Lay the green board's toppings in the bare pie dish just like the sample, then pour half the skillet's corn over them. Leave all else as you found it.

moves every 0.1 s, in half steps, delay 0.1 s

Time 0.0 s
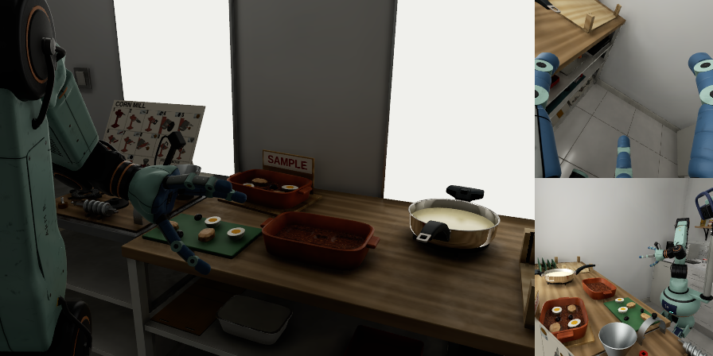C518 R479566413593529477475504403142t500418647i571541647m429541647e434500356

hold
R500496500
R500486500e498486500
R500472500e496470500
R500462500e496460500
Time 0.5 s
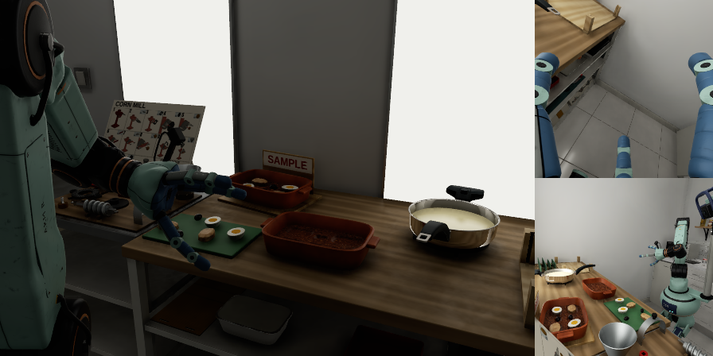C518 R479564413593529477475504403142t500418647i571541647m429541647e434499355

R500454500e497460494
R500448500e499460492
R500454500e498460496
R500458502e498460500
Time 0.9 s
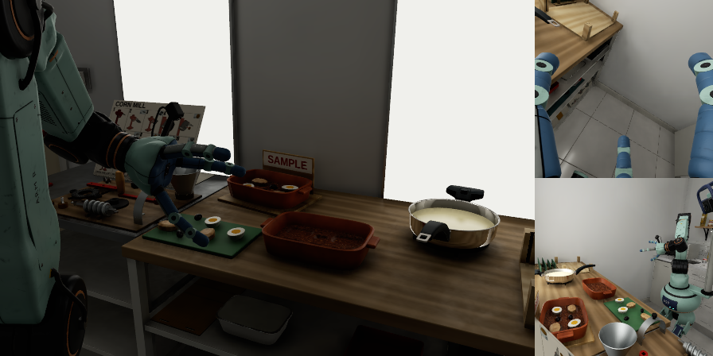C518 R479553413593529477475504403142t500418647i571541647m429541647e433491354

R500458502e498462500
R500460500e498462498
R502462500e498462500
R502462500e498460502
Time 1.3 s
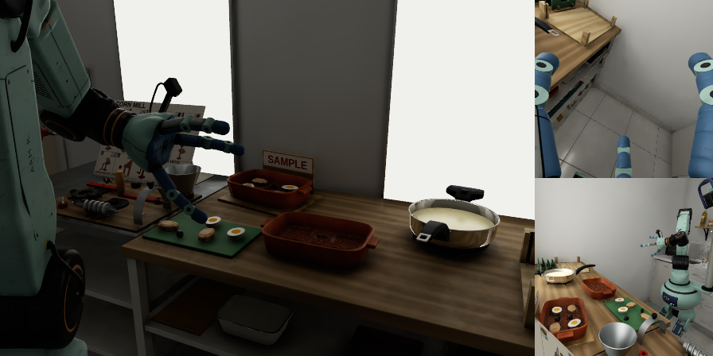C518 R479544413593529477475504403142t500418647i571541647m429541647e433482354

R500458502e500458500
R500458502e500458500
R500460500e500458502
R500466498e497456506
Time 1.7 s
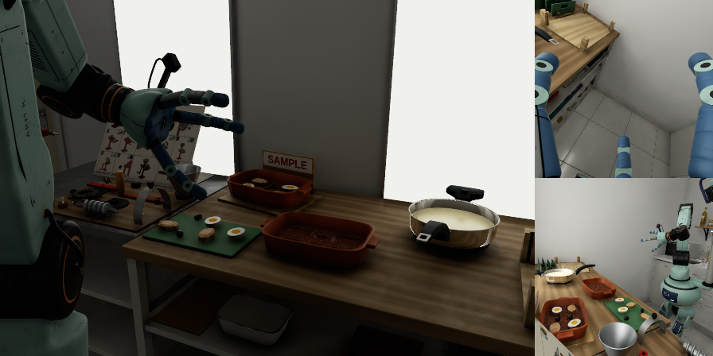C518 R480535413593529477475504403142t500418647i571541647m429541647e433473354

R500478500e497458512
R500492500e499476510
hold
hold
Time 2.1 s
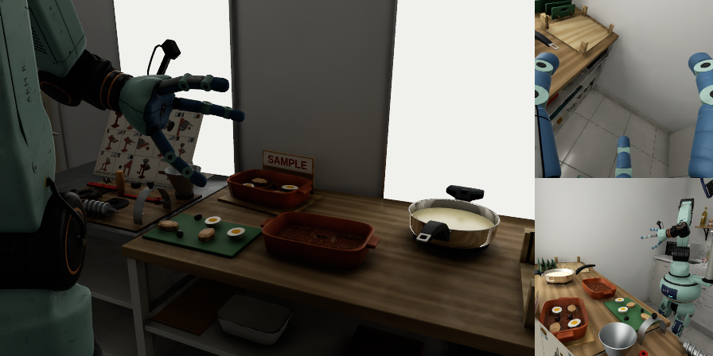C518 R480531414593529477475504403142t500418647i571541647m429541647e432465356

hold
hold
R497506508508504503500t500504500i496498500m504498500
R493510513518508506500t500509501i495497501m505497501
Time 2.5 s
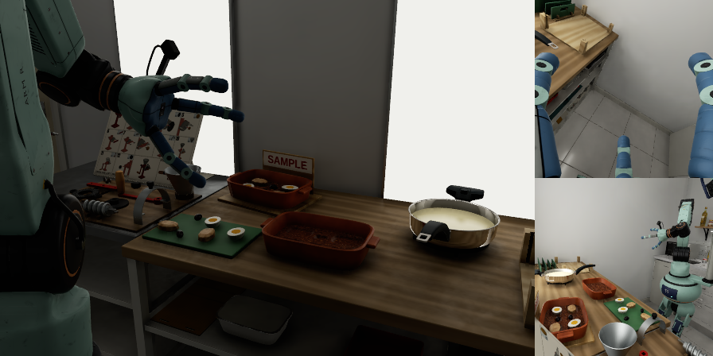C518 R479531413593530477474505403142t500418647i571541647m429541647e432465355

R490514519526512506500t500509503i489494504m511494504
R488516521530514507500t500502499i497499499m503499499
R488518525531516509500t500500499i499499499m501499499
R486520527533516509500
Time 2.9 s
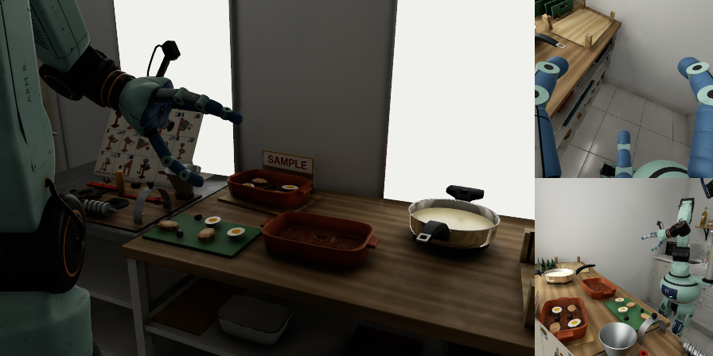C518 R477535418589539475465522409129t500426648i562536648m438536648e432465359

R484518527533516509500t500502499i499499499m501499499
R484518527531518509500t500503500i499499500m501499500
R486518527531520509500t500514502i482490503m518490503
R483518529532520507500t500501500i499500500m501500500
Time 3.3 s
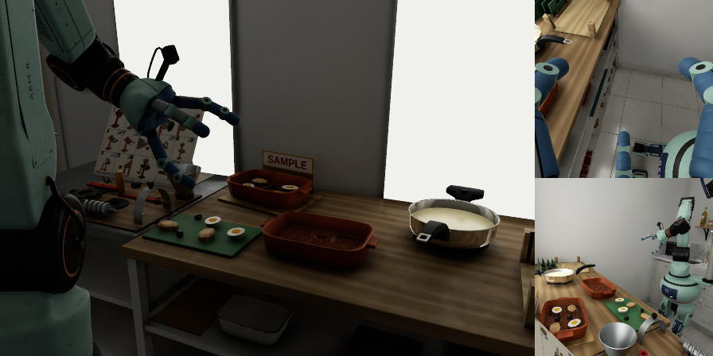C518 R473541424581552474449542425121t500431647i559534648m441534648e431464365

R482516529530520507500t500508501i489494501m511494501
R482516529529520509500t500495499i507504498m493504498
R483518531529522509500t500496499i506503498
R483516531529522509500
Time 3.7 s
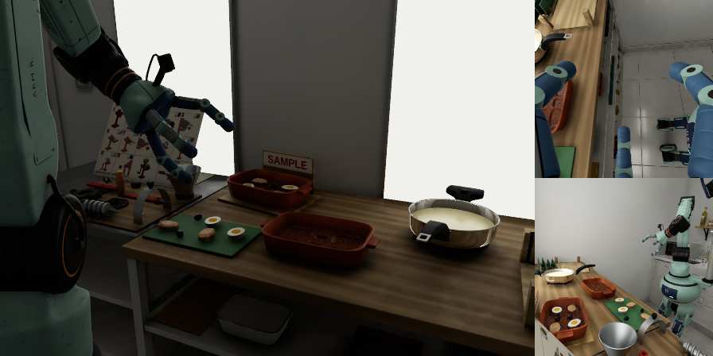C518 R469545431574562475436554446119t500432647i558533648m442533648e430464371

R481514531529522509500
R481514531530524507500
R481516533528524506500
R479514534525524508500
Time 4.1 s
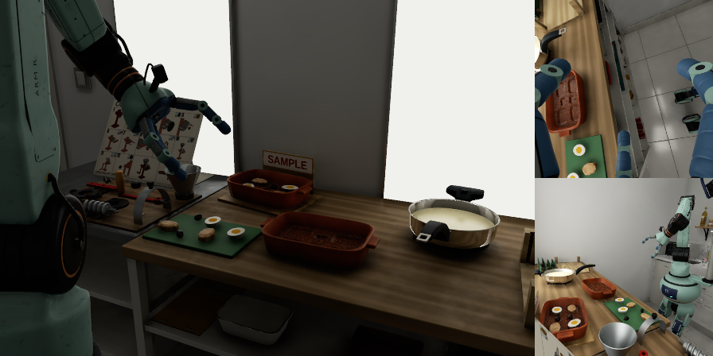C518 R465548437567570476426560468124t500430647i561535647m439535647e430464374

R479514534527524508500
R481514535527526508500
R481512535525526508500
R479510534525526508500
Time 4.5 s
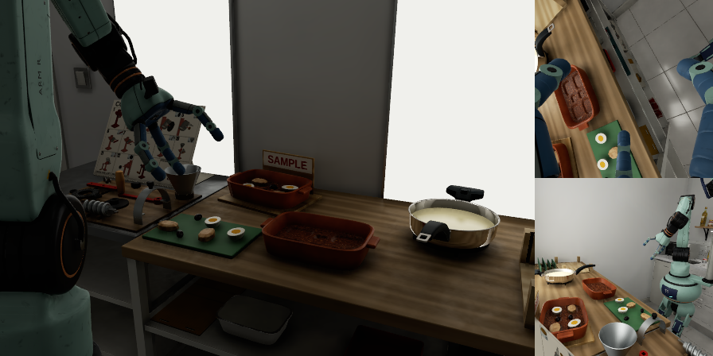C518 R460552446557579480419558499124t500430647i561535647m439535647e429464380

R479510536525526508500
R481510537523528508500
R481510537523528510500
R481510538523528510500
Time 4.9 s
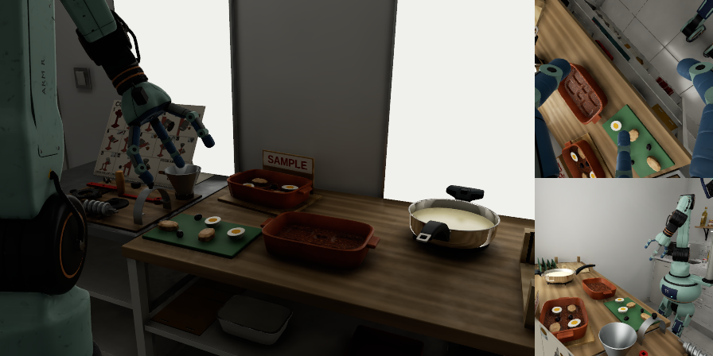C518 R456554453549585483418552523124t500430647i561535647m439535647e429464383

R481508538523528508500
R481508538521528508500
R481508538521528510500
R481506538521530510500
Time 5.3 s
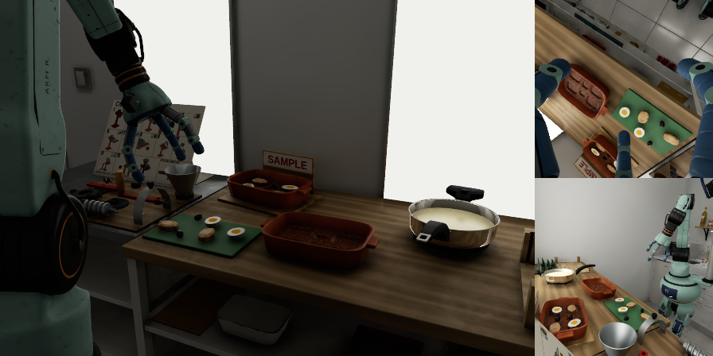C518 R451556463539591489424539552124t500430647i561535647m439535647e429465389

R480504540521530510500
R480506540521530512500
R480506540519530512500
R482502541519530512500
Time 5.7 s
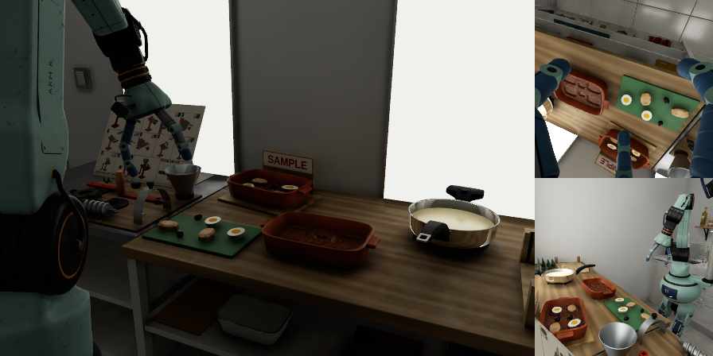C518 R447557471531595495434525571124t500430647i561535647m439535647e429466392

R482502541519530512500
R482502543517532511500
R482502543517532511500
R482500543517532511500
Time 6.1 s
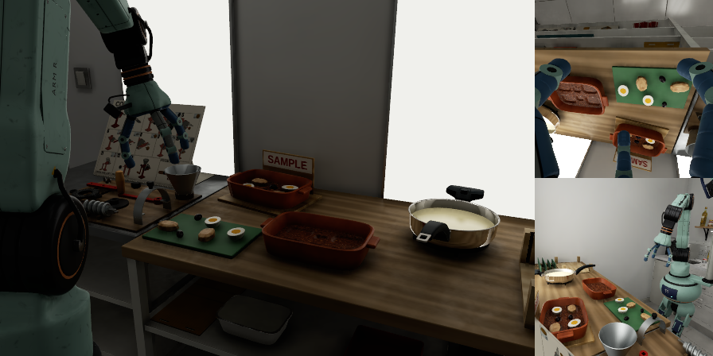C518 R443558480522598501452510587124t500430647i561535647m439535647e429467397

R484500541517530513500
R484500543517530513500
R486498543515532513500
R486498543515532513500
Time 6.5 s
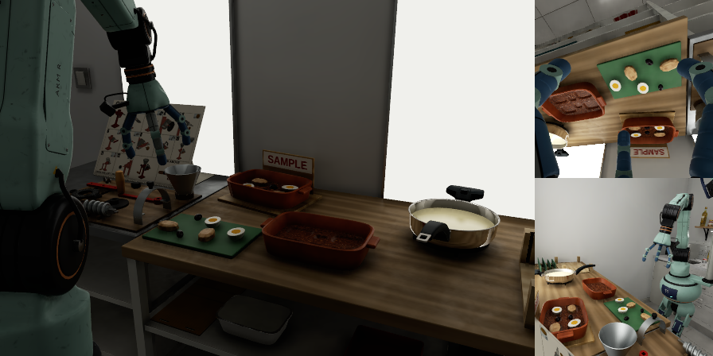C518 R439558491513599510477493597124t500430647i561535647m439535647e430469402

R486496543515532513500
R486496543515532515500
R486496543513530515500
R486496543513530515500
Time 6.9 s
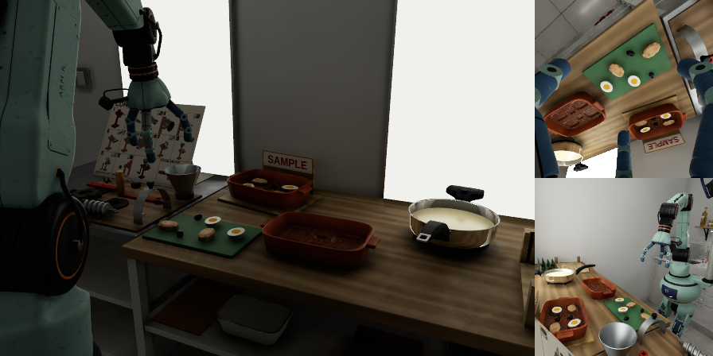C518 R436557500506598517500483599124t500430647i561535647m439535647e430470405

R488494541513532515500
R490492543513532517500
R490494543513532517500
R490492543513532517500
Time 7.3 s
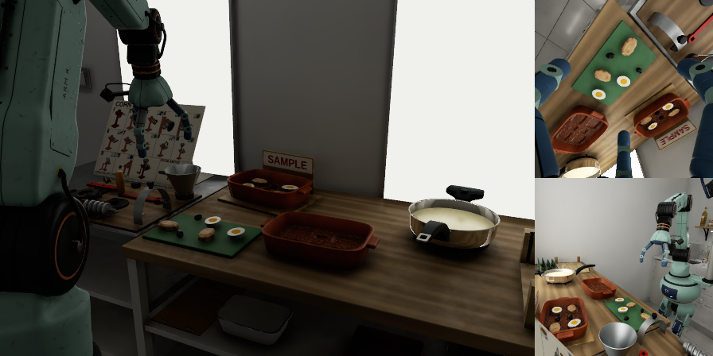C518 R433555511499596526529475592124t500430647i561535647m439535647e430472410

R490492543511530517500
R492492542511530517500
R495492538511528517500
R495492532509522515500
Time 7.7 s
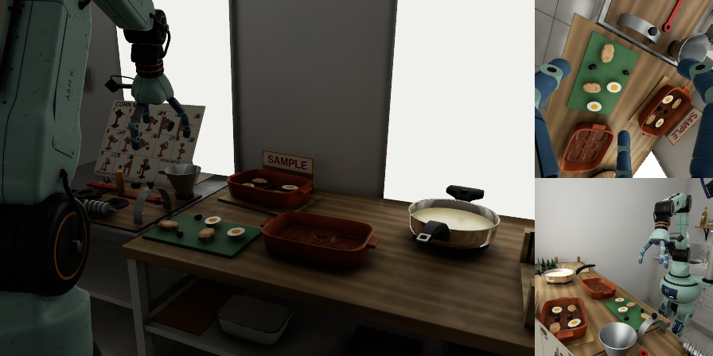C518 R431554520493594535553474581124t500430647i561535647m439535647e431474414

R496494524505516510500
R497496514503510506500
R499498506
R500498502502502500500
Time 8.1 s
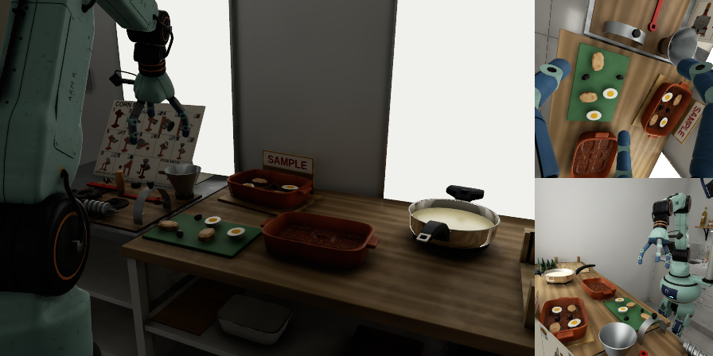C518 R430553524491592538561475575124t500430647i561535647m439535647e431474415

hold
hold
R505520492498510502500t500505500i496498500m503498500
R509542485496520502500t500511500i491495500m508495500
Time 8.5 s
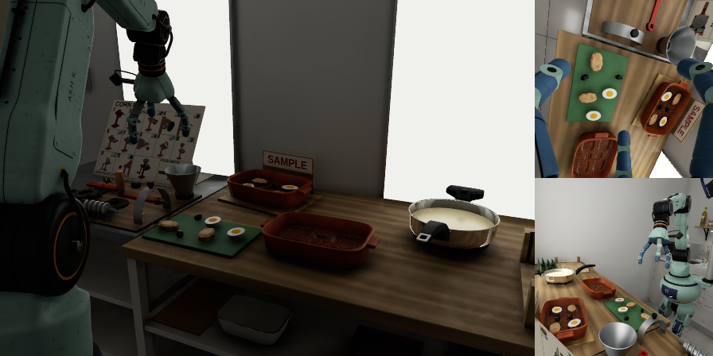C518 R431553524492592538562475574124t500430647i561535647m439535647e431474415

R514558479496528502500t500513500i490494500m509495500
R516568475494534503500t500508500i490494500m509495500
R516572473494536503500t500504500i490494500m509495500
R518574473494536501500t500503500i489494500m509495500
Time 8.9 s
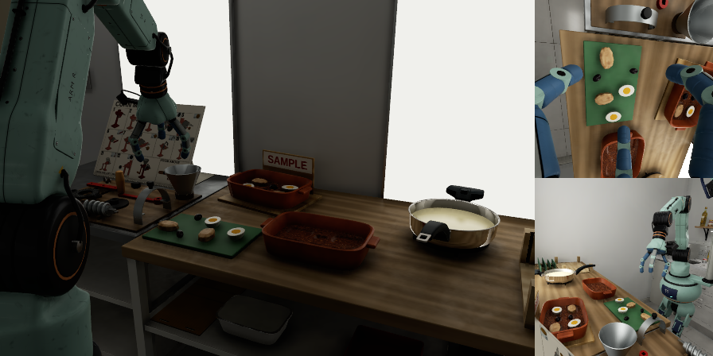C518 R434566519498593536578479559099t500443647i549528647m450529647e431475415

R518574473494536501500t500505500i489494500m509495500
R516572473494538503500t500507500i489494500m510494500
R516574473492538503500t500508500i490494500m510494500
R518576475492536501500t500508500i490494500m510494500
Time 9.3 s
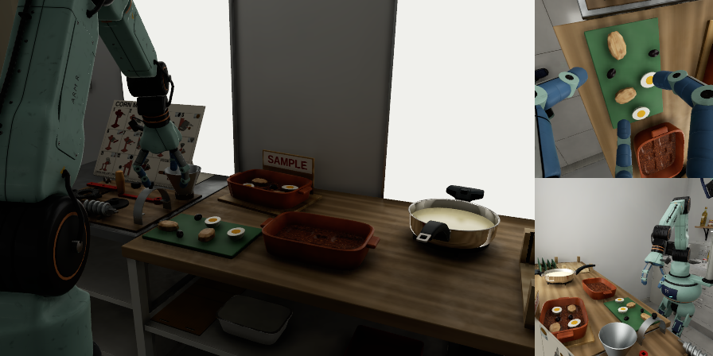C518 R438583513504595531592484536076t500449647i536521647m461523647e431476419

R517574485496528502500t500511500i489494500m511494500
R512570495498518502500t500512500i490495500m511494500
R508556503498510500500t500512500i495497500m505497500
R503540506t500513500i497498500m506497500
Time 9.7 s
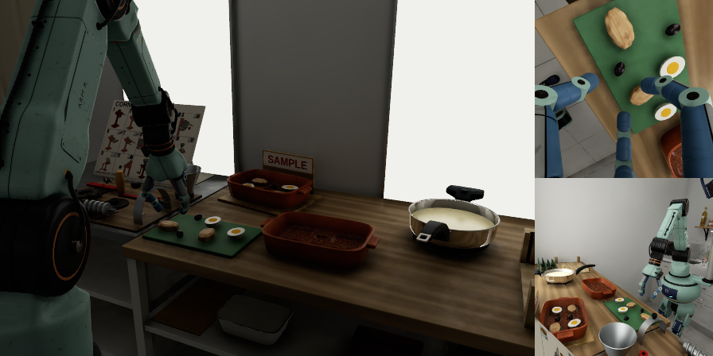C518 R441599510508596526597487519049t500462647i524514647m473516647e432481426

R501518506t500504499i495497498m506496498
Rt500511496i484491493m518489492
Rt500504499i496498499m505497498
Rt500511497i491495496m510495496
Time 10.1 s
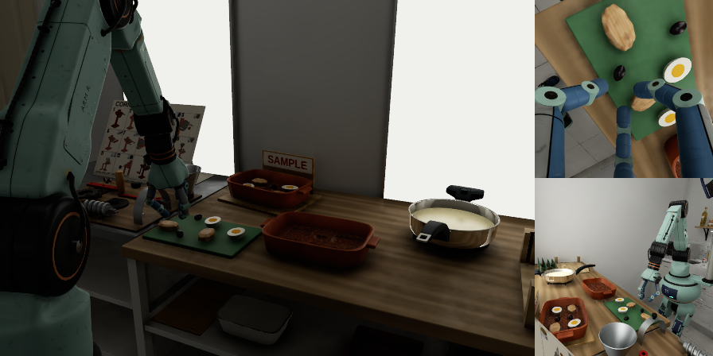C518 R441603511509596526597486518022t500476645i514508643m486508643e432484430

R500502500t500498502i509505504m492505504
R500516502500496500500t500497502
R500532504500492500500
R499542506500492500500m496502501
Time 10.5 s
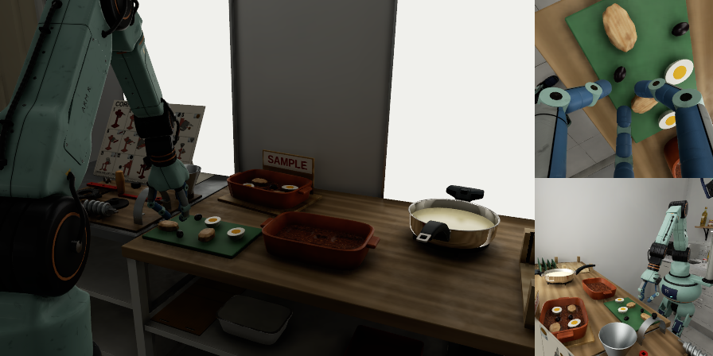C518 R441606512508596526597486521033t500475646i521512647m479512646e433486432

R501540508500494500500
R501538508500496500500
R501532508
R501528506
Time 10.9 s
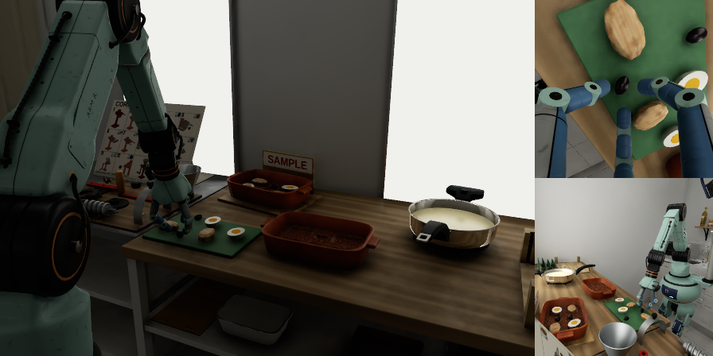C518 R442615513507596526596486524036t500474647i522513647m478513647e433490437

R501522506
R502512504
R500504500
hold
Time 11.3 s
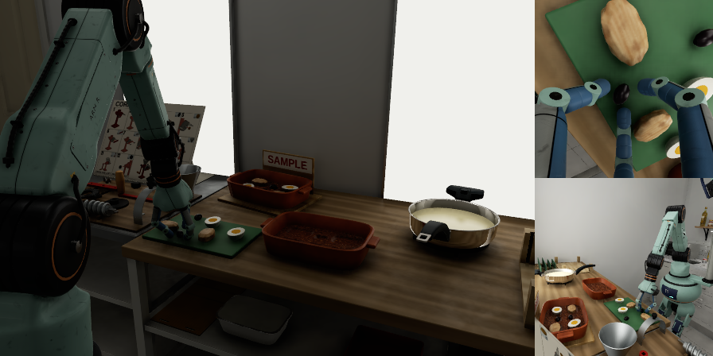C518 R442618514507596526596486524036t500474647i523513647m478513647e434492439

hold
R500502500
R500504500
hold
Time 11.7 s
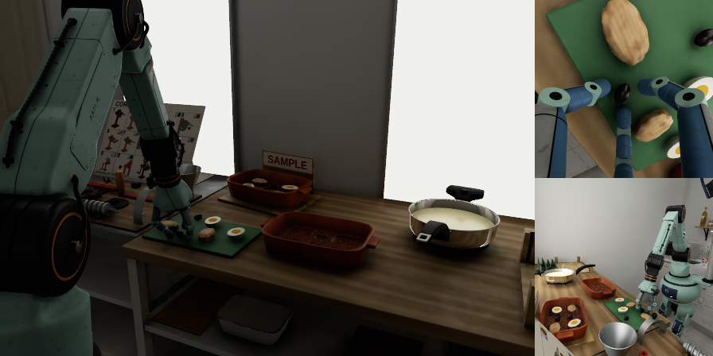C518 R442618514507596527596486524035t500475646i523513647m478513646e434492439

hold
Rt500504500i495497500m504498500
hold
Rt500504500m504498500
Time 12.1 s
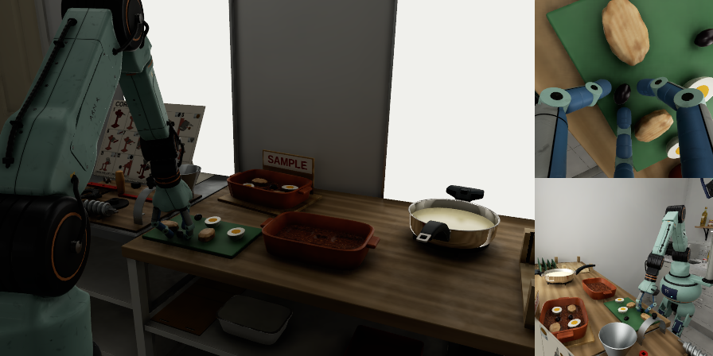C518 R442618514507596527596486524031t500477646i521512647m480512646e434492439

Rt500504500i495497499m504497500
Rt500504501
Rt500501500m501499499
Rt500502499i495497498m504498498
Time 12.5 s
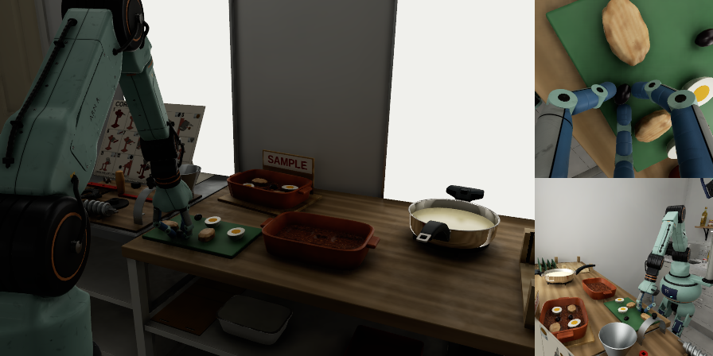C518 R442618514507596527596486524020t500482646i515509646m484509646e434493439

Rt500502499m504498499
hold
hold
R500492500
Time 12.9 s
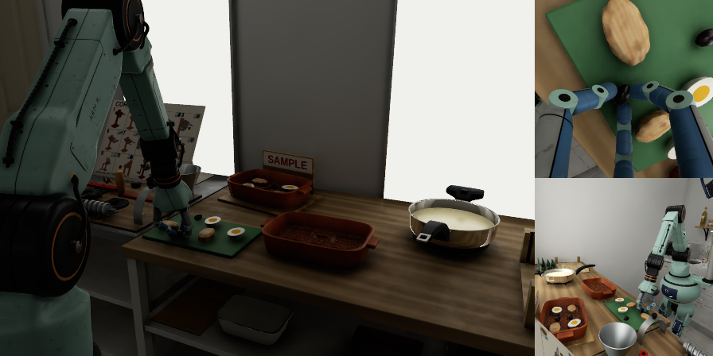C518 R442618514507596527596486524017t500483646i514508646m486508646e434493439

R500476500
R506456501t500502499i498499500m502498499
R514438497502500500500
R527426494504500500500t500503499
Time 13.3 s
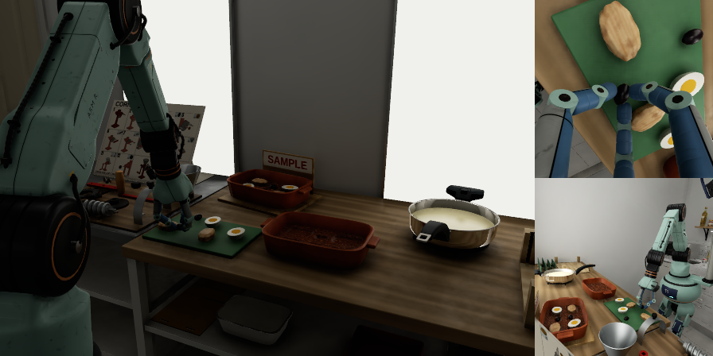C518 R443609514507596527596486524016t500483646i513508646m486508646e434488434

R541420493506500499500i498498499
R551420492506500499500
R553420492506500499500
R545430494506500499500
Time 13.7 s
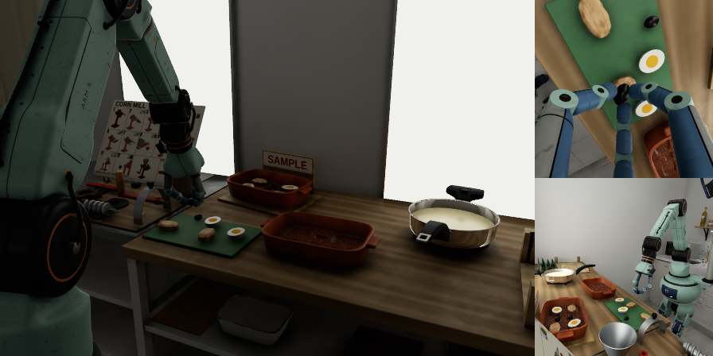C518 R454591512508594532596484523016t500483646i512507646m486508646e436480423

R537442495504500498500
R524462496
R510484499
R502496500502500500500
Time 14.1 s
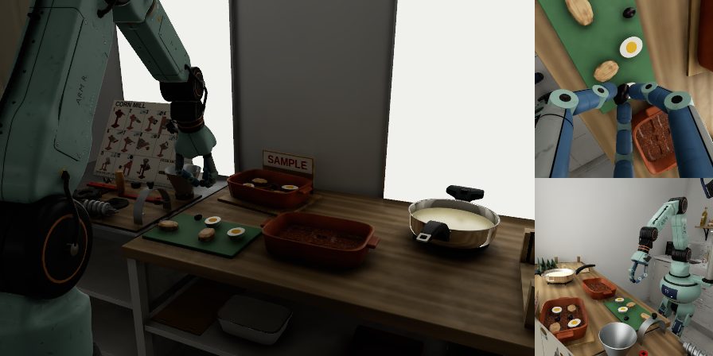C518 R459582511509594534596483523016t500483646i512507646m486508646e437477418

hold
R500500500500500500500t500502499i499498499m502497498
R508502501498496498500
R520502500496488496500
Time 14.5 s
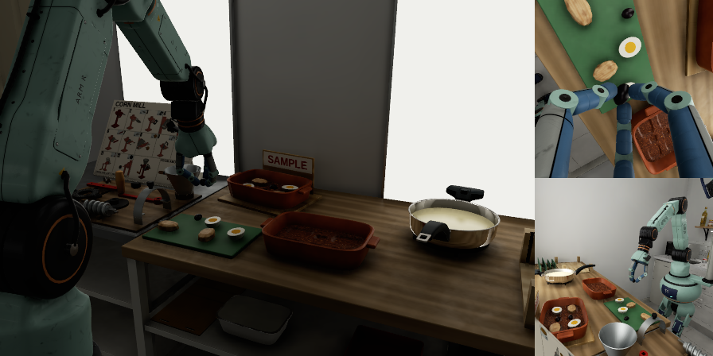C518 R459582511509594534596483523016t500483646i513507646m486508645e437476418

R532500499495480494500
R542498498495474492500
R549500496493470489500
R550500498493468489500
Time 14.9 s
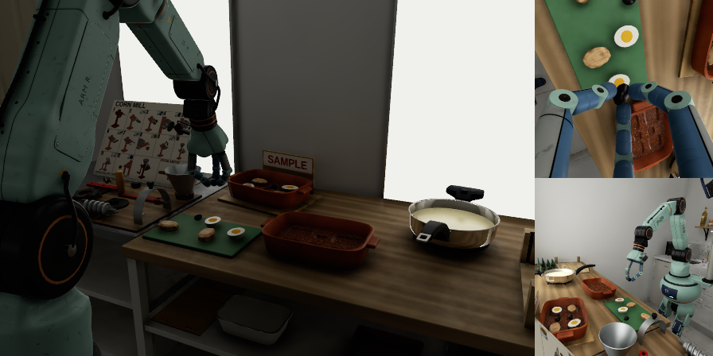C518 R467582511508594532589479540016t500482646i513507646m486508645e440478419

R552500496491468489500
R552500496491468489500
R550500498493468489500t500503499m501498500
R552500496493468489500
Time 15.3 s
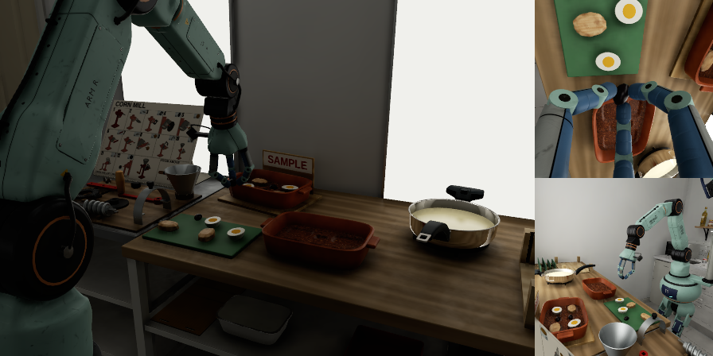C518 R479582510509596528575475562016t500482646i513507646m486507645e444480421

R558500497491468489500
R568504498489468491500
R583506497486470495500
R595510496484476499500
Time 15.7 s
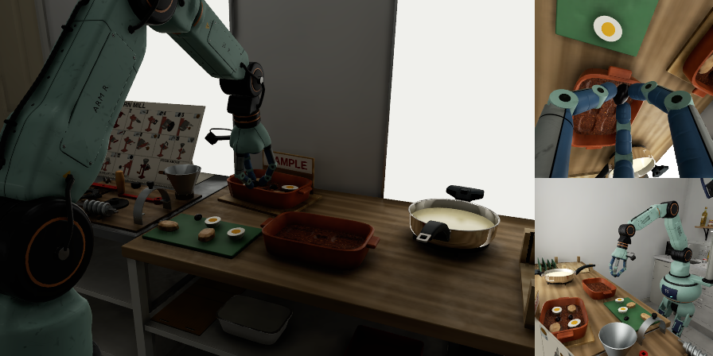C518 R493583509509597522556476580016t500482646i513507646m486508646e449483424

R599512494484484501500
R599514496484490505500
R601514497483494507500
R603516497481496506500
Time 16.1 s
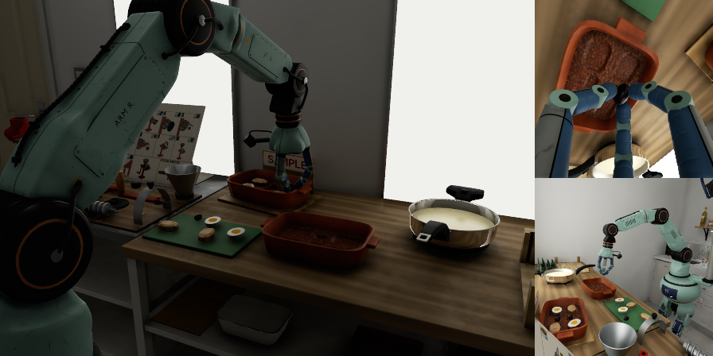C518 R517586507504600509546490588016t500482646i513507646m486508646e466499433

R587526497485498507500
R558542497490498503500i500499500
R532546499494498501500
R510538501498500500500
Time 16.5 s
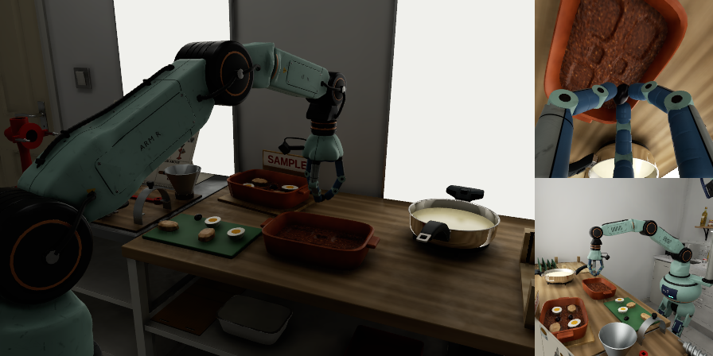C518 R531592505500600500545500590016t500482646i513507646m486508646e475514438

R502526500
hold
R500502500
hold
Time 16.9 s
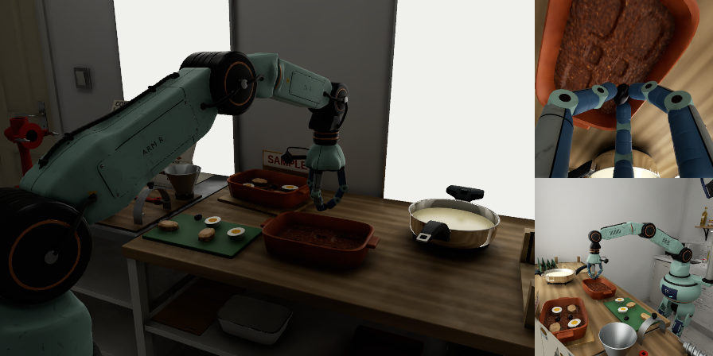C518 R531597505500600500545500589016t500482646i513507646m486508646e477518439

hold
R500520496
R501540492
R501548492
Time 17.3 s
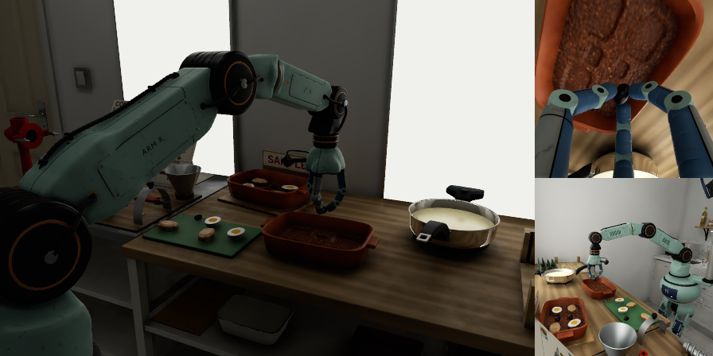C518 R531600505500600500545500589016t500482646i513507646m486508646e477518439

R501548494500498500500
R500546496
R500540498
R500532500
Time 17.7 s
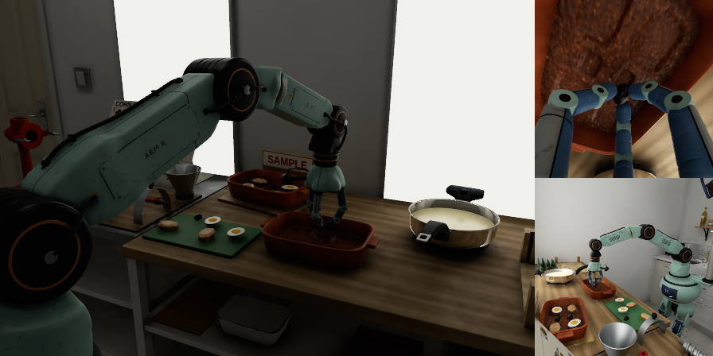C518 R531611504500600500544500590016t500482646i513507646m486508646e478522440

R500528500
R500518500
hold
hold
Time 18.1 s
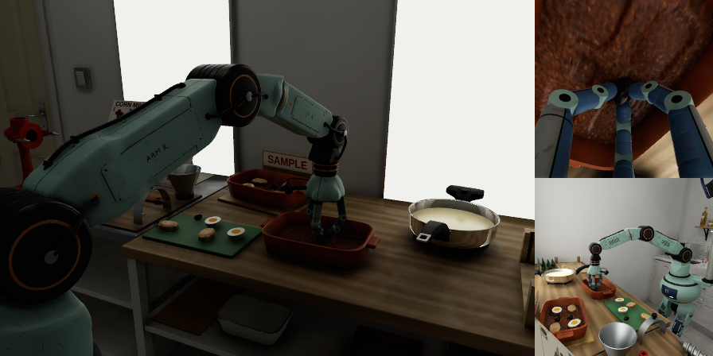C518 R531615504500600500544500590016t500482646i513507646m486507646e479524441

Rt500502499
Rt500501500m501499500
Rt500499500i501501500m499501500
Rt500497500i503502500m497502500
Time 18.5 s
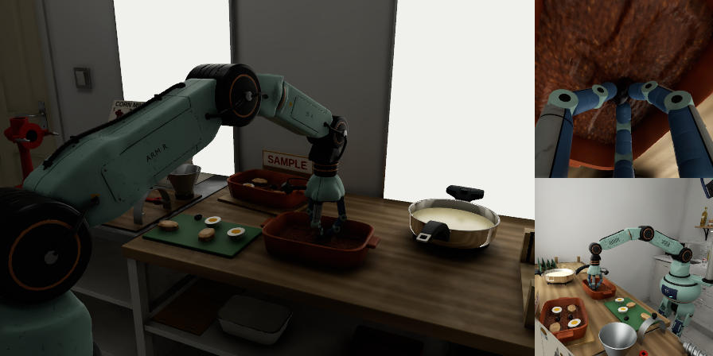C518 R531615504500600500544500590016t500482646i513507646m486508646e479523441

hold
Ri502501500
R500498500m499500500
R500484500
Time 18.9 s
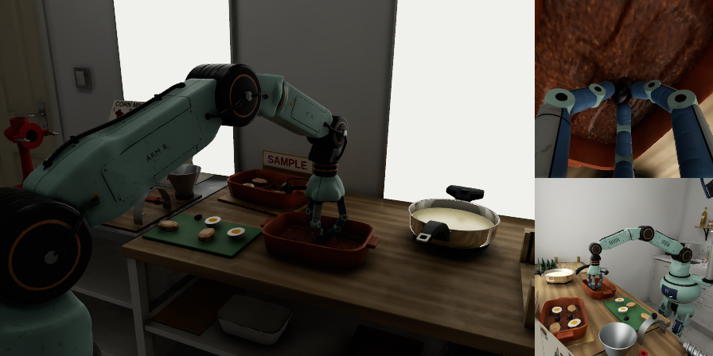C518 R531615504500600500544500590022t500479646i516509646m483509646e478523441

R498466500i502501500m499500500
R494448501502500498500m499501500
R486436501504500496500m499501501
R469426505511500493500i501501501
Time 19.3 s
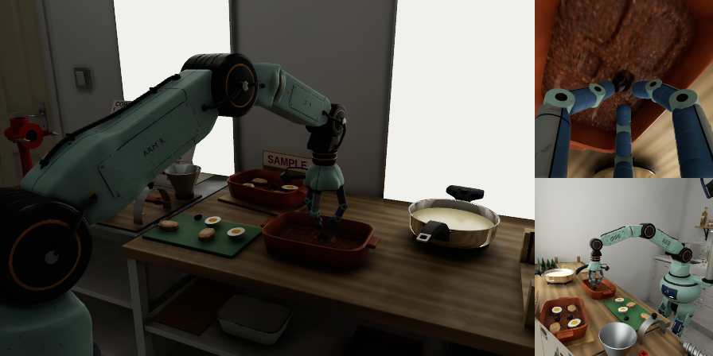C518 R531606504501600501544498590024t500479646i517509646m483510646e477519440

R453426508517500489500
R445428509521500488500
R445432509521500488500
R453444508517500489500
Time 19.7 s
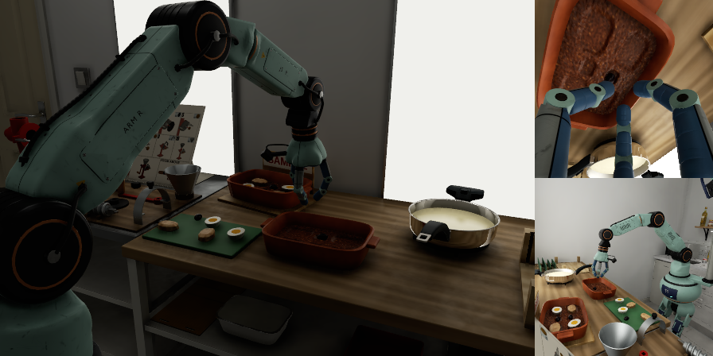C518 R519588507511598516543480588025t500479646i518510647m482510647e464496431

R463456507513500491500
R482476502
R494492501
hold
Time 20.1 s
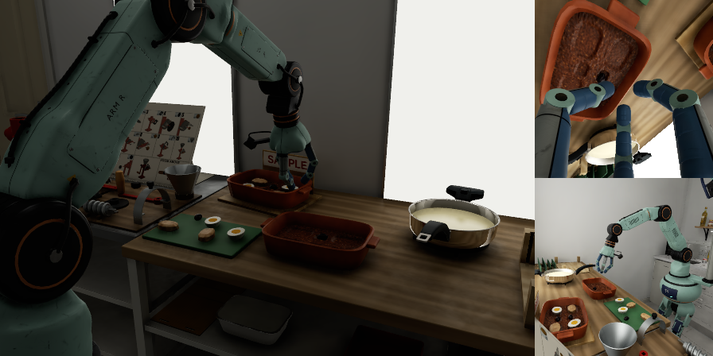C518 R514582508515596522542474587025t500479646i518510647m482510647e459490427

hold
R484500505502510502500t500498501i502501500m498501500
R463500507503520506500t500495501i504502500m496503500
R447500510505528508500
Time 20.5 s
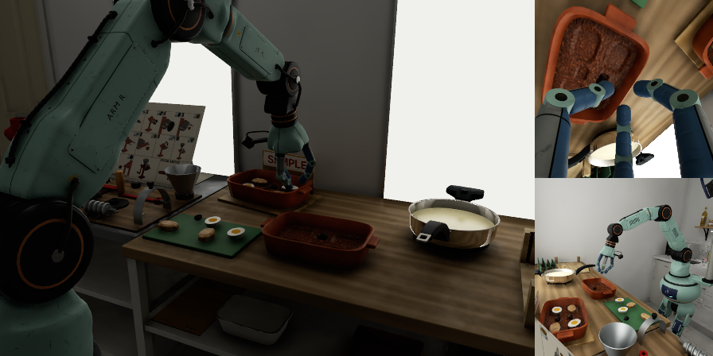C518 R512582509515596522547474584027t500478647i519511647m481511647e458489427

R439500513505532510500t500495500i504503500m496503500
R435500514505534512500t500496500i504502500m496502500
R433500514505536512500t500496500i504503500m496502500
R433500512505536512500t500496500i504502500m496502500
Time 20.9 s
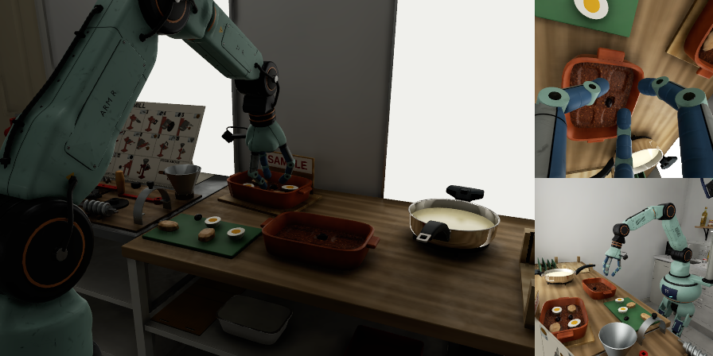C518 R496582512512597523571475566040t500471647i524514647m476514647e452486427

R431500512505536512500t500496500i504502500m496502500
R431500514505536510500t500495500i504502500m495503500
R433500514505534510500i504502500
R426502516505534512500t500495500i505503500m496503500
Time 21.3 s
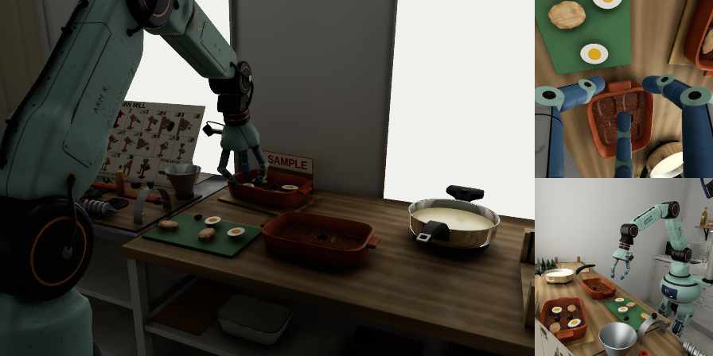C518 R483582515511596524586479547050t500467647i528516647m471516647e447484426

R418506517503534512500m496502500
R408512518497530512500t500496500i503502500
R398518521493526511500m498501500
R398524523489516509500
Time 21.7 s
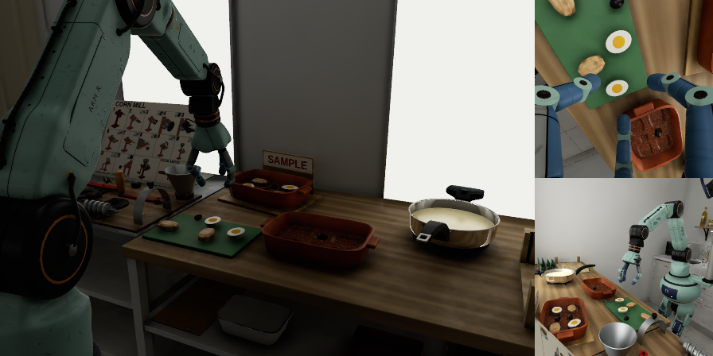C518 R464584519508597522596487524060t500462647i533519647m467519647e441484428

R398530521485510507500
R398532521483506507500
R402534522483504507500
R424542518488504505500
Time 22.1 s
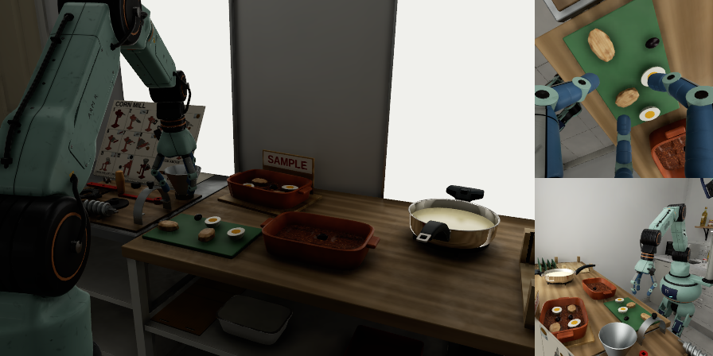C518 R441591524504599511598494517061t500461647i533519647m467519647e434490437

R451552512492502503500
R475548508496500504500
R494536503
R500520500
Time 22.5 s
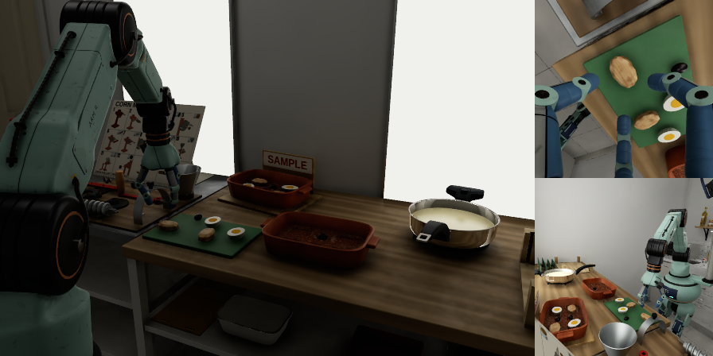C518 R431601526502600505599497516061t500461647i533519647m467519647e429498445

R500506500500500500500
R500500500
hold
R502502500
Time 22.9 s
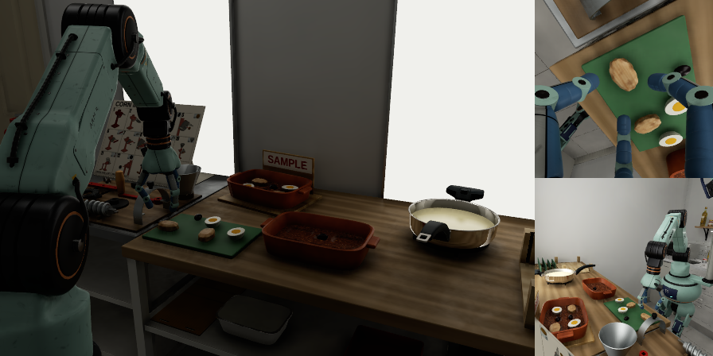C518 R431603526502600505599497516061t500461647i533519647m467519647e429500446

R502516500
R502534500500498500500
R504542500
R504544502
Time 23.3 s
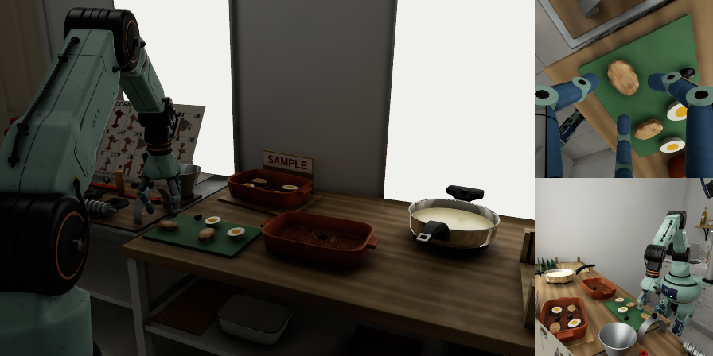C518 R431608526502600505598497517061t500461647i533519647m467519647e429501447

R502540502
R500536502
R500530500
R502524500
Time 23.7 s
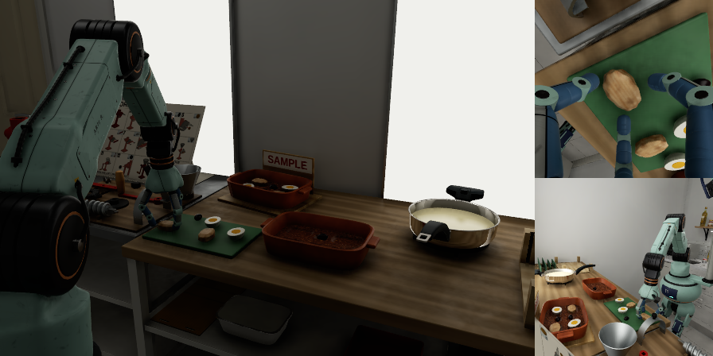C518 R432616527502600505598498517061t500461647i533519647m467519647e430506450

R502514500
hold
Rt500500499
hold
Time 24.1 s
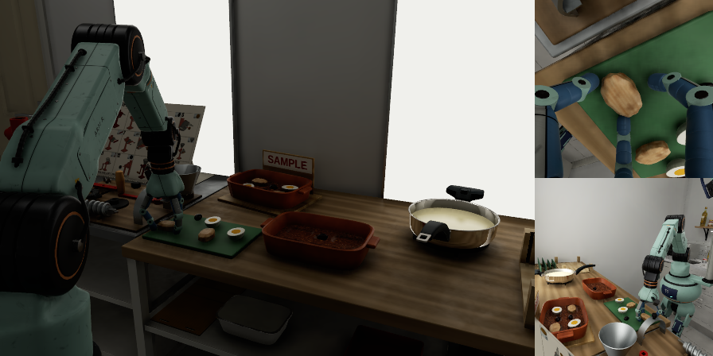C518 R432619526502600505598497517061t500461647i533519647m467519647e430507451

Rt500506500i495497500m504498500
Rt500505500
Rt500505500i495497500
Rt500505500i496498500m504498500
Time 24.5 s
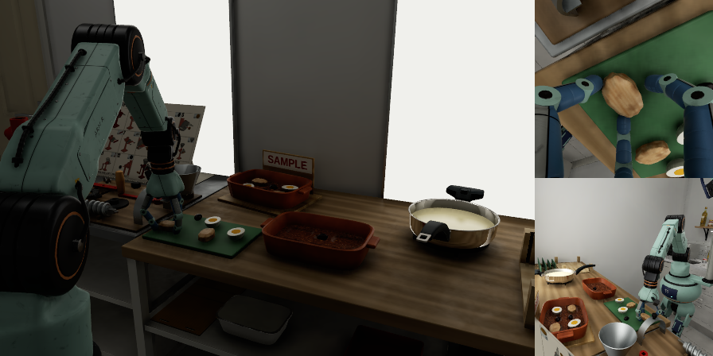C518 R432619526502600505598497517054t500465647i529517647m469518647e430507451

Rm504498500
Rm504498500
Rt500502499i496498498m503498499
Rt500505499i493496498m506497499
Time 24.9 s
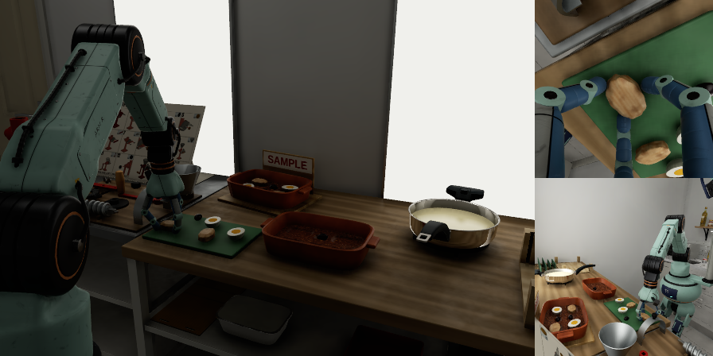C518 R432619526502600505598497517046t500470647i526515647m472516646e430507451

hold
hold
Rt500503499i496497499m504498499
Rt500504499m504498499
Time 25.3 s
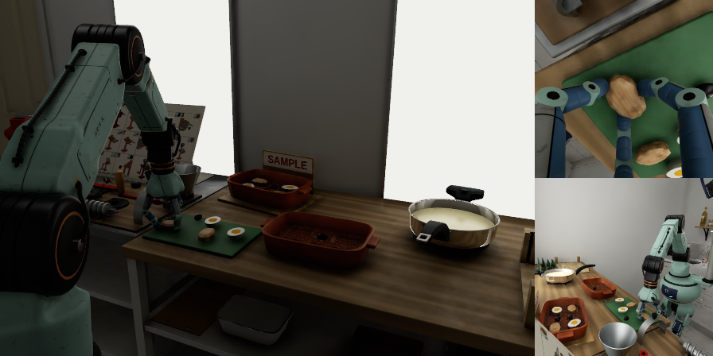C518 R432619527502600505598497517037t500473646i521512645m475514646e430507451

R500498502i496498499
R500482500
R500464500m503498499
R508444497504498500500i497498499
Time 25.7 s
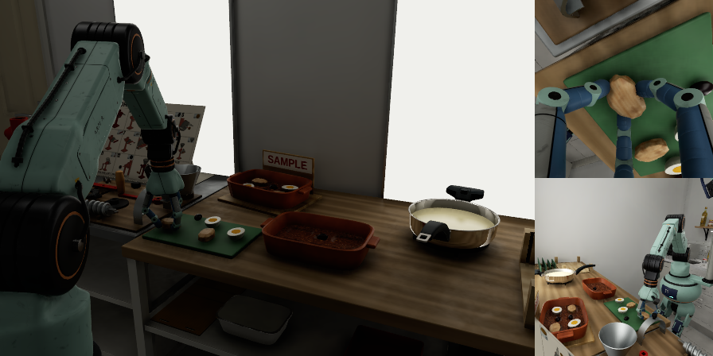C518 R432616527502600505598497517034t500475646i520512645m476514646e430507451

R521432494508498499500m504498499
R535420487512500497500i497498499
R546418484516500497500t500503499
R550420484518500498500m503498499
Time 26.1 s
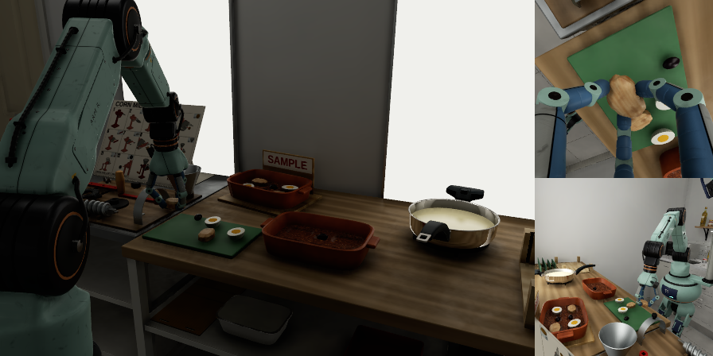C518 R438600525503599513598495518033t500475646i519511645m477514646e431496443

R548422484518500498500
R539436487514500499500
R531450491512500499500
R516472495i497498499
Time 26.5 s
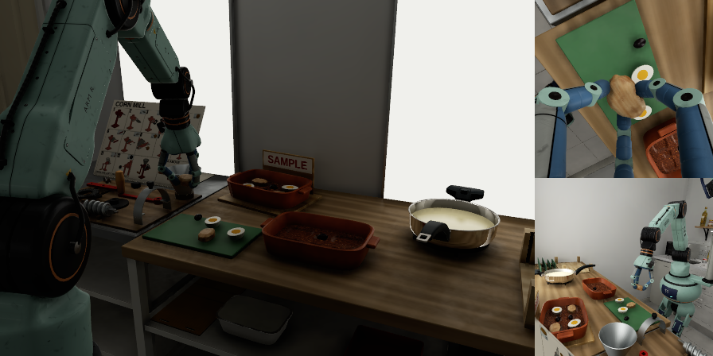C518 R447585522504597525598491517033t500475646i519511645m477513645e435485430

hold
hold
hold
hold
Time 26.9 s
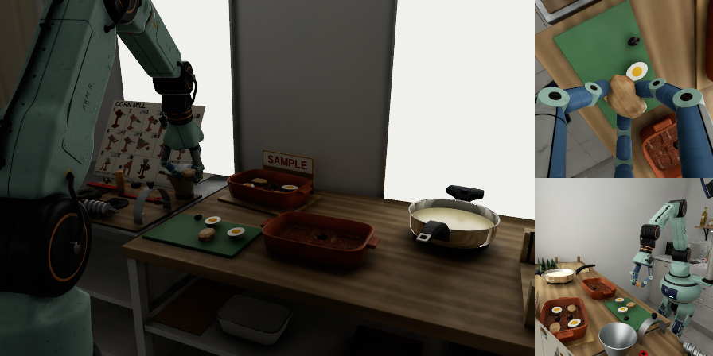C518 R449582522504596527598491517033t500475646i519511645m477513645e435483427

R526500496502504498500
R557500493502508496500
R579500489504508496500
R596500486504510496500
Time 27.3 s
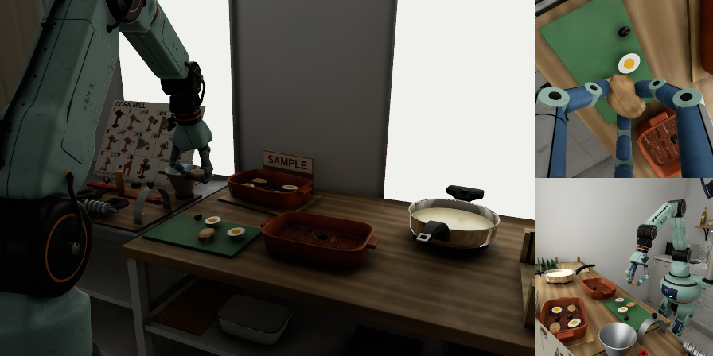C518 R459582520507596529599489513033t500475646i519511645m477513645e438482426

R602502485504512496500
R604504487502510496500
R603506489500508498500
R605508487496506498500
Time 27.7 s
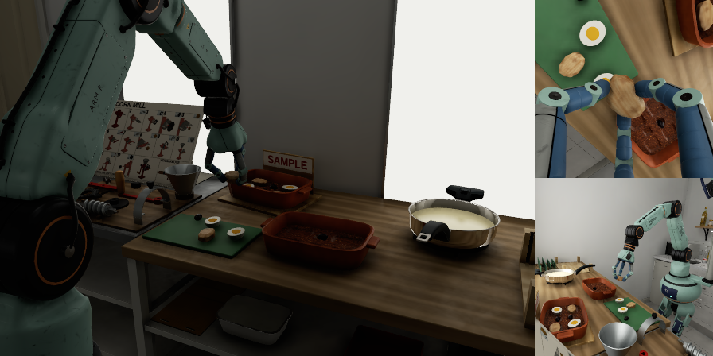C518 R480583517511595530599487506033t500475646i519511645m477513645e444483426

R605510487494504499500
R605514487492502501500
R605516489490502501500
R599518490490502501500
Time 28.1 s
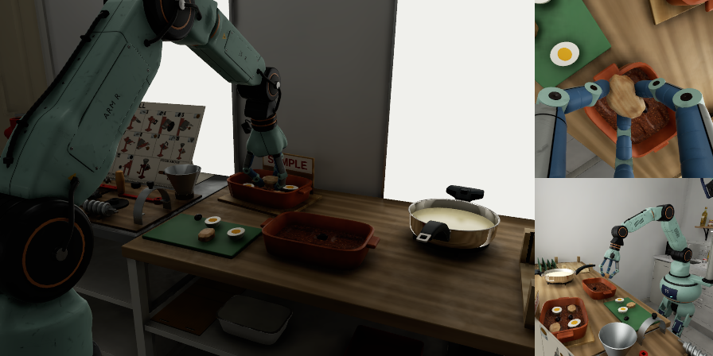C518 R503586514511596524599488504033t500475646i519511645m477513645e454489429

R577532491494500501500
R553544492496500502500
R524542496
R506534501
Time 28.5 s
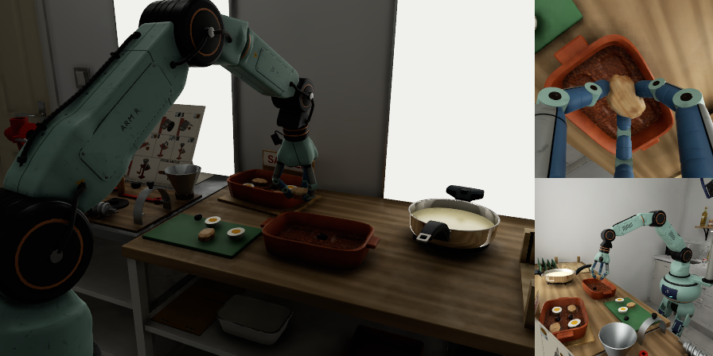C518 R519594512509598519599490504033t500475646i519511645m477513645e465500434

R500520500
hold
hold
hold
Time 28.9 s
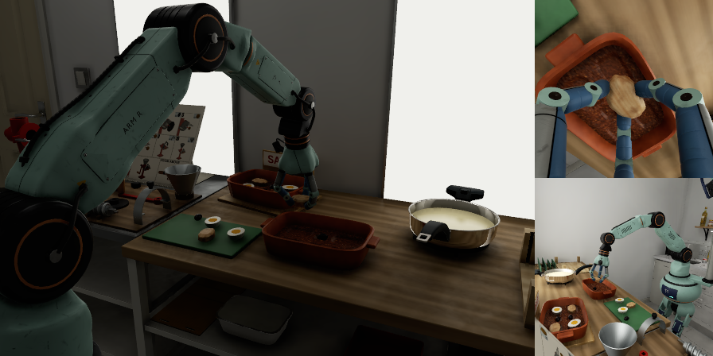C518 R519597512510598519599489504033t500475646i519511645m477513645e466501434

hold
hold
R498518500
R498538500
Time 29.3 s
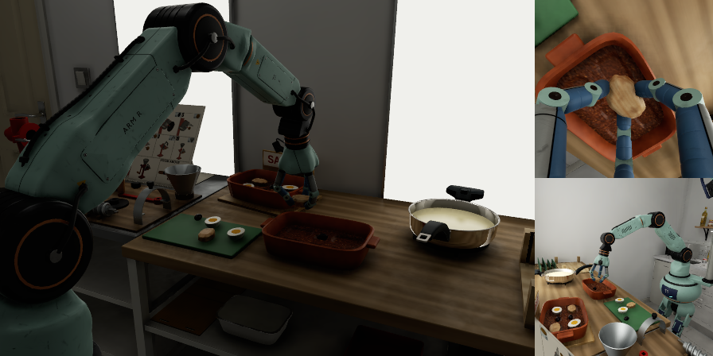C518 R519597512510598519599489504033t500475646i519511645m477513645e466501434

R498548500
R500550500
R500544500
R498538500
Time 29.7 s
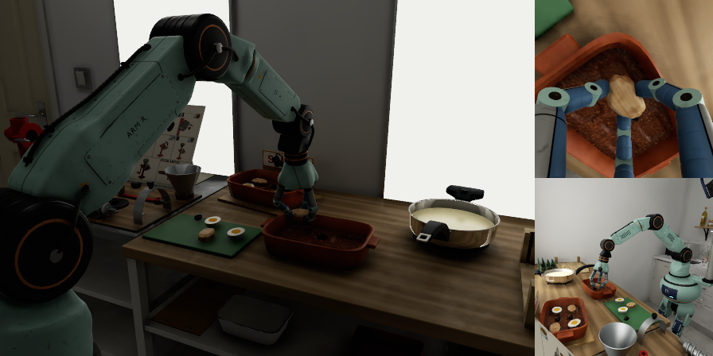C518 R518609512510598519599490504033t500475646i519511645m477513645e468506437

R500532500
R500528498
R500516500
hold
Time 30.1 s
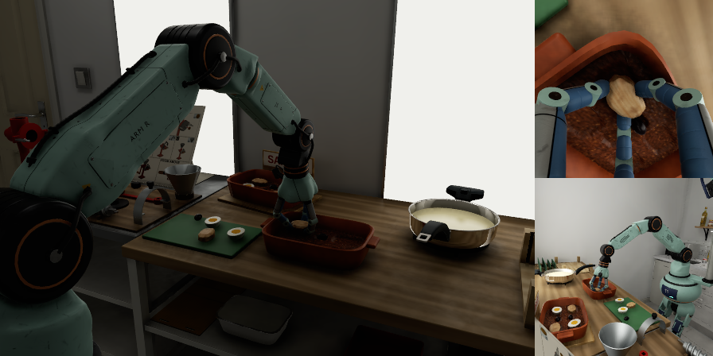C518 R518614512510598519599489504033t500475646i519511645m477513645e468508439

hold
hold
hold
Rt500502500
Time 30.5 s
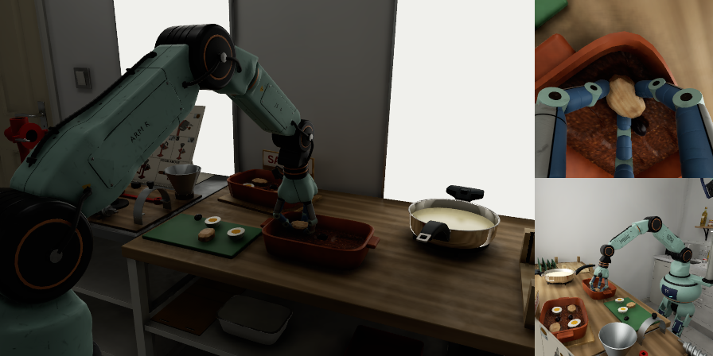C518 R518614512510598519599489504033t500475646i519511645m477513645e468508439

Rt500498500i503502500m499500500
Rt500493501i508505501m496502501
Rt500493501i509505501m495503501
Rt500494501i507504501m496503501
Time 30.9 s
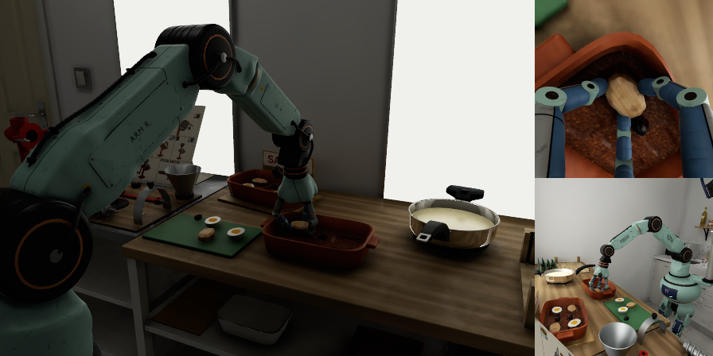C518 R518614512510598519599489504042t500470646i523513646m474515646e468508439

Rt500497500i507504501m497502500
Rt500499500i507504501m497501500
Ri507504501
R502492502i507504501
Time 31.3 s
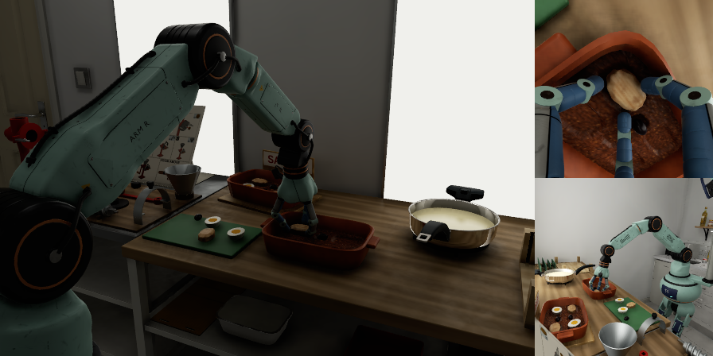C518 R518614512510598520599489504048t500466647i526515646m472517646e468508439

R502478502i507504501
R498460502m500500501
R492444501500498500500i499500500m501500500
R478432502504498498500i497498500
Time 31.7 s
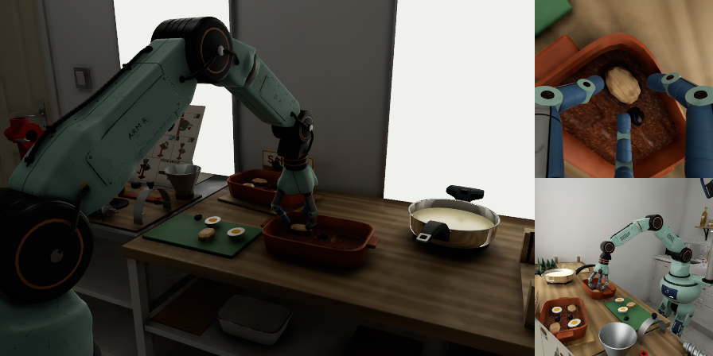C518 R518608512510598520599489504054t500467647i533519647m470517647e467506437

R459428505508500495500i496498500
R447430506509500493500
R445430505510500495500
R449438508510502495500
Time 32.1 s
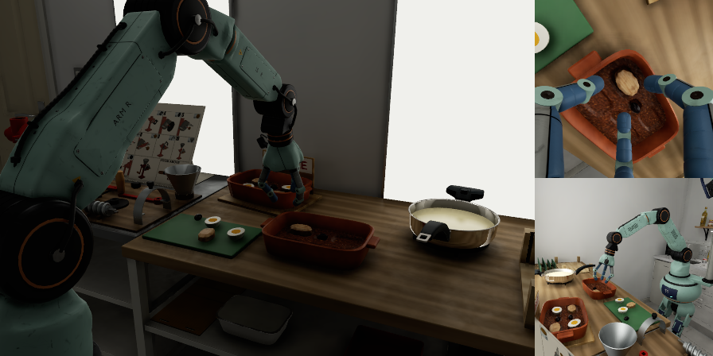C518 R507590514514595527599484503051t500467647i529517647m471517646e457491430

R459452507508500497500
R472468504504500498500
R488486501
R498498500500500500500
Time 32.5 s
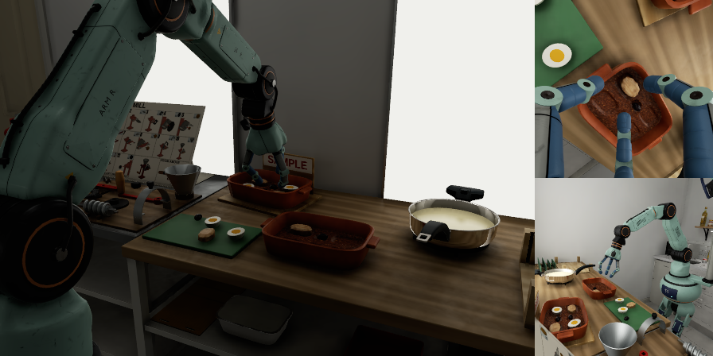C518 R501582515516594531598482502051t500467647i529517647m471517646e453486426

hold
hold
R486506499498508502500t500499500i501500500m499500500
R470514497494518505500t500498500i502501500m498501500
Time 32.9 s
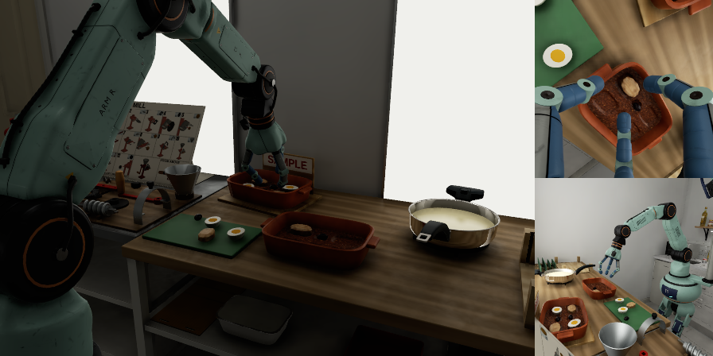C518 R501582515516594531598482501051t500467647i529517647m471517646e453486426

R456518494491528507500
R449522492491532507500t500497500i503502500m497502500
R445524491489534509500m498501500
R445526491489534509500t500497500i503502500m497502500
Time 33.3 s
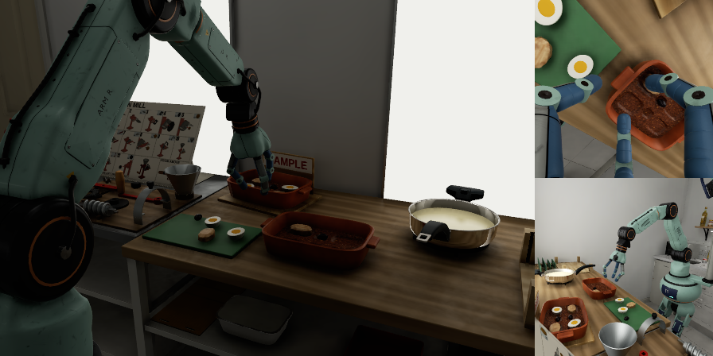C518 R490587513517596521597487481056t500464647i531518647m469518647e449486428

R444526493489534509500m498501500
R446528493489534509500t500497500i502501500m498501500
R458538494491528509500
R472548498493520507500
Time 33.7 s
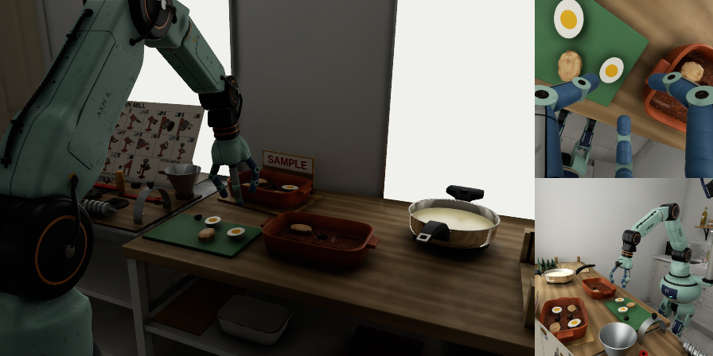C518 R478593511514599510590492458062t500461647i534519647m466520647e446488432

R490546501
R500536502500504500500
R502518500
R500506500
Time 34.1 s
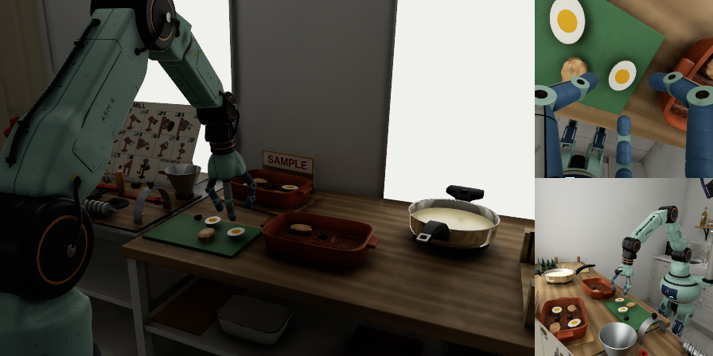C518 R476602511512599507587493451063t500460647i534520647m466520647e446493436

hold
hold
R500518500500502500500
R502536500500506500500
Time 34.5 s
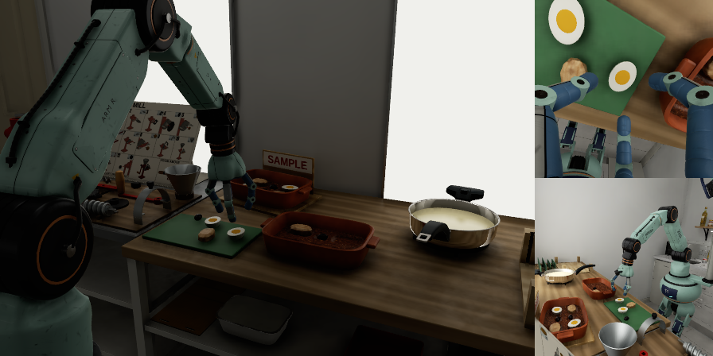C518 R476603511512599508587493451063t500460647i534520647m466520647e446493437

R502544500500508500500
R502544502500506500500
R502540502
R504536502
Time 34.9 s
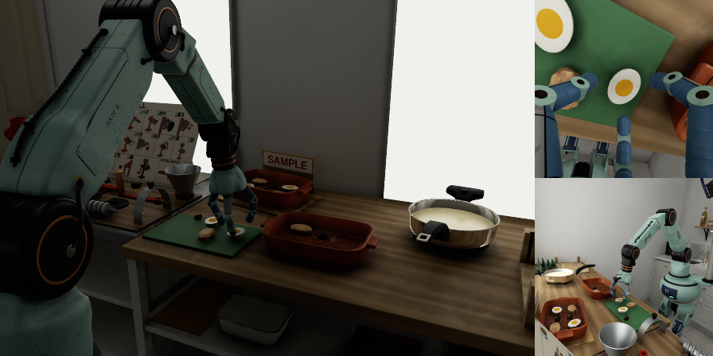C518 R477612512512599507585493447063t500460647i534520647m466520647e447497440

R504530502
R502524500
R502514500
hold
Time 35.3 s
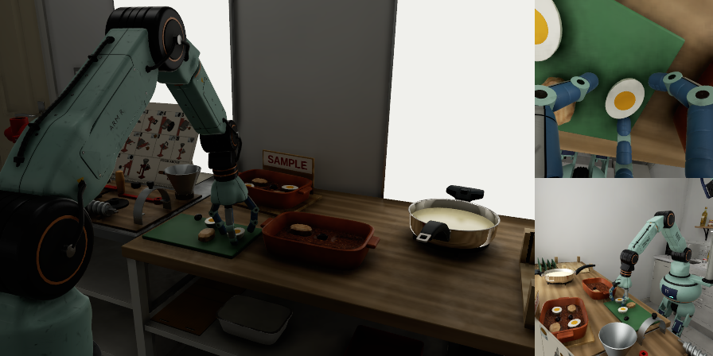C518 R477618512512599507585493447063t500460647i534520647m466520646e448501443

hold
R500504500t500505500i495497500m504498501
R500502500t500511500i490494500m509495501
Rt500512500i489494500m510494500
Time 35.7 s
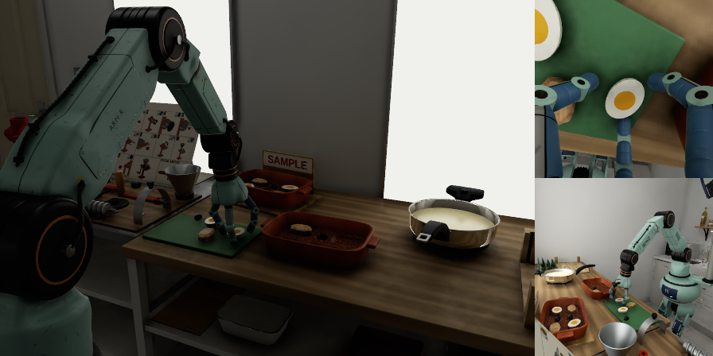C518 R477618512512599507585493447059t500462647i532518647m467519647e449501443

Ri495497500m510494500
Rt500505500i496497500m505497500
Rt500502499i497498499m502499499
Rt500504499i493496498m504497498
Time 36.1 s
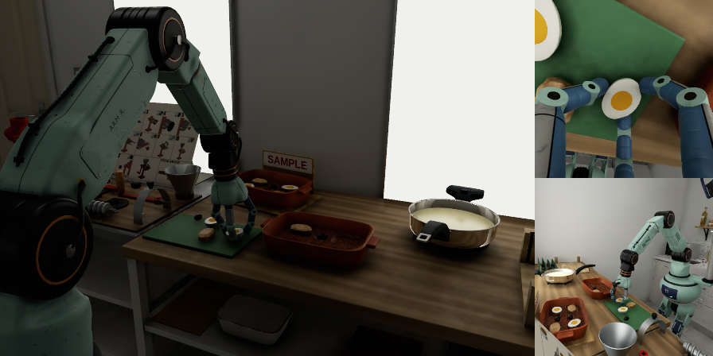C518 R477618512512599507585493447039t500473647i524513647m476514647e449501443

Rt500504499
hold
hold
Ri497498499m503498500
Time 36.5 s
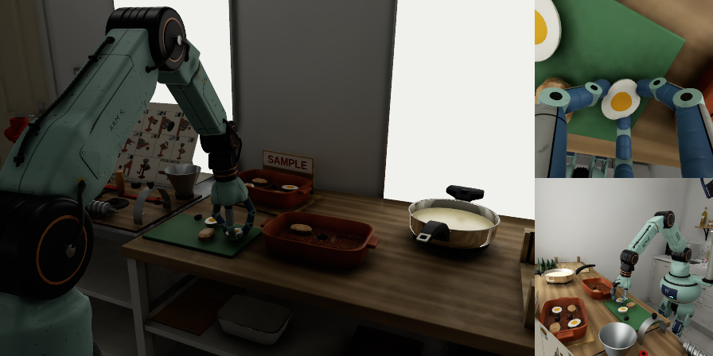C518 R477618512512599507585493447033t500475646i520511646m478513646e449501443

hold
Rt500502499i497498499
R500498500i496498499m503499499
R500484500t500502500i497499499
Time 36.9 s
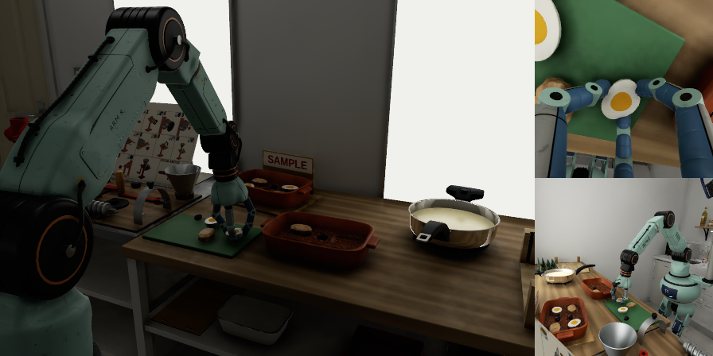C518 R477618512512599507585493447032t500476646i520511646m478512646e448501443

R502466500
R510446497502500500500
R521432494506500499500
R535422491512500497500i498499500m502499500
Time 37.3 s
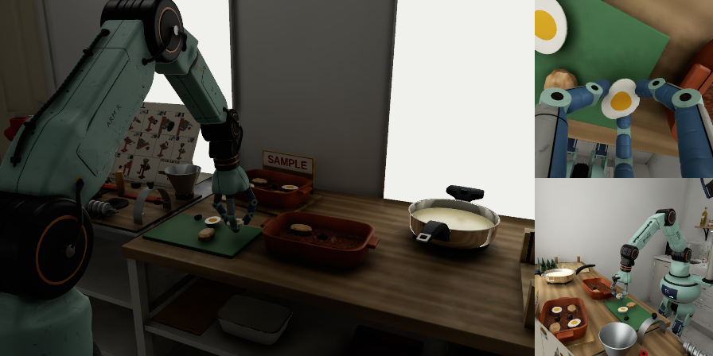C518 R479609512513599508585494447031t500476646i519511646m478512646e448497440

R545418486514498497500t500501500i499499500m501500500
R548420484514498497500
R547422486514498495500
R541434489512500495500
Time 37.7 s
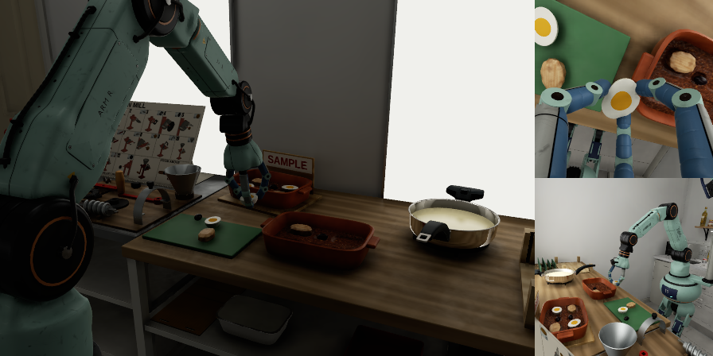C518 R490589508516597521585497448033t500475647i520511647m478513647e449485426

R531452493510500497500i498500500
R518474498
R506492499
Ri498499499
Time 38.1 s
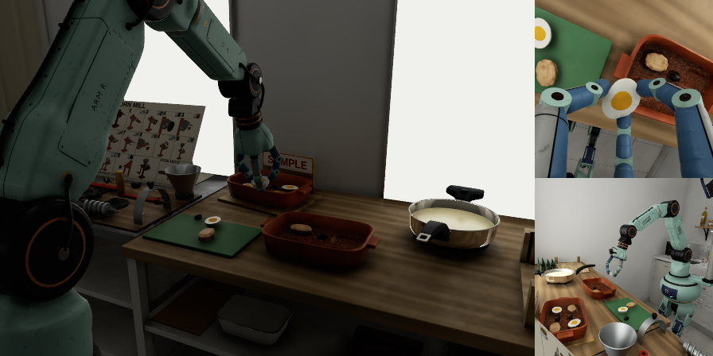C518 R494582507517595525585499448033t500475647i520512647m478513647e449482422

hold
R500500500500498500500
R504500500500490498500
R506500499498482496500
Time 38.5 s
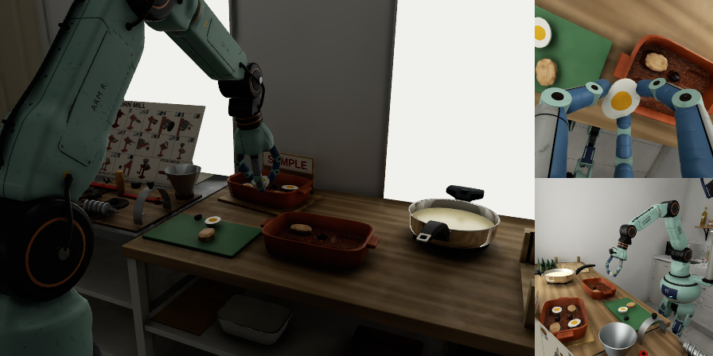C518 R495582507517595525586498449033t500475647i520512647m478513647e449482422

R508500499496474496500
R510500499495470494500
R510500499495466492500
R510500499495464492500
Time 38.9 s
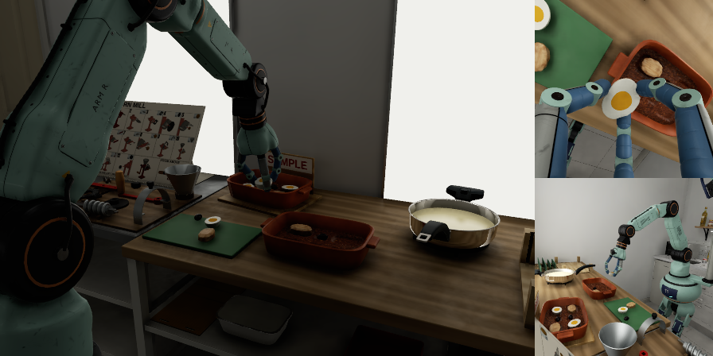C518 R497582507516595525594493468033t500475647i520512647m478513647e450482422

R512500499495466492500
R512500499495466494500
R512500499495466494500
R512500499495466492500
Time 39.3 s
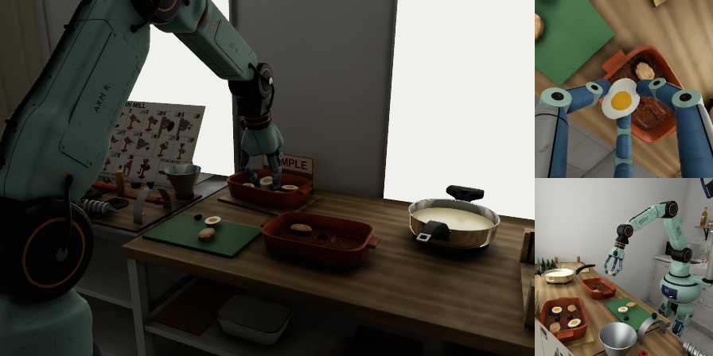C518 R499582507515596525599486495033t500475647i520512647m478513647e451483423

R510500499495466492500
R510500497495464492500
R512500497495466492500
R512500499495466494500
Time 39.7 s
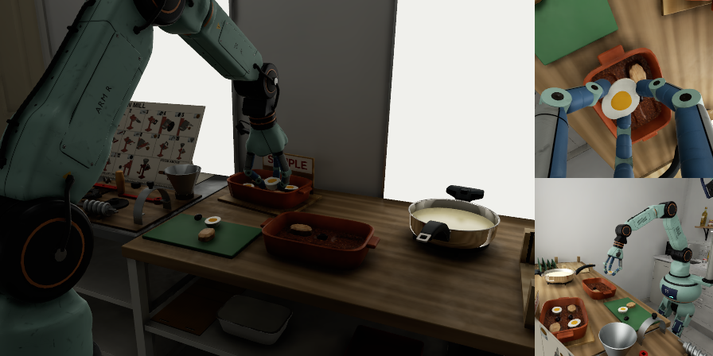C518 R502582506515596525595479525033t500475647i520512647m478513647e453484423

R510500499493464493500
R510500499495466492500
R510500499495466492500
R512500499495466492500
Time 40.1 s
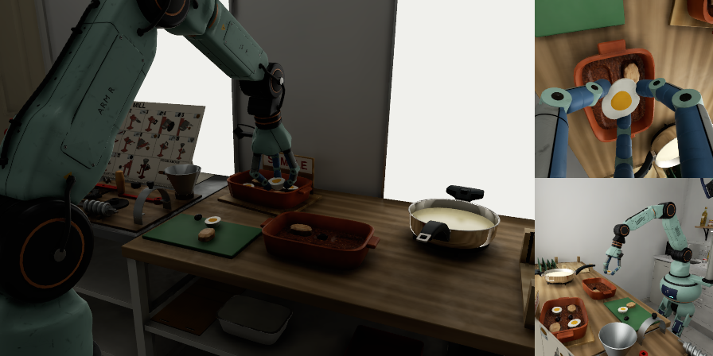C518 R504582506514596524585476547033t500475647i520512647m478513647e454485423

R512500499495464492500
R512500499495466494500
R518500498493466493500
R526502496493466493500
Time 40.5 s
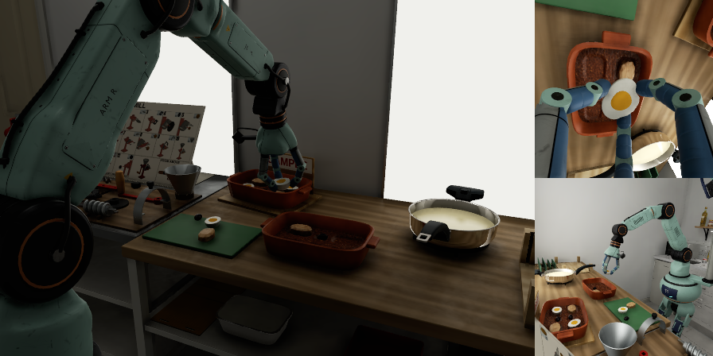C518 R507582506513597523566474571033t500475647i520512647m478513647e456486424

R551506494488468497500
R575512492484470503500
R593516492483478507500
R603518489483486509500
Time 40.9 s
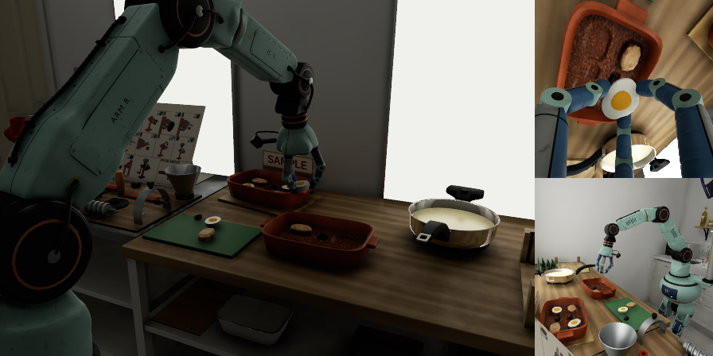C518 R519584504509598516550482585033t500475647i520512647m478513647e462492427

R605518489481490508500
R601520491481492508500
R577534493488494505500
R549548494492496503500
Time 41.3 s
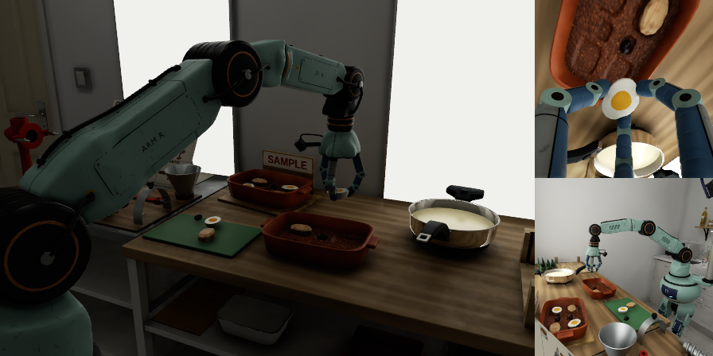C518 R543590500500600502543498590033t500475647i520512647m478513647e482520436

R522544498
R506536501
R500518500
hold
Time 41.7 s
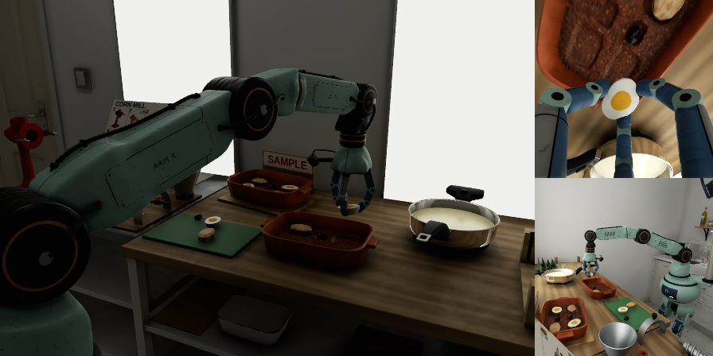C518 R545598500500600500543500590033t500475647i520512647m478513647e485528437

hold
hold
R500520500
R500538500
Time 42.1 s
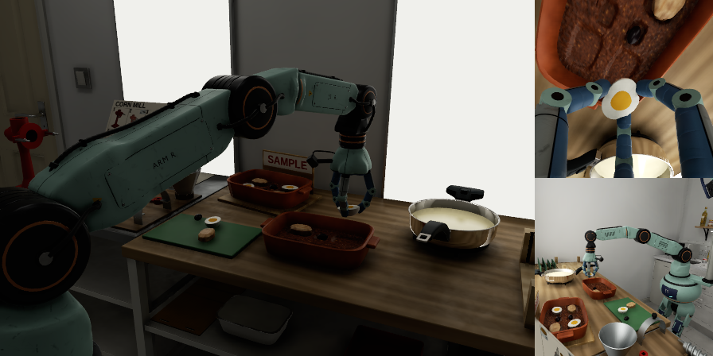C518 R546598500500600500543500590033t500475647i520512647m478513647e485528437

R500546498500502500500
R500546498
R500544500
R500538500
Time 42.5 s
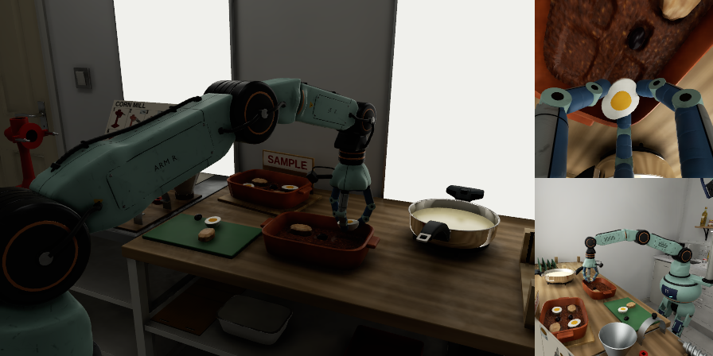C518 R546609499500600500544500590033t500475647i520512647m478513647e486531438

R500532500
R500526500
R500516500
hold
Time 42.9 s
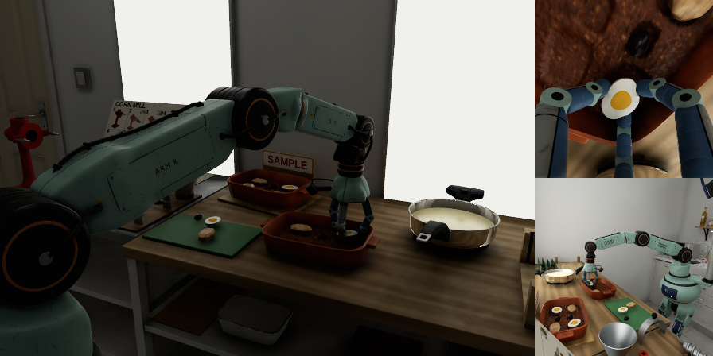C518 R545615500500600500544500590032t500475647i520512647m480512646e486533439

hold
hold
Rt500501499i500500499m498501500
Rt500497500i503502500m495502501
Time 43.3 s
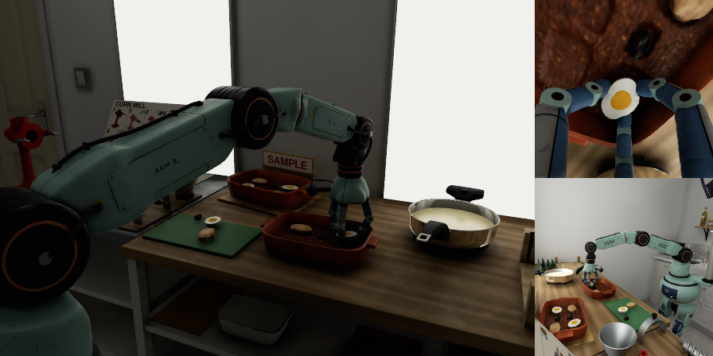C518 R545615500501600500544499590032t500475647i520512647m480512646e486532439

Rt500493500i507504500m492504501
Rt500493500i508504500m491505501
Rt500494500m490505501
Rm489506501
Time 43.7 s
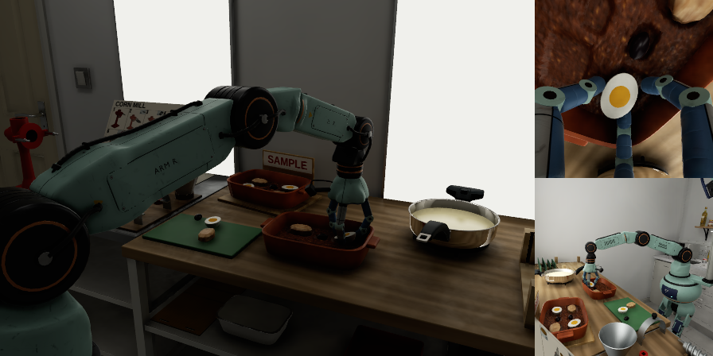C518 R545615500500600500543499590043t500468647i527516647m479513646e486532439

Rt500499500i501501500m488506501
Rm488506501
R504492500t500501500m489506501
R504476500m490506501
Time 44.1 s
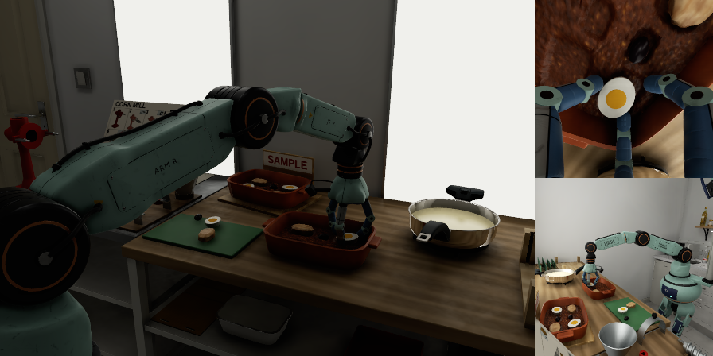C518 R545615500500600500543500590050t500466647i529517647m473515646e486532439

R502456500m491506501
R496440500502500498500
R480430502506500495500m501500500
R459424507513500489500m506497500
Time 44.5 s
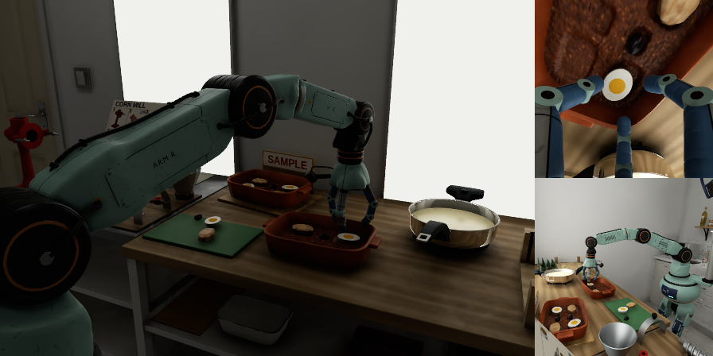C518 R544603500502600503544496590056t500466647i529517647m464521647e483522437

R445424509519500486500m506496500
R441428509519500486500
R447436510517500487500m502498500
R457450508515500489500
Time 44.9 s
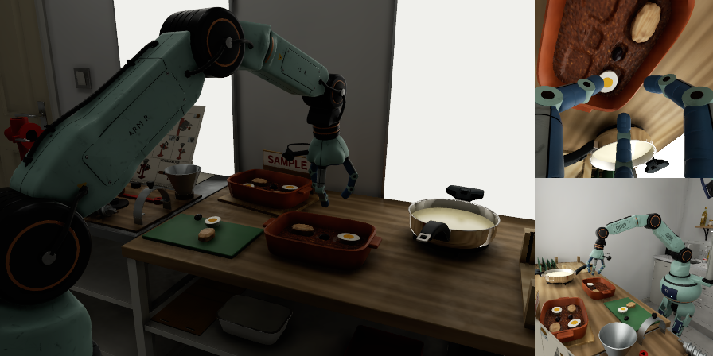C518 R533588503512598515542481589052t500466647i529517647m470517647e473503431

R473466506511500493500
R488484501504500496500
hold
hold
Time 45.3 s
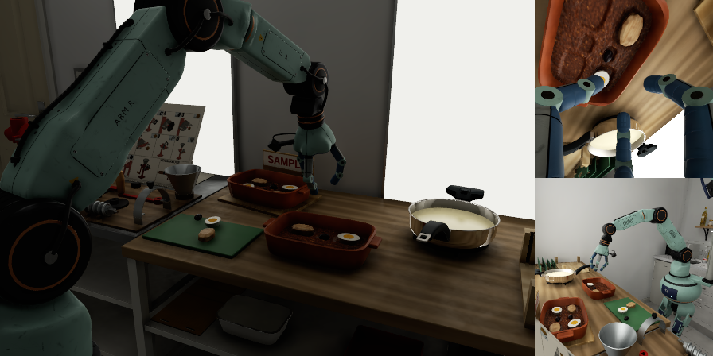C518 R528582504517596522541473587051t500466647i529517647m471516647e465493427

hold
hold
R490500505502510502500m501500500
R477500510504520504500t500501500i499499500
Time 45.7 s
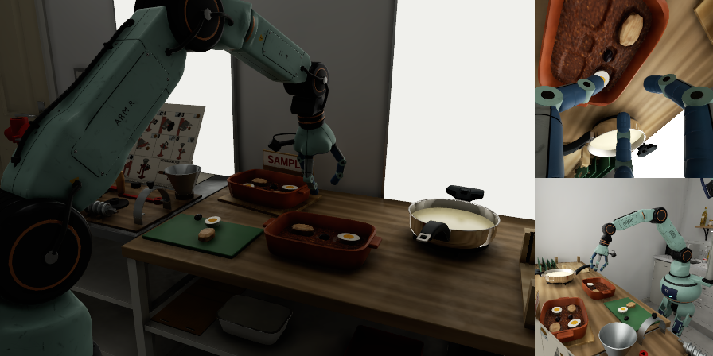C518 R528582504517596521544473586051t500466647i529517647m471516647e465493427

R467500515505526506500
R460500517507530509500t500502499m502499499
R456500516509534511500t500501500m501499500
R456500518509536511500t500502500i499499500m502499500
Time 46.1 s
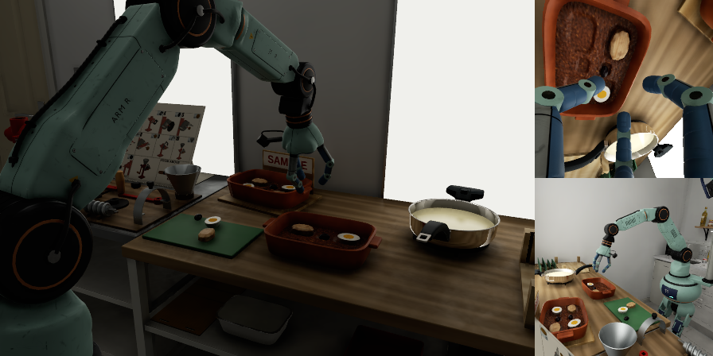C518 R521582507516596523561472574048t500468647i528516647m472516647e462492427

R456500518509536509500t500504499i495498499m505497499
R456500518507536509500t500501500i499500500m501500500
R456500518507536511500i499500500
R458500519509534511500t500500501i499500500m501500500
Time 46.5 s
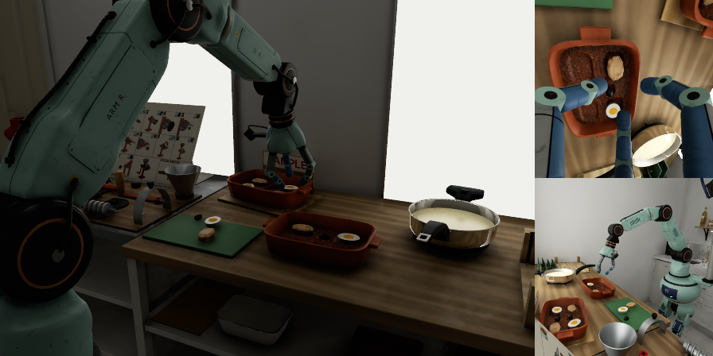C518 R511582512516596525581473552043t500470646i526515646m475515646e458490428

R458500519509534509500t500501500i500499500m500499500
R456500518509536509500m501499500
R456500518509536509500i500499500
R456500518507536511500t500501500
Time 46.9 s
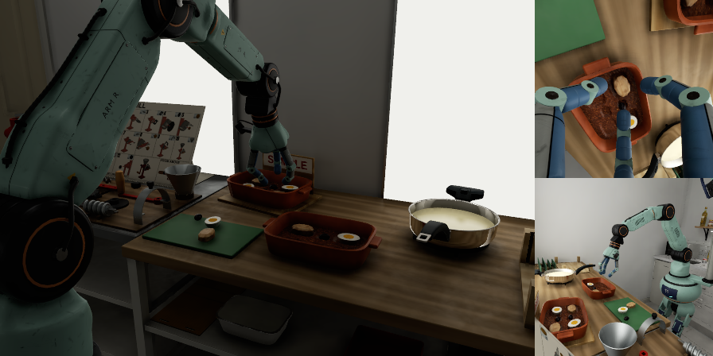C518 R502582516516595528593476527042t500471647i526514646m475514647e454488428

R456500516507534511500t500504499i496498499m504498499
R456500518509534509500t500502500i498500500m501499500
R456500518509536509500t500503499i496498499m504498499
R456500518507536509500t500499500i501501500m499500500
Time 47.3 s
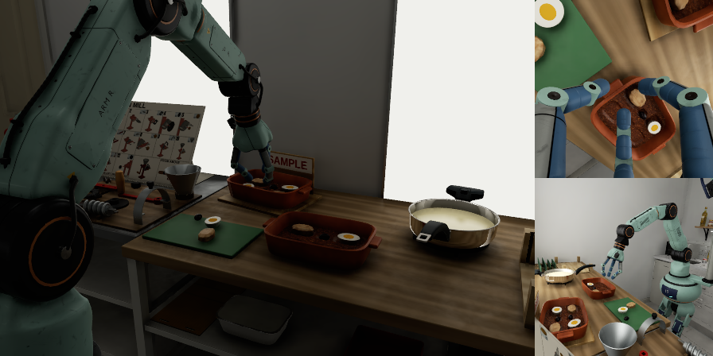C518 R492582520517594529598483499037t500473646i523513646m477513646e450487429

R450502520507536509500t500503499i497498499m504498499
R442506523507536509500t500499501i501501501m499501501
R425514530503532506500t500502499i497498499m503498499
R411522537498528504500m503498499
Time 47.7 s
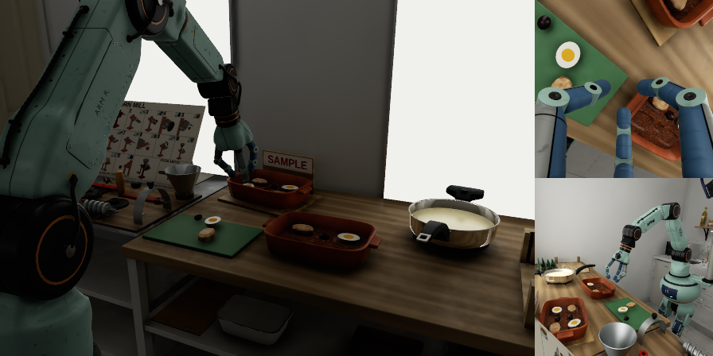C518 R480583525519594530595490472035t500474646i522513646m478512646e445487430

R402528538494522501500t500500501i500500501m499501501
R400532538490514501500
R400532538490510499500i502501501m497502501
R405534536490510499500
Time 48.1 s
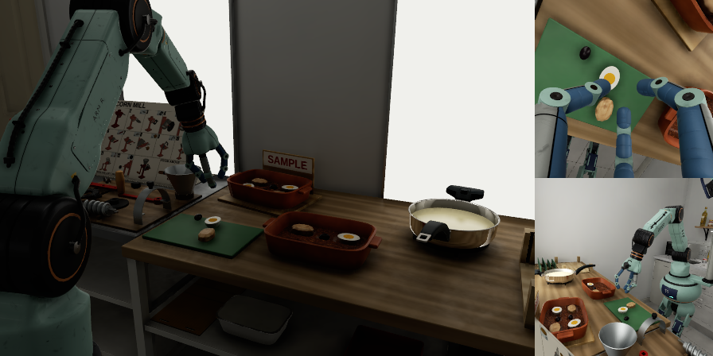C518 R459589533521595522591489459035t500474647i522513647m478513647e437493439

R427542532492508499500
R458550526496506500500
R485548517498502500500
R501536508
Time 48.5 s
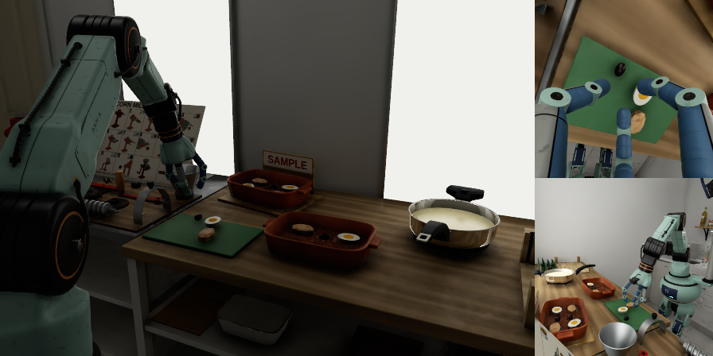C518 R445599540523596515588486455036t500474647i522513646m477513647e429504449

R504518502
hold
hold
hold
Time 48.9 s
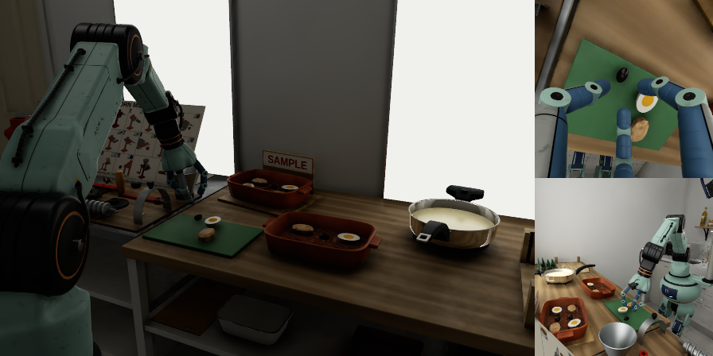C518 R445603540523596515588486455036t500474647i523513646m477513647e429507451

R504518502500502500500
R508536505500504500500
R510542505
R508542505500502500500
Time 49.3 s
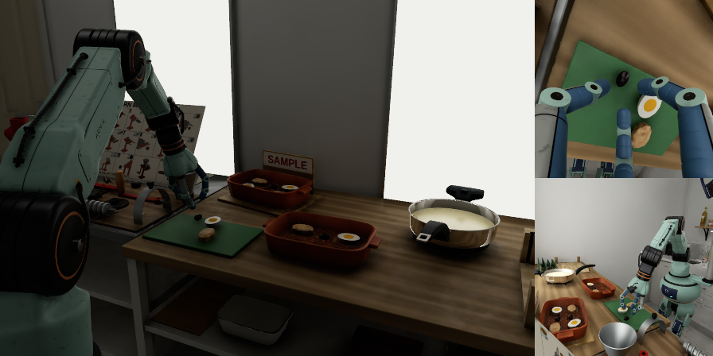C518 R446608541523596515587486453036t500474647i523513646m477513647e430509452

R508538505
R508534505
R508528505
R506524503
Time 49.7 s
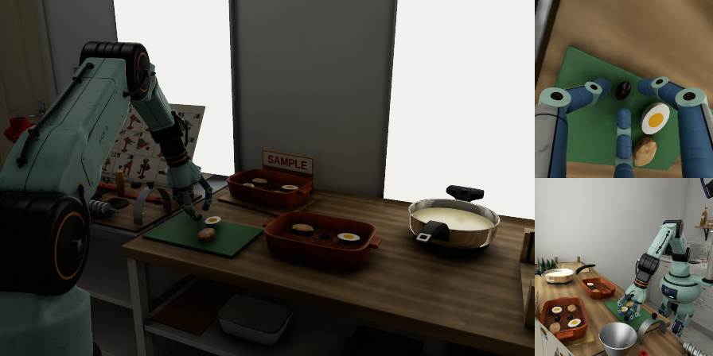C518 R448616542523596515587486453036t500474647i523513646m477513647e431514455

R502514502
Rt500499500
hold
Rt500498500
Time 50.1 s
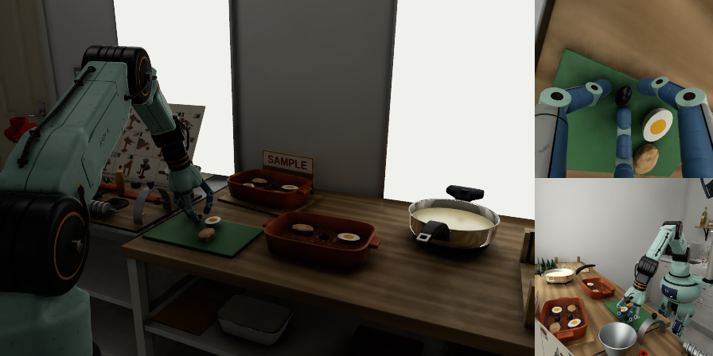C518 R448618542523596515587486453035t500475646i523513646m478513646e431516456

Rt500504500i496498500m504497500
hold
Ri496498500
Rt500504500i496498500m504498500
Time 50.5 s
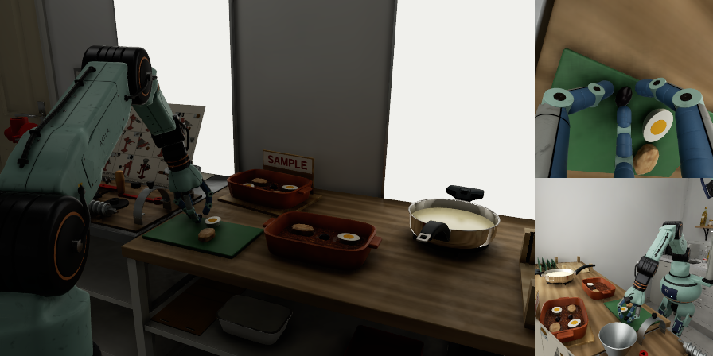C518 R448618542523596515587486453028t500479646i520511646m481511646e431516456

Ri496498500m503498500
Rt500499500i499500500m500499500
Rt500502499i496497498m503498498
hold
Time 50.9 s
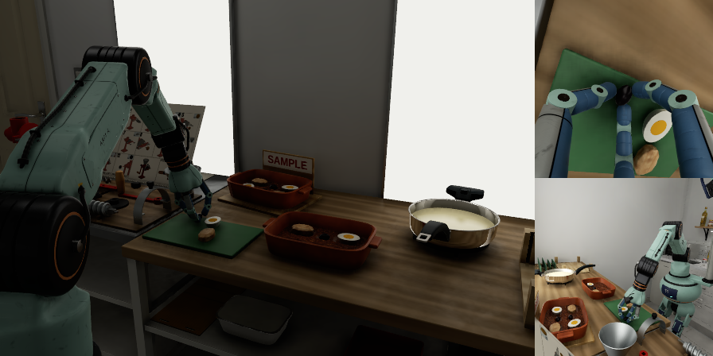C518 R449618542523596515587486453021t500482645i516509646m484509646e431516456

Rt500502500m503498499
hold
R500498500
R502484500
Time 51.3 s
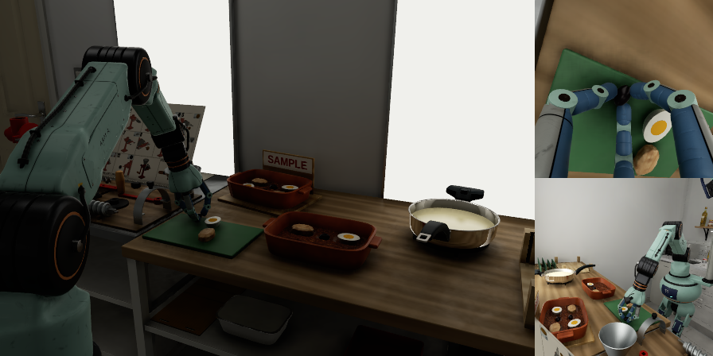C518 R448618542523596515587486453018t500483645i515508645m485508645e431516456

R502464498
R508444495504500500500t500502499
R517430489506498503500
R532422483510496505500
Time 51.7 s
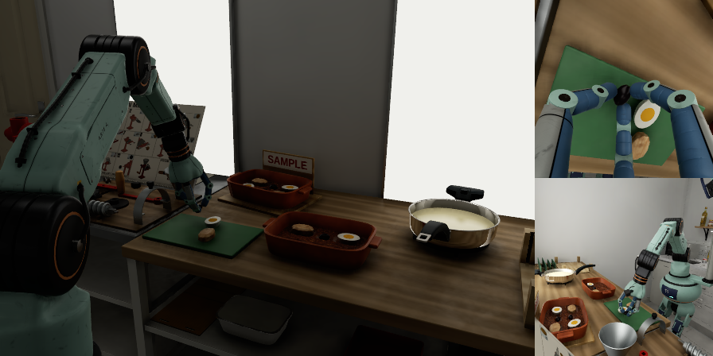C518 R450609542523596517587487453018t500483646i515508645m485508645e431512454

R542420476513496507500
R548418474513496507500
R544424476512496505500
R536436479512498505500
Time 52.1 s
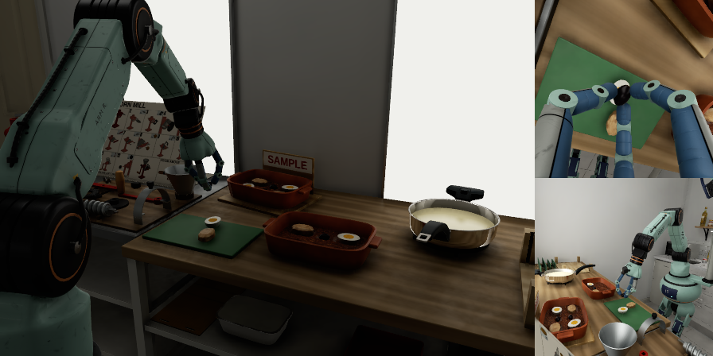C518 R459591537518595527589496455018t500483645i515508645m485508645e436497443

R527450484510498503500
R517472491
hold
Ri498500500
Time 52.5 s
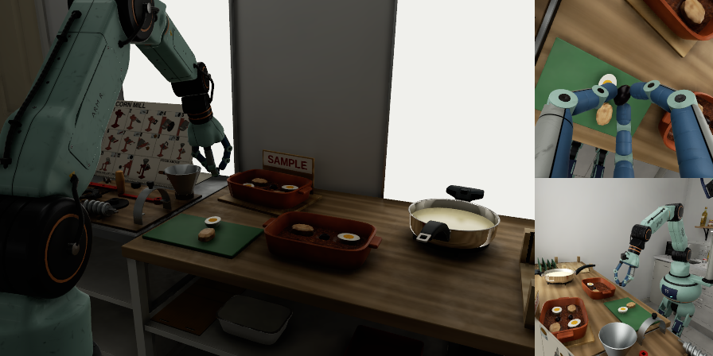C518 R464582534516593532590500456018t500483645i515508645m485508645e439489435

hold
R502500498500498500500
R508498495498492498500i498499499
R515498491496482496500
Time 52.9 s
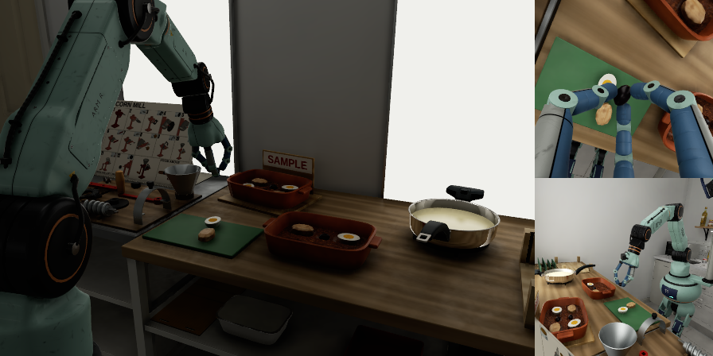C518 R464582534516593532591499458018t500483645i514509646m485508645e439489435

R519500488495474494500i498498499m502499499
R523502484495468494500
R526502482495466492500
R528500482493466491500i498499499
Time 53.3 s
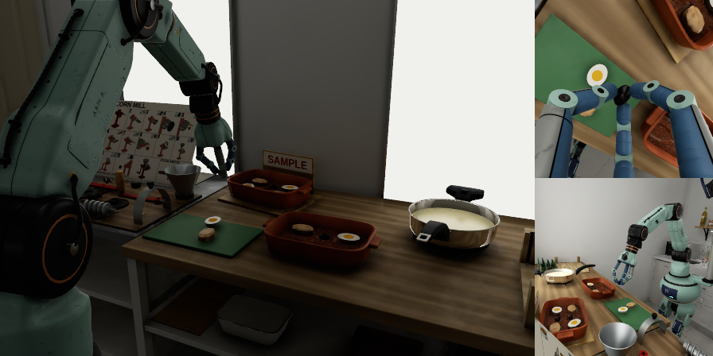C518 R469582531514594532597493477018t500483645i514508646m485508645e441488433

R527498484493464491500
R527500484493464491500
R528500482495464492500
R526500482495464492500
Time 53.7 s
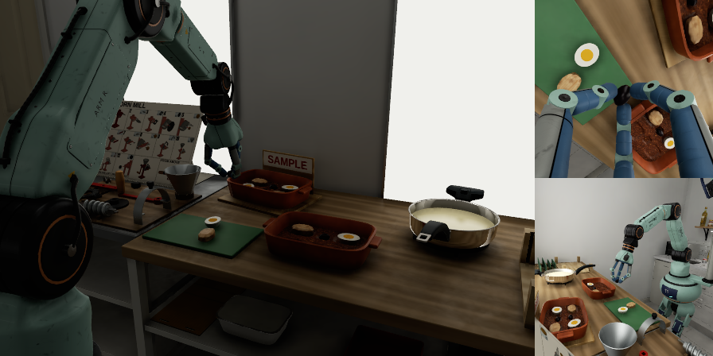C518 R475582527512595530599485505017t500483645i514508646m485508645e443487432

R526500482493466491500
R525500484493466491500
R527500484493464489500
R528500482493464489500
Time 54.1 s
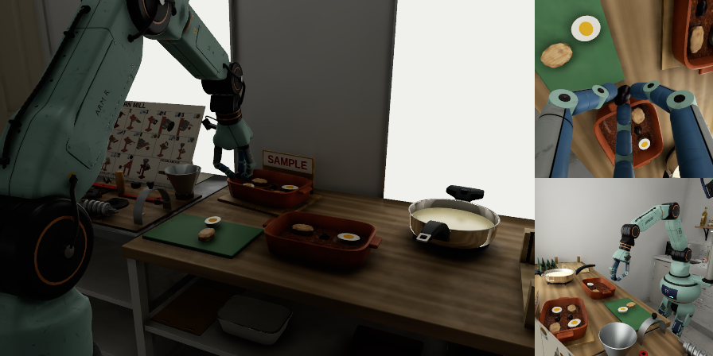C518 R481582523511595529592480532017t500483645i514508646m485508645e446487430

R528500482495466492500
R527500484495466492500
R525500484493464491500
R526500482493464491500
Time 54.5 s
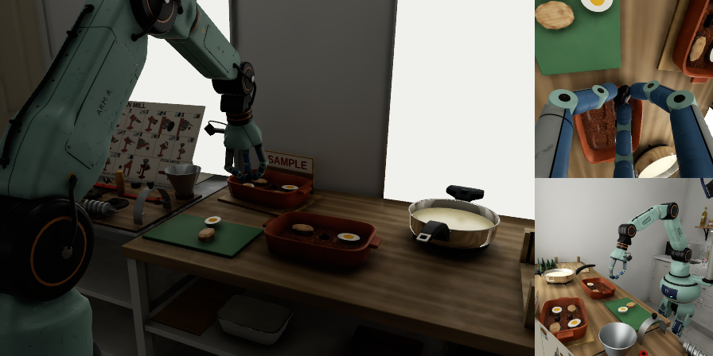C518 R487582519511596527579475557017t500483645i514508646m485508645e448487429

R530502480493466491500
R538502477491466491500
R555506467488466495500
R572510456484472501500
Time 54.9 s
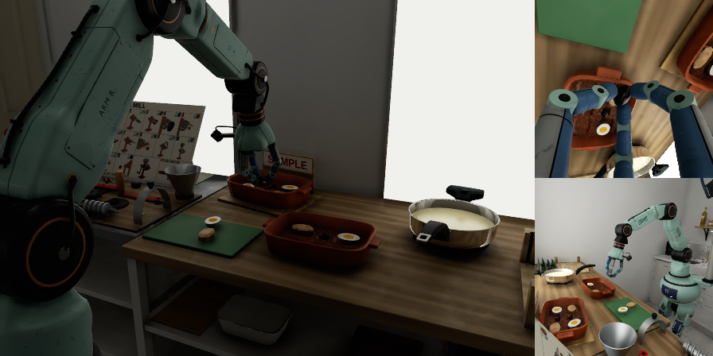C518 R494583514510597523559476577017t500483645i514508646m485508645e451487428

R585514449482478504500
R589518447481484506500
R589518445479490506500
R585520447479492506500
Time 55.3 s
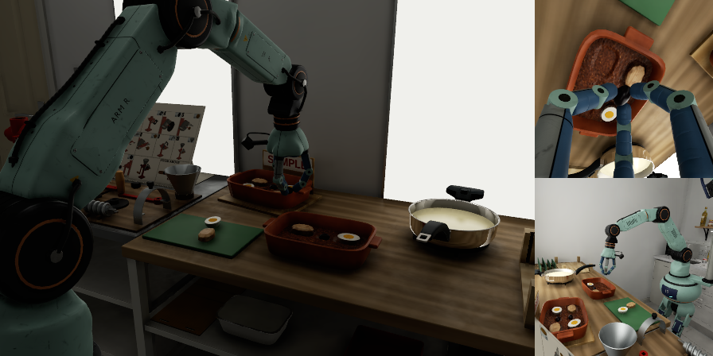C518 R513586502504599511547489588017t500483645i514508646m485508645e461492429

R566532459484494505500
R547546472490498503500
R523544488
R506534497498500500500
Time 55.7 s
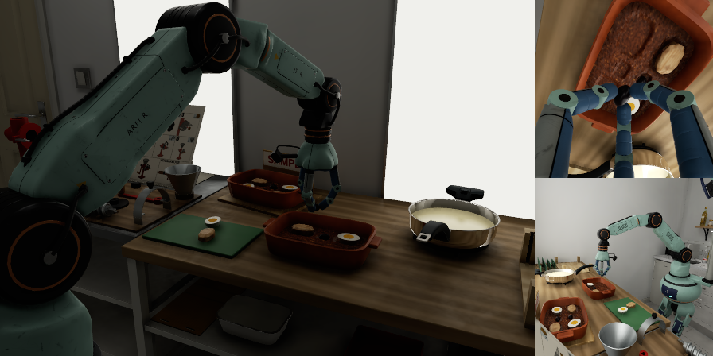C518 R526594493499600500544500590017t500483645i514508646m485508645e471501431

R498520498
hold
R500500500
hold
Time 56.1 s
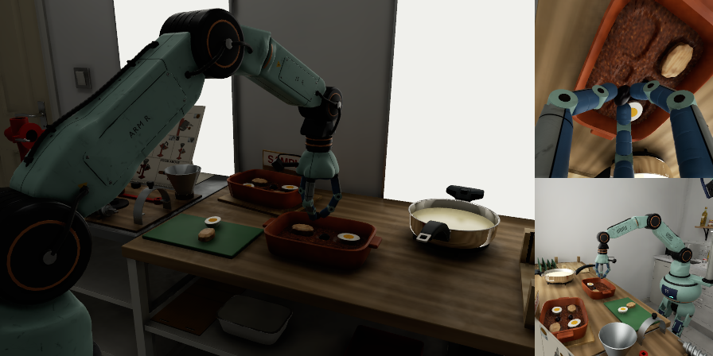C518 R526598493500600500544500590017t500483645i514508646m485508645e472503432

R500502502
R504518502
R506536503
R506546503
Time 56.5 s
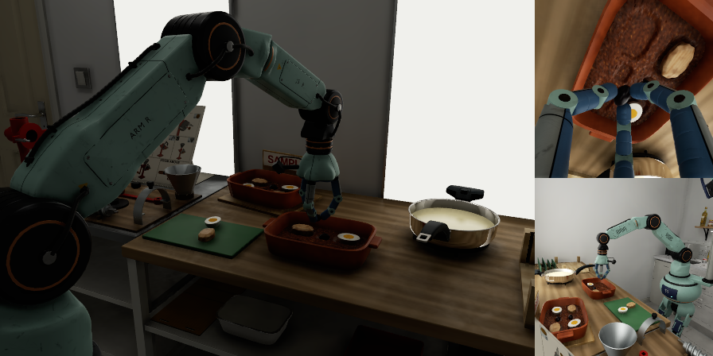C518 R526600493500600500544500590017t500483645i514508646m485508645e473504432

R506548503
R504544500
R502536500
R500532500
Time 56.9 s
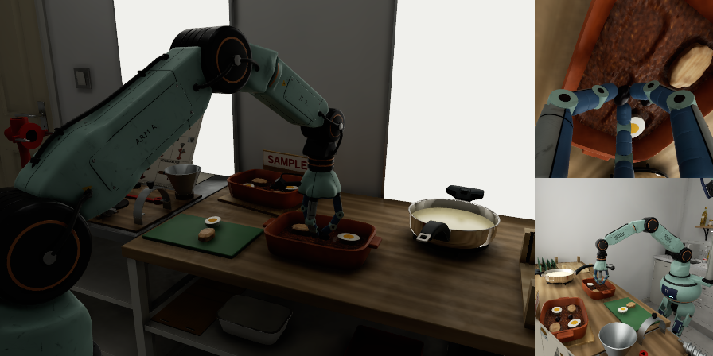C518 R527610494500600500544500590017t500483645i514508646m485508645e475509435

R498526500
R498516500i499498500
hold
hold
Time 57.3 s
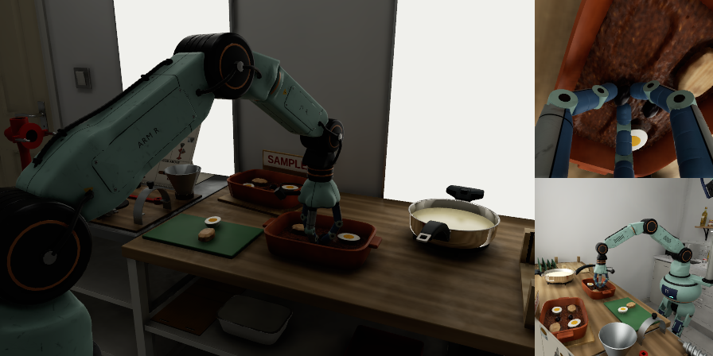C518 R527615494500600500544500590018t500483645i515508646m486509645e476512436

Ri498499499
Rm501499500
Rt500501500i499500500
R502498500500498500500t500499500i501500500m499501500
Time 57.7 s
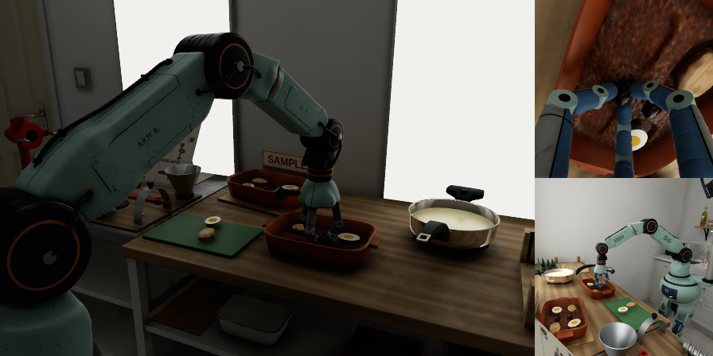C518 R527615494500600500544500590018t500483645i514508646m485509645e476511436

R502484500t500498500i502501500m499501500
R500468500
R494448501502500498500
R488434503504500496500i502501500m499500500
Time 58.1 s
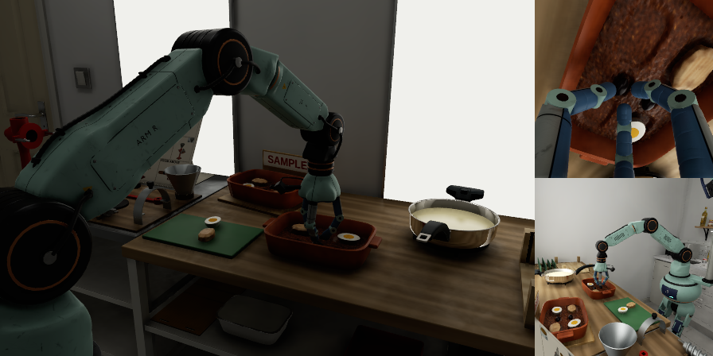C518 R527610494500600500543500590021t500481646i516509646m485509646e475510435

R469428509511500493500t500499501m498501501
R455428514517500489500t500498501i502501500
R446428517519500488500m498501501
R446432517519500488500
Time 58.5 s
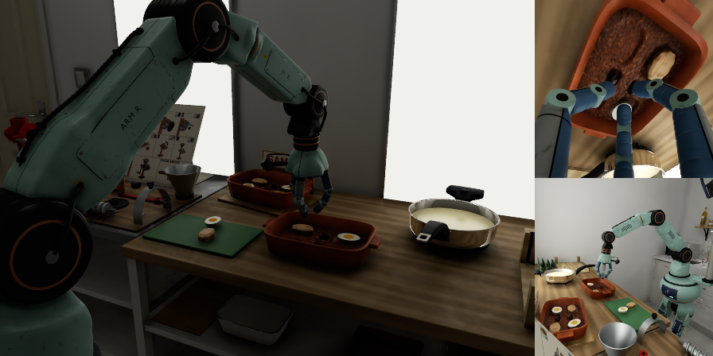C518 R520594496507599510543488590024t500480646i518510646m483510646e467497430

R455444514517500489500
R467456511513500491500
R481476506506500497500
hold
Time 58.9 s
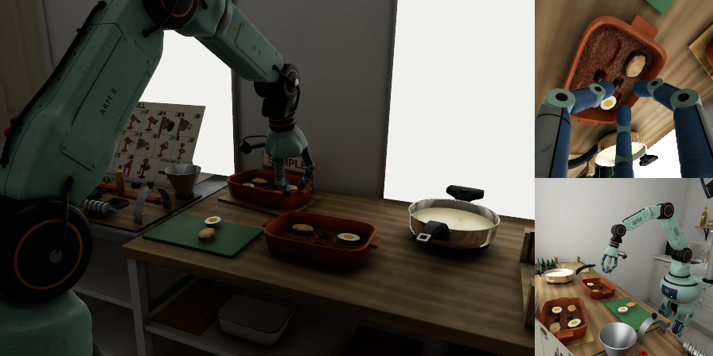C518 R511582500515597521541475588026t500479646i518510646m482510647e457485422

hold
hold
R498500502502510502500t500499500i500501500m499500500
R496500502504520504500t500498500i501501500m498501500
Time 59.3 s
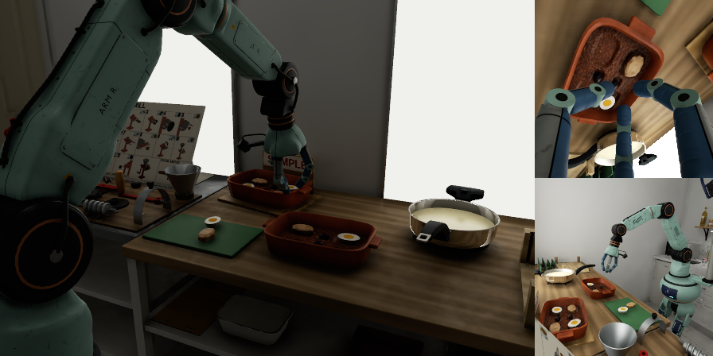C518 R511582500514597521542475587026t500479646i518510646m482510647e456485422

R494500501504526504500
R492500501503532506500t500498500i502501500m498501500
R490500501505534508500
R490500503505536508500t500498500i502501500m498501500
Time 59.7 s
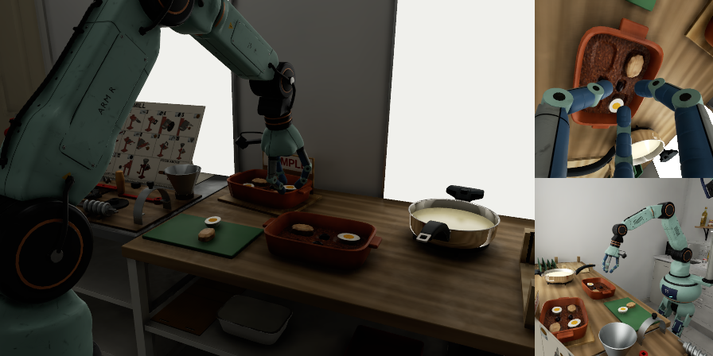C518 R509582500514597521561474575030t500477646i520511646m480511647e456484422

R492500503505536506500
R492500501505536506500t500498500i502501500m498501500
R492500501505536508500i502501500
R492500501505536508500t500498500i502502500m498501500
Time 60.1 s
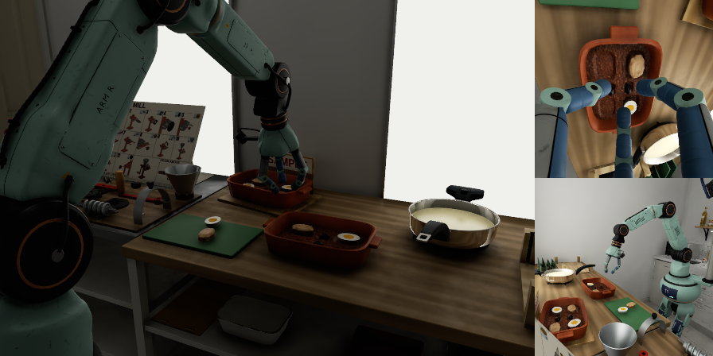C518 R507582501515596522581475554034t500475646i522512646m478512647e455484422

R490500501505536508500t500498500
R490500503505536508500t500498500i502501500m498501500
R490500503503534508500t500498500
R492500501503536506500t500498500i502501500m498501500
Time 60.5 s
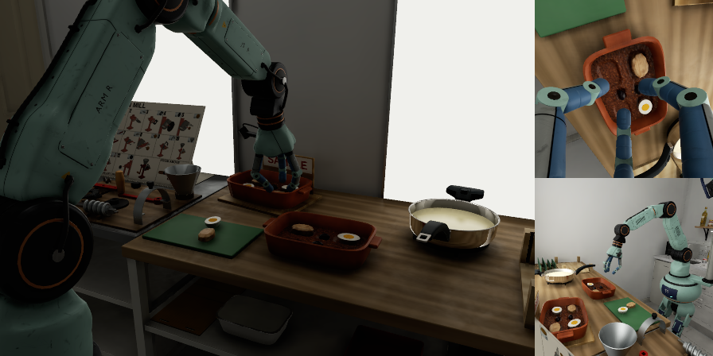C518 R505582501514596522594480528039t500473646i524514646m476514647e454483422

R492500501505536506500
R490500501505536508500t500498500i502501500m498501500
R492500501505534508500
R492500503505534506500t500498500i502501500m498501500
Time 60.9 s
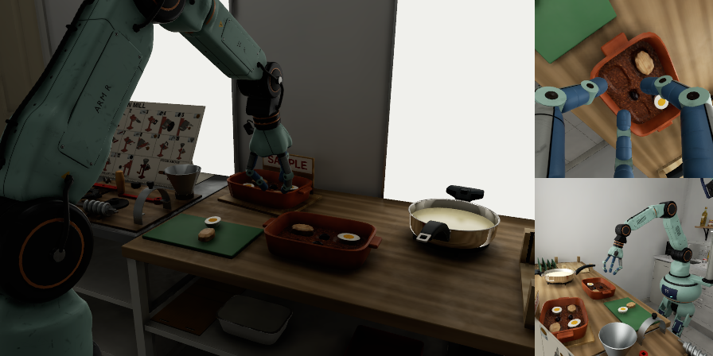C518 R503582502515597522599485501043t500470647i526515646m474515647e453483422

R492500503505536506500
R490500501505536508500t500498500i502501500m498501500
R490500501505536508500
R490500503505536508500t500497500i502501500m498502500
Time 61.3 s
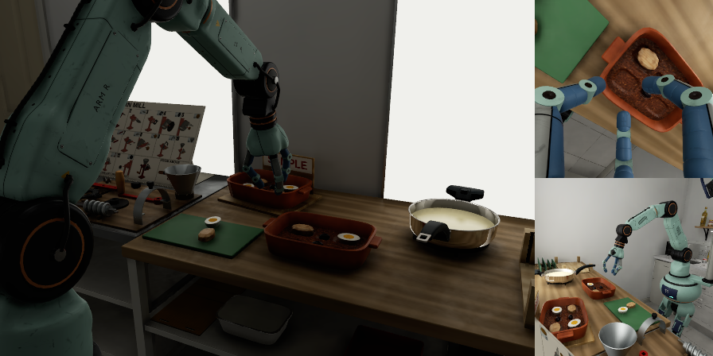C518 R501582502515596522596491474047t500468647i527516646m473516647e452483421

R492500503505536508500t500498500m498501500
R492500501503536506500t500498500i502501500m498501500
R492500501503536506500
R490500501505534508500t500498500i502501500m498501500
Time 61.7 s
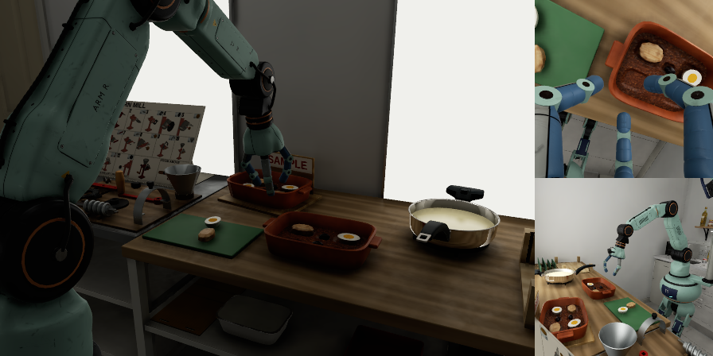C518 R499582503515596521585498448052t500466647i529517647m470517647e451482422

R490500501505534508500
R492500503505536506500t500498500i502501500m498501500
R492500503505536506500
R490500503505534508500t500498500i502501500m498501500
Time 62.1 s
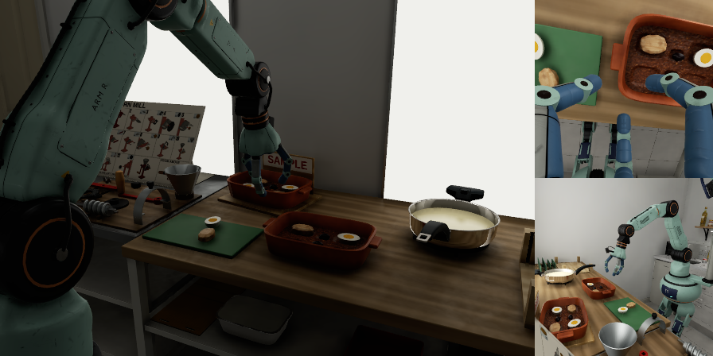C518 R497582503515596522568506427056t500464647i531518647m469518647e450482422

R484502503503536508500
R475504506501536508500t500498500i502501500m498501500
R453512512497534508500
R428520518491530509500
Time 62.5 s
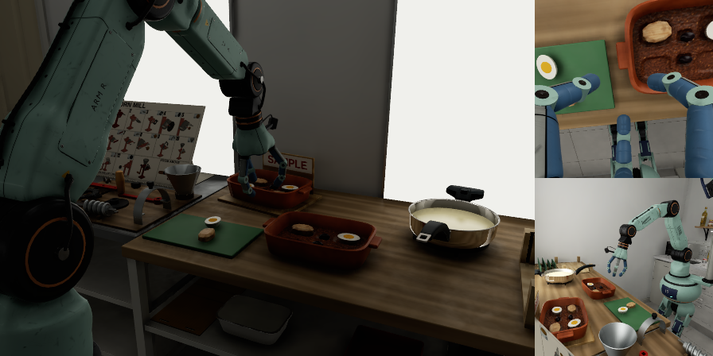C518 R490584505514597519542511410061t500461647i533519647m467519647e448482423

R412526523487524511500
R404530524483518511500
R401532526483514509500
R405534526483512509500
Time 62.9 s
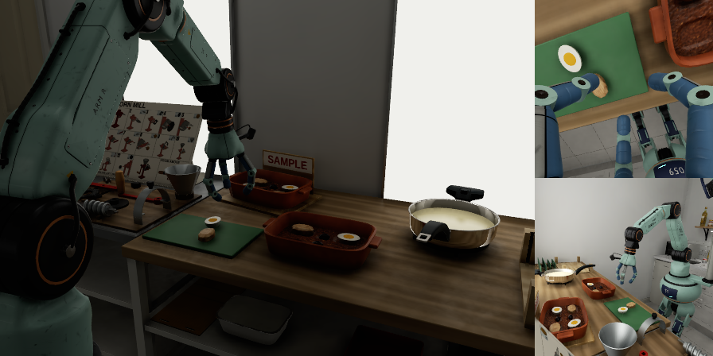C518 R472589509510599507528504404062t500461647i534519647m466519647e444486429

R428542518487508507500
R453552512492506505500
R478548504
R496536500500500502500
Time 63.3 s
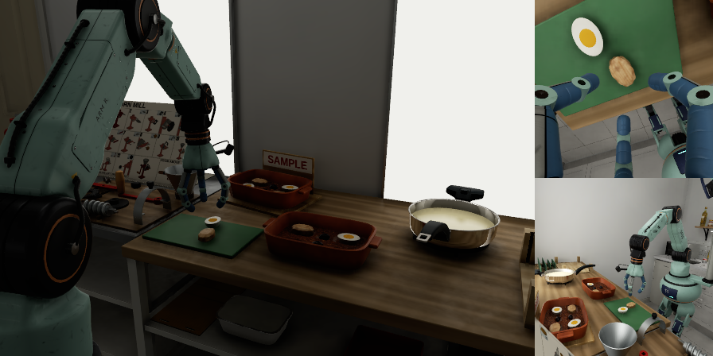C518 R458600513506600498522497403062t500461647i534519647m466519647e440494439

R502518500
R502506500
hold
hold
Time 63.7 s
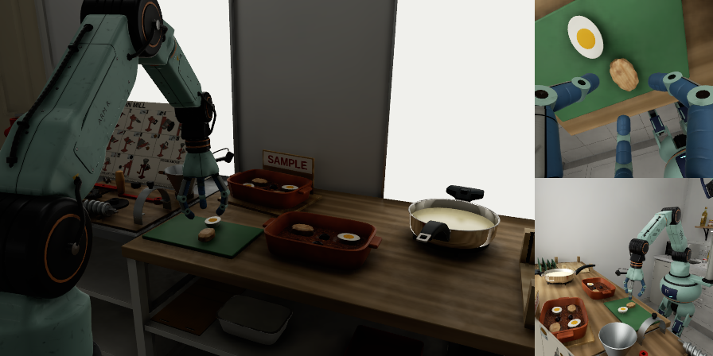C518 R458603513505600499522497403062t500461647i534519647m466519647e440495440

R500518498
R498536498500498500500
R498544500500496500500
R500542500
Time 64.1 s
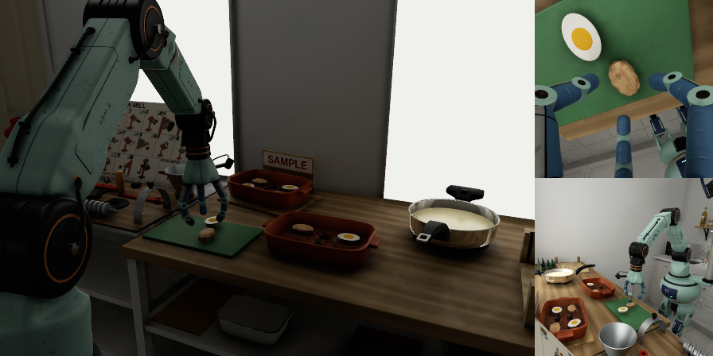C518 R458608513505600499523497403062t500461647i534519647m466519647e441497441

R500540498
R502536498
R502530500
R502524500
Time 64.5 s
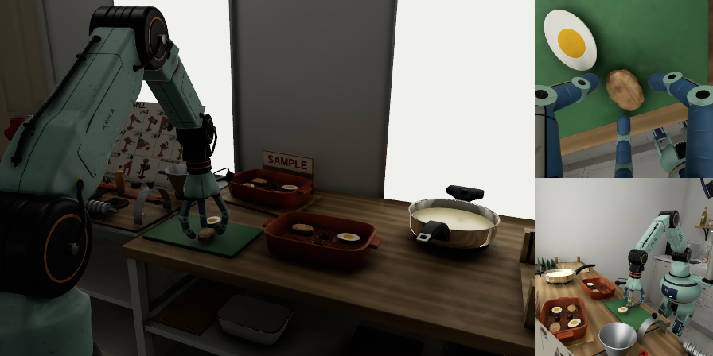C518 R458617512505600498524497403062t500461647i534519647m466519647e441501445

R500514500
hold
hold
Rt500505500i496498500m505498500
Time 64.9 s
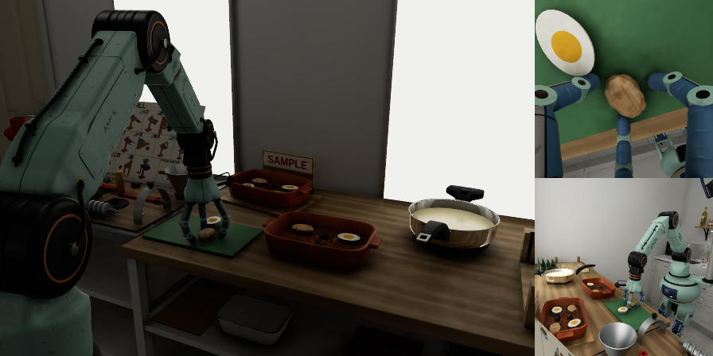C518 R458618513505600499524498403062t500461647i534519647m466519647e442502446

hold
R500502500t500505500i496498500
Rt500505500i496498500m504497500
Rt500502500i498499500m501499500
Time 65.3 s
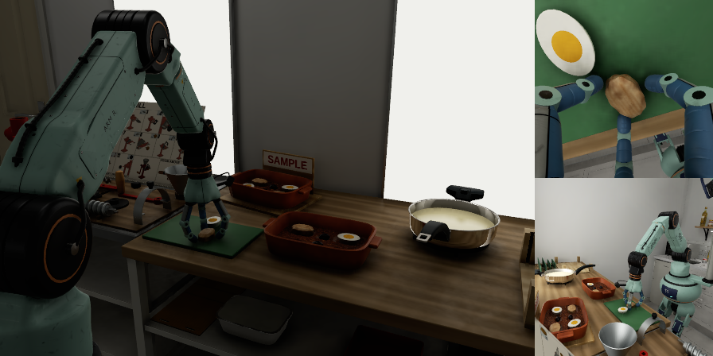C518 R458619513505600499524498403053t500466647i530517647m470518647e442502446

Rt500504499i495497499m505497499
Rt500505499i494497498m506496498
hold
Ri496498499m504497499
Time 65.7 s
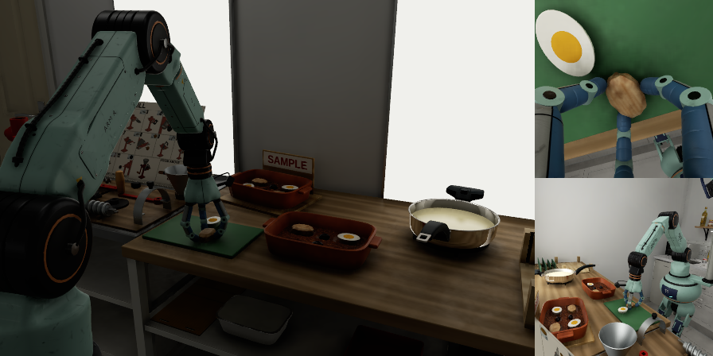C518 R458619513505600499524498403042t500471646i525514645m475514645e442502446

Rt500503500m504498500
Ri497498500
Rt500503499
Rt500503499i496498499m504498499
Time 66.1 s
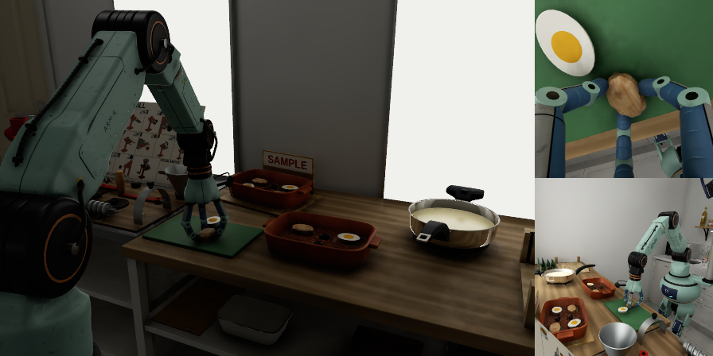C518 R458619513505600499524498403037t500473646i523513645m477513646e442502446

Rt500504499
R500490500
R500474500m503498499
R504454498502500500500m504498499
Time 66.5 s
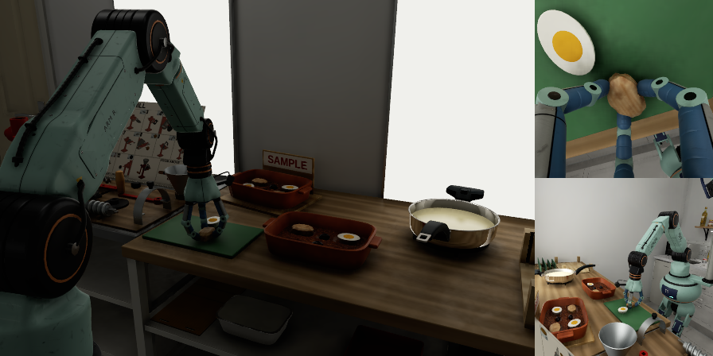C518 R458616512505600499524497403034t500475645i522512645m478513646e441501445

R514436497506500499500
R529424492510498497500
R541418489516498495500m503498499
R549418488520500496500i497498500
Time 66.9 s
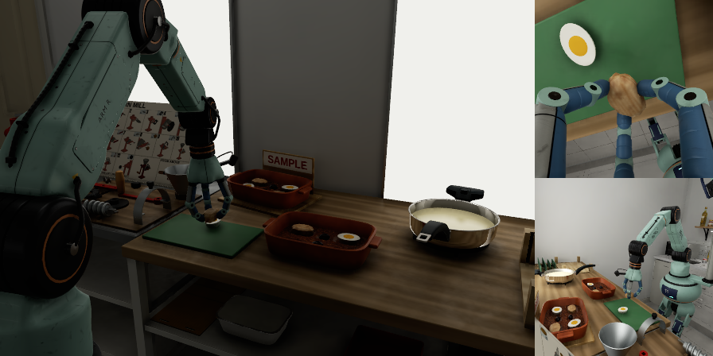C518 R463603512507600505525503403034t500475645i522512645m479513646e442494439

R549420488520500496500
R545430490516498495500
R537440493514498495500t500503500i496498499
R524460496510500497500
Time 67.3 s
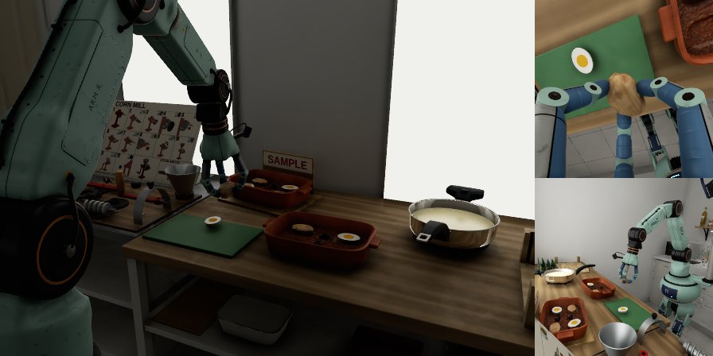C518 R473586509510598519526516405033t500475646i521512646m479513646e443483426

R512482499m504497499
Rt500503499i496498499
Rt500504499
Rm504497499
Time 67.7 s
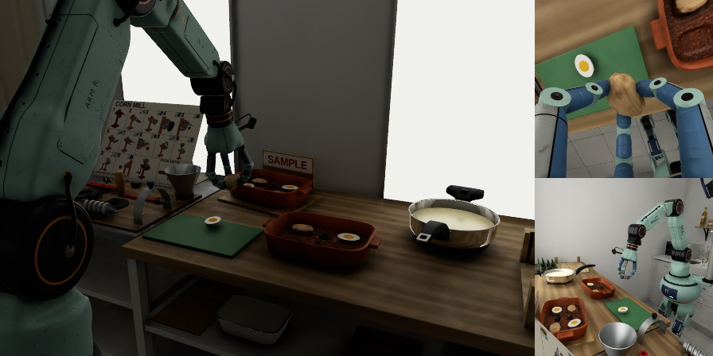C518 R476582509511597523526519405031t500476646i520512646m480512646e443480422

hold
Ri496498498m505497498
Rt500503499
R500500500500498500500
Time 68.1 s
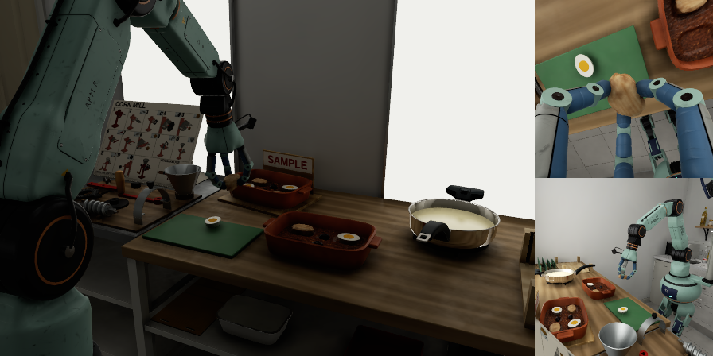C518 R476582509511597523526519405030t500477646i520511646m480511646e443480422

R506500497500490498500i496498499m504498499
R515500493498480496500
R521500492497474494500
R527500490497468494500
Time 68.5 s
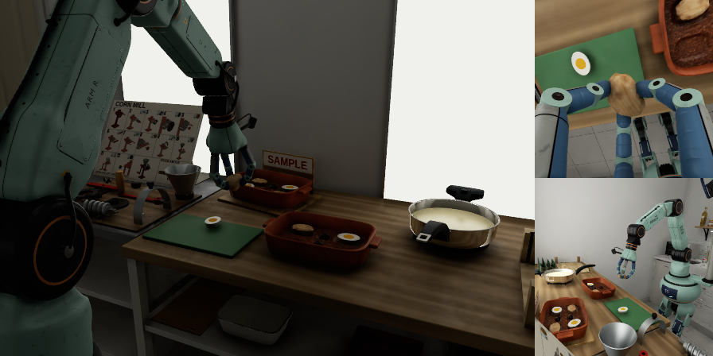C518 R478582508511597523536517409029t500477646i519511646m480511646e443480422

R529500490497466492500
R527500490495464492500i497498499m503498499
R527500490495464492500i498499499
R527500490497464492500t500502499m502499499
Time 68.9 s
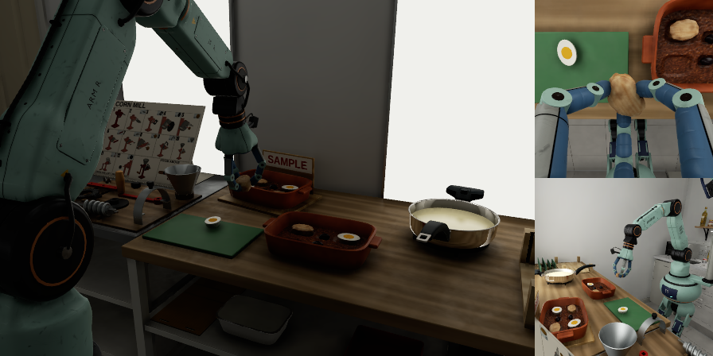C518 R484582506511597522560511421029t500477646i519511646m480511646e446480421

R527498490497464492500
R529498490497464492500t500502500i498499499
R527500490495464492500t500503500i496498499m504498499
R527500490495464490500t500504499i495497498m505497498
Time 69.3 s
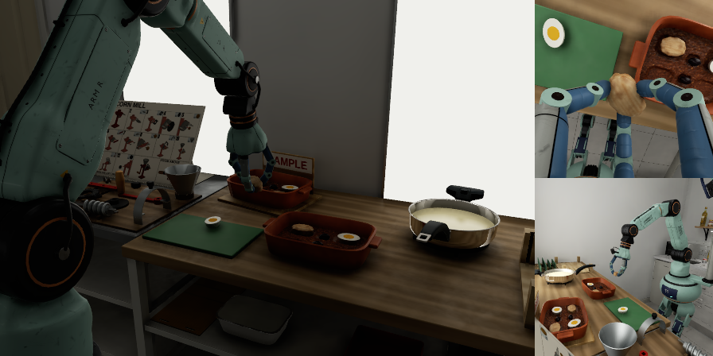C518 R490582504511597522580505440031t500477646i520512646m480512646e448481421

R527500490497466490500
R527500490497466492500t500503499i497498499m504498499
R529500488495464492500t500502500i498499500m502499500
R529500490495464492500t500501500i499499500
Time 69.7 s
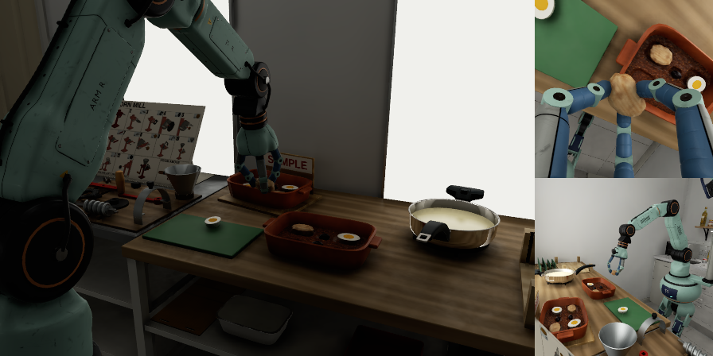C518 R496582501512597522593496464029t500478646i519511646m480512646e450481420

R531502489495466492500
R541502485495466494500m502499499
R562506479490466497500
R583510471486470501500
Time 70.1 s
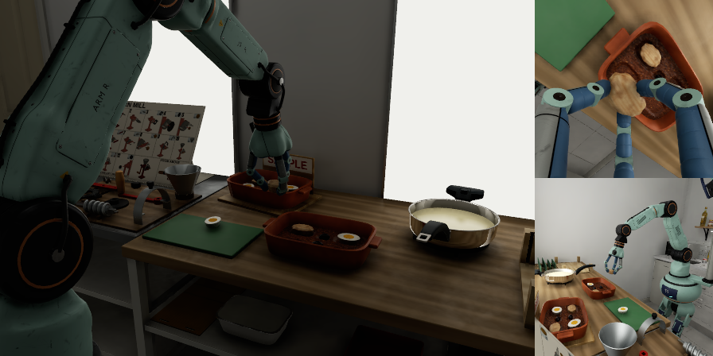C518 R507583497511597519599490494031t500477647i520512647m479512647e455483421

R593514468483480507500i499499499
R597516466483488509500i499499500
R601518466483492509500
R595522468483492509500m502499500
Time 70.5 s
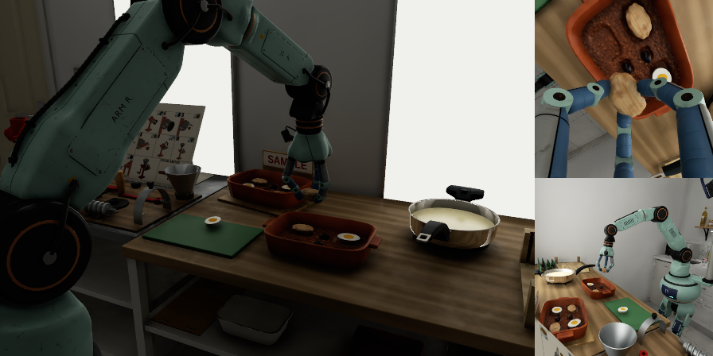C518 R525586490504599509600495506032t500477647i521513647m479512647e465490424

R572534476485494507500t500501500
R548546484490498503500
R523544492
R506534499t500502499
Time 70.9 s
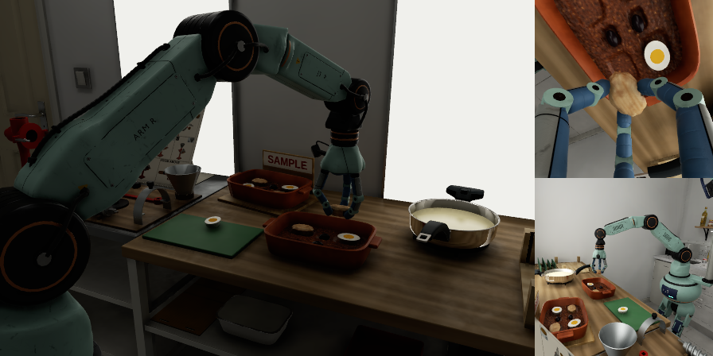C518 R539594485499600500600501509033t500476647i522513647m479513647e478504428

R498516500
hold
hold
hold
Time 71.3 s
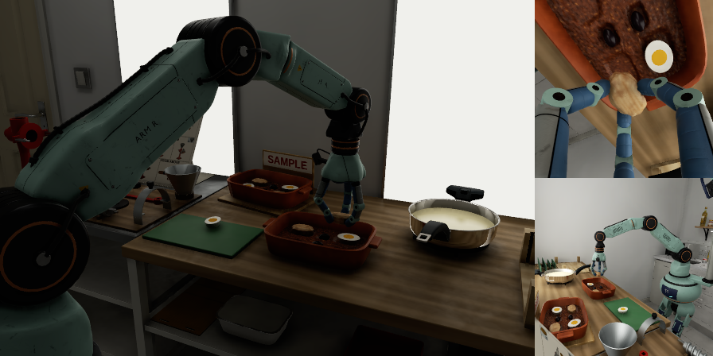C518 R539597485500600500600500509033t500476647i522513647m479513647e479506429

hold
R500520498
R500540496
R501548494
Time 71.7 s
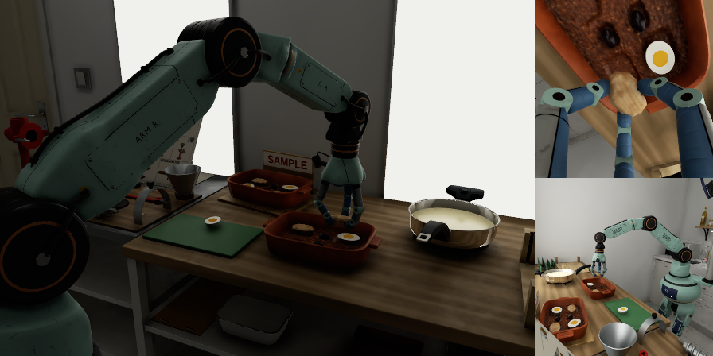C518 R539600485500600500600500509033t500476647i522513647m479513647e479506429

R500546496
R500544498
R498540498
R500532500
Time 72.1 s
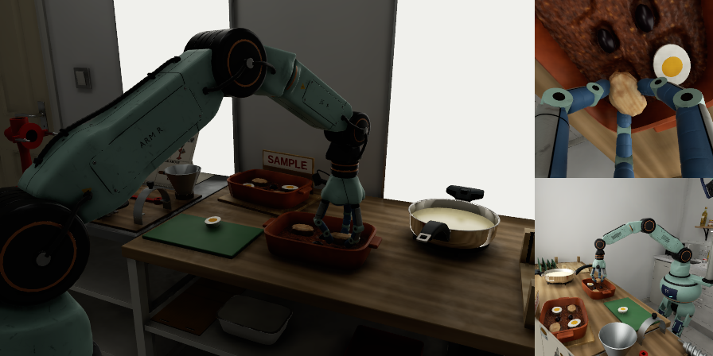C518 R539610484500600500600500509033t500476647i522513647m479513647e481510430

R500526500
R500514500
R500504500
hold
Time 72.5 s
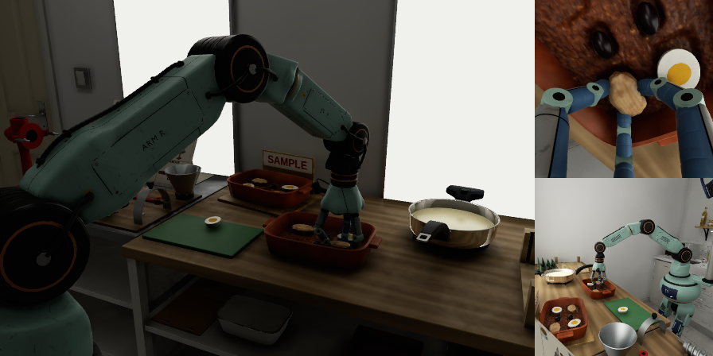C518 R539615484500600500600500509033t500476647i522513647m479513647e482512431

hold
hold
Rt500501499m501499499
Rt500497500i502501500m498501500
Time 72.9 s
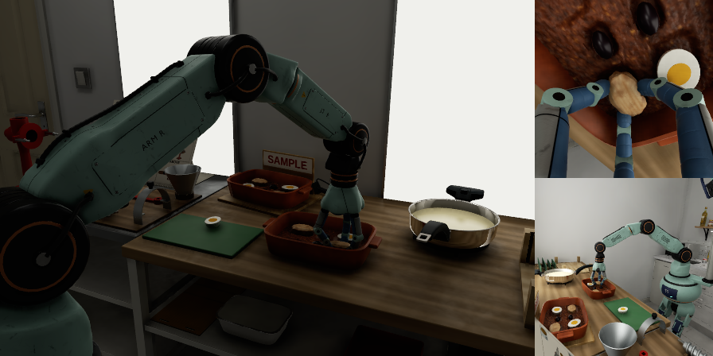C518 R539615484500600500600500509033t500476647i521512647m479512647e482512431

Rt500493500i506503500m494503500
Rt500492500i507504500m493504500
Rt500494499i507504499m493504499
Ri506503500m492504500
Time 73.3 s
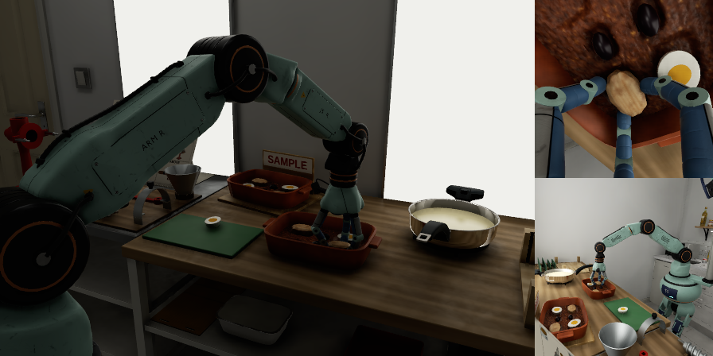C518 R539615484500600500600500509043t500468647i526515646m477514647e482512431

Rt500499500i505503500m491505500
Rm490505501
R502492496m490506501
R502476496i502501501m489506501
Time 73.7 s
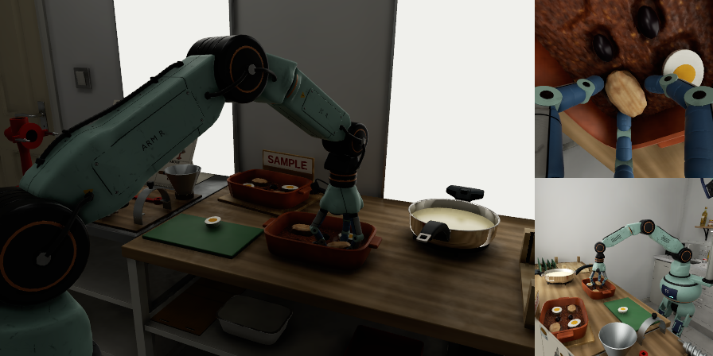C518 R539615484500600500600500509048t500466647i530517646m476514645e482512431

R500456498502500500500i499499501m490506501
R496440500504500498500i498499500m491505501
R481430506506500495500m500500501
R461426515513500489500m505497500
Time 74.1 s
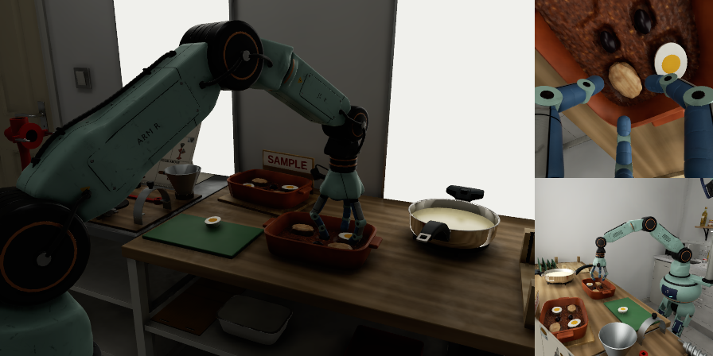C518 R537602485502600503600498509056t500467647i530517647m465520647e478504428

R450426520517500485500
R446428519517500485500m504498500
R452438518515500487500m502499500
R460448517515500489500
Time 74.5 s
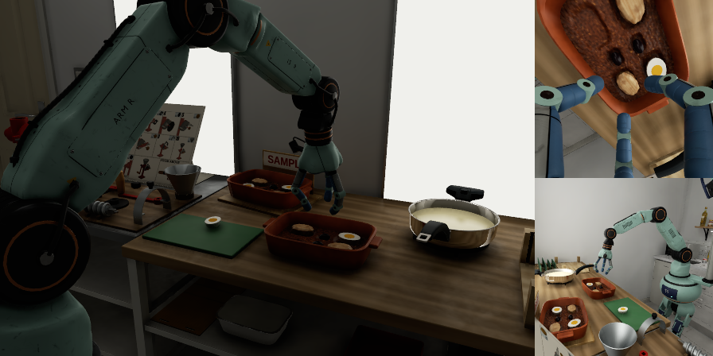C518 R528588489512598514599487508052t500467647i529517646m470517647e467492423

R473466510511500493500
R490486503
R500496502
hold
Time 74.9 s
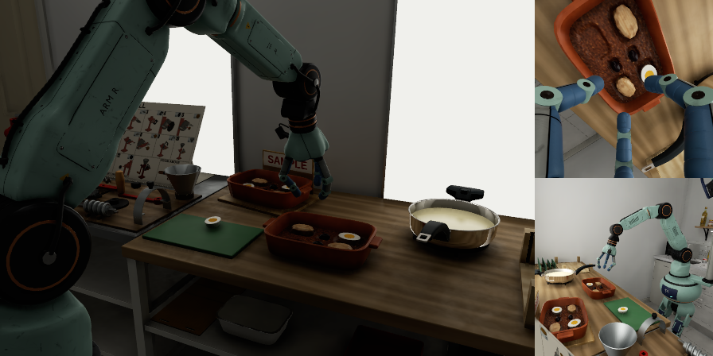C518 R523582491517597520598482507051t500467647i529517646m471517647e460485419

hold
R494500503498492498500
R487500507498482498500
R483500513498472496500
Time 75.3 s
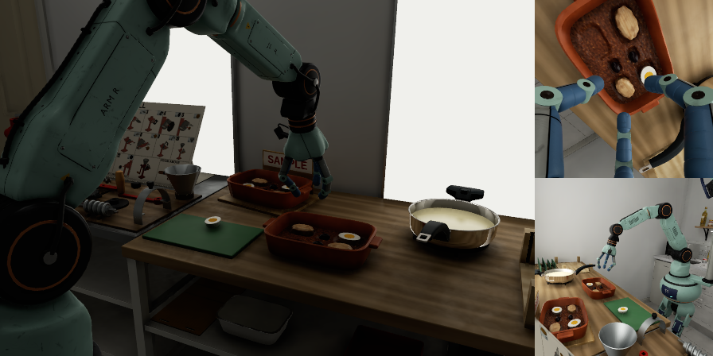C518 R522582492516597520597481512051t500467647i529517646m471517647e460485419

R479500514499468494500t500499500i501500500m499500500
R477500514499466494500
R477500514497464494500t500498500m499501500
R479500514497464494500t500499500m499501500
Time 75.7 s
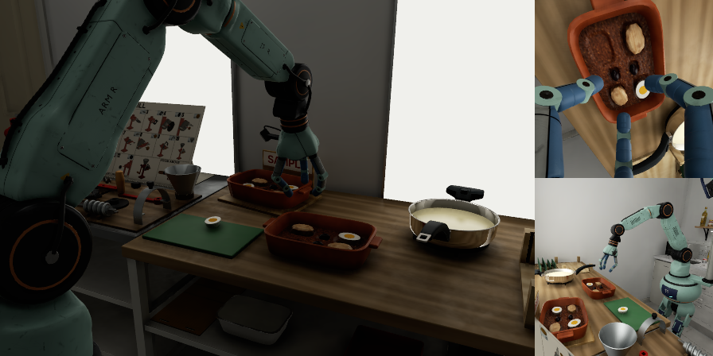C518 R518582495515596523591477535053t500466647i530517646m470517647e459484419

R477500516497464494500t500499500i501501500m499501500
R477500516499464494500
R477500514498466496500t500499500i501501500m499501500
R477500514496466496500t500499500
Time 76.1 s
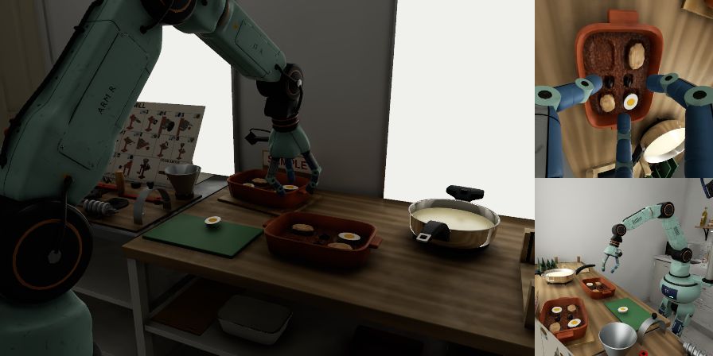C518 R513582498514596524576474559055t500465647i531518646m469518647e457484420

R477500516497464494500t500499500i501501500m499501500
R479500514499464494500t500499500
R479500514499464494500t500498500i501501500m498500500
R477500514497464494500t500499500m499500500
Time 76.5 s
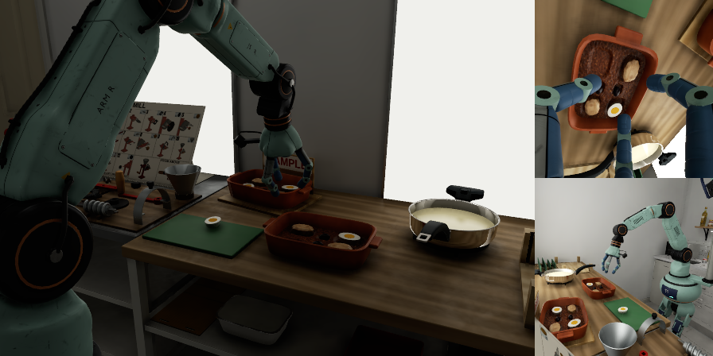C518 R508582502512596525556473578057t500463647i532519646m468519647e456484421

R477500516497466494500t500499500i501501500m499501500
R479500516498466496500
R479500514498464496500t500499500i502501500m499501500
R477500514497464494500t500499500
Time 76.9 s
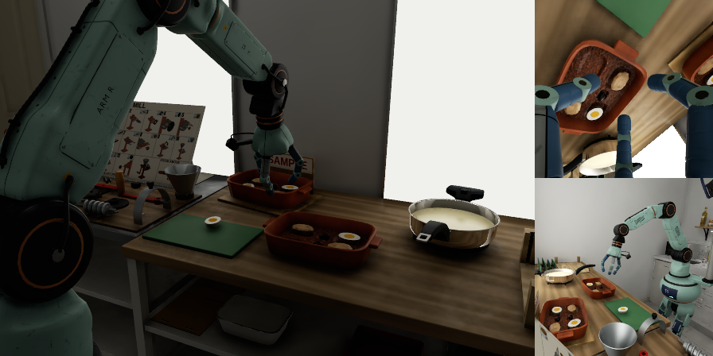C518 R502582505509596526532473591060t500462647i533519646m467519647e454484422

R475500516497464494500t500498500m498500500
R472502520496466496500t500499500
R464506525496466498500t500499500i501500500
R449514536492468501500m499501500
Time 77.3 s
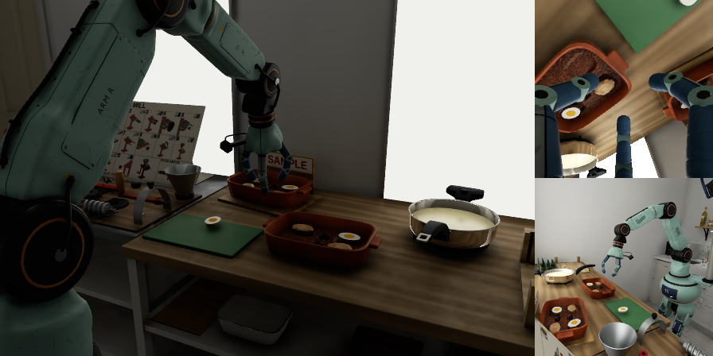C518 R495583510506597525502475597063t500461647i534520646m466519647e453486425

R432522548487470507500
R423528556485478511500
R419530557485484513500
R419530557485488513500
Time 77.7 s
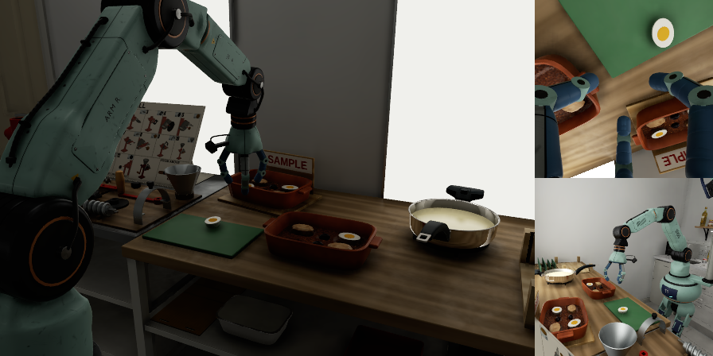C518 R481588520497599516487484598064t500460647i534520646m465520647e451492433

R421532553485490513500
R438544543489492511500
R459552529493494507500
R479546514
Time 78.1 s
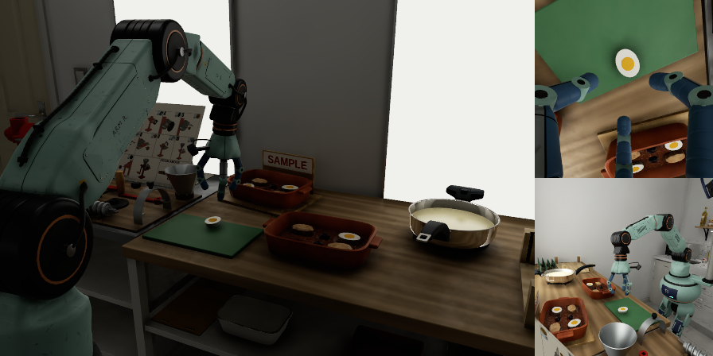C518 R465596530488599505481493598064t500460647i534520646m465520647e449506446

R492534503500500502500
R498518500
hold
R500500500
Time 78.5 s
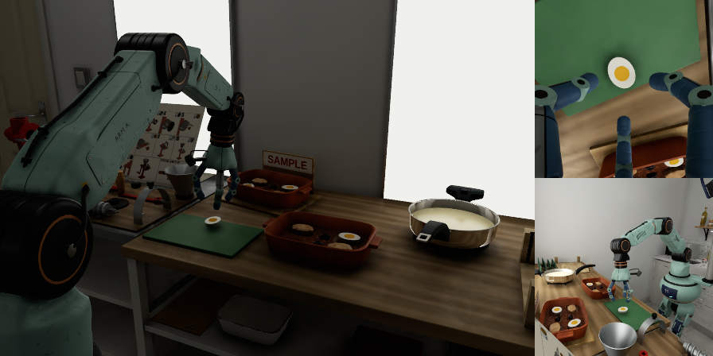C518 R463602531487599504480493598064t500460647i534520646m465520647e448511450

hold
R500502500
R498518500500504500500
R496534498500510500500
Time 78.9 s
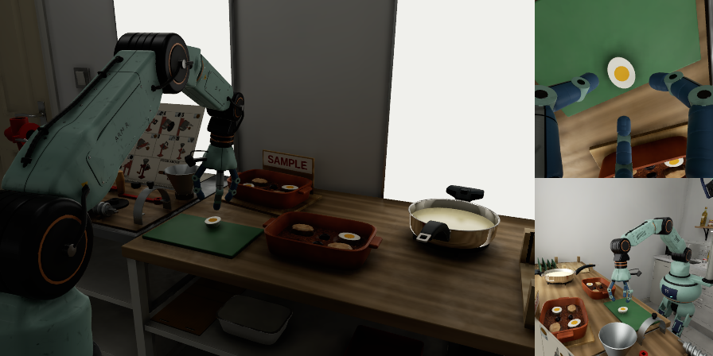C518 R463603531487599504481493598064t500460647i534520646m465520647e448511450

R496542500500510500500
R496544500500508500500
R496540502
R496534502
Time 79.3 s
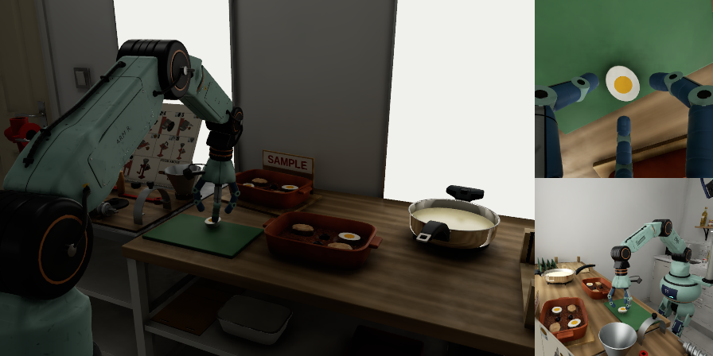C518 R462612531487599505487493599064t500460647i534520646m465520647e448514451

R496530502
R496524502
R498514500
hold
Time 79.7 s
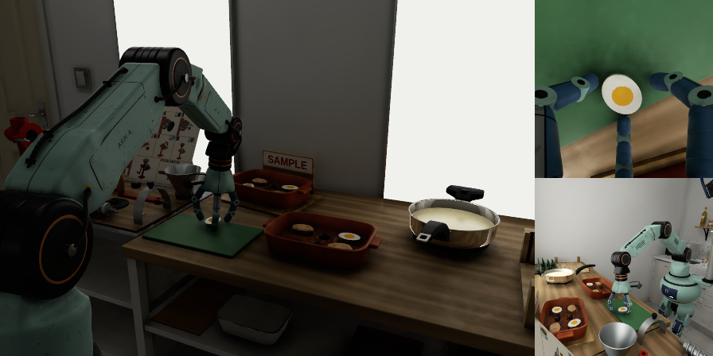C518 R462618531487599505487493599064t500460647i534520646m466520646e448517453

hold
hold
R500504500t500505500i496498500m504497500
R500502500t500511500i491495500m509494500
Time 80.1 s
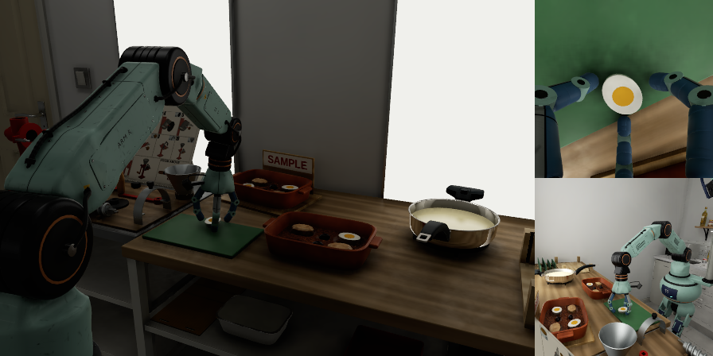C518 R462618531487599506487493599064t500460647i534520646m466520646e448516453

Rt500512500i490494500m510494500
Rt500505500i491495500m510494500
Rt500505500i496498500m504498500
Ri497498500m503498500
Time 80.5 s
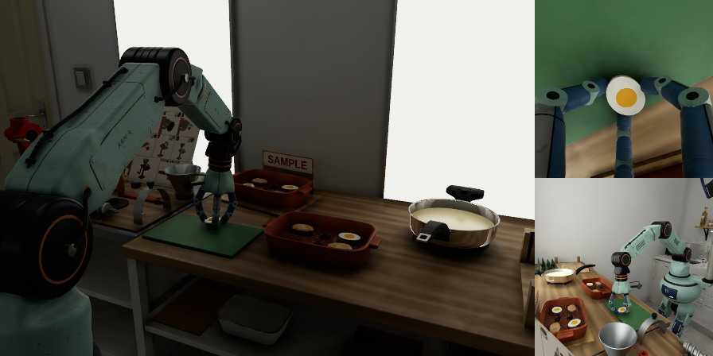C518 R462618531487599505487493599040t500471647i524514647m476514646e448517453

Rt500505499i496497499m503498499
Rt500504499i495497499m504498499
Rt500504499m504498499
Ri496498498m503498499
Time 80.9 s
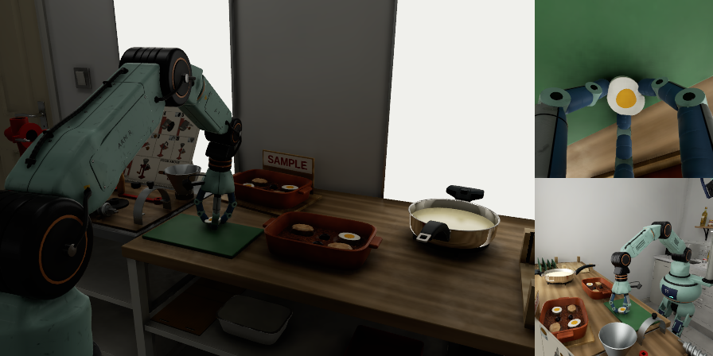C518 R462618531487599505487493599034t500475647i522513646m478513646e448517453

Rt500503499i496498499m503498499
hold
hold
R500498500i498498500m501499500
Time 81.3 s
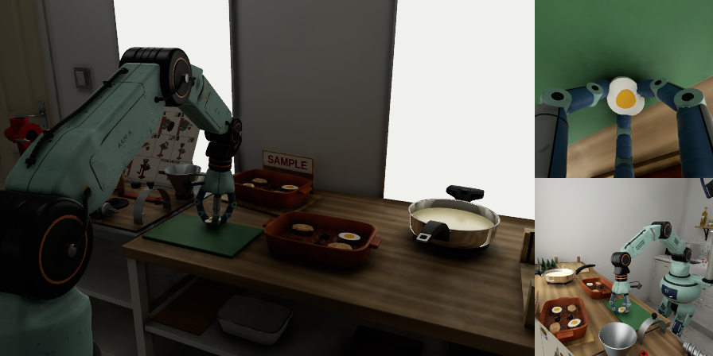C518 R462618531487599505487493599032t500476646i521512646m479512646e448517453

R500484500t500501500
R500464498i499499499
R508444495504502496500i499499499m501500500
R519430492508502495500
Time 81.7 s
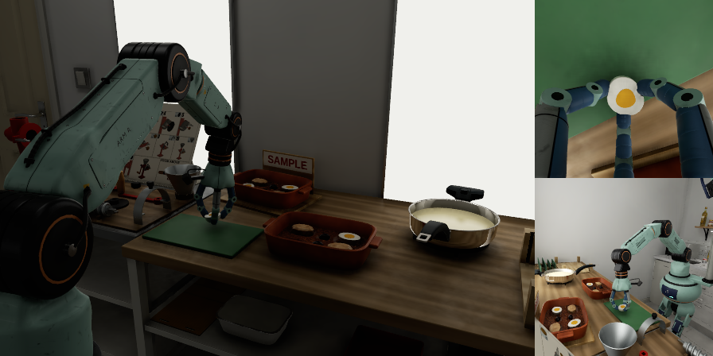C518 R462611531488599507487492599034t500476647i522513647m478512646e448512451

R532422483513502491500m501500500
R542418476515502487500
R544420474517504485500
R542424476517504487500
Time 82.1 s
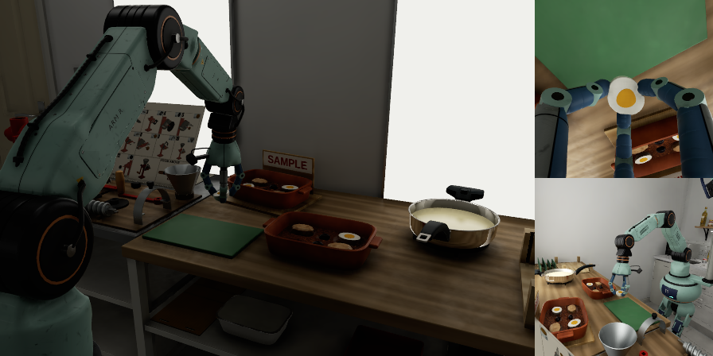C518 R470595527495599516488483598034t500476647i522513647m478513647e448500443

R536436481515502489500
R529450486511502491500i499499500
R517472493
R504490498502500498500m501500500
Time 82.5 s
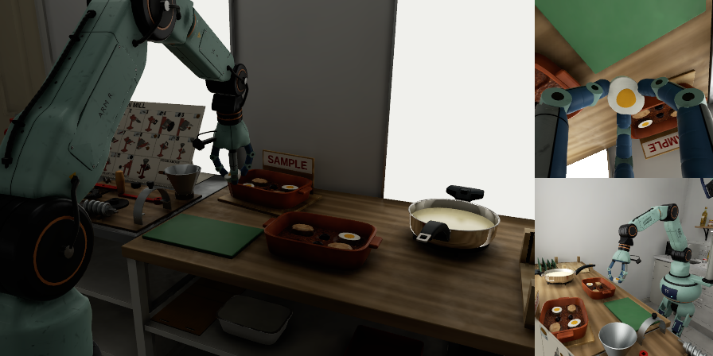C518 R477582524503596527488474596034t500476647i522513647m478513647e447489432

hold
R500502500
hold
hold
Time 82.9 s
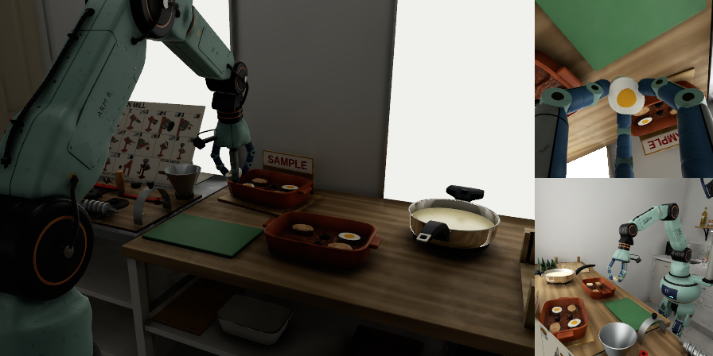C518 R477582524503596527488473596035t500476647i523513647m478513647e447488431

hold
R506500495498510502500
R513502489498520502500
R521504486498526504500
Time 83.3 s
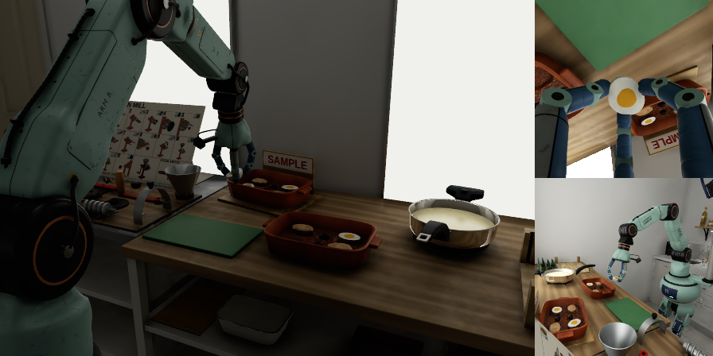C518 R479582522504596526495474597035t500476647i523513647m478513647e447488431

R524504482496532506500
R526504480496534506500
R526504482496534504500
R528504480496536504500
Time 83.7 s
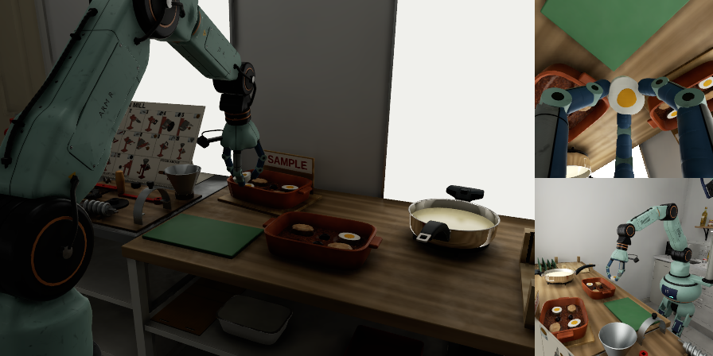C518 R484583519506597523517477596035t500476647i523513647m478513647e449488430

R528506480496536506500
R526506480496536506500
R526504482496536506500
R528504482496536506500
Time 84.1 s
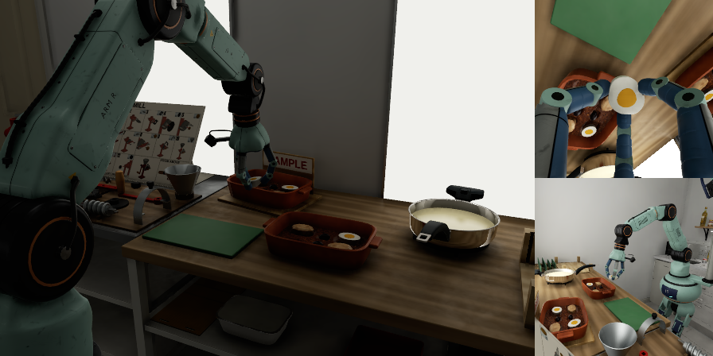C518 R490585514507598517547481586035t500476647i523513647m478513647e451489430

R528506480496536504500
R528506480496536504500
R526504480496536506500
R526504482496534506500
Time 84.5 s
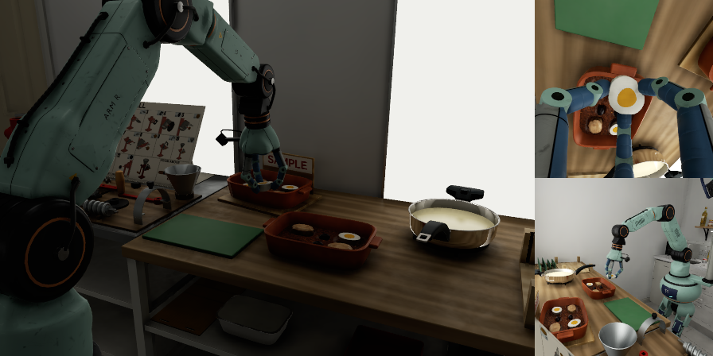C518 R496586510508599513567485573035t500476647i523513647m478513647e453490430

R528504482496534506500
R528504480496536506500
R526506480496536504500
R528504482496536504500
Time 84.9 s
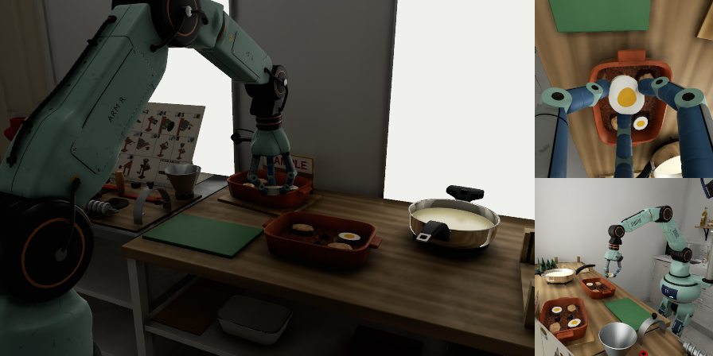C518 R502587505506600507586491549035t500476647i523513647m478513647e457492430

R528504482496536506500
R528506480496534506500
R528506480496534506500
R526504482496536506500
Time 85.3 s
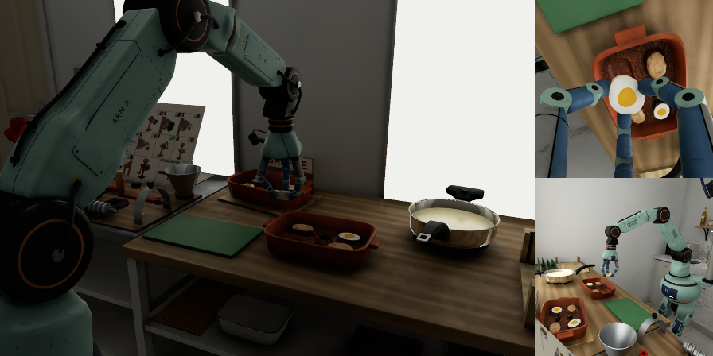C518 R508588500503600503597496525035t500476647i523513647m478513647e461494431

R526506480496534504500
R521524486496526504500
R515540489498520504500
R506540495
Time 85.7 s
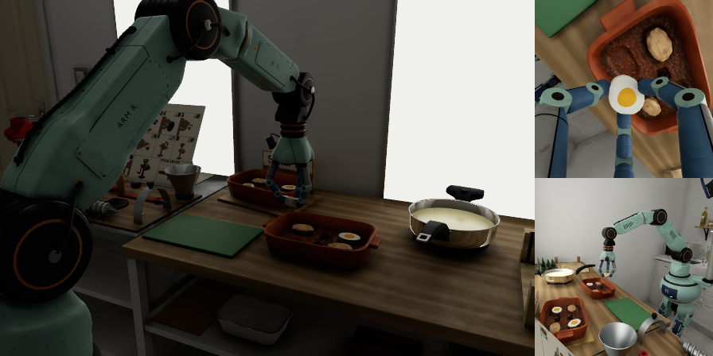C518 R513592497500600500600500505035t500476647i523513647m478513647e464496431

R502534498
R500518500
hold
hold
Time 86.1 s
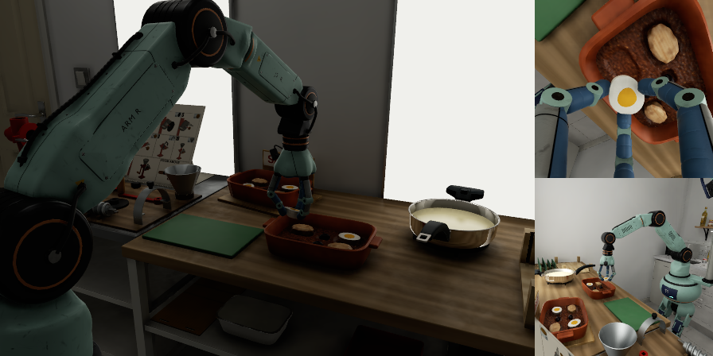C518 R513598497500600500600500503035t500476647i523513647m478513647e466499433

hold
R500520502
R498540502
R498548502
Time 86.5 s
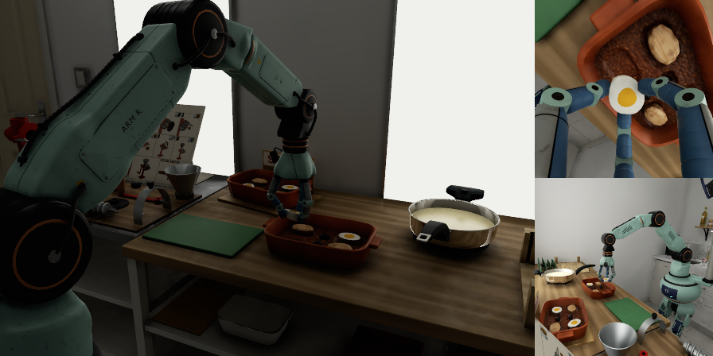C518 R513601497500600500600500503035t500476647i523513647m478513647e466499433

R500546502
R500544500
R500538500
R500532500
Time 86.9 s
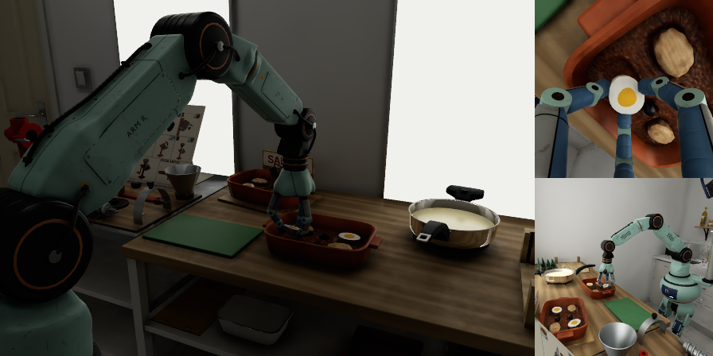C518 R513610497500600500600500503035t500476647i523513647m478513647e468504436

R500526500
R500514500
hold
hold
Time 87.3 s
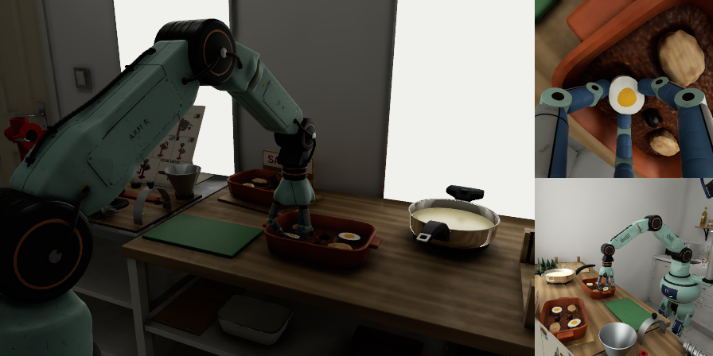C518 R513615497500600500600500503035t500476647i522513647m478513647e469506437

hold
R500502500t500500499m500499500
Rt500496500i502501500m497501500
Rt500492500i505503499m495503499
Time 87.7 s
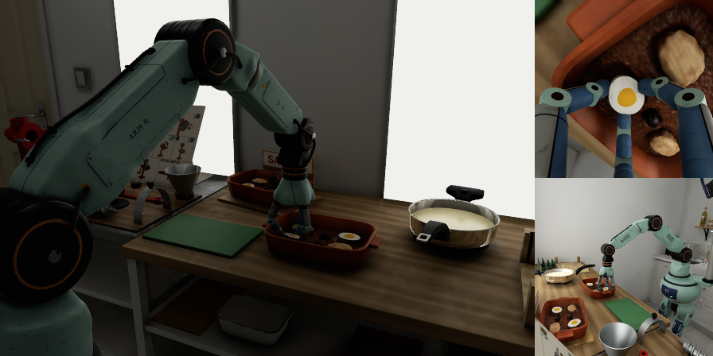C518 R513615497500600501600500503035t500475646i522513647m477513647e469506437

Rt500492500i507504499m494504499
Rt500494500i507504500
Rt500498500
R500492500m498501501
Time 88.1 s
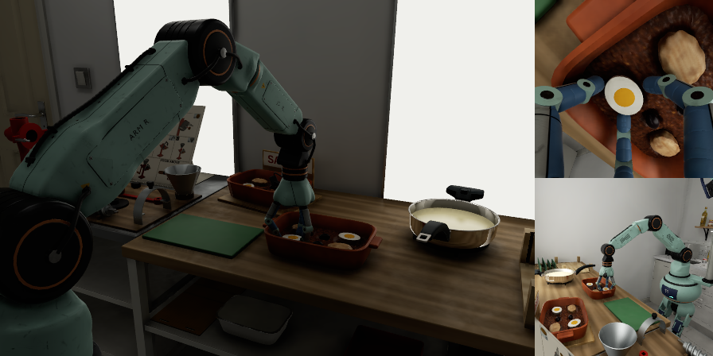C518 R513615497500600500600500503050t500466647i529517646m472516646e469506437

R500476500
R502456498i500500501
R506440497502500498500i499499500
R519430490507500493500m501500500
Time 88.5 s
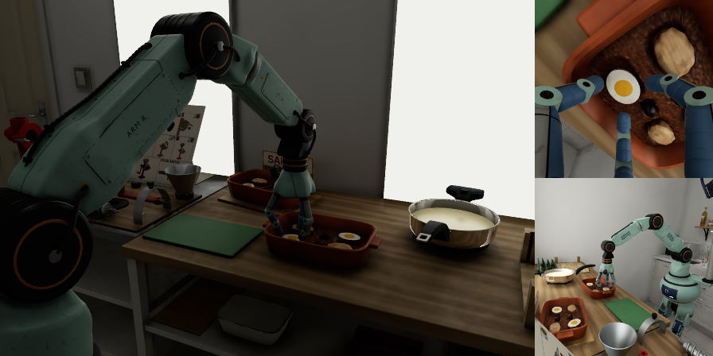C518 R514606497500600501600499503052t500466647i530518647m470517647e467502434

R534428479513500489500
R543426472517500485500
R547430470517500483500
R542436474515500485500
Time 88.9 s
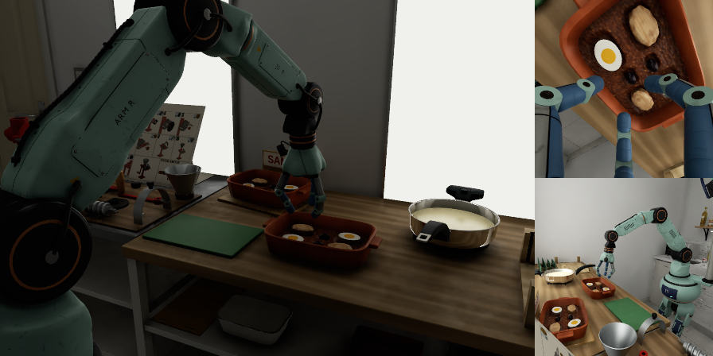C518 R523590492511599513599488502051t500466647i529517646m471517647e464490424

R534450479513500489500
R525466484509500491500
R511486493
hold
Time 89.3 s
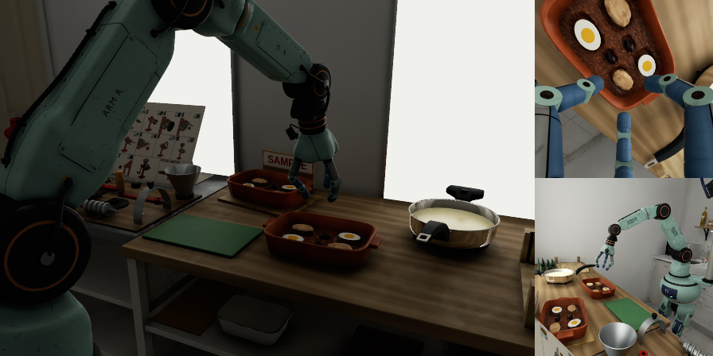C518 R528582488517597520598482501051t500466647i529517646m471517647e463485419

R500500502
hold
B500501500
B502504499
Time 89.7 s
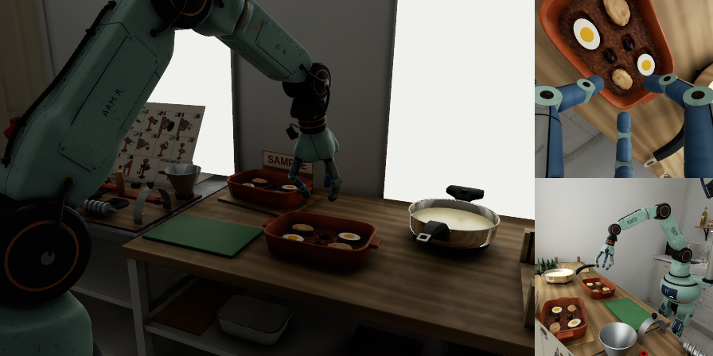C518 R528582488517597519598482501051t500466647i529517646m471517647e462485418

B504509499
B506514498
B508518498
B510523497
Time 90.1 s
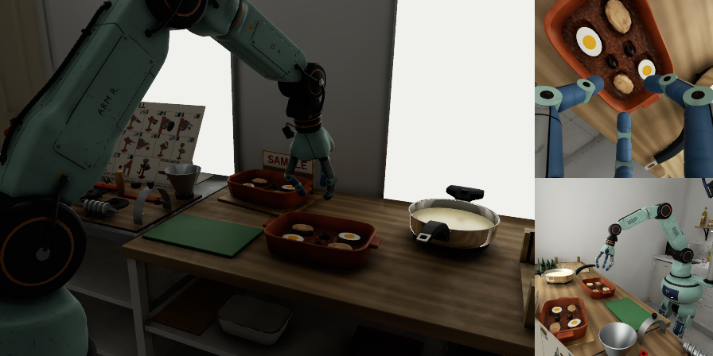C518 R525582491517597519598482501051t500466647i529517646m471517647e460485421

B511526497
B512529497
B514532496
B515534495
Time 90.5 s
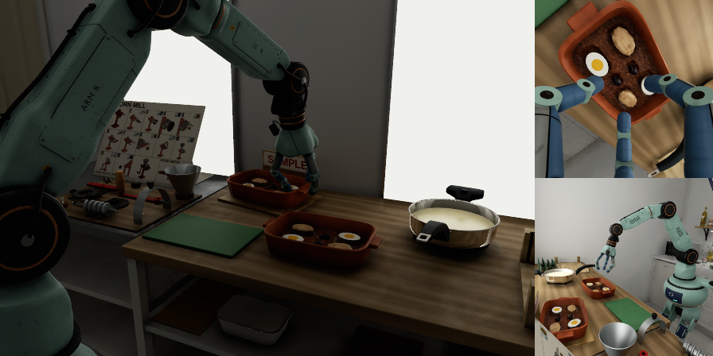C518 R516582501518597519598482500051t500466647i529517646m471517647e449485432

B516535495
B516536496
B516537496
B515536496
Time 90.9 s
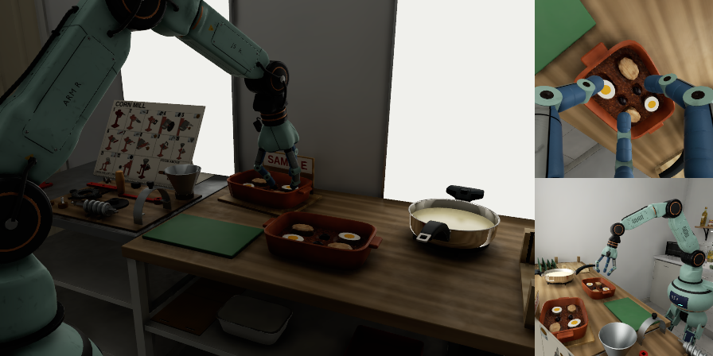C518 R507582511518597519598482499051t500466647i529517646m471517647e441485442

B515535495
B515534495
B514532496
B513529497
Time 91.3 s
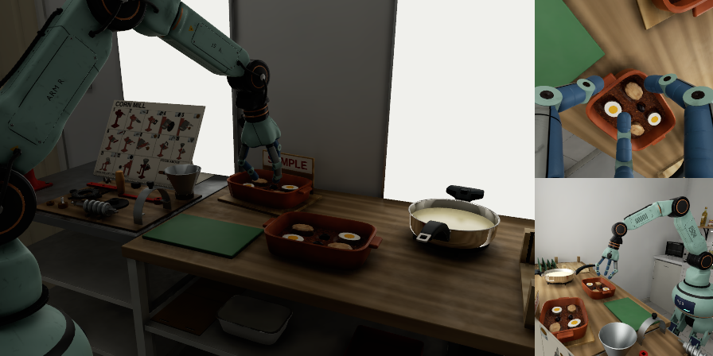C518 R497582522518597518598482497051t500466647i529517646m471517647e430485454

B511526497
B510522497
B508518497
B506514498
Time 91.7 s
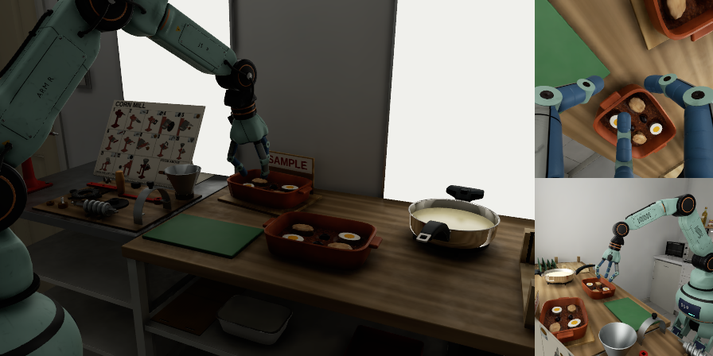C518 R491582530518597518598482496051t500466647i529517646m471517647e422485463

B504509499
B502505500
hold
hold
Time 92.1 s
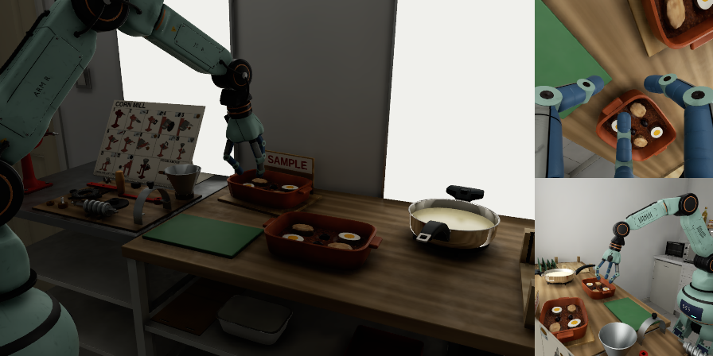C518 R488582533518597518598482496051t500466647i529517646m471517647e419485467

R504500496t500499500i501501500m499500500
R521496486504502496500t500497500i503502500m497502500
R541492471507506491500t500494500i505503500m495503500
R558488459511508487500t500492500i506504500m493504500
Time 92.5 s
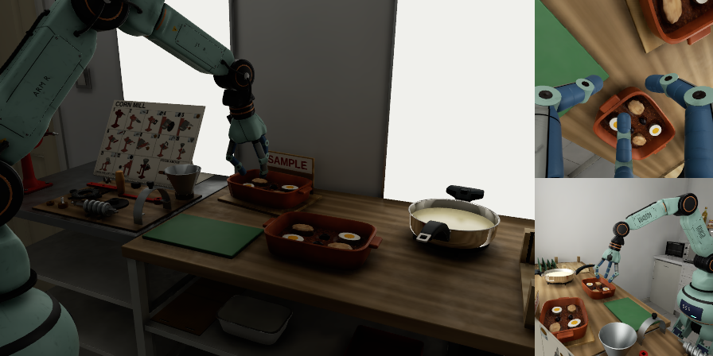C518 R492582531521596520598480494055t500465647i531518647m469518647e419485466

R571486450513508485500t500495500i504502500m495502500
R577484446513510485500t500491500i508504500m492504500
R581484445513510483500t500495500i505503500m495503500
R581484445513510483500t500490500i509506500m491506500
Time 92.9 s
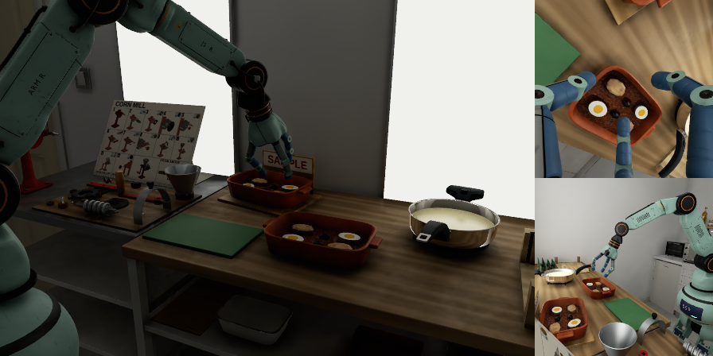C518 R508578520532591527595471485073t500455647i538522647m462522647e422483460

R581486443513512483500t500495500i505503500m495503500
R581490443514510481500t500490500i509505500m491505500
R581492445514510481500t500495500i505503500m495503500
R579494445515510483500t500492500i507504500m493504500
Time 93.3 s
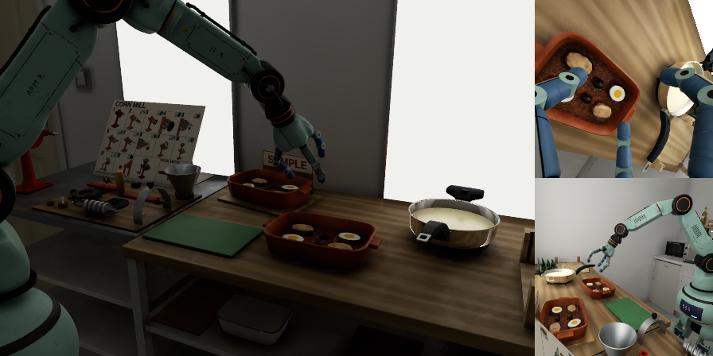C518 R526575507546582533588461475092t500446647i546527647m453527647e426483454

R577498446513510483500i505503500
R570500452511510485500t500495500i505503500m495503500
R564500457511508485500t500497500
R560500461511508487500t500498500i502501500
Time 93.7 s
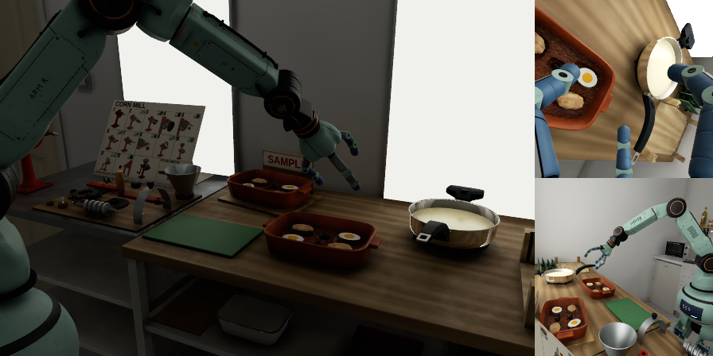C518 R542574496557573537582454465105t500439647i553531647m448530647e433486450

R555502463511508487500m499501499
R553504464509506487500
R553506464509506489500t500499500m499500500
R557506463511508487500i501500500m499500500
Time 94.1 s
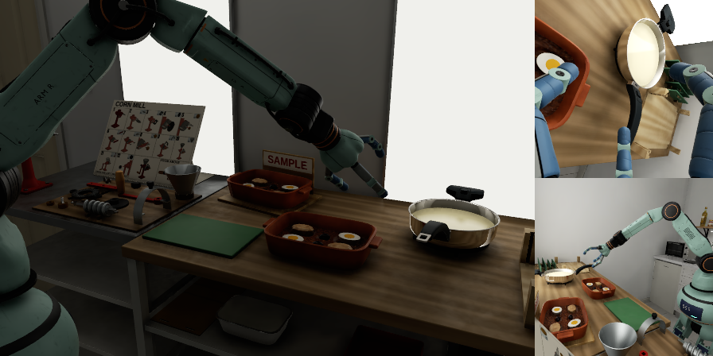C518 R555575487565565539575450457108t500438647i554531647m446531647e439490447

R564508459511508485500
R570508454511508485500
R572508452513510485500
R570508452513510485500
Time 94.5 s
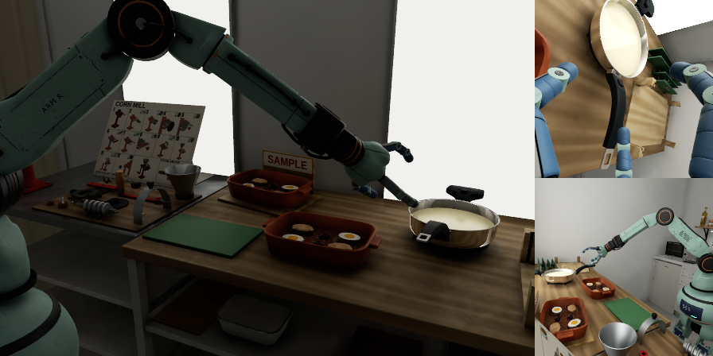C518 R569577477574555540567447448109t500437647i554531647m446531647e447496443

R562508459511508487500
R547506470509506489500
R530504480505504492500
R515500489503502494500
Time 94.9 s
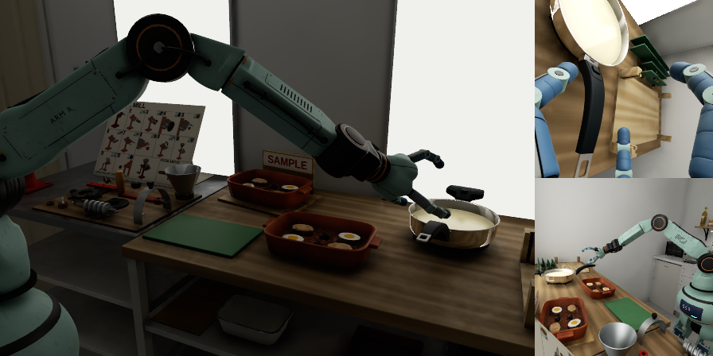C518 R581578469580546539560446441109t500437647i554531647m446531647e455505439

hold
R500500500
hold
hold
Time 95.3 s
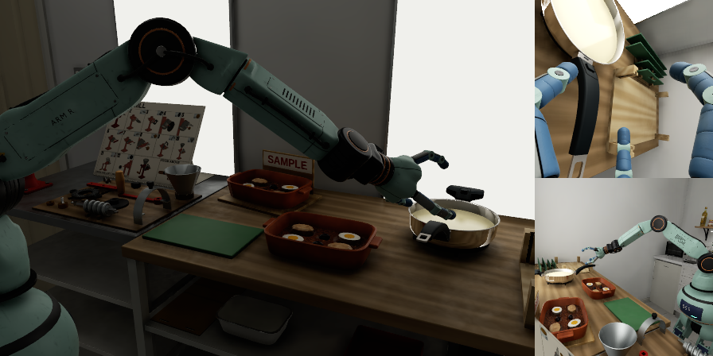C518 R582578468581544539559445440109t500437647i554531647m446531647e456507439

hold
R509518493500498500500
R517536485
R521548486500498500500
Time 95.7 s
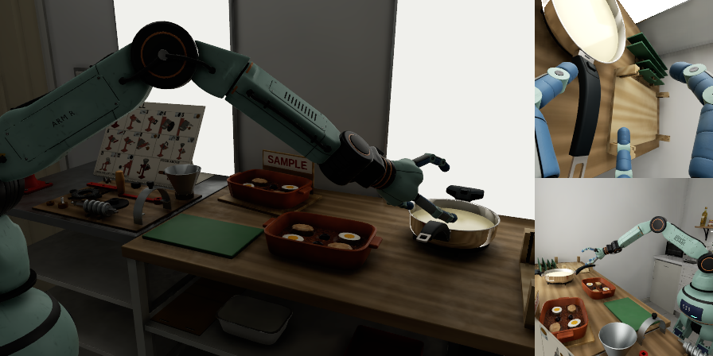C518 R584582467580544540559445441109t500437647i554531647m446531647e458510438

R523548490t500504500i497498500m504498500
R523544494t500508500i491495500m510495500
R520542498500500500500t500505500i497498500m504498500
R516534499t500509500i496498500m504498500
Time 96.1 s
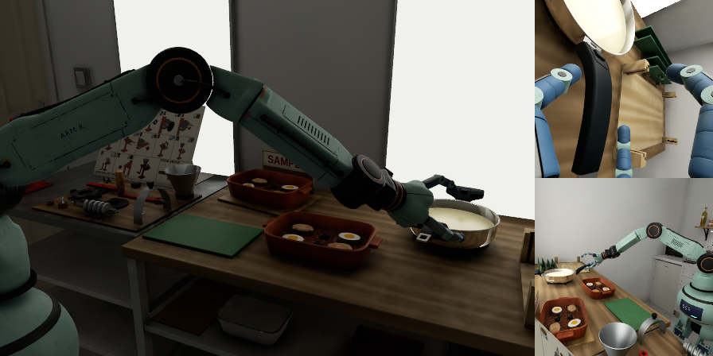C518 R588591465580544540560445441098t500443647i549528647m451528647e462517437

R512528499i491495500m509495500
R510524499t500507500i490495500m510494500
R510520499t500506500i491495500m509495500
R506512501t500504500i496498500m504497500
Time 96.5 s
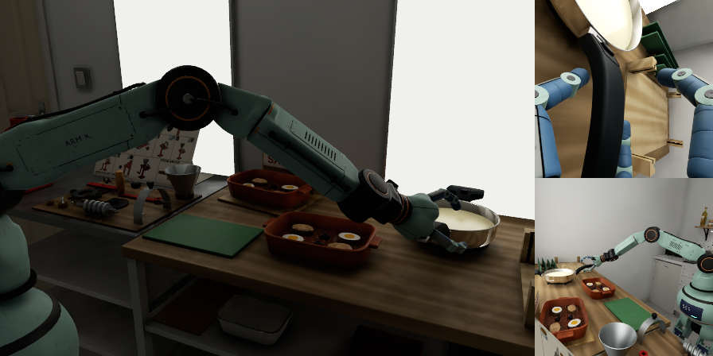C518 R591597465580544540560445441080t500451647i541524647m460523647e465524436

Rt500504500i497498500
R500502500i496498499m504498499
Rt500509498i488493497m512493497
Rt500518496i477487493m523487493
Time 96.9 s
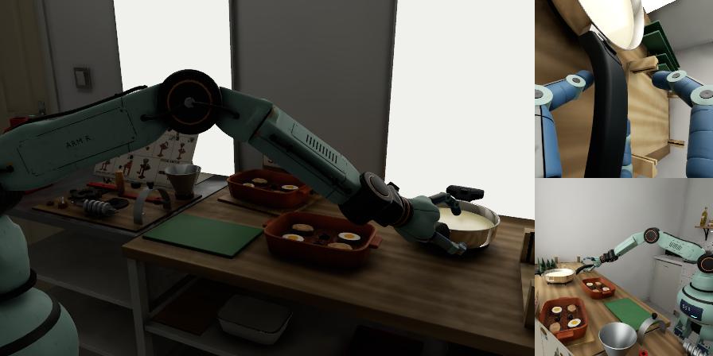C518 R591598465580544540560445441069t500456647i536521646m464521646e466525436

Rt500528491i467481485m533481485
Rt500527491i470483485m530483485
Rt500521492i479488489m521488489
Rt500517494i488493496m512493496
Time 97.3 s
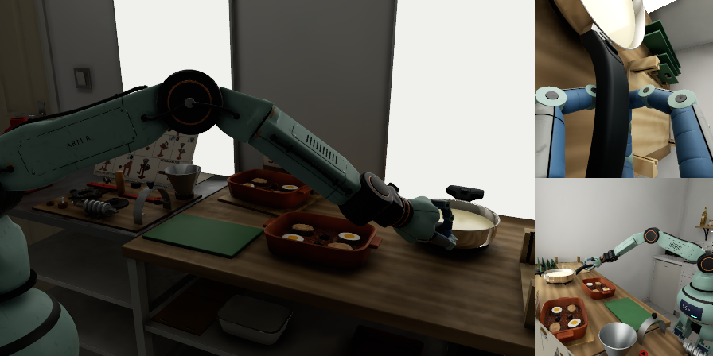C518 R591599465580545540560445442004t500481640i506502634m495502634e466526436

Rt500515495i488495496m512495496
Rt500516493i485494493m515495493
Rt500519492i480492489m519493489
Rt500519491i479492487m521492488
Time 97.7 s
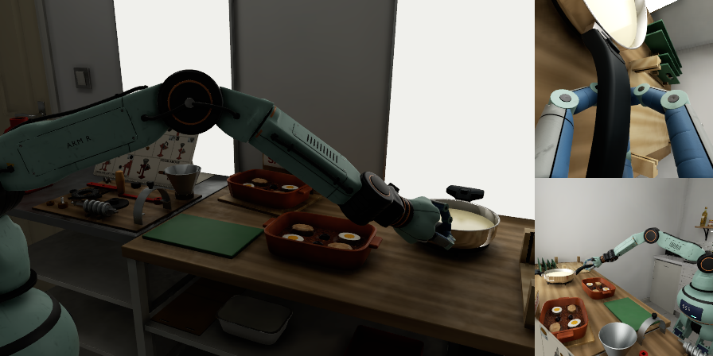C518 R591599465579546540561445442000t500487641i506499638m495499638e466525436

Rt500521490i477491485m523491486
Rt500522489i476490483m524490484
Rt500522487i475490481m525490482
Rt500523486i474489480m525489480
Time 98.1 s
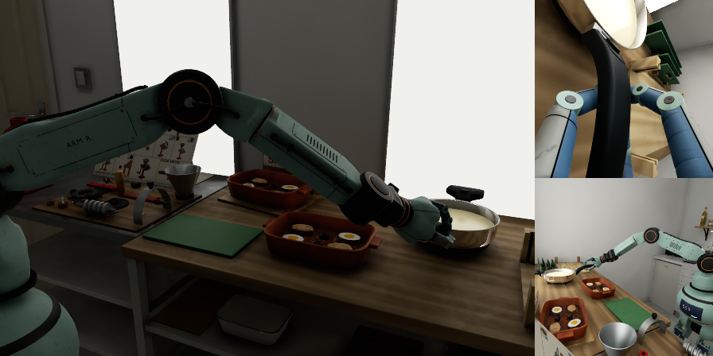C518 R591599465579546540561445442000t500489645i505499642m495499641e466525436

R502492500506502497500m526489479
R500486496508502497500
R501480494510500497500t500524485i474489479
R499476492512500497500
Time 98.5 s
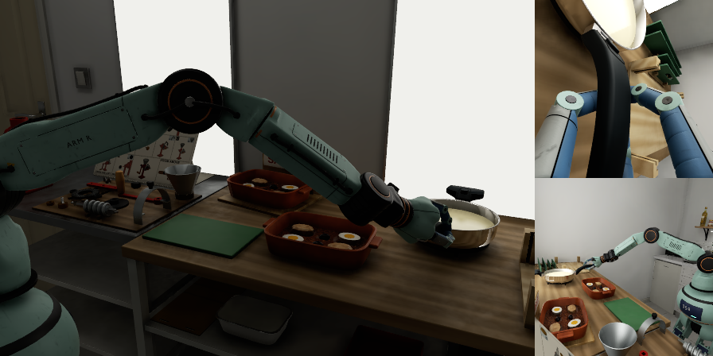C518 R591598465579545541561446442000t500488645i505498642m496498642e466525436

R497472490512500495500t500525484
R497466492515500493500
R496460496519500494500
R496454498521500494500
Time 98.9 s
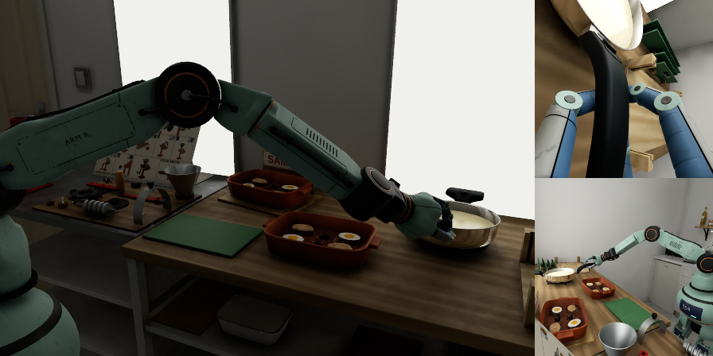C518 R590594463579546541561446442001t500486646i505497642m495496642e464521435

R496440498
R498436500523498492500
R498436502
R498442502
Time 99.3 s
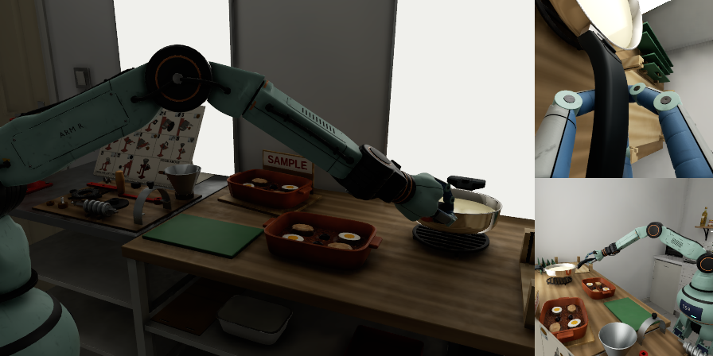C518 R590584462579546540561446442001t500486646i505497642m495496642e462516435

R500450502529498490500
R500460502
R498474502525496488500
hold
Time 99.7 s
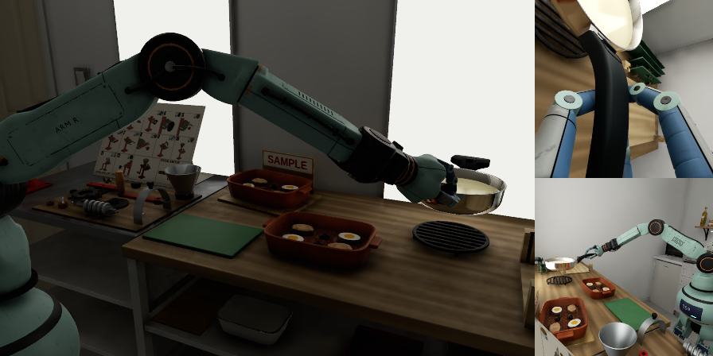C518 R590575462580543542560448439001t500486646i505496642m495496642e460512434

hold
hold
R498494504525498490500
R498494504527498490500
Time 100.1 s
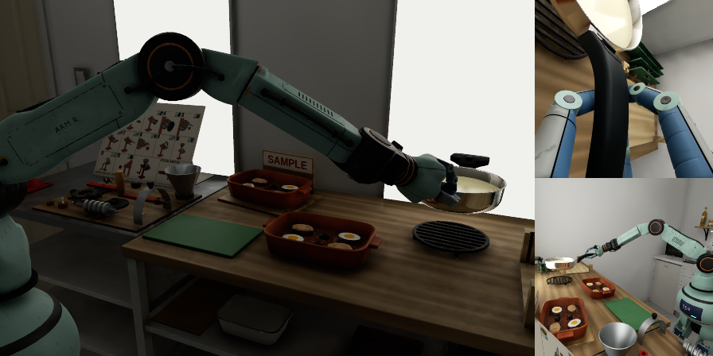C518 R590575462580542543559448438002t500486646i505496642m495496642e460512434

R498492504527498490500
hold
hold
R498490502
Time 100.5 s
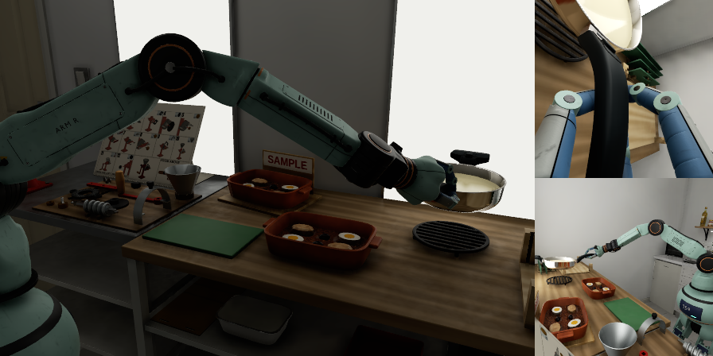C518 R590576462581540544559449437002t500486646i505496642m495496642e460512434

R494490501523496490500
R486490501
R476492502523496492500
R470492501521494494500
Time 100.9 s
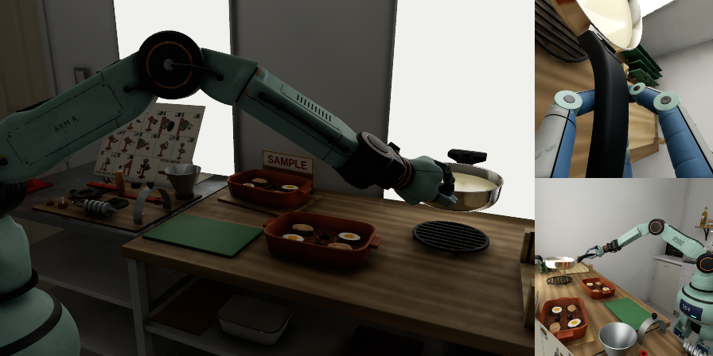C518 R587576462580540545560449438002t500486646i505496642m495496642e459510434

R462492501521494494500
R454492500521492494500
R448492500521492494500
R440492501523492494500
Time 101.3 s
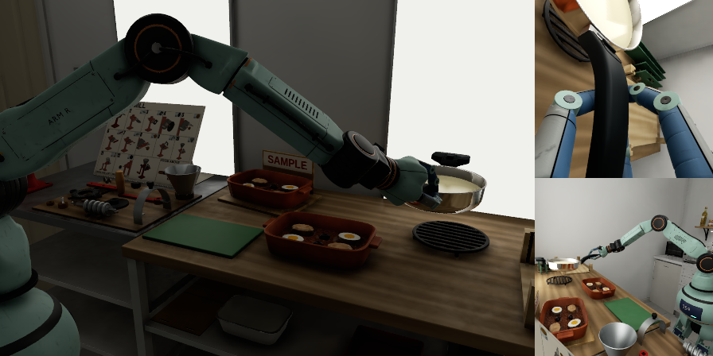C518 R580576462578541547562449441002t500486646i505496642m495496642e456505433

R432492502523492494500
R423492504523490494500
R417492503523490494500
R416494501523492494500
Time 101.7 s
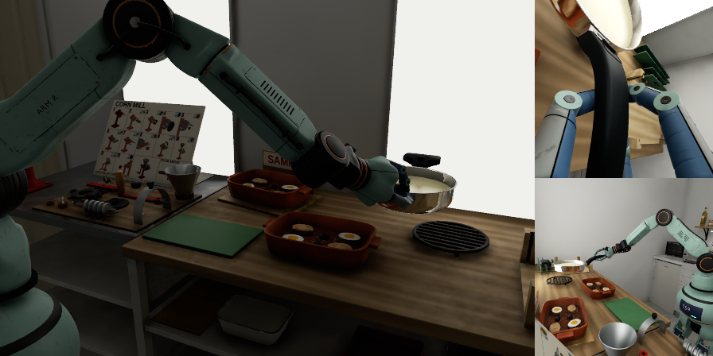C518 R562576463575542551566449445002t500486646i505496642m495496642e447494433

R418494499523494494500
R422494501523494494500
R430494502525494492500
R436494503
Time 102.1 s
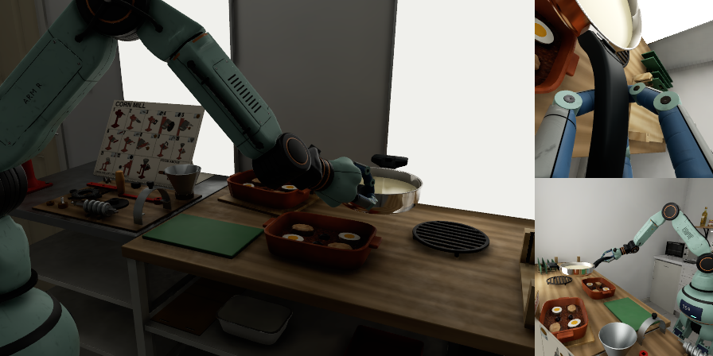C518 R547576463573543553568449448002t500486646i505496642m495496642e441488433

R446494503523496494500
R453494504523496494500
R461496505
R470494503
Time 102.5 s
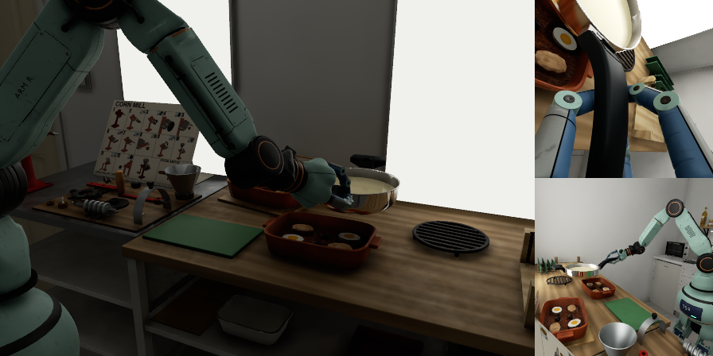C518 R537577463572542555569448450002t500486646i505496642m495496642e435483434

R480494502525498494500
hold
R496492500
R496492500524500496500
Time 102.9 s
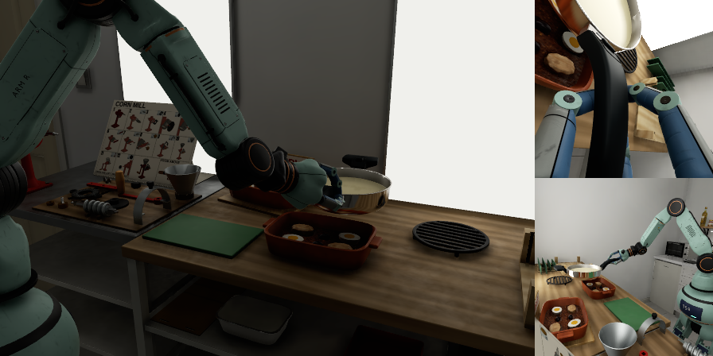C518 R533577463571542556570448450002t500486646i505496642m495496642e434482434

R496492502
R496492502524500496500
R498492502
hold
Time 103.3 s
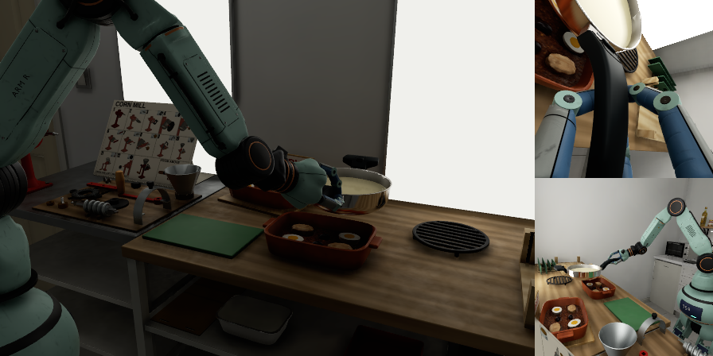C518 R533577463571543555570449450002t500486646i505496642m495496642e433482434

hold
B500502500
B498507500
B497513500
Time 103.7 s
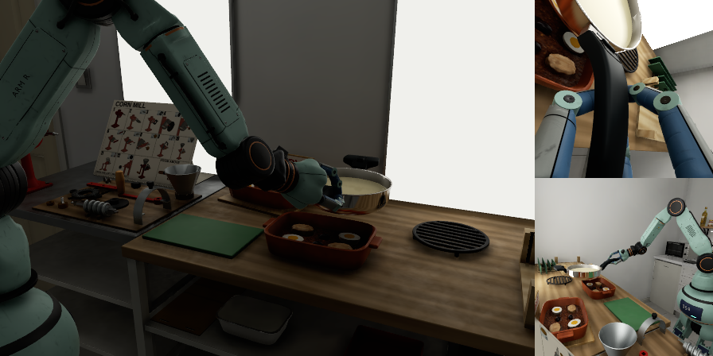C518 R533577464571543555570449449002t500486646i505496642m495496642e433482434

R492490501525498494500 B495520500
B494525500
R494490501 B493529500
B492532500
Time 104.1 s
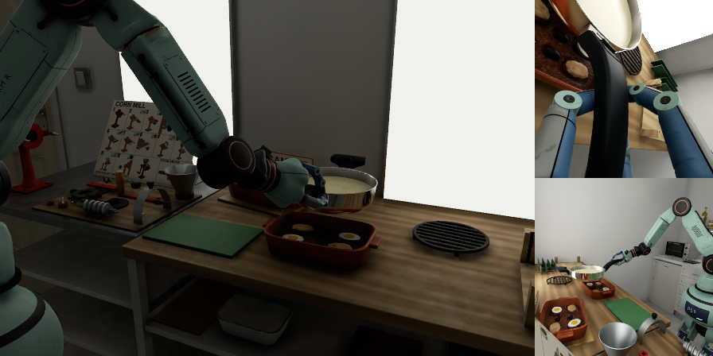C518 R523577466571543556570450450002t500486646i505496642m495496642e425482435

B492533500
B492534500
B492532500
B492530500
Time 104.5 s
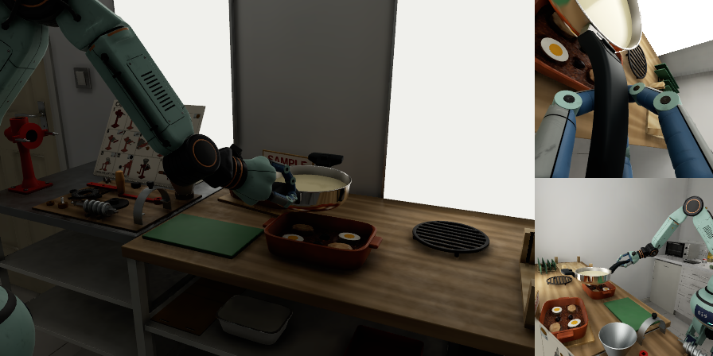C518 R508577469571543556570450450002t500486646i505496642m495496642e411482439

B493526500
B495520500
B497514500
B498508500
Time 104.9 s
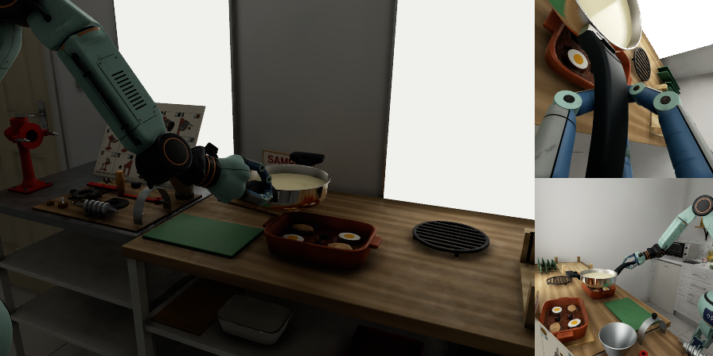C518 R497577471571543556570449450002t500486646i505496642m495496642e399482441

hold
hold
hold
hold
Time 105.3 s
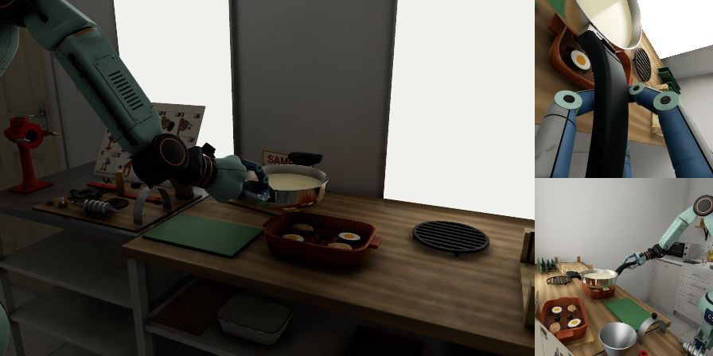C518 R497577471571543556570450450002t500486646i505496642m495496642e397482441

hold
hold
hold
hold
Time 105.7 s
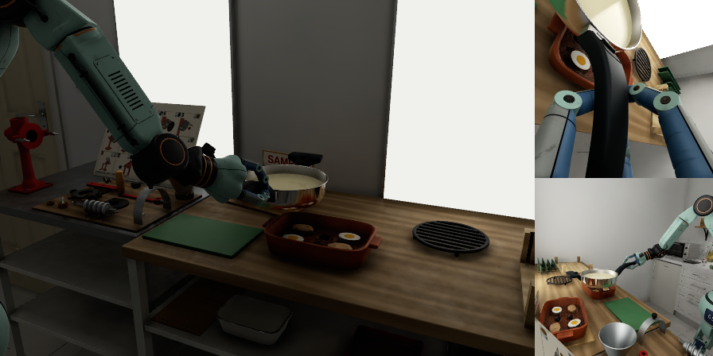C518 R497577471571543556570450450002t500486646i505496642m495496642e397482441

R496492498
hold
hold
R494494501528500496500
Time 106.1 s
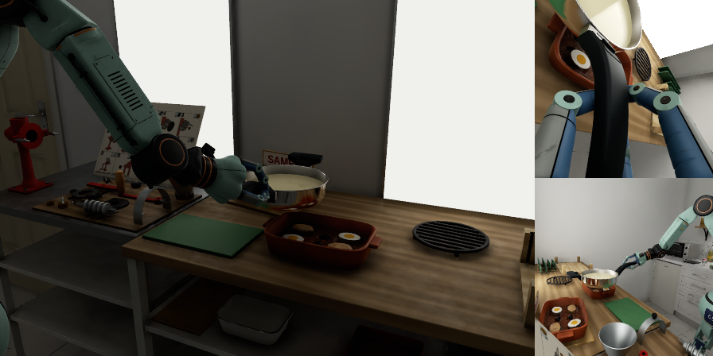C518 R496577471571543556570450450002t500486646i505496642m495496642e397482441

R492496501532498501500
R492498499534496503500
R492500499536496505500
R490502499538498505500
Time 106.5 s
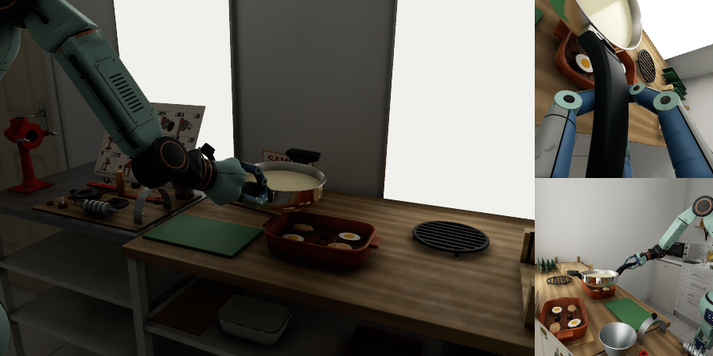C518 R495578471568543559573456448002t500486646i505496642m495496642e398482441

R488504501540496507500
R486506501543496510500
R484508503545494512500
R482510504547494514500
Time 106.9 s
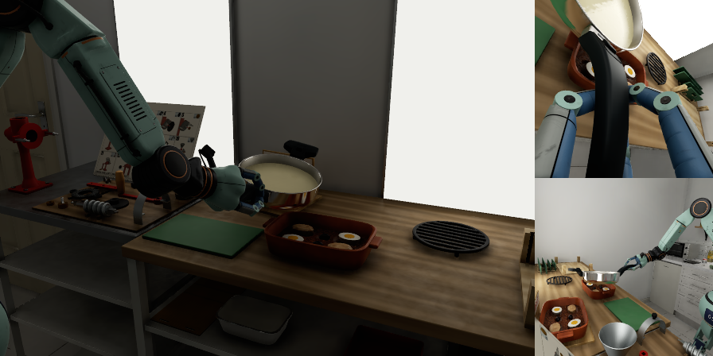C518 R493581471563542565577471444001t500486646i505496642m495496642e400484439

R482512504549494514500
R484510505547494514500
R488510503547496512500
R492508501545496512500
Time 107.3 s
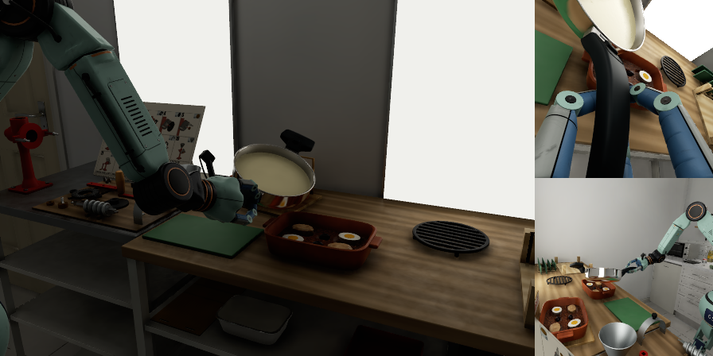C518 R490585472556539573581492442000t500487646i505497642m495497642e405488436

R494504499543498510500
R494502499544498508500
R496500500542498508500
R498502502542498508500
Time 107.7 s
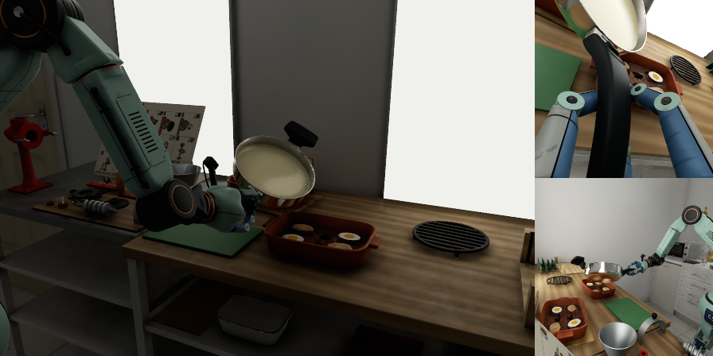C518 R489588472552534578581509442000t500488646i505498642m495497642e410493434

R498502502542498506500
R498500502540498503500
R498496502536498503500
R498496502534498501500
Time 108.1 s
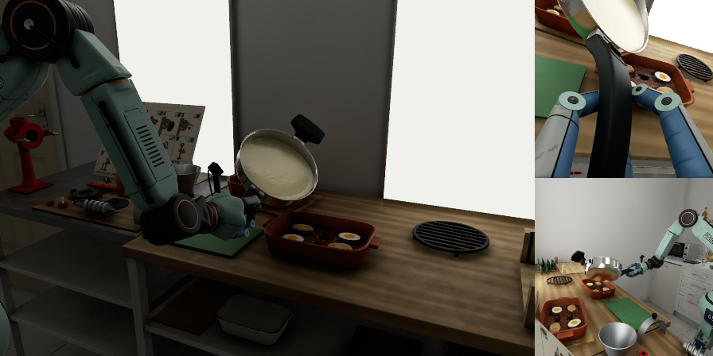C518 R489590472550528582580522444000t500489646i505499643m495498642e414497433

R498496502534500499500
R498496502532500497500i473488478m527489478
R498494504530498497500
R500494504530498497500
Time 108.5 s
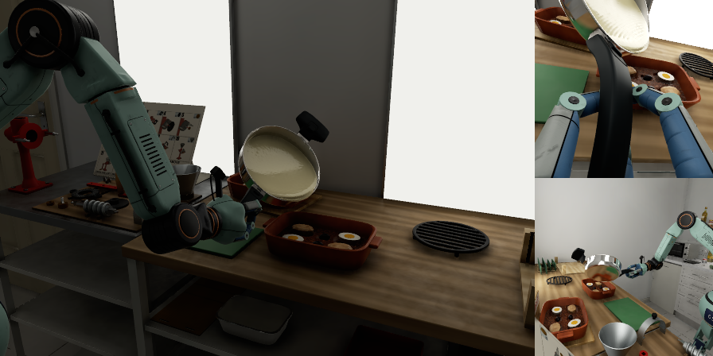C518 R489591472549525584579529445000t500490646i505500643m495499643e416499432

R500494504530500497500
R498494502528500496500
R498494502529500494500
R500494504529500494500
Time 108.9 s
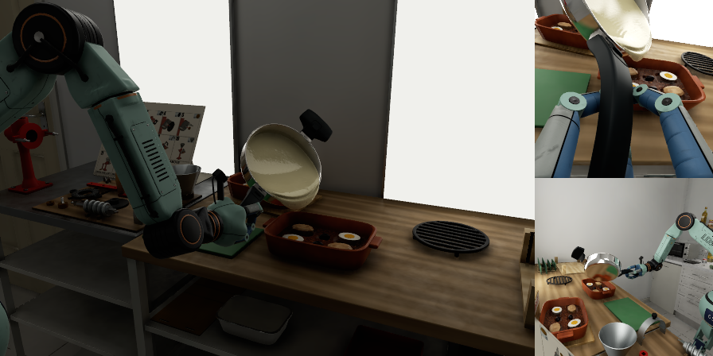C518 R490592472549523584577534446000t500490646i505500643m495499643e417501432

R500492504529498494500
hold
hold
hold
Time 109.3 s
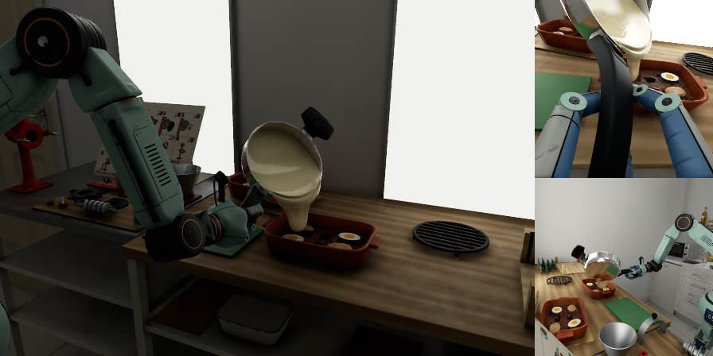C518 R490592472548520585577536448000t500491646i505500643m495499643e418503431

hold
R498488504
R496488504521500492500
hold
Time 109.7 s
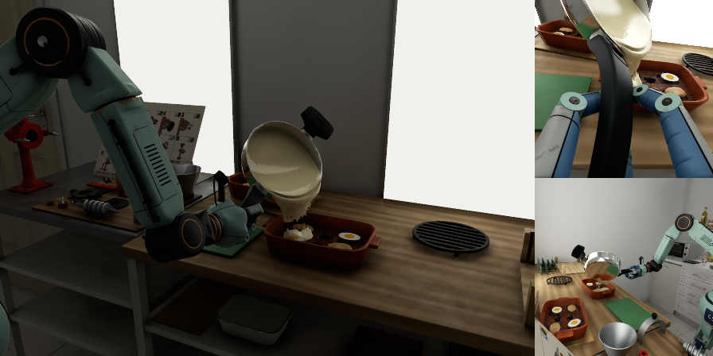C518 R490592473548520585577536448000t500491646i505500643m495499643e418502432

hold
hold
hold
hold
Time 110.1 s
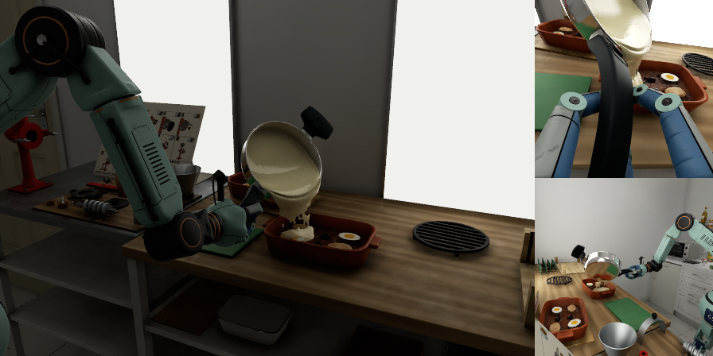C518 R489592473548520585577536447000t500491646i505500643m495499643e418502432

hold
hold
hold
hold
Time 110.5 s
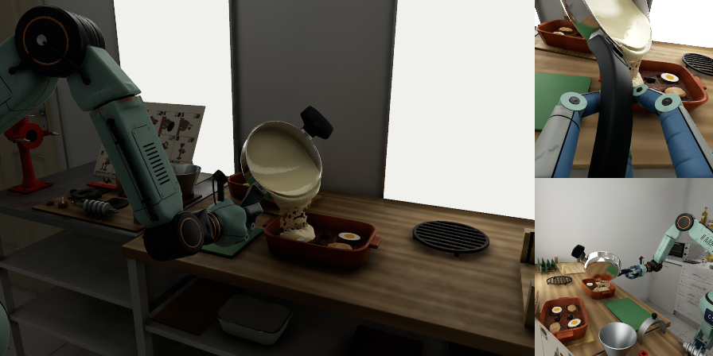C518 R489592473549520585577536447000t500491646i505500643m495499643e418502432

hold
hold
hold
hold
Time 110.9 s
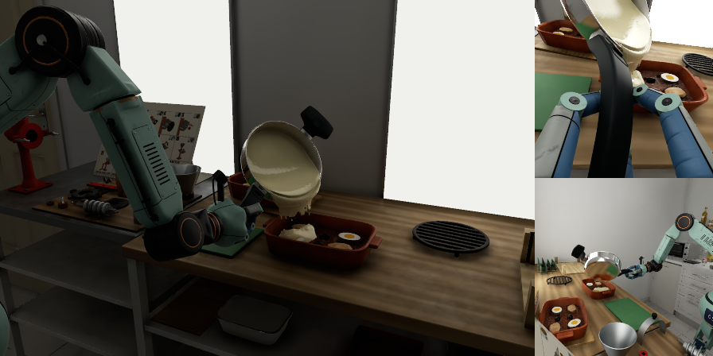C518 R489592473548520585577536447000t500491646i505500643m495499643e418502432

R502494502525500494500
R504496500
R504496500527500494500
R502498500527498494500
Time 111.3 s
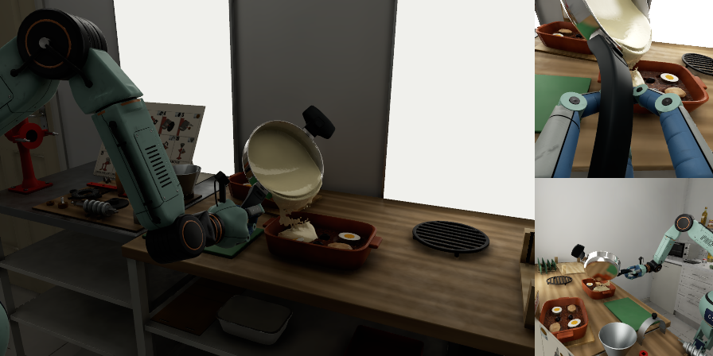C518 R490592473549519585577537448000t500491646i505500643m495499643e419503431

R504496502527498494500
R504496502527498494500
R504496502527500492500
R504498500527500494500
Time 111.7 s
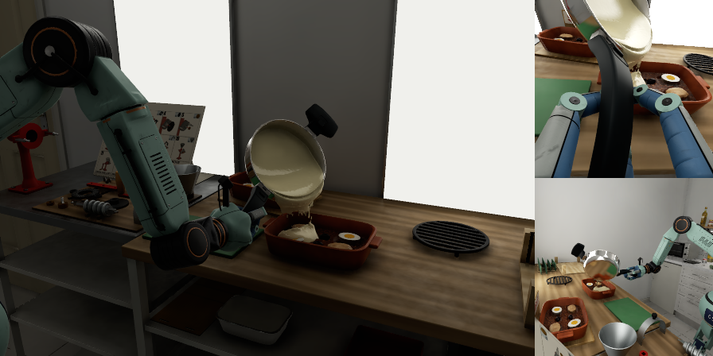C518 R491593473548516586576541450000t500491646i505501643m495499643e421506431

R504496500527500494500
R504496500527500494500
R506496501527498494500
R506496501527498494500
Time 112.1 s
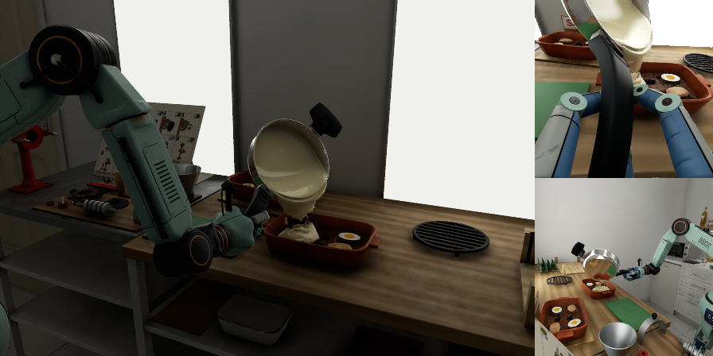C518 R493595473548513587576544452000t500491645i505501643m495499643e423510430

R506496499527500494500
R506496499527500494500
R508496499525500494500
R508496499525500494500
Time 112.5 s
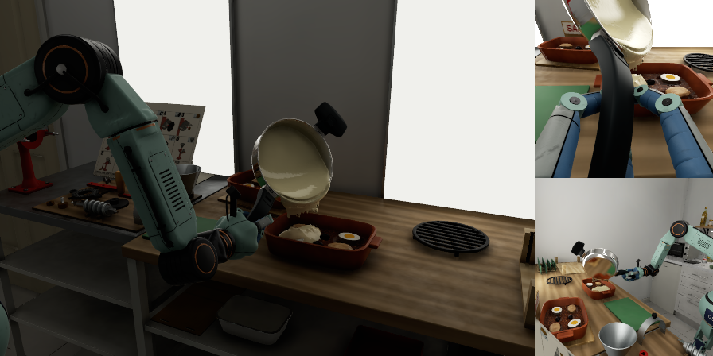C518 R495596472548509587575548454000t500491645i504501643m495500643e425513430

R508496499525500494500
R508496499525500494500
R508494497525500494500
R508496497524500496500
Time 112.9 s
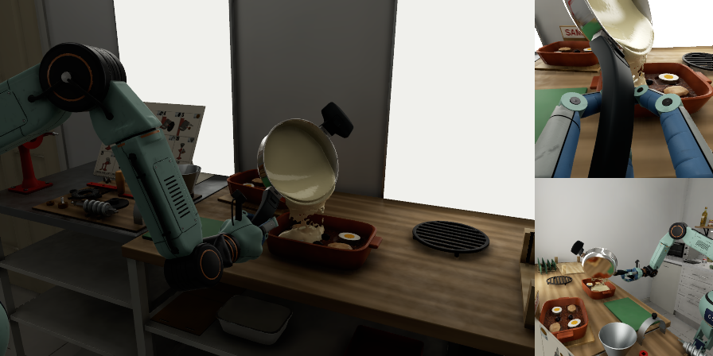C518 R497597472548507588574551455000t500491645i504501643m495500643e426515429

R508496497524500496500
R508496499525500494500
R508494499525500494500
R508496499525498494500
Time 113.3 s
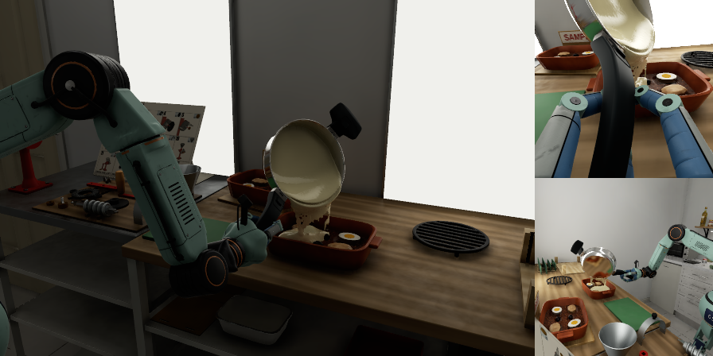C518 R499597471548505588572555457000t500492645i504502643m495500643e427518429

R508496497523498494500
R508496497523500494500
R508494499523500494500
R508496499523500494500
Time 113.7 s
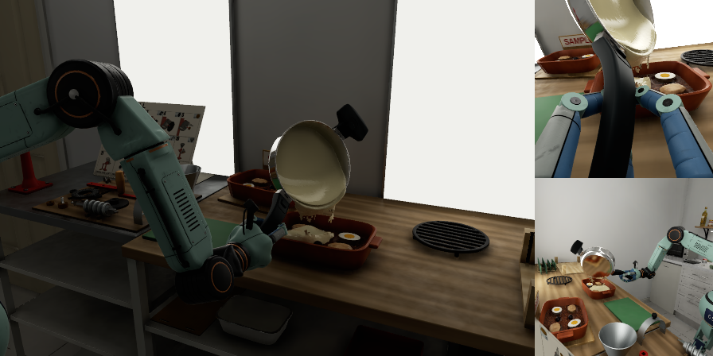C518 R501598470548502588571558460000t500492645i504503644m495500643e429521428

hold
Rt500522484i475481476m528487477
hold
hold
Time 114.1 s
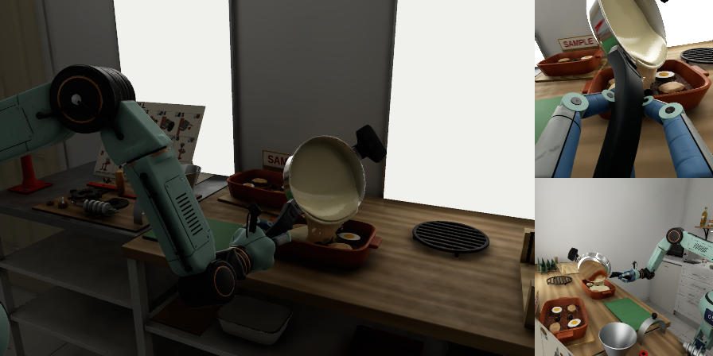C518 R502599469548502588569560460002t500494644i495516642m497503643e429523427

hold
R500492502517500485500
hold
hold
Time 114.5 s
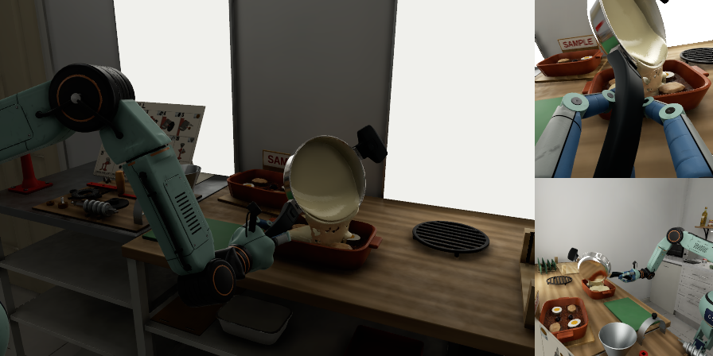C518 R502599470548502587570560460002t500494644i495516642m497502643e429522428

hold
hold
R498490502517498485500
hold
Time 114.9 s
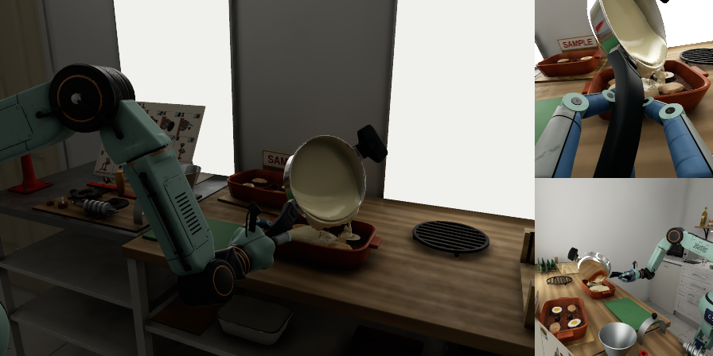C518 R502599470548501588570560461002t500494644i495516642m497503643e429522428

hold
hold
hold
R500492500
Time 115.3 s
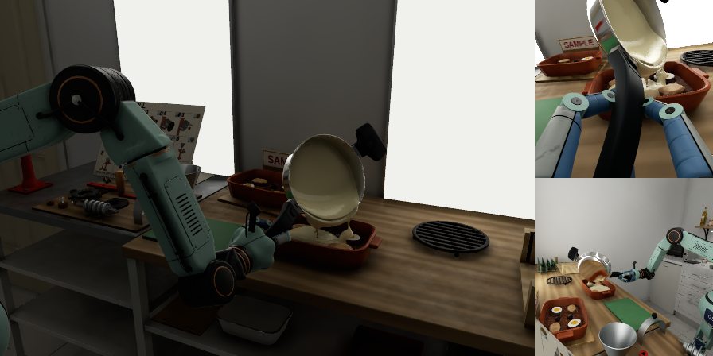C518 R502599470548501588571559461002t500494644i495516642m497502643e429523428

R502492498519498490500
R502492496521496490500
R502492496523496490500
R502494498523496490500
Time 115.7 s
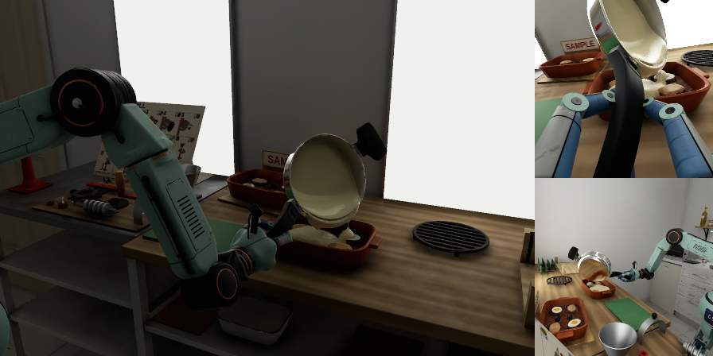C518 R503599469547499589571561463002t500494644i495516642m497502643e430524427

R504492498523496488500
R504492496523496488500
R502492496523496490500
R502492498523496490500
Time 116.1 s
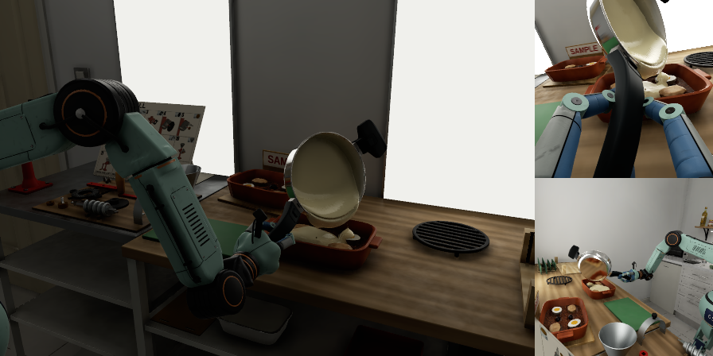C518 R504599468544495590571563468002t500494644i495516642m497503643e431528426

R502490498523496490500
R502492498523496490500
R502494496523496490500
R502492498523496490500
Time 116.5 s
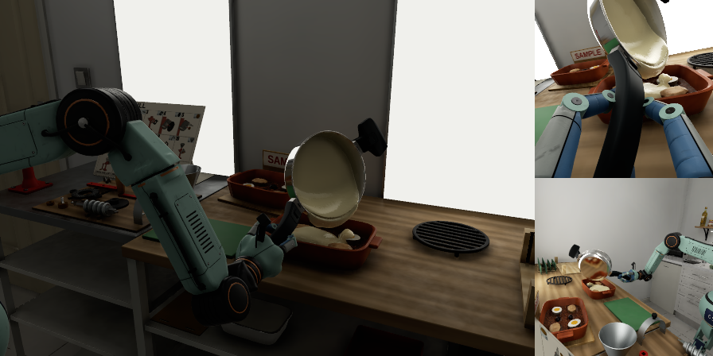C518 R504599468542492590571565473002t500494644i495516642m497503643e432531425

R502492498523496490500
R502492498523496490500
R502492498523496490500
R502492498523496490500
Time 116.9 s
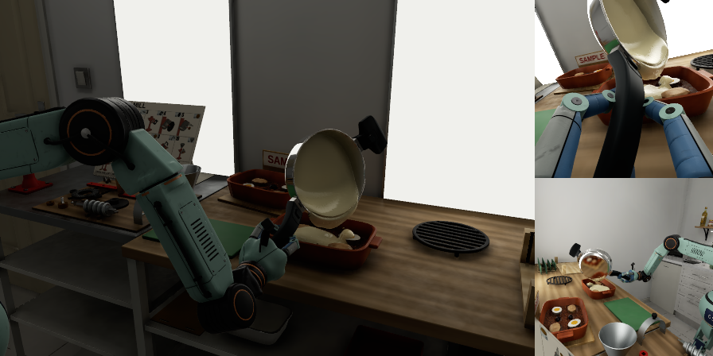C518 R505599467539487591571567479002t500494644i495516642m497503643e433535424

R502492500523496490500
R502492500521496490500
R502492500521496490500
R502492498523496492500
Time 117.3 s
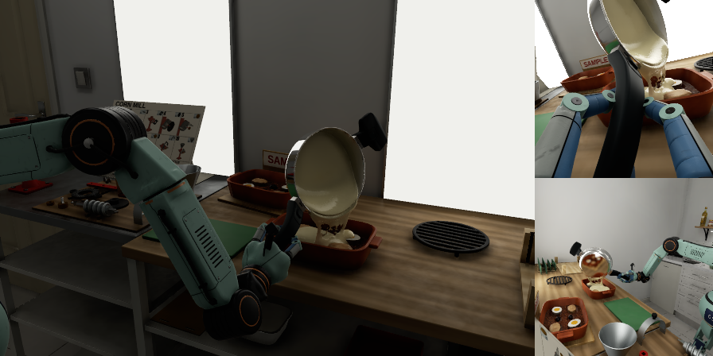C518 R506600466537484592571568484002t500494644i495516642m497503643e434538423

R504492498523496492500
R504492498523496492500
R502494498523496494500
R502492498523496494500
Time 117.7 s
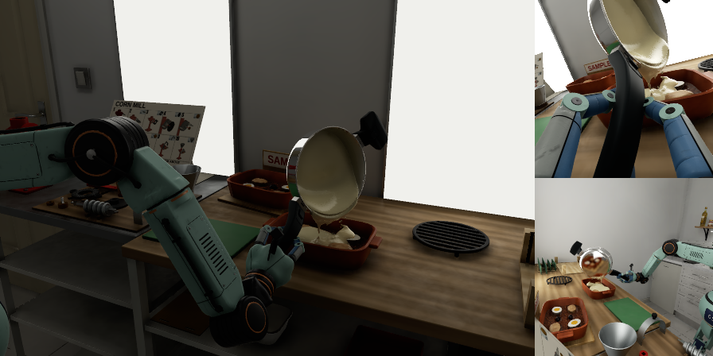C518 R507600466534479592570571490002t500494644i495516642m497503643e435543422

R502492496523498494500
R502494496522498496500
R502494496520498498500
R502492498520498496500
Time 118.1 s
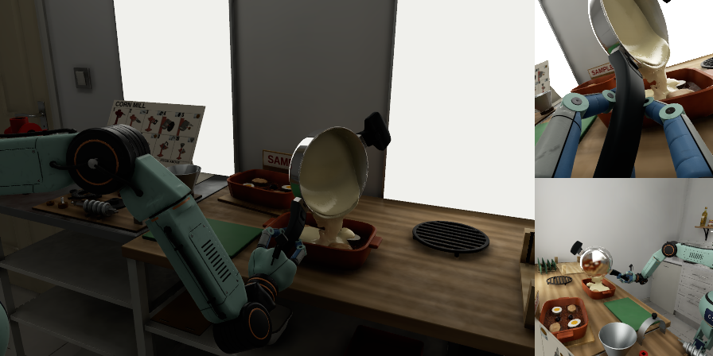C518 R508600465533477591567574494002t500494644i495516642m497503643e435545422

R502492498520498496500
Ri483470478
R500492500
hold
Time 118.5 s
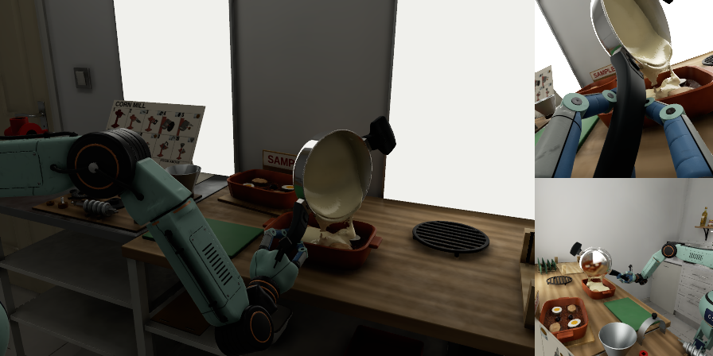C518 R508600464533475591565576497002t500494644i495517641m497503643e435547422

Ri483470479
hold
hold
hold
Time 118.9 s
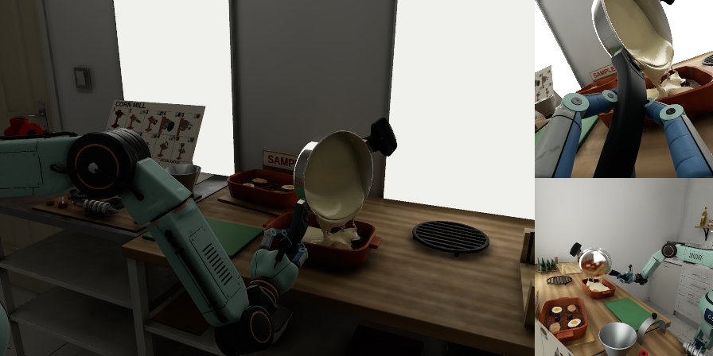C518 R508600464534475591565576497003t500494644i494517641m497503643e435547422

R498490500
hold
hold
hold
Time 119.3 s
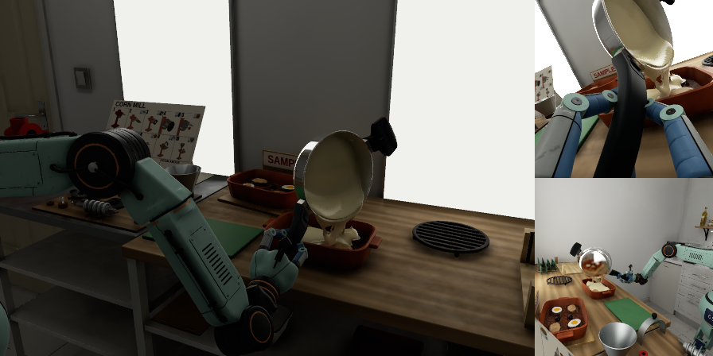C518 R508600464534475591565576497003t500494644i494518641m497503643e435547421

hold
hold
hold
hold
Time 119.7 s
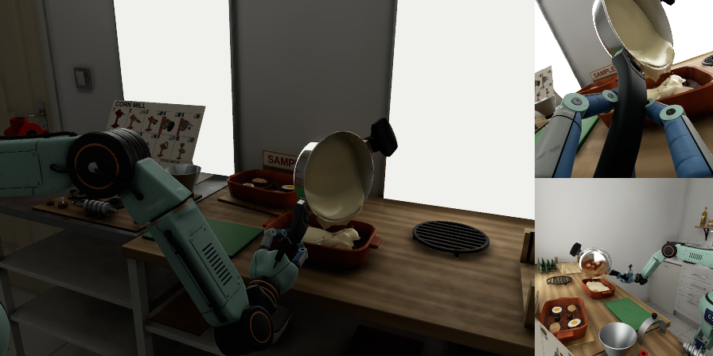C518 R508600464534475591565576497004t500494644i494518641m497503643e435547421

R500492500517500491500
R500492498519500494500
R498492498521500494500
R498492496521498494500t500520486
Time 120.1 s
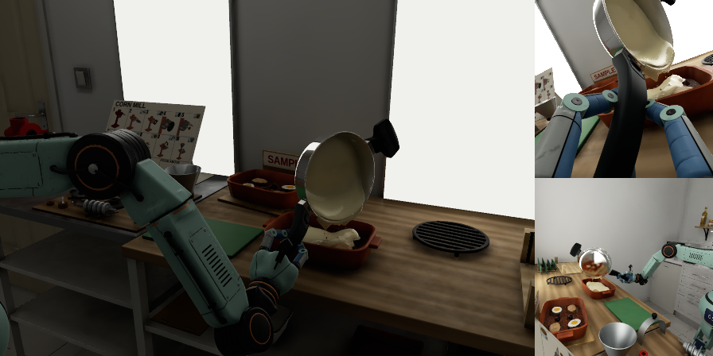C518 R508600463534474590563578499004t500494644i493519641m497504643e435547421

R498492496521498494500
R498490496523500494500
R498490498523500494500
R500492498523500494500
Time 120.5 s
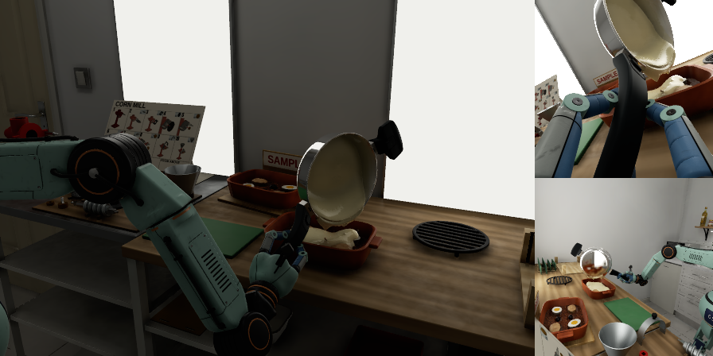C518 R508600462535471589560580502004t500495644i493519641m498504643e435549421

R500492498521498494500
R498492498521498494500
Ri484468479
R498490500
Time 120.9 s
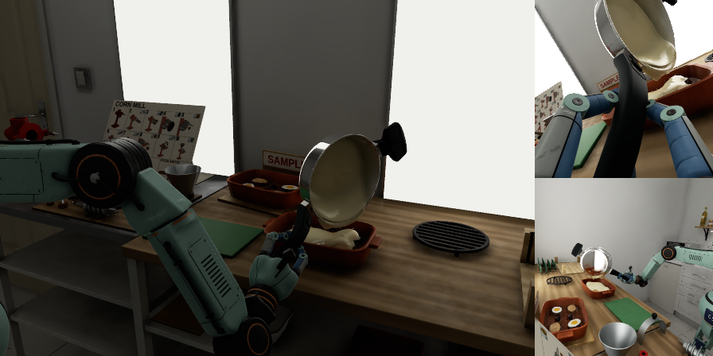C518 R508600461535468588557582507004t500495644i493519641m498504643e435550421

hold
hold
R500490502513500489500
hold
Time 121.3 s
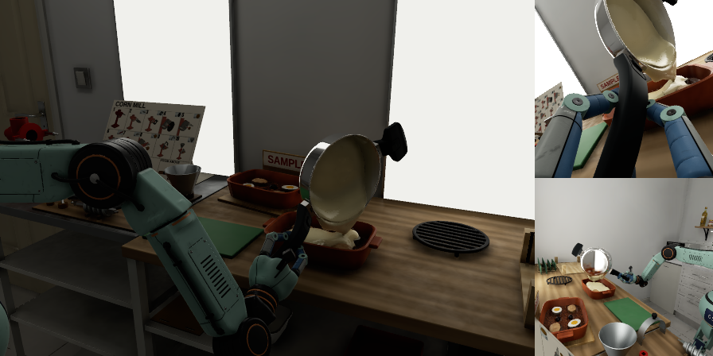C518 R508600461535468588557582507004t500495644i493519641m498504643e435550421

hold
hold
hold
hold
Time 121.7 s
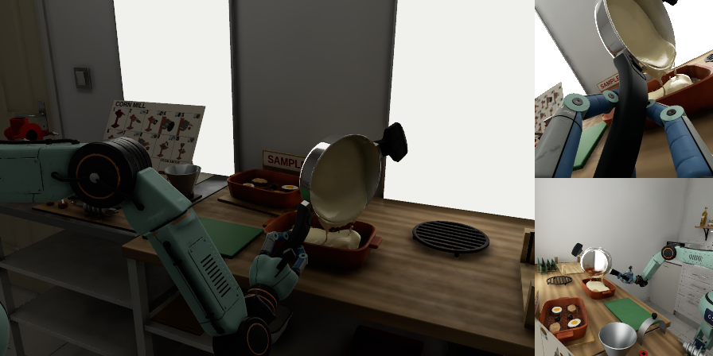C518 R508600461535468588557582507004t500495644i493519641m498504643e435550421

hold
hold
hold
hold
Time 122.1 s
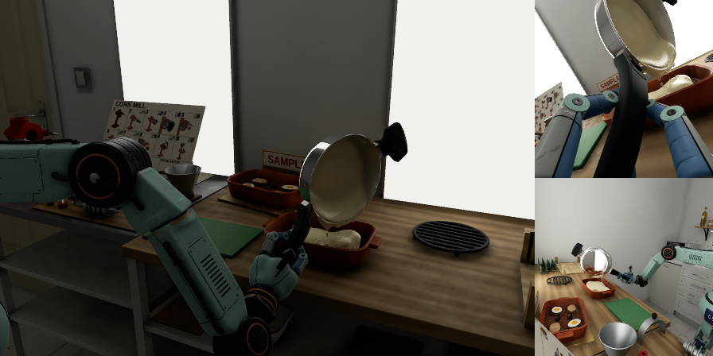C518 R508600461535468588557582507004t500495644i493519641m498504643e435550421

hold
hold
hold
hold
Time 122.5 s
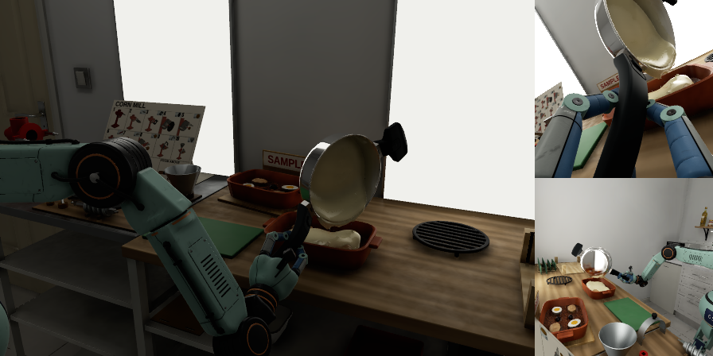C518 R508600461535468588557582507004t500495644i493519641m498504643e435550421

hold
hold
hold
hold
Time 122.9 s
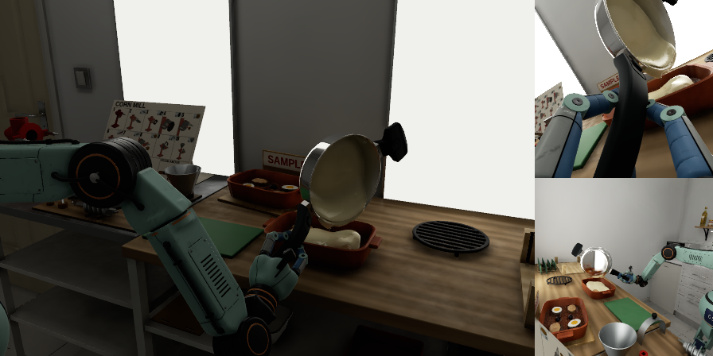C518 R508600461535468588557582507004t500495644i493519641m498504643e435550421

hold
hold
hold
hold
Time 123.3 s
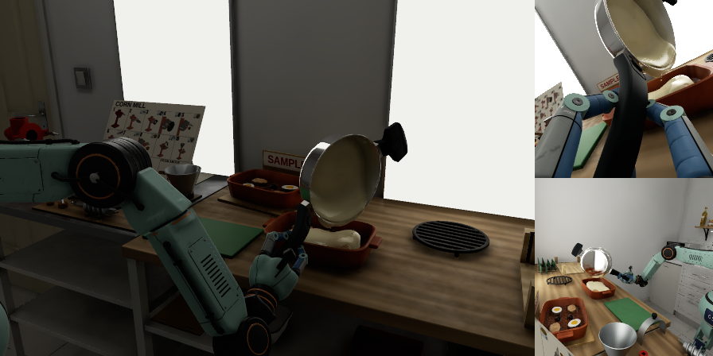C518 R508600461535468588557582507004t500495644i493519641m498504643e435550421

hold
hold
hold
hold
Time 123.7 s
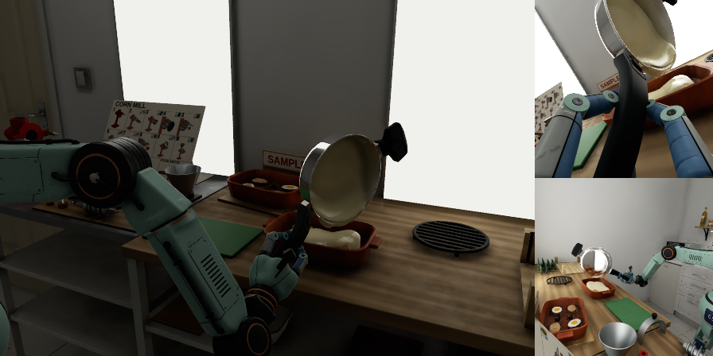C518 R508600461535468588557582507004t500495644i493519641m498504643e435550421

hold
hold
hold
hold
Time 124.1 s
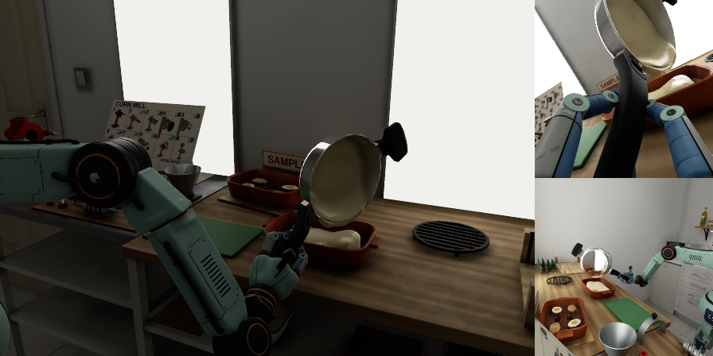C518 R508600461535468588557582507004t500495644i493519641m498504643e435550421

hold
hold
hold
hold
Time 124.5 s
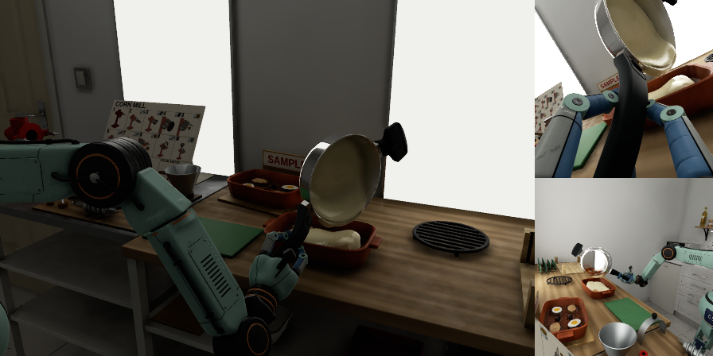C518 R508600461535468588557582507004t500495644i493519641m498504643e435550421

hold
hold
hold
hold
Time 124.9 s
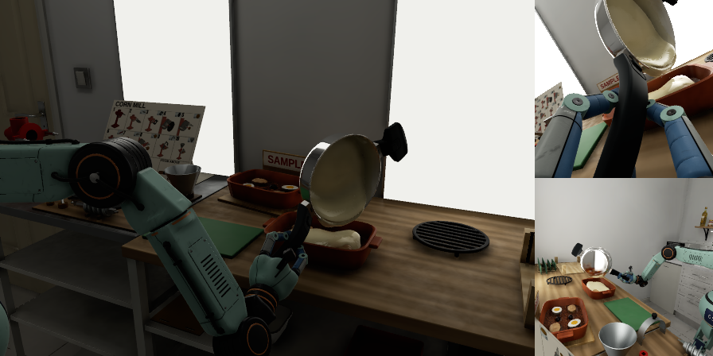C518 R508600461535468588557582507004t500495644i493519641m498504643e435550421

R498492502511500489500
hold
hold
hold
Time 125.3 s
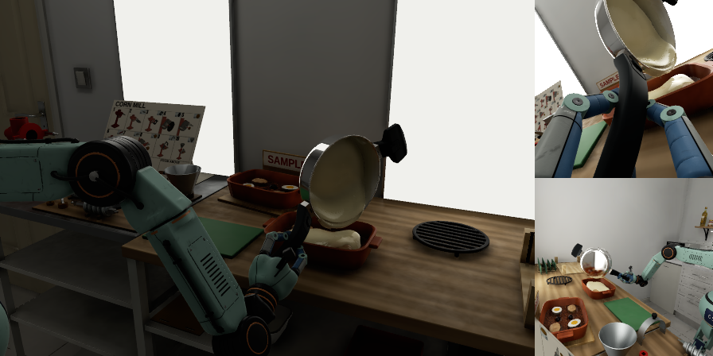C518 R508600461535469588557582506004t500495644i493519641m498504643e435550421

hold
R500490502515500487500
hold
hold
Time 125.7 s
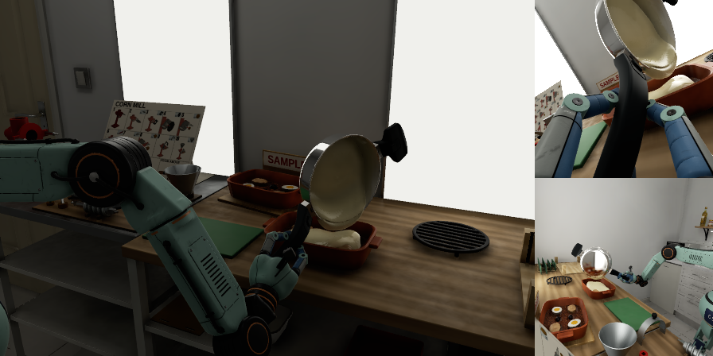C518 R508600461535468588557582506004t500495644i493519641m498504643e435550421

hold
hold
hold
hold
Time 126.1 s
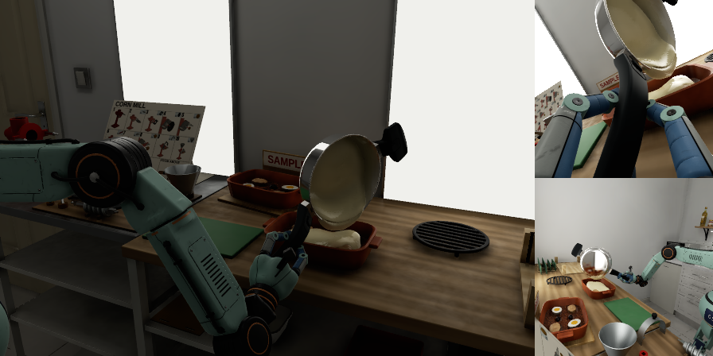C518 R508600461535468588557582506004t500495644i493520641m498504643e435550421

hold
hold
hold
hold
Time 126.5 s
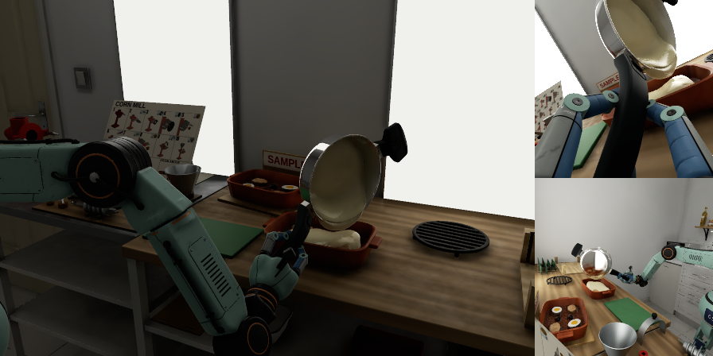C518 R508600461535468588557582506005t500495644i493520641m498504643e435550421

hold
hold
hold
hold
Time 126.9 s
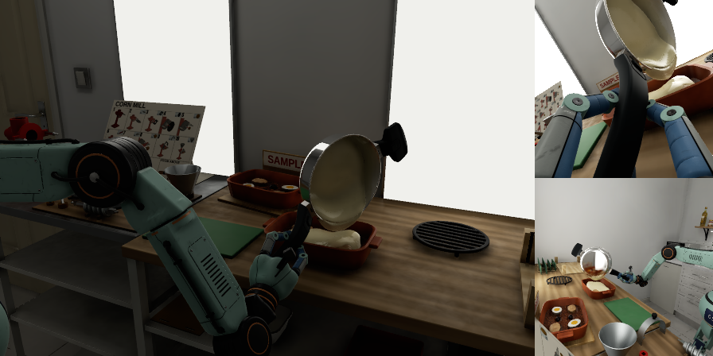C518 R508600461535468588557582506005t500495644i493520641m498504643e435550421

hold
hold
hold
hold
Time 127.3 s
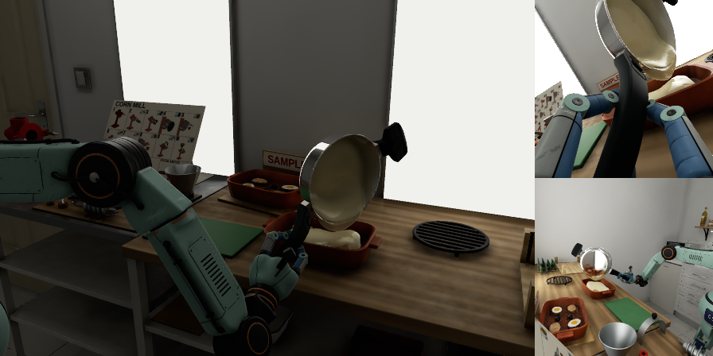C518 R508600461535468588557582506005t500495644i493520641m498504643e435550421

hold
hold
hold
hold
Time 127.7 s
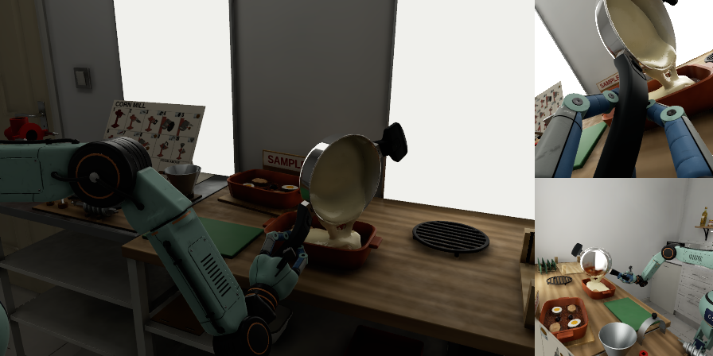C518 R508600461535468588557582506005t500495644i493520641m498504643e435550421

hold
hold
hold
hold
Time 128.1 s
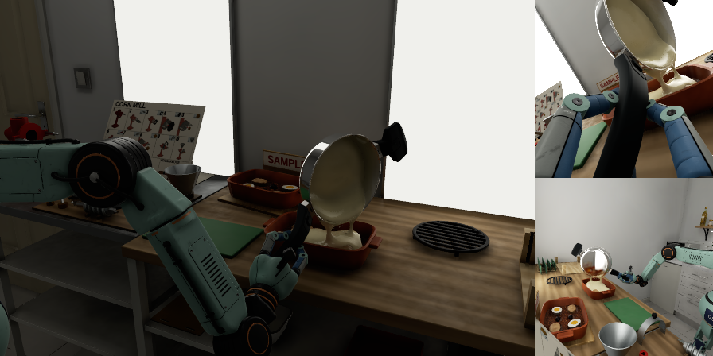C518 R508600461535468588558582506005t500495644i493520641m498504643e435550421

hold
hold
hold
hold
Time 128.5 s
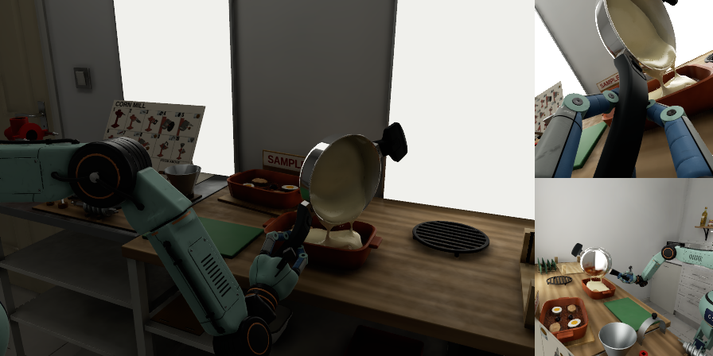C518 R508600461535468588558582506005t500495644i493520641m498504643e435550421

hold
hold
hold
hold
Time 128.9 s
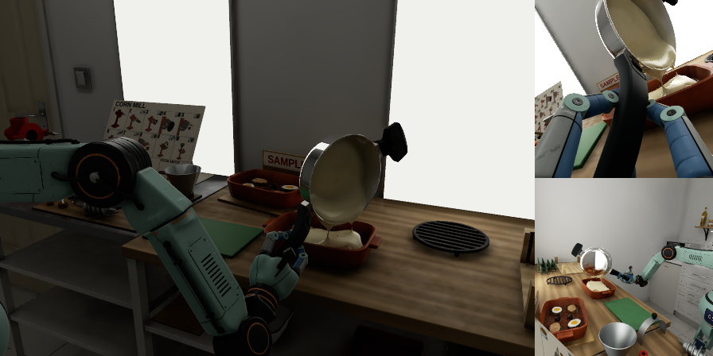C518 R508600461535468588558582506005t500495644i493520641m498504643e435550421

hold
hold
R498490502511500487500
R496490504507500485500
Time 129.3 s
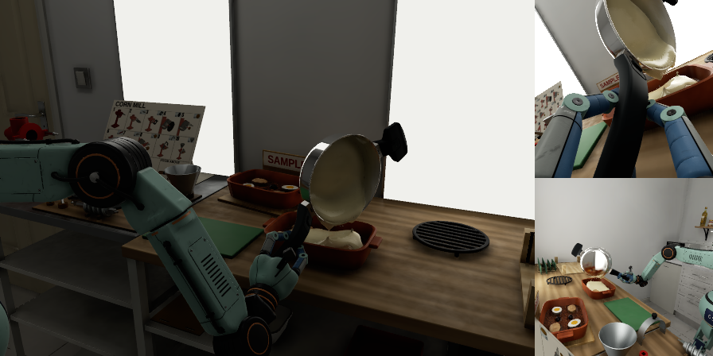C518 R508600461535468588558581506005t500495644i493520641m498504643e435550421

R494488505506500480500
R493488507504500478500
R493486507502500478500
R491484509500500476500
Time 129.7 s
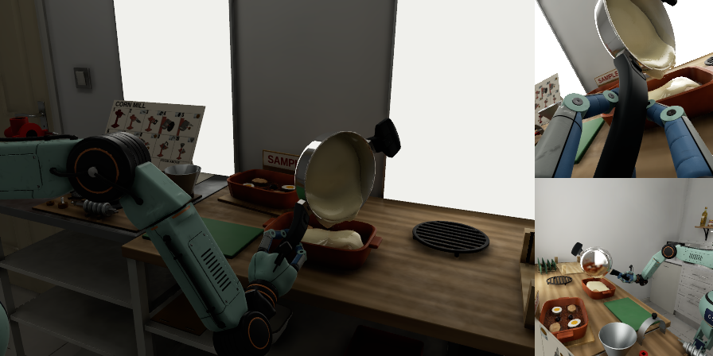C518 R507599462533472590563578501005t500495644i493520641m498504643e435548421

R489482511498500472500
R487480513499500470500
R487478515495500469500
R485476513493500469500
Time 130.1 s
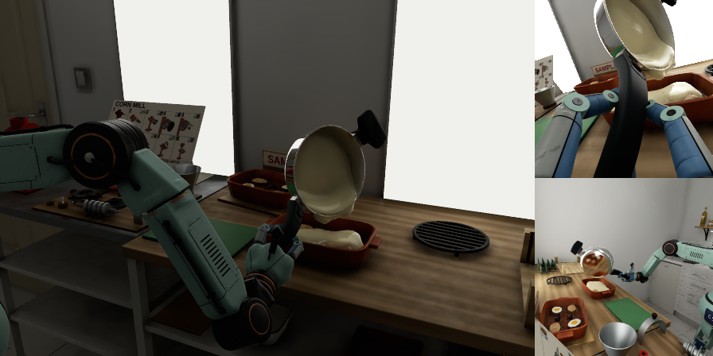C518 R505597465529479593573568492004t500494644i493519641m498504643e434543421

R487472507489498469500
R490470501486498471500
R492470495486498473500t500520485
R495468494484498475500
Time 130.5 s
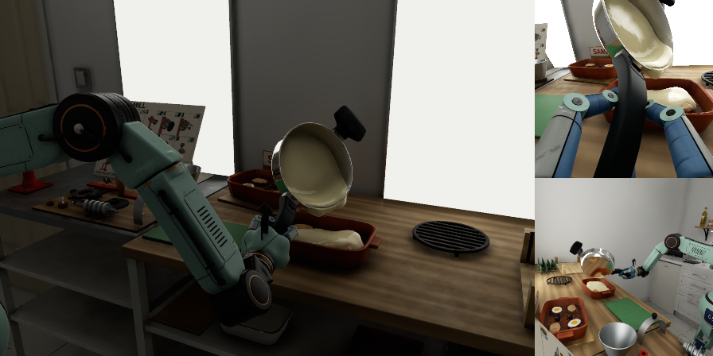C518 R503594466526494596583552481004t500494644i493519641m497503643e432532421

R495466494484498477500
R492468497486498477500
R490472501488500475500
R490474505490500475500
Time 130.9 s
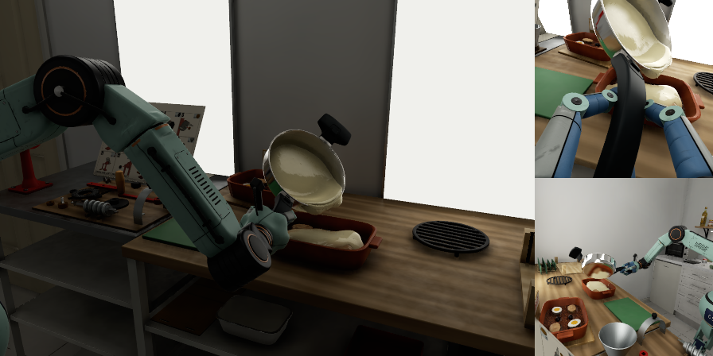C518 R502589464525514596589535472004t500493645i492518641m497502643e427519421

R489476507492500477500
R487478507496500480500
R487480507500500480500
R489482509502500482500i486471480
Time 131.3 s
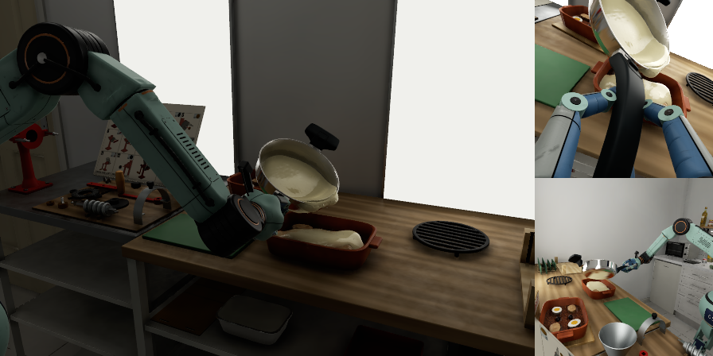C518 R500585465527529592593518467004t500492645i492516640m497501643e422508424

R489484507503500484500
R490488505507500487500
R492488505509500487500
R494488503511500489500
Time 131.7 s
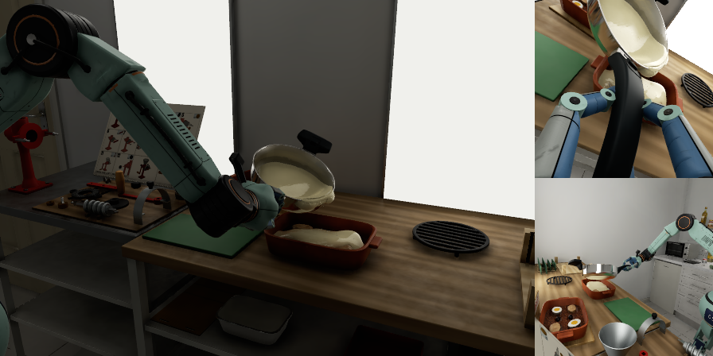C518 R498584467530536589594507466004t500491645i492515640m497500643e418502427

R496490502
hold
hold
hold
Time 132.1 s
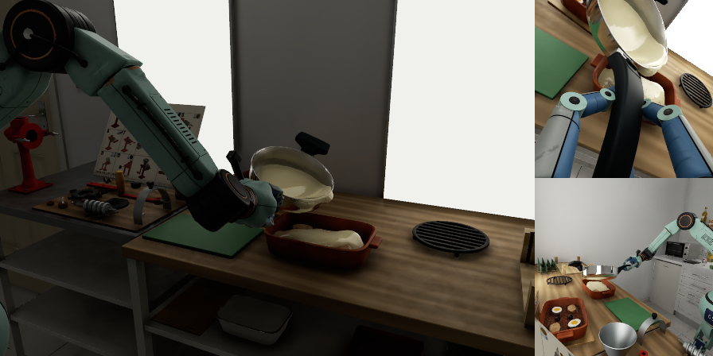C518 R498583467530537588594504466004t500491645i492515640m496500643e416500428

R498492500520500498500
hold
hold
hold
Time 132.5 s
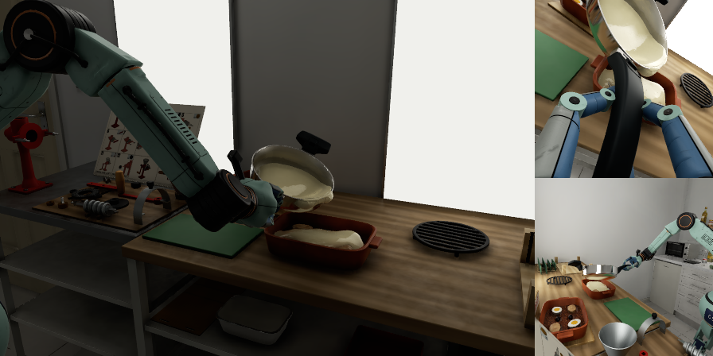C518 R498583467530537588594506465004t500491645i492515640m496500643e417500428

R496494500
R496494500520500496500
R492494505
R485494511519502494500
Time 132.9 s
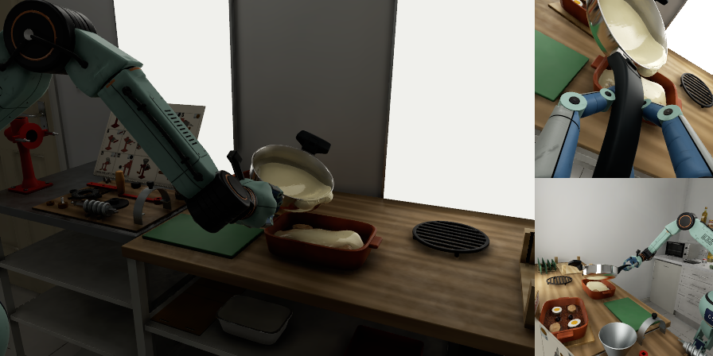C518 R497583467530536588594507465004t500491645i492515640m496500643e417500428

R478492518517504493500
R474490524515504493500
R474492524517504493500
R478494518517504493500
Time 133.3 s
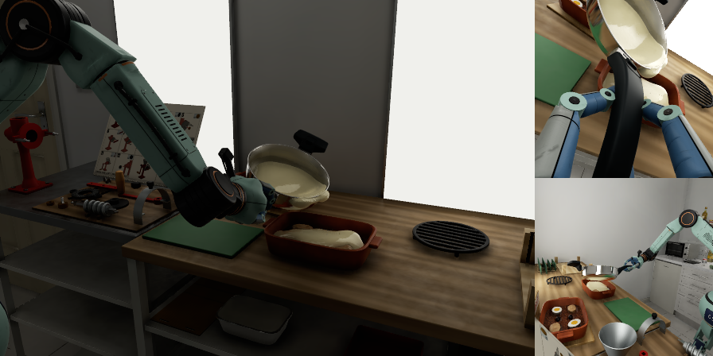C518 R493583472534537587592505462004t500491645i491515640m496500643e413496431

R485492511
hold
hold
hold
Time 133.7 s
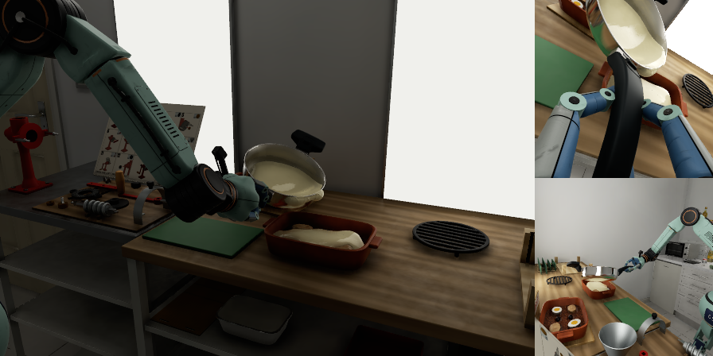C518 R491583474535537586592505461004t500491645i492515640m496500643e412494432

hold
R498494500
hold
R498496502
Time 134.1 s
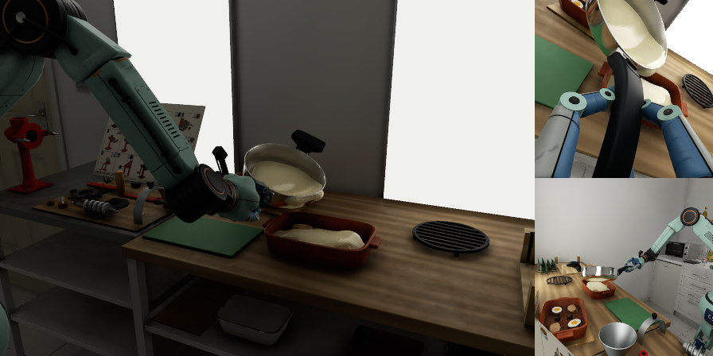C518 R491583474535537586592505461004t500491645i491515640m496500643e412495432

hold
hold
R498492500
hold
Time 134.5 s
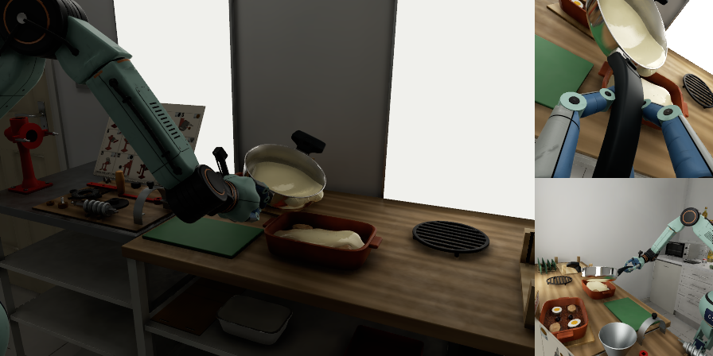C518 R491583474535537586592505461004t500491645i491515640m496500643e412495432

hold
R498494500519500494500
hold
hold
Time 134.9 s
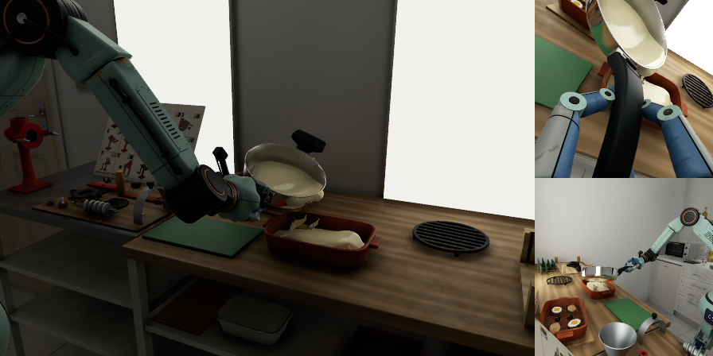C518 R491583474535537586592505460004t500491645i491515640m496500643e412495432

hold
hold
hold
hold
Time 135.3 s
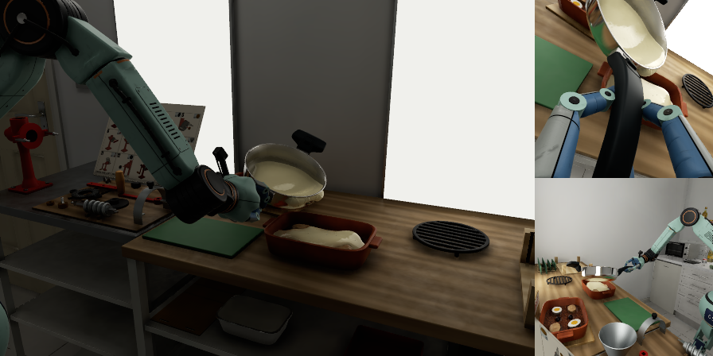C518 R491583474535537586592505460004t500491645i491514640m496500643e412495432

hold
hold
hold
hold
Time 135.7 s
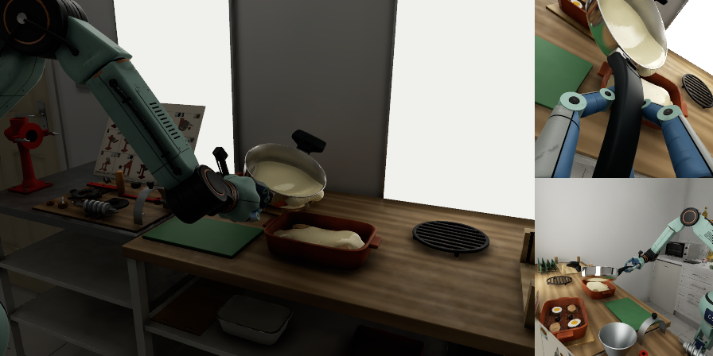C518 R491583474535537586592505460004t500491645i491515640m496500643e412495432

hold
hold
hold
hold
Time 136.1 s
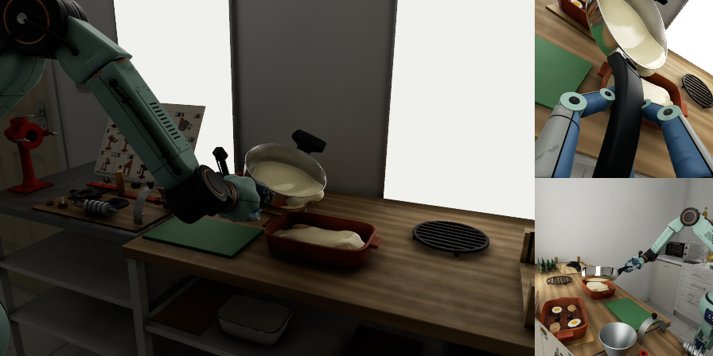C518 R491583474535537586592505460004t500491646i491515640m496500643e412495432

hold
hold
hold
hold
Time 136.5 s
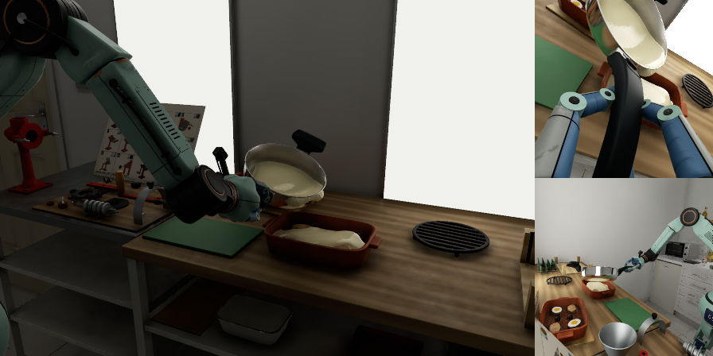C518 R491583474535537586592505460004t500490646i491515640m496500643e412495432

hold
hold
hold
hold
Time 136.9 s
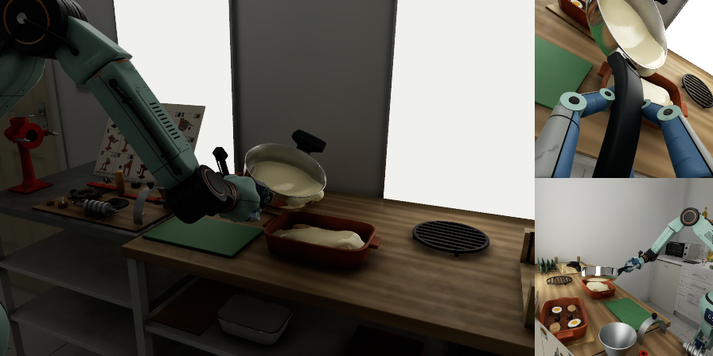C518 R491583474535537586592505460004t500490646i491515640m496500643e412495432

hold
hold
hold
hold
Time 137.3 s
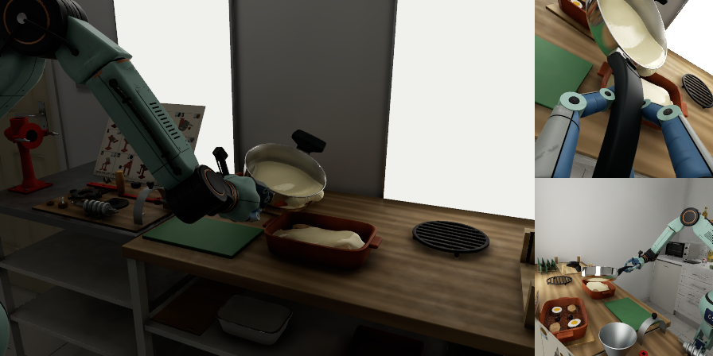C518 R491583474535537586592505460004t500491646i491514640m496500643e412495432

hold
hold
hold
hold
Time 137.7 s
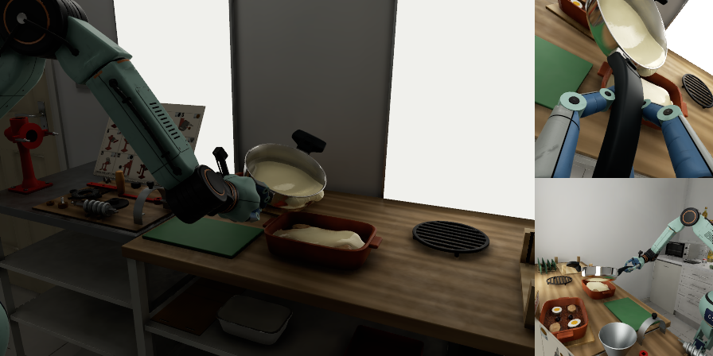C518 R491583474535537586592505460004t500490646i491514640m496500643e412495432

hold
R496492500515500491500
R496490502513500489500
R496490502513500491500
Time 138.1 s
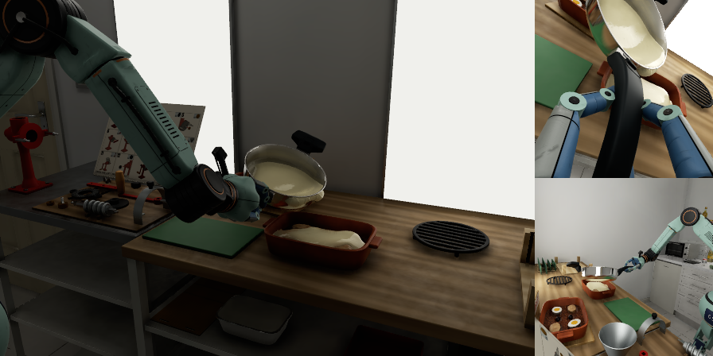C518 R491583474536537585592503460004t500490646i491514640m496499643e412494432

R496490502513500491500
R496490502513498489500
R496490502513498489500
R494490501513500491500
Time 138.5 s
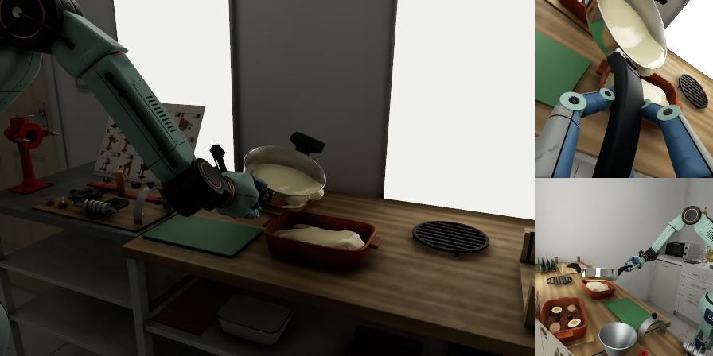C518 R491582474537539584592498460004t500490646i491514640m496499643e410493433

R496490502513500491500
R496490502513500491500
R496490502513500489500
R496490502513500489500
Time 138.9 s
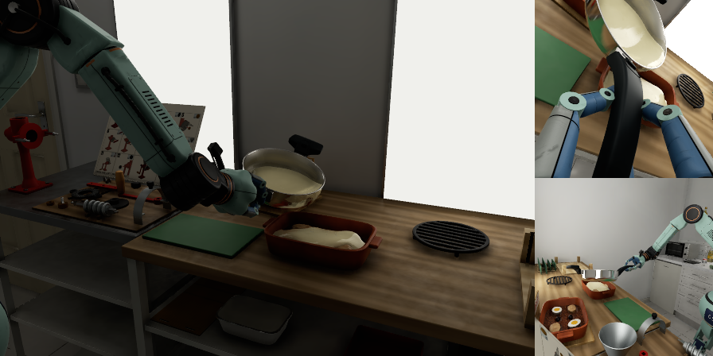C518 R491582474538542582592494460004t500490646i491514640m496499643e408491434

R496490502513500491500
R494492501513498491500
R494492501513498489500
R496490502513500491500
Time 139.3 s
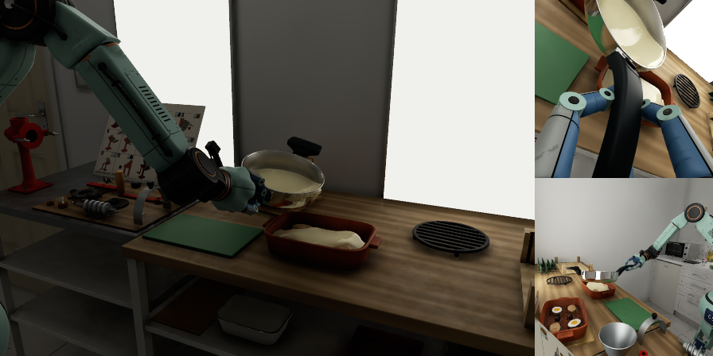C518 R490581475540543581591489461004t500490646i491514640m496499643e407489435

R496490502513500491500
R496490502513500489500
R494490503513500489500
R494490501513500491500
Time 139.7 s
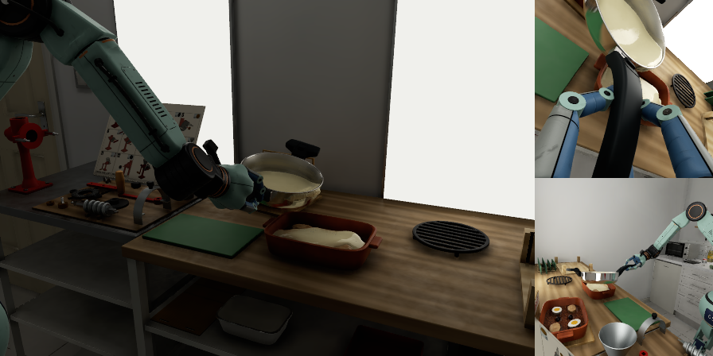C518 R490580475541545579591485461005t500489646i491513640m496498643e405488436

R496492502513498491500
R496490502513498491500
R496490502513500489500
R494490501513500489500
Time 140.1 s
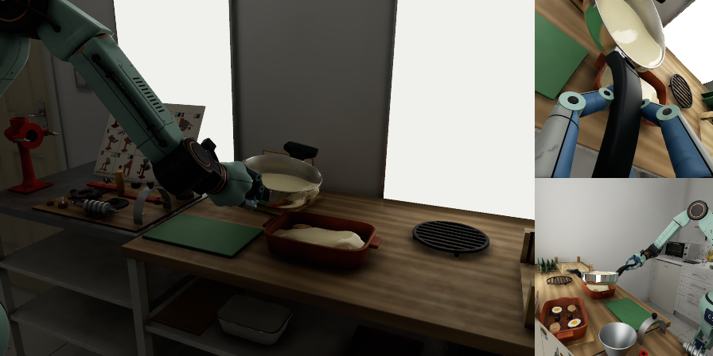C518 R490580476542547578591482462005t500489646i491513640m496498643e404487436

R494490503513500491500
R494492503513500491500
R494492503513500491500
R496492502513498491500
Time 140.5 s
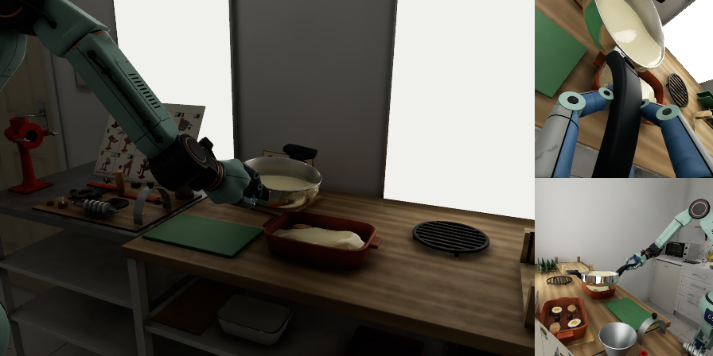C518 R489579476544548576590478462005t500489646i491513639m496498643e402485437

R496490502513498491500
hold
R498496500520500496500
R500498498522500498500
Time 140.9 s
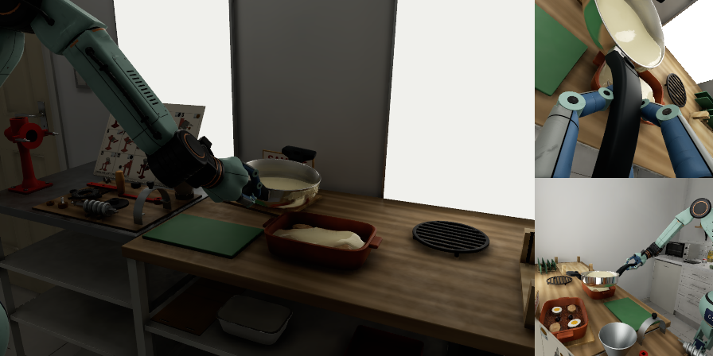C518 R489579477545549575590476463005t500489646i491513639m496498643e401485438

R500496496522500498500
R500496496522498498500
R498496498522498498500
R498496498522498498500
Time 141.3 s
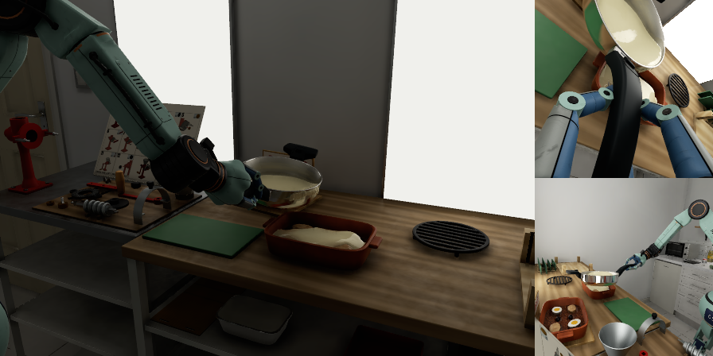C518 R489580476543547577590480462005t500489646i491513639m496498643e403486437

R500496498522500498500
R500496498522500498500
R500496496522500498500
R500496496522498498500
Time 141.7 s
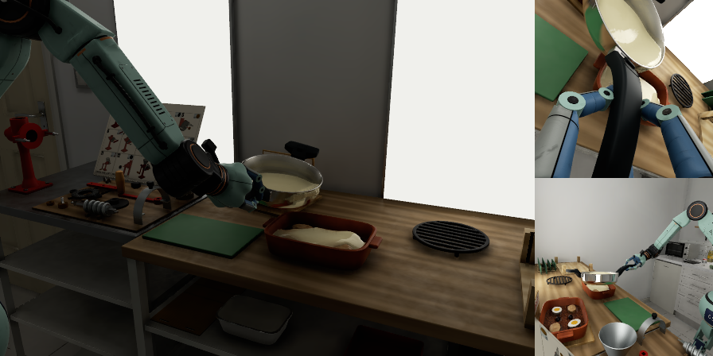C518 R490580476542546578591484461005t500489646i491513639m496498643e404487436

R500496498522498498500
R500498498522498498500
R500498498522500498500
R498496498522500498500
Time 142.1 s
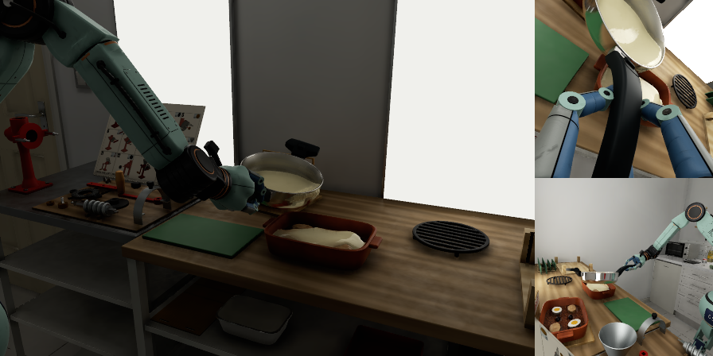C518 R491581475540544580591488461005t500489646i491513639m496498643e407489435

R498494498522500498500
R498496498522498500500
R500498498522498500500
R500498500522498498500
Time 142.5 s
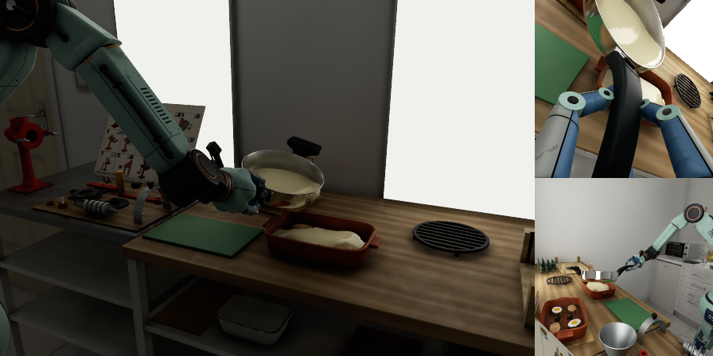C518 R491582475539543582591492460005t500489646i491513639m496498643e408490435

R500496500522500498500
R498496498524500498500
R498498498524500498500
R500498498522498498500
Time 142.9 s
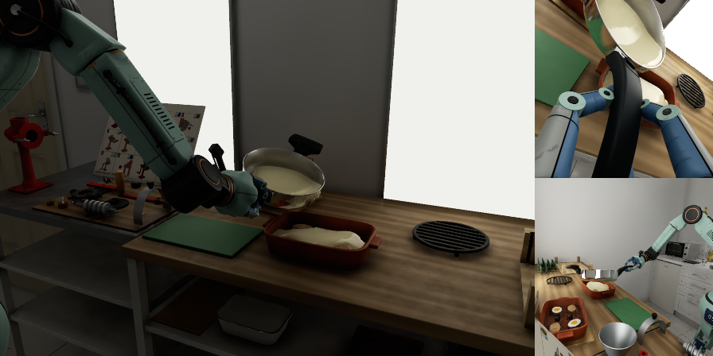C518 R491582475538540583591497460005t500489646i491513639m496498643e409492434

R500498498520498498500
hold
R496494500518500496500
R496492500
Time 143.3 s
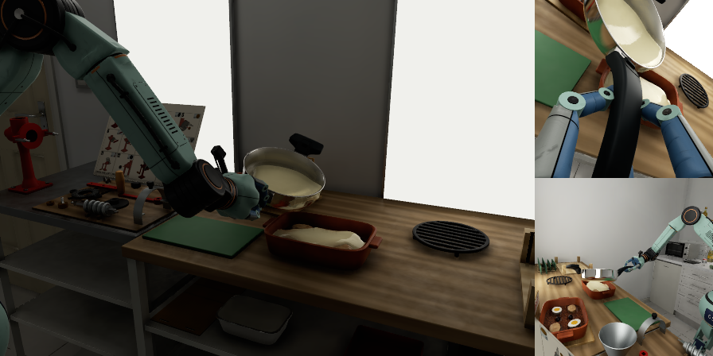C518 R491583474537539584592499460005t500489646i491513639m496498643e411493433

hold
hold
hold
hold
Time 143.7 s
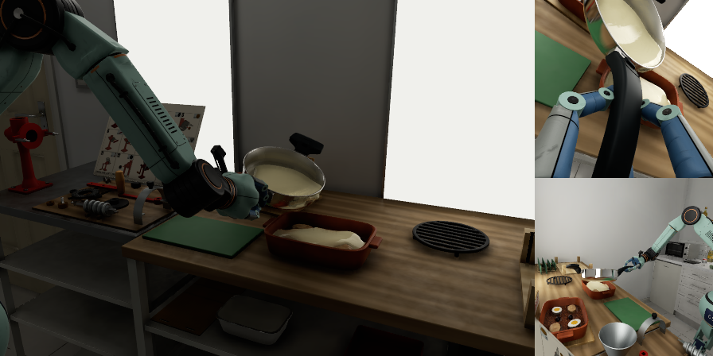C518 R491583474537539584592499460005t500489646i491513639m496498643e410493433

R496492500517500491500
R496490502515500491500
R496490502513500489500
R496490502511498489500
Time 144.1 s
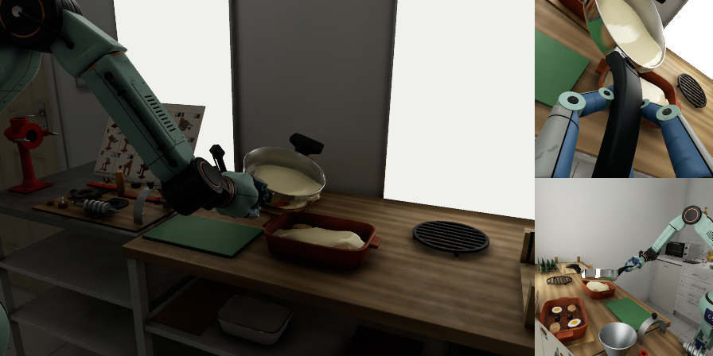C518 R491582475539540583591496460005t500489646i491513639m496498643e409492434

R496488502511498489500
R494488503511500489500
R494490503511500489500
R494490501511500489500
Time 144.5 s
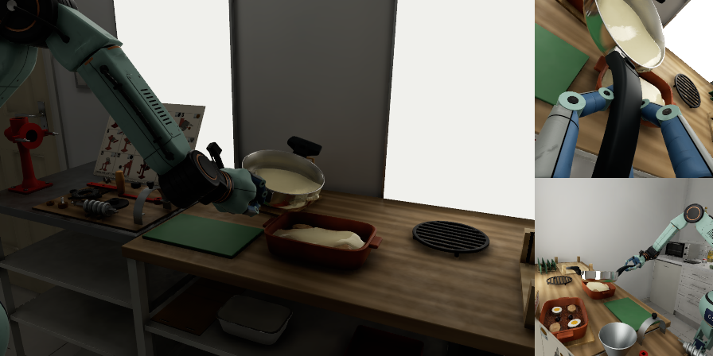C518 R491582475540543581591491460005t500489646i491513639m496498643e408490435

R496490502511500489500
R496488502511500489500
R494488503513500489500
R494490503513500489500
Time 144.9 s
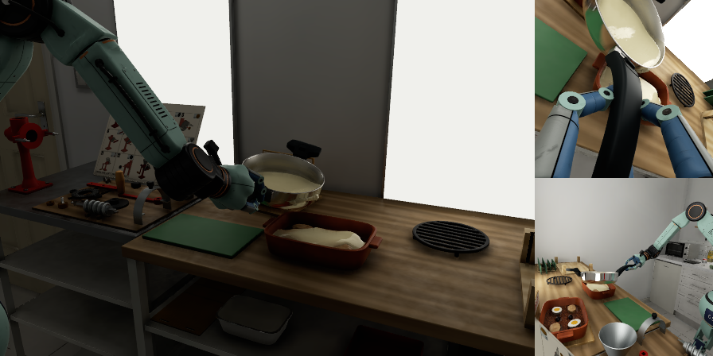C518 R490581475542545579590485460005t500489646i491513639m496498643e405488436

R494490501511498489500
R494490501511498489500
R494490503511500489500
R494490503511500489500
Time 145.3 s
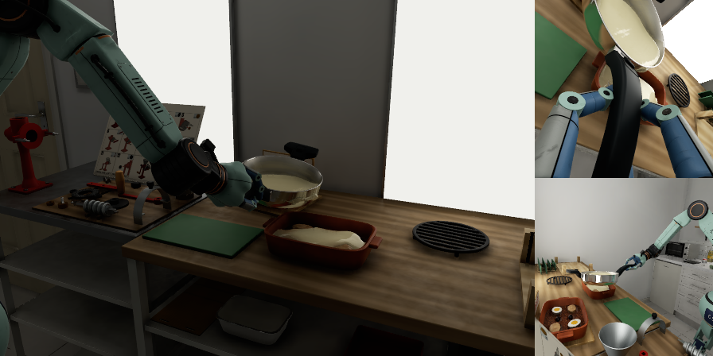C518 R490580476544547577590479461005t500489646i491513639m496497643e403486437

R494490503511500489500
R494490503511500489500
R494488503511500489500
R494490503511500489500
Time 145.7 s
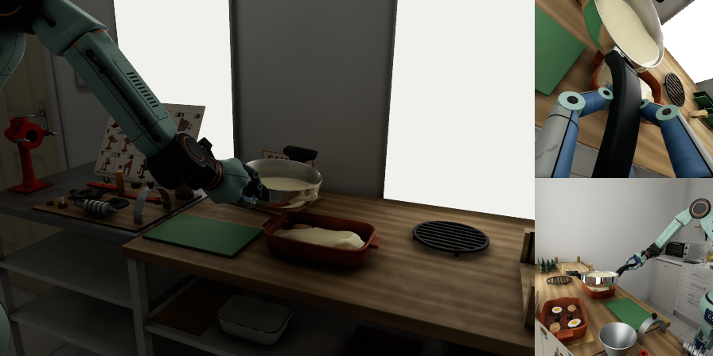C518 R489579476546549574589474462005t500489646i491513639m496497643e401485438

R494492501511500489500
R494490501511500489500
R494490503511500489500
R494490503511500489500
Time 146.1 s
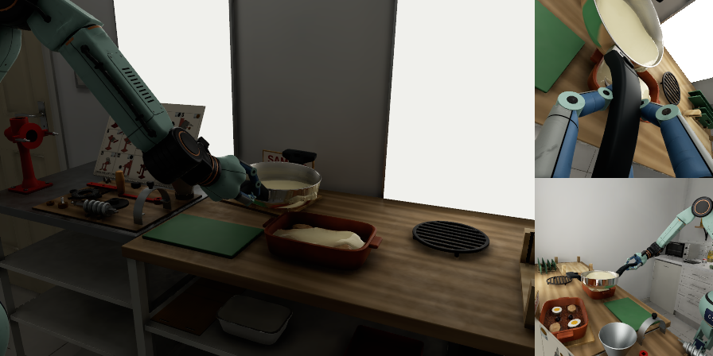C518 R488579477548550572587469463005t500488646i491512639m496497643e399483439

hold
hold
hold
hold
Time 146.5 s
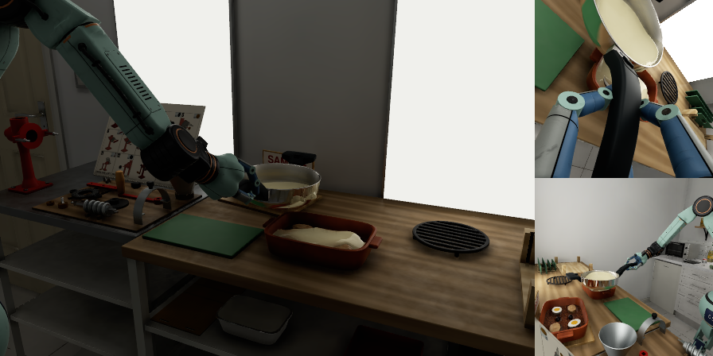C518 R488578477549551571587466463005t500488646i491512639m496497643e398482440

hold
hold
hold
R498494500518498496500
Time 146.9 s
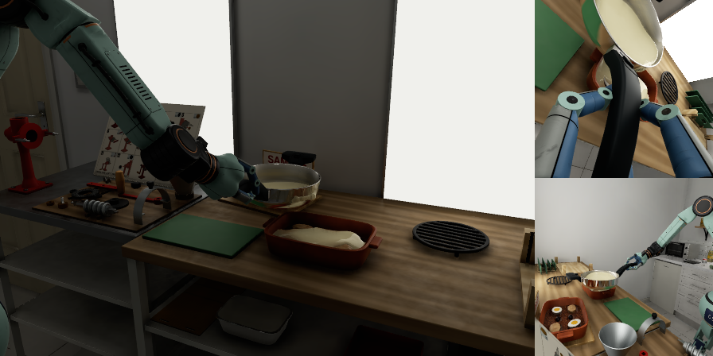C518 R488578477549551571587466464005t500488646i491512639m496497643e398482440

R500496498520498498500
R500496496522500498500
R500496496522500498500
R500496498522500496500
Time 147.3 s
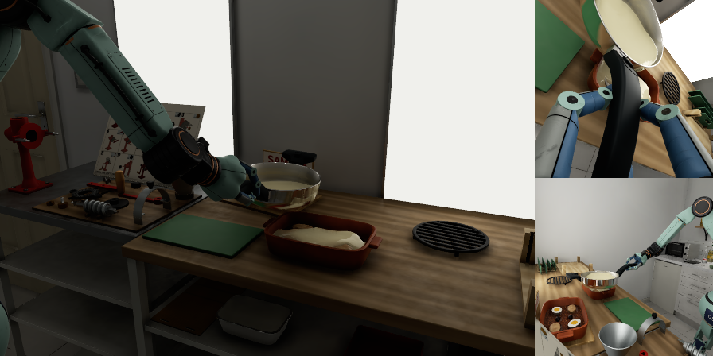C518 R489579477548550572588470462005t500488646i491512639m496497643e399483439

R500496498522498496500
R500496496522498498500
R500496496522500498500
R500496496522500498500
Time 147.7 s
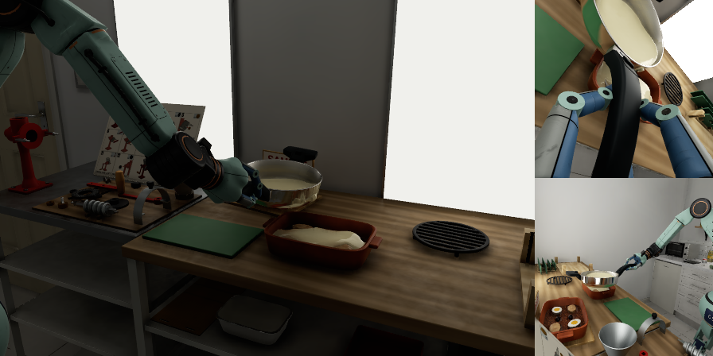C518 R489579476547548574588473462005t500488646i491512639m496497643e401485438

R500496498522500498500
R500496498522500498500
R500496498522498498500
R500496498522498498500
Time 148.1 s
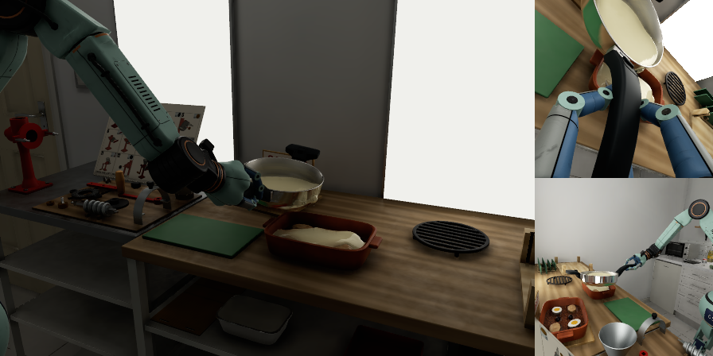C518 R490580476546547575589477460005t500488646i491512639m496497643e402486438

R500498498522500498500
R500498496522500498500
R500496498522498498500
R498496498522498498500
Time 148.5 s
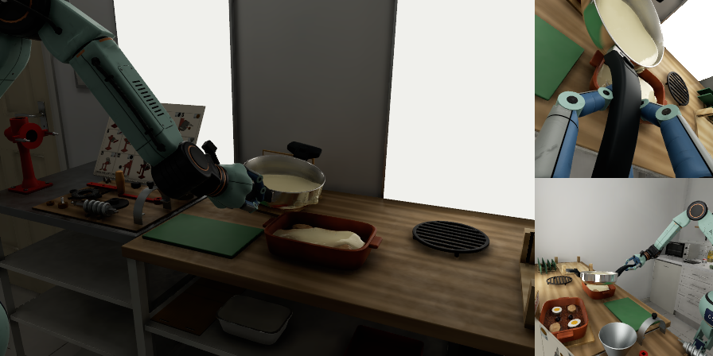C518 R491581475545545577589481459005t500488646i491512639m496497643e404487437

R500496498522500496500
R500498496522500496500
R500498498522500498500
R498498498522500498500
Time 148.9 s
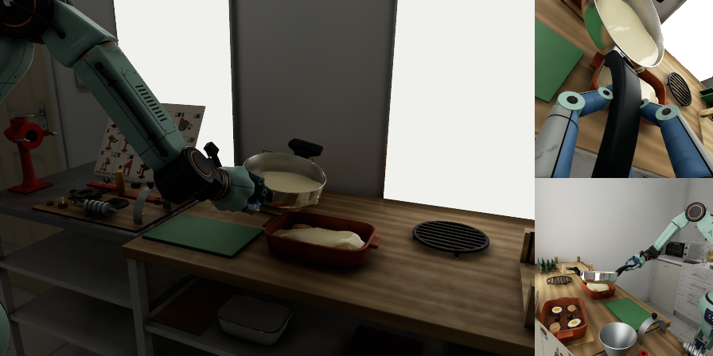C518 R491581475544543579590485458005t500488646i491512639m496497643e406489436

R500496498522498498500
R500496498522498498500
R500498498522500498500
R500498498522500498500
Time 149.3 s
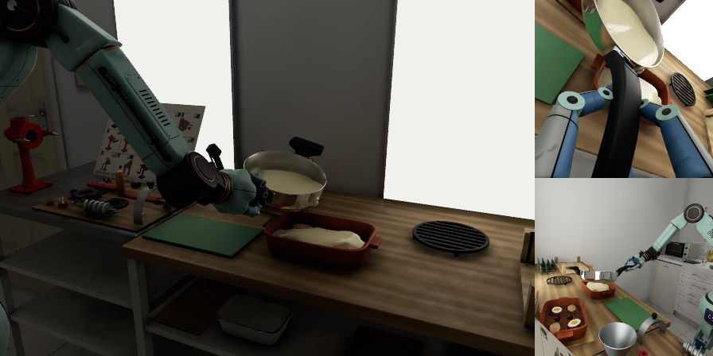C518 R492582474543541581590490458005t500488646i491512639m496497643e408491435

R500498498522500498500
R498496500522498498500
R498496500522498498500
hold
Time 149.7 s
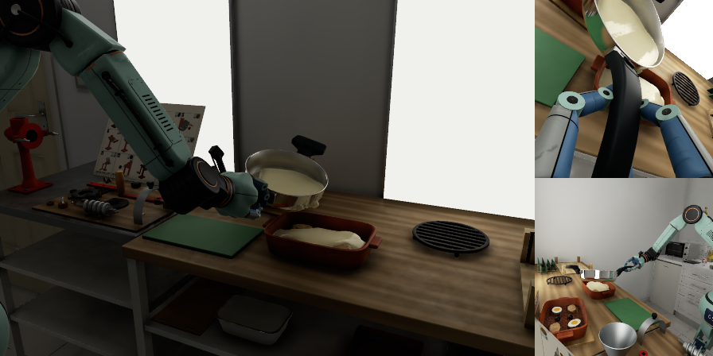C518 R492583474541540582590493458005t500488646i491512639m496497643e409492434

hold
R498494500519500494500
hold
hold
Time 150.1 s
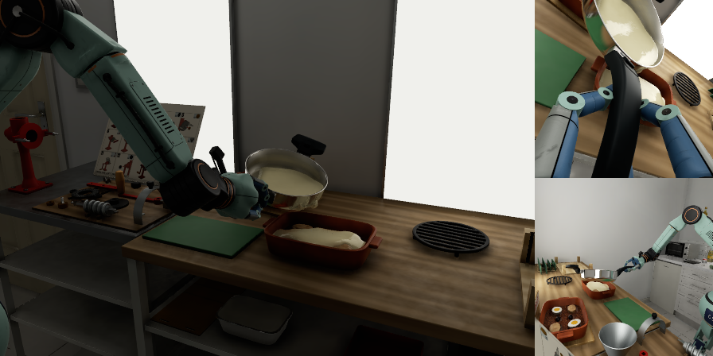C518 R492583474541539582590494457005t500488646i491512639m496497643e410492434

hold
hold
hold
hold
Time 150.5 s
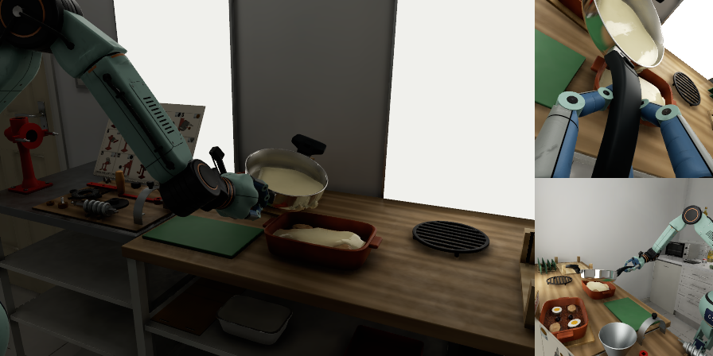C518 R492583474541539582590494457005t500488646i491512639m496497643e410492434

hold
hold
R496490500515500491500
R496488502513500491500
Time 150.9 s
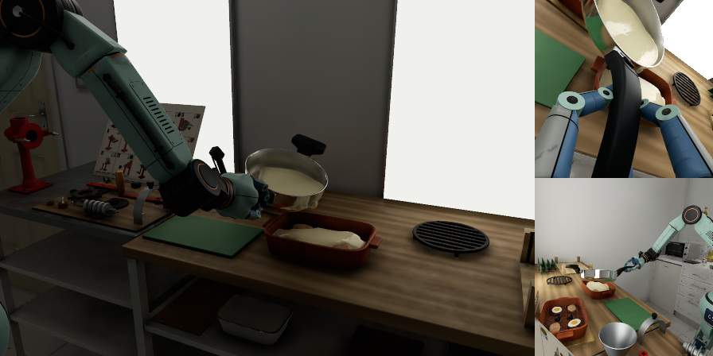C518 R492583474542539582590494457005t500488646i491512639m496497643e410492434

R494488501511500489500
R494490503511498489500
R494488503511498489500
R494488503511500489500
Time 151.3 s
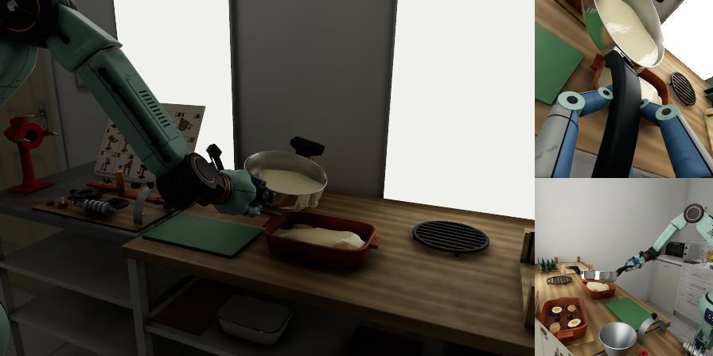C518 R492582475543542580590488458005t500488646i491512639m496497643e408490435

R494488501511500489500
R494488501511500489500
R494488503509500489500
R494488503511498489500
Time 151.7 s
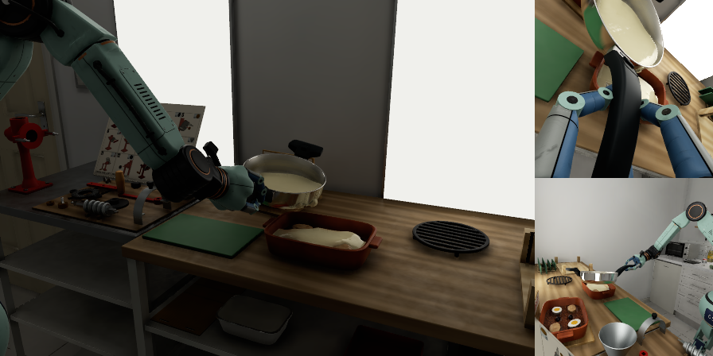C518 R491581475545544578589482458005t500488646i491512639m496497643e405488436

R494490503511498489500
R492488503511498489500
R492488503509500489500
R492488503509500489500
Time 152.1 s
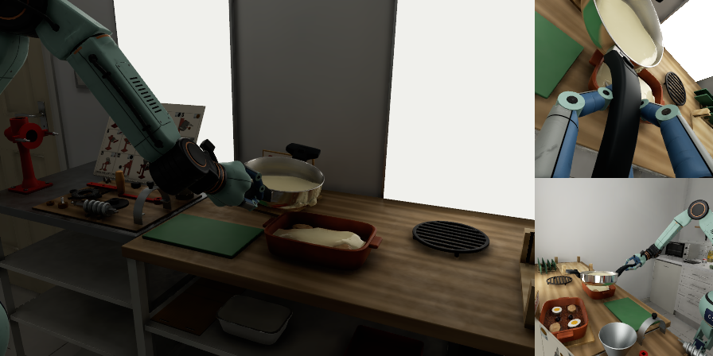C518 R490580476546547575589477460005t500488646i491512639m496497643e403486437

R494490503511500489500
R494488503511498489500
R492490503511498489500
R492490505511500489500
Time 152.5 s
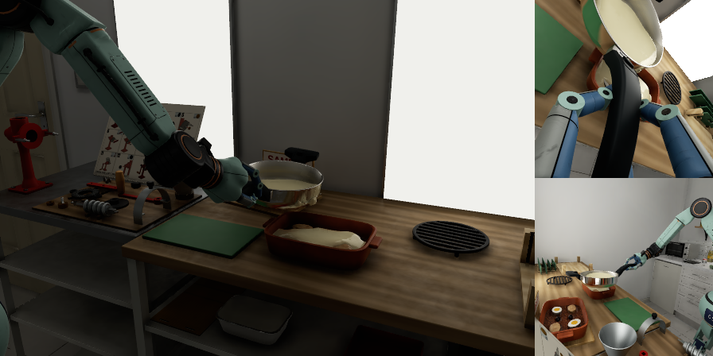C518 R489579477548549572587470462006t500488646i491512639m496497643e400484439

R492490505511500489500
R494490503511498489500
R496490502513498491500
hold
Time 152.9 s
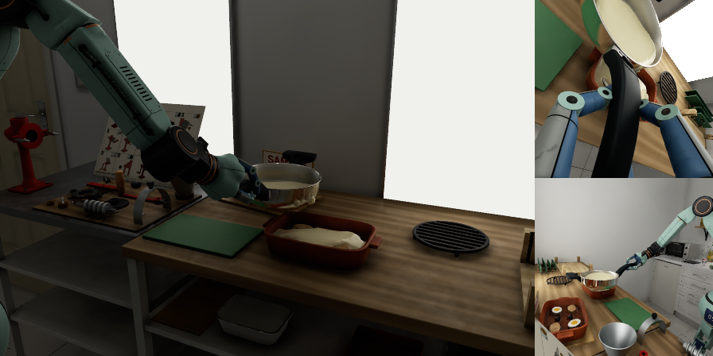C518 R489578477550550570586466463006t500488646i490512639m496496643e398483440

hold
hold
hold
R496494500517500493500
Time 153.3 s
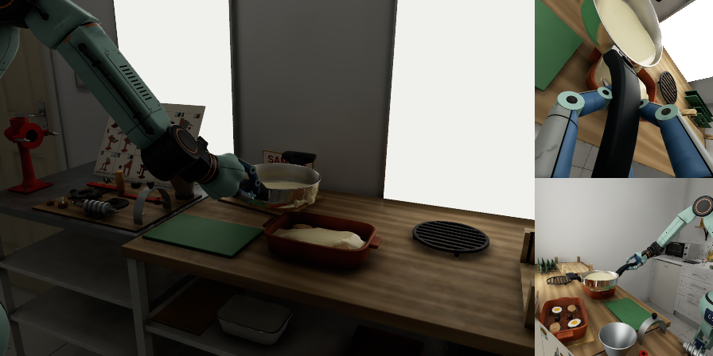C518 R489578477550551570587466463006t500488646i490512639m496496643e398482440

hold
hold
hold
R498494498518498496500
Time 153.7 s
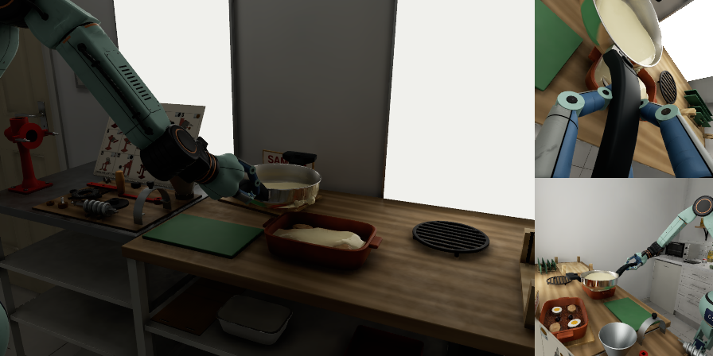C518 R488578477550551570586465463006t500488646i490512639m496496643e397482440

R500496496520498498500
R500496496522500498500
R500496496522500498500
R500496498522500498500
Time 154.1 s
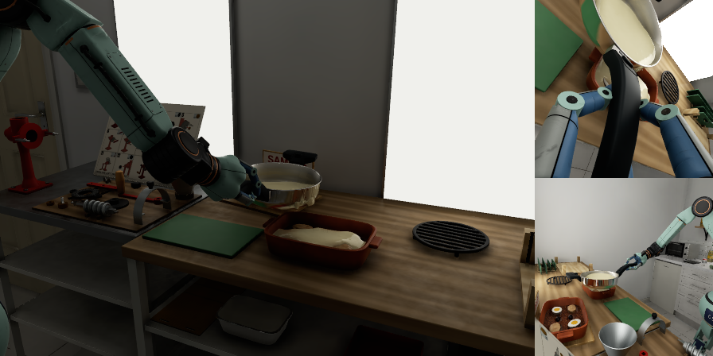C518 R489579477549550571587469462006t500488646i490512639m496496643e399483439

R500496498522498498500
R500496496522498496500
R500496496522500496500
R500496496522500498500
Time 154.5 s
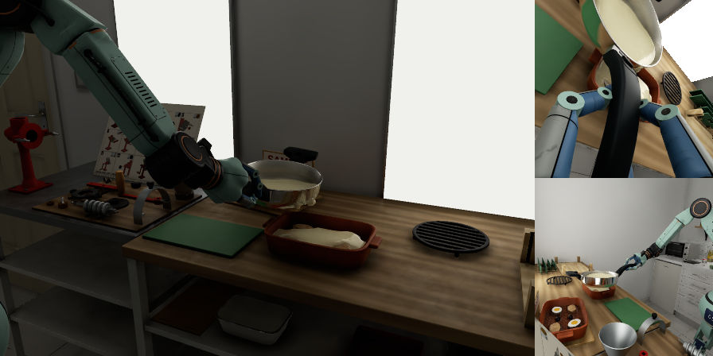C518 R490579476548548574588473461006t500488646i490512639m496496643e401485438

R500496498522500498500
R500498498522498498500
R500496498522498498500
R500496498522500498500
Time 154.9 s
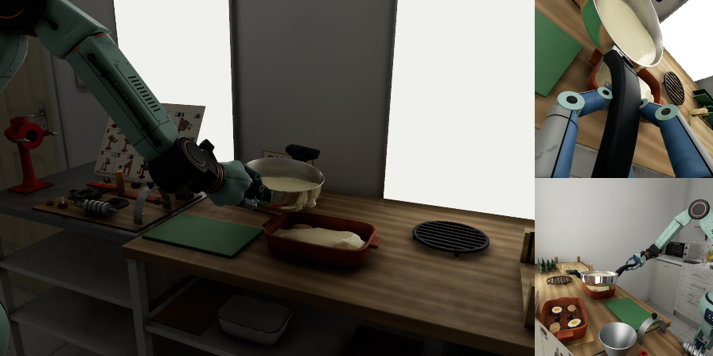C518 R490580476547547575588476460006t500488646i490512639m496496643e402486438

R500496498522500498500
R500498498522500498500
R500498498522498498500
R500496496522498498500
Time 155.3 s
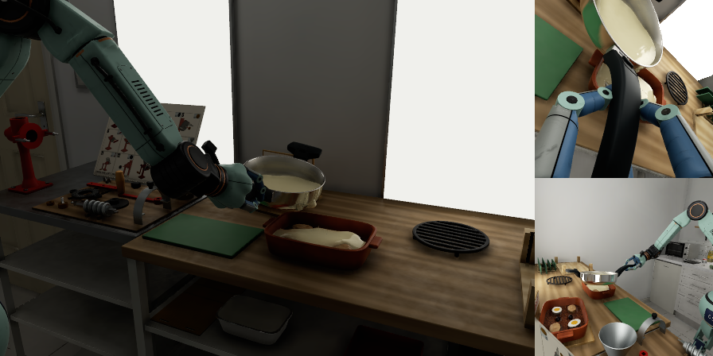C518 R491581475546545577589481459006t500488646i490512639m496496643e404487437

R500496496522500498500
R500498498522500498500
R500498498522500498500
R498496498522498498500
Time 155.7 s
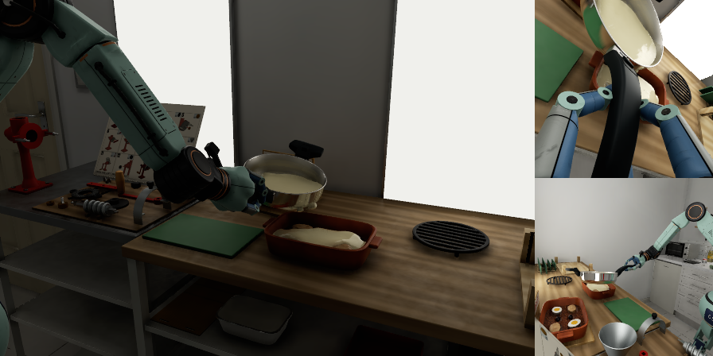C518 R492582475544544578589485458006t500488646i490512639m496496643e406489436

R498496498522498496500
R500498498522500496500
R500498498522500498500
R500496500524500498500
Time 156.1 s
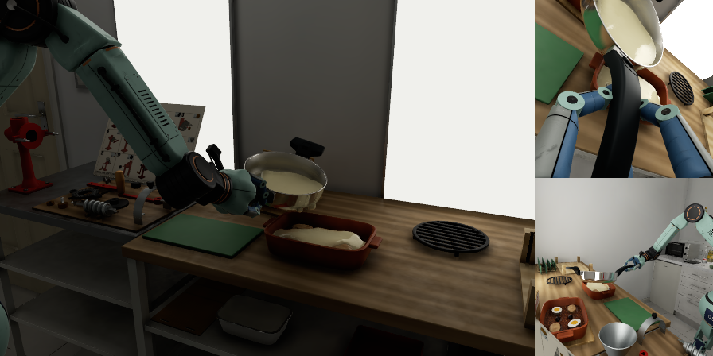C518 R492582474544542580590488457006t500488646i490512639m496497643e407490435

R498496500524498498500
R500496498522498498500
R500498498522500498500
hold
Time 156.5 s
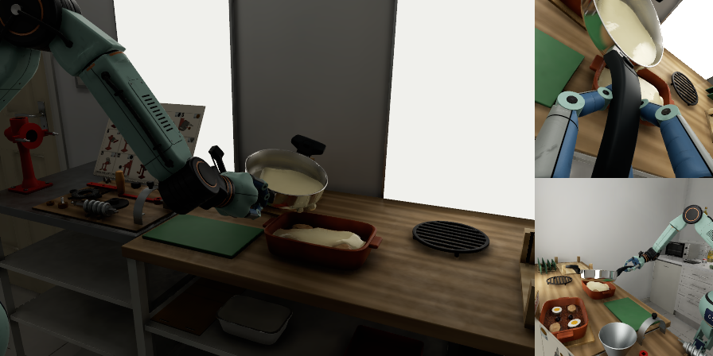C518 R493583474542540582590493457006t500488646i490512639m496497643e409492434

hold
R496494500
hold
hold
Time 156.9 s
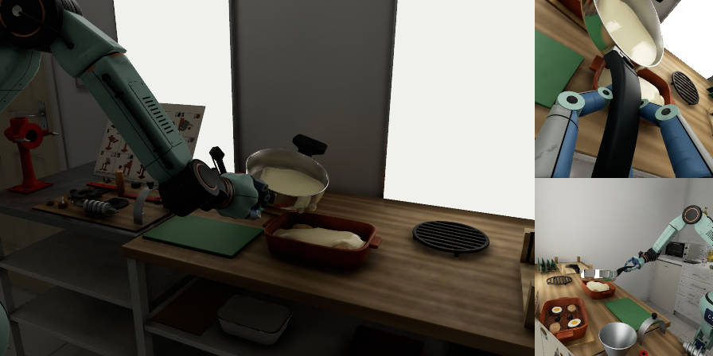C518 R493583474543539582590493456006t500488646i490512639m496497643e410492434

hold
hold
hold
hold
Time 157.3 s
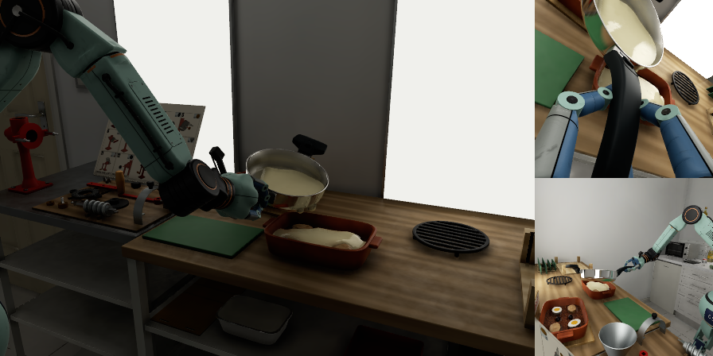C518 R493583474543539582590493456006t500488646i490512639m496497643e410492434

hold
hold
hold
hold
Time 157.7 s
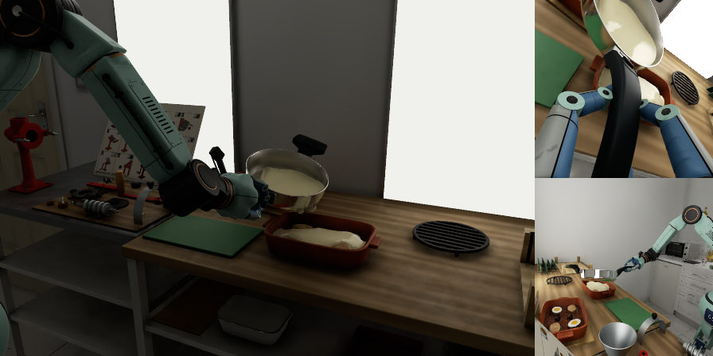C518 R493583474542539582590493456006t500488646i490512639m496497643e410492434

R496492502515498493500
R494488501513498491500
R494488501511500489500
R494488503511500489500
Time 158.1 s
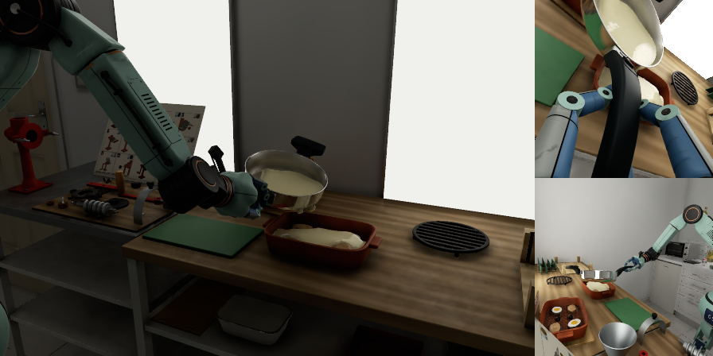C518 R492583474543541581590491457006t500488646i490512639m496497643e409492435

R494488503511500489500
R494488503511498489500
R494488501511498489500
R494488501511500489500
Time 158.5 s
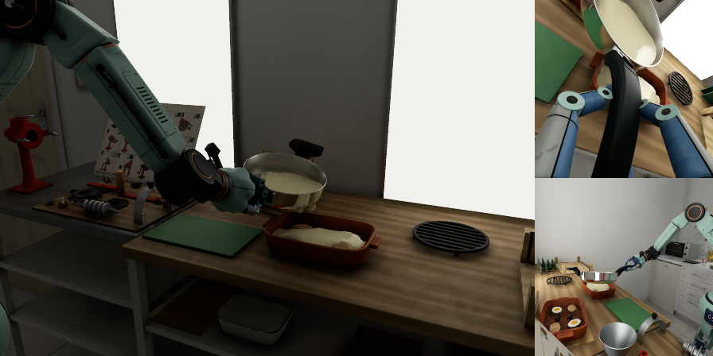C518 R492582475544543579589485458006t500488646i490512639m496496643e406489436

R494488503511500489500
R494488503511500489500
R494488503511498489500
R494488503509498489500
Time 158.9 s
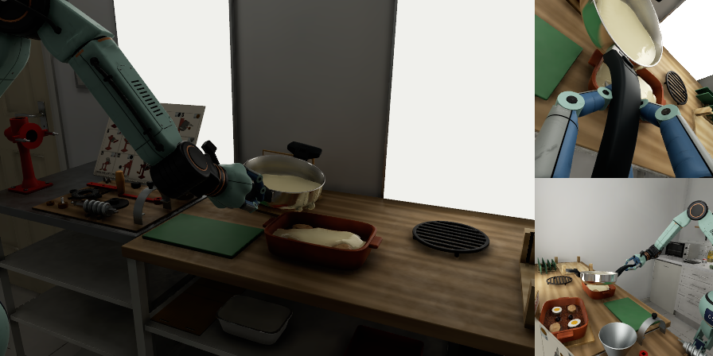C518 R491580475546545576589479459006t500488646i490512639m496496643e404487437

R494488503509500489500
R492490503511500489500
R492488503511500489500
R492486505511500489500i488476482
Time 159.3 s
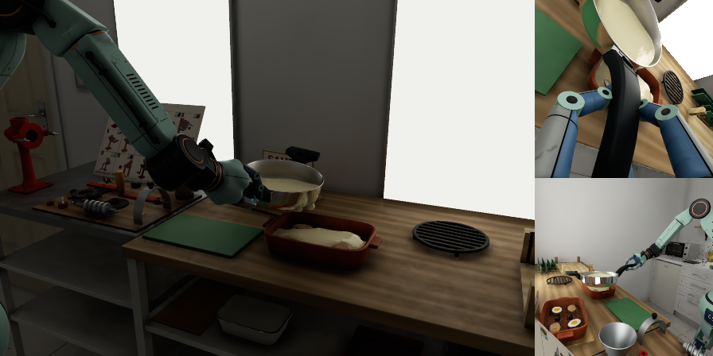C518 R490580476548548573588473460006t500487646i490511639m496496643e401485438

R492488505511500489500
R492490503511498489500
R494490503511498489500
R494490503511500491500
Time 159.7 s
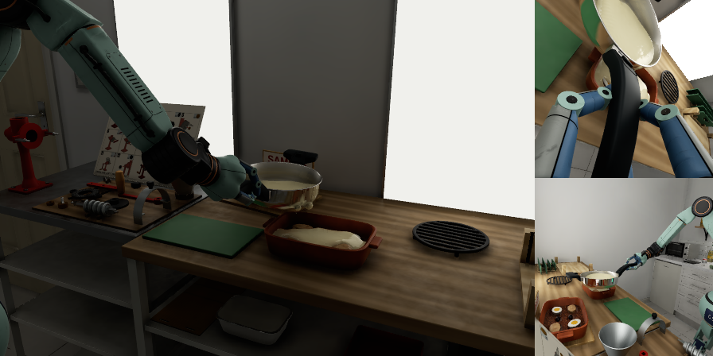C518 R489578477550550571587468462006t500487646i490511639m496496643e399483439

hold
R496492502517498493500
hold
hold
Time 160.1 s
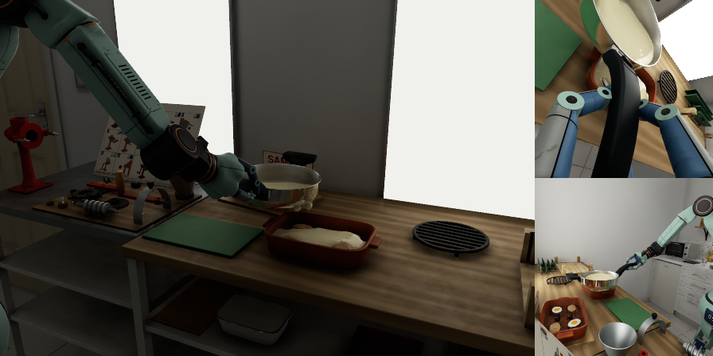C518 R489578477550551570586466463006t500487646i490511639m496496643e397482440

R496494500517500493500
hold
hold
hold
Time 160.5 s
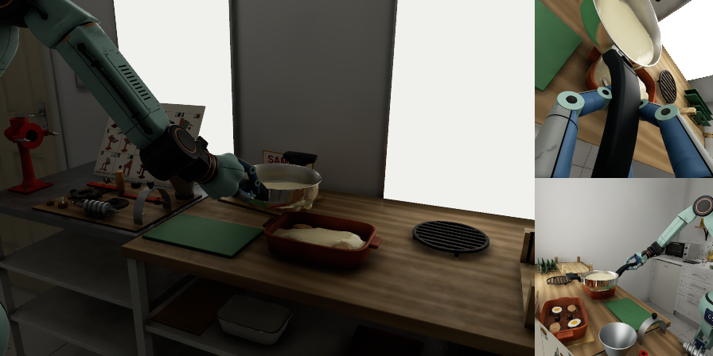C518 R489578477551551570586466462006t500487646i490511639m496496643e397482440

hold
hold
hold
hold
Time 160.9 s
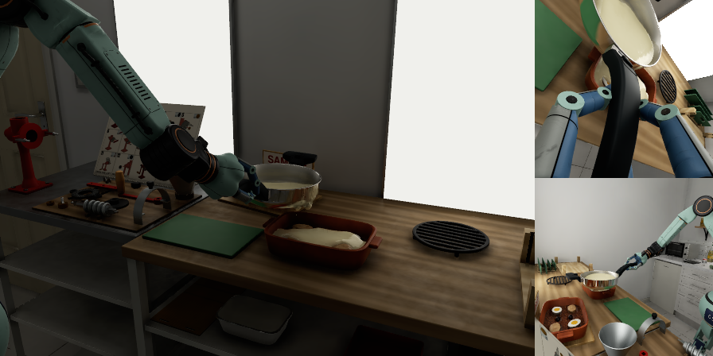C518 R489578477551551570586466462006t500487646i490511639m496496643e397482440

hold
hold
hold
hold
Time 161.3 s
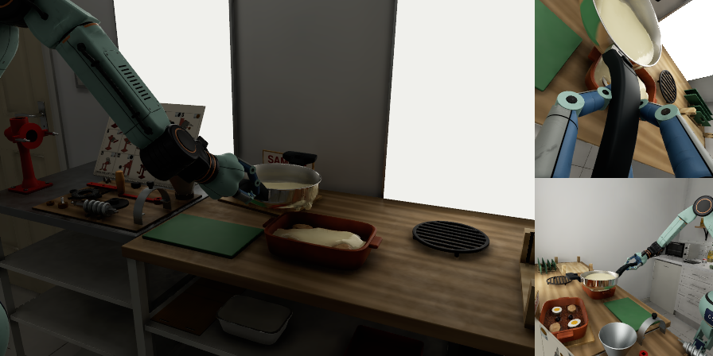C518 R489578477551551570586466462006t500487646i490511639m496496643e397482440

hold
hold
hold
hold
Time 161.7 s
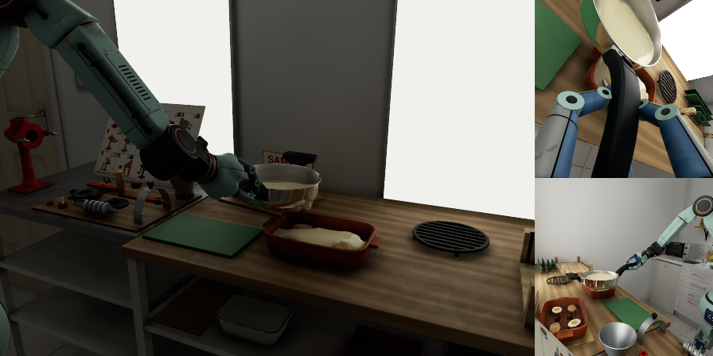C518 R489578477551551570586466462006t500487646i490511639m496496643e397482440

hold
hold
hold
hold
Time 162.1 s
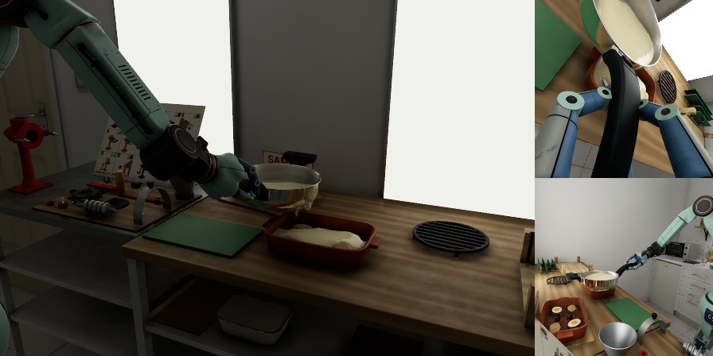C518 R489578477551551570586466462006t500487646i490511639m496496643e397482440

hold
hold
hold
hold
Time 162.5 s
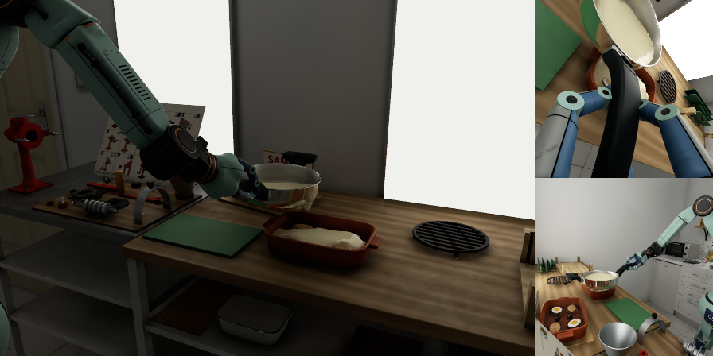C518 R489578477551551570586466462006t500487646i490511639m496496643e397482440

hold
hold
hold
hold
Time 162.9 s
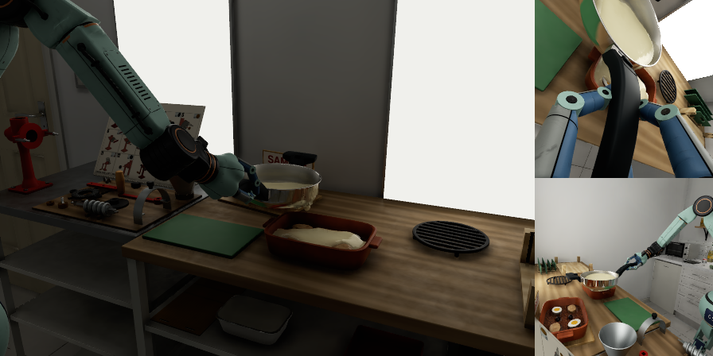C518 R489578477551551570586466462006t500487646i490511639m496496643e397482440

hold
hold
R506490499
R516488497515500493500
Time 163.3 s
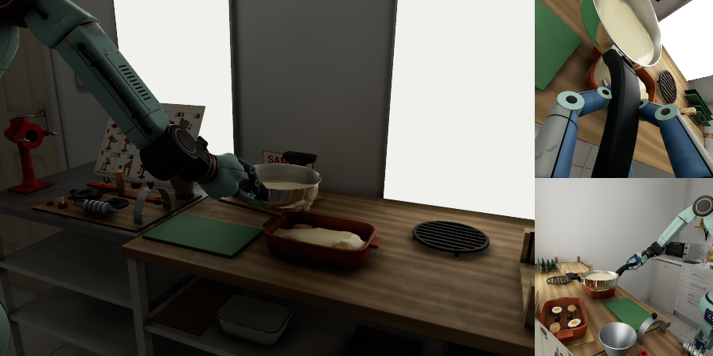C518 R489578477551551570586466462006t500487646i490511639m496496643e397482440

R524488498515500491500
R530486499515500489500
R538484497
R545482494515500491500
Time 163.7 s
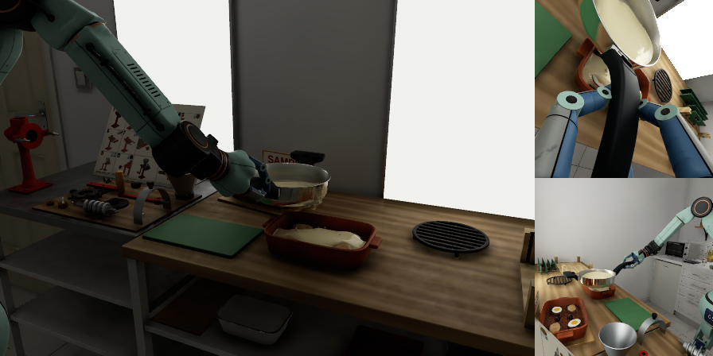C518 R495577477552551569585463463006t500487646i490511639m496496643e399484440

R553482494515502491500
R559484495517504491500
R567484496517504493500
R573486496519506494500
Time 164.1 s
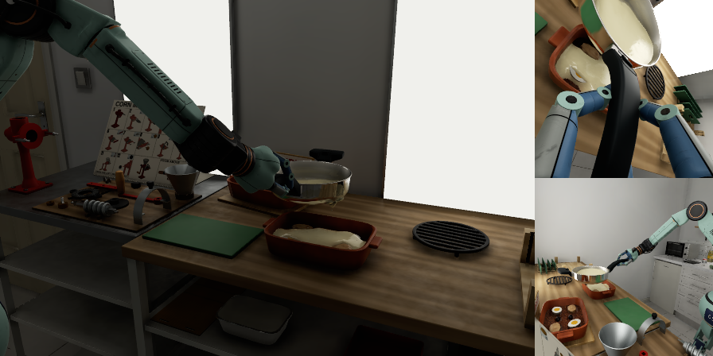C518 R508574476554551567584462462006t500487646i490511639m496495643e405488439

R577488496519506494500
R578490499517506493500t500528482i489477483
R578492499517508493500
R574494500517508491500
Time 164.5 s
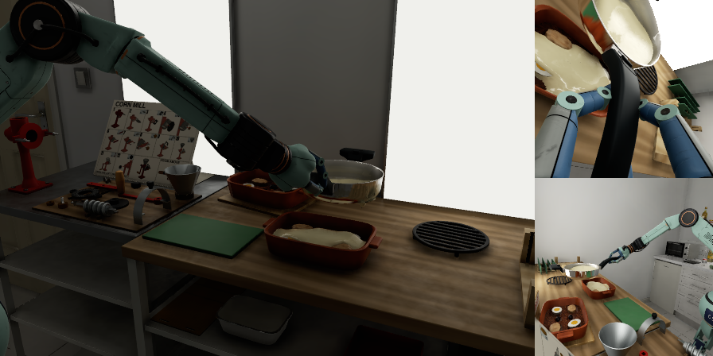C518 R526574475556551565583462458006t500487646i490511639m496495643e413497438

R568494500517506491500
R562496501517506493500
R552498500517506491500
R546498502517506491500
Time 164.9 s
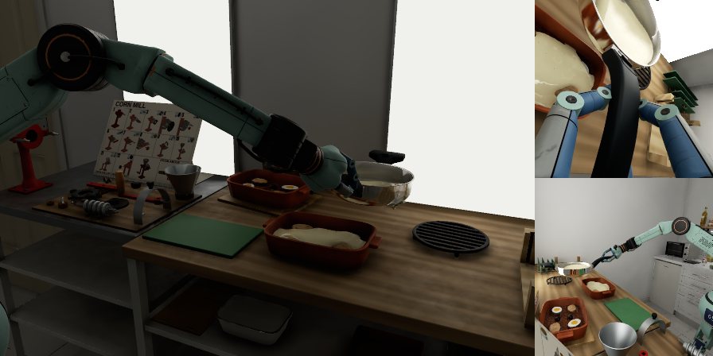C518 R541575474560551562580463453006t500487646i490511639m496495643e422508438

R540496501517506491500
R534496503517504489500
R524494502517504489500
R518492502
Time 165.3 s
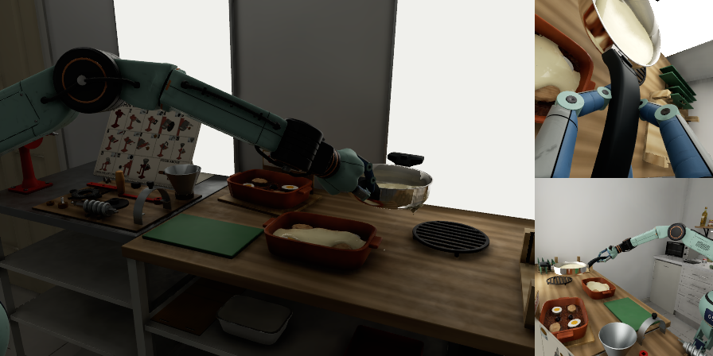C518 R549576475563550560578462450006t500487646i490511639m496495643e426517438

R510492501
hold
hold
hold
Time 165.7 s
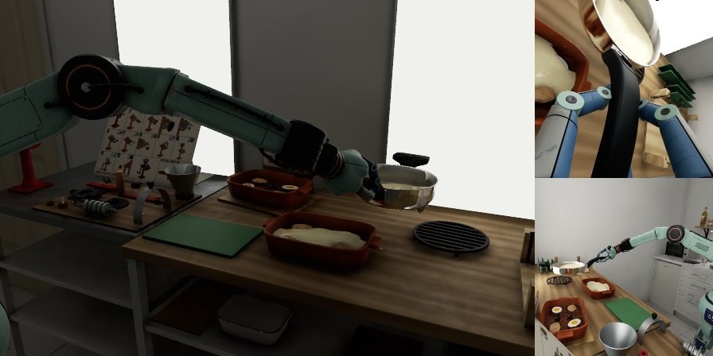C518 R551577475563550559577462449006t500487646i490511639m496495643e428519438

hold
hold
R504490500
hold
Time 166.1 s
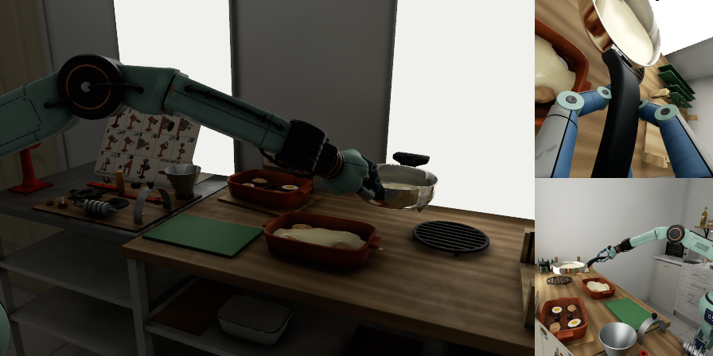C518 R551577475563550559577462449006t500487646i490511639m496495643e428519438

R502490502
hold
hold
hold
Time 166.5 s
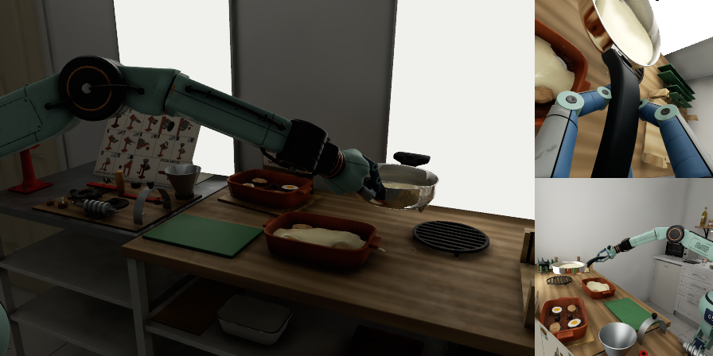C518 R552576475563550559577462449006t500487646i490511639m496495643e428520438

hold
B501496500
B503490500
B504483500
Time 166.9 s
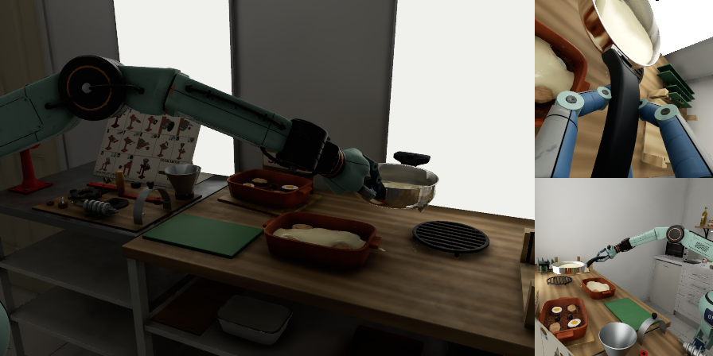C518 R552576475563550559577462449006t500487646i490511639m496495642e428520438

B506477500
B507473500
R502492500515500489500 B508470500
B508467500
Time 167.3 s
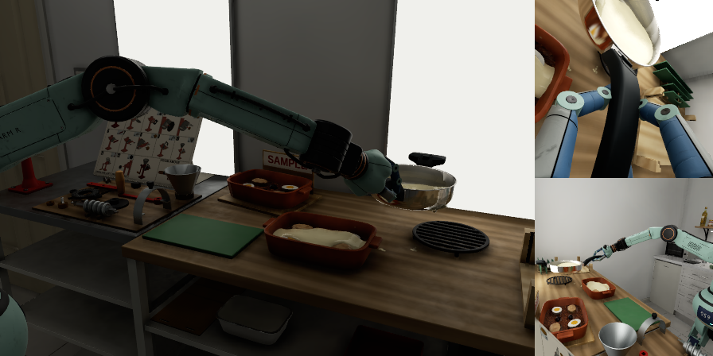C518 R563576472563550559577462449006t500487646i490511639m496495643e438520436

B509466501
R502492500515498491500 B509467501
Rm526492478 B508470500
B507474500
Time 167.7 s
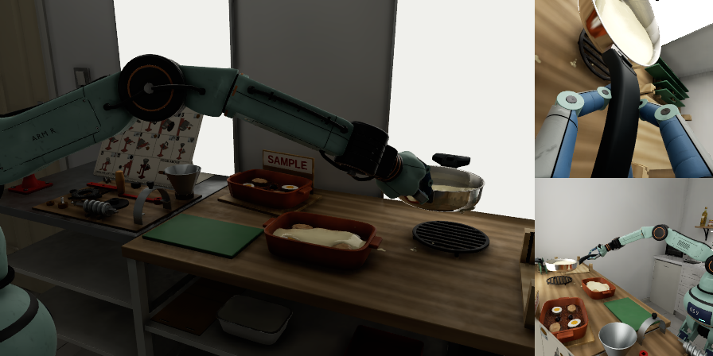C518 R578577469564550559577461449006t500487646i490511639m496495643e452519433

B505479500
B504485500
B502492500
hold
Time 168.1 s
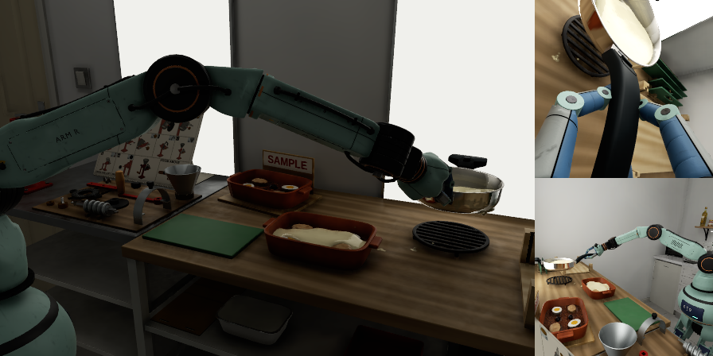C518 R587577468564550559577461449006t500487646i490511639m496495643e462519431

R496488504
hold
hold
hold
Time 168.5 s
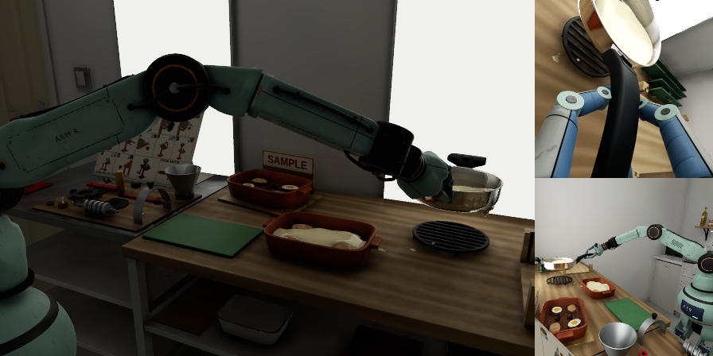C518 R586576468564550559577461449006t500487646i490511639m496495642e463519431

hold
hold
R494492497515500489500
R496492498
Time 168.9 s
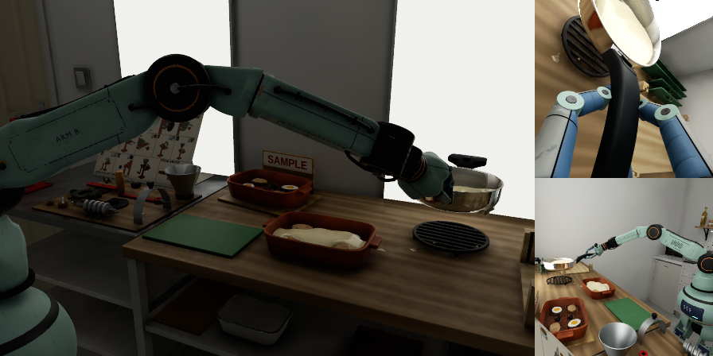C518 R587576468564549559577461449006t500487646i490511639m496495642e463519431

hold
R502498502
R500508502
R500518500
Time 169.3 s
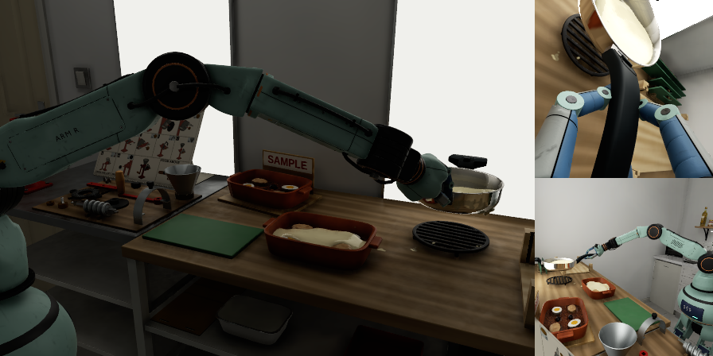C518 R586578467565549558576460449006t500487646i490511639m496495642e462519431

R502526500
R502532500
R502534502
R500532502
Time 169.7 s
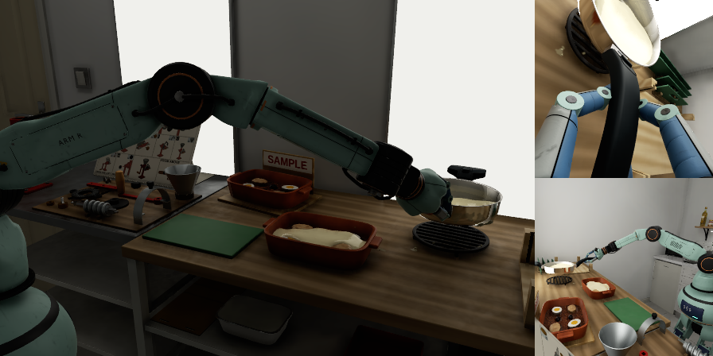C518 R587586467564549558576461449006t500487646i490511639m496495642e464522431

R500532500
R500524500
R500518500
R500508502515498493500
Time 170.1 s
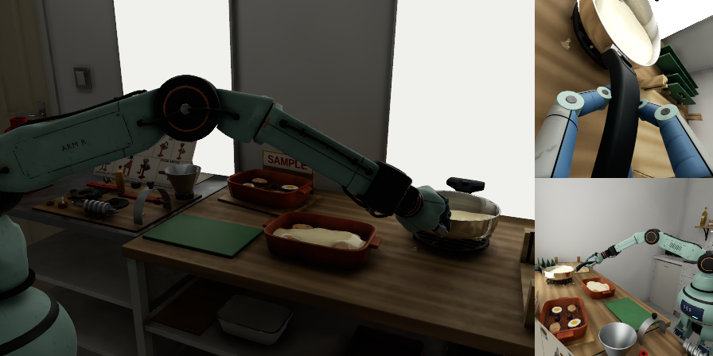C518 R587594467564549558576461449007t500487647i490511639m496495642e466527431

R500504502
R500502502
R500498500
R500496500513498493500
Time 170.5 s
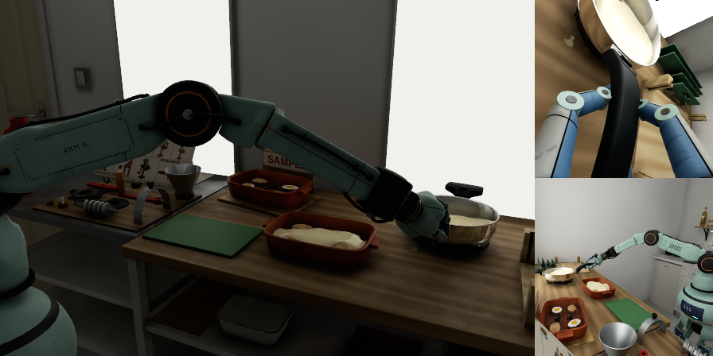C518 R587596467564550558577461449007t500487646i490511639m496495642e466529431

R500498500
R500500502
R500498502515500491500
R500496500
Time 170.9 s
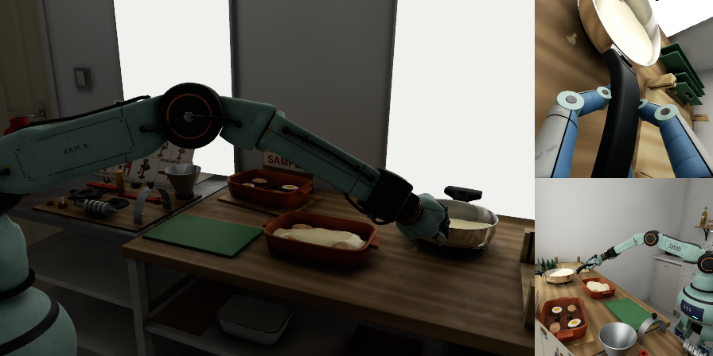C518 R587598467563551558577461450006t500487646i490511639m496495642e467530431

R500498500515500493500
R500498500513498493500
R502506502498498504500t500526483i487481484m523491481
Rt500512494i495490495m512497493
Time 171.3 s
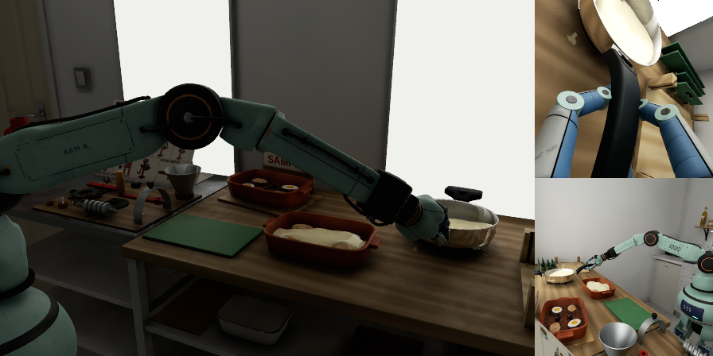C518 R587598467562554556578461451006t500488646i490511639m497496642e467531431

R500506502504500498500t500499500i500499500m499500500
Rt500497500i502500500m497500500
Rt500495500i504501500m496502500
Rt500488500i518507503m485511502
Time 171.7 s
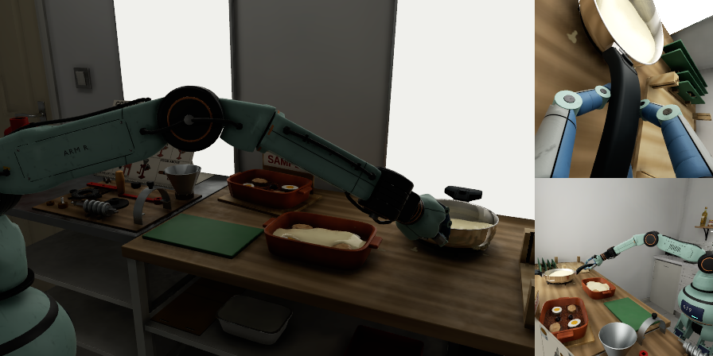C518 R587598467563553557578461450009t500485646i492513640m494496642e467531431

Rt500477500i530509505m471521503
Rt500462498i538512506m460528500
Rt500472498i530507504m464527497
Rt500492500i520502502m483514499
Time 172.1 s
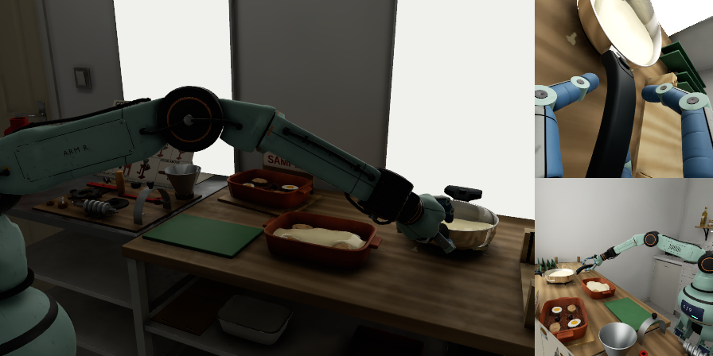C518 R587598468563552557578461450076t500449645i529524646m457524645e467531431

Rt500505501i510499500m501500501
Ri505499500m509494503
hold
hold
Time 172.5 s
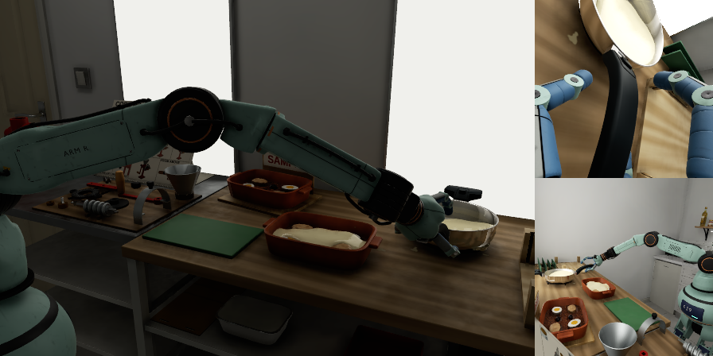C518 R587599468563553557578461451077t500454646i538523647m458525646e467532431

Ri501500500m503498501
hold
hold
R500502500
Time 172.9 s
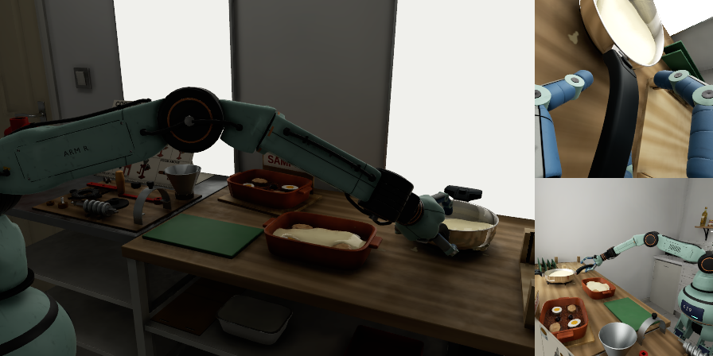C518 R587599468563553557578461451075t500454646i539523647m461523647e467532431

R498504498
hold
hold
Rm499500499
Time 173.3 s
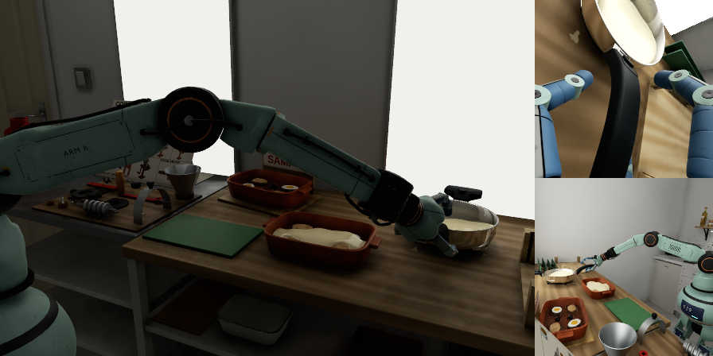C518 R587599467562553557578461451074t500454646i539523647m462522647e467532431

hold
R498500500t500495500i505503500m494503499
R496494500m493503500
R496490500t500495500i505503500m492504500
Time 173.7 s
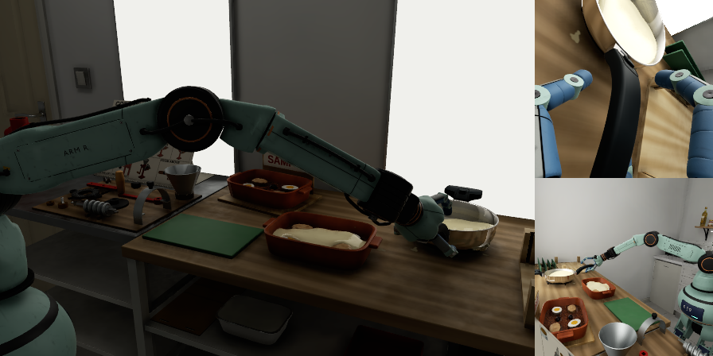C518 R586599467562553557578461451080t500452646i541524647m459524646e467531431

R494486499t500493500i507504500m489505500
R494484501t500495500i505503500m494504500
R492480501t500490500i509505500m492505500
R488476501t500492500i507504500m496503500
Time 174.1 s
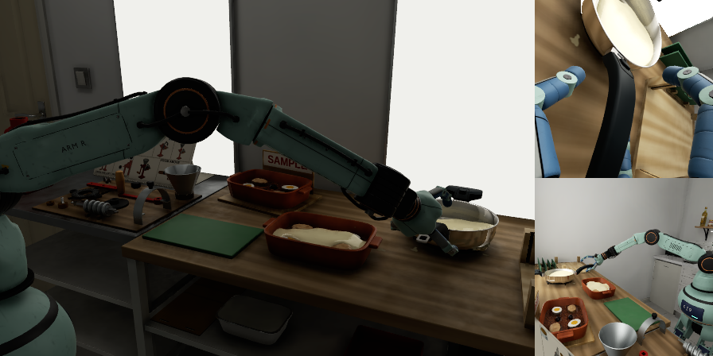C518 R585596467563553557578461451100t500443647i549529647m448530646e466527432

R482462500
R476450500
R474442500
R470442499
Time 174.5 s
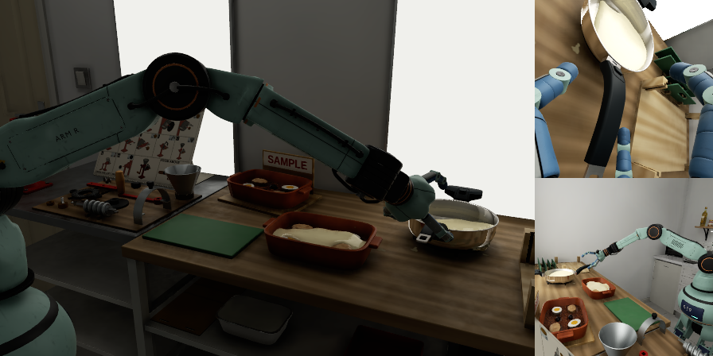C518 R581587467563553557578461450109t500437647i554531647m446531646e463519432

R456440496
R445438491
R441442489
R445450489
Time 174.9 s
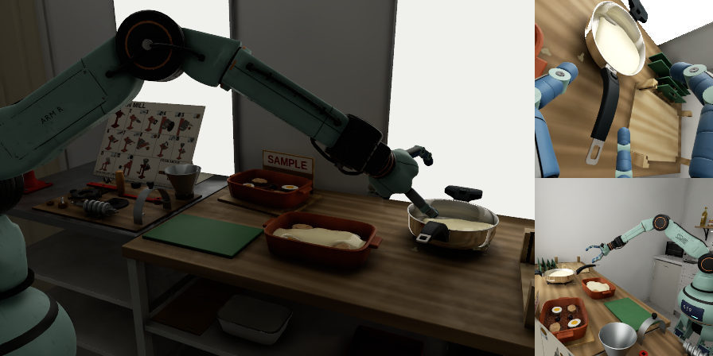C518 R571574466563552557578461450109t500437646i554531647m446531646e454504432

R459464490
R474478494
R488490497
hold
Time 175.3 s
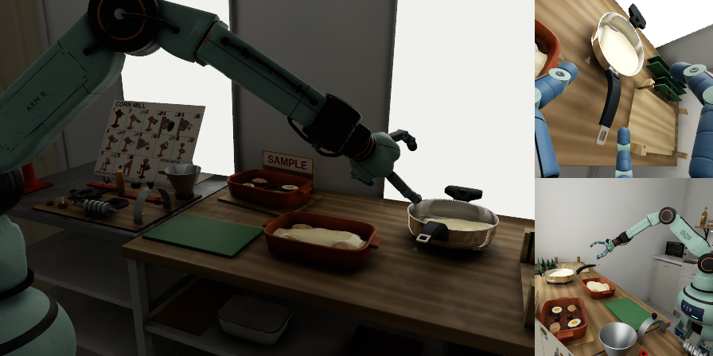C518 R563567465563553557578461450109t500437646i554531647m446531646e446494432

hold
hold
hold
hold
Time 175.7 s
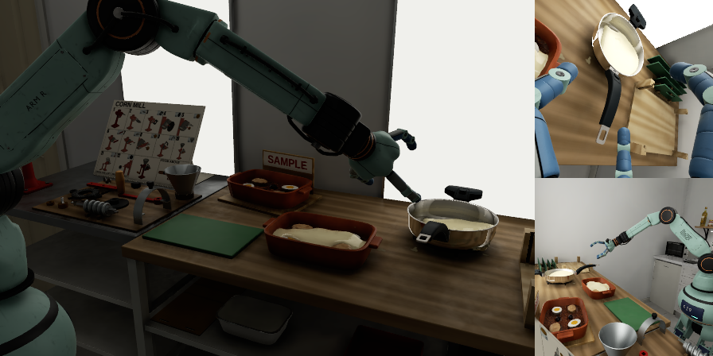C518 R562566465563553557578461451109t500437646i554531647m446531646e445493432

hold
hold
hold
hold
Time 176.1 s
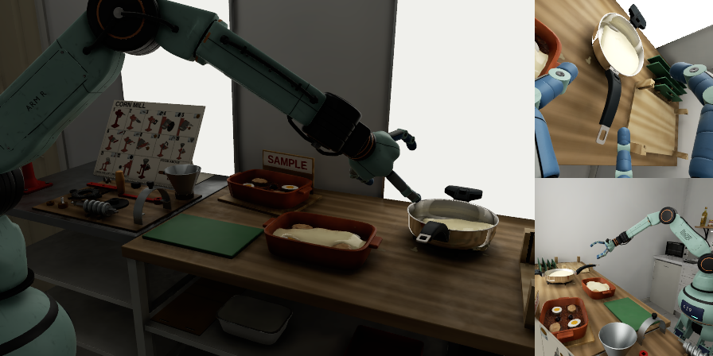C518 R562566465563553557578461451109t500437646i554531647m446531646e445493432

hold
hold
hold
hold
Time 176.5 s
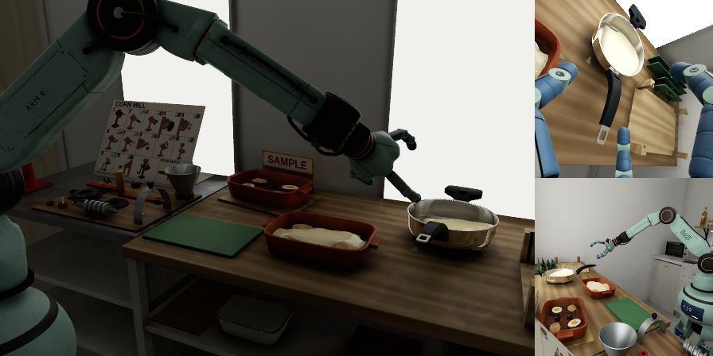C518 R562566465563553557578461451109t500437646i554531647m446531646e445493432

hold
hold
hold
hold
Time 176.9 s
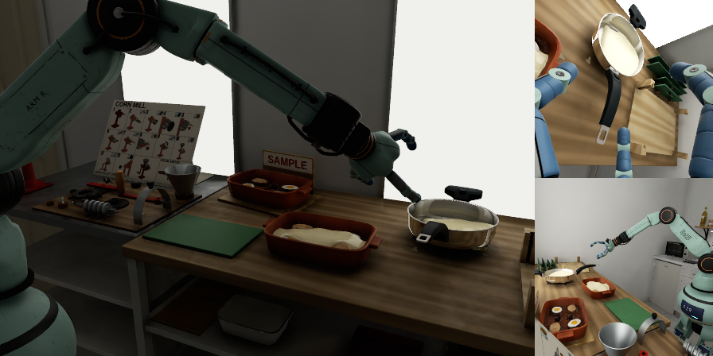C518 R562566465563553557578461451109t500437646i554531647m446531646e445493432

done
